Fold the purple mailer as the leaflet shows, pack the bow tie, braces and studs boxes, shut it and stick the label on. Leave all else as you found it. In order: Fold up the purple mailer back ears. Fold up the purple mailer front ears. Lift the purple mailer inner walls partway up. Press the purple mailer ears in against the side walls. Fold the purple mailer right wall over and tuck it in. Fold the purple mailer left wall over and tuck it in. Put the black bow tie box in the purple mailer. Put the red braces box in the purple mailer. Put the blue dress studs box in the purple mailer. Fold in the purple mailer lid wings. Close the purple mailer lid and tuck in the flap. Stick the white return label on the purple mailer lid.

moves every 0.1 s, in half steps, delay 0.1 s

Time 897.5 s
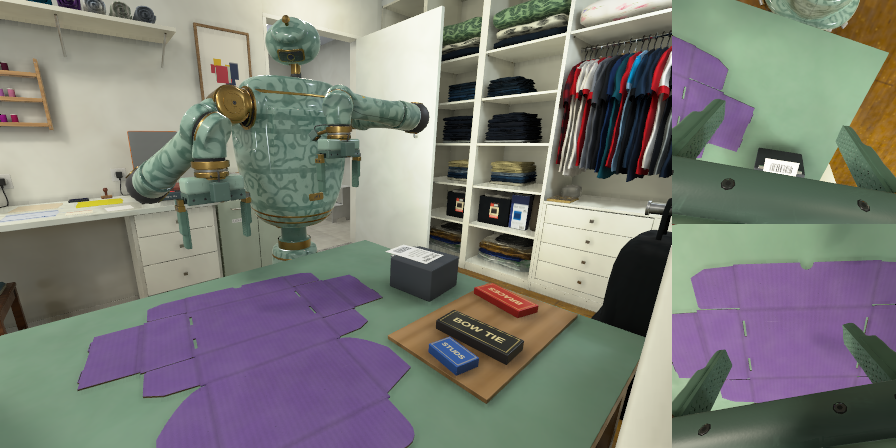C515 R440548404500600500575500566110e385524441 L502532466500600500576500566110e560483508

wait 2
L502498502500504500500
L508498503500510500500
L514498502500516500500
R500498502 L521498504500520500500e513494511
L527498505500526498500e518490514
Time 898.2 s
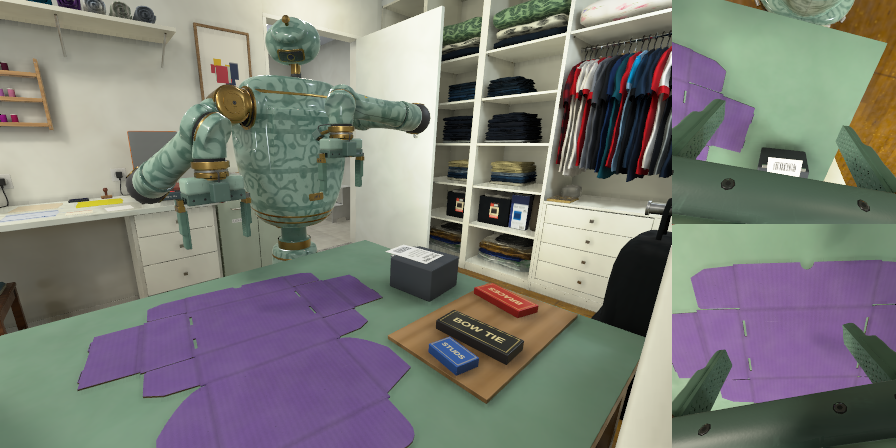C515 R440548404500600500575500566110e385524441 L504532466500600500581500559110e561484509

L531498506500534498500e520490516
L535496510502540498500e522490518
L540494512502546500500e527490523
L546494511502550500500e530494529
L548494515502554500500e530490531
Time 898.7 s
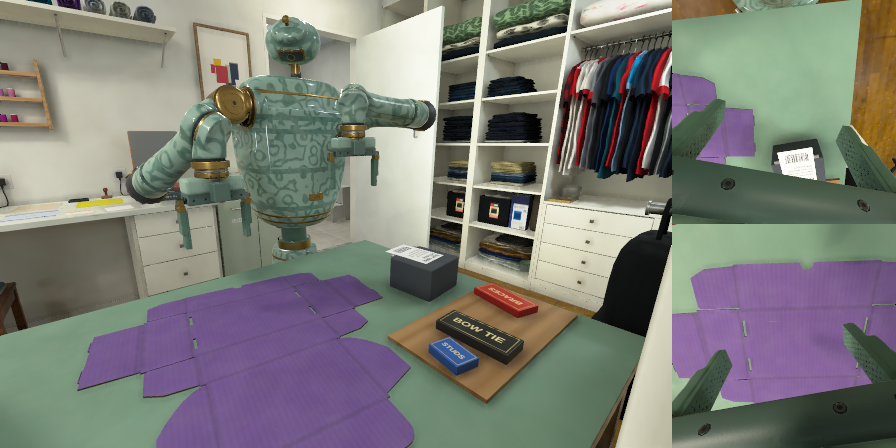C515 R440548404500600500575500566110e385524441 L513531468501600500596499528110e567481514

L550494516502558498500e530488531
L552492518502562498500e530486533
L555490520502566500500e533488540
L555490524502570500500e533486544
L556490528502572500500e531486545
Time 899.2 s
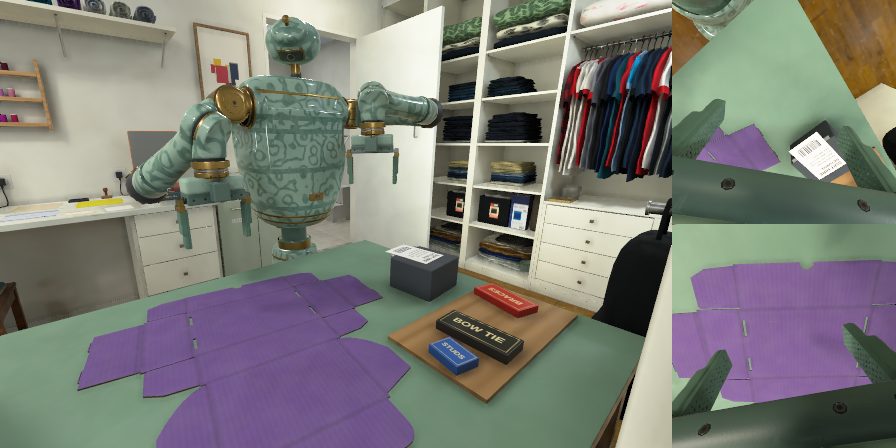C515 R440548404500600500575500566110e385524441 L527529472502600501596498474110e575479523

L556490530504574500500e529486545
L556488530504574500500e528486547
L554488532502574502500e526486551
L552488534502576502500e527486555
L550488534502576502500e522486552
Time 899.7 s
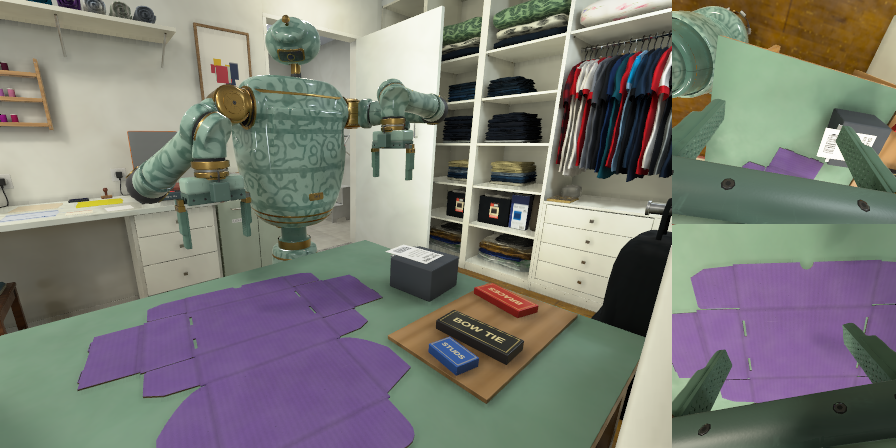C515 R440548404500600500575500566110e385524441 L541526480502600501560500420110e583475535

L546490535502574502500e520488552
L544488535502572502500e518488552
L540488536500570500500e516490552
L536488536500568500500e514488553
L534490534500566502500e510490547
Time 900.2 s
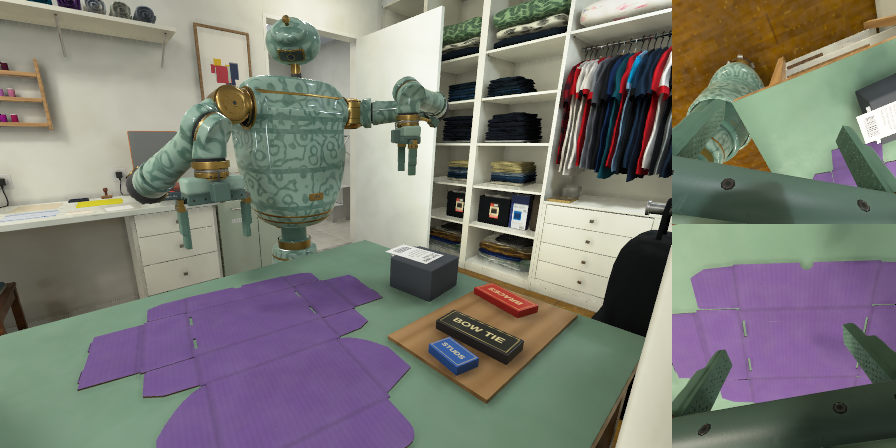C515 R440548404500600500575500566110e385524441 L553523489502600501499501400110e588473549

L530490533500562502500e507494543
L528492531500556502500e507494543
L524492529500552502500e504492538
L519492526500548500500e504496536
L517492524500542500500e501494530
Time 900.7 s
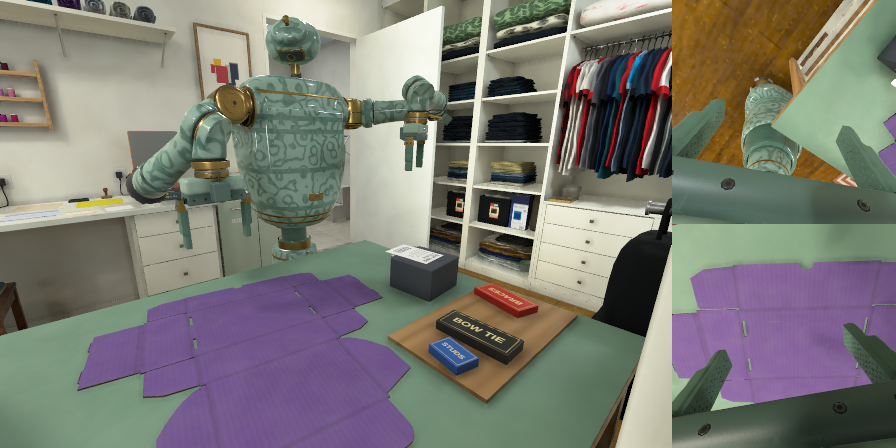C515 R440548404500600500575500566110e385524441 L560522496501600501453501412110e591471561

L515494522500536500500e501496526
L512496519498530502500e501498526
L510496513498524502500
L507496509500518500500
L503498508500512500500
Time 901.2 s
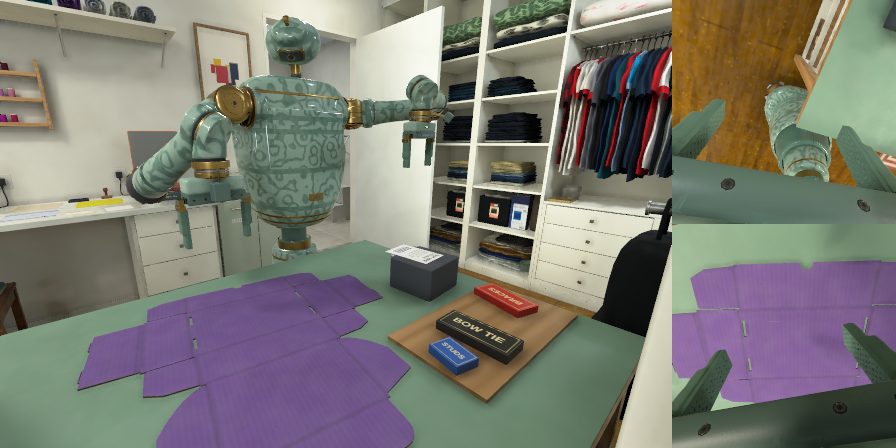C515 R440548404500600500575500566110e385524441 L564520502500600500427500432110e591470568

hold
L500500502
hold
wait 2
R502498498498496500500
R509498495494492501500
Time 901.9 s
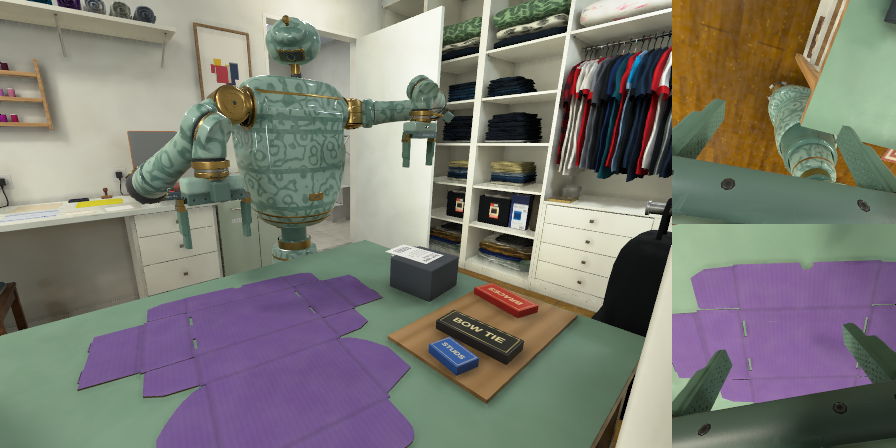C515 R440548404500600500575500566110e385524441 L564520502500600500424500434110e591471570

R517498490492486501500
R524496485488478501500
R532494482484472502500
R542490479478466501500e523500487
R551484474474460501500e526498483
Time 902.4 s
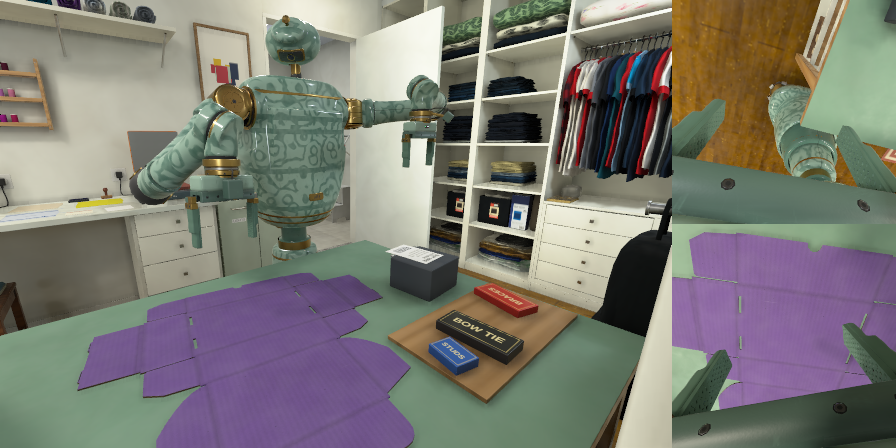C515 R446547400500599489562509578110e389524439 L564520502500600500424500434110e591471569

R561478471470454501500e532496480
R575472469466448504500e538496477
R587462470460442505500e544494477
R601452472454436505500e545492475
R614440477450430504500e549488474
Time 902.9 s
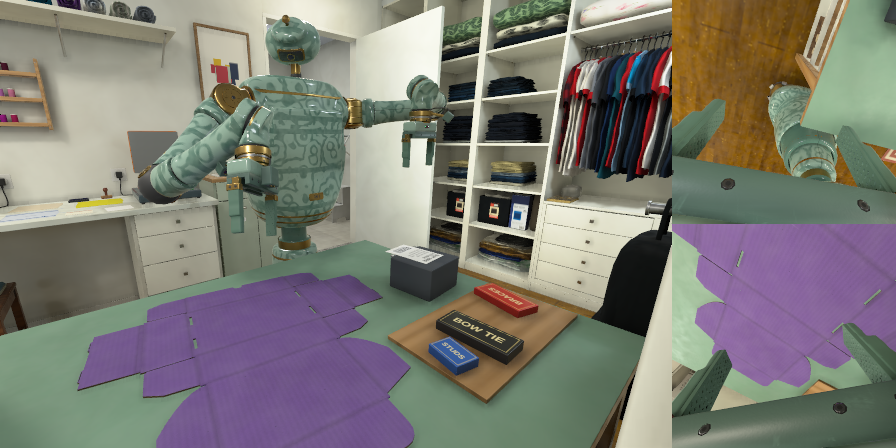C515 R464540392507592461522537591110e398523433 L564520502500600500424500434110e591470569

R627426487444426504500e551484472
R639412500438422505500e555478469
R649398517430418508500e557472469
R646390529423420509500e551468472
R626390532418426507500e536472480
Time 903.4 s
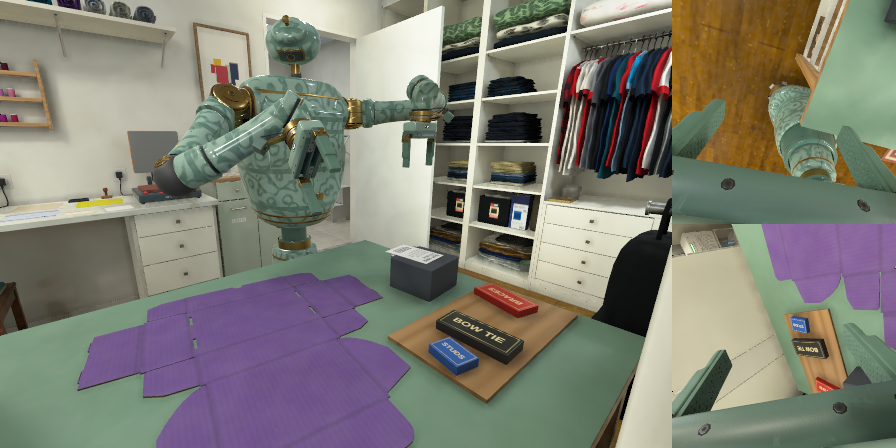C515 R499519392538564433464577553110e412517425 L564520502500600500424500434110e591471569

R598398525418436506500e513482488
R566408514418448504500e492494497
R546416511418456502500
R534422518418460504500
R528428531416462506500e468504506
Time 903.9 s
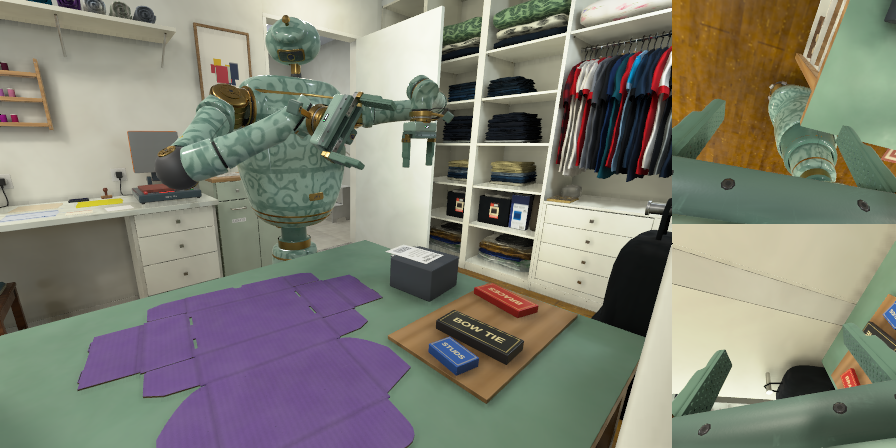C515 R519495396570515430452582469110e415513422 L564520502500600500424500434110e591471569

R524438548414462506500e467506508
R520448564412460506500e467506508
R517462579408460509500e467502508
R513474593405460511500e471500507
R510486608395462512500e474496503
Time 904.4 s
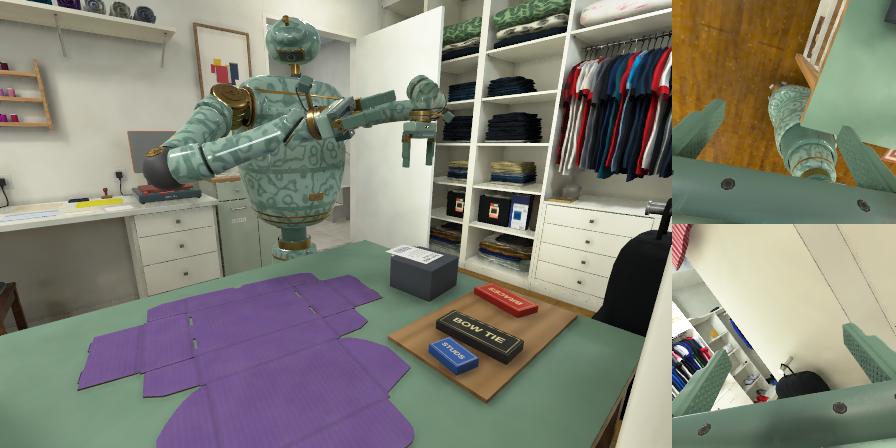C515 R525481411590478463469527409110e408513424 L564520502500600500424500434110e591471569

R507494616381464512500e484490498
R504500622364466508500e493482491
R500508623349468499500
R494526618340466492500e508470483
R484546603337464485500e510466483
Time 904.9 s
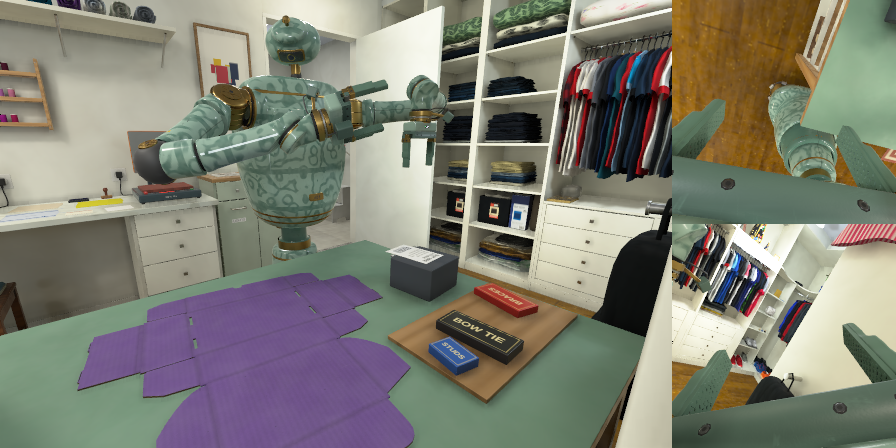C515 R527481442595477522495422437110e405509422 L564520502500600500424500434110e591471569

R474564586340460478500e508466485
R465580564346454474500e508466485
R457588543354448473500e508464485
R450590524360440474500e512464484
R445584510368432473500e512454482
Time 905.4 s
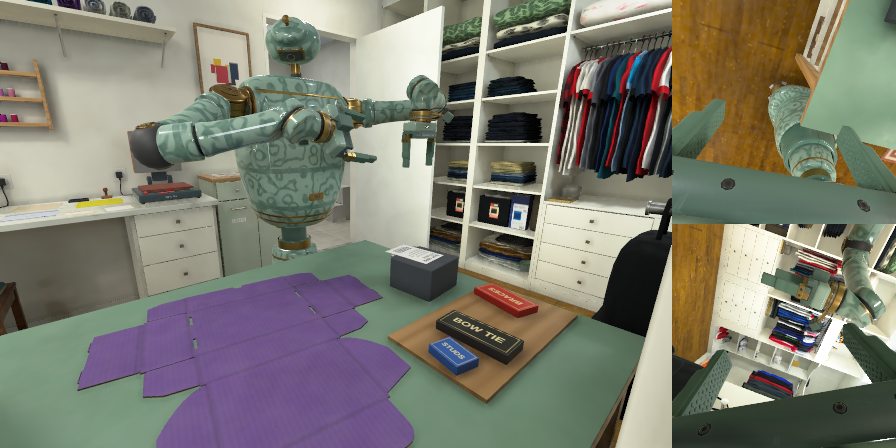C515 R519500460576522561475424559110e407501418 L564520502500600500424500434110e591471569

R439574499380424474500e514452484
R436560489393420478500e515452486
R437548477403416481500e515450486
R438540467414416486500e515450488
R441530459424416489500e511452491
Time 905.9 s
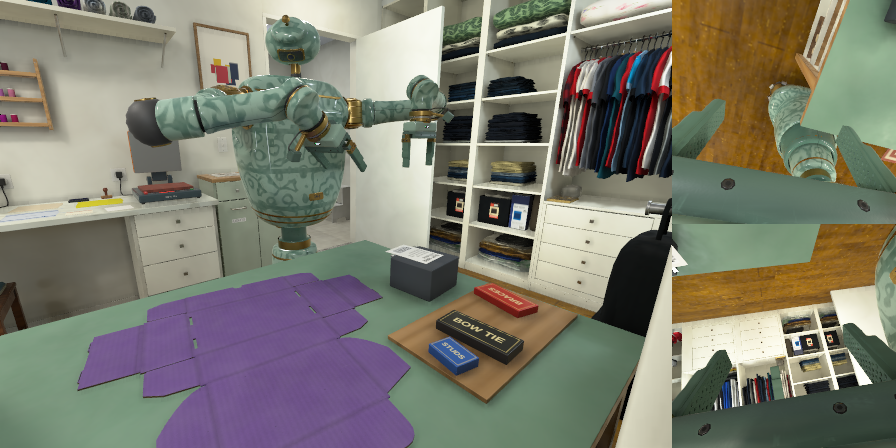C515 R504517457544571555419505558110e409490415 L564520502500600500424500434110e591471569

R442522452431420494500e509454493
R448514448439424497500e509456495
R452506447446428502500e510460497
R458500447452434506500e506464497
R462496448459442507500e506468499
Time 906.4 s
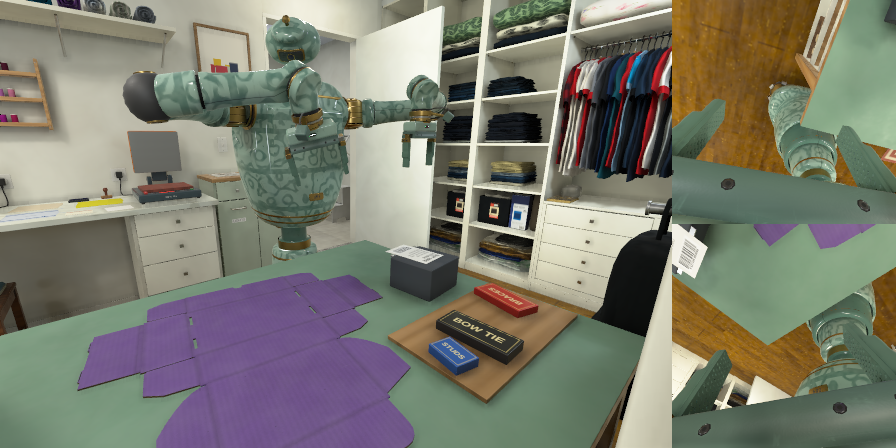C515 R490521444517594528404522484110e411478413 L564520502500600500424500434110e591471569

R466494454467448508500e502472500
R473490459473454507500e500476500
R478490464477462509500e502478500
R480490470481470508500e500484500
R485490478485478506500e502484502
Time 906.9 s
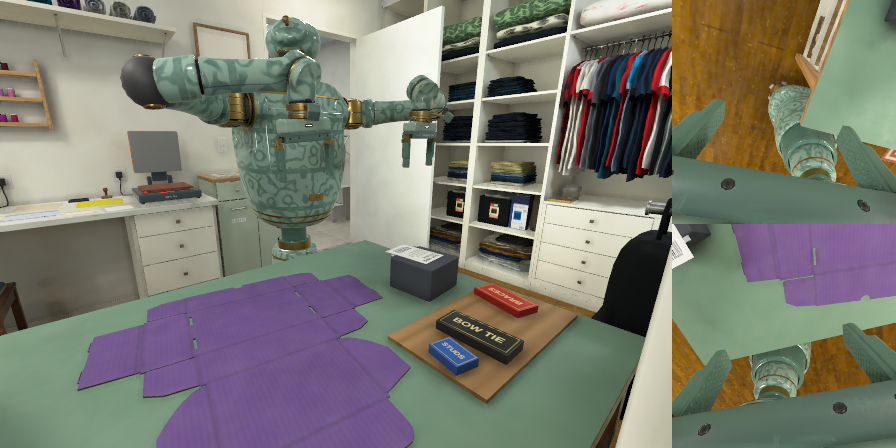C515 R483520434504600508417508445110e411472413 L564520502500600500424500434110e591471569

R490494485491486505500
R495496493494492503500
hold
hold
hold
hold
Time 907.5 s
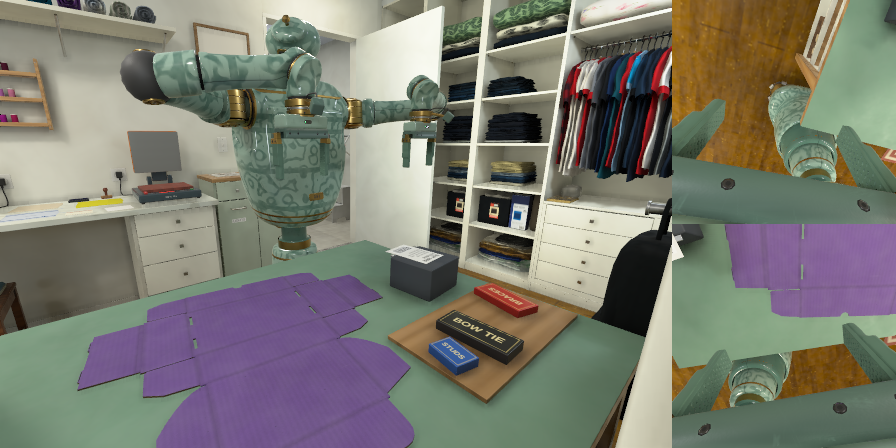C515 R481519430500600500424500434110e412469413 L564520502500600500424500434110e591471569

hold
B500497499
B502489496
B503477491
B505466487
B505457484
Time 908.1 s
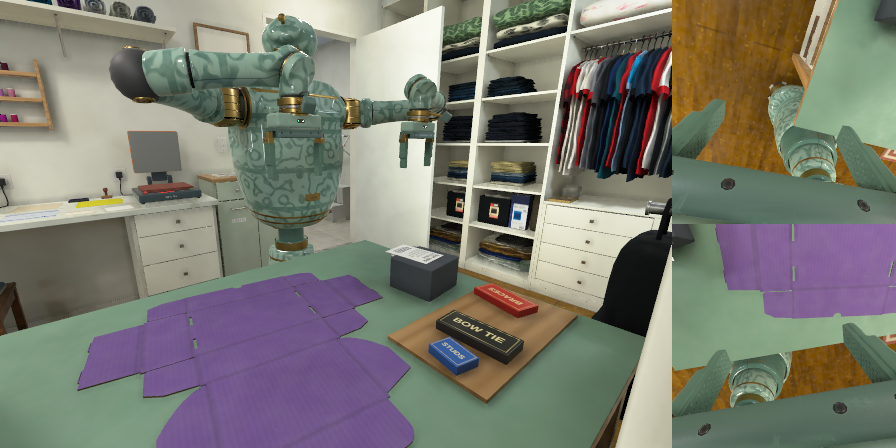C515 R476518426500600499423499436110e407469410 L560520496499600499423499436110e588471565

B506450481
B507444479
L498498500 B508439477
B508436476
B508435475
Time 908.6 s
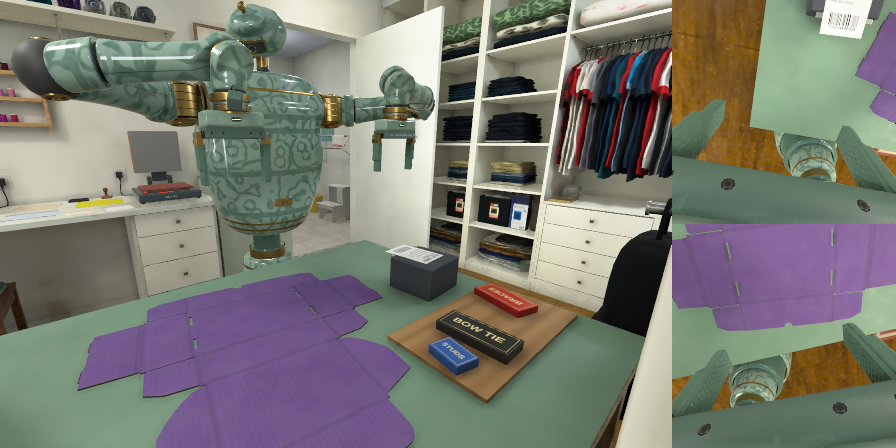C515 R448518404500600500419500442110e380469395 L537520468500600500419499442110e572471536

B508437476
B507440477
B507445479
B506453482
B505461485
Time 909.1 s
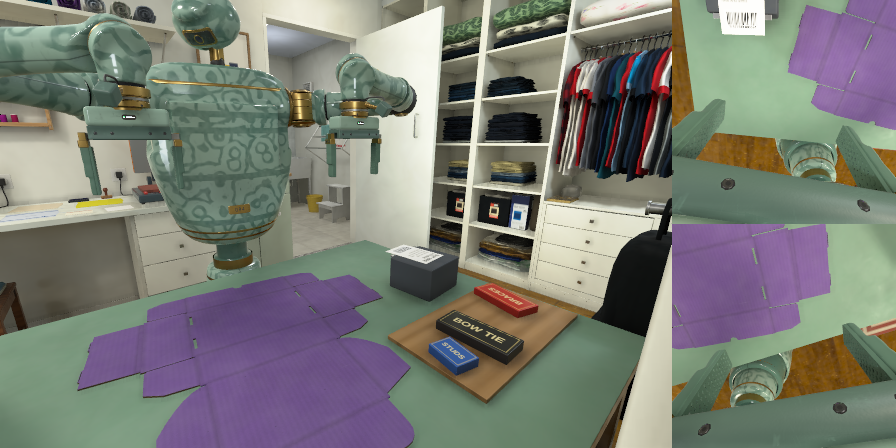C515 R414519382500600500414500449110e346469378 L509520439500600500414500448110e549470503

L502500504500500500500 B504470489
B503481493
hold
hold
hold
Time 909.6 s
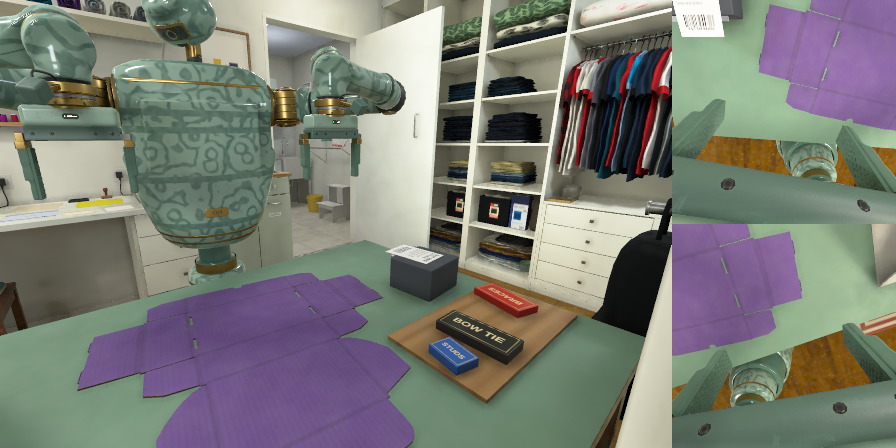C515 R402519375500600500413500451110e331469372 L498520429500600500413500451110e538470489

hold
hold
R511524489500500498460 L502522484500500500460
R528548479502500498460 L508548467498500502460
R540574465502500498460 L514574450498500504460
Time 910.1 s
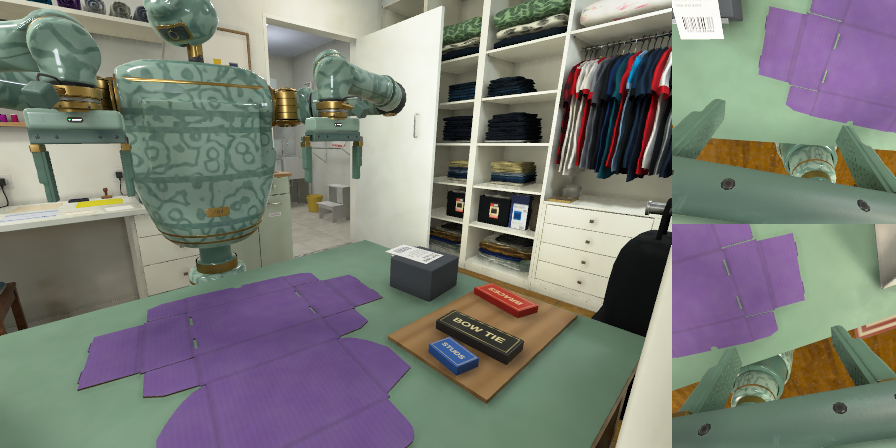C515 R405522374501600500413501451074e332470372 L499523427500600500413500451110e538471489

R547588456502500496474 L517588438
R549596454502500496500 L516596434496500502500
R551596454502500496500 L516596432494500503500
R551596456502500496500 L516596432494500503460
R551598454501500494500 L516596432496500502474
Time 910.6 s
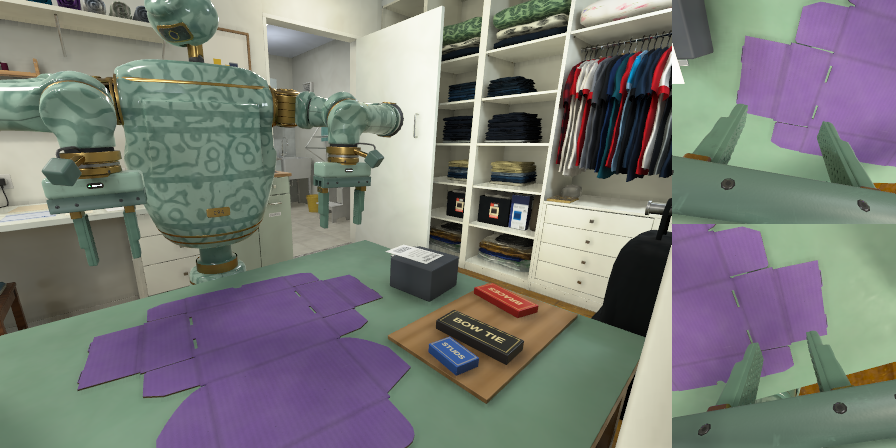C515 R417545363503600503413504451044e343485370 L503546411496600499413496451055e535486479

R551596454 L516596432496500502500
R551596454499500494500 L516596432494500503500
R551594456499500494500 L516596434494500503500
R547594458 L515594438496500502500
R535584470500500496500 L511584454496498502500
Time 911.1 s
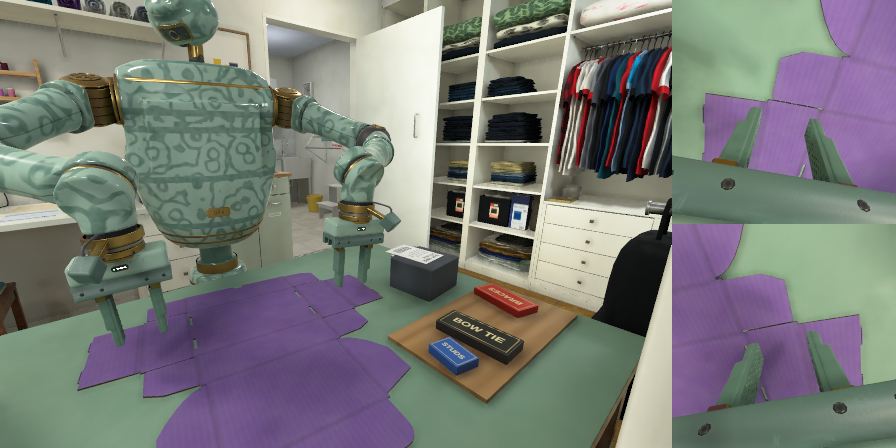C515 R430570351506600505413508451044e358500372 L508571394493600497413493451044e525501467

R520570484 L505570475
R509548495 L501550492
R502530500 L500530498
R500514500
L500510500
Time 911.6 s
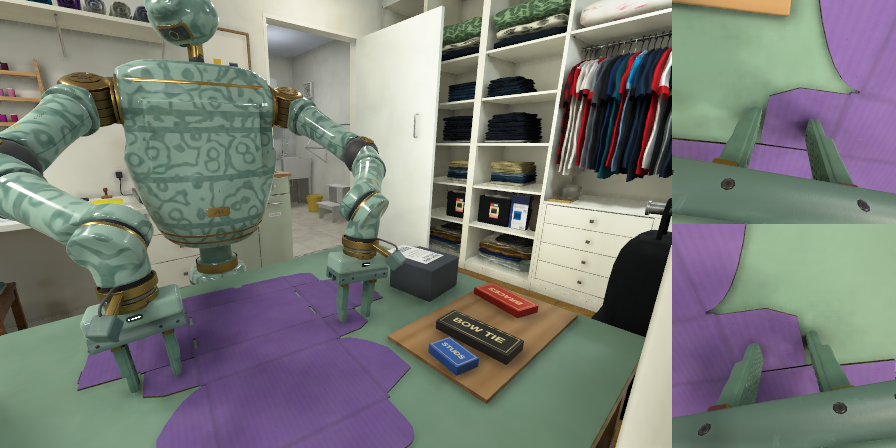C515 R434583347508600504413509451043e368509377 L509584389493600496413492451044e516509461

hold
hold
R504504502 L494506497
R510502503 L485502494
R512502503 L483500494
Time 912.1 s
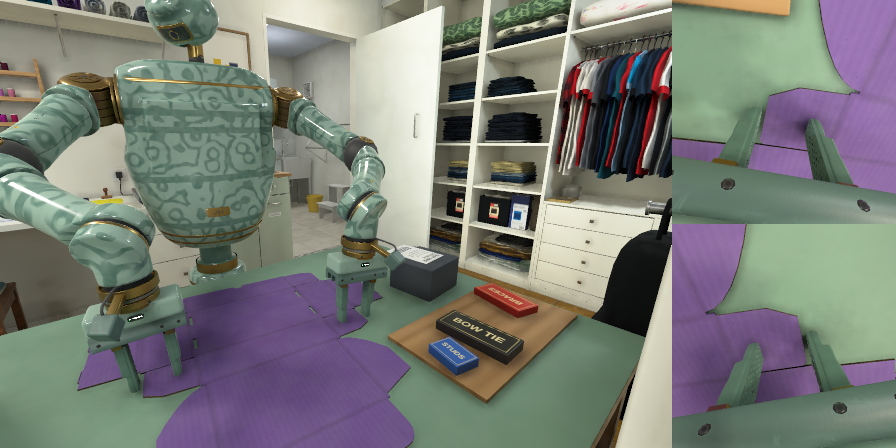C515 R434583347507600504413508451044e368509377 L509584389494600496413493451044e516509460

R510502503
L492498497
R506500503
R506496503 L491496495
R506492503 L491492495
R506484503 L492484497
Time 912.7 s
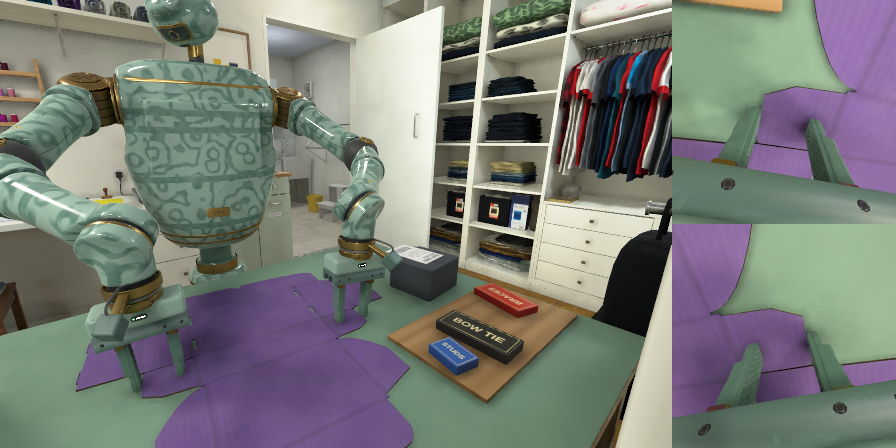C515 R435583347506600504413507452045e369509377 L507584389494600497413493451045e516509460

R509478505 L492476497
R509474507 L490472497
R511472507 L487470495e510482499
R513472509e501482492 L487472493
R513474509 L487476493
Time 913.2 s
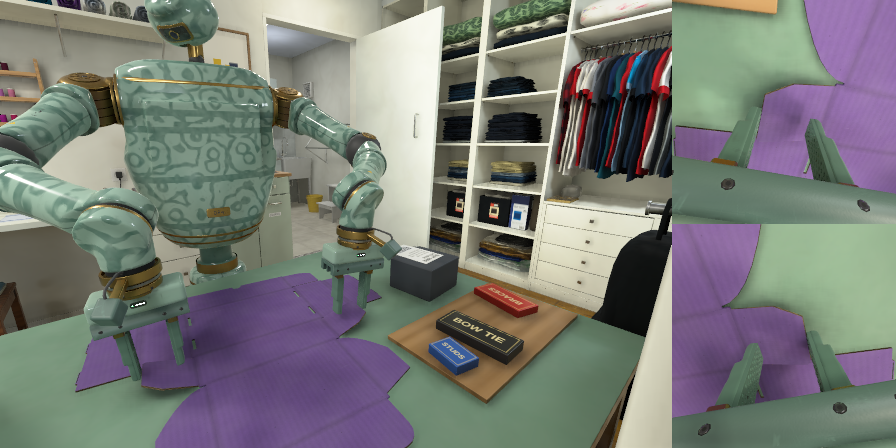C515 R436577348507600504413508451045e368507376 L506578388494600496413493451045e517506460

R507492505 L492494497
R498514500 L500512502
R494524499 L505524505
R494524497 L507524505
R494522497 L507524505
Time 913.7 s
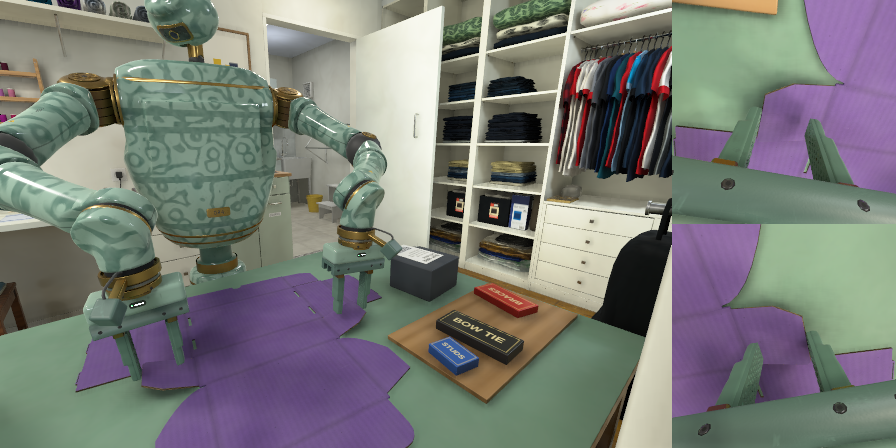C515 R435579347507600504413508451044e368506375 L507580389493600496413492451044e518506460

R492522497 L506520503
R496514500 L502516502
R502508504 L496508500
R507500505 L494500497
R509496505 L492494497
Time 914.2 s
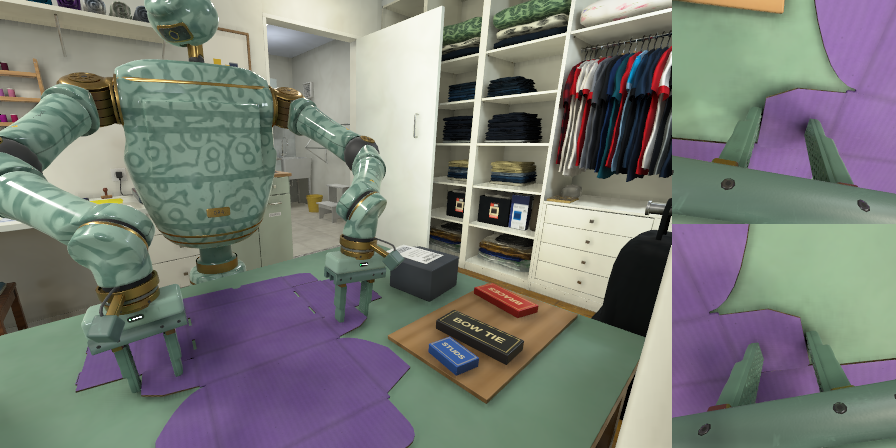C515 R434583347508600504413509451044e368508376 L508584389492600496413491451044e516508460

R506488503 L494486497
R507480505 L492480497
R509470507 L487472495
R513466509 L485466494
R519462512502500496500 L479462490498500504500
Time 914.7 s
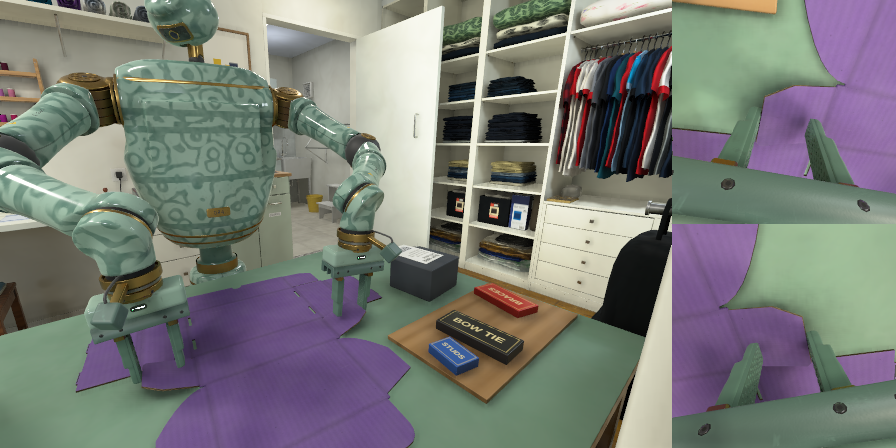C515 R436578348507600504413508451045e369507376 L506579388493600496413492451045e517507460

R526462515503498494500 L474462487497502506500
R532462518507498491500 L468464484495502509500
R539464522509500487500 L464466482491500513500
R539474524512500481500 L463474480490500519500
R537482524513500476500 L463482480487500524500
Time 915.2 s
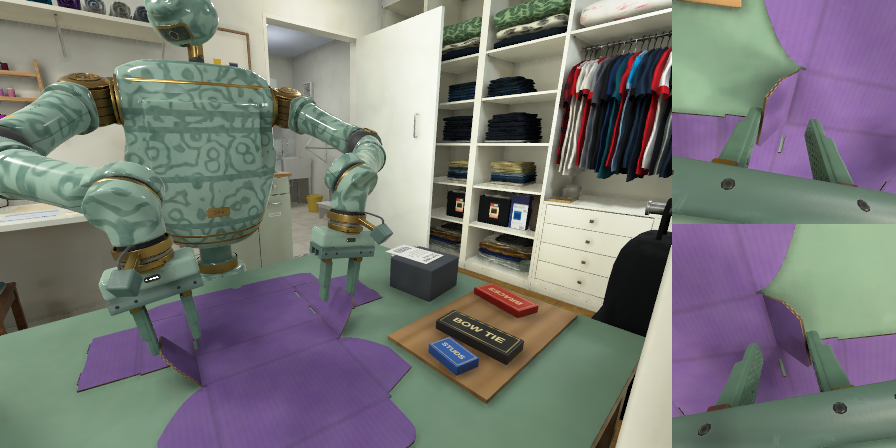C515 R443569351514599508414516452044e369503374 L500570384486599492414484451044e518504459

R535492522515500474500 L463490480485500526500
R535498520515500474500 L463496480485500526500
R535502520513500476500 L466502482487500524500
R535506522512500479500 L466504482488500521500
R533510522510500483500 L466510482490500517500
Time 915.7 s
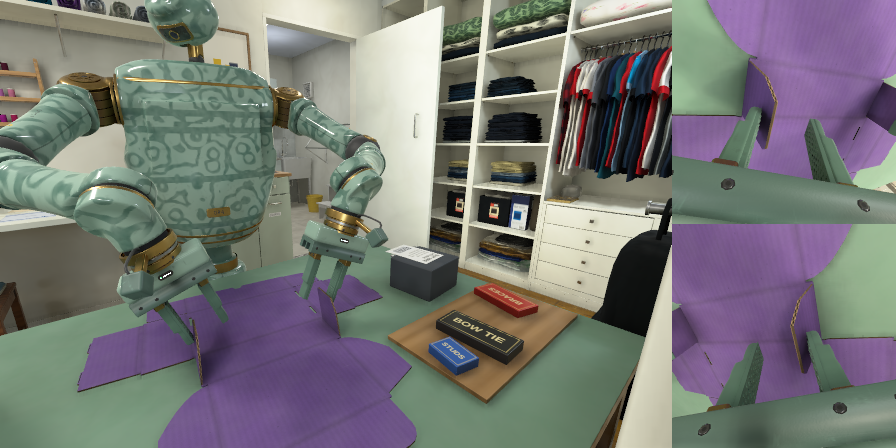C515 R452568357534592520420540455044e368507376 L490569379466592481420461455044e517508461

R533516520507500487500 L466516482493500511500
R530524519 L468522484
R526528515 L472528485498500502500
R519528512 L479530488
R513526511 L487528493
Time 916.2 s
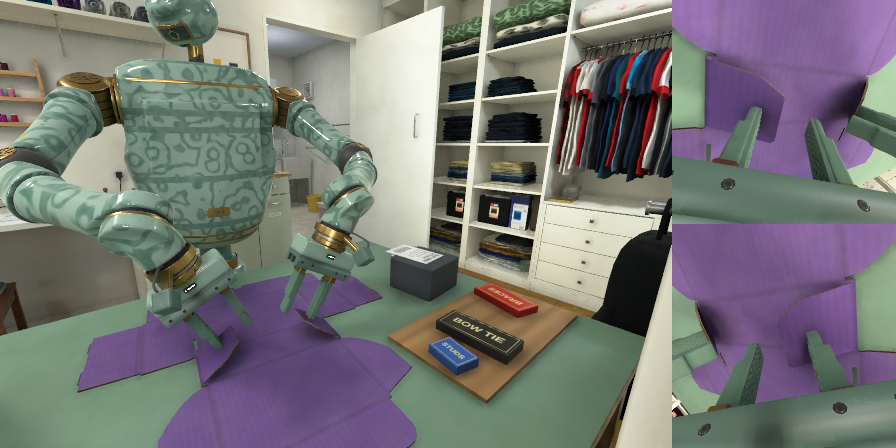C515 R460574361541588523423547456044e373512379 L483575375459588477423453457044e512512459

R507520507 L492520497
R504514504 L494514499
R502508502 L498508500
hold
L500500500
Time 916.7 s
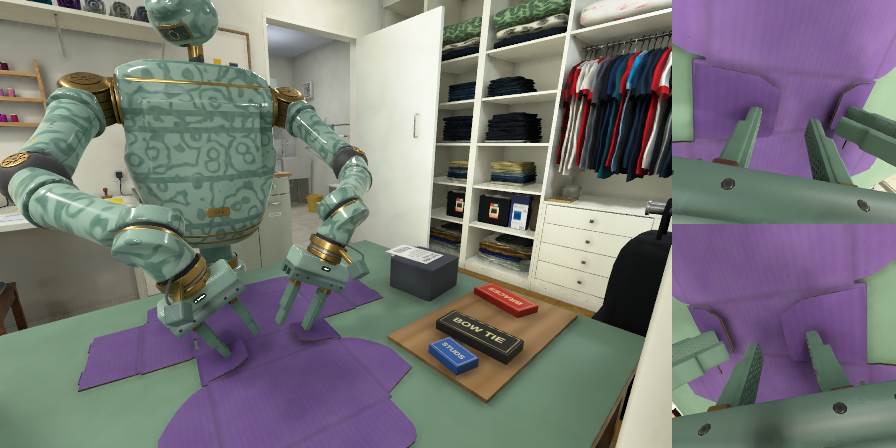C515 R461578362541588523423547456044e376514381 L481579374459588477423453457044e509515457

hold
R498498500 L502496500
R493484495 L506484503e515488504
R489468489e486480484 L515470508
R480458484496500504500 L524458513504498496500
R472454481493500511500 L530454519507500489500
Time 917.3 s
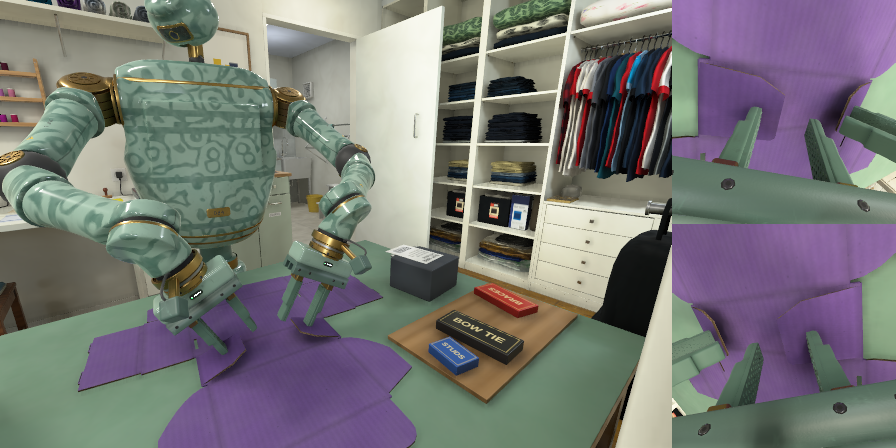C515 R460575361541588523423547456044e374513380 L482576375459588477423453457044e511513458

R461456478490500519500 L537456522512500481500
R453460475487500526500 L543462527515500474500
R446470468483500530500 L552470532517500472500
R440478467483500530500 L557478538517500472500
R431484478485500526500 L554484550515500474500
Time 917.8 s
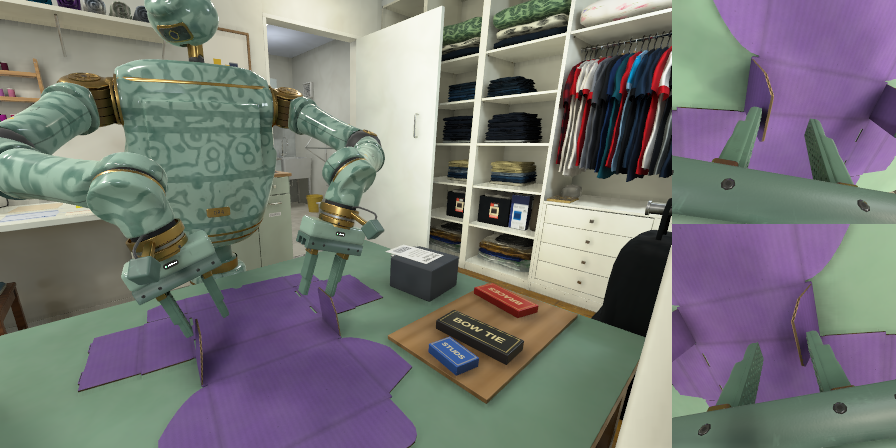C515 R450565355525596514417528453044e370503375 L493566381476596486417472452044e518504459

R423488497486500522500 L542490566513500476500
R415504532492500515500 L514504587508500485500
R417516564 L486518604505502493500
R419528584500498504500 L469528614
R422530590500498502500 L463530611502500500500
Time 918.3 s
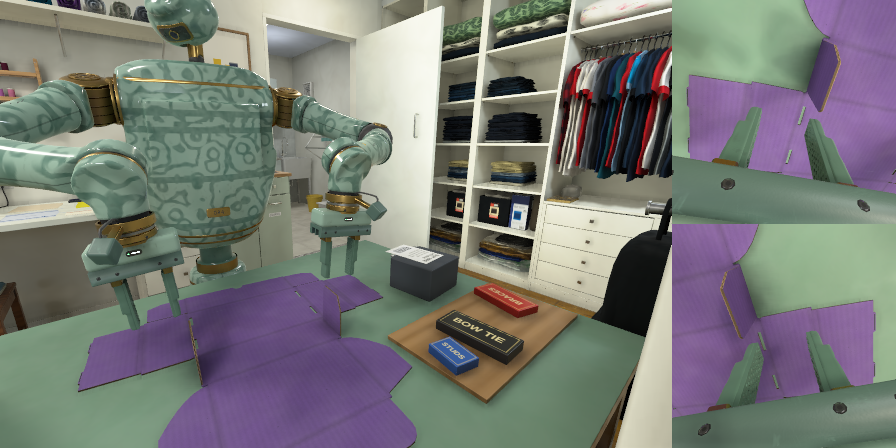C515 R430564358509600504413510451044e356500372 L500565399492600495413491451044e527500470

R428532595 L456534608
R437534598e439510515 L448536605
R441536599 L445536601
R447538595 L446538593
R464544569 L459544565e497518527
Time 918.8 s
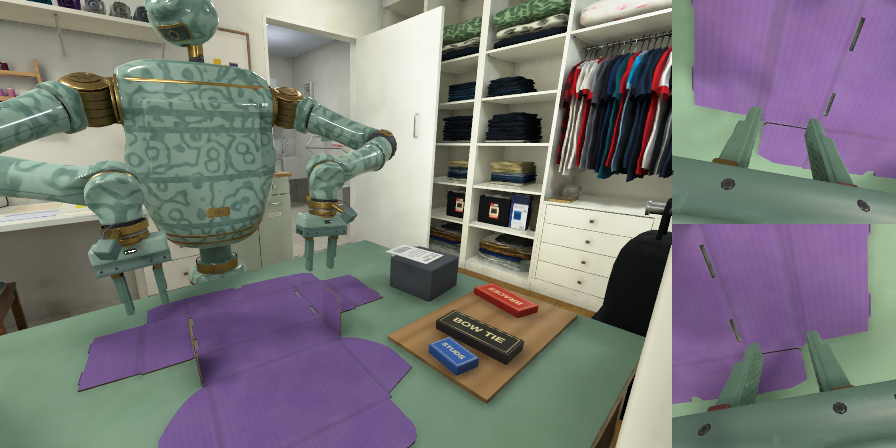C515 R412573382508600504414509451044e338503376 L489574427493600495413491451044e532504488

R482550538 L476550535
R494542515 L491544513
R498528504 L496530504
R500514502 L500512500
L500508500
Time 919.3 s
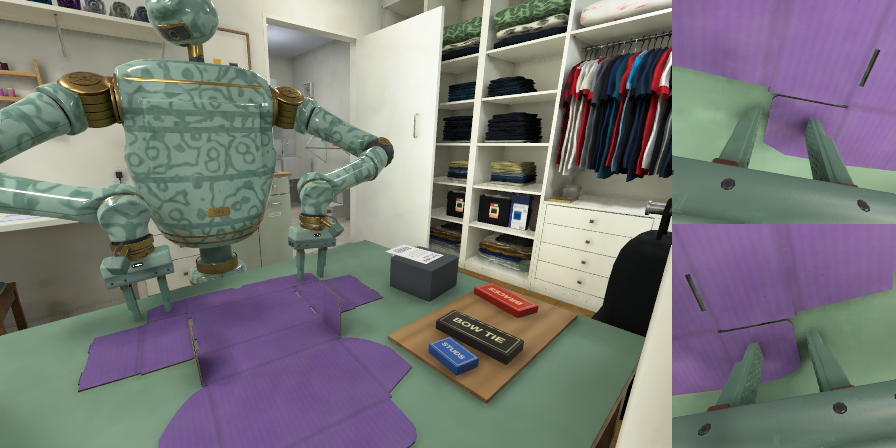C515 R407583392508600504413509451044e335509379 L483584436492600495413491451044e531509492

hold
hold
R509504505 L492504497
R515502510 L485502492
R518500512 L483500492
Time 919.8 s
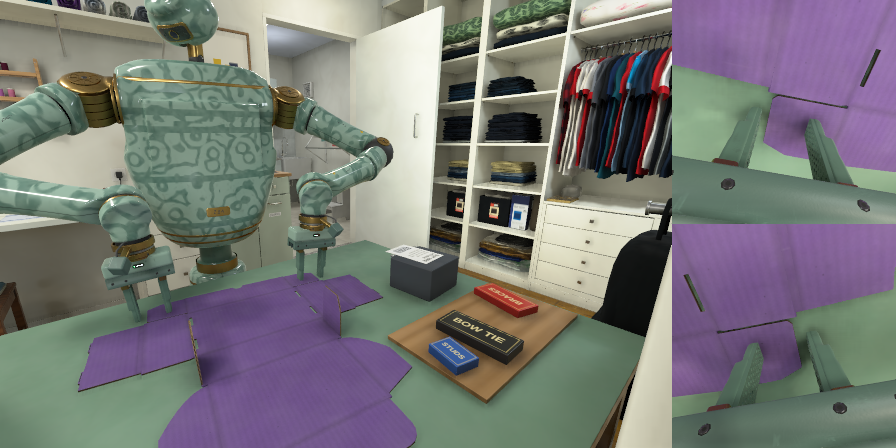C515 R407583392507600503413508451045e335509379 L483584436494600496413492451045e531509491

L487500493
hold
R504498502 L494498497
R504496502 L496496496
R504492502 L496492496
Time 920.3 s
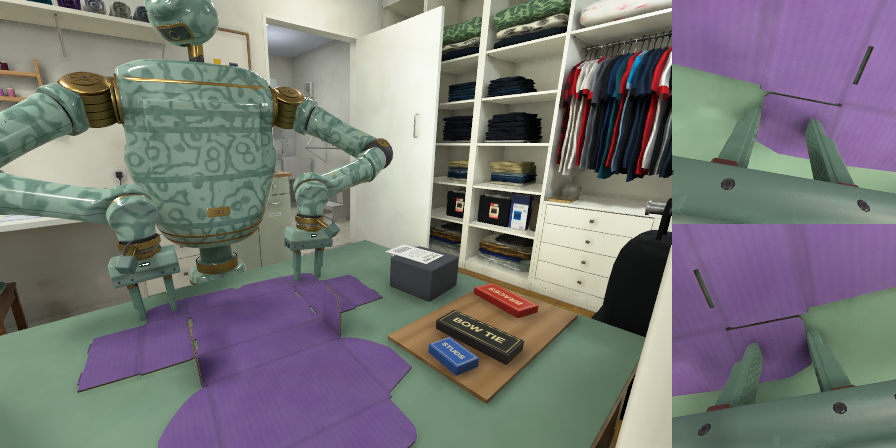C515 R409583393507600504413508451045e337510379 L481584435493600496413492451045e530510490

R504484504 L496484498
R504478504 L494476499
R507474505 L494474497
R509472505 L491472495
R511472505 L489472493
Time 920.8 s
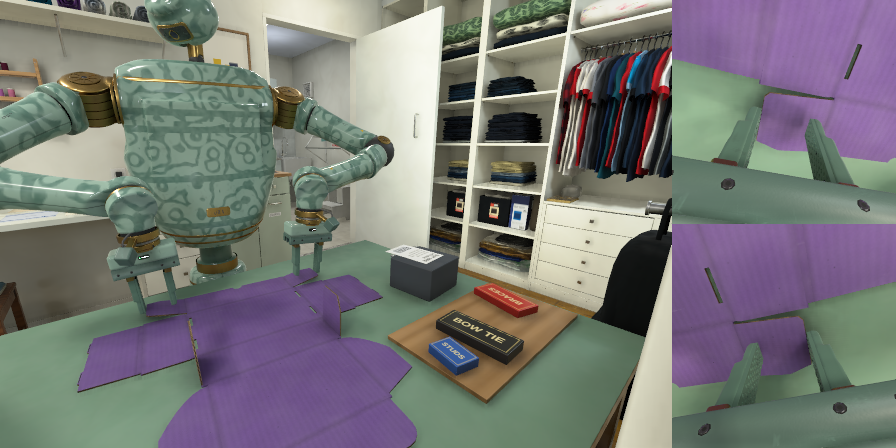C515 R410579393507600504413508451045e337508378 L481580435493600496413492451045e531508490

R511476507 L489476493
R504494502 L496494496
R496514498 L502512502
R491524495 L507524505
R491524495 L509524505
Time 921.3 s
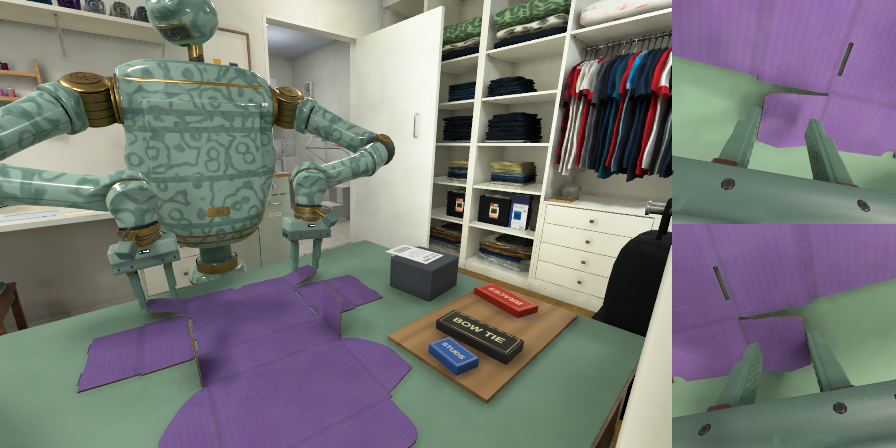C515 R410577394507600504413508451044e337507378 L480578435493600496413492451045e531507489

R491522495 L509522505500500500500
R492522497 L509520505
R496516498 L502516502
R502508502 L498508498
R507500505 L494500497
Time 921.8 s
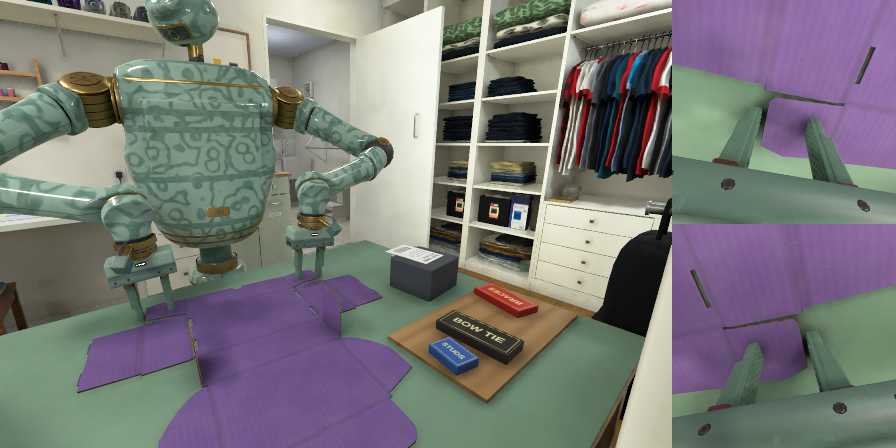C515 R408583393508600504413509451044e336509379 L482584435493600496413492451044e531509491

R509496505 L494496497
R506488503 L494488497
R504480504 L494480497
R507472505 L491472495
R511466507 L487466493
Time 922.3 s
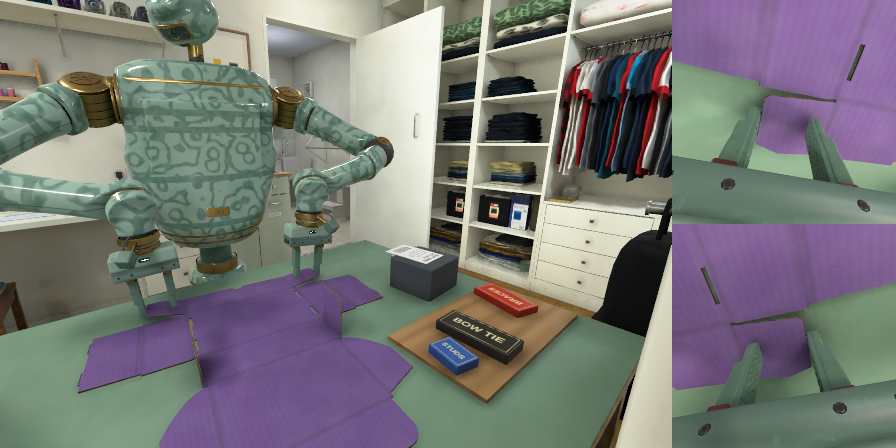C515 R410580393507600504414508451044e337509379 L481581435493600496413492451045e531509490

R517462510502500498500 L481462490498500502500
R522462514504500496500 L477462489496500504500
R530462517505500491500 L470462485495502509500
R535466520507500487500 L466466482494500515500
R537474522512500481500 L463474478490500519500
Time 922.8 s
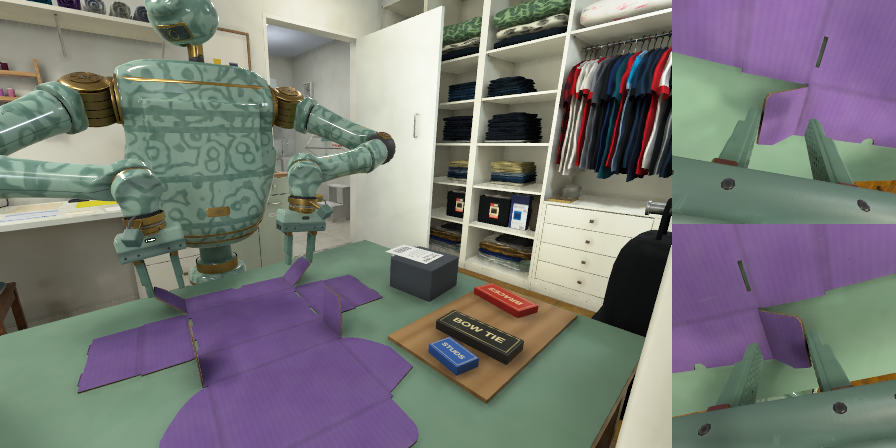C515 R414572396510599506414511451044e339505376 L477572432491599494414489451044e531505486

R537482524513500476500 L461484478487500524500
R537492522515500474500 L463492480485500526500
R535498522515500474500 L465496480485500526500
R535502520515500476500 L465500480485500524500
R535504520512502479500 L464504482486500522500
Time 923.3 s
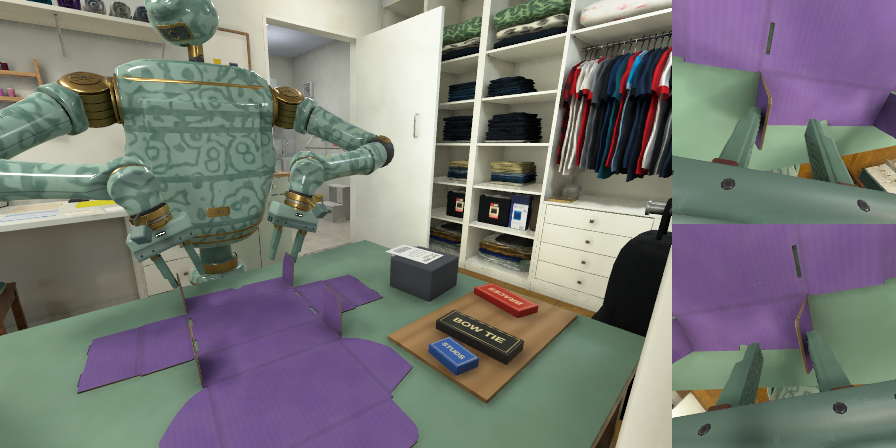C515 R423568401529594517418533453044e337508378 L467569427471594484418467453044e531508489

R533510520510502483500 L466510482490500517500
R533516520507500487500 L468516482493500511500
R530524519 L470524483497500506500
R526528517 L472528485
R520528514 L481530490
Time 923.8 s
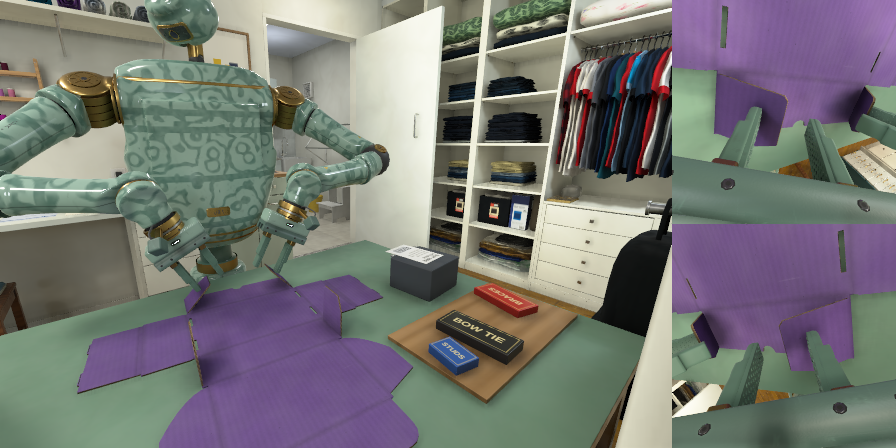C515 R432572406541588523423547456044e339514381 L458573422459588477423453456044e528514489

R513526509 L485526494
R507522505 L492522497
R504516504 L494514499
L498508498
hold
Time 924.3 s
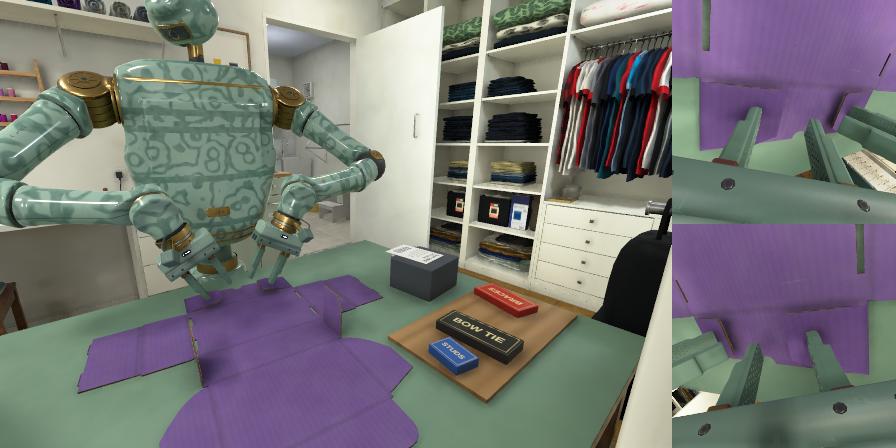C515 R435578408541588523423547456044e343518383 L455578420459588477423453456044e524518487

hold
hold
R493484495 L504484502
R486468487500498500500 L511468505500498498500
R478458482496498504500 L521458510501498494500
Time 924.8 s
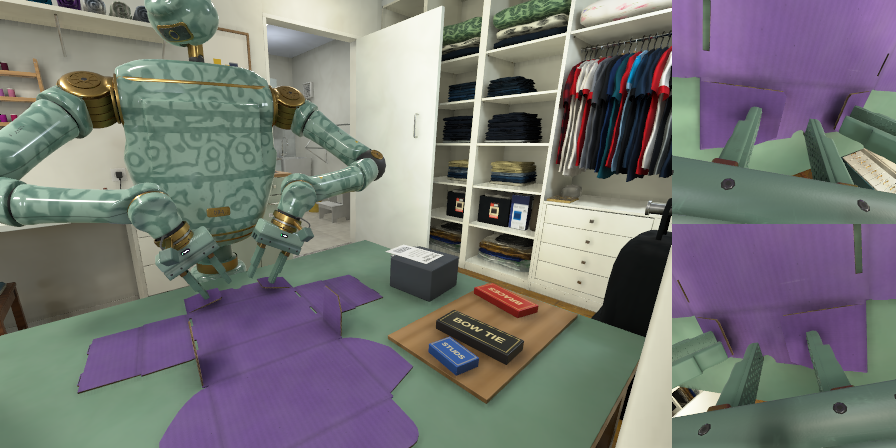C515 R434576407541588523423547456044e342517382 L456577420459588477423453456044e525518487

R470456481493500511500 L528456517507500489500
R461456478490500519500 L537456524512500482500
R455462473487500526500 L543462527515500476500
R448470468483500528500 L552470530517500470500
R441478463481500530500 L560480533519500470500
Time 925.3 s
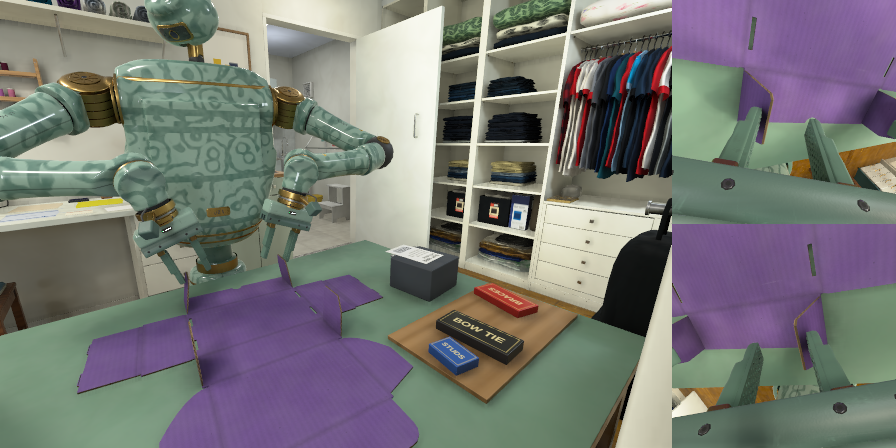C515 R425565401528595516418532453044e340508377 L465566425473595484418468452044e530508486

R436484451483500528500 L574484532517500474500
R436490437487498524500 L585490524514500478500
R446504418494498515500 L599502505508500485500
R458518402497500508500 L607518488505500491500
R466530395 L608528477
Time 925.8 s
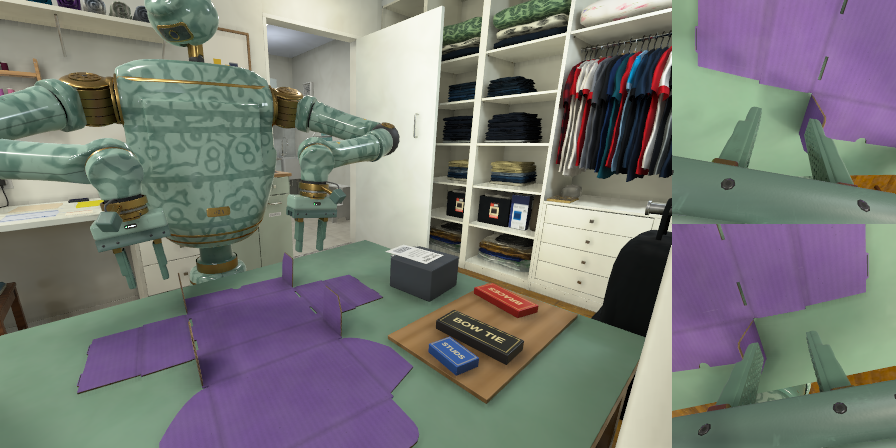C515 R410563385509599505414511450044e335498375 L486564430491599495414490450044e534499489

R468538395498500502500 L606536476
R473548403 L598548475
R478558414 L586558476
R487564441 L558562481
R494560468 L529558489
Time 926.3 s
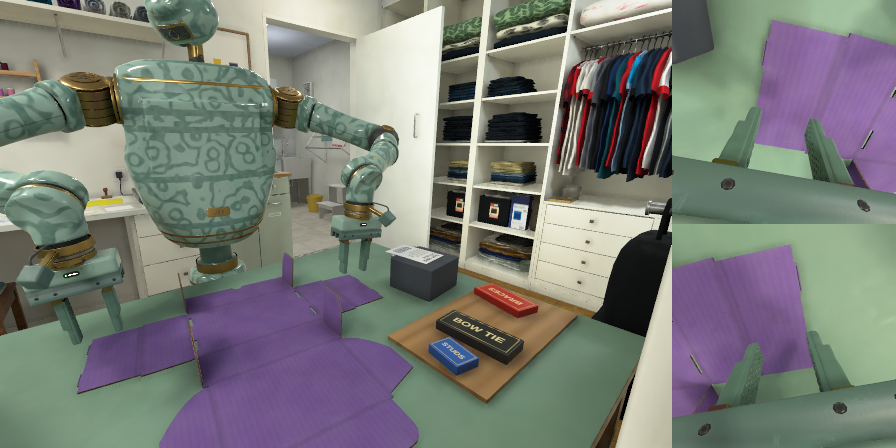C515 R403575360508600505414509450044e332500377 L511576424492600496414491450044e535501493

R499544490 L509544495
R500528500 L502528500
R502512502 L498514500
R500508502
hold
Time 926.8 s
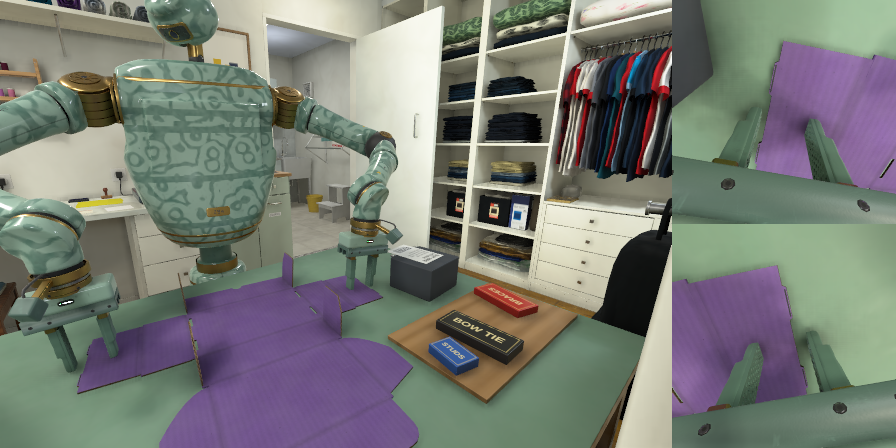C515 R403583358508600504414509450044e334505378 L514584423493600495414491450044e533505492

hold
R509506507 L492504497
R517502510 L485500494
R519502512 L483500492
R513502509 L487500493
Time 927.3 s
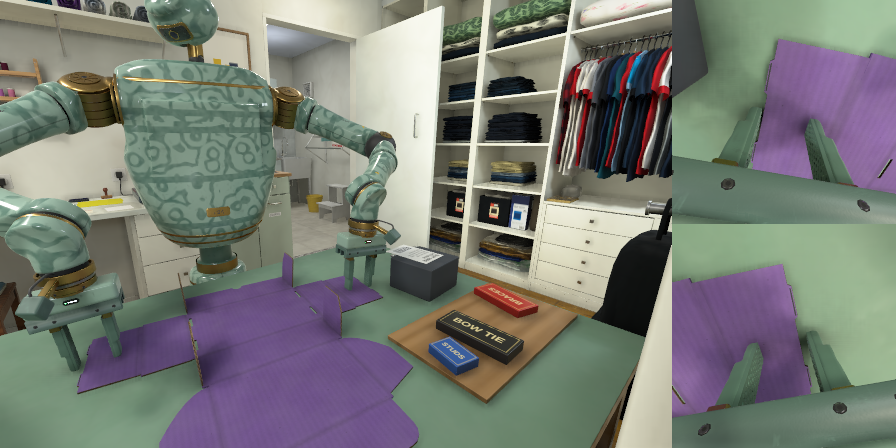C515 R404583358507600504414508450044e335505377 L512584422493600496414492450045e533505491

R507500505
L494498499
R505496505 L496496498
R505494505 L496492498
R504486504 L494484497
R504478504 L494476497
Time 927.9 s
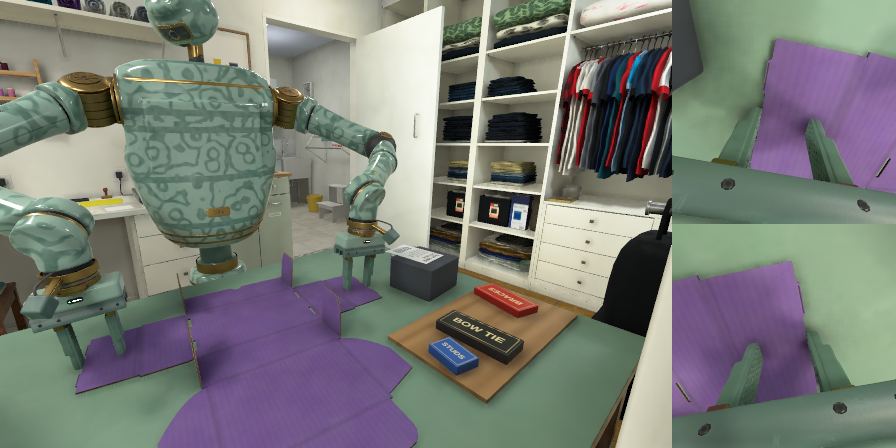C515 R405582359507600504414508450044e336505377 L512584422493600496414492450045e533505491

R507472505 L492472497
R509472507 L490472497
R511472509 L487474495
R513474509 L487474493
R515476510 L483476492
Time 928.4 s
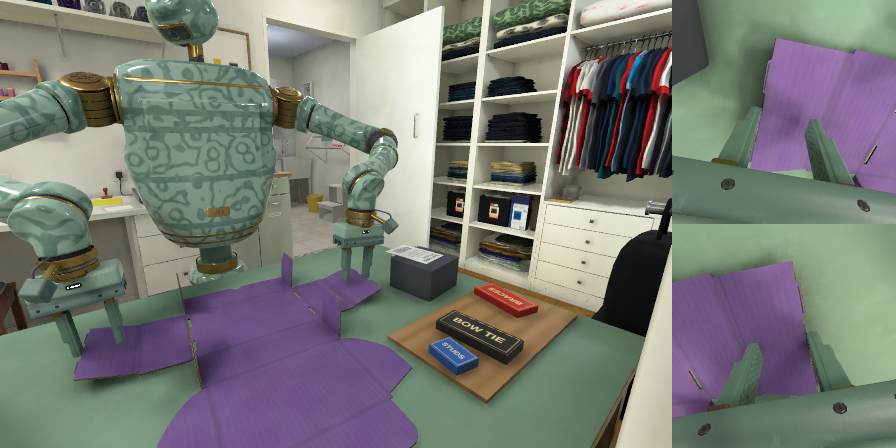C515 R405576359507600504414508450045e335502376 L511577422493600496414492450045e534502491

R515480510 L485478492
R509494507 L492494497
R500508500 L500510502
R494522499 L505522505
R494526499 L507526505
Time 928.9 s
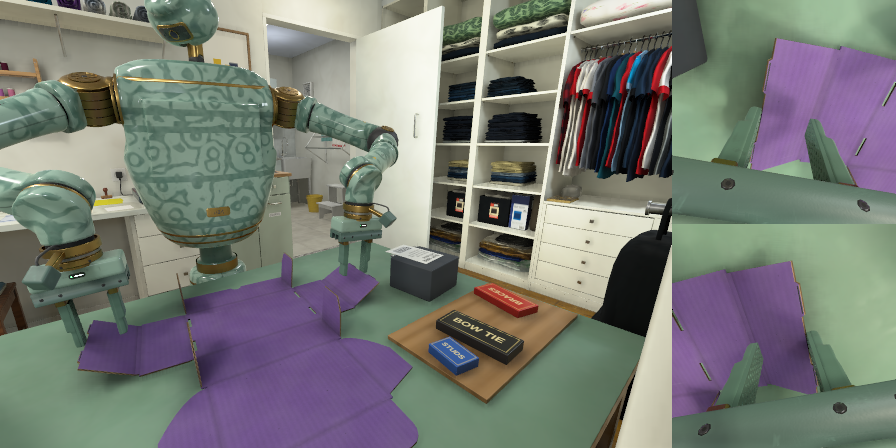C515 R407574360507600504414508450044e335501376 L510575421493600496414492450045e534501490

R494526499 L507526505
R494524497 L507524505
R492522497 L507522505
R492522497 L507522505
R496516498 L502516504
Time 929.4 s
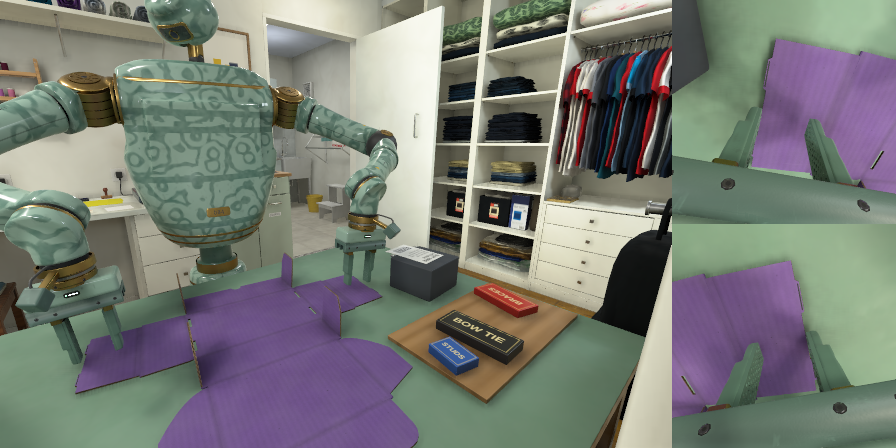C515 R404580359508600504414509450044e335504377 L512581422492600496414491450044e533504491

R502508504 L496508498
R507500505 L492500497
R507494505 L492496497
R506488503 L494488497
R507480505 L494478497
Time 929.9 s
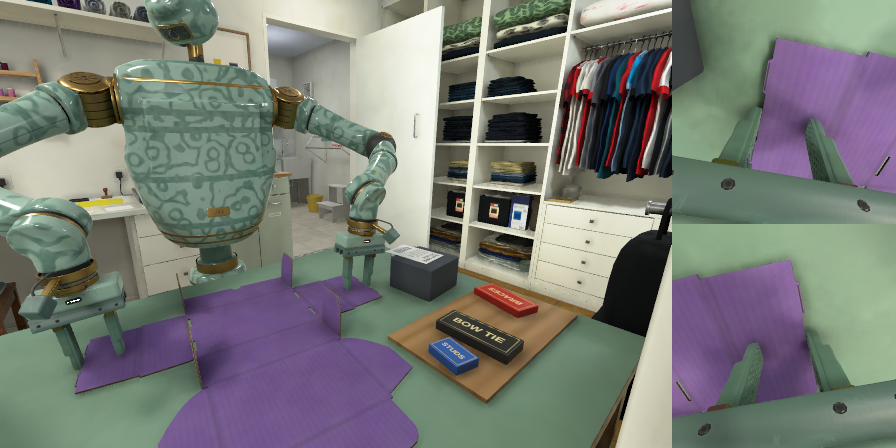C515 R405582359508600504414509450044e335505378 L512583422493600496414491450045e532505491

R511466507 L487466493
R517454510 L481454490
R528442517 L472442485
R537436522502500500500 L463436480500502500500
R545434527498500504500 L455434475504502496500
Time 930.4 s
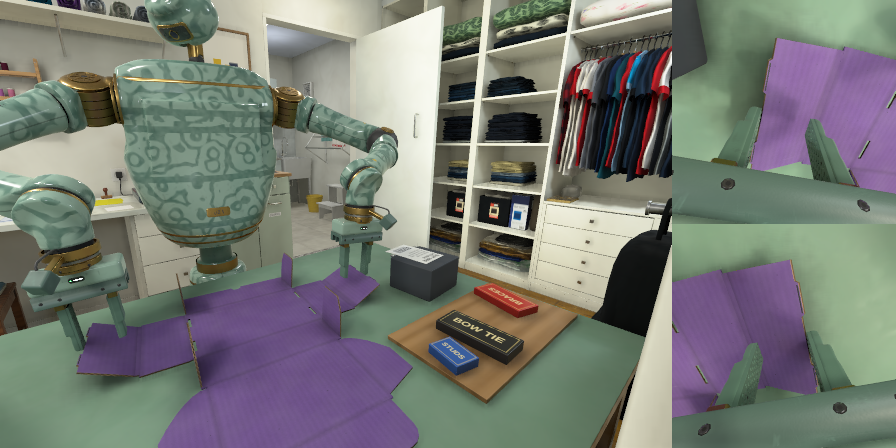C515 R407573360507600504414508450045e336501376 L509574421493600496414492450045e534501490

R552434530493500511500 L446436472507500489500
R558440535488500518500 L440440467510500483500
R565444537487500524500 L435446463514500478500
R565456539485500526500 L433456463515500474500
R558468533485500524500 L442470468515500474500
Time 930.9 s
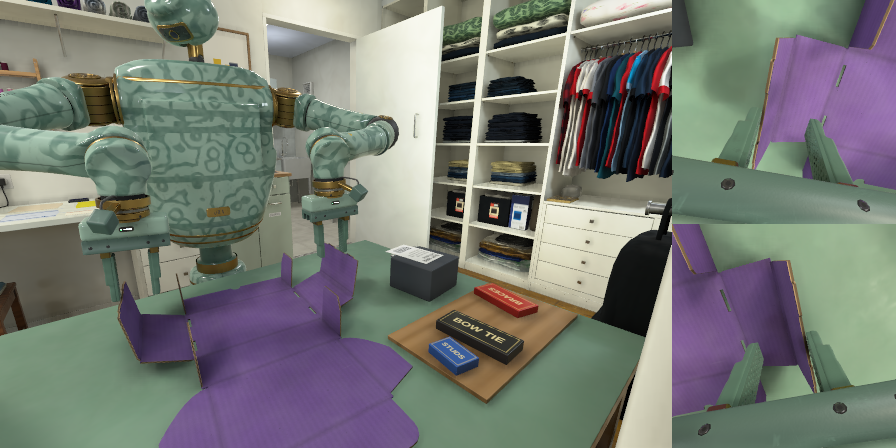C515 R419559367497600498413497450044e352494370 L498560414503600502414504450044e530494473

R515492510493500509500 L483492492505500489500
R468512482505500491500 L530512519495500509500
R436530465514500478500 L563530539488500521500
R429540460515500476500 L571540542485500526500
R429550462514500478500 L569548540487500524500
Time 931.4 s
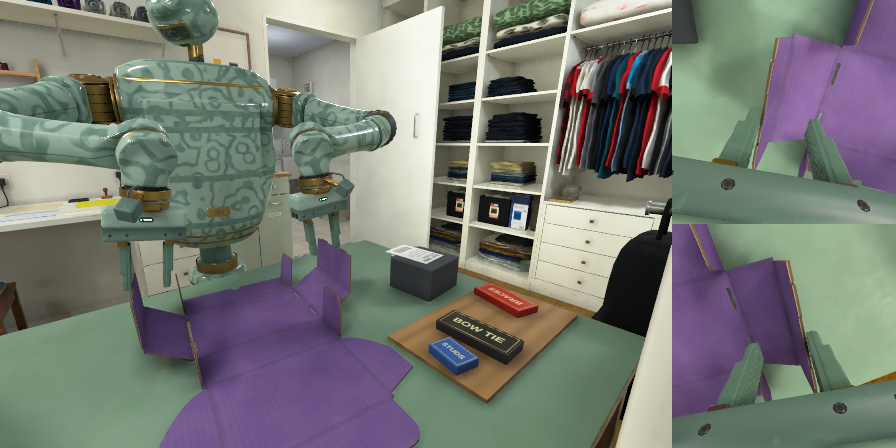C515 R420557368492600495414490450044e354493370 L496558413509599505414510450044e529493471

R438550465510500483500 L562548535488500518500
R448530472507500489500 L550528528493500511500
R461506478 L537504522
R481494488 L520494514
R492496497
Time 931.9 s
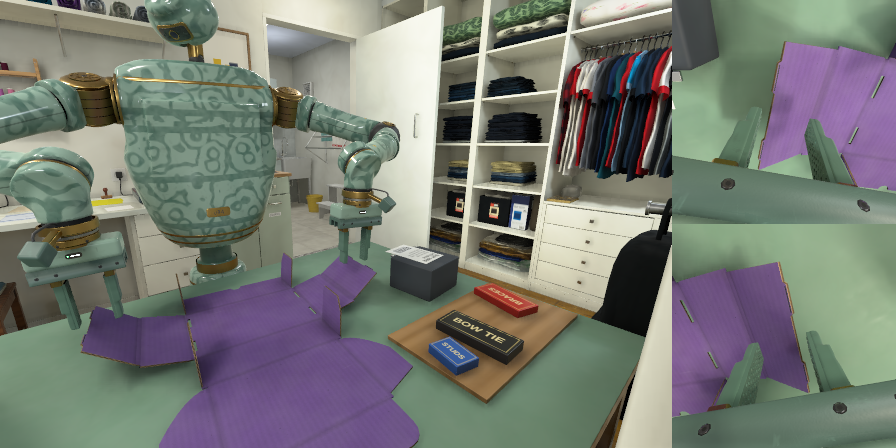C515 R406566359505600503414506450044e335498375 L511566421495600497414494450044e535498490

hold
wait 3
L500500500
R500498502
hold
hold
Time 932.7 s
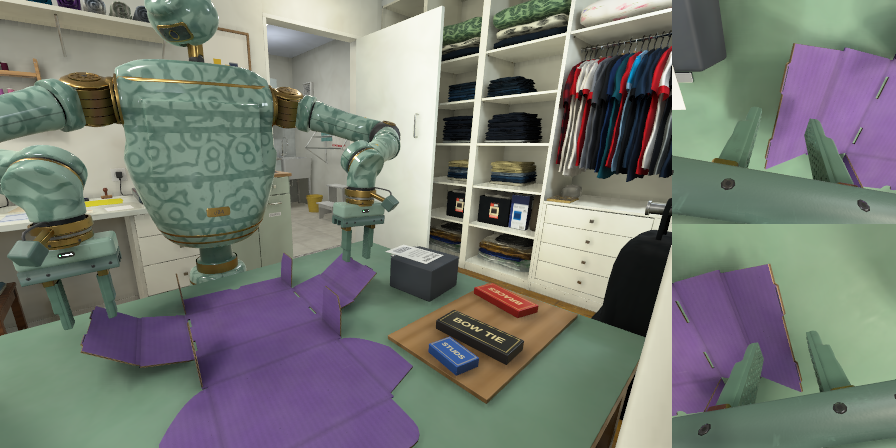C515 R405565359504600503414505450044e334497375 L512566422495600498414495450044e535498491

R500500502
hold
R506490497500508498540 L496490498500492500536
R515474488502520498540 L490472497500474502500
R526462483504536498540 L475462489501456506500
R536458482506550497517 L455464479501440508500
R547470485506558497500 L436478467503432508500
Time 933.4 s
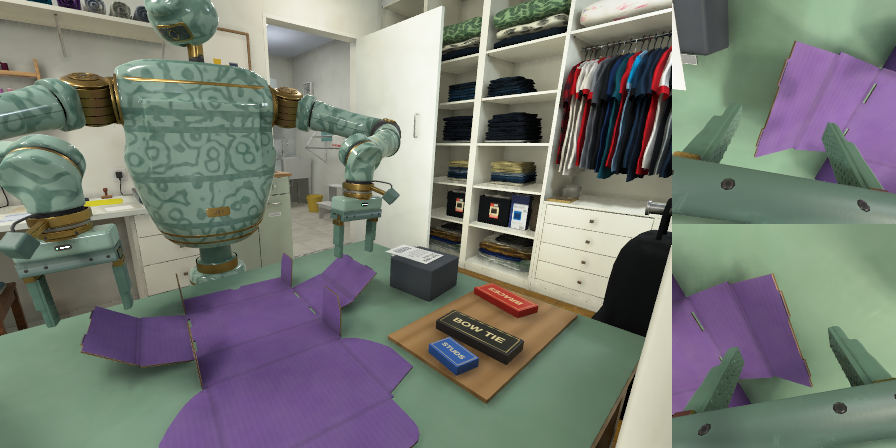C515 R408561357506600504408507462092e336496374 L509562421494600497423493436080e536496490

R553488490504558498500e541488487 L421494461505428507500
R556500496502558498500 L412504456507428507500
R558504495502558496500 L410506454507426507500
R556506498502560496500 L410506454505426507500
R556504498502560498500 L410508454505428507500e461500428
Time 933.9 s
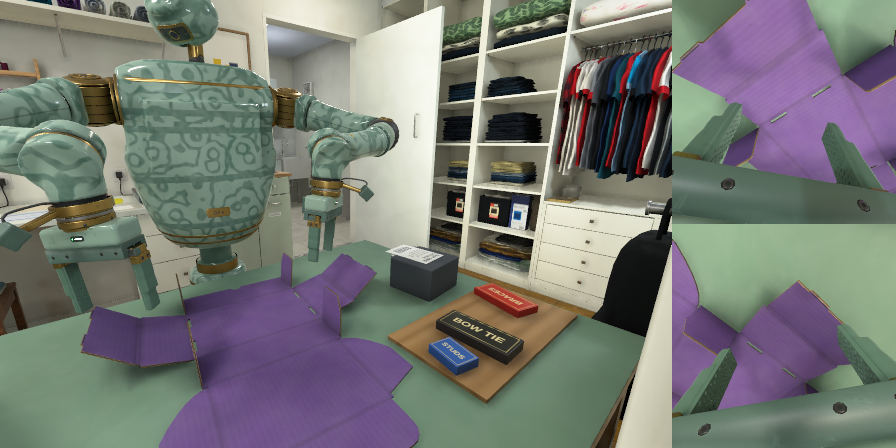C515 R421558354511599503401510514099e346494371 L489560410490599495477493403080e531496475

R556504498502558498500 L410510454505430507500
R556504496502558498500 L416514455507432505500
R556506496502558498500 L423534461505442505500
R556504498504558496500 L436558465502456504500
R552510498502554496500 L451578474502470504500
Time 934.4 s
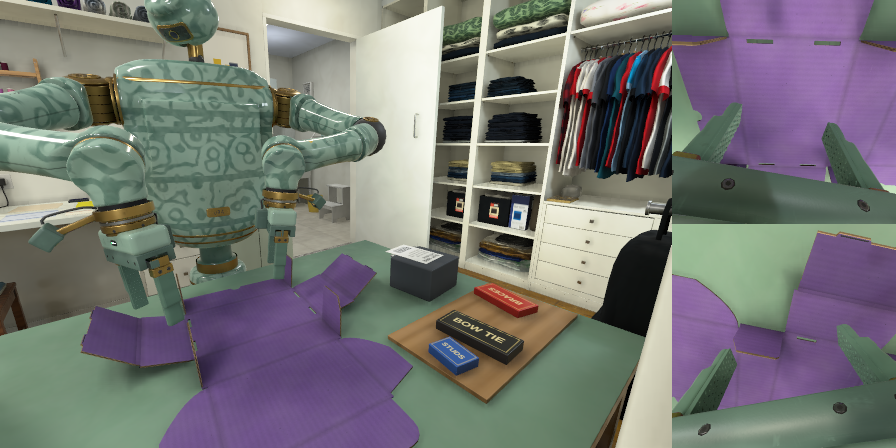C515 R436559353513599500422511562099e360494371 L467564399489599494536498407080e519498457

R544518499502548498500 L463582480500482502500
R530534501502534500500 L479570488500490500500
R514552502500516500500 L492550497
R502560504 L500534500
R498554502 L500524502
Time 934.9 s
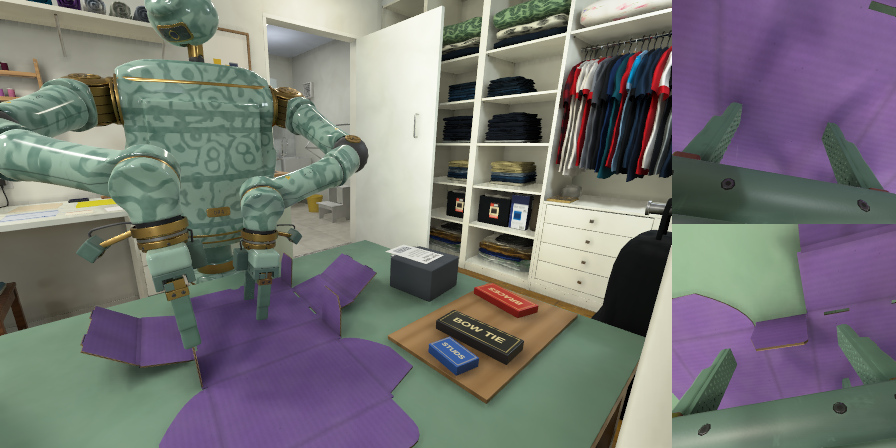C515 R446565353514599497449510585099e370498373 L459581394489599494551500414080e508509452

R497534506500500498500 L500518502
R491514513 L500518502
R488494516
R488480519
R485474526
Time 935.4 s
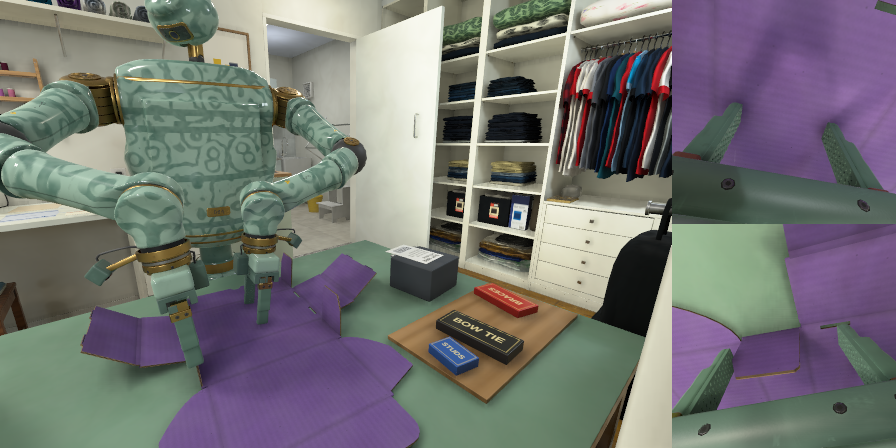C515 R444574355515599496450511586100e369502374 L459584394489599493551500414080e508509453

R481470530
R476474537
R473480545e471480491 L502518500500500502500
R468490552 L502518500
R468500554
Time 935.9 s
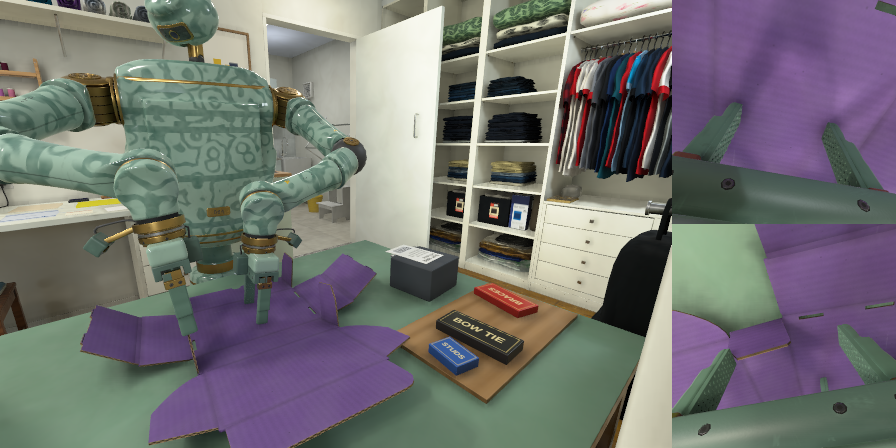C515 R440565362516598494450513586101e361497371 L459584394489599493551500414080e508509452

R468510552
R468518552
R471526546
R476530539
R481530526
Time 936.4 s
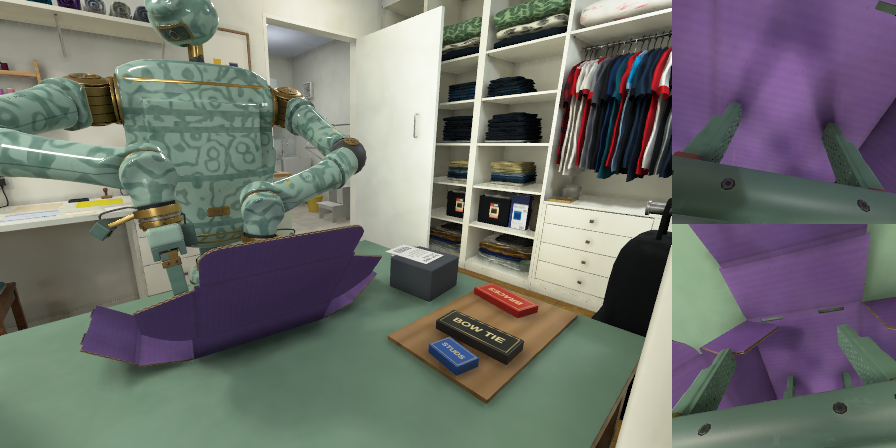C515 R433564374517598493450515585100e354496371 L459584394489599493551500414080e508510453

R489526513
R499518494
R511508477
R520504461
R525506455
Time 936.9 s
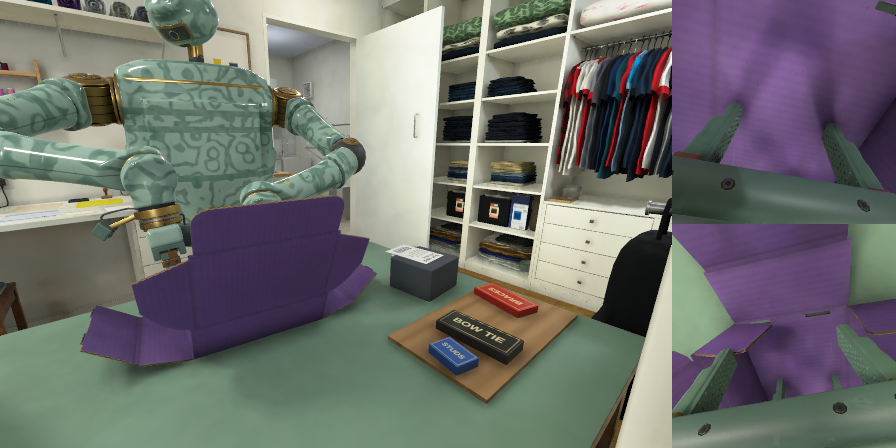C515 R432565376517598493450514585099e353496371 L459584394489599493551500414080e508510453

R526510451
R530512446
R525496457
R514462478
R505448491
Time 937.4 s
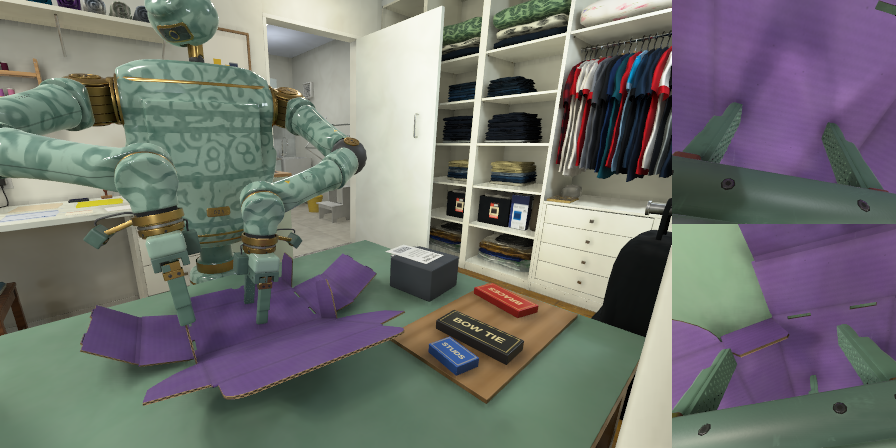C515 R439564363515599496450511586099e361496371 L459584394489599493551500414080e508510453

R500470498
hold
hold
hold
hold
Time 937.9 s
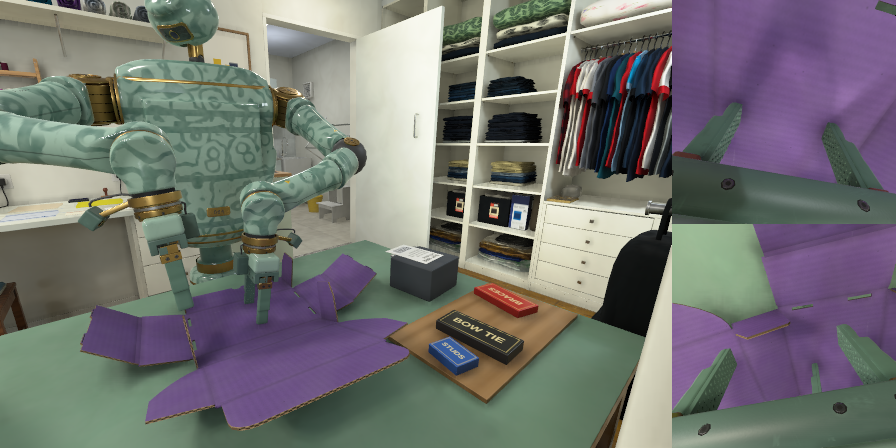C515 R440557363515599497449510586099e361492370 L459584394489599493551500414080e508510453

R502502496
hold
R502502496
hold
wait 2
R485502526500500502460
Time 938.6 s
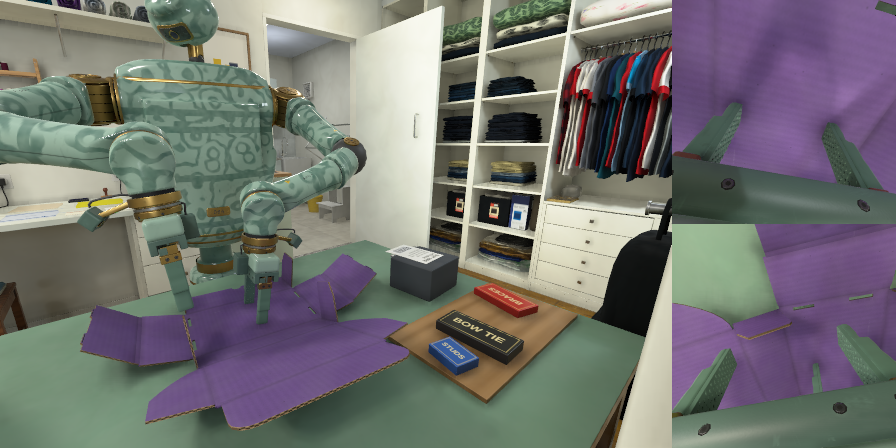C515 R440557362515599497449510586099e361492370 L459584394489599493551500414080e508510453

R468504556502500502460
R449504584504502502460
R439504600506502503460
R436504610509500505460
R435506612509500505480
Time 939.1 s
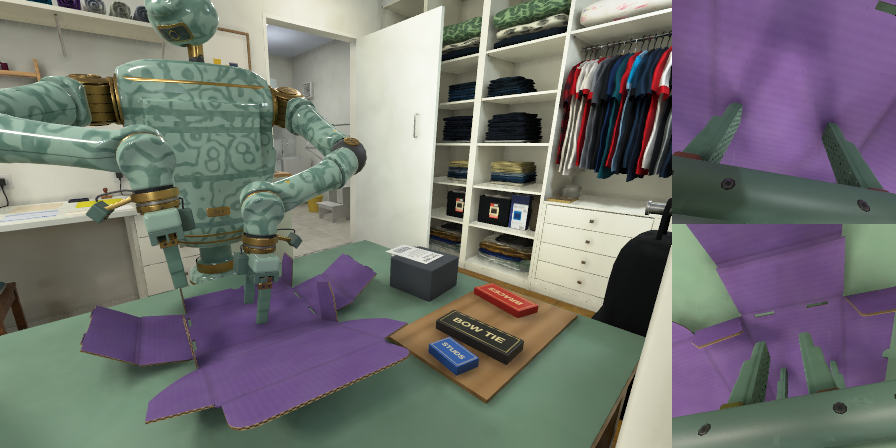C515 R431558378513599498450508586019e353492370 L459584394489599493551500414080e508510453

R435506612509500505500
R436508608507502505500
R448522589506502503500
R461542565506500503500
R480566533
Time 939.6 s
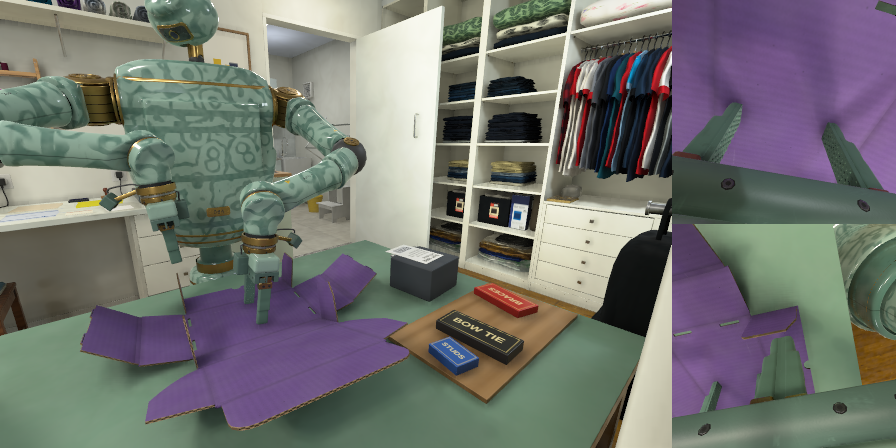C515 R416559404510599503450503587000e346494371 L459584394489599493551500414080e508510453

R495578509
R505554491
R508516485
R512486479
R513474474
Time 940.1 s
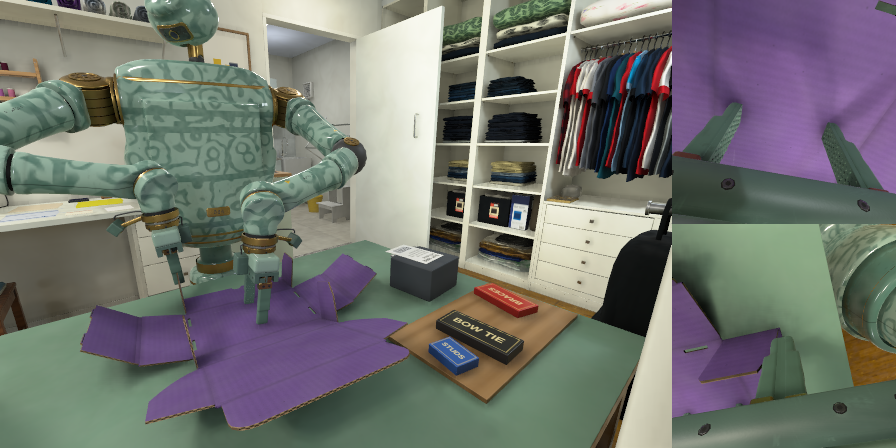C515 R413573409509599506450499587000e346502374 L459584394489599493551500414080e508510453

R518470466
R524468461
R527472455
R528478450
R530486446
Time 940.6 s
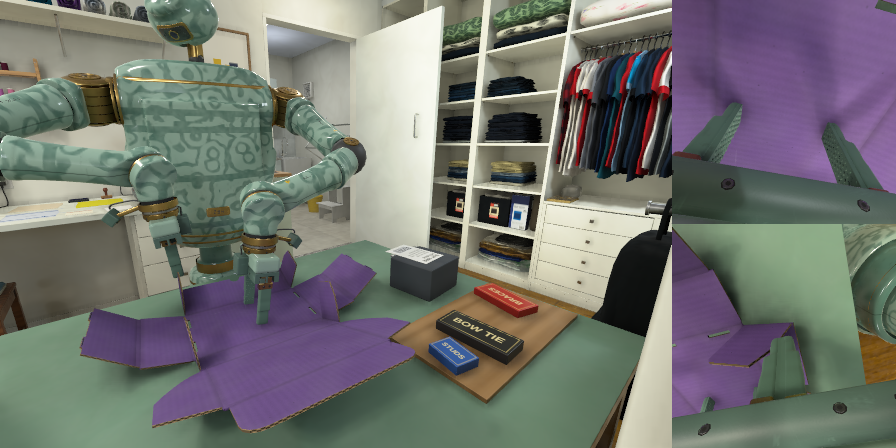C515 R417566402509599506450499587000e348497372 L459584394489599493552500414080e508510453

R530496444
R530506446
R526516449
R523522457
R518526466
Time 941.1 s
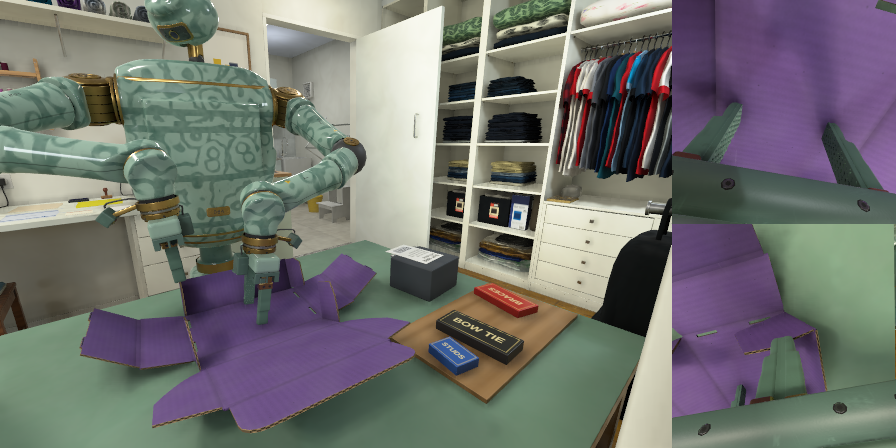C515 R425564389510599506450500587000e351495371 L459584394488599493552500414080e508510453

R510524479
R501522492
R496518500
hold
hold
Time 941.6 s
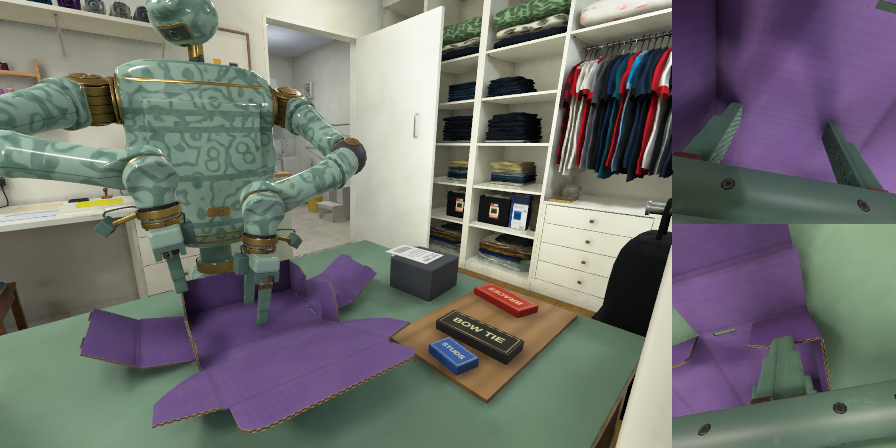C515 R428566384510599505450501587000e353496371 L459584394488599492552500414080e508510453

L508494501500502500508
L518466496
L529430489500500500500
L537412488
L555422486502500500500
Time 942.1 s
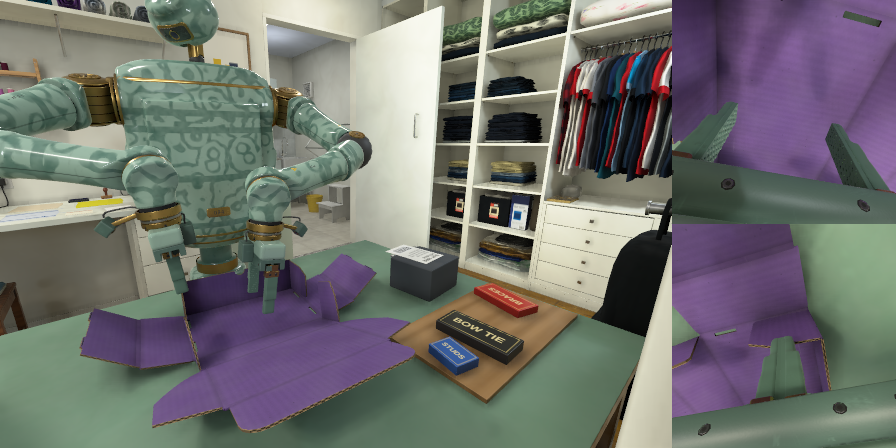C515 R428566384510599505450501587000e353496371 L463575392489599492552499414088e511506453

L573442484
L591462483504500500500
L603474484504498498500
L599486486504500498500
L585494488502500498500
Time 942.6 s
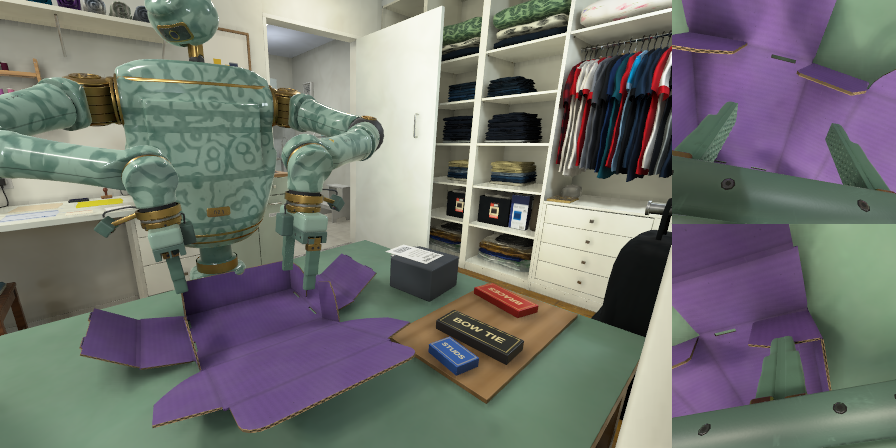C515 R428566384510599505450501587000e353496371 L485563388489599495552501415088e518496456

L554520494502500498500
L522540499
L499534508
L490512515
L483492526
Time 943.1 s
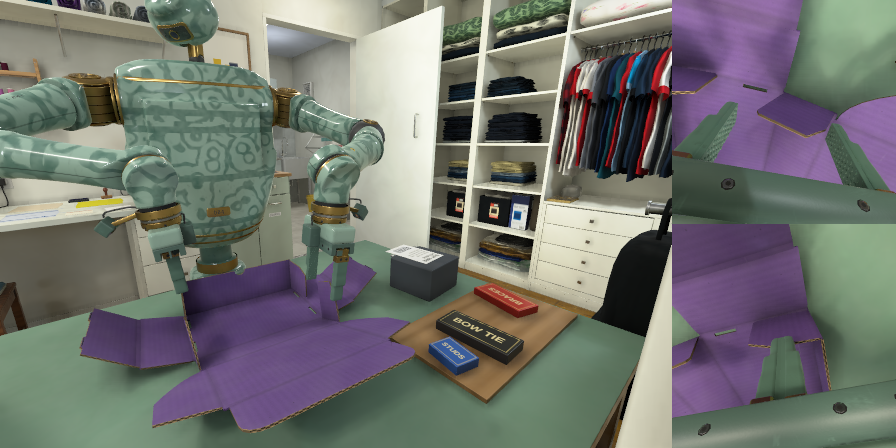C515 R428566384510599505450501587000e353496371 L494568388490599496552502414088e519498458

L478484535
L476484539
R495516507 L475490541
L473498541
L474502539
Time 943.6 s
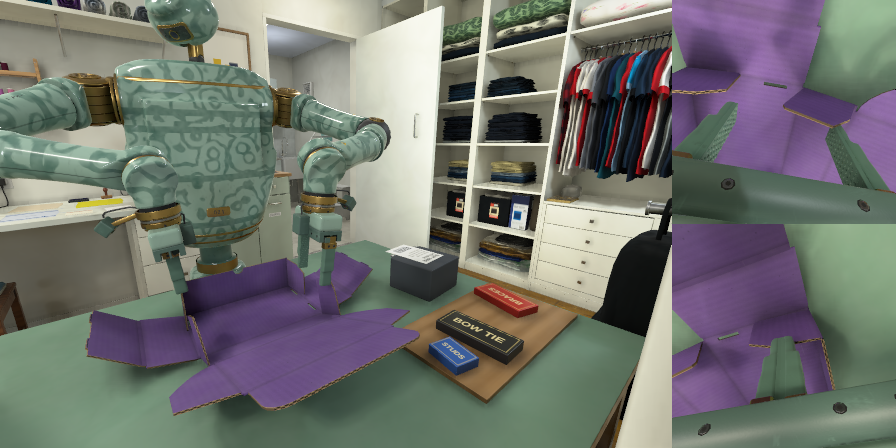C515 R428566384510599505450501587000e353496371 L488565398491599496552501414088e524497463

L485502526
hold
L498500500
hold
hold
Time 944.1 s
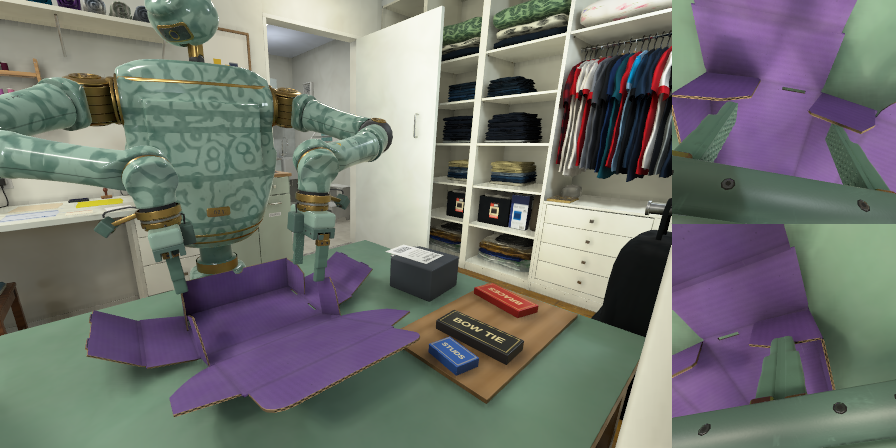C515 R428566384510599505450501587000e353496371 L485565402490599496552502414088e526497466

hold
L519502474500494500500
L533506454500488500500
L521500471500490500500
L496494504
L483492526
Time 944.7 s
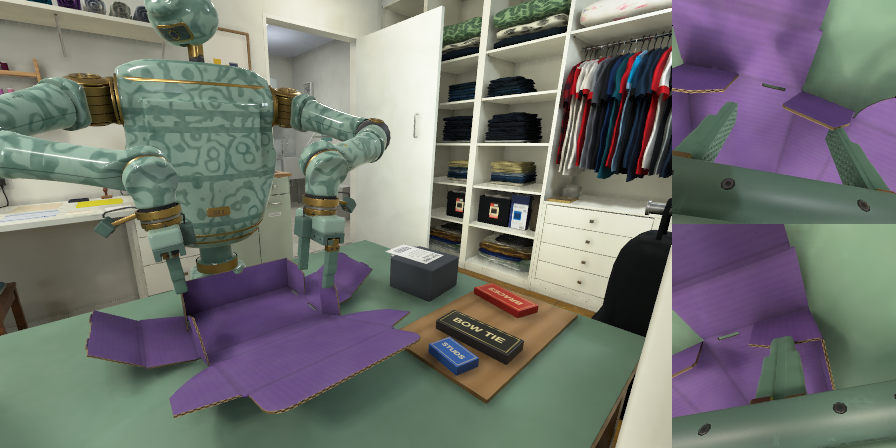C515 R428566384510599505450501587000e353496371 L489566396490599496556502417088e524497463

L479494531
L479498531
L479502529
L479508529
L479510529
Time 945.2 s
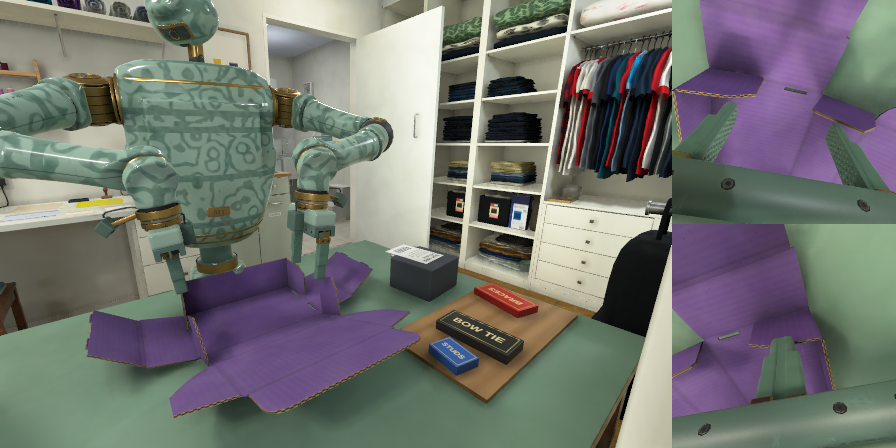C515 R428566384510599505450501587000e353496371 L484565403491599495557501418088e526497467

L481512528
L481514526
L488514516
L495512507
L500510502
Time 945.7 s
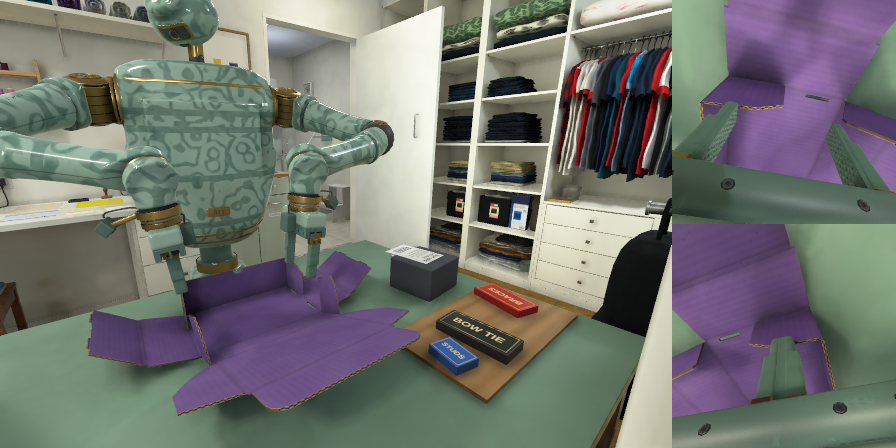C515 R428566384510599505450501587000e353496371 L480567410490599495557501418088e527499469

L500510502
hold
hold
R496514504 L502482502
R496516504 L508456499500498498500
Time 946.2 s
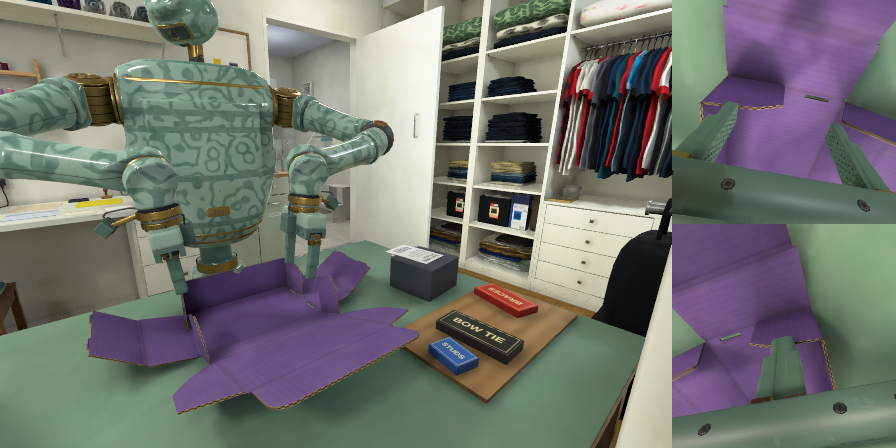C515 R428566384510599505450501587000e353496371 L480568410490599496557502418087e527499469

L522442479
R496518504 L537450457
R496520504 L552472431
L559492421
R495522505 L547518436
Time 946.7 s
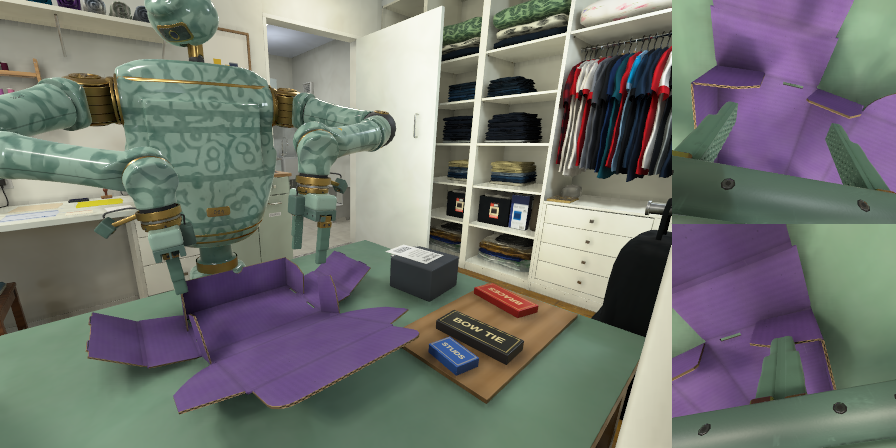C515 R428566384510599505450501587000e353496371 L486557404490599496557502418088e527492467

L528536461
L510552485
L502556496
L495540507
L488514516
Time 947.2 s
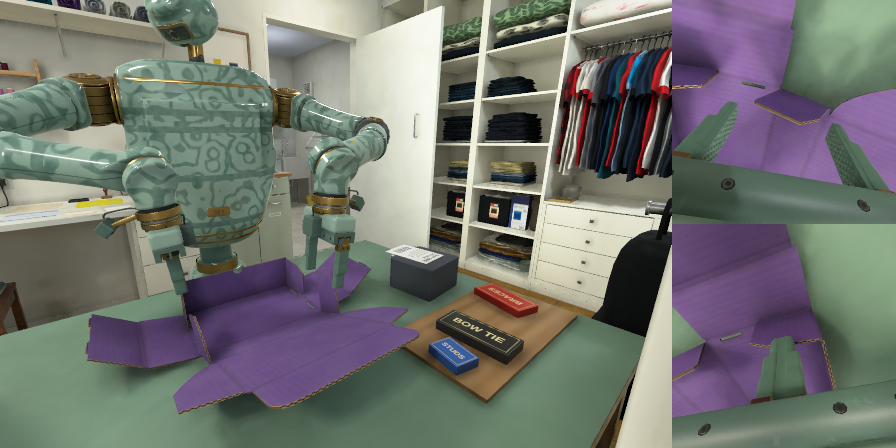C515 R428566384510599505450501587000e353496371 L494566393490599496557502418088e523498462

L483492524
L477484531
L474486537
L474492537
L483498526
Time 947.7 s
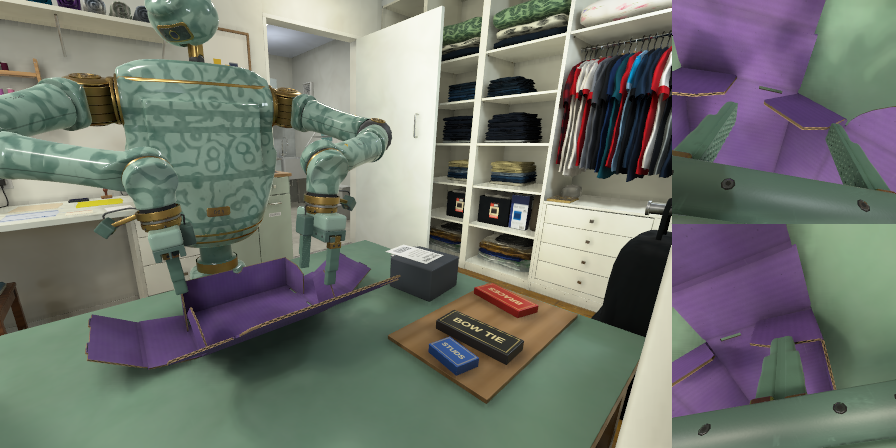C515 R428566384510599505450501587000e353496371 L489565399491599495558501418088e526497466

L491500511
L496502502502500502500
hold
hold
L489502513
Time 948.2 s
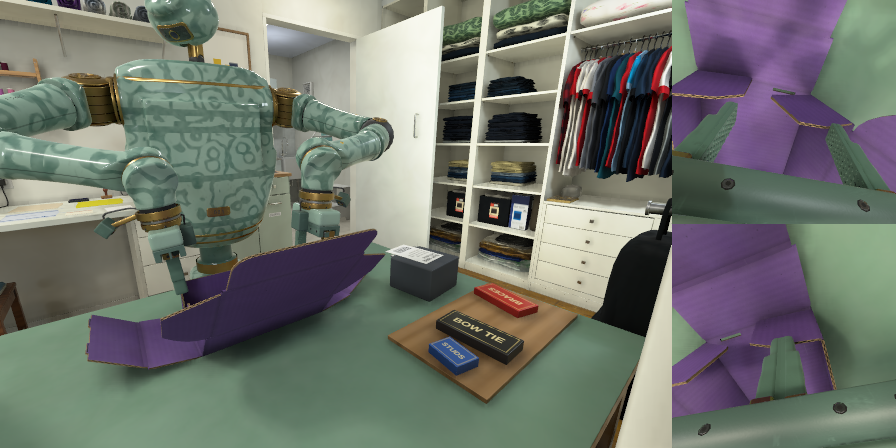C515 R428566384510599505450501587000e353496371 L487564403491599495558501418088e527497468

L479502527502498502500
L474504533
L474510535
L474516535
R495520505 L476520533
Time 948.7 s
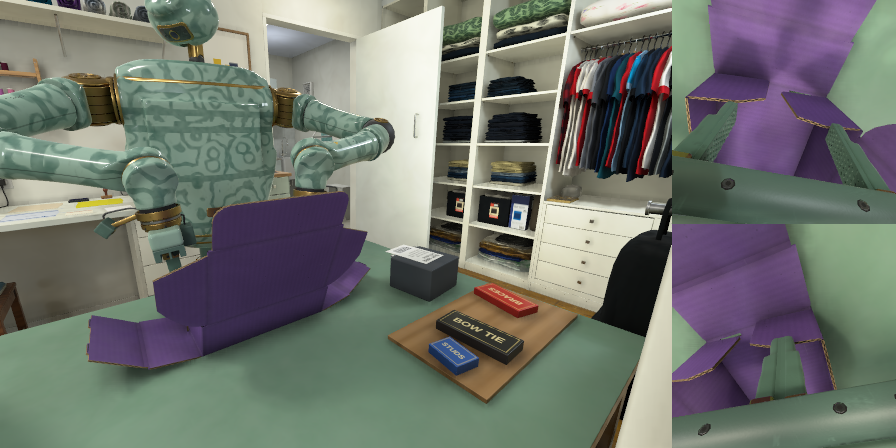C515 R428566384510599505450501587000e353496371 L483565408491599494558501419088e528497470

R495516505 L484520520
R495514505 L493518509
R496512504
L500514502
hold
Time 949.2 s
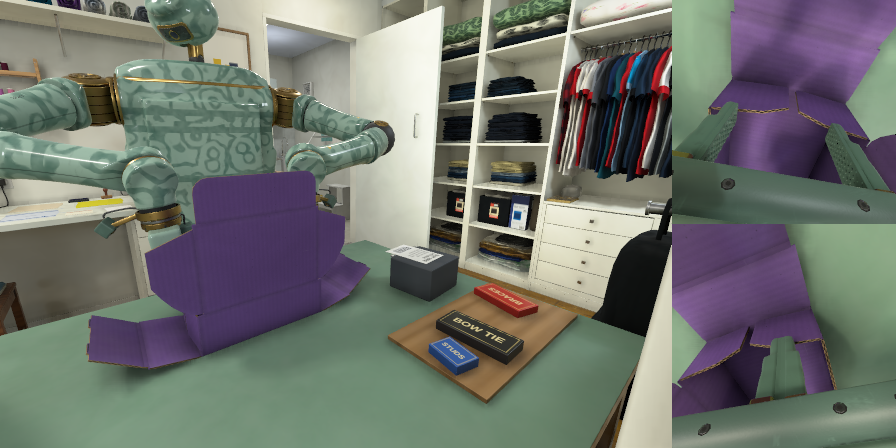C515 R428566384510599505450501587000e353496371 L480567412491599494558500419088e528499472

hold
R499484494500498502540
R498458482500490502540
R486458463496468500540
R468480451494448501525
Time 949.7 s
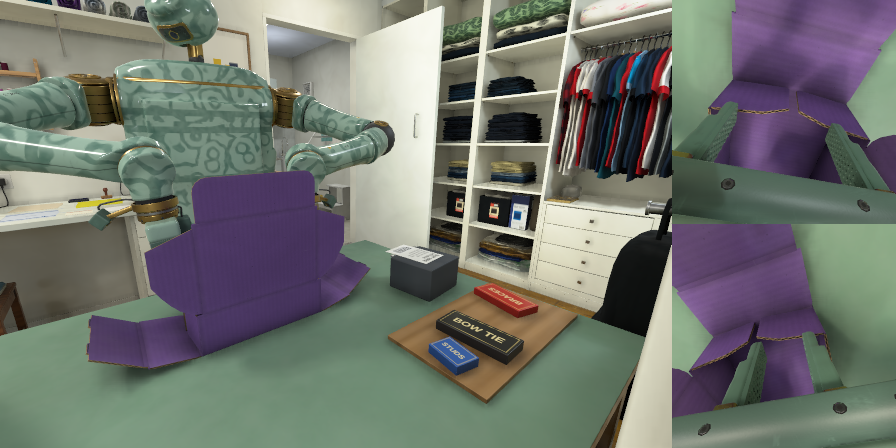C515 R427562383509599505448501585037e353494370 L479567413491599494558500419088e528499472

R455498445492436501500
R451502443492430499500
R449504444492428499500
R451504441490428499500
R451506443490430501500
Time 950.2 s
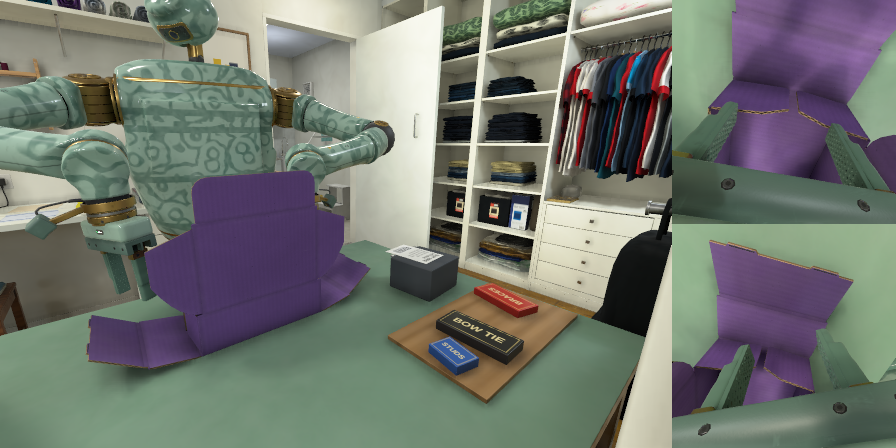C515 R415560368508600502408506539062e342492372 L479567413491599494558500419088e528499472

R451506443490430501500
R451506443492428499500
R451504441492428499500
R451504443490428499500
R456508447490432499500
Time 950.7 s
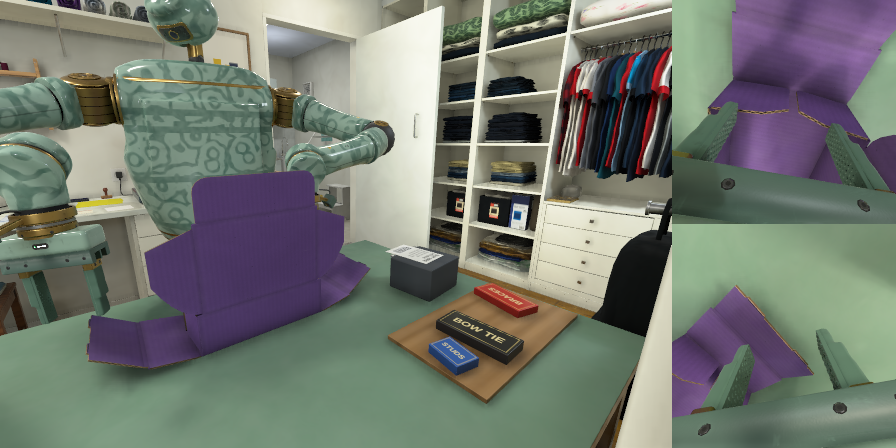C515 R403561355508600499402508482062e331493375 L479567413491599494558500419088e528499472

R464522454492442499500
R474540467494456501500
R490560485496476500500
R511564505
R551508536499498492500
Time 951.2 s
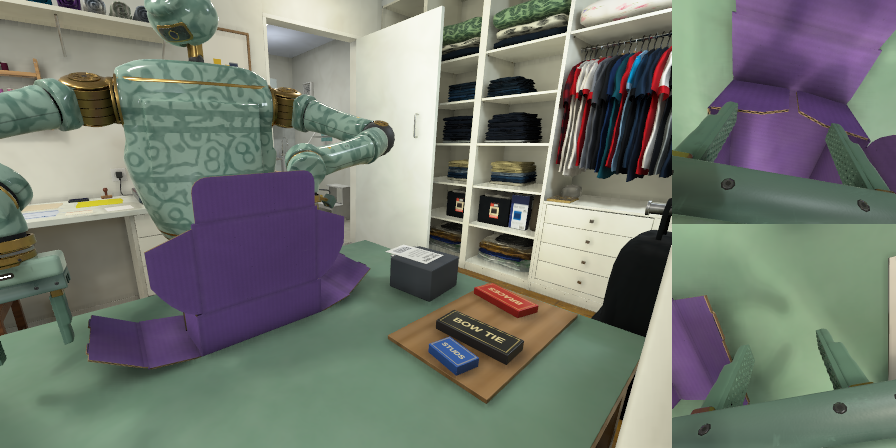C515 R395571345510599496420505441062e327496377 L479567413491599494558500419088e528499472

R588440560498498484500e515484488
R590424560495498476500e507478491 Le499498494
R574452552495498474500
R564472545493498477500
R564476545490498483500
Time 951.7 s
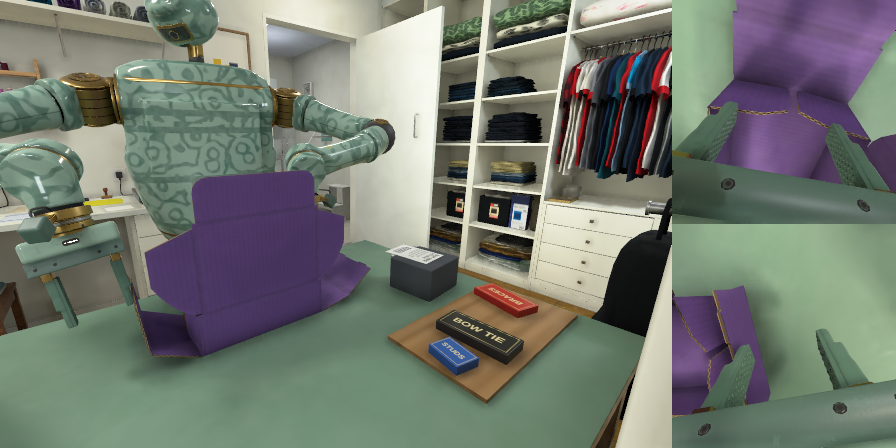C515 R413560358526596492422516439062e329496376 L479567413491599494558501419088e528498471

R564482547485500490500
R561488543479504496500
R555496540476506501500
R551502538476506503500
R542512533478506503500
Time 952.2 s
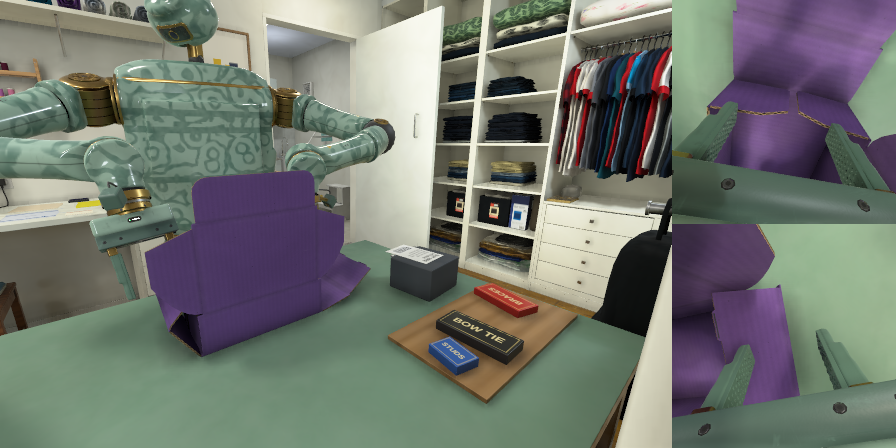C515 R428557369531592476422510439062e339499374 L479567413491599494558501419088e528498471

R533518526480506502500
R522524518486504504500
R516528512
R513540505
R512552501500500502500
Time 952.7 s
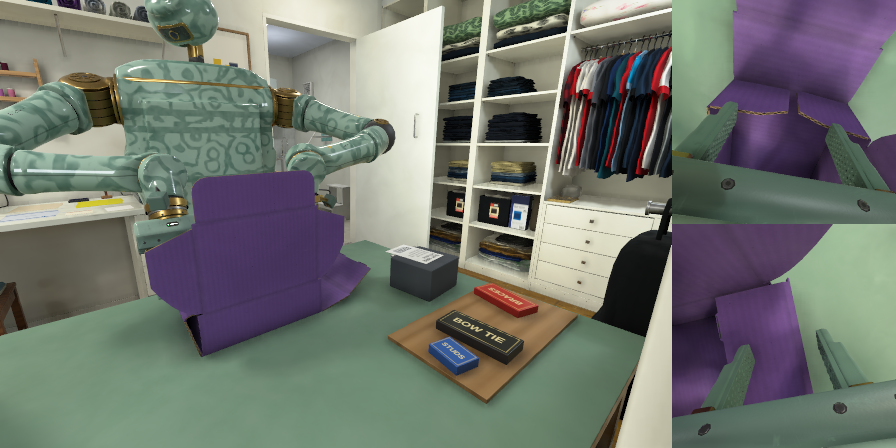C515 R435562374528589463419501441062e351505374 L479567413491599494558501419088e528498471

R511556495
R513560486
R510558479
R507540477
R502520486
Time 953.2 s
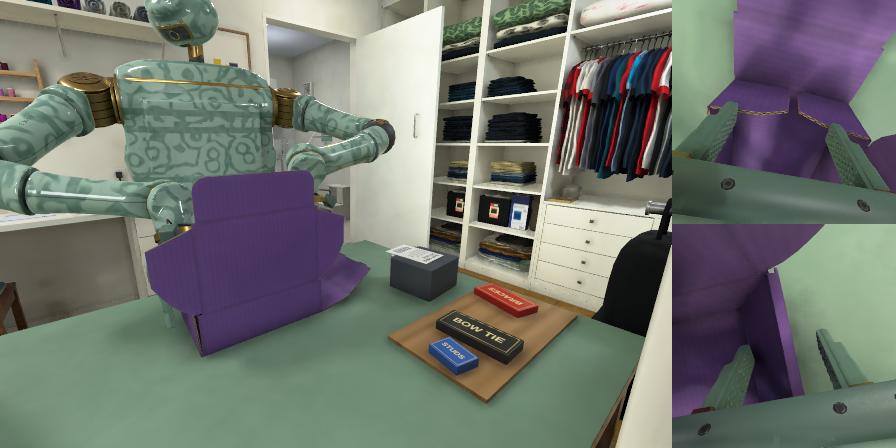C515 R438575372527589464419500441062e354511377 L479567413490599495558501419088e528498471

R501508494
hold
hold
R500502498500500500460
R500502496500500500460
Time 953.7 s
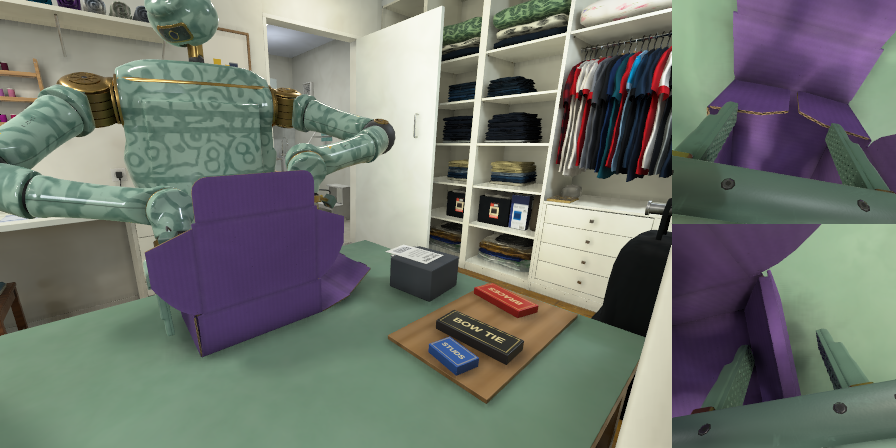C515 R438577371527589463419500441062e354512377 L479567413491599495558501419088e528498471

R500502496500500500460
R500500498500500500471
R498500496
hold
hold
hold
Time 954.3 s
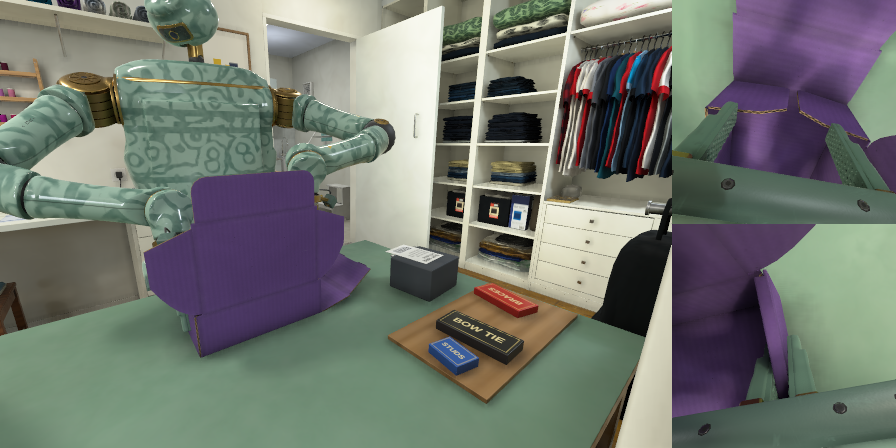C515 R438577371527589463419500441009e354512377 L480567412491599494558501419088e528498471

hold
hold
R500498502
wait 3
R500502502500500500509
R500504502
R500510502
R502514502
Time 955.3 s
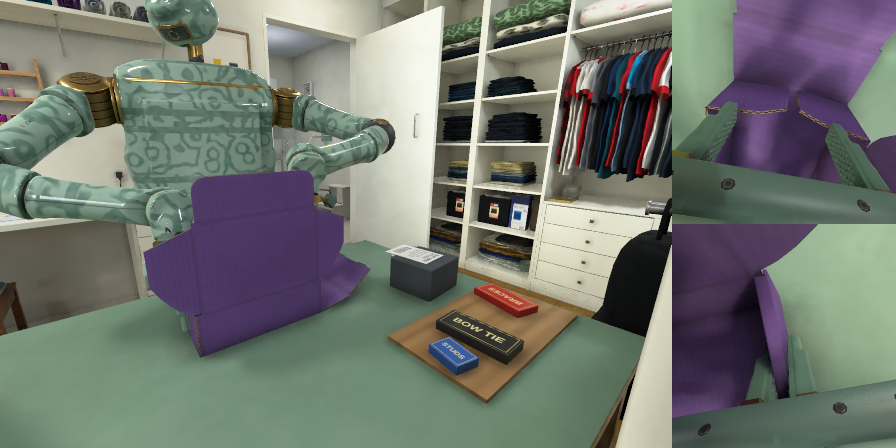C515 R437577371527589463419500441009e354512377 L480567412491599495558501419088e528498471

R500522502
R500528502
R500528502
R502528502
R502528500
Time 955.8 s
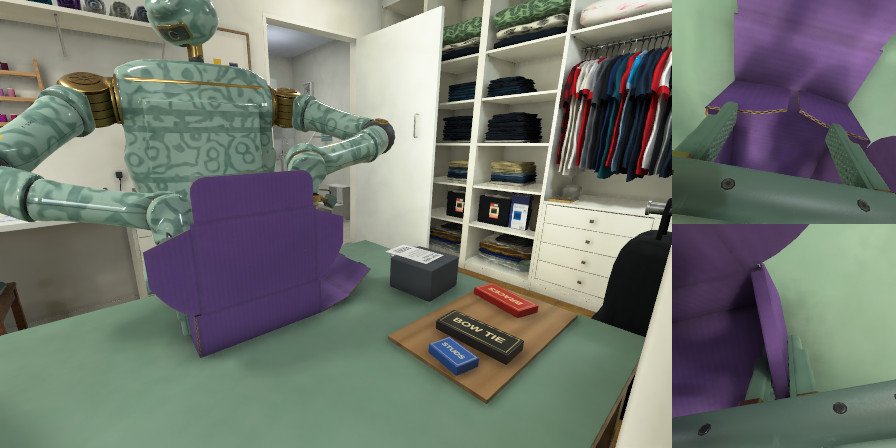C515 R437580371526589464419500441010e355513378 L479567412490599495558501419088e528498471

R502528500
R502528500
hold
hold
hold
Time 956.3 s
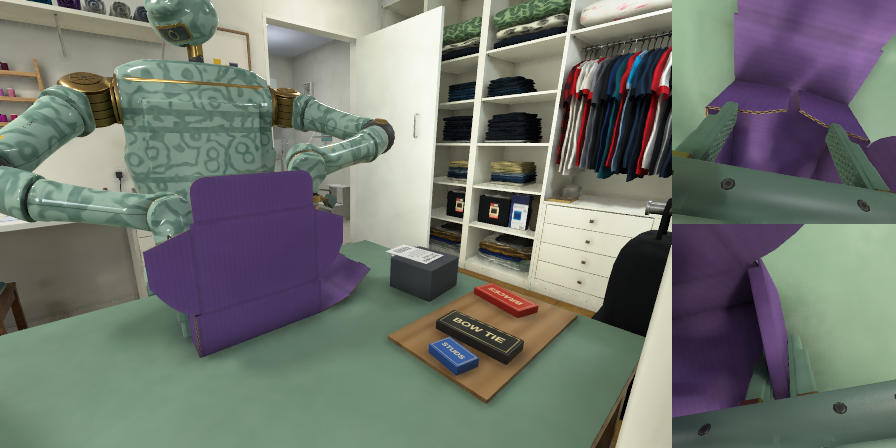C515 R437580371525590465419500441009e355513378 L479567412490599495558501419087e528498471

R502524496495500495530 L506482503502504498475
R501524494 L515456508500512498500
L536456518498536496500
L556480532497558492500
L569498536495572491500
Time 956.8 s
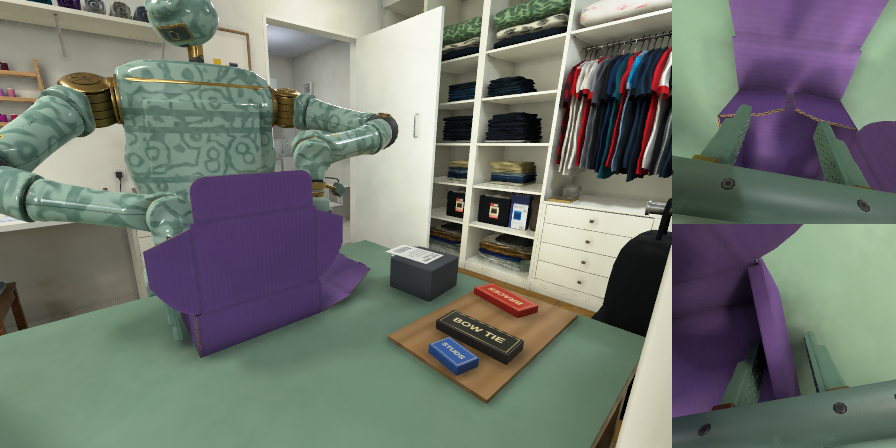C515 R437581371526591467419501441039e355513378 L484560416492600495543499410062e531494474

L573504538495574491500
R501520492 L573504540495576491500
L573504540495576491500
L571504538495576491500
L573504538495576489500
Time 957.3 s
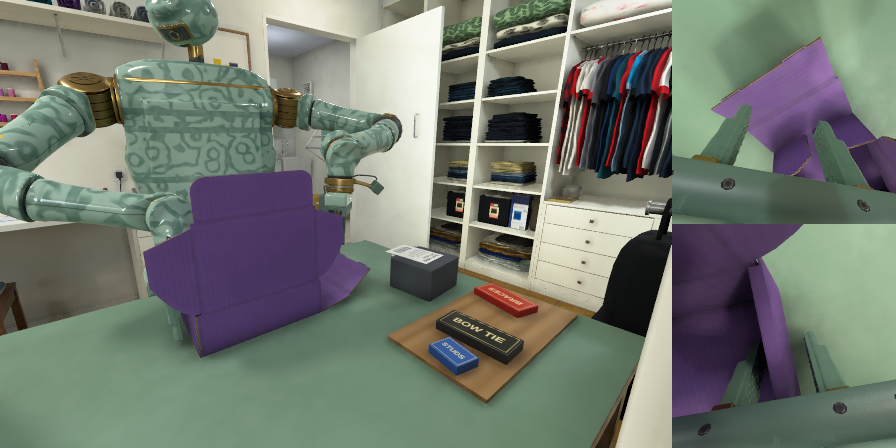C515 R437581371526591467419501441039e355513378 L503561426497600494478494403062e537493491

R501516492 L573504538495576489500
R501512492 L569504538495574491500
R501508492 L560516531495566493500
R501506492 L545534523497552492500
R499506492 L521560510497530494500
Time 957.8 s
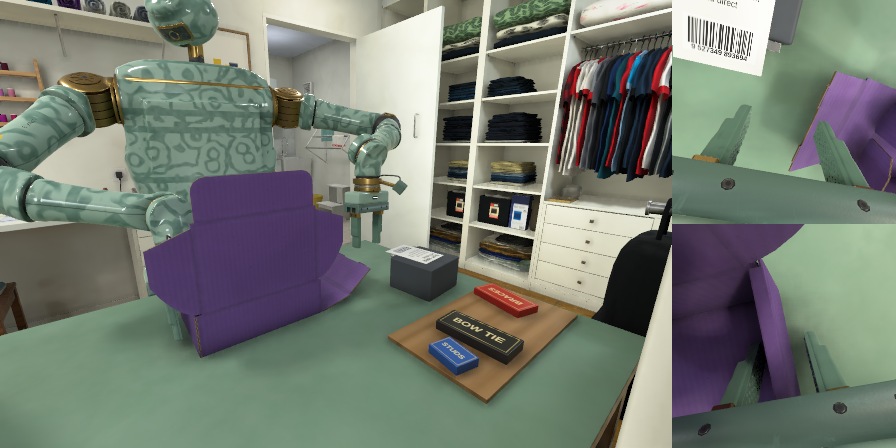C515 R437580371526590466419501441039e355513378 L520563436500600490424494435062e539491507

L495568495
L454516465492502501500
R502508496496500498500 L418450439484502504500
L412430436476502505500
L425452446474502503500
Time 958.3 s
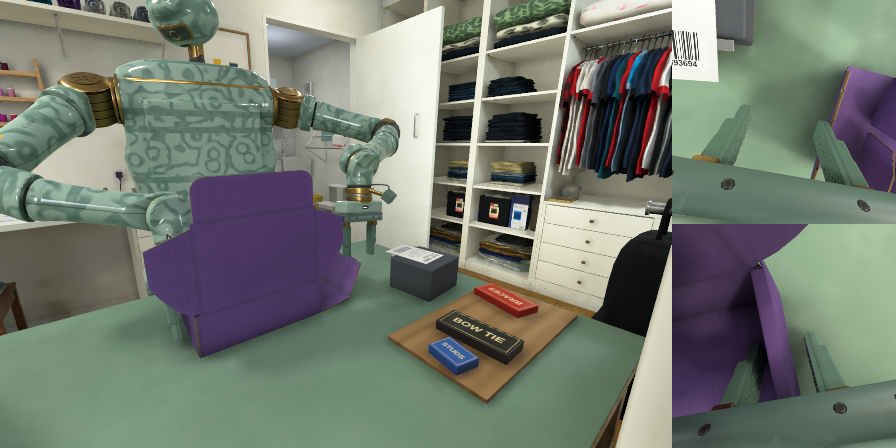C515 R438580371526590465419500441039e354513378 L511565429500598482418490443062e538495505

L436470453476502499500
L438476455481502494500
L436482455486500487500
L439488457490498483500e481516422
L443496460493496479500
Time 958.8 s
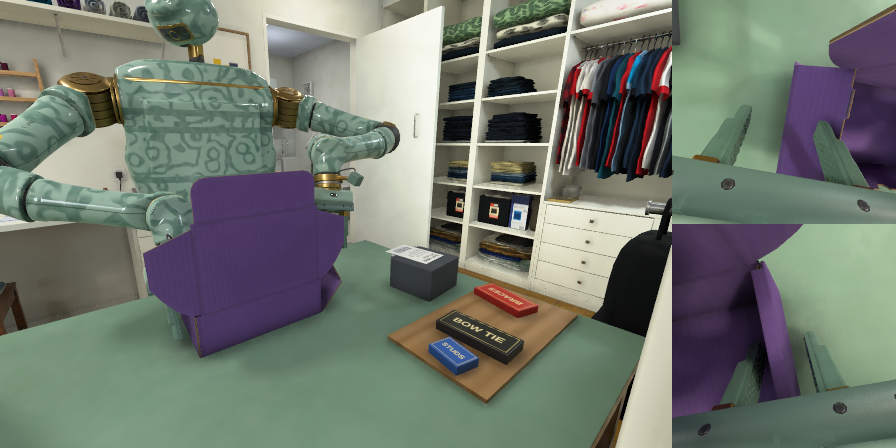C515 R437580371526590465420500441039e354513378 L495558417505594466417485446062e536498495

L448504466495494476500
L454514471495494476500
L463520476498494480500
L476524485500496486500
L485528490
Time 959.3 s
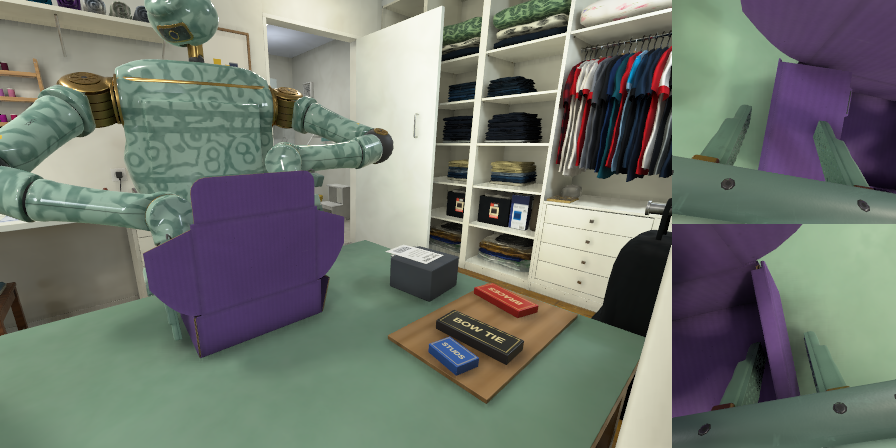C515 R437580371526590465419500441039e354513378 L483560409525589462418498442062e528503475

L491540491502498498500
L497552490
L503554488
L510556485
L516552484
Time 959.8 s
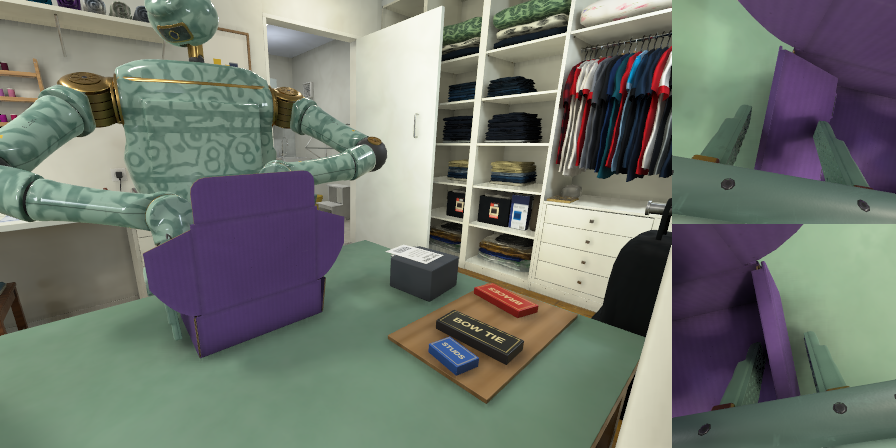C515 R437580371526590465419500441039e355513378 L482569407527589463419500441062e523509471

L518540486
R500508496 L513520492
hold
hold
L502500500
R500506496496500498534 L502500500500500500460
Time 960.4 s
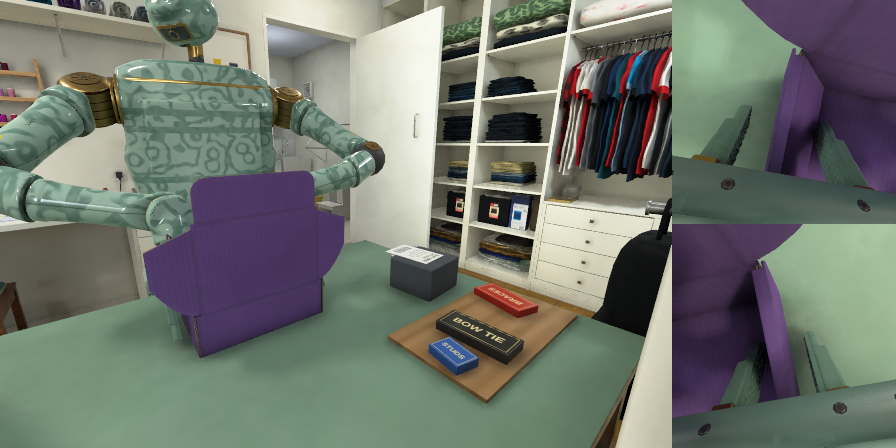C515 R437580371526590465419500441039e354513378 L484577404527589463419500441063e522512472

R500496496 L502502500500500500460
R499486494498502498500 L502502500500500500460
R498486496 L502502502500500500474
hold
R500498500
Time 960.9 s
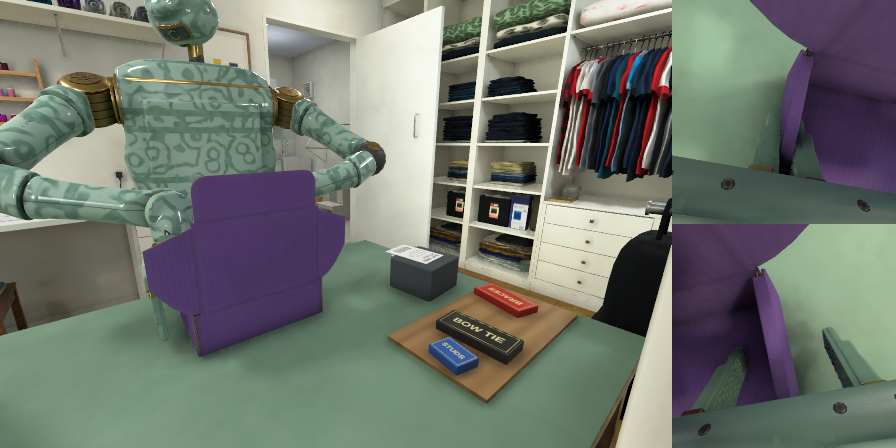C515 R437578370526589464419500442073e354512377 L485578404526589463419500442009e522512472

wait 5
R498500500 L498498500
hold
hold
hold
L500500502500500500509
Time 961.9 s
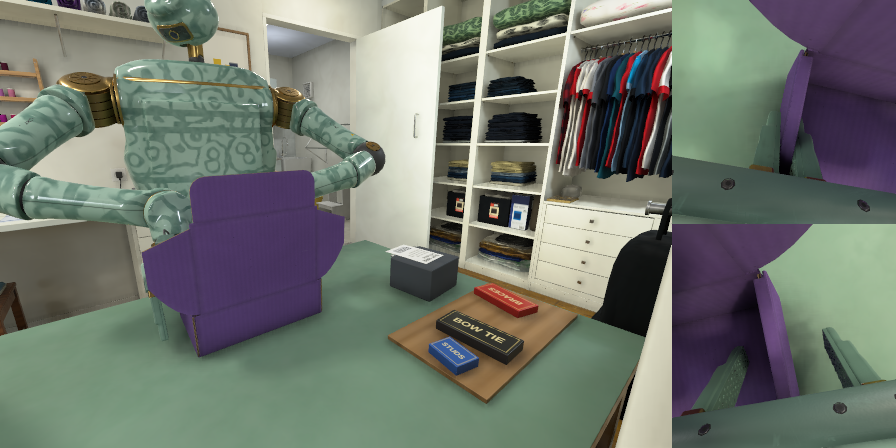C515 R437578370527589464419500442073e354512377 L485578404527589463419500442009e522512472

L500502502
L500508500
L498514500
L498522500
R500500500 L498526500
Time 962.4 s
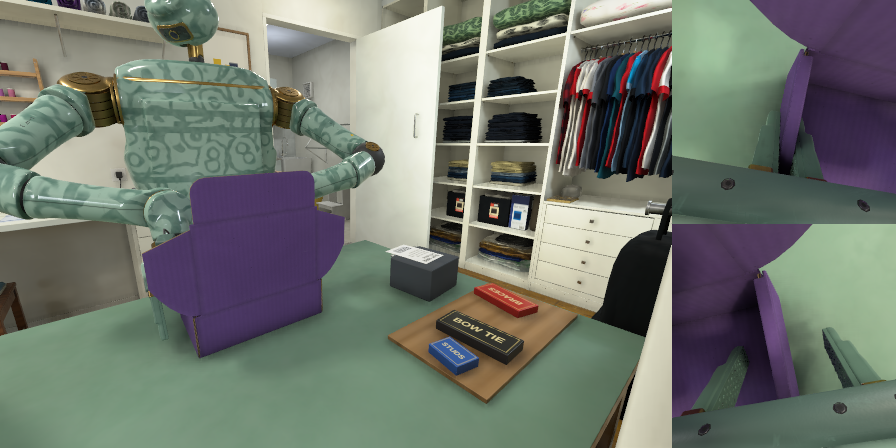C515 R437578370527589463419500442073e354512377 L485579404527589463419501442010e522512472

L500526502
L500526502
L500528502
L500528502
L502526500
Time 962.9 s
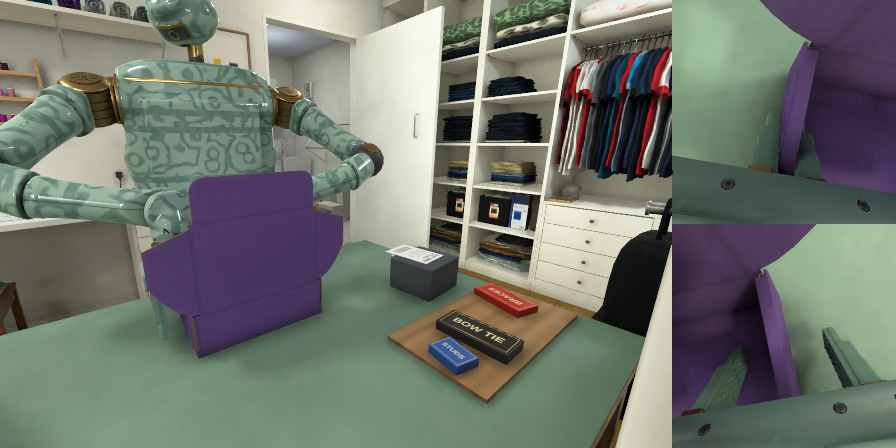C515 R437578370527589463419500442073e354512378 L484581405526590465419500442010e521513472

L502524500
hold
hold
L502524500494500497540
L502524500494500497540
L504524500493500495540
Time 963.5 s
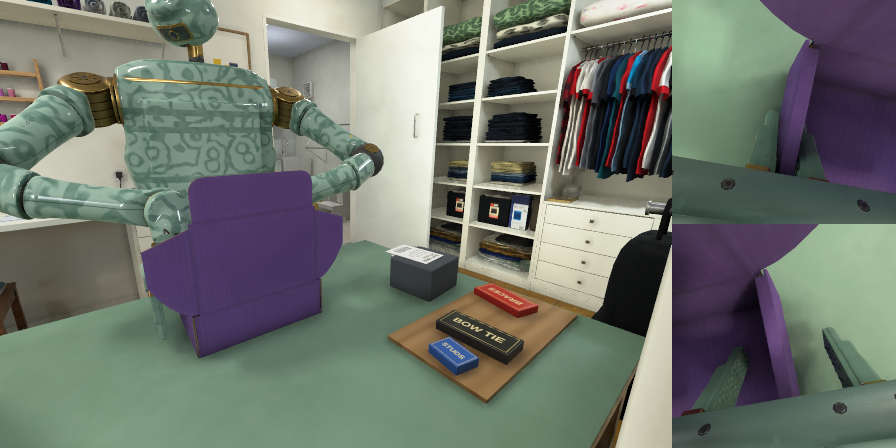C515 R437578370527589463419500442073e354512377 L484582405525591465419500442028e521513472

L506524499493500493524
hold
hold
L506522499
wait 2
R495476507 L503494506
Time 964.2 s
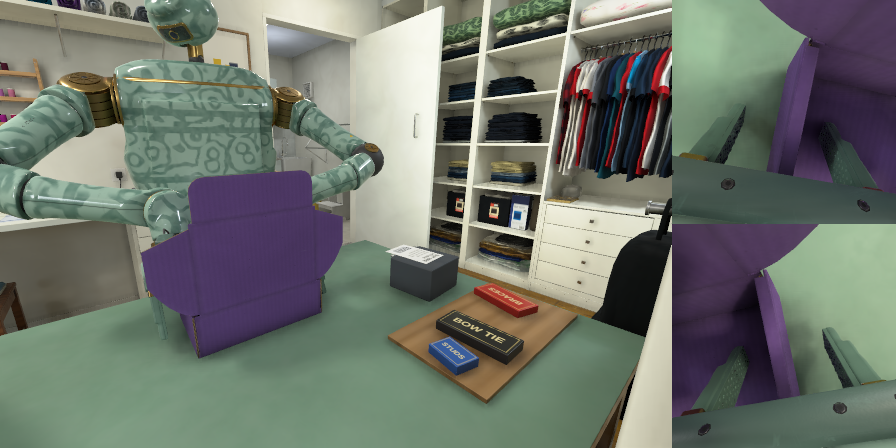C515 R437578370527589463419500442073e354512377 L484582405523591466419499442074e521513472

R489448513 L497464512
R484418520 L490422517
R475408525 L487396526496498496500
R452420518507500505500 L498398534502496502500
R428442504516500512500 L515418547509494507500
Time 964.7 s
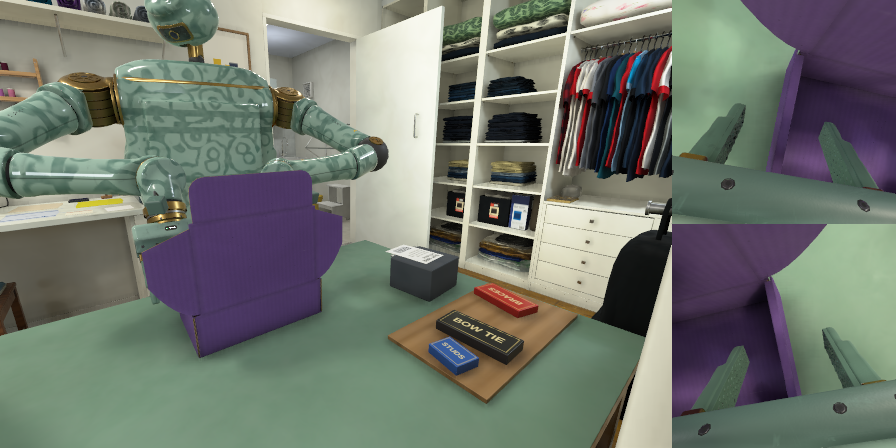C515 R433561375527589464419501441073e350506375 L482566409526589464419499441074e524509472

R407462495522500518500 L544444565518488512500
R392472492524500519500 L566464581524482519500
R386478491526500519500 L577476590527480523500
R390478489526502519500 L577478590527480525500
R404480489524502517500 L567480577525482521500
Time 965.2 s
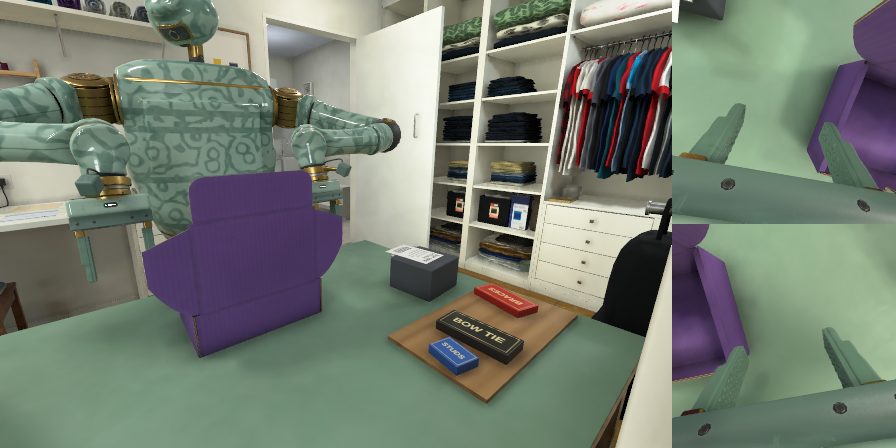C515 R410553374515597480419500441073e331493375 L494555425517596480426499432074e535496487

R425486493520500514500 L551484558518486516500
R457492495511500509500 L530492535511492509500
R484498498
L502500502502498502500
R498500500
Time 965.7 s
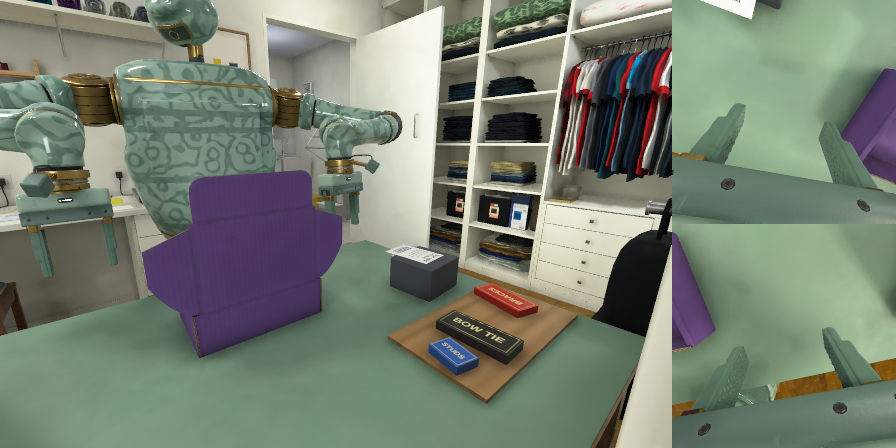C515 R395550372506600493419501442073e320488378 L505551438507600494433500425074e539490502

hold
B500501500
B499505494
B497514484
B494524473
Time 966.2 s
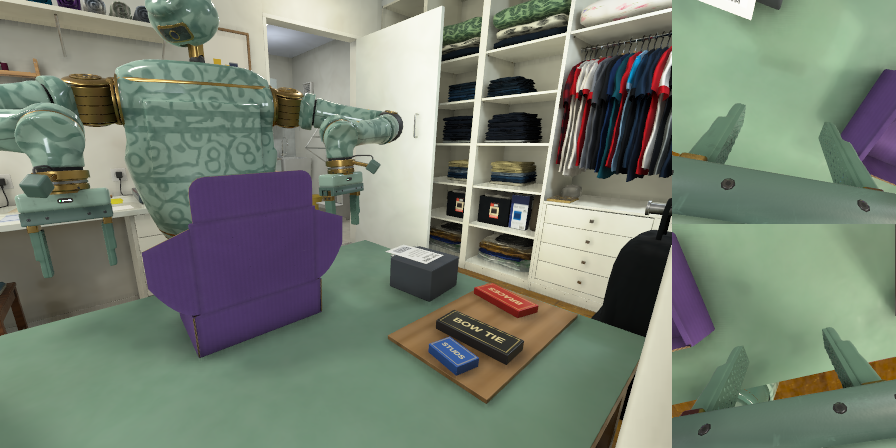C515 R394550372506600493418501442073e320488379 L505551437506600494434500425074e539490502

B492533463
B491540455
B491546448
B490548445
B490549444
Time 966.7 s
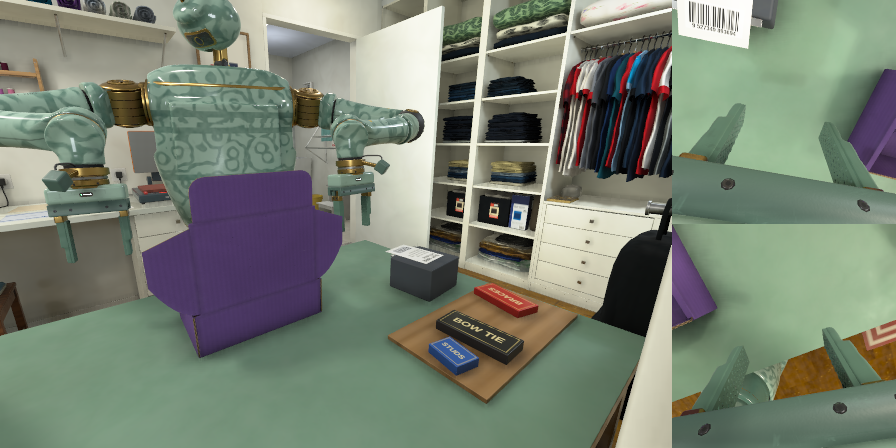C515 R392550386505600492411501454073e319488403 L511551435506600493424500435074e554490495

B490547447
R500500500 B491544451
B492537458
B494529467
B495519478
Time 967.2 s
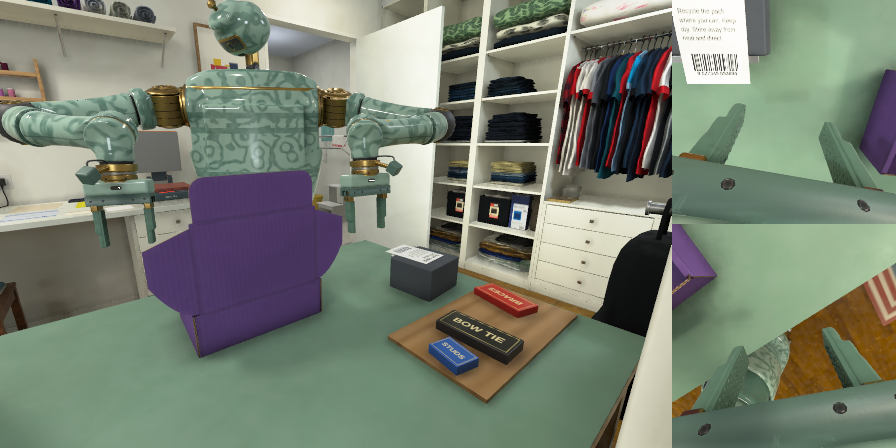C515 R393549406503600491404500472073e324488435 L519552431504600492413500451074e571490482

B498509489
hold
hold
hold
hold
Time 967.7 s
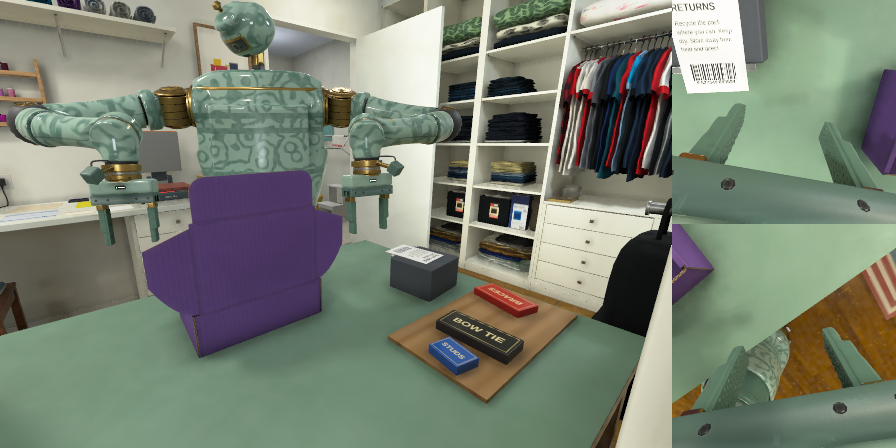C515 R392550408503600492403500475073e325488441 L519552430504600492411500454074e574490478

L518498478496498498500
L536496447493494495500
L553496421491492493500
L564496408489490493500
L571496399485490492500
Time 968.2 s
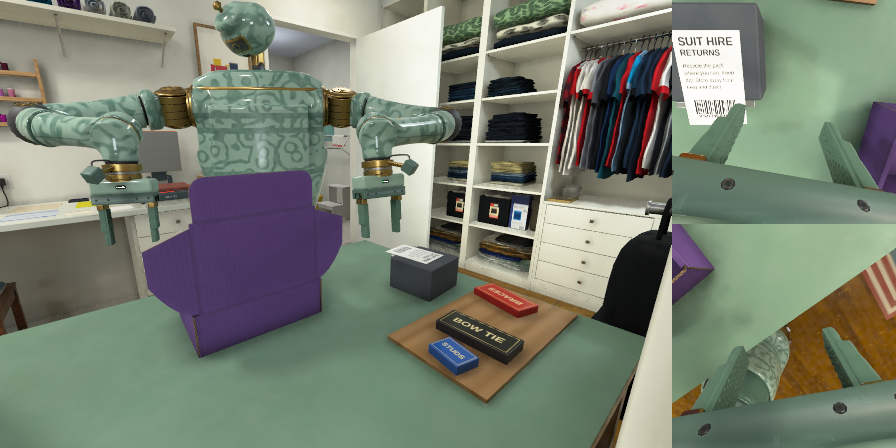C515 R392550408503600492403500475073e325488441 L527551418508599488413501450074e573490477

L571496397485490490500
L569506399485490490500
L567516402485490492500
L568534406485490492500
L564546408487490491500
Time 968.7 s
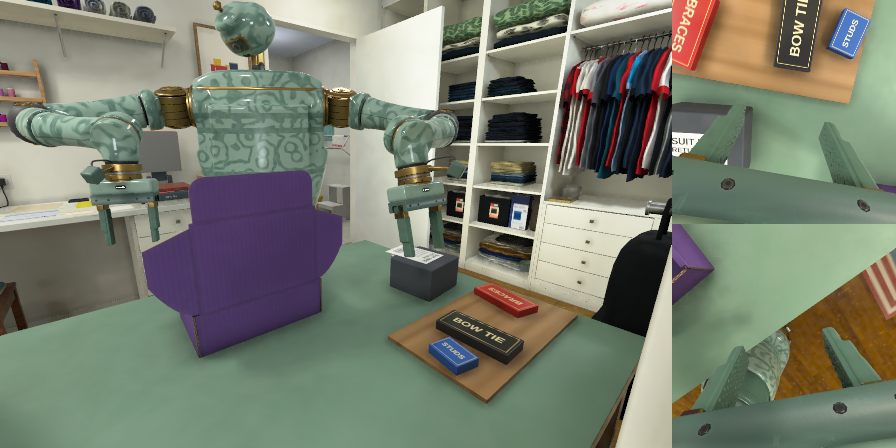C515 R392550408503600491403500475073e325488441 L545553392516596478418501442074e569492470

L562556410487490491500
L560554410487492491500
L553546423487492491500
L539536441489494493500
L523520469
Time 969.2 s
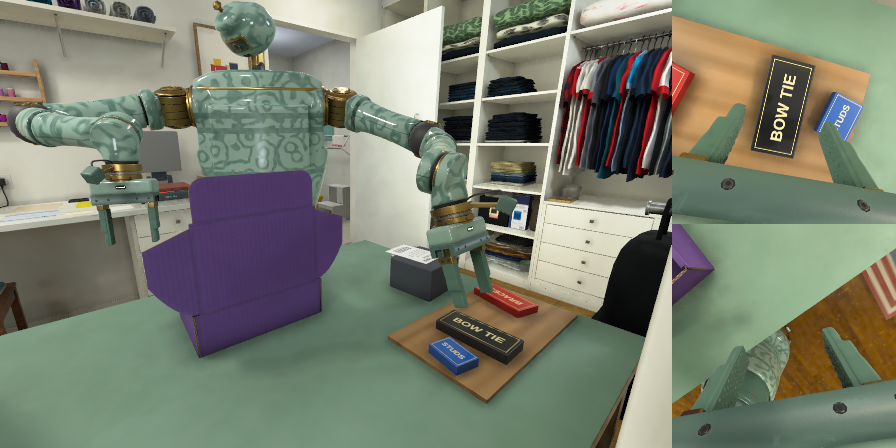C515 R393550408503600492403500475073e325488441 L560566371525592471423500436074e558500458

L509506489
L502500500498500498500
hold
hold
L498498500
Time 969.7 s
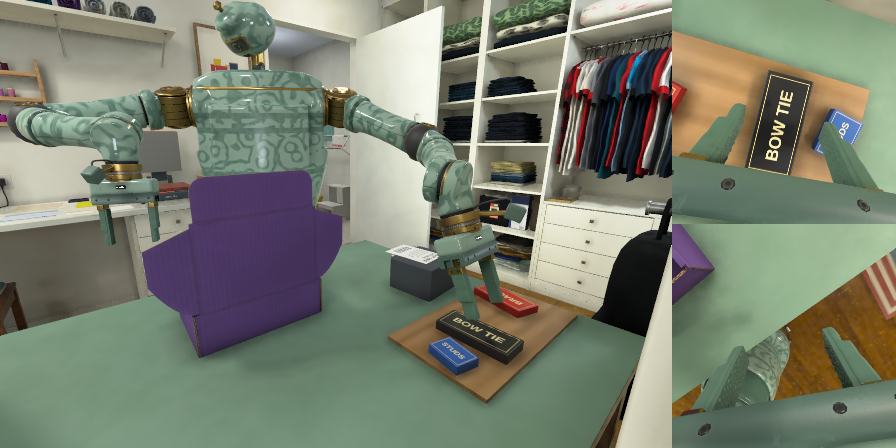C515 R393550408503600492403500475073e325488441 L562568368526591469424500435074e554501455

hold
L500506500500500500503
L502518502500502500500
L502532502500504500500
L504542502500504500500
L502546502498504500500
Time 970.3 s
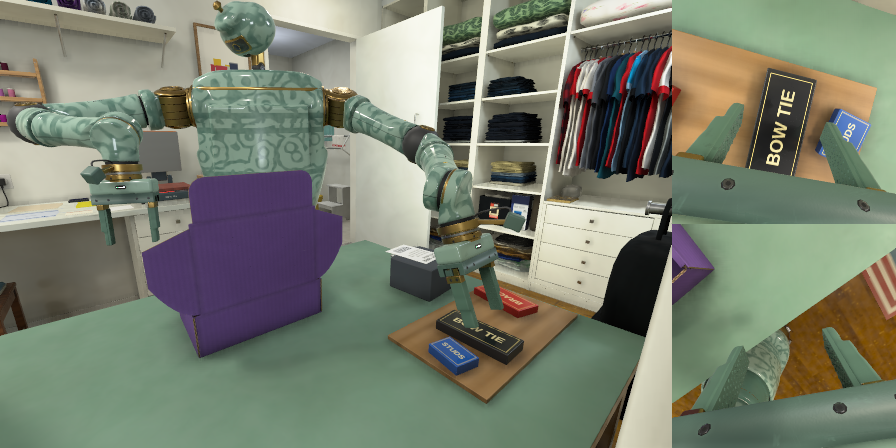C515 R393550408503600492403500475073e325488441 L562573368526592469422500437077e553502455

L500544500
L500534500
L500516500
hold
hold
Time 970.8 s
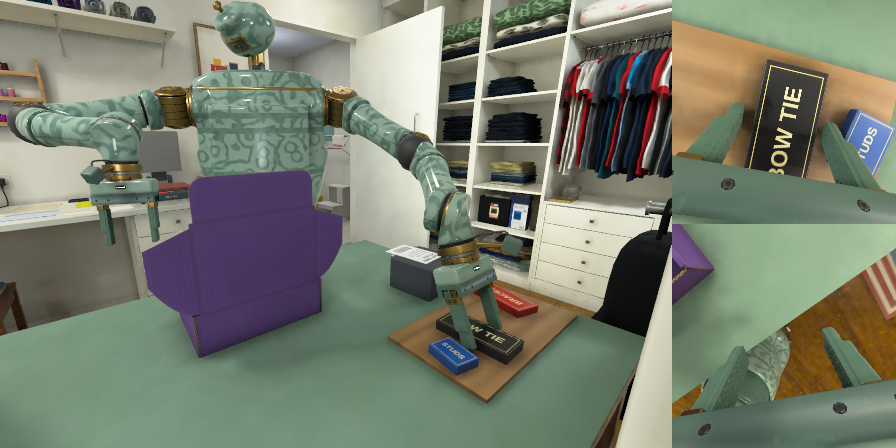C515 R393550408503600492403500475073e325488441 L563581368525591468422500438077e549507454

L500498502500500500497
L500498500500500500496
hold
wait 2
L500500502500500500497
hold
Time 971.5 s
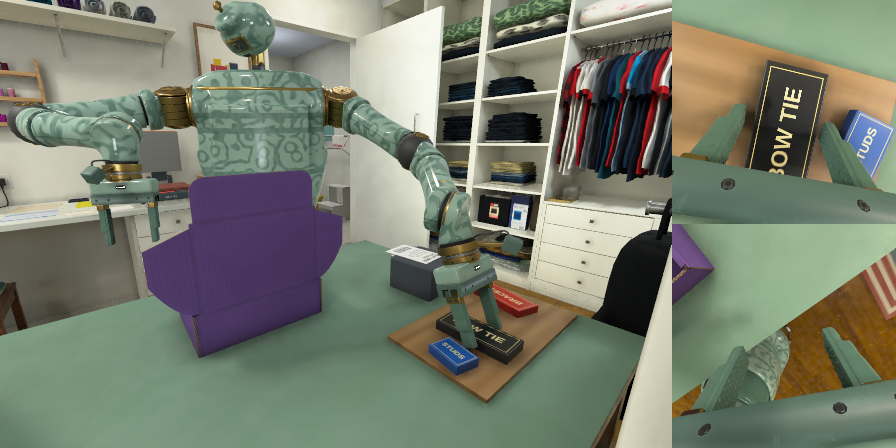C515 R393550408503600492403500475073e325488441 L563581368525591468422500438073e549507454

L500500502500500500497
L500498500
L500498500500500500497
hold
L500498502500500500497
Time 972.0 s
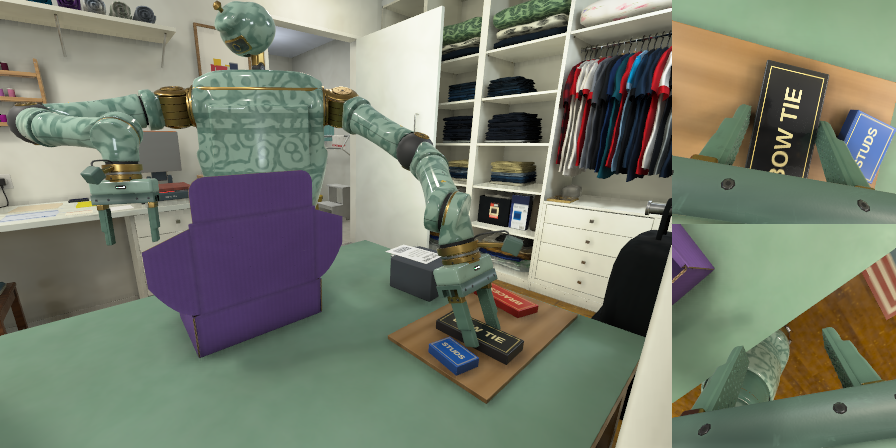C515 R393550408503600492403500475073e325488441 L563581368525591468422500438064e549507454

hold
L500500500500500500497
L500500500
L500500500500500500497
hold
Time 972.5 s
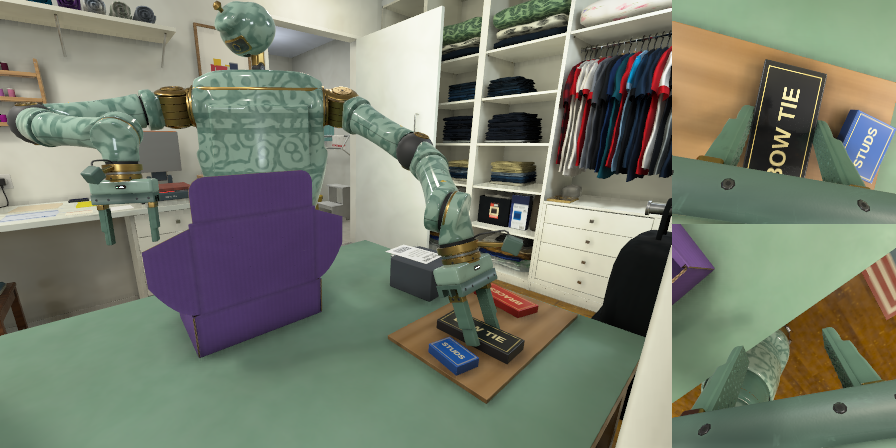C515 R393550408503600492403500475073e325488441 L563581368525591468422500438058e549507454

hold
L500496500
L498476502
L498452502e525472507
L498422504
L498400504
L500384502
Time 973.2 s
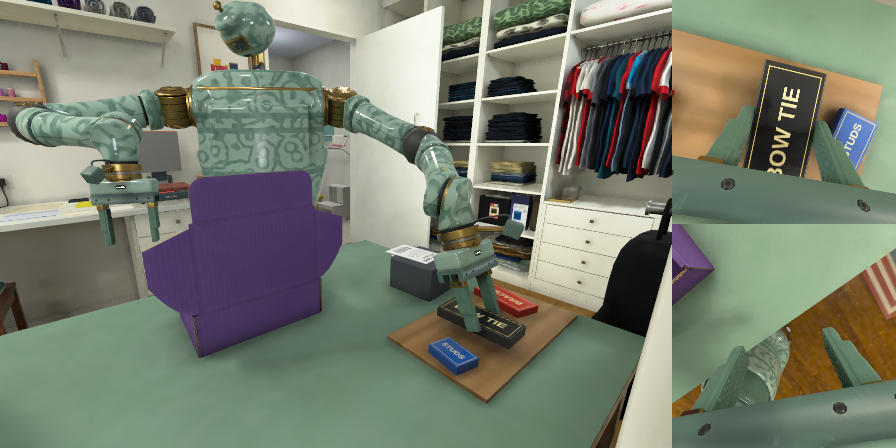C515 R393550408503600492403500475073e325488441 L562572368525591468422500438057e554502456

L500376500
L495382509502500502500
L487398524
L470430552504500504500
L451460578509500505500
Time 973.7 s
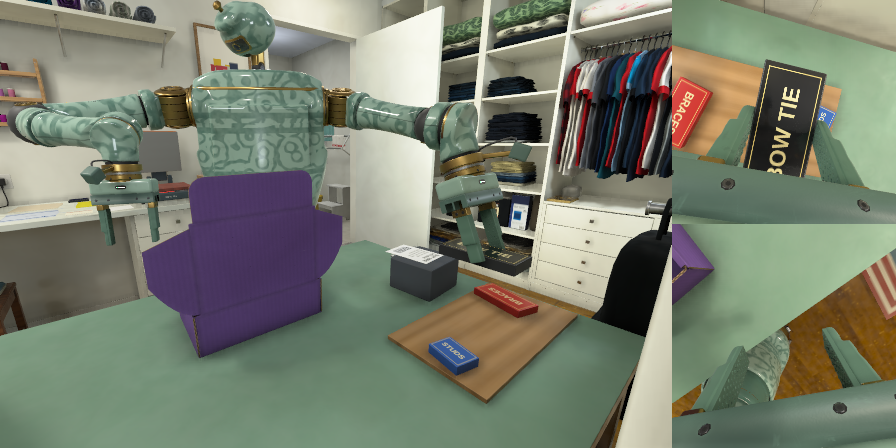C515 R392550408503600492403500475073e325488441 L561543371525592468422500438057e562490459

L437486598511500507500
L430496607511500509500
L427500613513502509500e532484547
L427500615513502509500e527482541
L427502613513500509500e520484534
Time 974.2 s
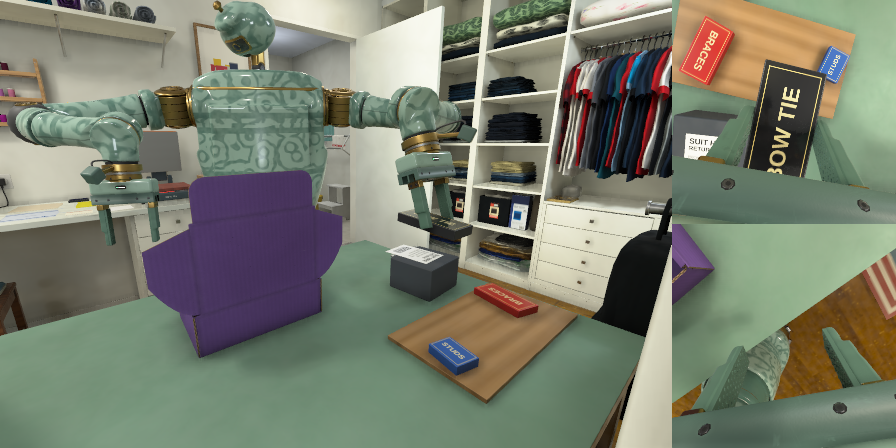C515 R393550408503600492403500475073e325488441 L546538394519595475421500438057e571486471

L424502610511500509500
L419500604511500507500
L415500599509500505500
L407500587506502503500
L402502576
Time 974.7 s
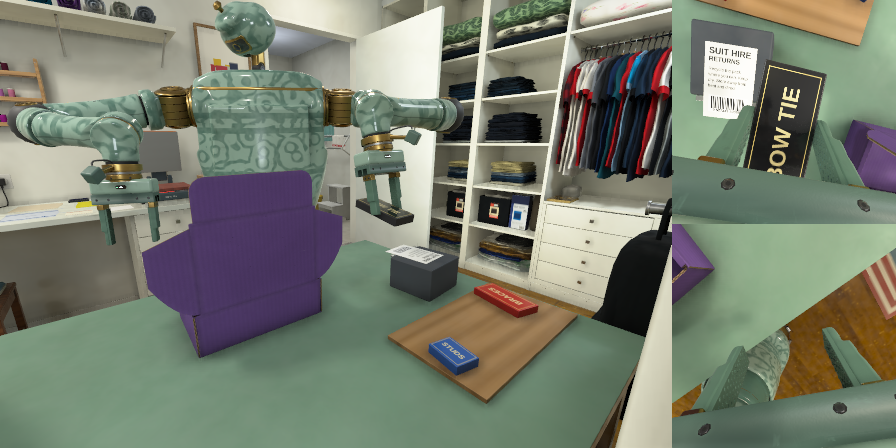C515 R393550409503600492403500475073e325488441 L528538419514597482421500438057e574484477

L401508550
L401512518498500498500
L403520479496502496500
L405526449496502496500
L409530428494502497500
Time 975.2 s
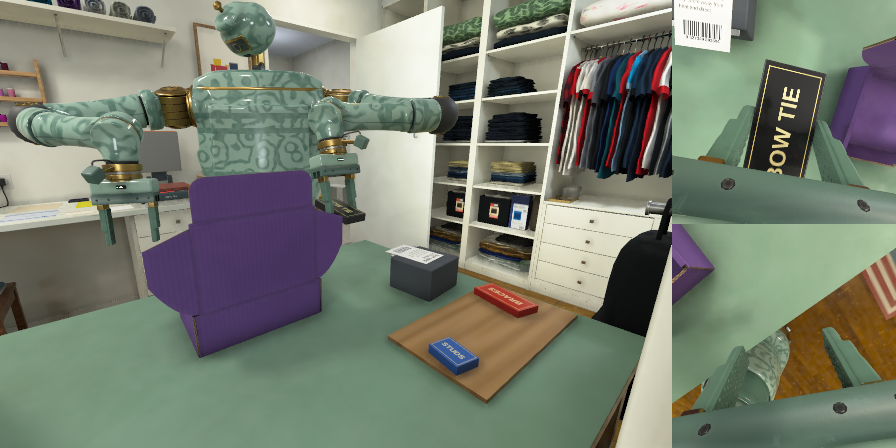C515 R393550409503600492403500475073e325488441 L501541430515597481421500439057e563485459

L408532420491502495500
L410532416491500495500
L409532414491500495500
L409532414492502497500e395538460
L409532414492502497500
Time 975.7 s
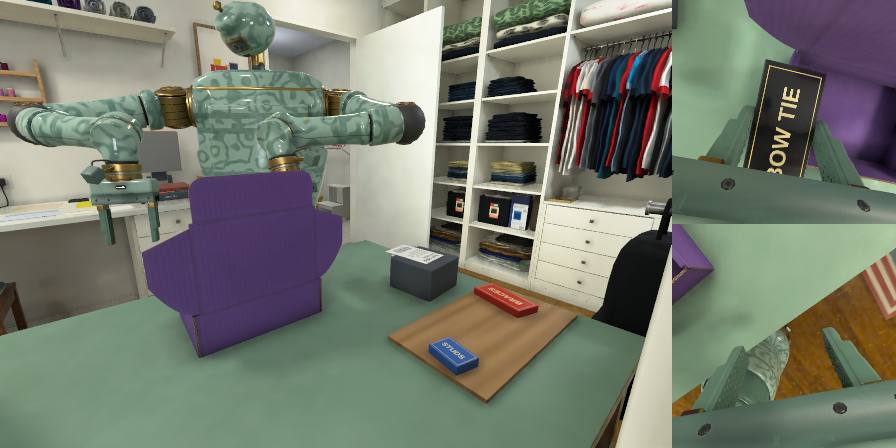C515 R392550408503600492403500475073e325488441 L478549410520595476420501440057e537491440

L409532414489502495500
L410530416489502495500
L421526429492502497500
L441520444494502499500
L468510467
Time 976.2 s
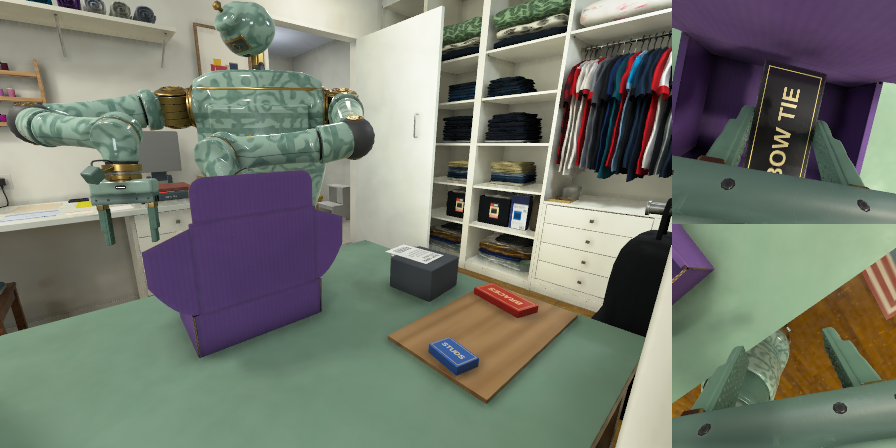C515 R392550408503600492403500475073e325488441 L455557389524592469420501440057e508498434

L488504487496502500500
hold
hold
hold
hold
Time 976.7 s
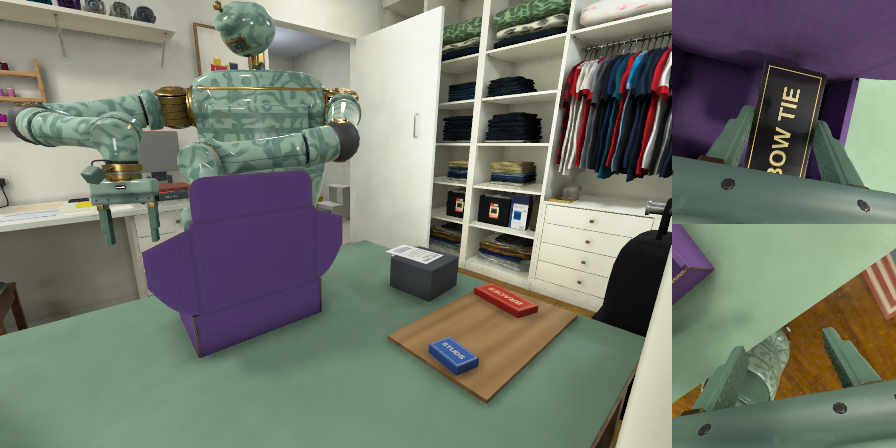C515 R393550408503600492403500475073e325488441 L451559385524591467419500441057e502499435

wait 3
L504518498
L506540497
L504562500
L500574500
L500576500
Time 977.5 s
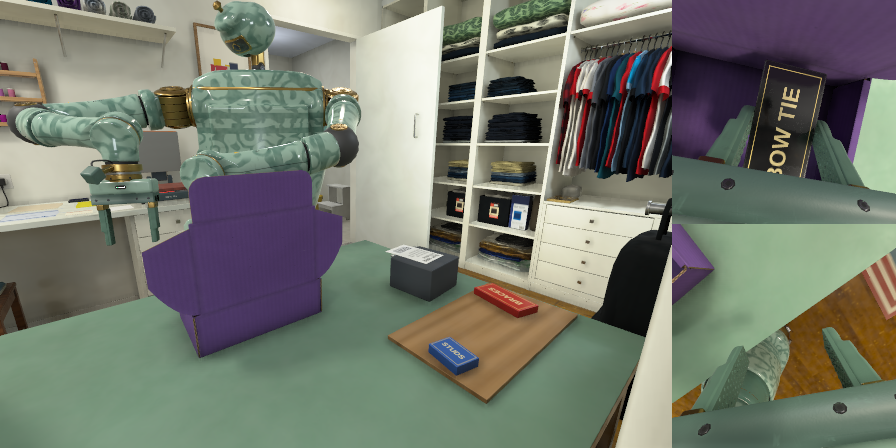C515 R392550408503600492403500475073e325488441 L452566384524591467419500441057e501503436

L500566500
L500546502
L500528502
L498512500
hold
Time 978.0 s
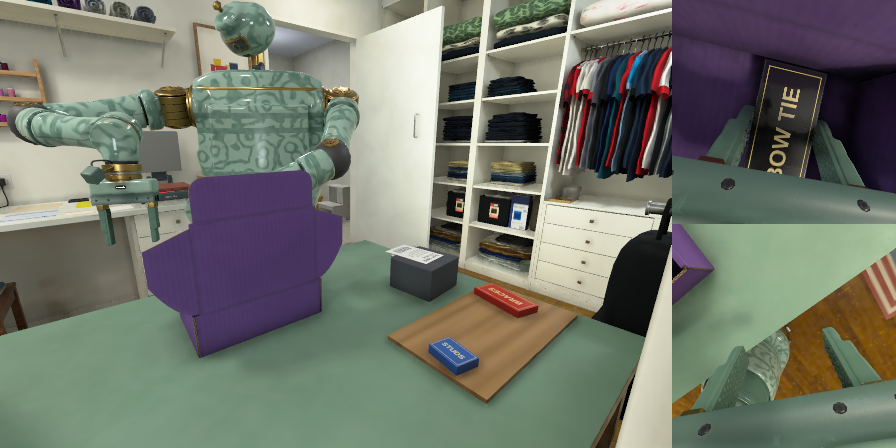C515 R392550408503600492403500475073e325488441 L452581384524591467419500441057e497510439

hold
hold
L500500502500500500509
hold
hold
hold
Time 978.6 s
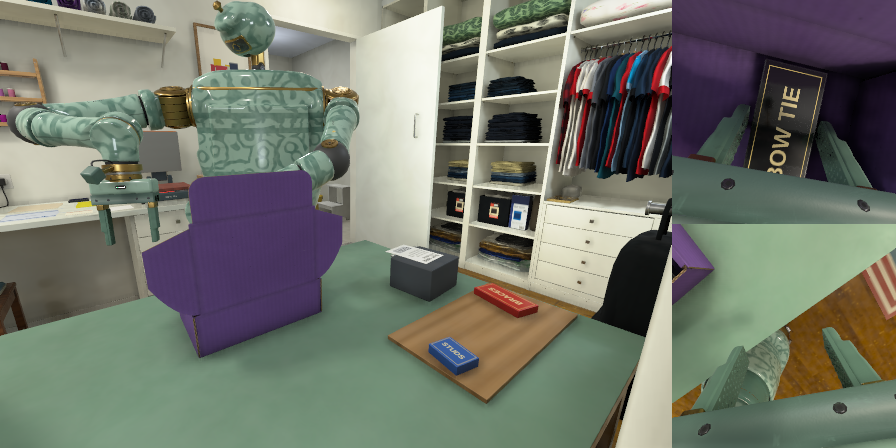C515 R392550408503600492403500475073e325488441 L452582384524591467419500441066e497510440

L500482500
L500452500
L502416502
L502388502
L516394514502500500500e544446479
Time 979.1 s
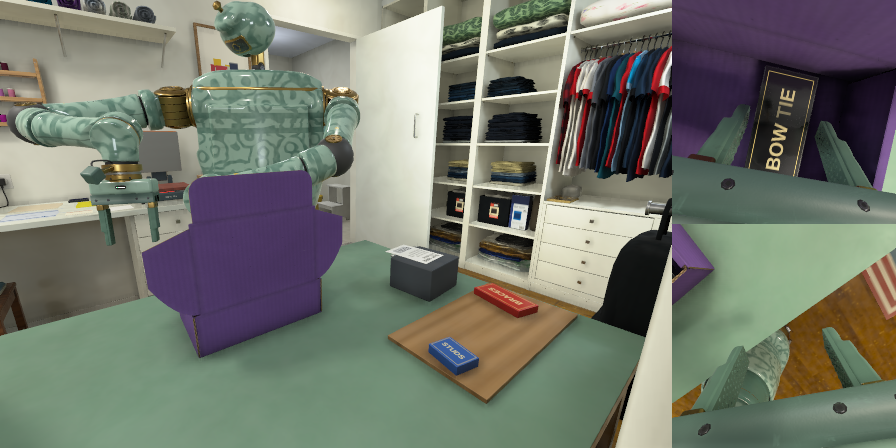C515 R392550408503600492403500475073e325488441 L451573384524591467419500441066e500507438

L541422538506502501500
L568456563508504503500
L588478578509504505500
L595490590511504507500
L597494591513504507500
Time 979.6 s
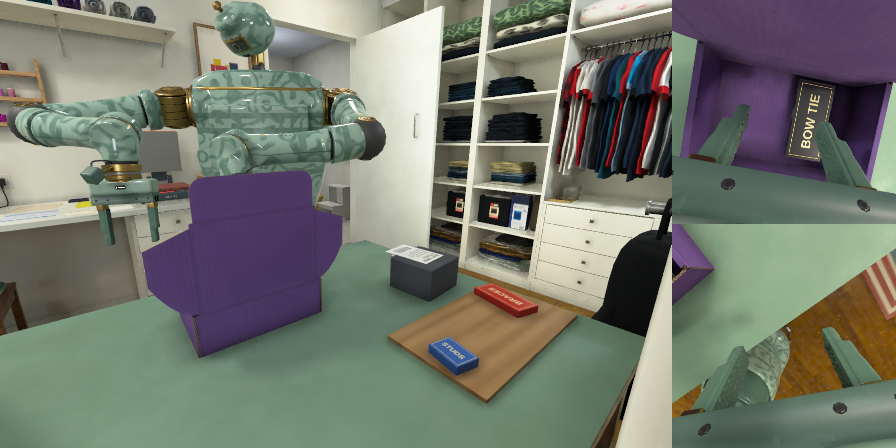C515 R392550408503600492403501475073e325488441 L461556393521593469418500443066e520498436

L597496591513506505500
L597496593513506505500
L597496591513506505500
L599496587511504505500
L599496573511504505500
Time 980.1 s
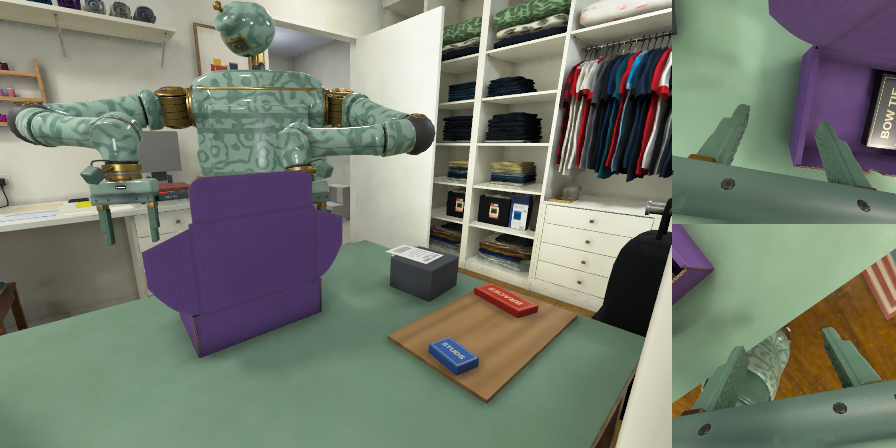C515 R392550408503600492403501475073e325488441 L488554418513596477415499448066e550496450

L603496556508506503500
L607496534504506502500
L611498515502504502500
L614498493500504500500
L615500470498506498500
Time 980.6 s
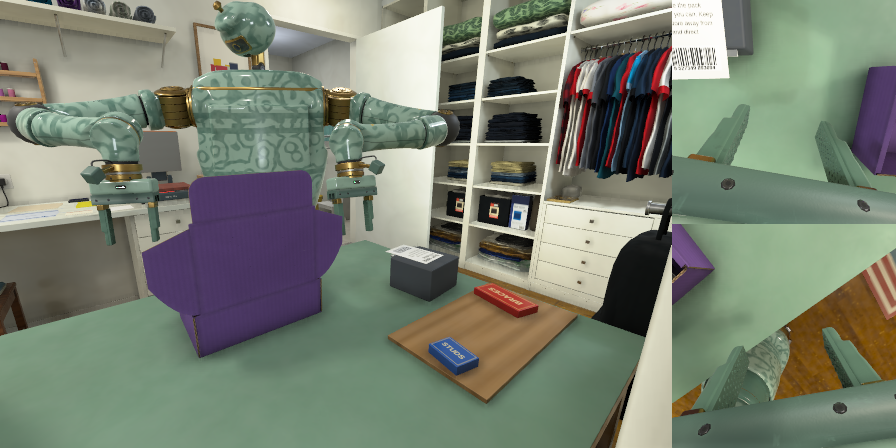C515 R393550409503600492403501475073e325488441 L515553430509598482412499452066e573492476

L618500456494506497500
L619500450493504495500
L621498448493504495500
L621498446492506497500
L621498446492506497500
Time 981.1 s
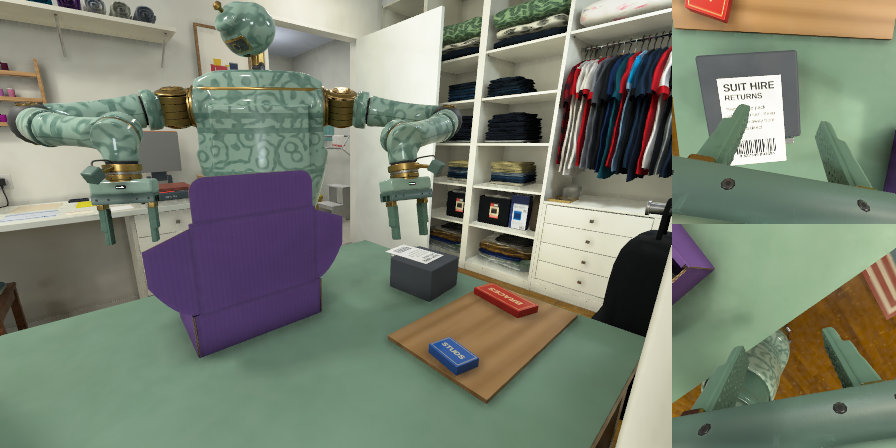C515 R393550409503600492403500475073e325488441 L545553420511597478410500456066e579487491

L621500446491506495500
L619498446491506495500
L619500446492504497500
L605512452492504497500
L580540464494504497500
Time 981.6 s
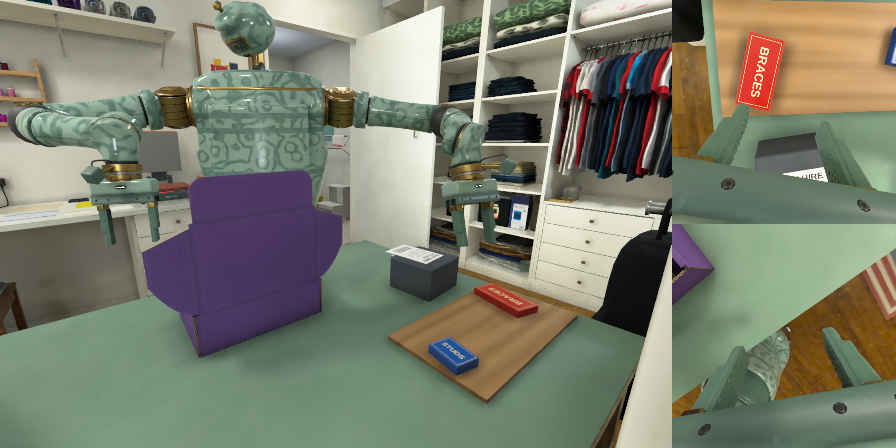C515 R393550409503600491403500475073e325488441 L577553406512595471408499461066e579486492

L548562478
L519574492
L502560500
L496532500
hold
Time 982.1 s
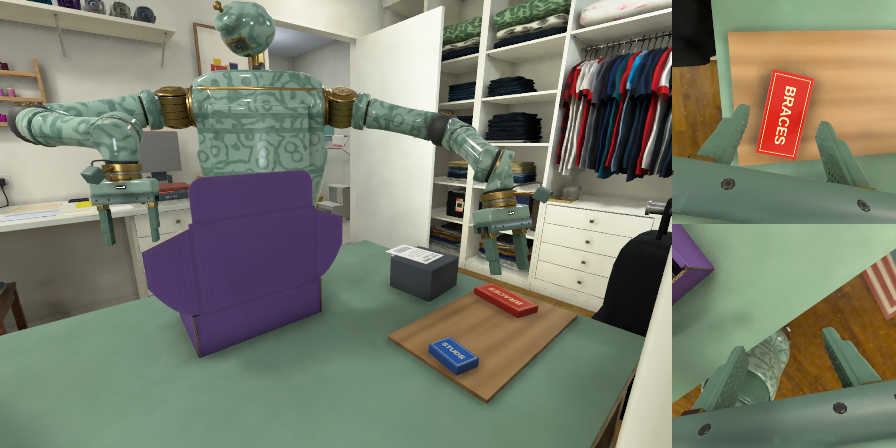C515 R393550408503600492403500475073e325488441 L589567401512594469407500463066e577493487

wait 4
L498500500
hold
hold
hold
L496512500500500500509
L496526500
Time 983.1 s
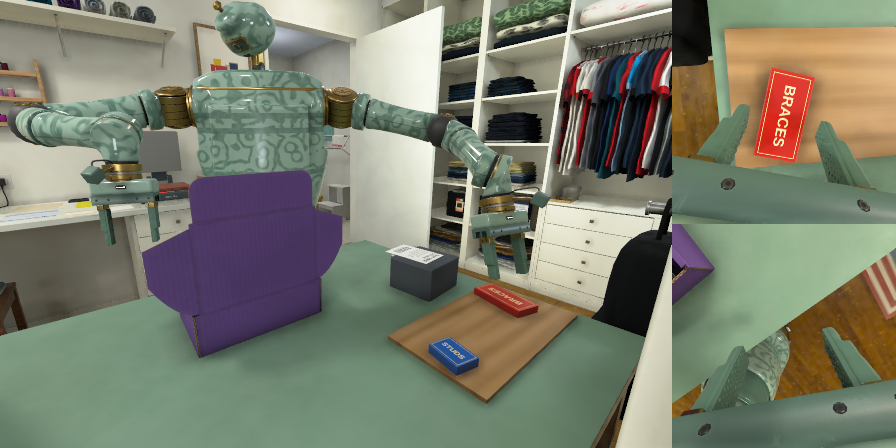C515 R393550408503600492403500475073e325488441 L589568401512594468407500462066e576493487

L496538500
L496542500
L498546498
L500542498
L500526500
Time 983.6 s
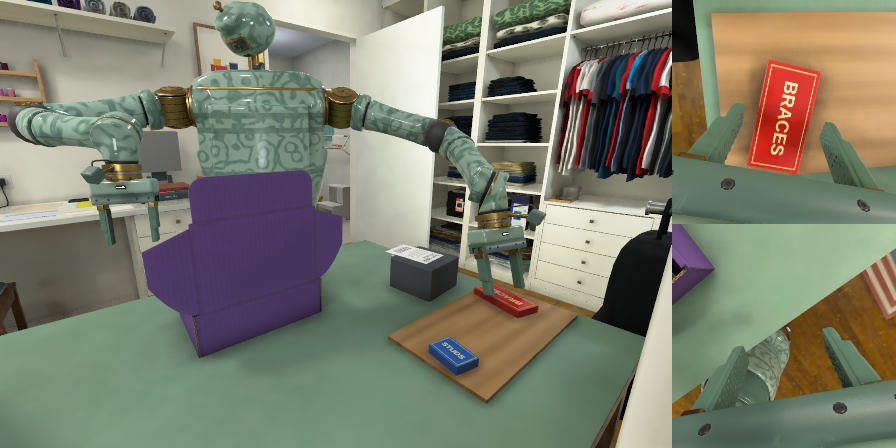C515 R393550408503600492403500475073e325488441 L588576401512594469407500463075e574498485

hold
hold
hold
hold
L500500500500500500497
L500498500500500500496
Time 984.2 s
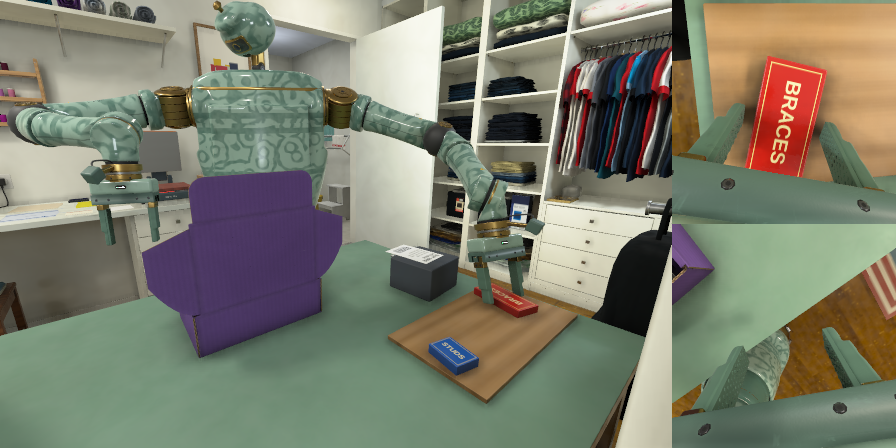C515 R393550408503600492403500475073e325488441 L588581401512594468407500463075e574499484

L500498500500500500497
hold
L500500502500500500497
hold
L500500502500500500497
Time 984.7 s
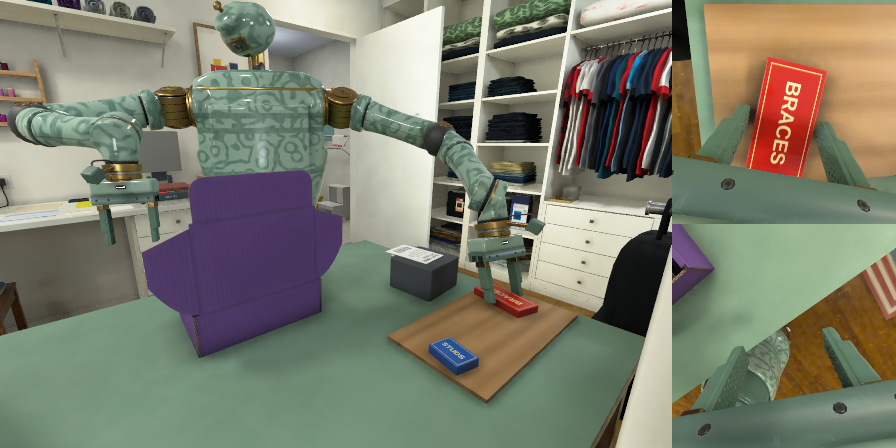C515 R393550408503600492403500475073e325488441 L588581401512594468407500463066e574499484

L500498500
L500498500500500500497
hold
L498500500500500500497
hold
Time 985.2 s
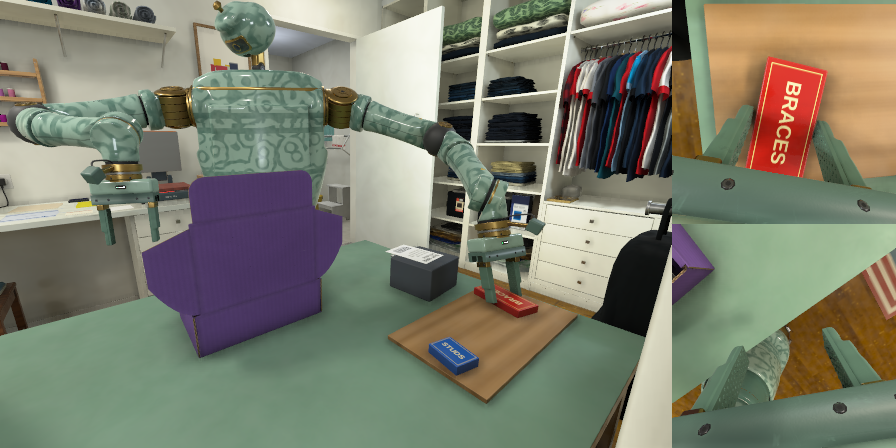C515 R393550408503600492403500475073e325488441 L588581401512594469407500463060e574499484

L500500502500500500497
hold
L500498502500500500497
hold
L500486500e504486502
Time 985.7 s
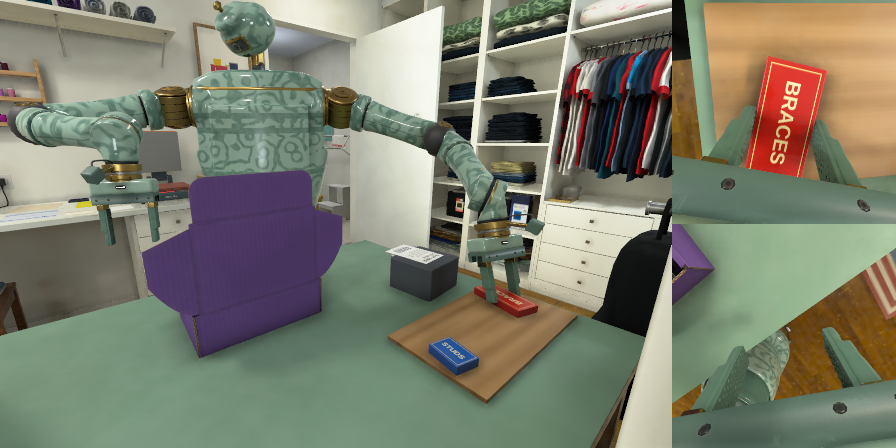C515 R393550408503600492403500475073e325488441 L588581401512594469407500463054e574499484

L500466502
L498438502
L498414504
L500394502
L500382500
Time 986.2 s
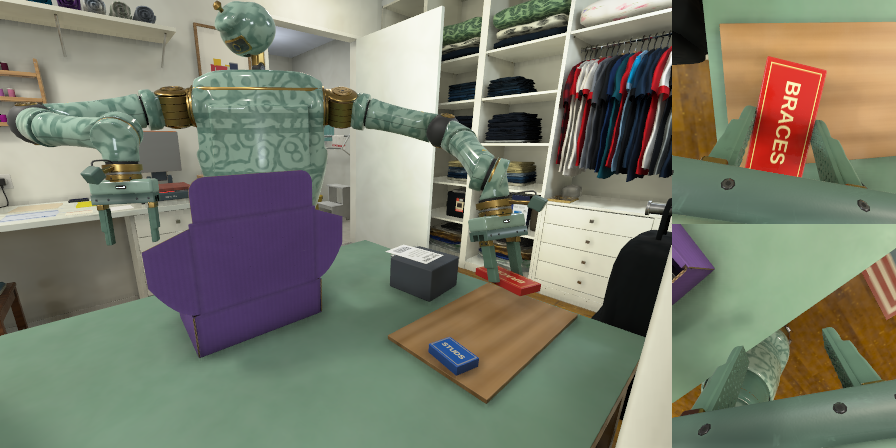C515 R393550408503600492403500475073e325488441 L588567401513594468407500462054e576493486

L496380500
L488388503
L467410514502498500500
L439440527504498502500
L412468540506496503500
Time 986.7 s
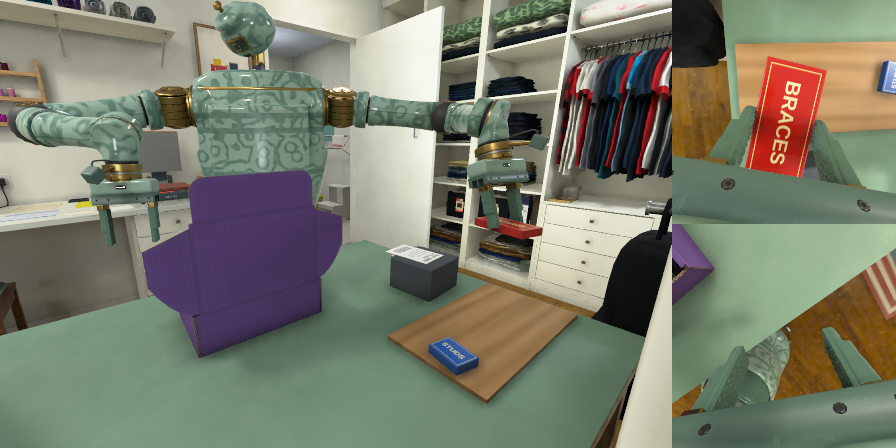C515 R393550408503600492403500475073e325488441 L585542402513594469408500462054e579484492

L397488548506496503500
L387498551506496503500
L383500552509496505500
L383500552509494505500
L383500552508494503500e495498474
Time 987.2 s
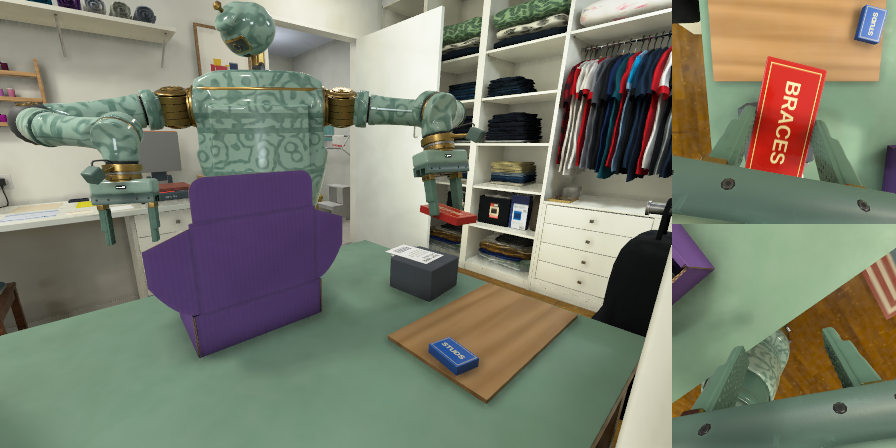C515 R393550409503600492403500475073e325488441 L559538414512596474409500458054e580482495

L383500554506496503500
L381500554507496505500
L383502550509496505500
L384504544508494503500
L389506531506494501500
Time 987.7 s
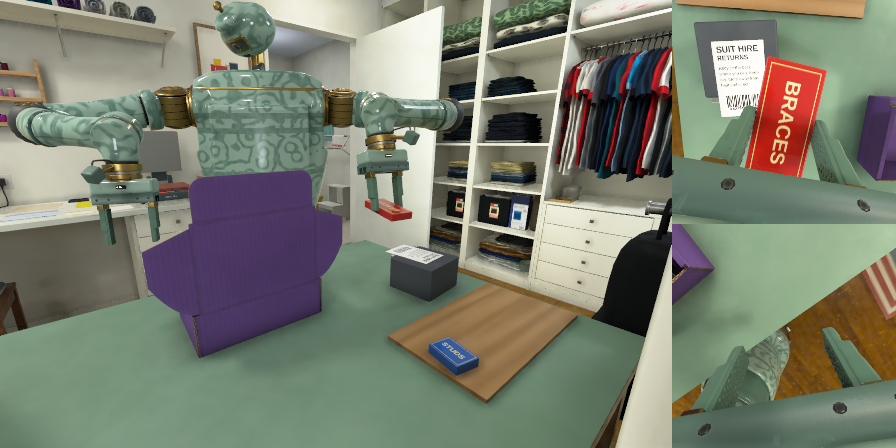C515 R393550409503600492403500475073e325488441 L527538428510598480411500454054e578483486

L393510516502494502500
L397518496
L401524477500494500500
L405528459498494498500
L409534442494494497500
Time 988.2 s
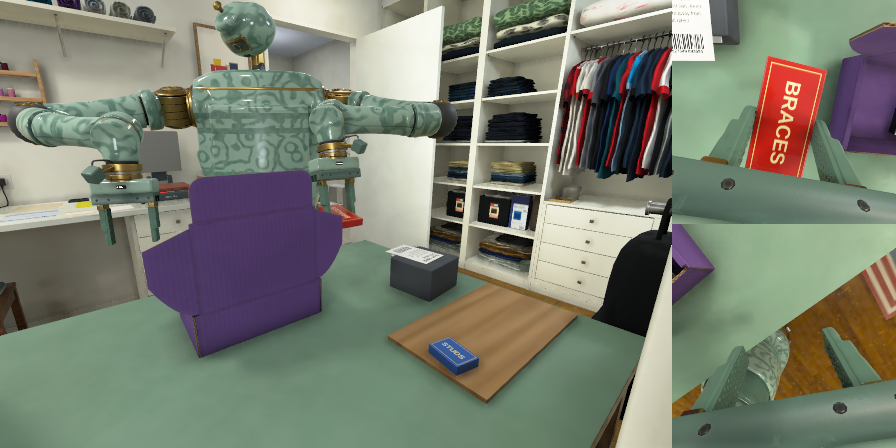C515 R393550409503600492403500475073e325488441 L500543427511598482414500449054e565487462

L414538432491494495500
L415540425491492495500
L416540421489492495500
L414540419489494495500
L423538426492494497500
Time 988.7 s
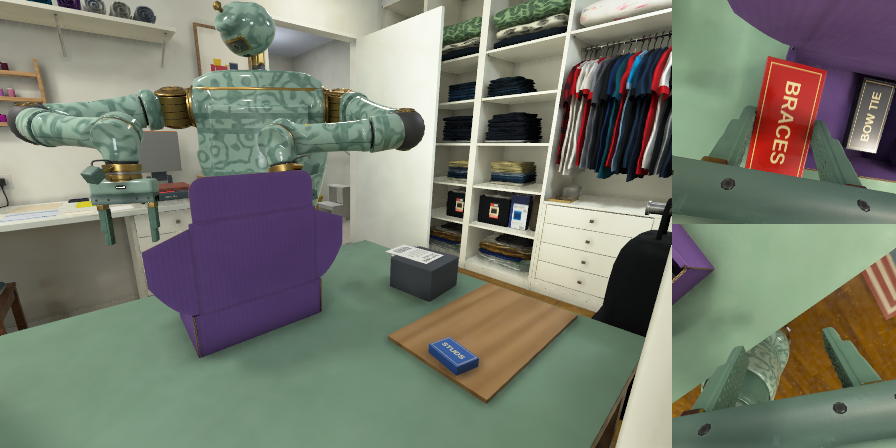C515 R393550408503600492403500475073e325488441 L477553409518596476418501443054e540493442

L435530439492496497500
L457520461
L482508482496500500500
hold
L502498500
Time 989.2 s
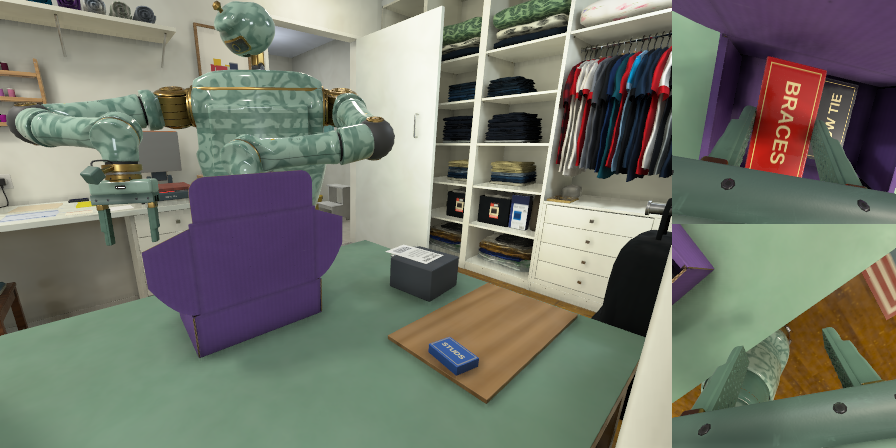C515 R392550408503600492403500475073e325488441 L465559398520594473419500441054e522499437

hold
hold
L500518500
L502540500
L500564500
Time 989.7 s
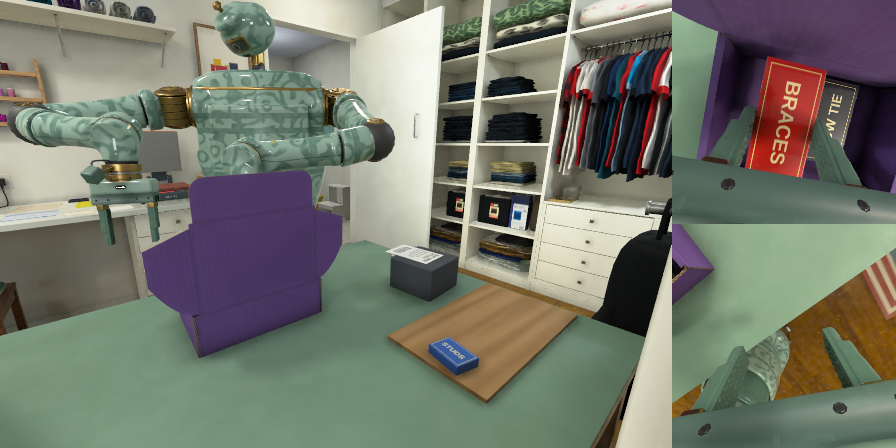C515 R392550408503600492403500475073e325488441 L465562398520594472419500441054e522499437

L500576500
L500576502
L500566502
L500548502
L500530502
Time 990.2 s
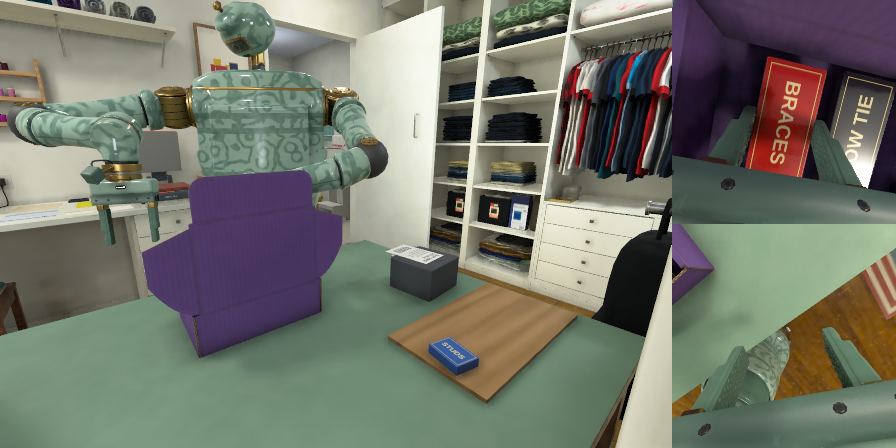C515 R392550408503600492403500475073e325488441 L466578398520594473419500441054e519510441

hold
L500502500
hold
hold
L500500502500500500509
hold
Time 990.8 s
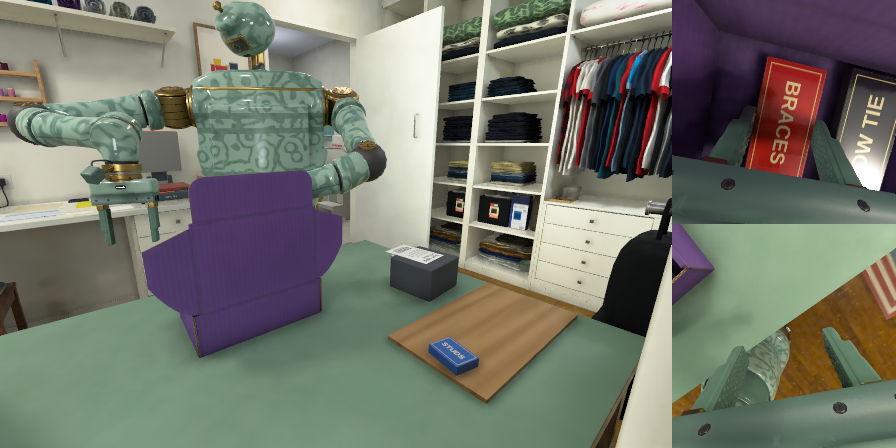C515 R392550408503600492403500475073e325488441 L466582398520594472419500441054e518512442

hold
hold
L500492500
L500468500
L500436500
L500404502
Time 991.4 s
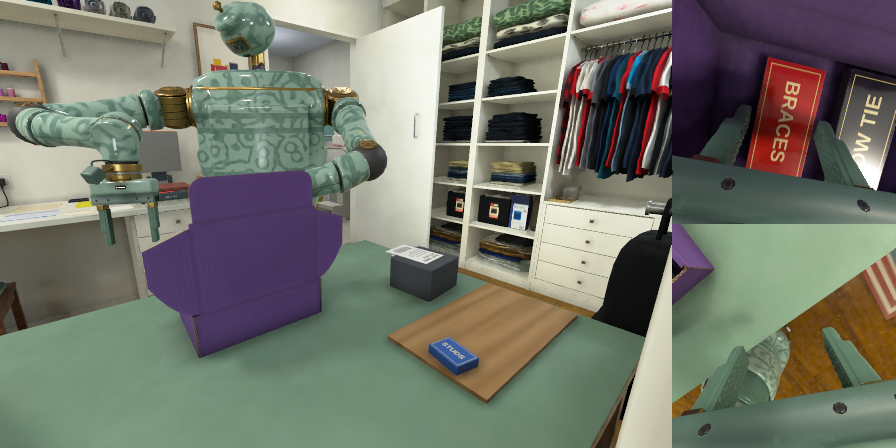C515 R392550408503600492403500475073e325488441 L466580398520594472419500441063e519511441

L500384502
L502374500
L504372500
L506372499
L508372499
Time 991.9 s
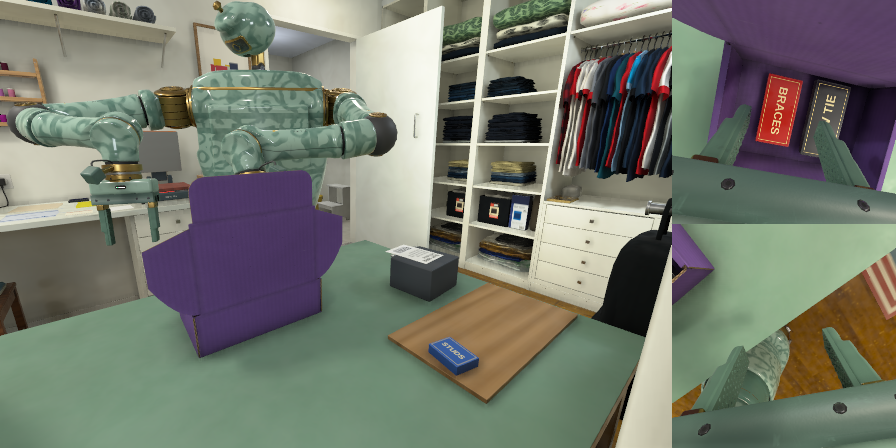C515 R392550408503600492403500475073e325488441 L466551398520594472419499441063e524494436

L508370497
L506370497e502410496
L506372497500500498500
L508374497
L513378494
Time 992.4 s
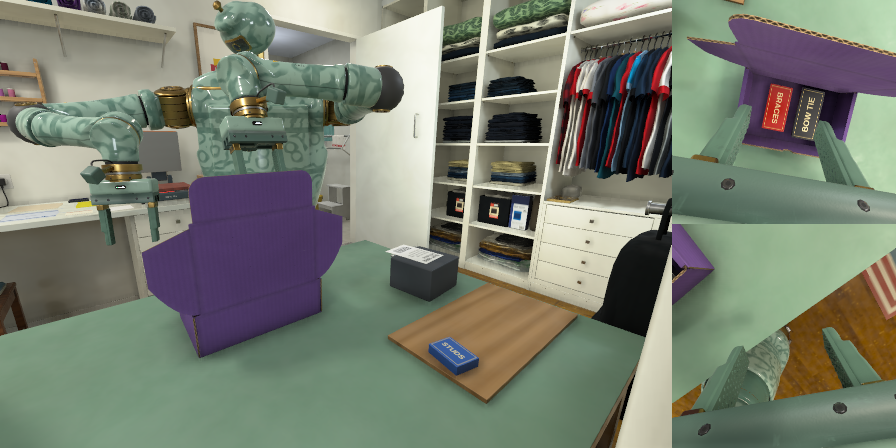C515 R392550408503600492403500475073e325488441 L468518397520594472419500441063e525471434

L523390491500502500500
L548420478498504500500
L574452463498506498500
L597480450498506496500e556530516
L608494443496506496500e560544517
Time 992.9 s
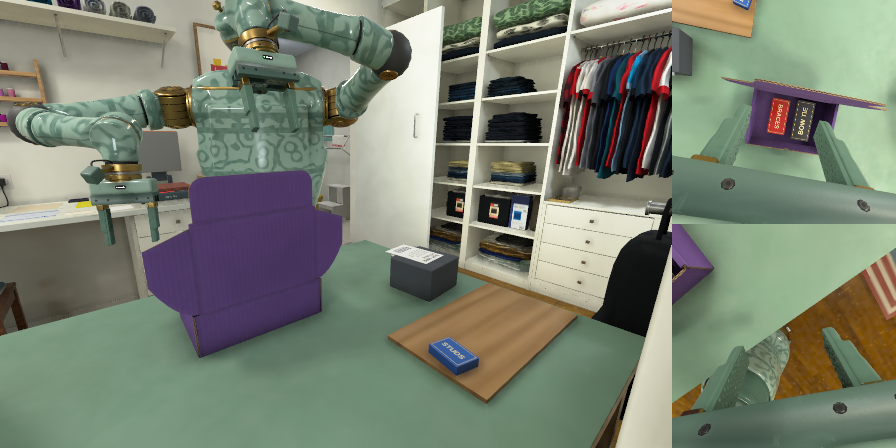C515 R392550409503600492403501475073e325488441 L477494392520593470417499444063e531456438

L614500440494506497500e559548519
L614498442494508497500e551546520
L612498443496508496500
L610504443496506496500
L601522448494506497500
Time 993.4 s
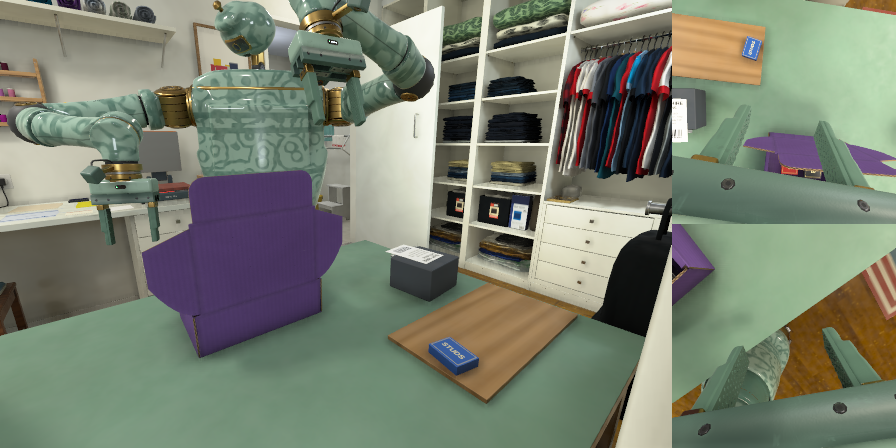C515 R393549409503600491403500475073e325487441 L506493377520592466414500449063e544467443

L585544456494506499500
L567574466496504498500
L549598474496504498500
L540614477
L538620479498502498500
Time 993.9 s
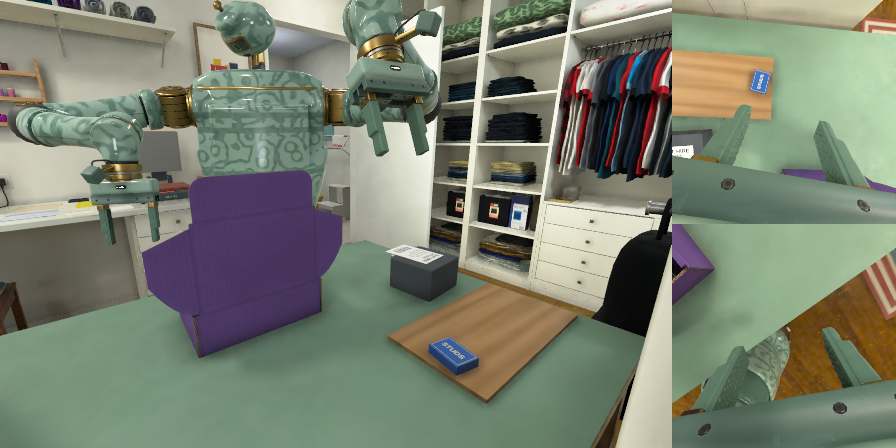C515 R393550409503600492403500475073e325488441 L527508367519591463412500453063e550482446

L536622480498502498500
L536620480496502498500
L536620480496502498500
L536620480496504498500
L534620480
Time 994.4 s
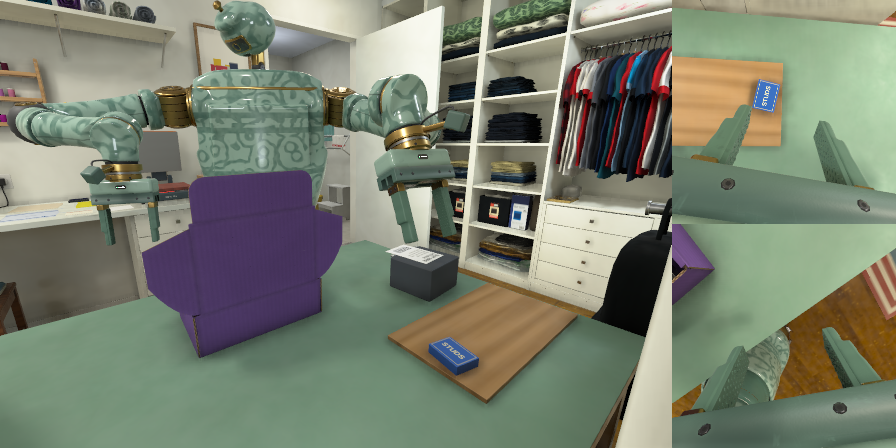C515 R393550408503600492403500475073e325487441 L536535362520590461411500454063e550497450

L534618480
L528602483498502500500
L521578488
L511544493496502498500
hold
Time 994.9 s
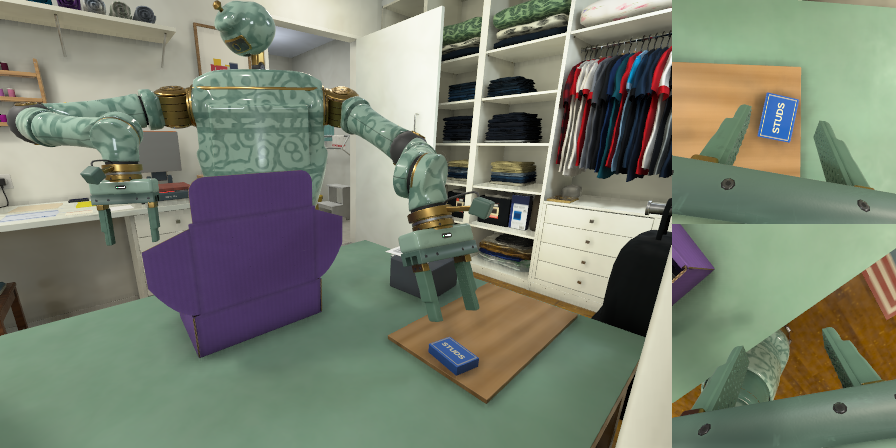C515 R393550408503600492403500475073e325487441 L546565357519590460410500456063e544506450

hold
hold
L496512500500500502503
L496526502
L496538504500500500500
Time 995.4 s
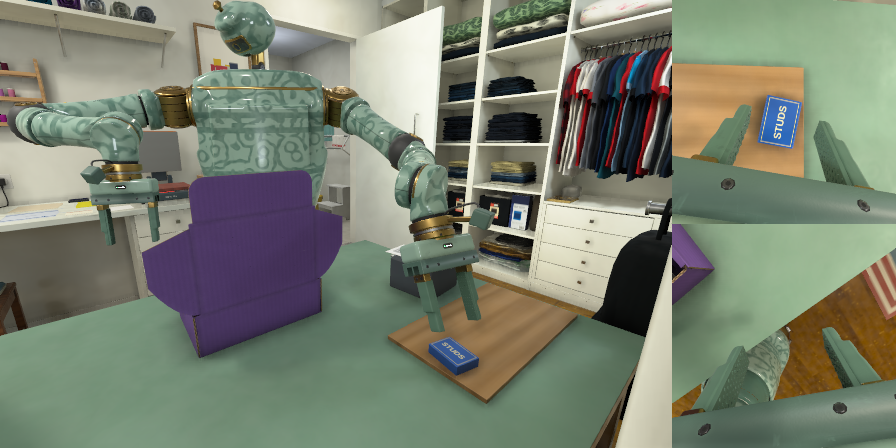C515 R393550408503600492403500475073e325487441 L546568357519589459410500457066e543507450

L498544504
L498546502
L500542500
L500524500
L502508500
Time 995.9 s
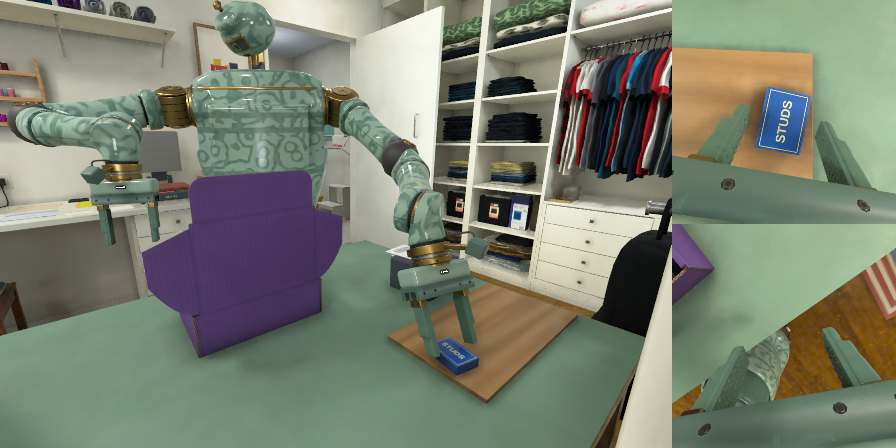C515 R393550408503600492403500475073e325488441 L546579357519589459410500457066e539511449

hold
hold
L500498502500500500497
L500498502500500500496
L500500502500500500497
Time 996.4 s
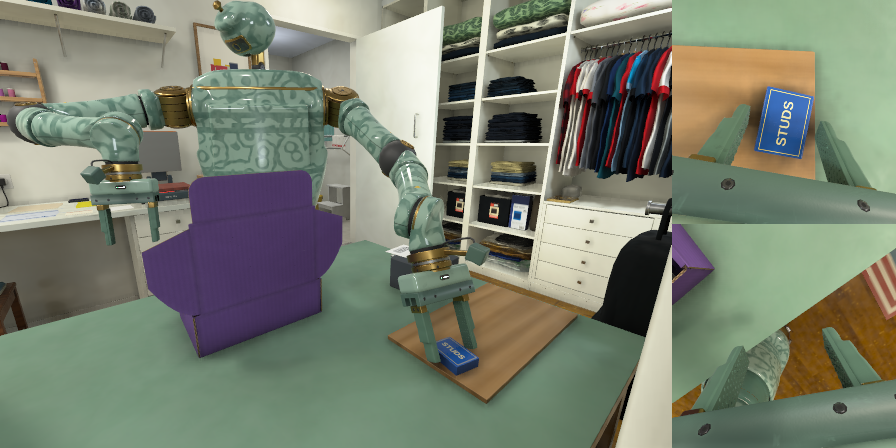C515 R392550408503600492403500475073e325487441 L546580357519589459410500457063e538511449

hold
L498500500500500500497
hold
L500498500500500500497
hold
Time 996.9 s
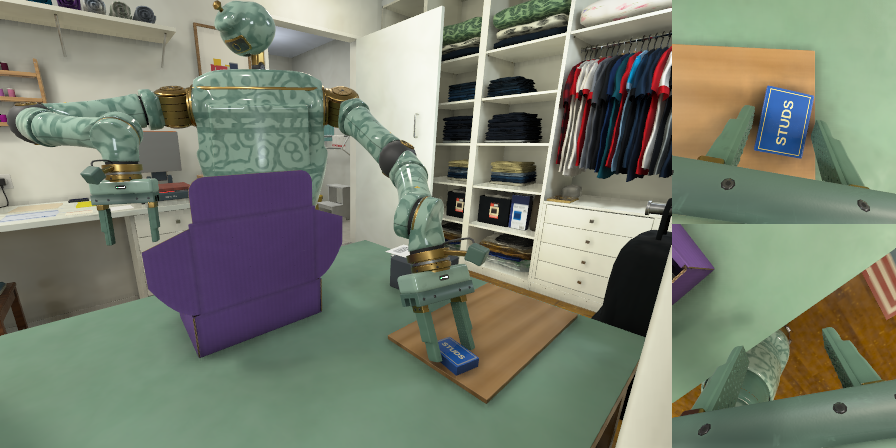C515 R392550408503600492403500475073e325488441 L546581357519589459410500457057e538511449

L500498500500500500497
hold
L500498502500500500497
hold
L500500502500500500497
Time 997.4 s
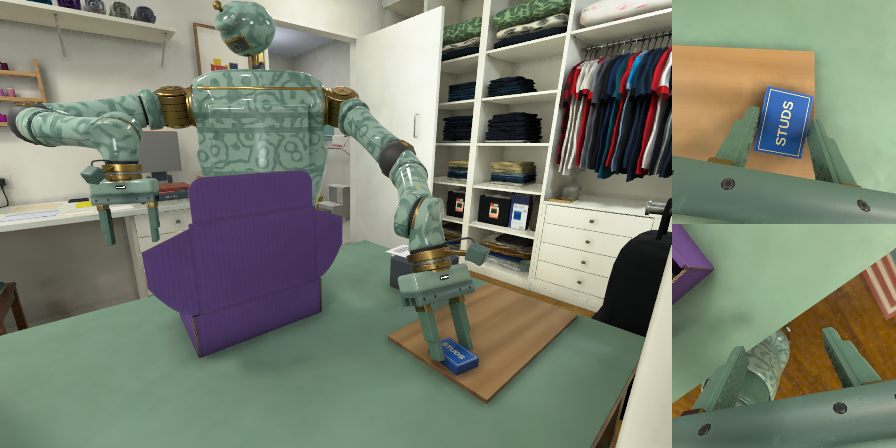C515 R392550408503600492403500475073e325488441 L546580357519589459410500457048e538511449

hold
L500500500500500500497
hold
L500496500
L498478502
L498452504
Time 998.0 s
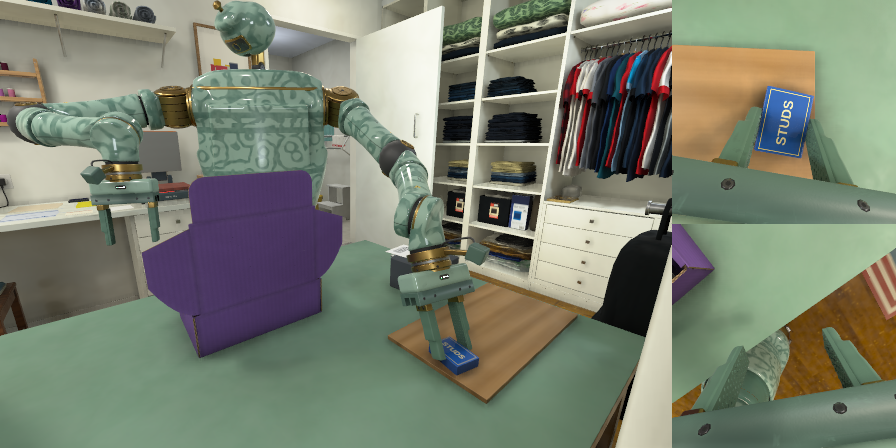C515 R393550408503600492403500475073e325488441 L546580357519589459410500457044e538511449

L498424504
L500406504
L499398510e543464509
L497406523502500502500e546466515
L486434556506500503500
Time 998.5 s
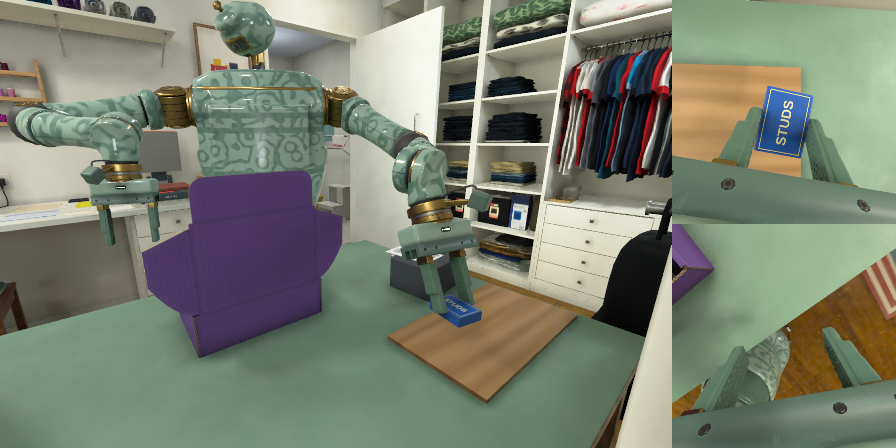C515 R393550408503600492403500475073e325488441 L545562358520589459410500457044e547506452

L478466589509498505500
L473490614511498505500
L470498622511498505500
L468502625511498505500
L468502625513498507500
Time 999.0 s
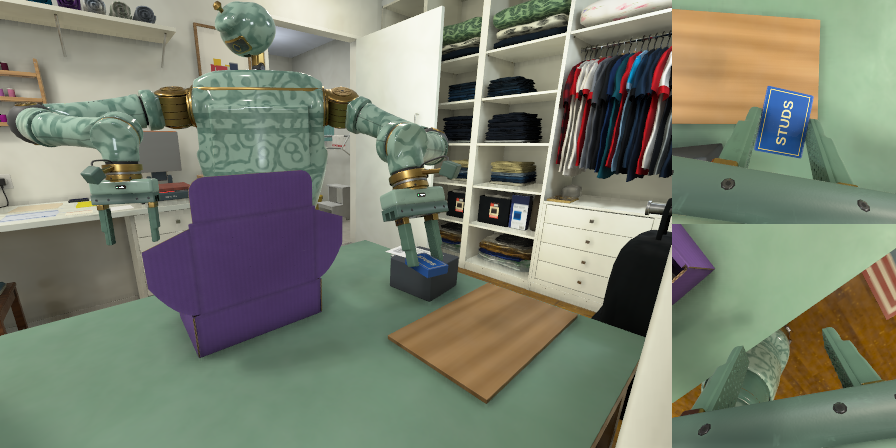C515 R393550408503600492403500475073e325488441 L539552383517592465410500456044e562504465

L468502625513498507500
L466502623513498507500
L458502620513498505500
L447502613510496503500
L433502600508496503500
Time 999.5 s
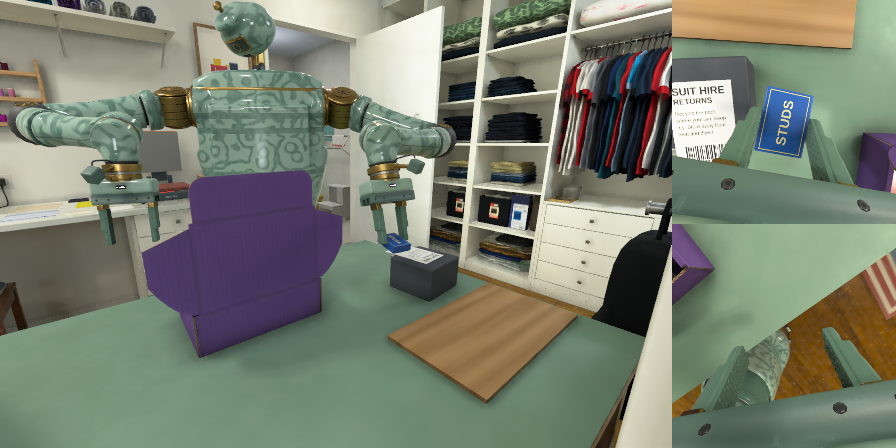C515 R393550409503600492403500475073e325488441 L530552414513595473411500454044e572500480

L422502588504496504500
L411502569502496502500
L405504547502494500500
L403506513500494498500
L403506483498494496500
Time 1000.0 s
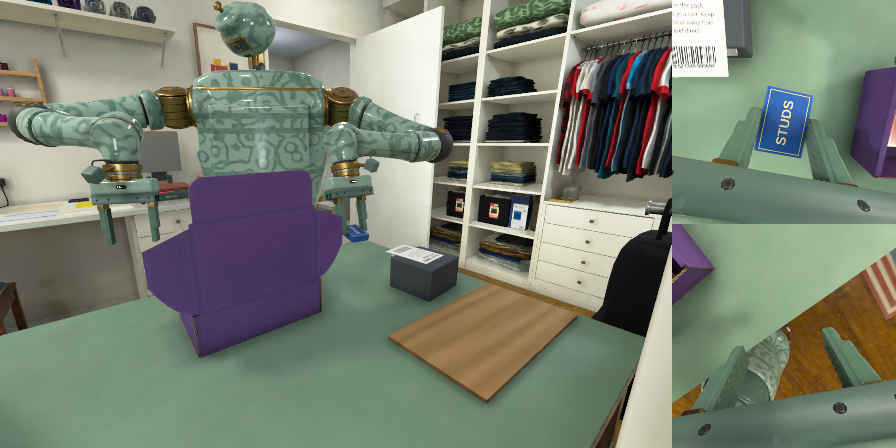C515 R393550409503600492403500475073e325488441 L508553432514596476413500450044e569503476

L406508453496494496500
L406510434494494497500
L407510424494494497500
L406510422494492497500
L406508420494492497500e393516446
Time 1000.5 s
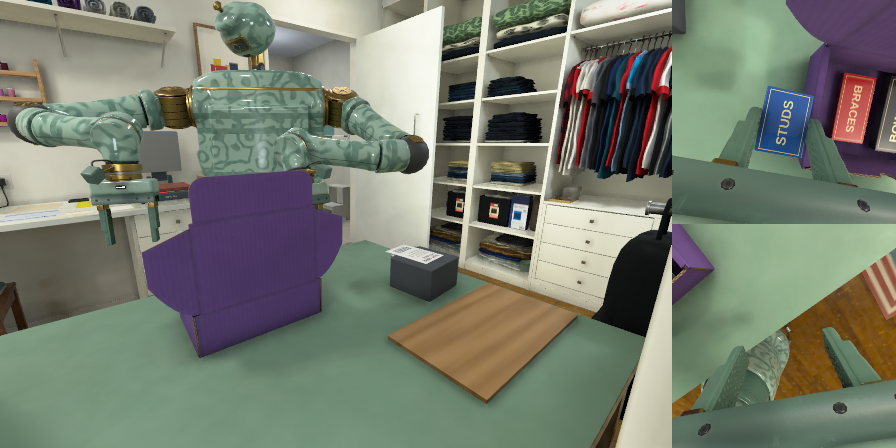C515 R393550408503600492403500475073e325488441 L484556417519594472416501445044e546508452

L408508422492494497500e392516458
L420508435494496499500
L440506449494496499500
L467504472
L489500489
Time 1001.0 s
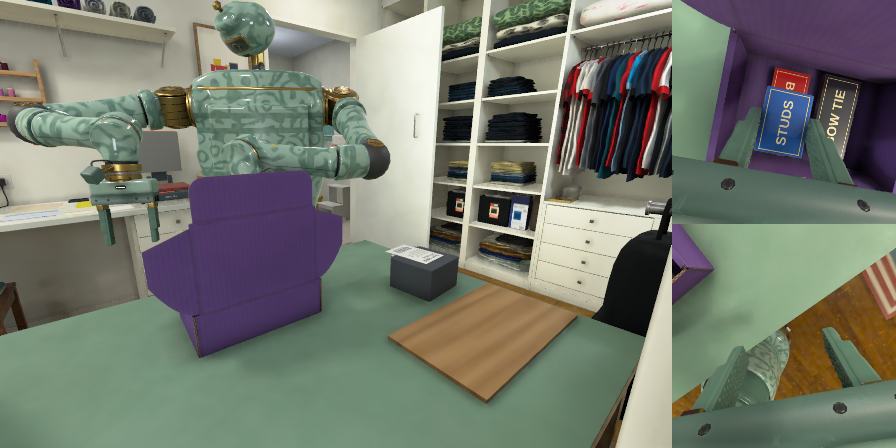C515 R392550408503600492403500475073e325488441 L464558400524592469419501441044e521510441

hold
hold
hold
hold
hold
L502500502
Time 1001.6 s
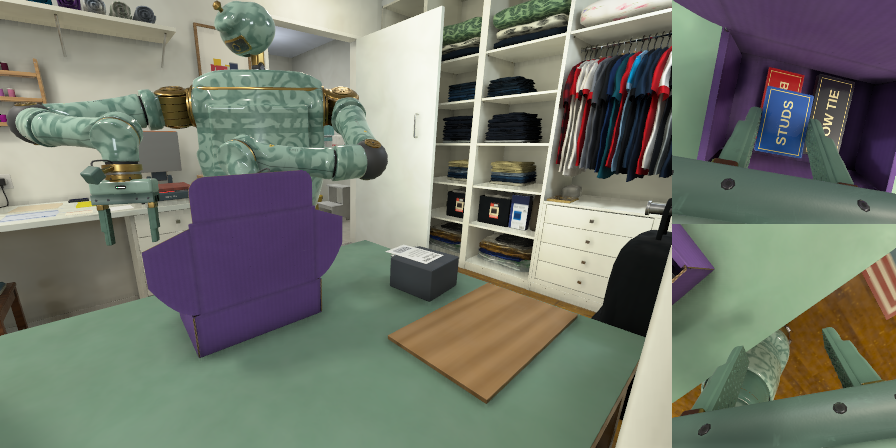C515 R392550408503600492403500475073e325488441 L464558400523592468419500441044e519511441

hold
hold
hold
L500524500
L500552500
L500578502
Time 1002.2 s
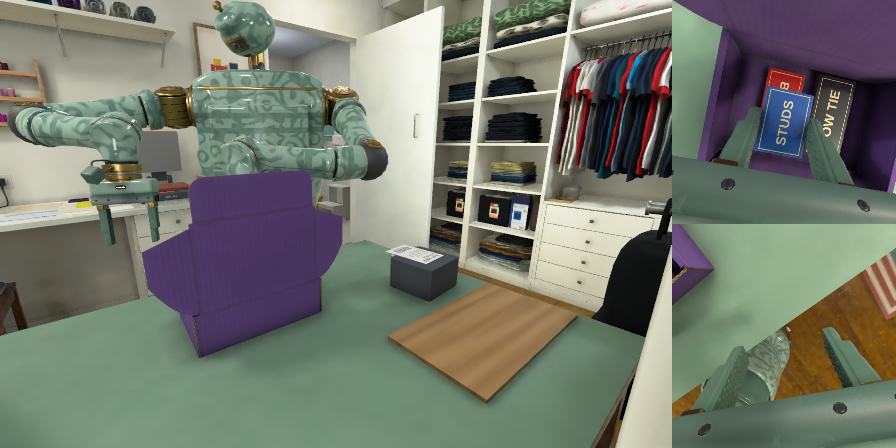C515 R392550408503600492403500475073e325488441 L464560400523592468419500441044e519512442

L500584500
L500568500
L500540500
L500518502
hold
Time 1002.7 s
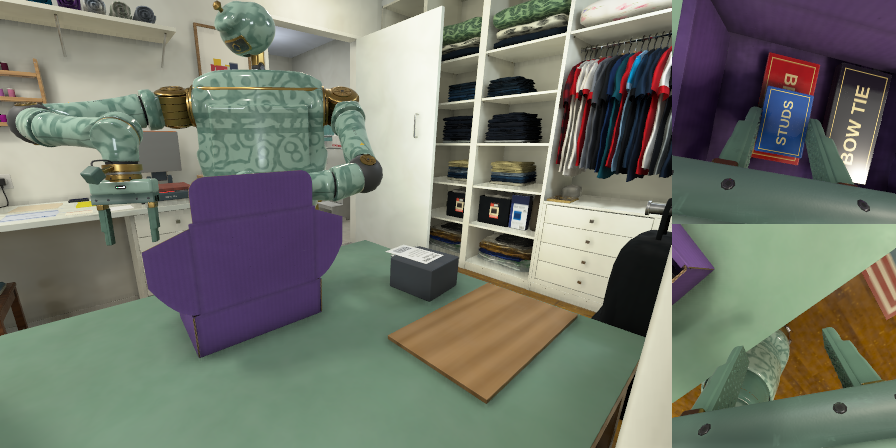C515 R392550408503600492403500475073e325488441 L464577400523592469419500441044e517520446

hold
hold
L500502502500500500509
hold
hold
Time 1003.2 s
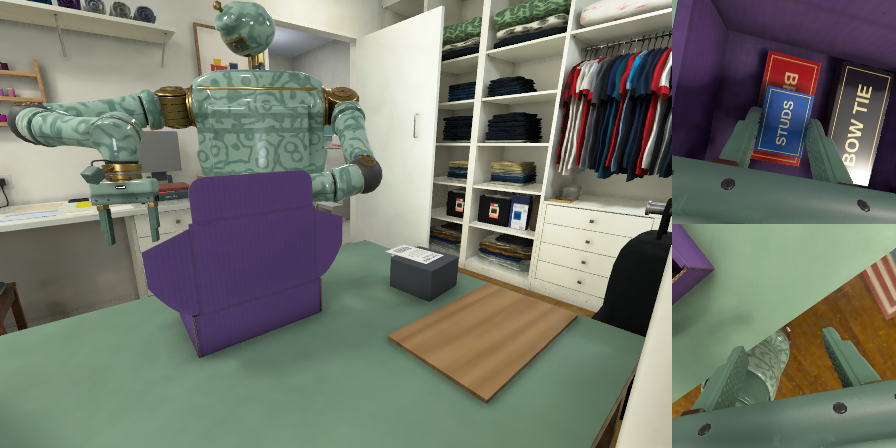C515 R392550409503600492403500475073e325488441 L464578400523592468419500441044e517520446

L502498500
L502482500
L500454500
L500424502
L502400504500498502500
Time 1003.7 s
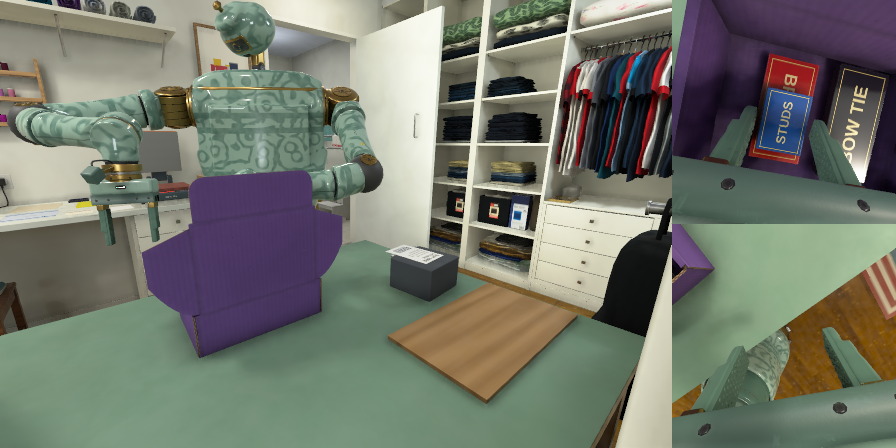C515 R393550408503600492403500475073e325488441 L464574400523592468419500441053e518519446

L520404518502490504500
L547430541505478507500
L573460560507468511500
L589476572510460515500
L594484580512456517500
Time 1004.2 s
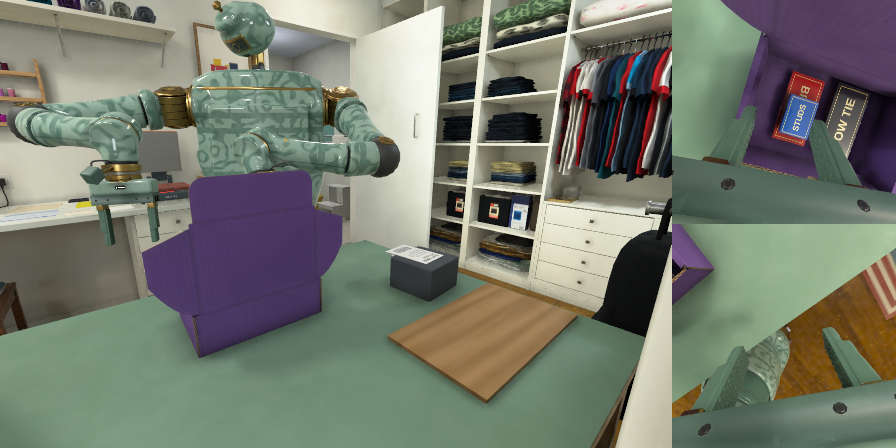C515 R392550408503600492403501475073e325488441 L472555407521594473428497431053e529509443

L594486580512456517500
L597488575512454517500e605482568
L600490565512452519500
L604494546512450519500
L610496527512448521500
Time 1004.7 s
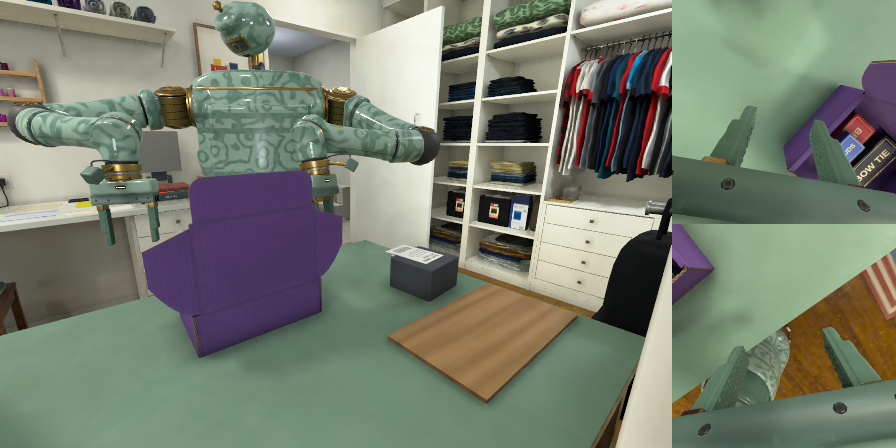C515 R392550408503600492403501475073e325488441 L497551425513598488461494408053e556503458

L602498512512450519500
L587500504510456517500
L559500501505470511500
L528498501
hold
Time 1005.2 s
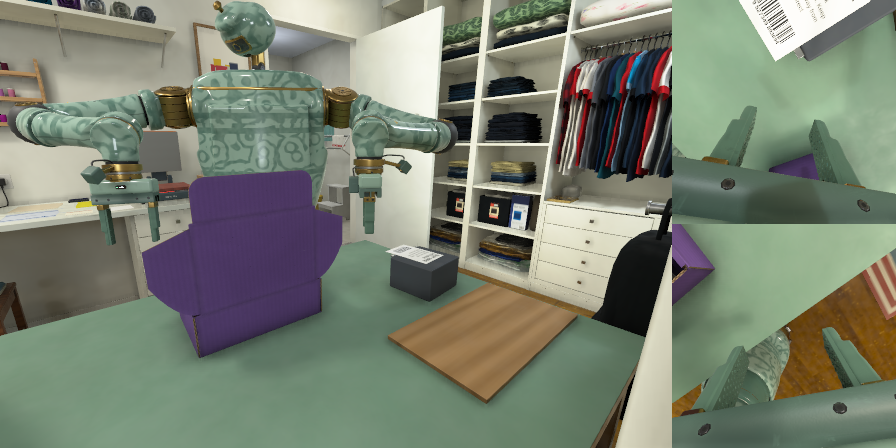C515 R393550409503600492403500475073e325488441 L520550429500600499499499400053e572497479

L500500500
hold
B500497503
B501490514
B503479530
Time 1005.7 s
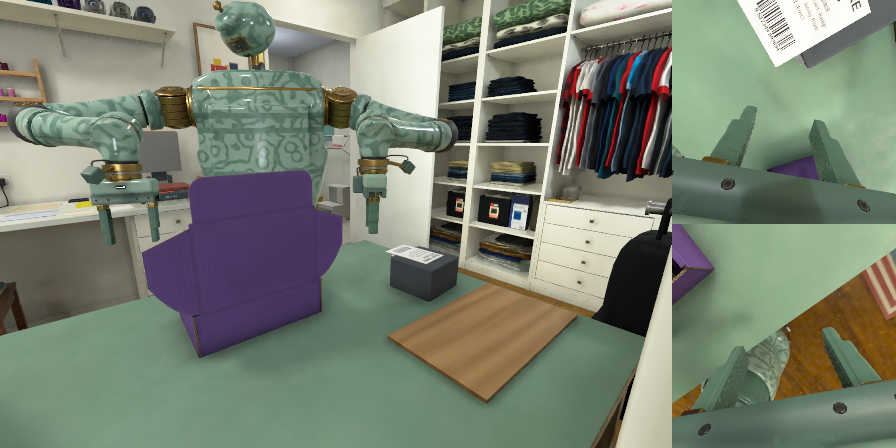C515 R393550408503600492403500475073e325488441 L521551429500600500501500400053e573497480

B505468545
B507459557
B508452567
B509448573
B510446575
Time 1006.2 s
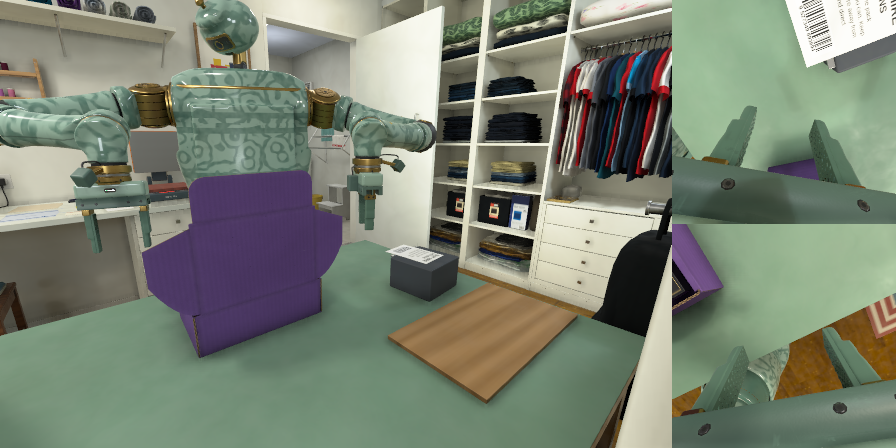C515 R395550396504600492409500459073e323488417 L518551438500600499517499401053e560497496

B510448574
B509451569
B507458560
B505466548
B504476534
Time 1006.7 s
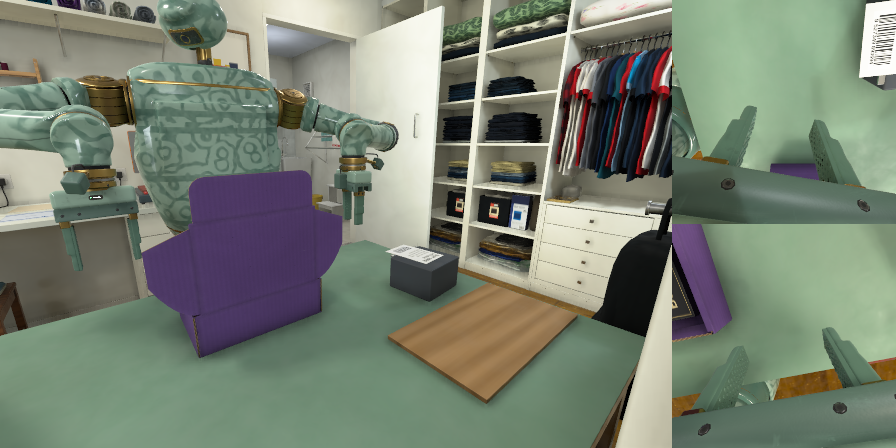C515 R401550379506600493421501439073e327488380 L511551448500600499540499408053e537497517

B502487518
hold
hold
hold
hold
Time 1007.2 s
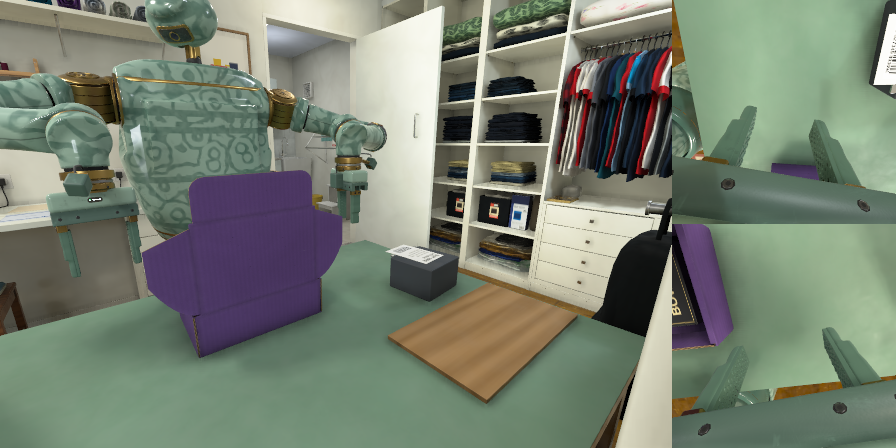C515 R404550374506600494426500432073e329488371 L508551452500600499547499412053e530497521

R500498498502502500486 L495496495498500502500
R508490499508516499500 L483486476493498511500
R518478500514534498500 L468472451488496519500
R526468497520552498500 L453456425481494530500
R532462494526564497500 L443446406476492537500
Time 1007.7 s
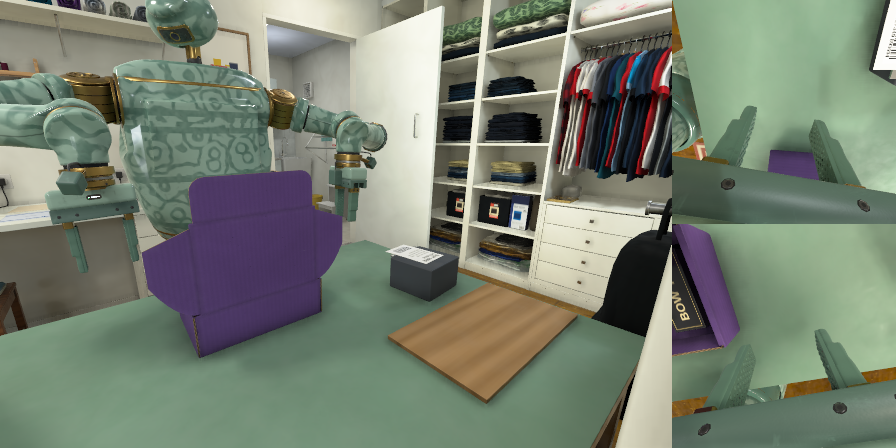C515 R406548374506600498419504442059e331487371 L505548447493600495548499412053e530497518

R534460496530570497500 L436440399473492541500
R536458496530570495500 L438438399471492542500
R538458496528570495500 L450440401472492539500
R538458494528570497500 L468448401476494537500
R538458494530570497500 L507462403480494533500
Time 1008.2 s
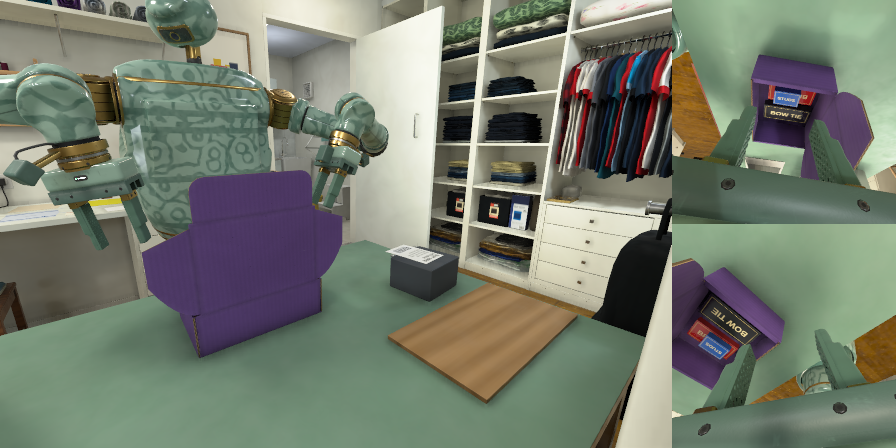C515 R415537372515597517401515501059e335483369 L490533422461588472555498416053e528501505

R540458493530570495500 L543474406483496526500
R539456491530570495500 L568484408486496520500
R543456487528566497500 L578490410488496516500
R553460470528556495500 L573504421489496513500
R569466454527544493500 L561522439491496511500
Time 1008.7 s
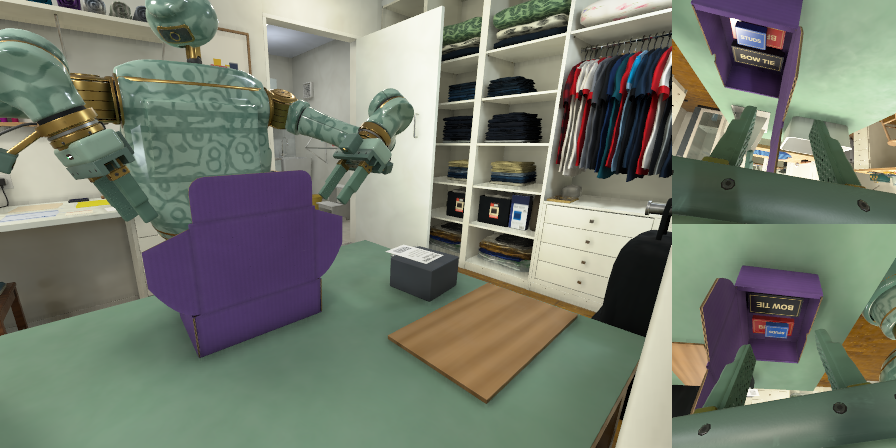C515 R425526370533590528422510562059e336480368 L500527397444573460558500418053e524503489

R579474451523530491500e561496487 L538552463
R584482462517520492500 L516574486
R582496498509510495500 L504576500
R576508531 L502560502
R564512545 L502534500
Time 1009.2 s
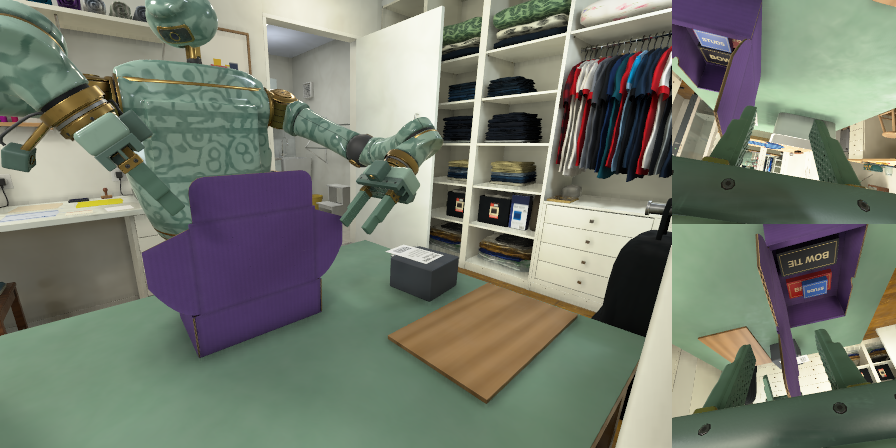C515 R445520361546582534441499581059e352479365 L509540389441568457559500419053e518507481

R547510539
R525506523 L500500502500500500500
hold
hold
hold
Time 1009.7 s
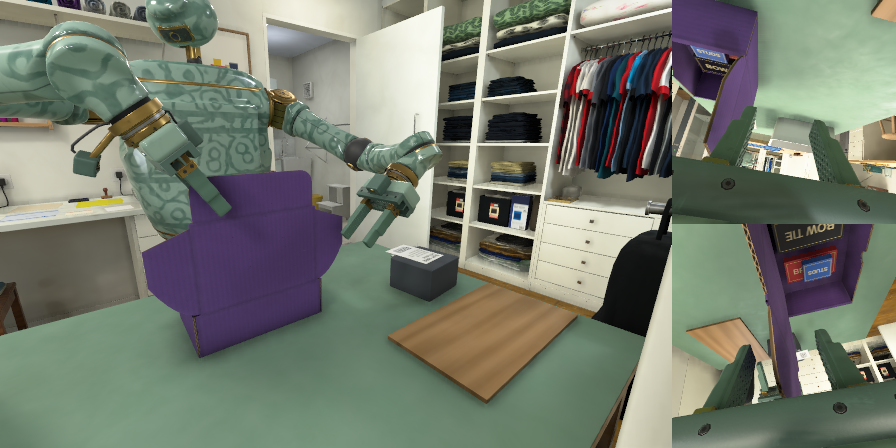C515 R455523368546582534441500581059e360481365 L509545389441568457559500419053e517509480

R500498500500500500460 L500498500500500500507
R500498500500500500460
R500498500500500500460
R498500502500500500474 L498500502
hold
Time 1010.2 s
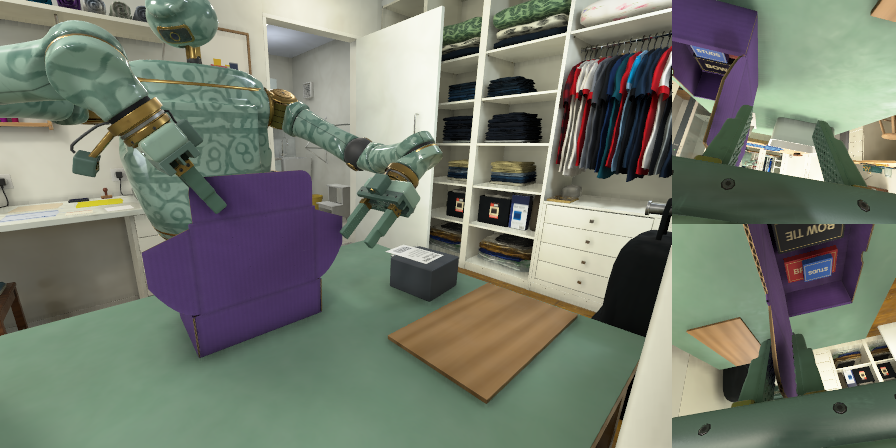C515 R455523368546582534441500581004e360481365 L509544389441568457559500419060e517509480

hold
hold
R500500500 L495502511
L490504521
L483502530
L476498533
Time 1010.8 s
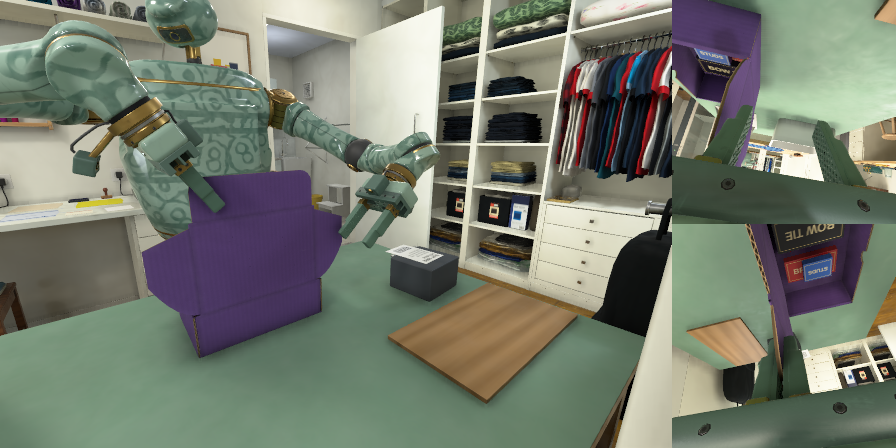C515 R455523368546582534441500581002e360481365 L508545390441568457559500419060e518510483

L467500532
L463500526
L458500517
L453500508
L453500497
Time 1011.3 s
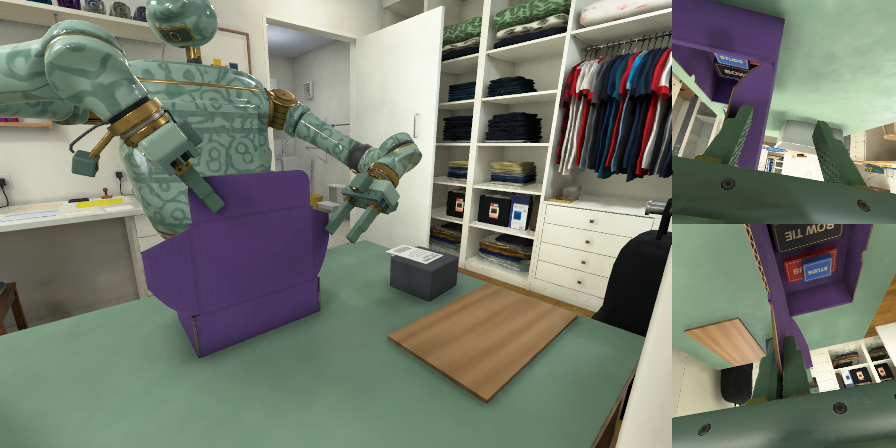C515 R455523368546582535440500580002e360481365 L500545398441568457559500419060e519514492

L458500489
L460500485
L464500484
L470500483
L476498481
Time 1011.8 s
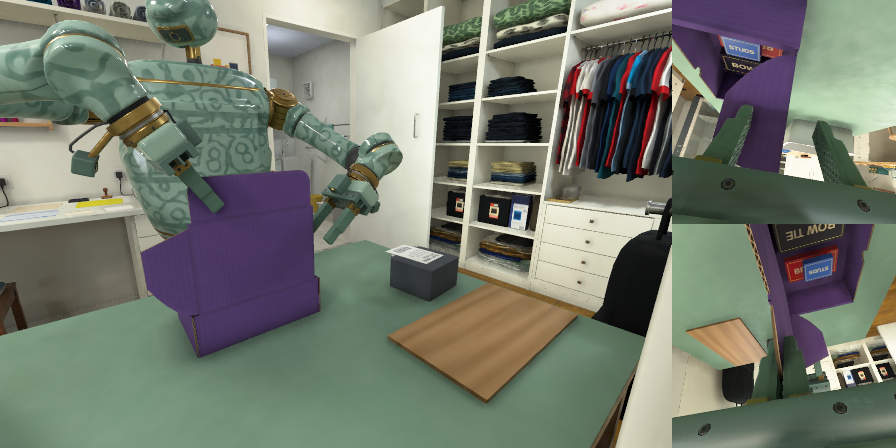C515 R455523368546582534441500580002e360481365 L490545396441568457558500419060e518516491

L481498478
L486498480
L492500487
hold
hold
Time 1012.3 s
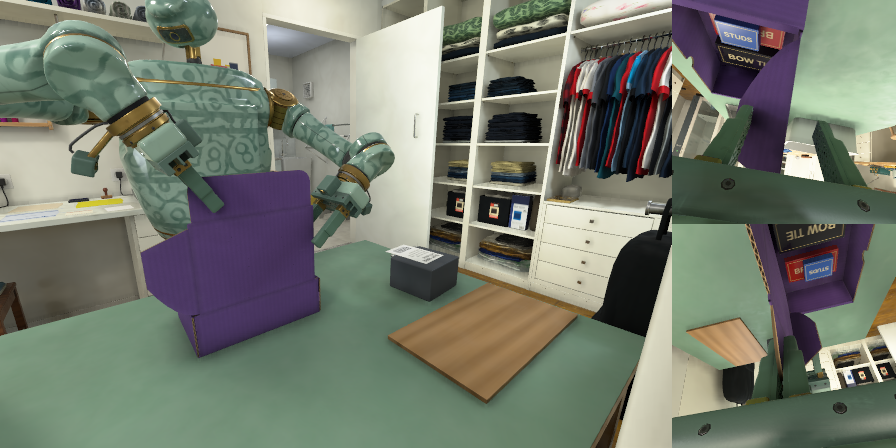C515 R455523368546582534441500580002e360481365 L486545391441568457558500419060e516516487

hold
R500500502500502500540 L500498500500500500460
R500500502500502500540 L500498500500500500460
R500500502500500500540 L498500500500498500460
R500498502500500500518 L498500500500498500473
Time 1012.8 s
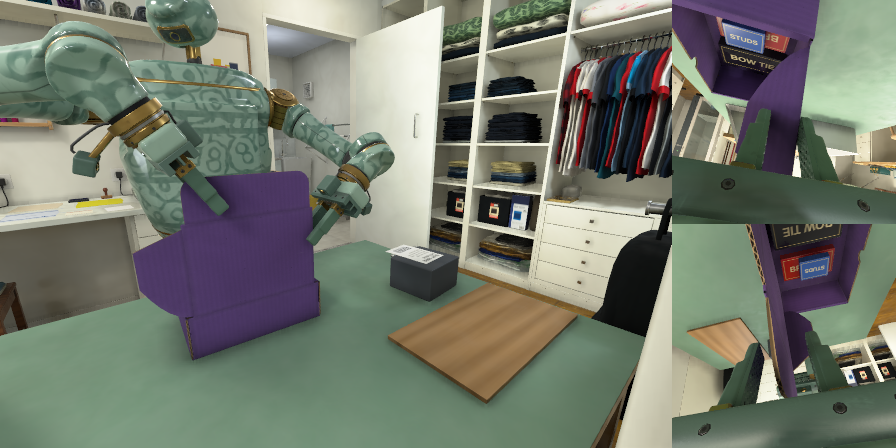C515 R455523368546582534441500581047e360481365 L486545391441568457558500419021e516516487

hold
hold
R489498491502500498500
R469498475503500494500
R447496458507500489500
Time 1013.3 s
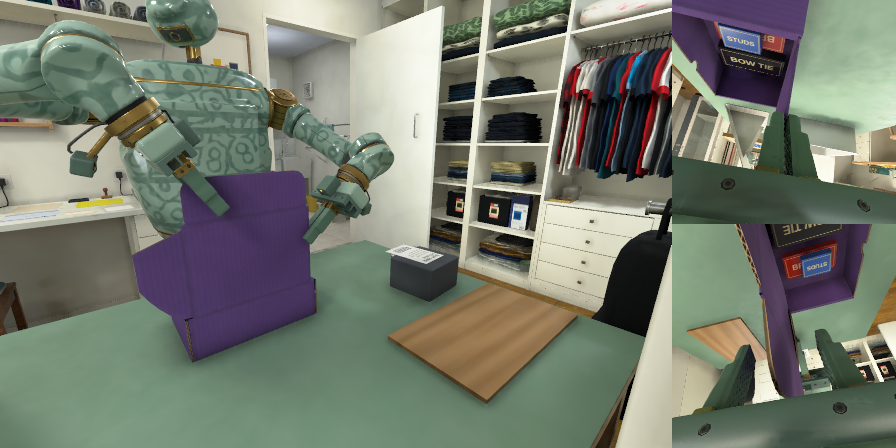C515 R454522367547581535441500581060e359481365 L486545391441568457559500419003e516516487

R433496443511498487500
R448502430512498484500e466514504
R484510417512498484500e512518503
R511530422511500487500e546524501
R519554439507500491500e555534504
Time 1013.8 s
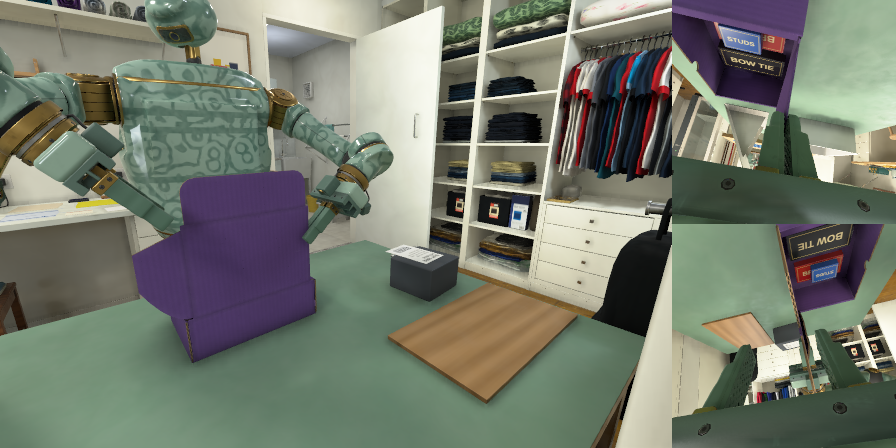C515 R444523349556571542440500580060e351485366 L485545391441568457559500419003e516516487

R510578461e545550509
R500598482500500498500
R490584499
R483544510
R478510519
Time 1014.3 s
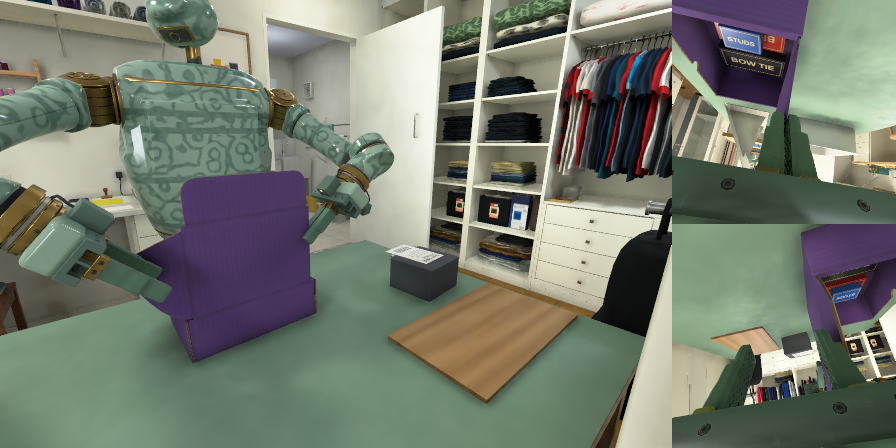C515 R444543342559568544440500580060e361496368 L486545391441568457559500419003e516516487

R475500529
R478500537
R483498542
R491500547502500500500
R502498548
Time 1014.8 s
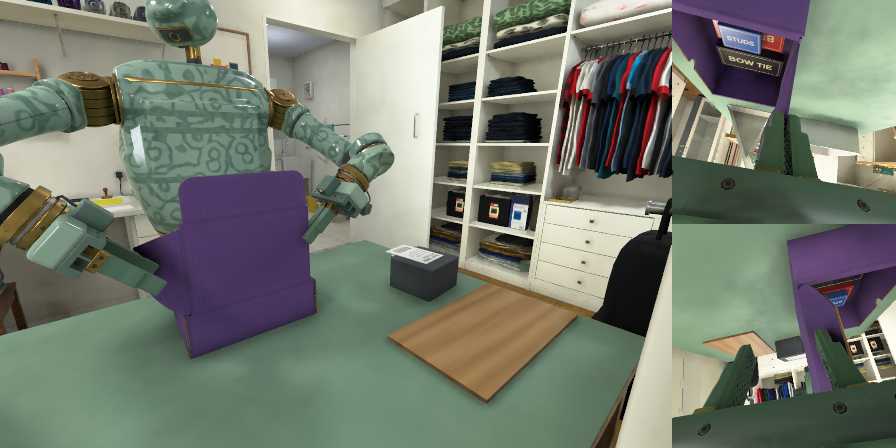C515 R439543350559569543441501580060e349498369 L485545392440568458557500418003e516516486

R513498547
R521498540
R524498535
R524498533
R524498529
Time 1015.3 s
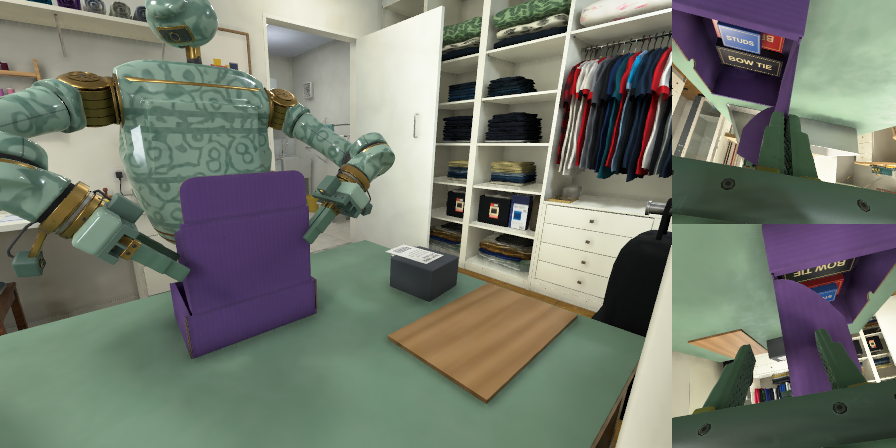C515 R443543360559568544440500580060e346499369 L486545392440568458558500419003e516516487

R525500521e516496498
R526500515
R525498509
R519500506
hold
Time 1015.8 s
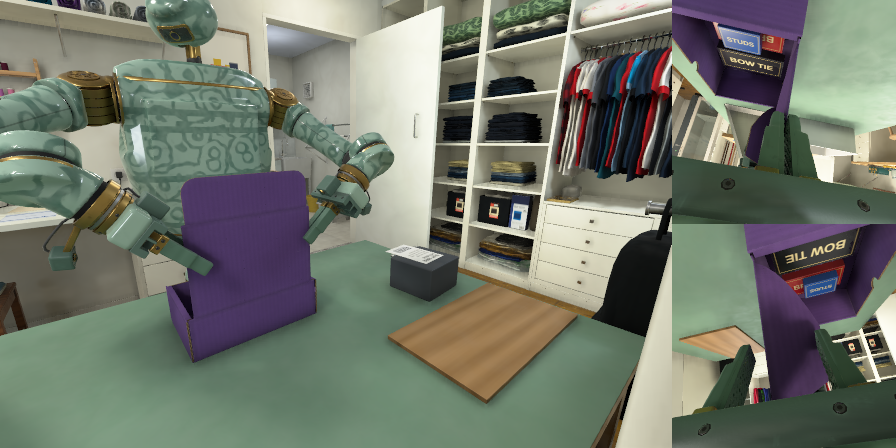C515 R448543364559568544440500580060e350498369 L486545391441568457559500419003e516516487

hold
hold
R500498502500500500460
R500498502500500500460
R500500500500500500460
R500500500500500500490
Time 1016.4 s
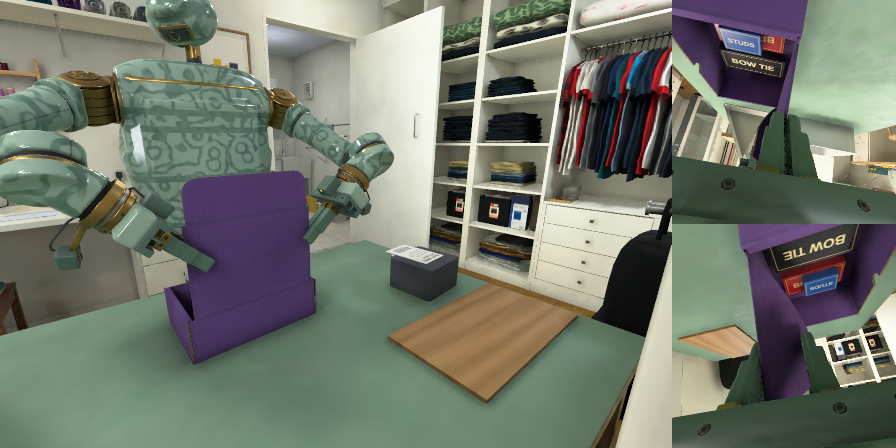C515 R449543365559568544440500580021e351499369 L486545391441568457559500419003e516516487

R500500502500500500495
R500498502500500500489
hold
hold
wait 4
R500500502500502500540
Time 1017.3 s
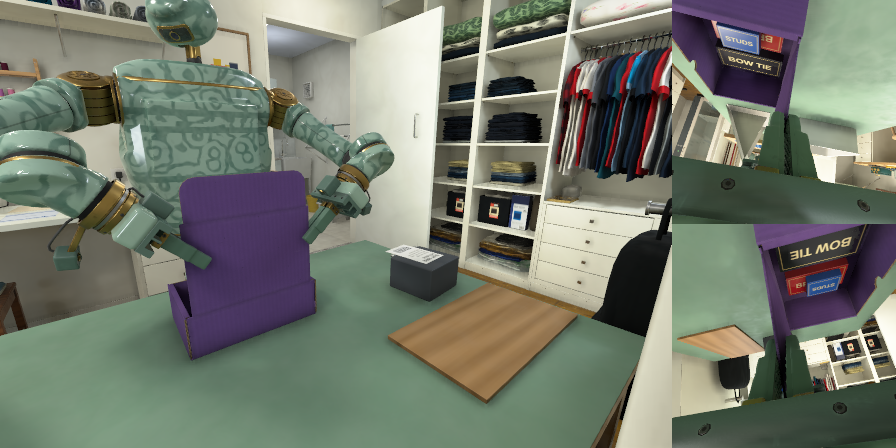C515 R449543365558568544440500580006e352499369 L486545391440568458558500419003e516516487

R500500502500502500540
R500500500500502500535
hold
R493496495
R480492486
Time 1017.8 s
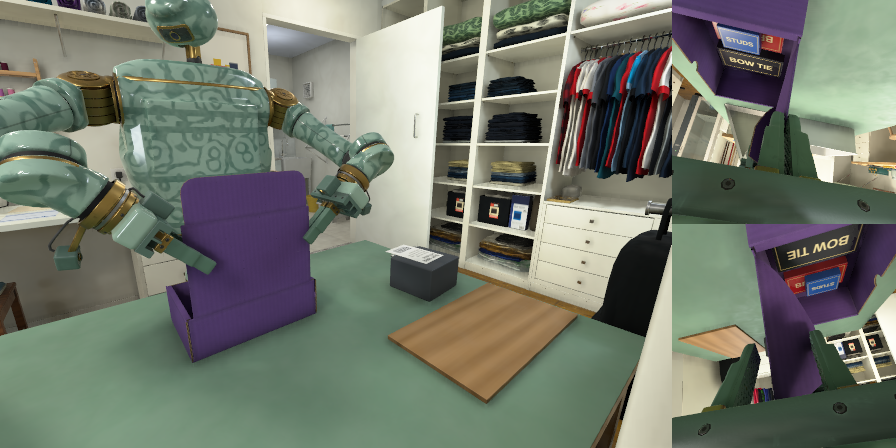C515 R450543365558568544440499580050e352499369 L486545391441568457559500419003e516516487

R467486476
R456480467
R459470460496502500500
R475458455490502501500
R498442452480500504500
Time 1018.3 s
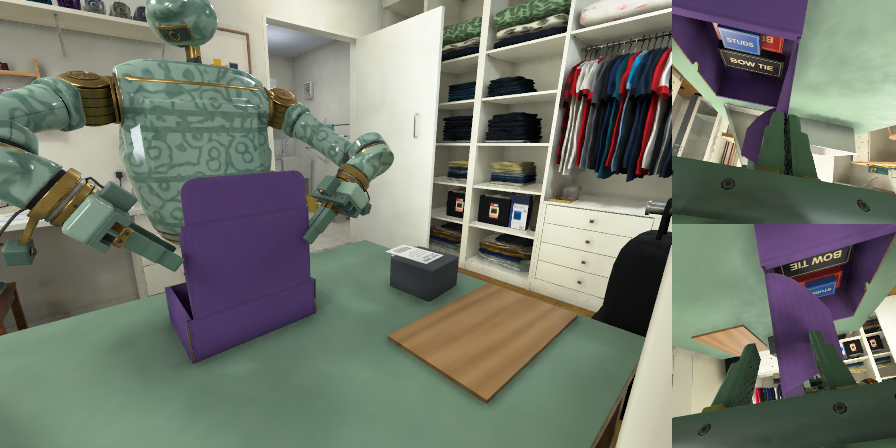C515 R441538357559569542441501581050e346496369 L486545391441568457559500419003e516516487

R522426447472500505500
R544420459468502506500
R556428479469504508500
R568444512473504507500e551454490
R577460541479504507500e558460493
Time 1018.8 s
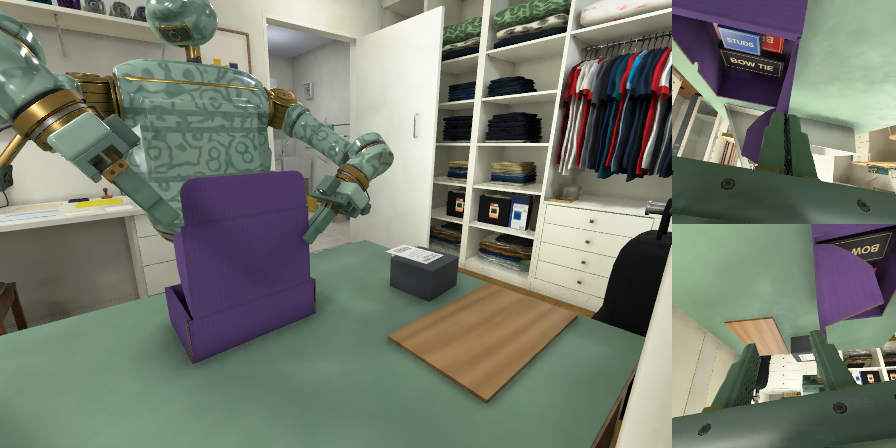C515 R450520347555580523442517579050e353485366 L486545391441568457559500419003e516516487

R584472561481504506500
R586474566483502506500
R565478559487502506500
R525484539
R491492529502500504500
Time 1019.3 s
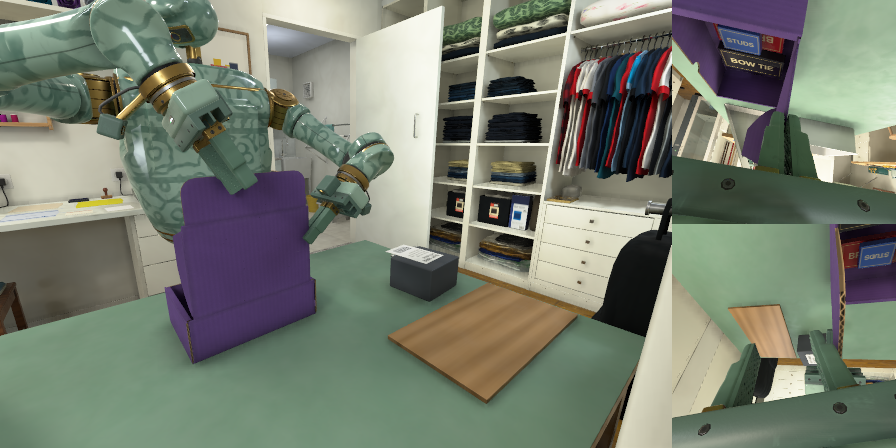C515 R469514362551586510443525578050e369477366 L486545391441568457559500419003e516516487

R474498535511500505500
R475506543513500509500
R477514545515500510500
R483528542518500512500
R486542536520500514500
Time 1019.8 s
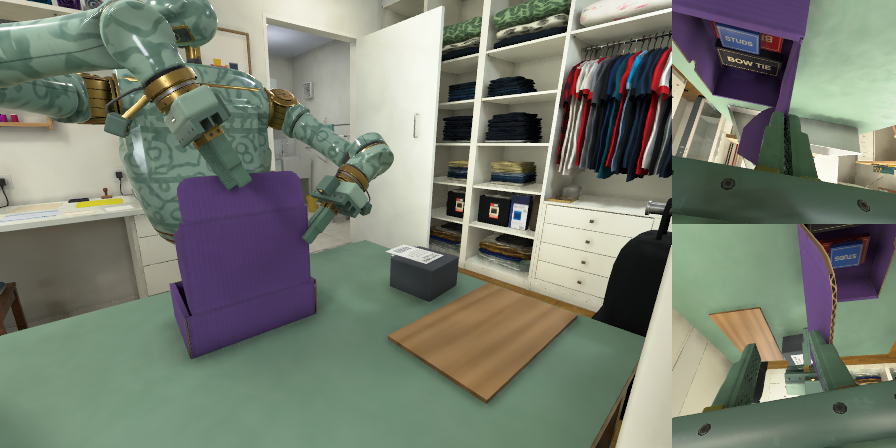C515 R463515370545587517442515580049e367476365 L485545392440568458557499418004e516516487

R491552527520500516500
R494556519520500516500
R496554515520500514500
R497544510520500514500
R499532508515500510500
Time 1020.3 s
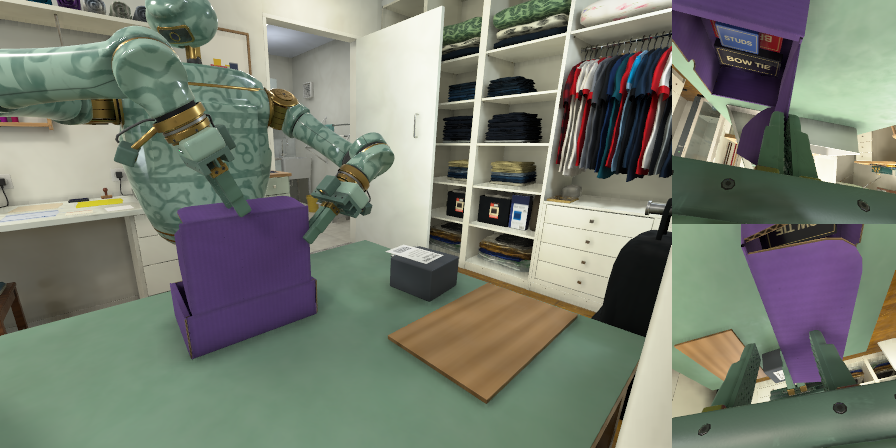C515 R461526375534588533441493580049e370480366 L486545392441568457558499418003e516516487

R501520506509500505500
hold
hold
hold
R500506502500500500493 L500500498502496502539
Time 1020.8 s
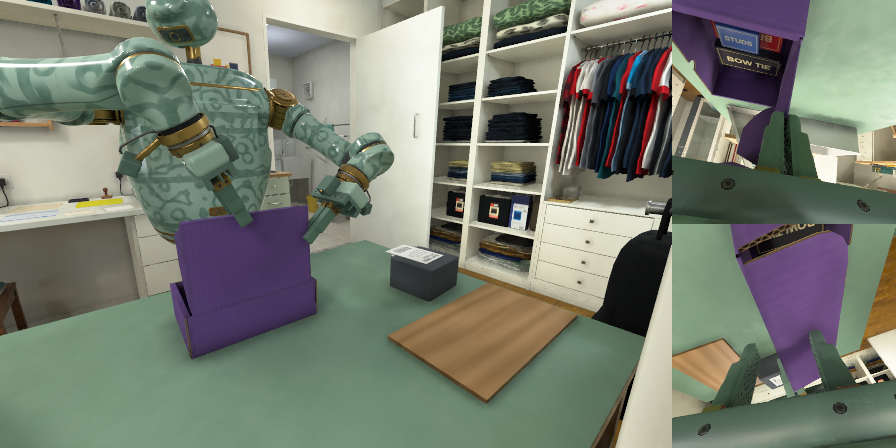C515 R461528376530587538441486580050e373482367 L486545392441568457558499418003e516516487

hold
hold
hold
R500504502 L506494503
R497504506500504500500 L515490510500500500500
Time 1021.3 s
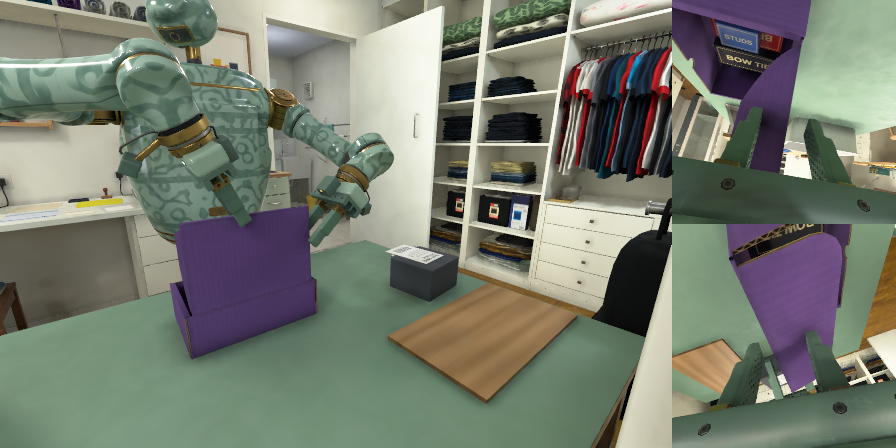C515 R461528376530587538441485580043e373482367 L486545392441568457559500419043e516516487

R497504508502504502500 L528484515
L537480520500502498500
R502506502502500502500 L541488505504502496500
R502512500506500503500 L537504474507502489500
R498516502 L522520445512500484500
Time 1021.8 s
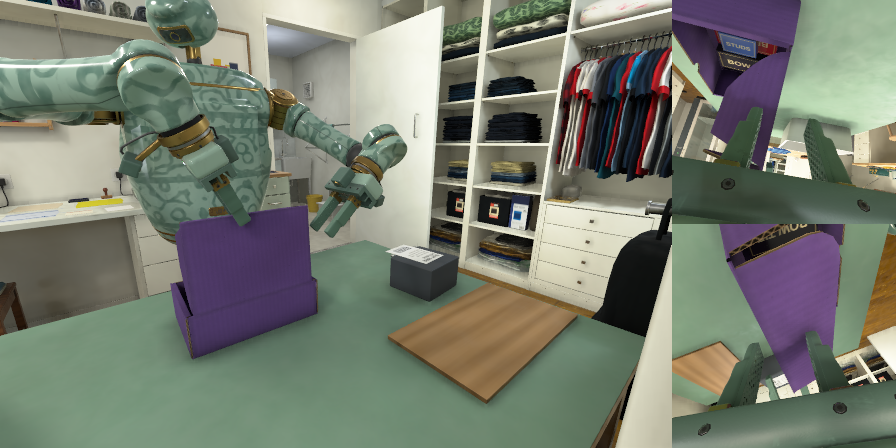C515 R460529378529587540443483580043e373482367 L494542394442570459558500419042e519513489

R495520507500500500500 L501532436514500480500
R486520518487500491500e469504496 L473536439514500480500
R475520531472500481500e439502491 L447538446514500480500
R469522542461500472500 L430540450514498480500
R465530546454500469500 L428546454512498481500
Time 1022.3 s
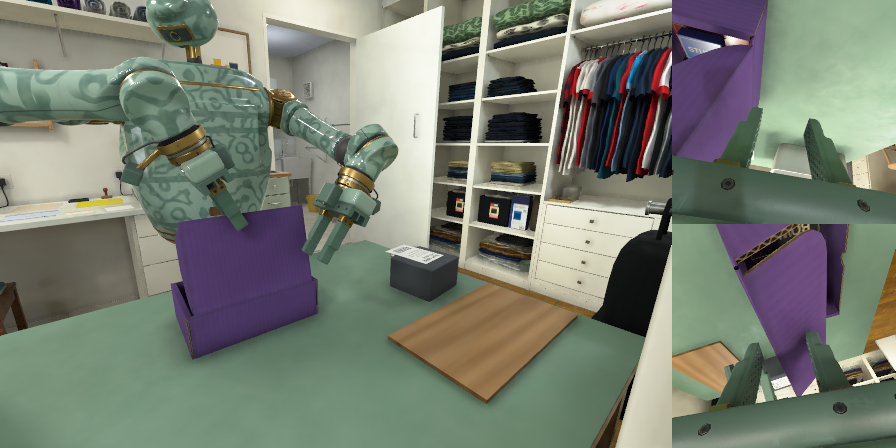C515 R457532382536588530442495582043e367483366 L489550379454583468557501418042e510508470

R467536546452500465500 L437554459510500483500
R467542544452498465500 L446568470509500487500
R470544540454498465500 L462574482505500491500
R476542535458498469500 L479568494
R481542530462500470500 L492546501
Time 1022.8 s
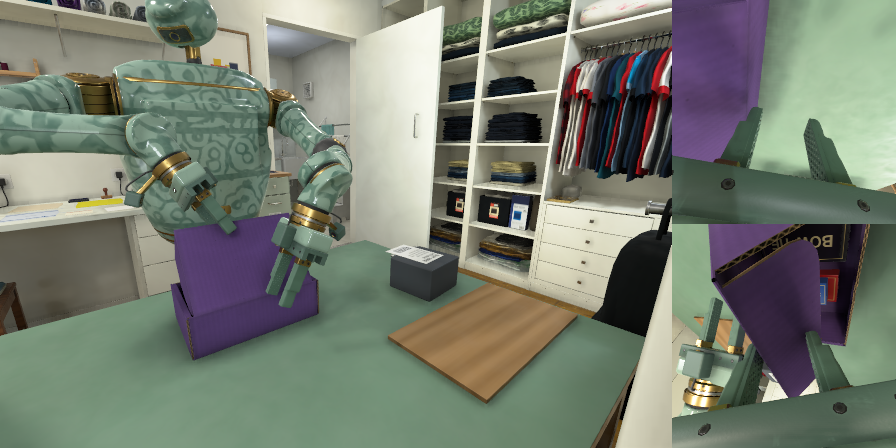C515 R449542394561579495448545573043e351491367 L475566371464590475557500418042e496509457

R487540524465500474500 L497522506
R488538521467500476500 L498506504
R490538517469500479500
R491536513472500481500
R493534509474500481500
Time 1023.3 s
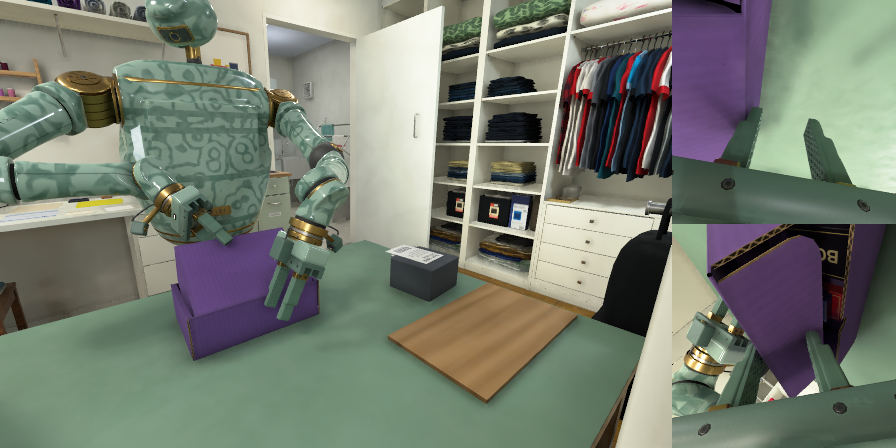C515 R445551399575560474461573556043e344509374 L474571372464590475557500418042e494512457

R495526507480500484500
R496516504
hold
hold
hold
R498502502518502518505
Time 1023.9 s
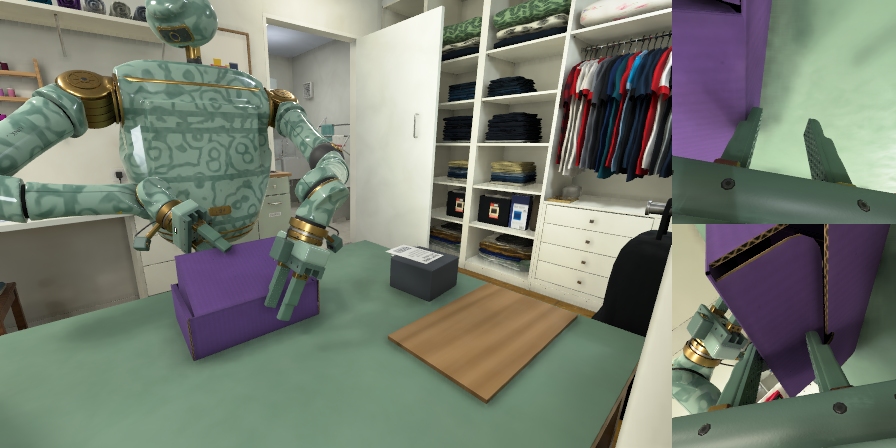C515 R444556400580551468467582547043e341516379 L475571372464590475558500418042e494512457

R495502505536506534500
R493498509546508545500e550448464
R491496513546510551500
R491498513542508553500
R493506511538508550500
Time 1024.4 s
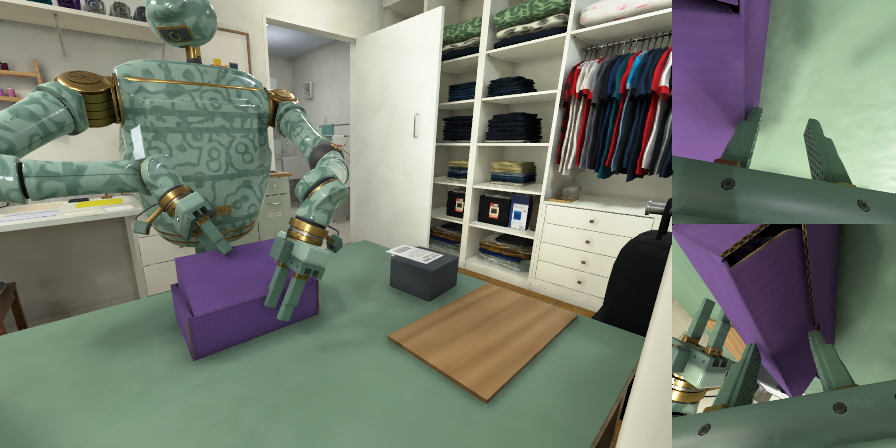C515 R443556402560578483451553569048e349507372 L475571372464590475558500418042e494512457

R497518506527506539500
R498530504515504528500
R498536502506502519500
R498534500506502513500
R500528500
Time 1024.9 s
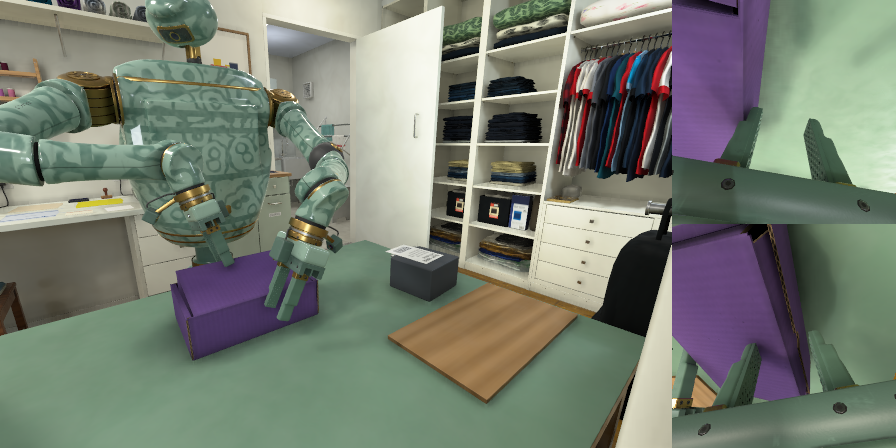C515 R442561403532595499443520580048e361502370 L474571372464590475558500418042e494512457

R500520500
R500510500
hold
hold
hold
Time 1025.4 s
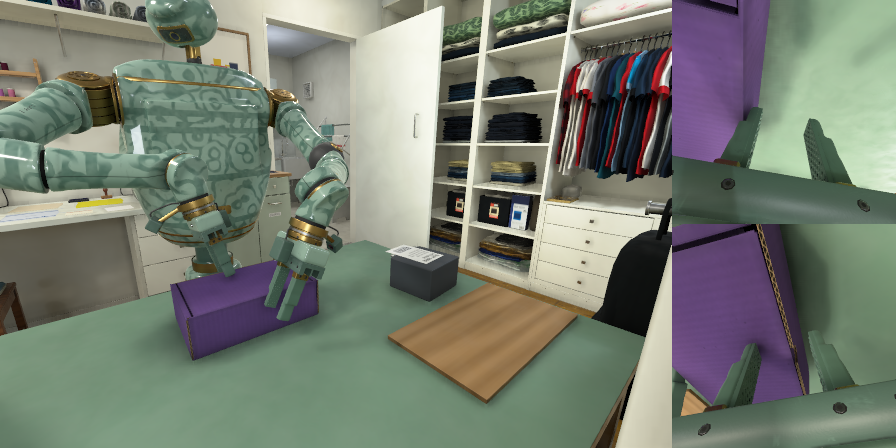C515 R442565403530595501443517580048e362504371 L475571372464590475558500418042e494512457

hold
R500480500500498500500 L508480503502500498500
R496460498498494502500 L521458504502498496500
R480452486495478505500 L531440510501498494500
R463462474491460509500 L539436524501500492500
R447472462487444512500 L547448555500500484500
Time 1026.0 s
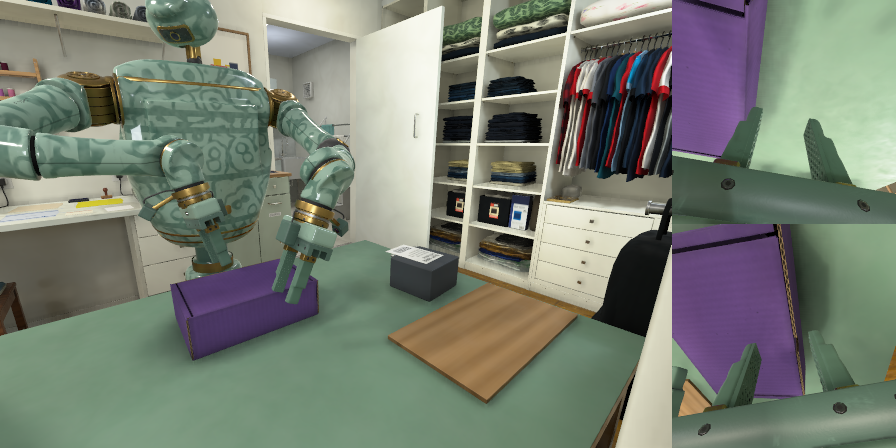C515 R440558401528596501435518574048e361499369 L479562373467591475558499419042e498509459

R441482457485434514500 L550466585497498478500
R436486455485430514500 L551482609497498474500
R436484453486430516500 L552484615497498472500
R436484451484430516500 L552484615497498470500
R438486451484428514500 L552484615497498470500
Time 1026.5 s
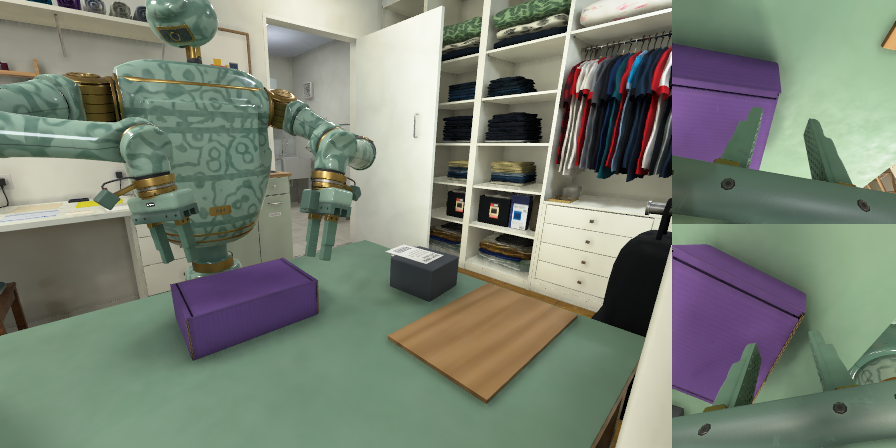C515 R424553390515599501404515522048e349491367 L492554396488595471558483420042e516508479

R438486453485430514500 L554484615497498470500
R440484453485432514500 L554484615497496472500
R449486458485442514500 L554484615497496472500
R460490466489454511500 L551484613497498472500
R476494483495474507500 L544486598497498474500
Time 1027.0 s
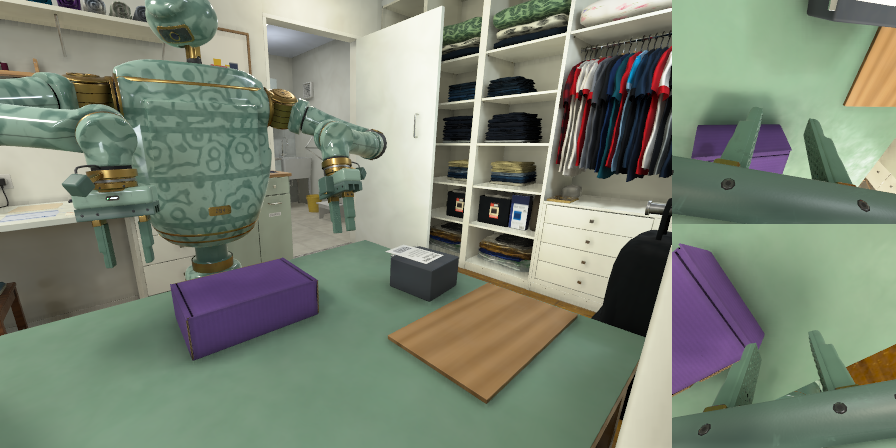C515 R409550378505600493407502464048e337486368 L506549425514593467554465423042e528503507

R491498495498490502500 L533490575498498480500
L521494542
L508498517502500496500
hold
hold
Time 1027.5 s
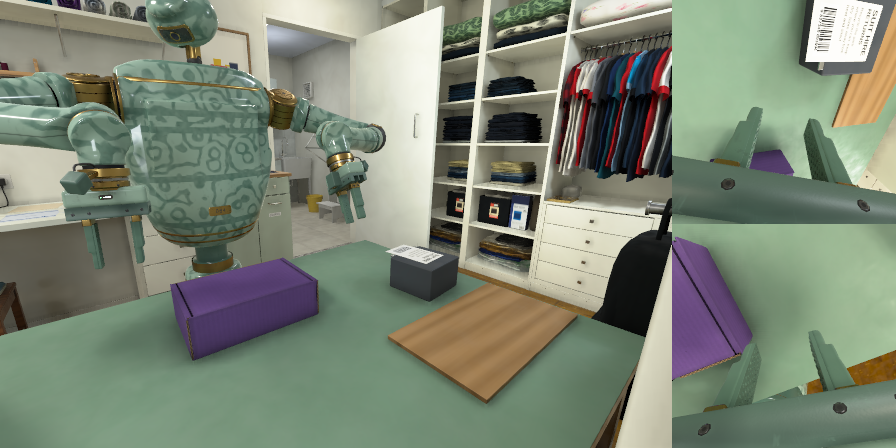C515 R407549377504600493410500457048e335485369 L512547439525591465550458424042e530498523

L500500500 B499500500
B491500499
B478499497
B470499495
B474499495
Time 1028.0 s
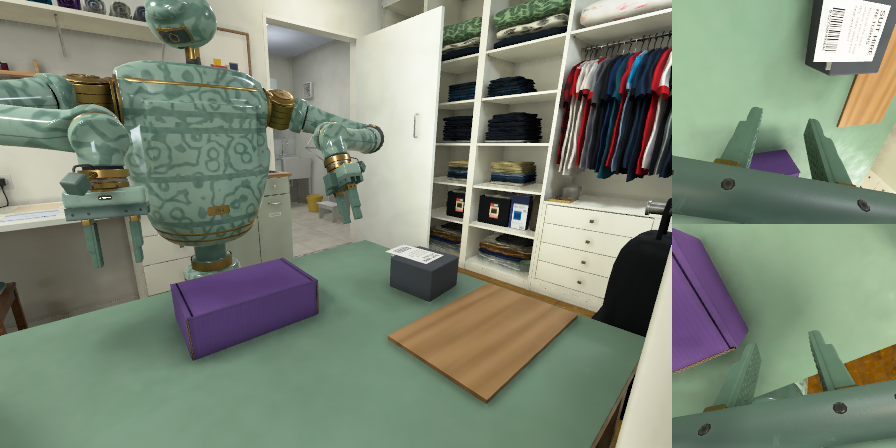C515 R404550380503600493410500457048e332485372 L509548442524591466549458424042e527498525

B486499497
hold
hold
hold
R496496504
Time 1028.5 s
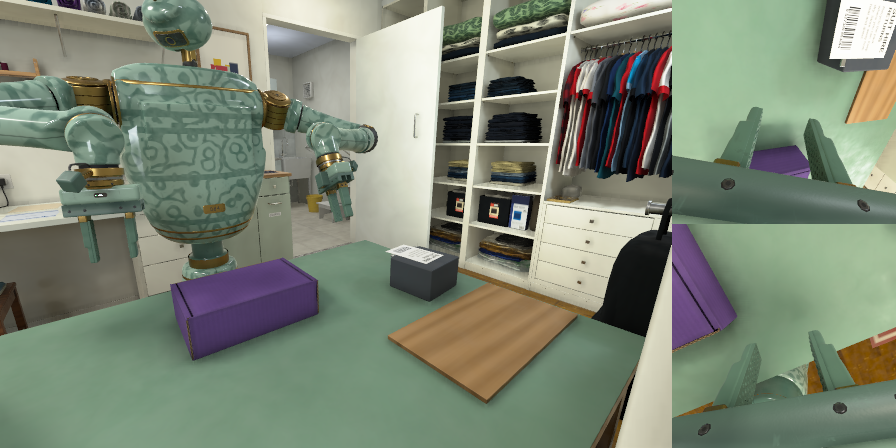C515 R399550384503600493409500458048e327485378 L505548445524591466549458424042e523498529

hold
hold
hold
hold
L502500502498500498500
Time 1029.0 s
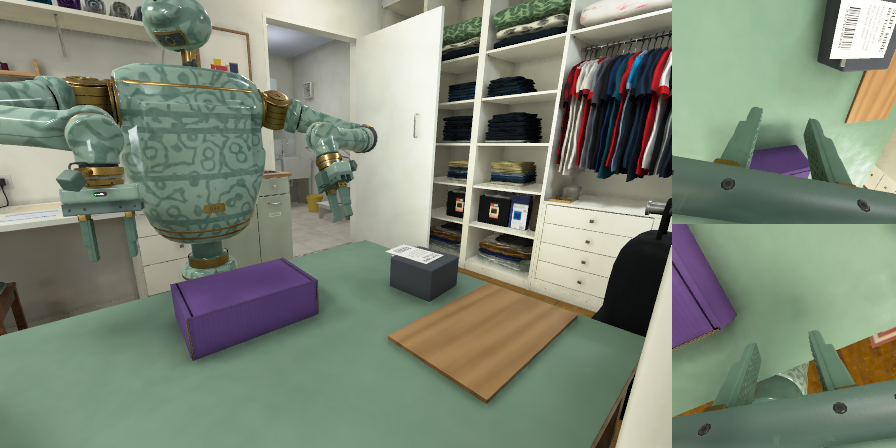C515 R399549385504600492409500458048e327485378 L505548445524591465549458424042e523498529

L525506503489494493500
L549512506480490486500
L574518510469484477500
L590522510463482472500
L595528505463482472500
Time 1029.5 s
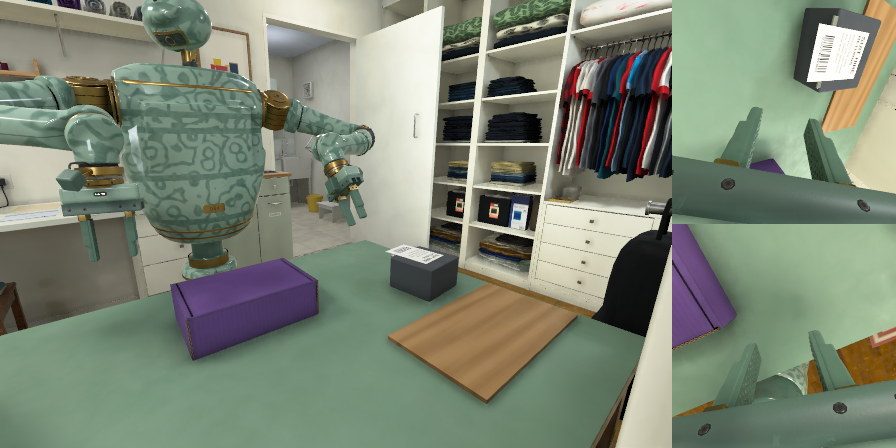C515 R399549385504600492409500458048e327485378 L514550446535583456549444433042e522498537

L589530500467484476500
L567534486480490484500
L544532477491496493500
L520520482
L505506493
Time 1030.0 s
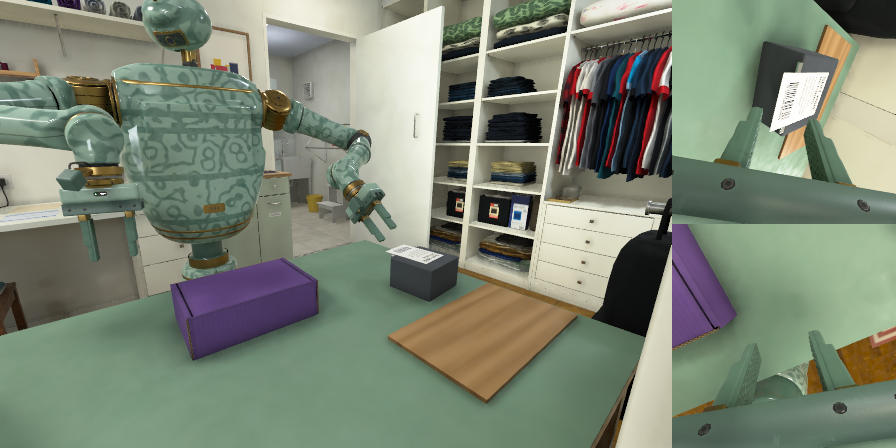C515 R399549385504600492409500458048e326485378 L533558444553564444544424453042e519502542

hold
hold
L505508493
L513516486500502500500
L516520482
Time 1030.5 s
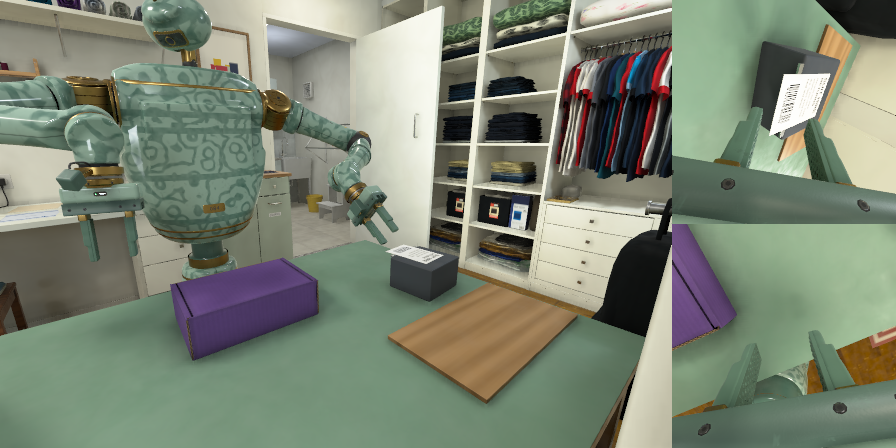C515 R399549385504600492409500458048e327485378 L534560443553564444544423453042e519503541

L516520480500502500500
L516520480
L516518484
L509510491
hold
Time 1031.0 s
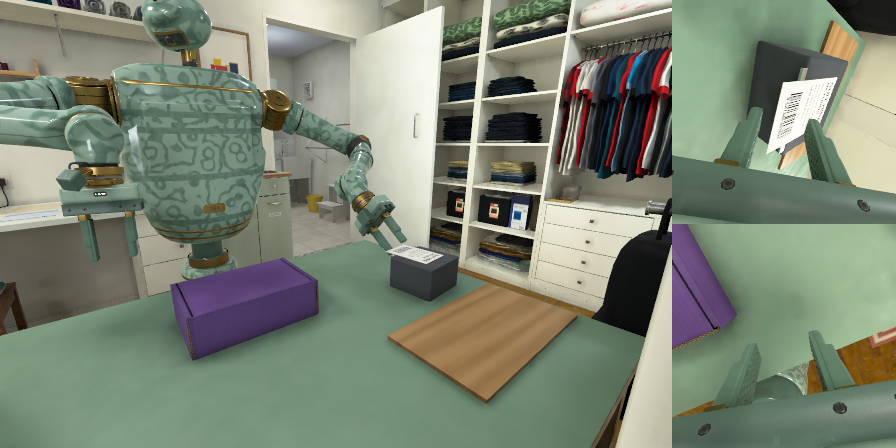C515 R399549385504600492409500458048e327485378 L539565438552564444543423452042e519506537

hold
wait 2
L500500500500500500496
hold
L500500500500500500496
hold
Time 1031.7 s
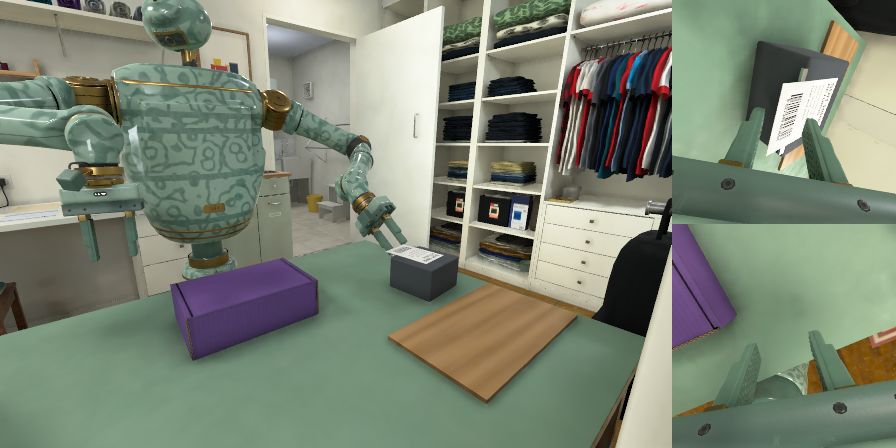C515 R399549385504600492409500458048e327485378 L539566438552564444543423452034e519506537

L498500502500500500496
L498498502
L500498500500500500496
hold
L500500500500500500496
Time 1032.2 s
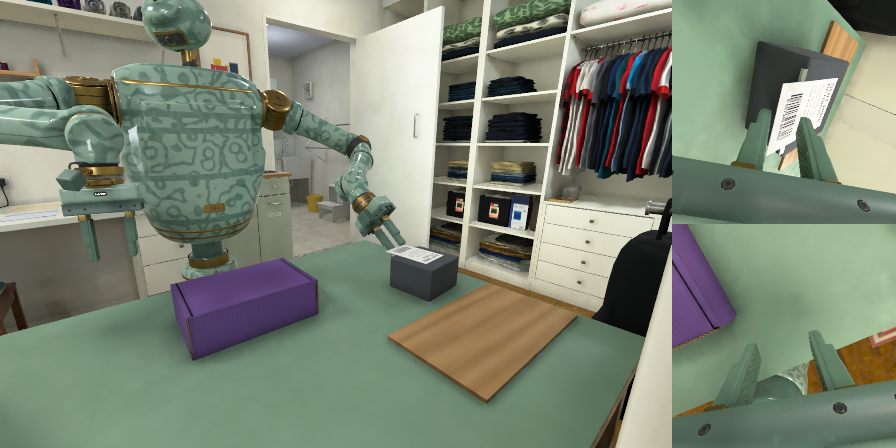C515 R399549385504600492409500458048e327485378 L539566438552564444543423452026e519506537

hold
L498500502500500500496
hold
L500498500500500500496
hold
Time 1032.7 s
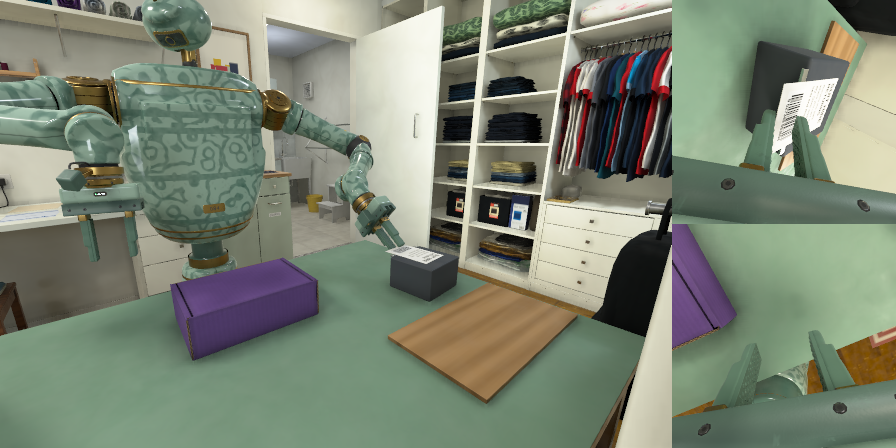C515 R399549385504600492409500458048e327485378 L539566438552564444543424452015e519506537

L502498500500500500496
hold
L504500498498500500497
hold
L504500498500500500497
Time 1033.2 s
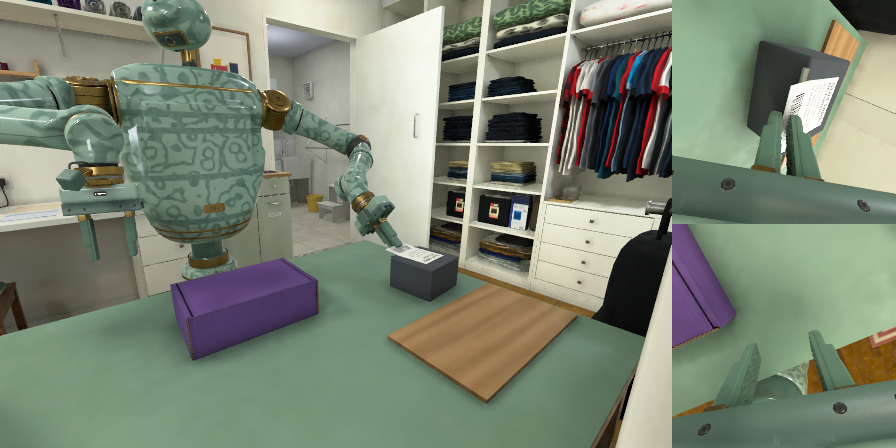C515 R399549385504600492409500458048e327485378 L538565438551564443543423453007e519506537

hold
hold
hold
L502506500
L498496504502498502505
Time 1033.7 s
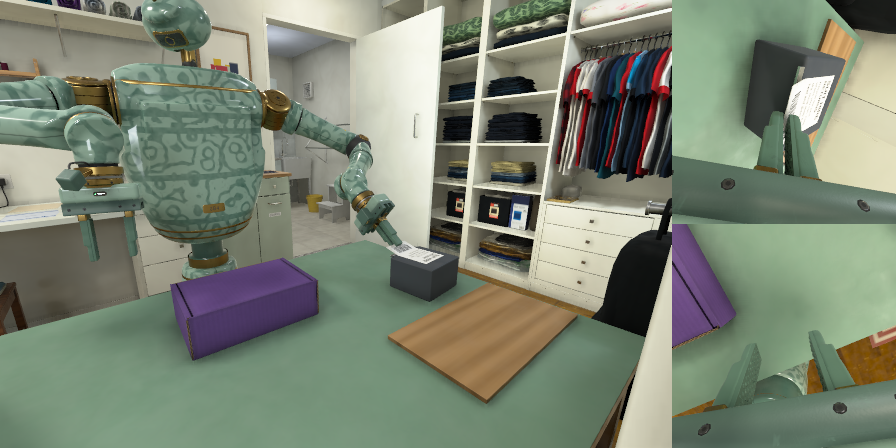C515 R399549385504600492409500458048e327485378 L538564438552563443542423453004e519506537

L493482509
L484464518
L475442527502500502505
L475420529500502500490
L480416520
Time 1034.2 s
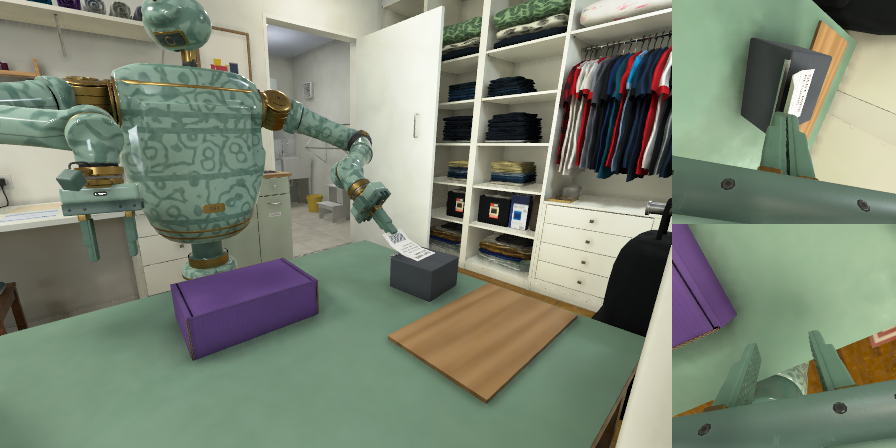C515 R399549385504600492409500458048e327485378 L535555442552564444543423453000e520502540

L487418514
L493440507
L496470502
L500492500
hold
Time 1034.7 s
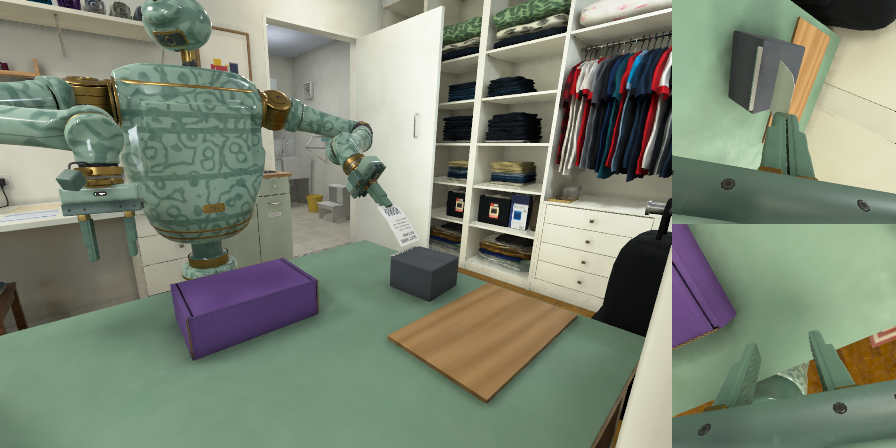C515 R399549385504600492409500458048e327485378 L533541444552564443543423452000e521494545

hold
R526500485502496498500 L471500479e505512471
R557500469505492493500 L442500454500502500500
R587500452509486491500 L413500430500504500500
R602500442509484489500 L394502418500506500500
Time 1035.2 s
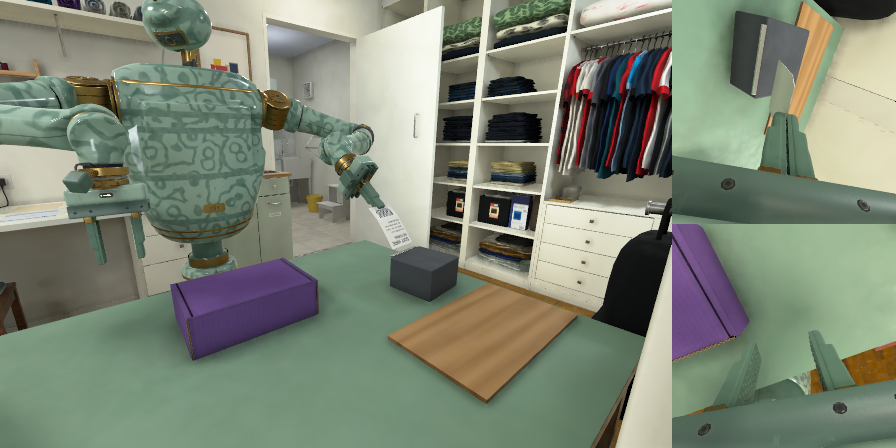C515 R407549381506600495411504455048e330486377 L525541438551564443543423452000e522497539

R612498439509484487500 L378500422500506500500
R610498441509484487500 L371498430500506500500
R595498449509486489500 L369498433500506500500e451562377
R574498459505488491500 L371500432500506500500e439556376
R542498477 L371500428500506500500e426550380
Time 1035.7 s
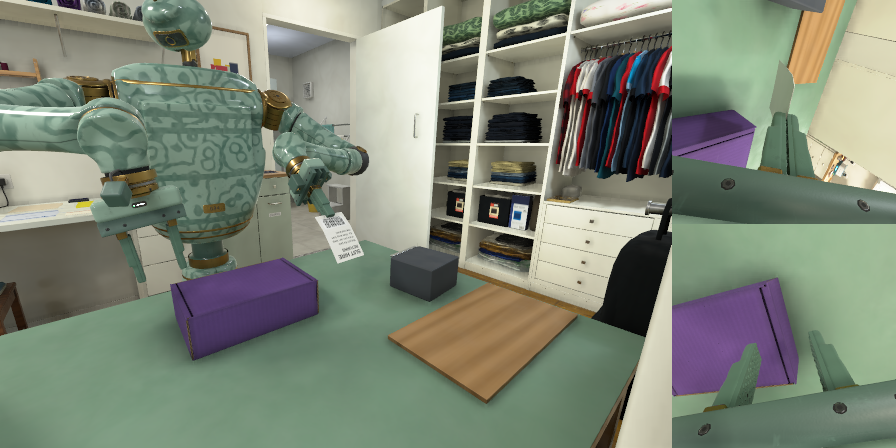C515 R431549367515599505418515444048e352490375 L497541421548564441541423450000e514515510

R515498492500498496500 L373500426500506500500e412542385
L372498424500506500500e405530392
L377500426500506500500e404518402
L394500434e414506419
L420500449498504500500
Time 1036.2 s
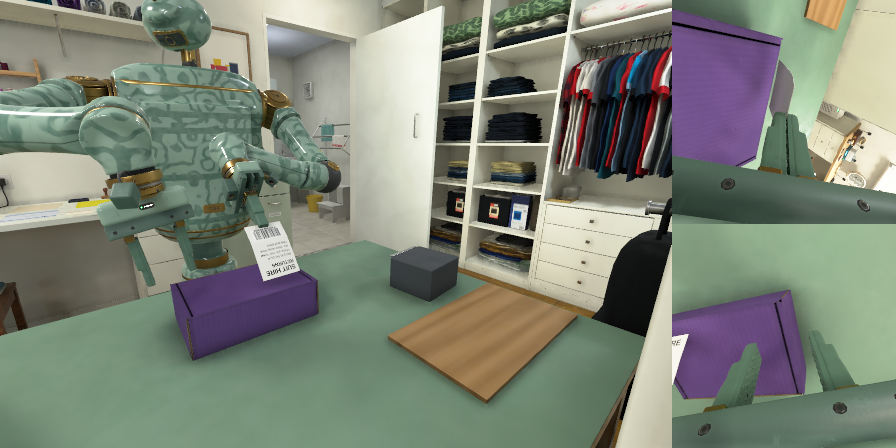C515 R436549364517598506420517442048e356491376 L461541399545565439538424448000e492525480

L455498473
L485500492
hold
L502500502
R500498500500500500482 L500502502
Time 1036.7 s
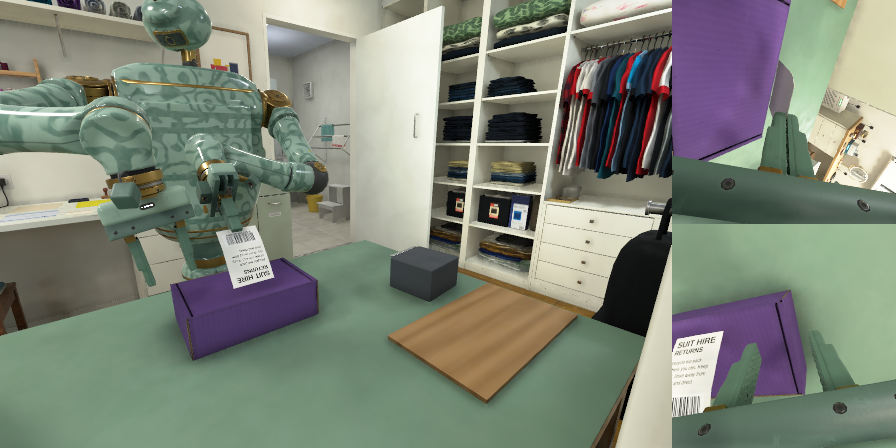C515 R436549364517598506420517442048e356491376 L453541394545564438537423448000e483525473

L502514500500502500500
R502500504 L502530502
R516504512498500502500 L497538508500502500500
R533510524496500504500 L488542518
R551514536493500509500 L484542522
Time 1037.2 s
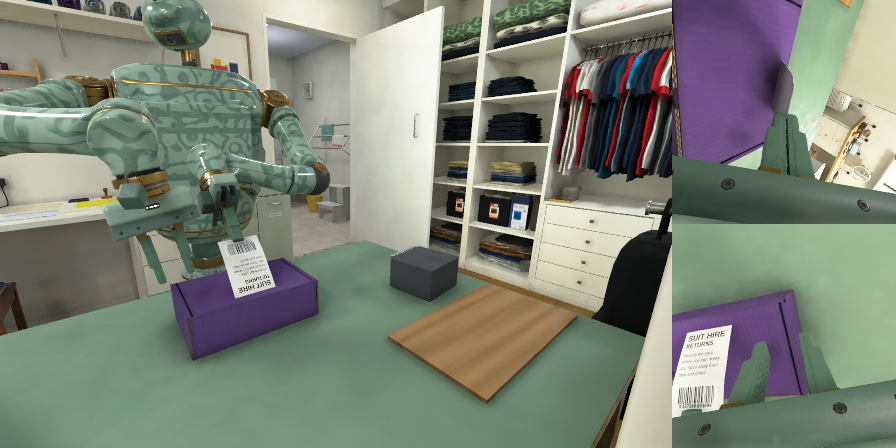C515 R438550365516599505420516442030e358491376 L453547395544564437536423447000e484525474

R560518545491500511500 L485542524
R566518549491500511500 L488542519e499512510
R566518549493502509500 L490542515e501508508
R566520547491502509500 L493538511e501506506
R559522543491500509500 L495534509
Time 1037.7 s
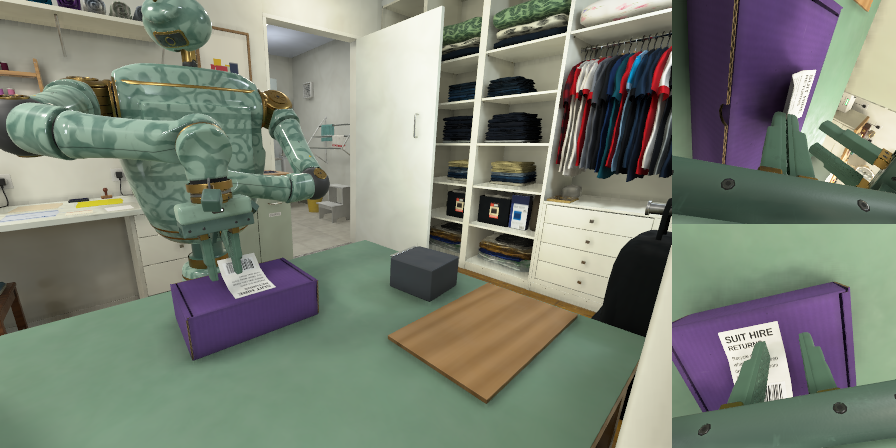C515 R454555377507600499419505442030e377492380 L450559400544564437536423447000e483529478

R540532532 L497526506
R520542518498500502500 L496518502
R504538504 L498514502
R502526502
R500516498
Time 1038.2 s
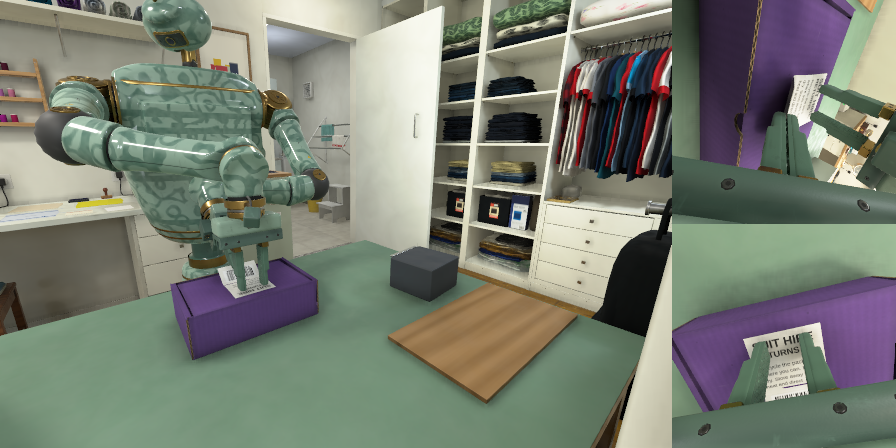C515 R462563382503600496419500442030e389496388 L449562401544562435536422449000e483530479

R500512500
hold
hold
L498512500506500503513
hold
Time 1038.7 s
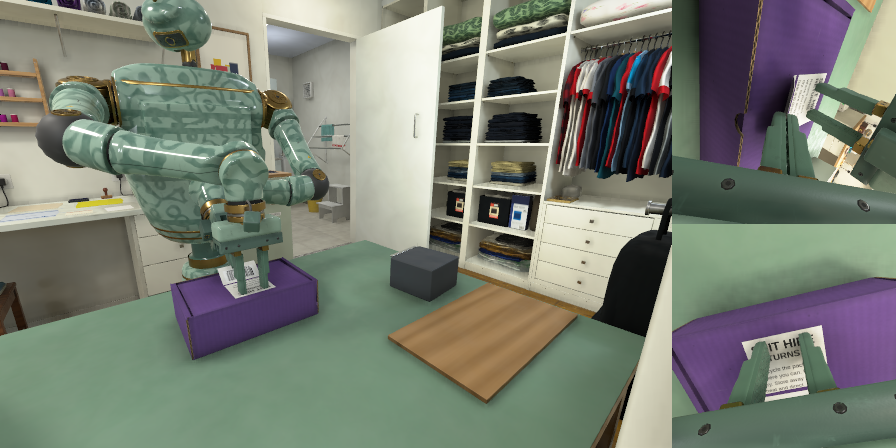C515 R462565382503600496419500442030e389497388 L449562401545562435535421449000e483530479

hold
hold
L498500500
L493498509
L488492519
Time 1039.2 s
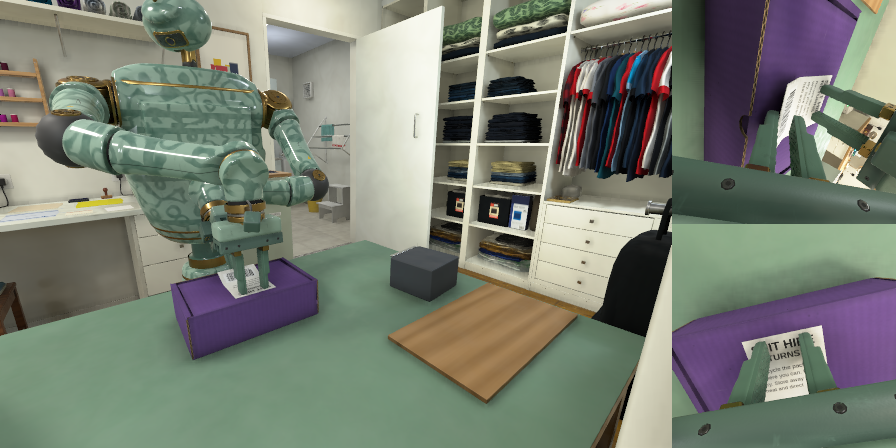C515 R462565382503600496419501442030e389497388 L449563401544564437536423447013e483530479

L500482532
L523472538
R498496500 L547466539502500502500e546492535
R496488502 L564462535504500504500
R482488522 L581460525511502505500
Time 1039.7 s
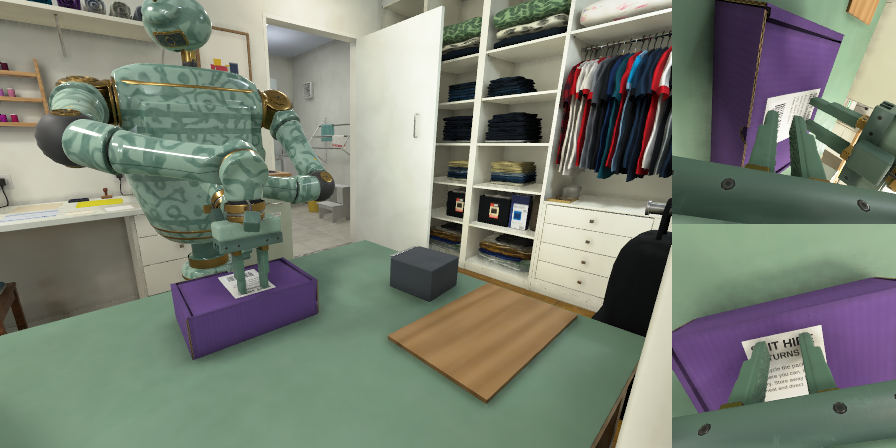C515 R462564382503600496419500442030e389497388 L454557409543565438537424446013e487532485

R469498542 L591464520519502510500
R474510535 L600468513526504513500
R489518513 L606470508530504515500e573436526
R498514502 L609470505530504515500
R500506500 L605470506530504517500
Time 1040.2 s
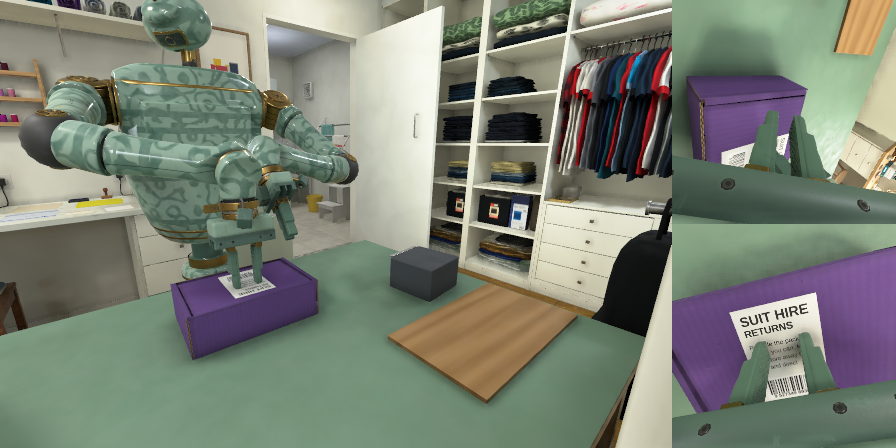C515 R457565388503600496419500442030e385498386 L479549413534580451542441431013e505520493

R500498500e502490498 L589474506526504515500
R496488504 L569478504519502512500
R483488524 L539486504511502507500
R469496542 L512494503504500502500
R474510535
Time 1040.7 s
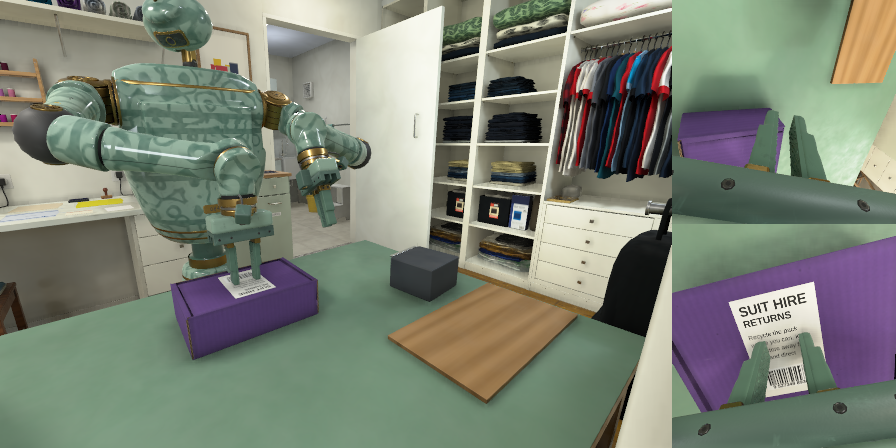C515 R456564390503600496419500442030e384496384 L497544414524591465545458421013e515509497

R489518513 L498500500
hold
hold
R500498500
R498490504
R484488522
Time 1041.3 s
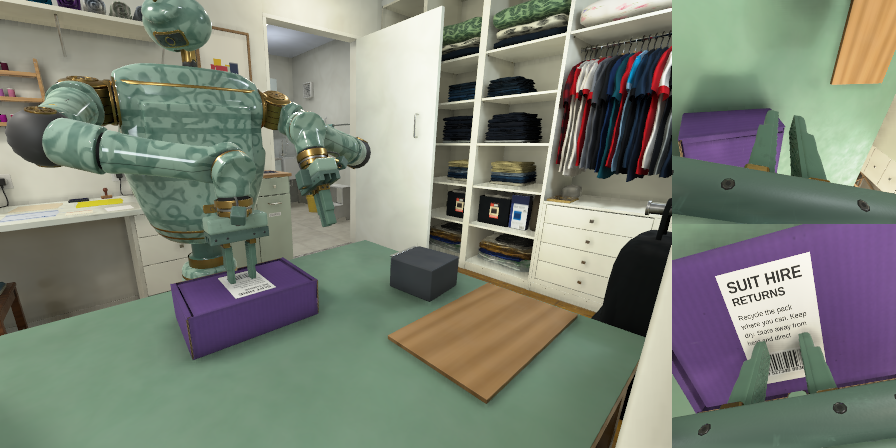C515 R453565395503600496419500442030e382497384 L497544414524591466546458422013e515509497

R470494540
R476508533
R489518513
R498516502
hold
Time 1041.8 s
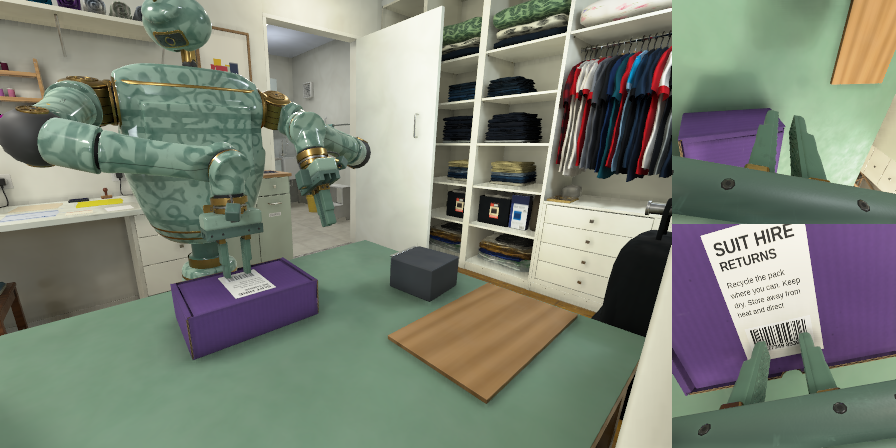C515 R449565400503600496419500442030e379497383 L497544414524591466546458422013e515509497

hold
R500486500500500500540 L500500500500500500540
R498464498 L500500500500500500540
R487442489498500500500 L500498500500500500540
R467436478498500500500 L498498502500500500527
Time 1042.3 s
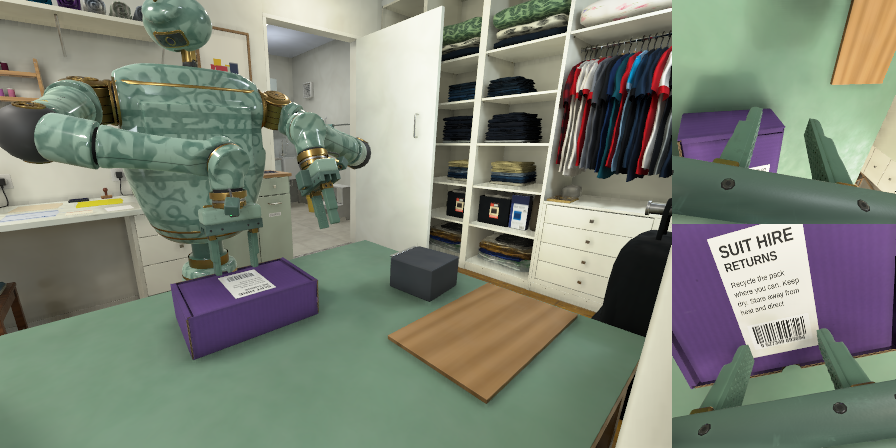C515 R449561400503600496419501442070e379495382 L497544414524591466546458422053e515509497

R441444459498500498500
R419458443496500496500
R408466434496500496500
R406468432496500496500
R406468432496500498500
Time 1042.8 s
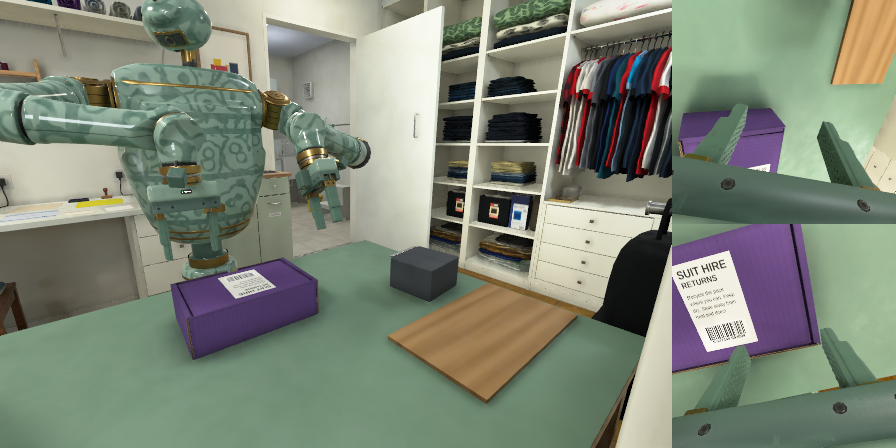C515 R433549389506600493419501442070e361486375 L497544414524591466546458421070e515509497

R408470434496500498500
R419472443496500498500
R437480457
R465488476498500500500
hold
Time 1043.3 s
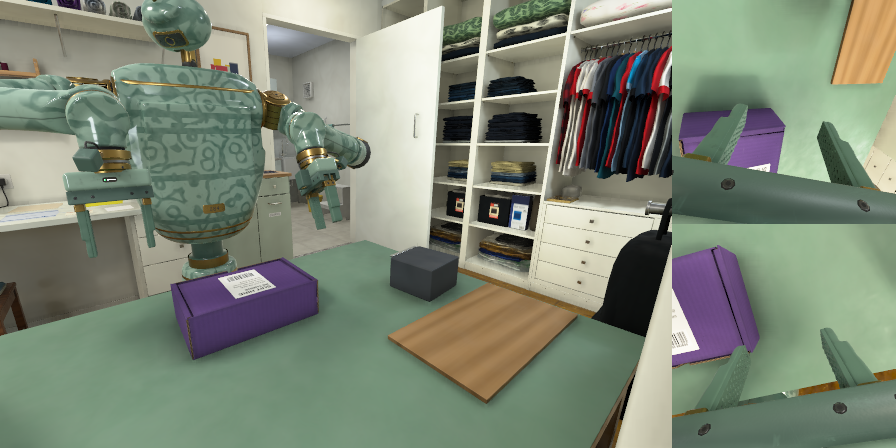C515 R410542373508599489419501442070e336482376 L497544414524591466546458421070e515509497

hold
R500500500
L500498500
hold
hold
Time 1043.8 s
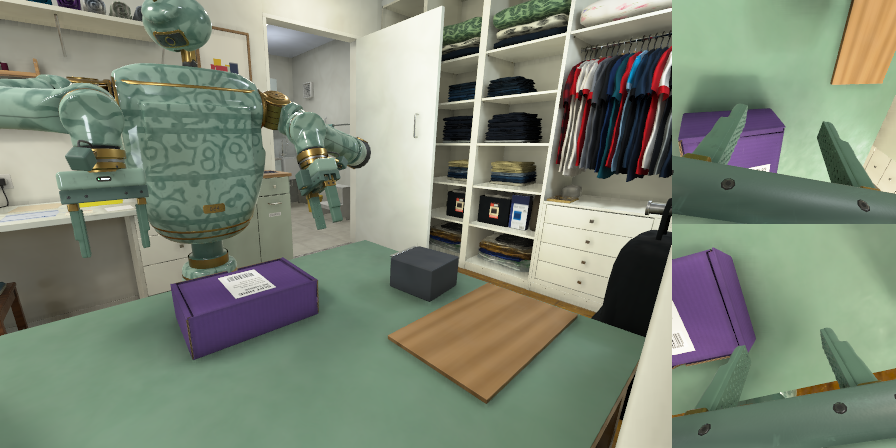C515 R410542373508599489419500442070e334482376 L497544414524591466546458421070e515509497

hold
hold
hold
hold
hold
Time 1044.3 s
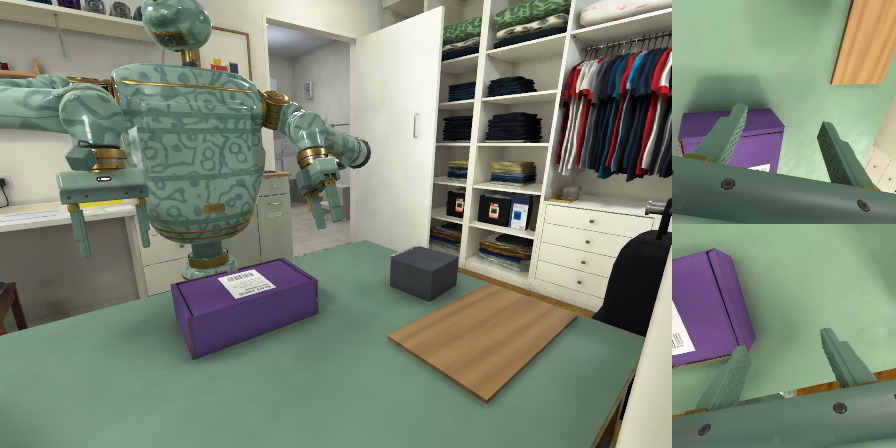C515 R410542373508599489419500442070e334482376 L497544414524591466546458421070e515509497

hold
hold
hold
hold
hold
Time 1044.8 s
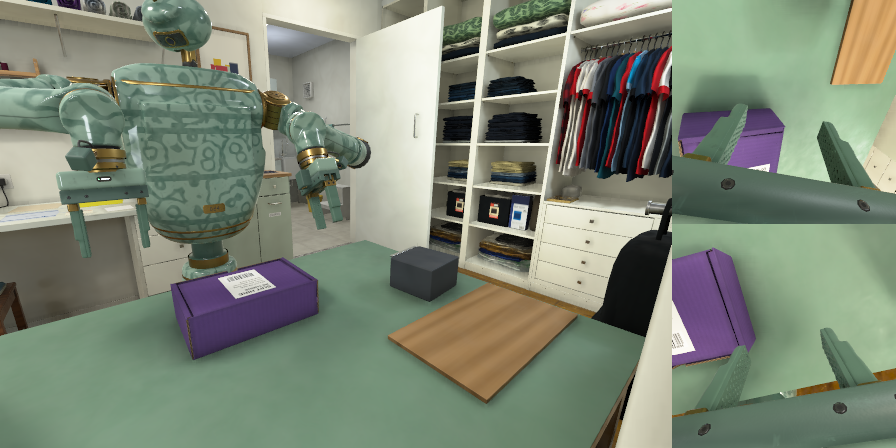C515 R410542373508599489419500442070e334482376 L497544414524591466546458421070e515509497

done
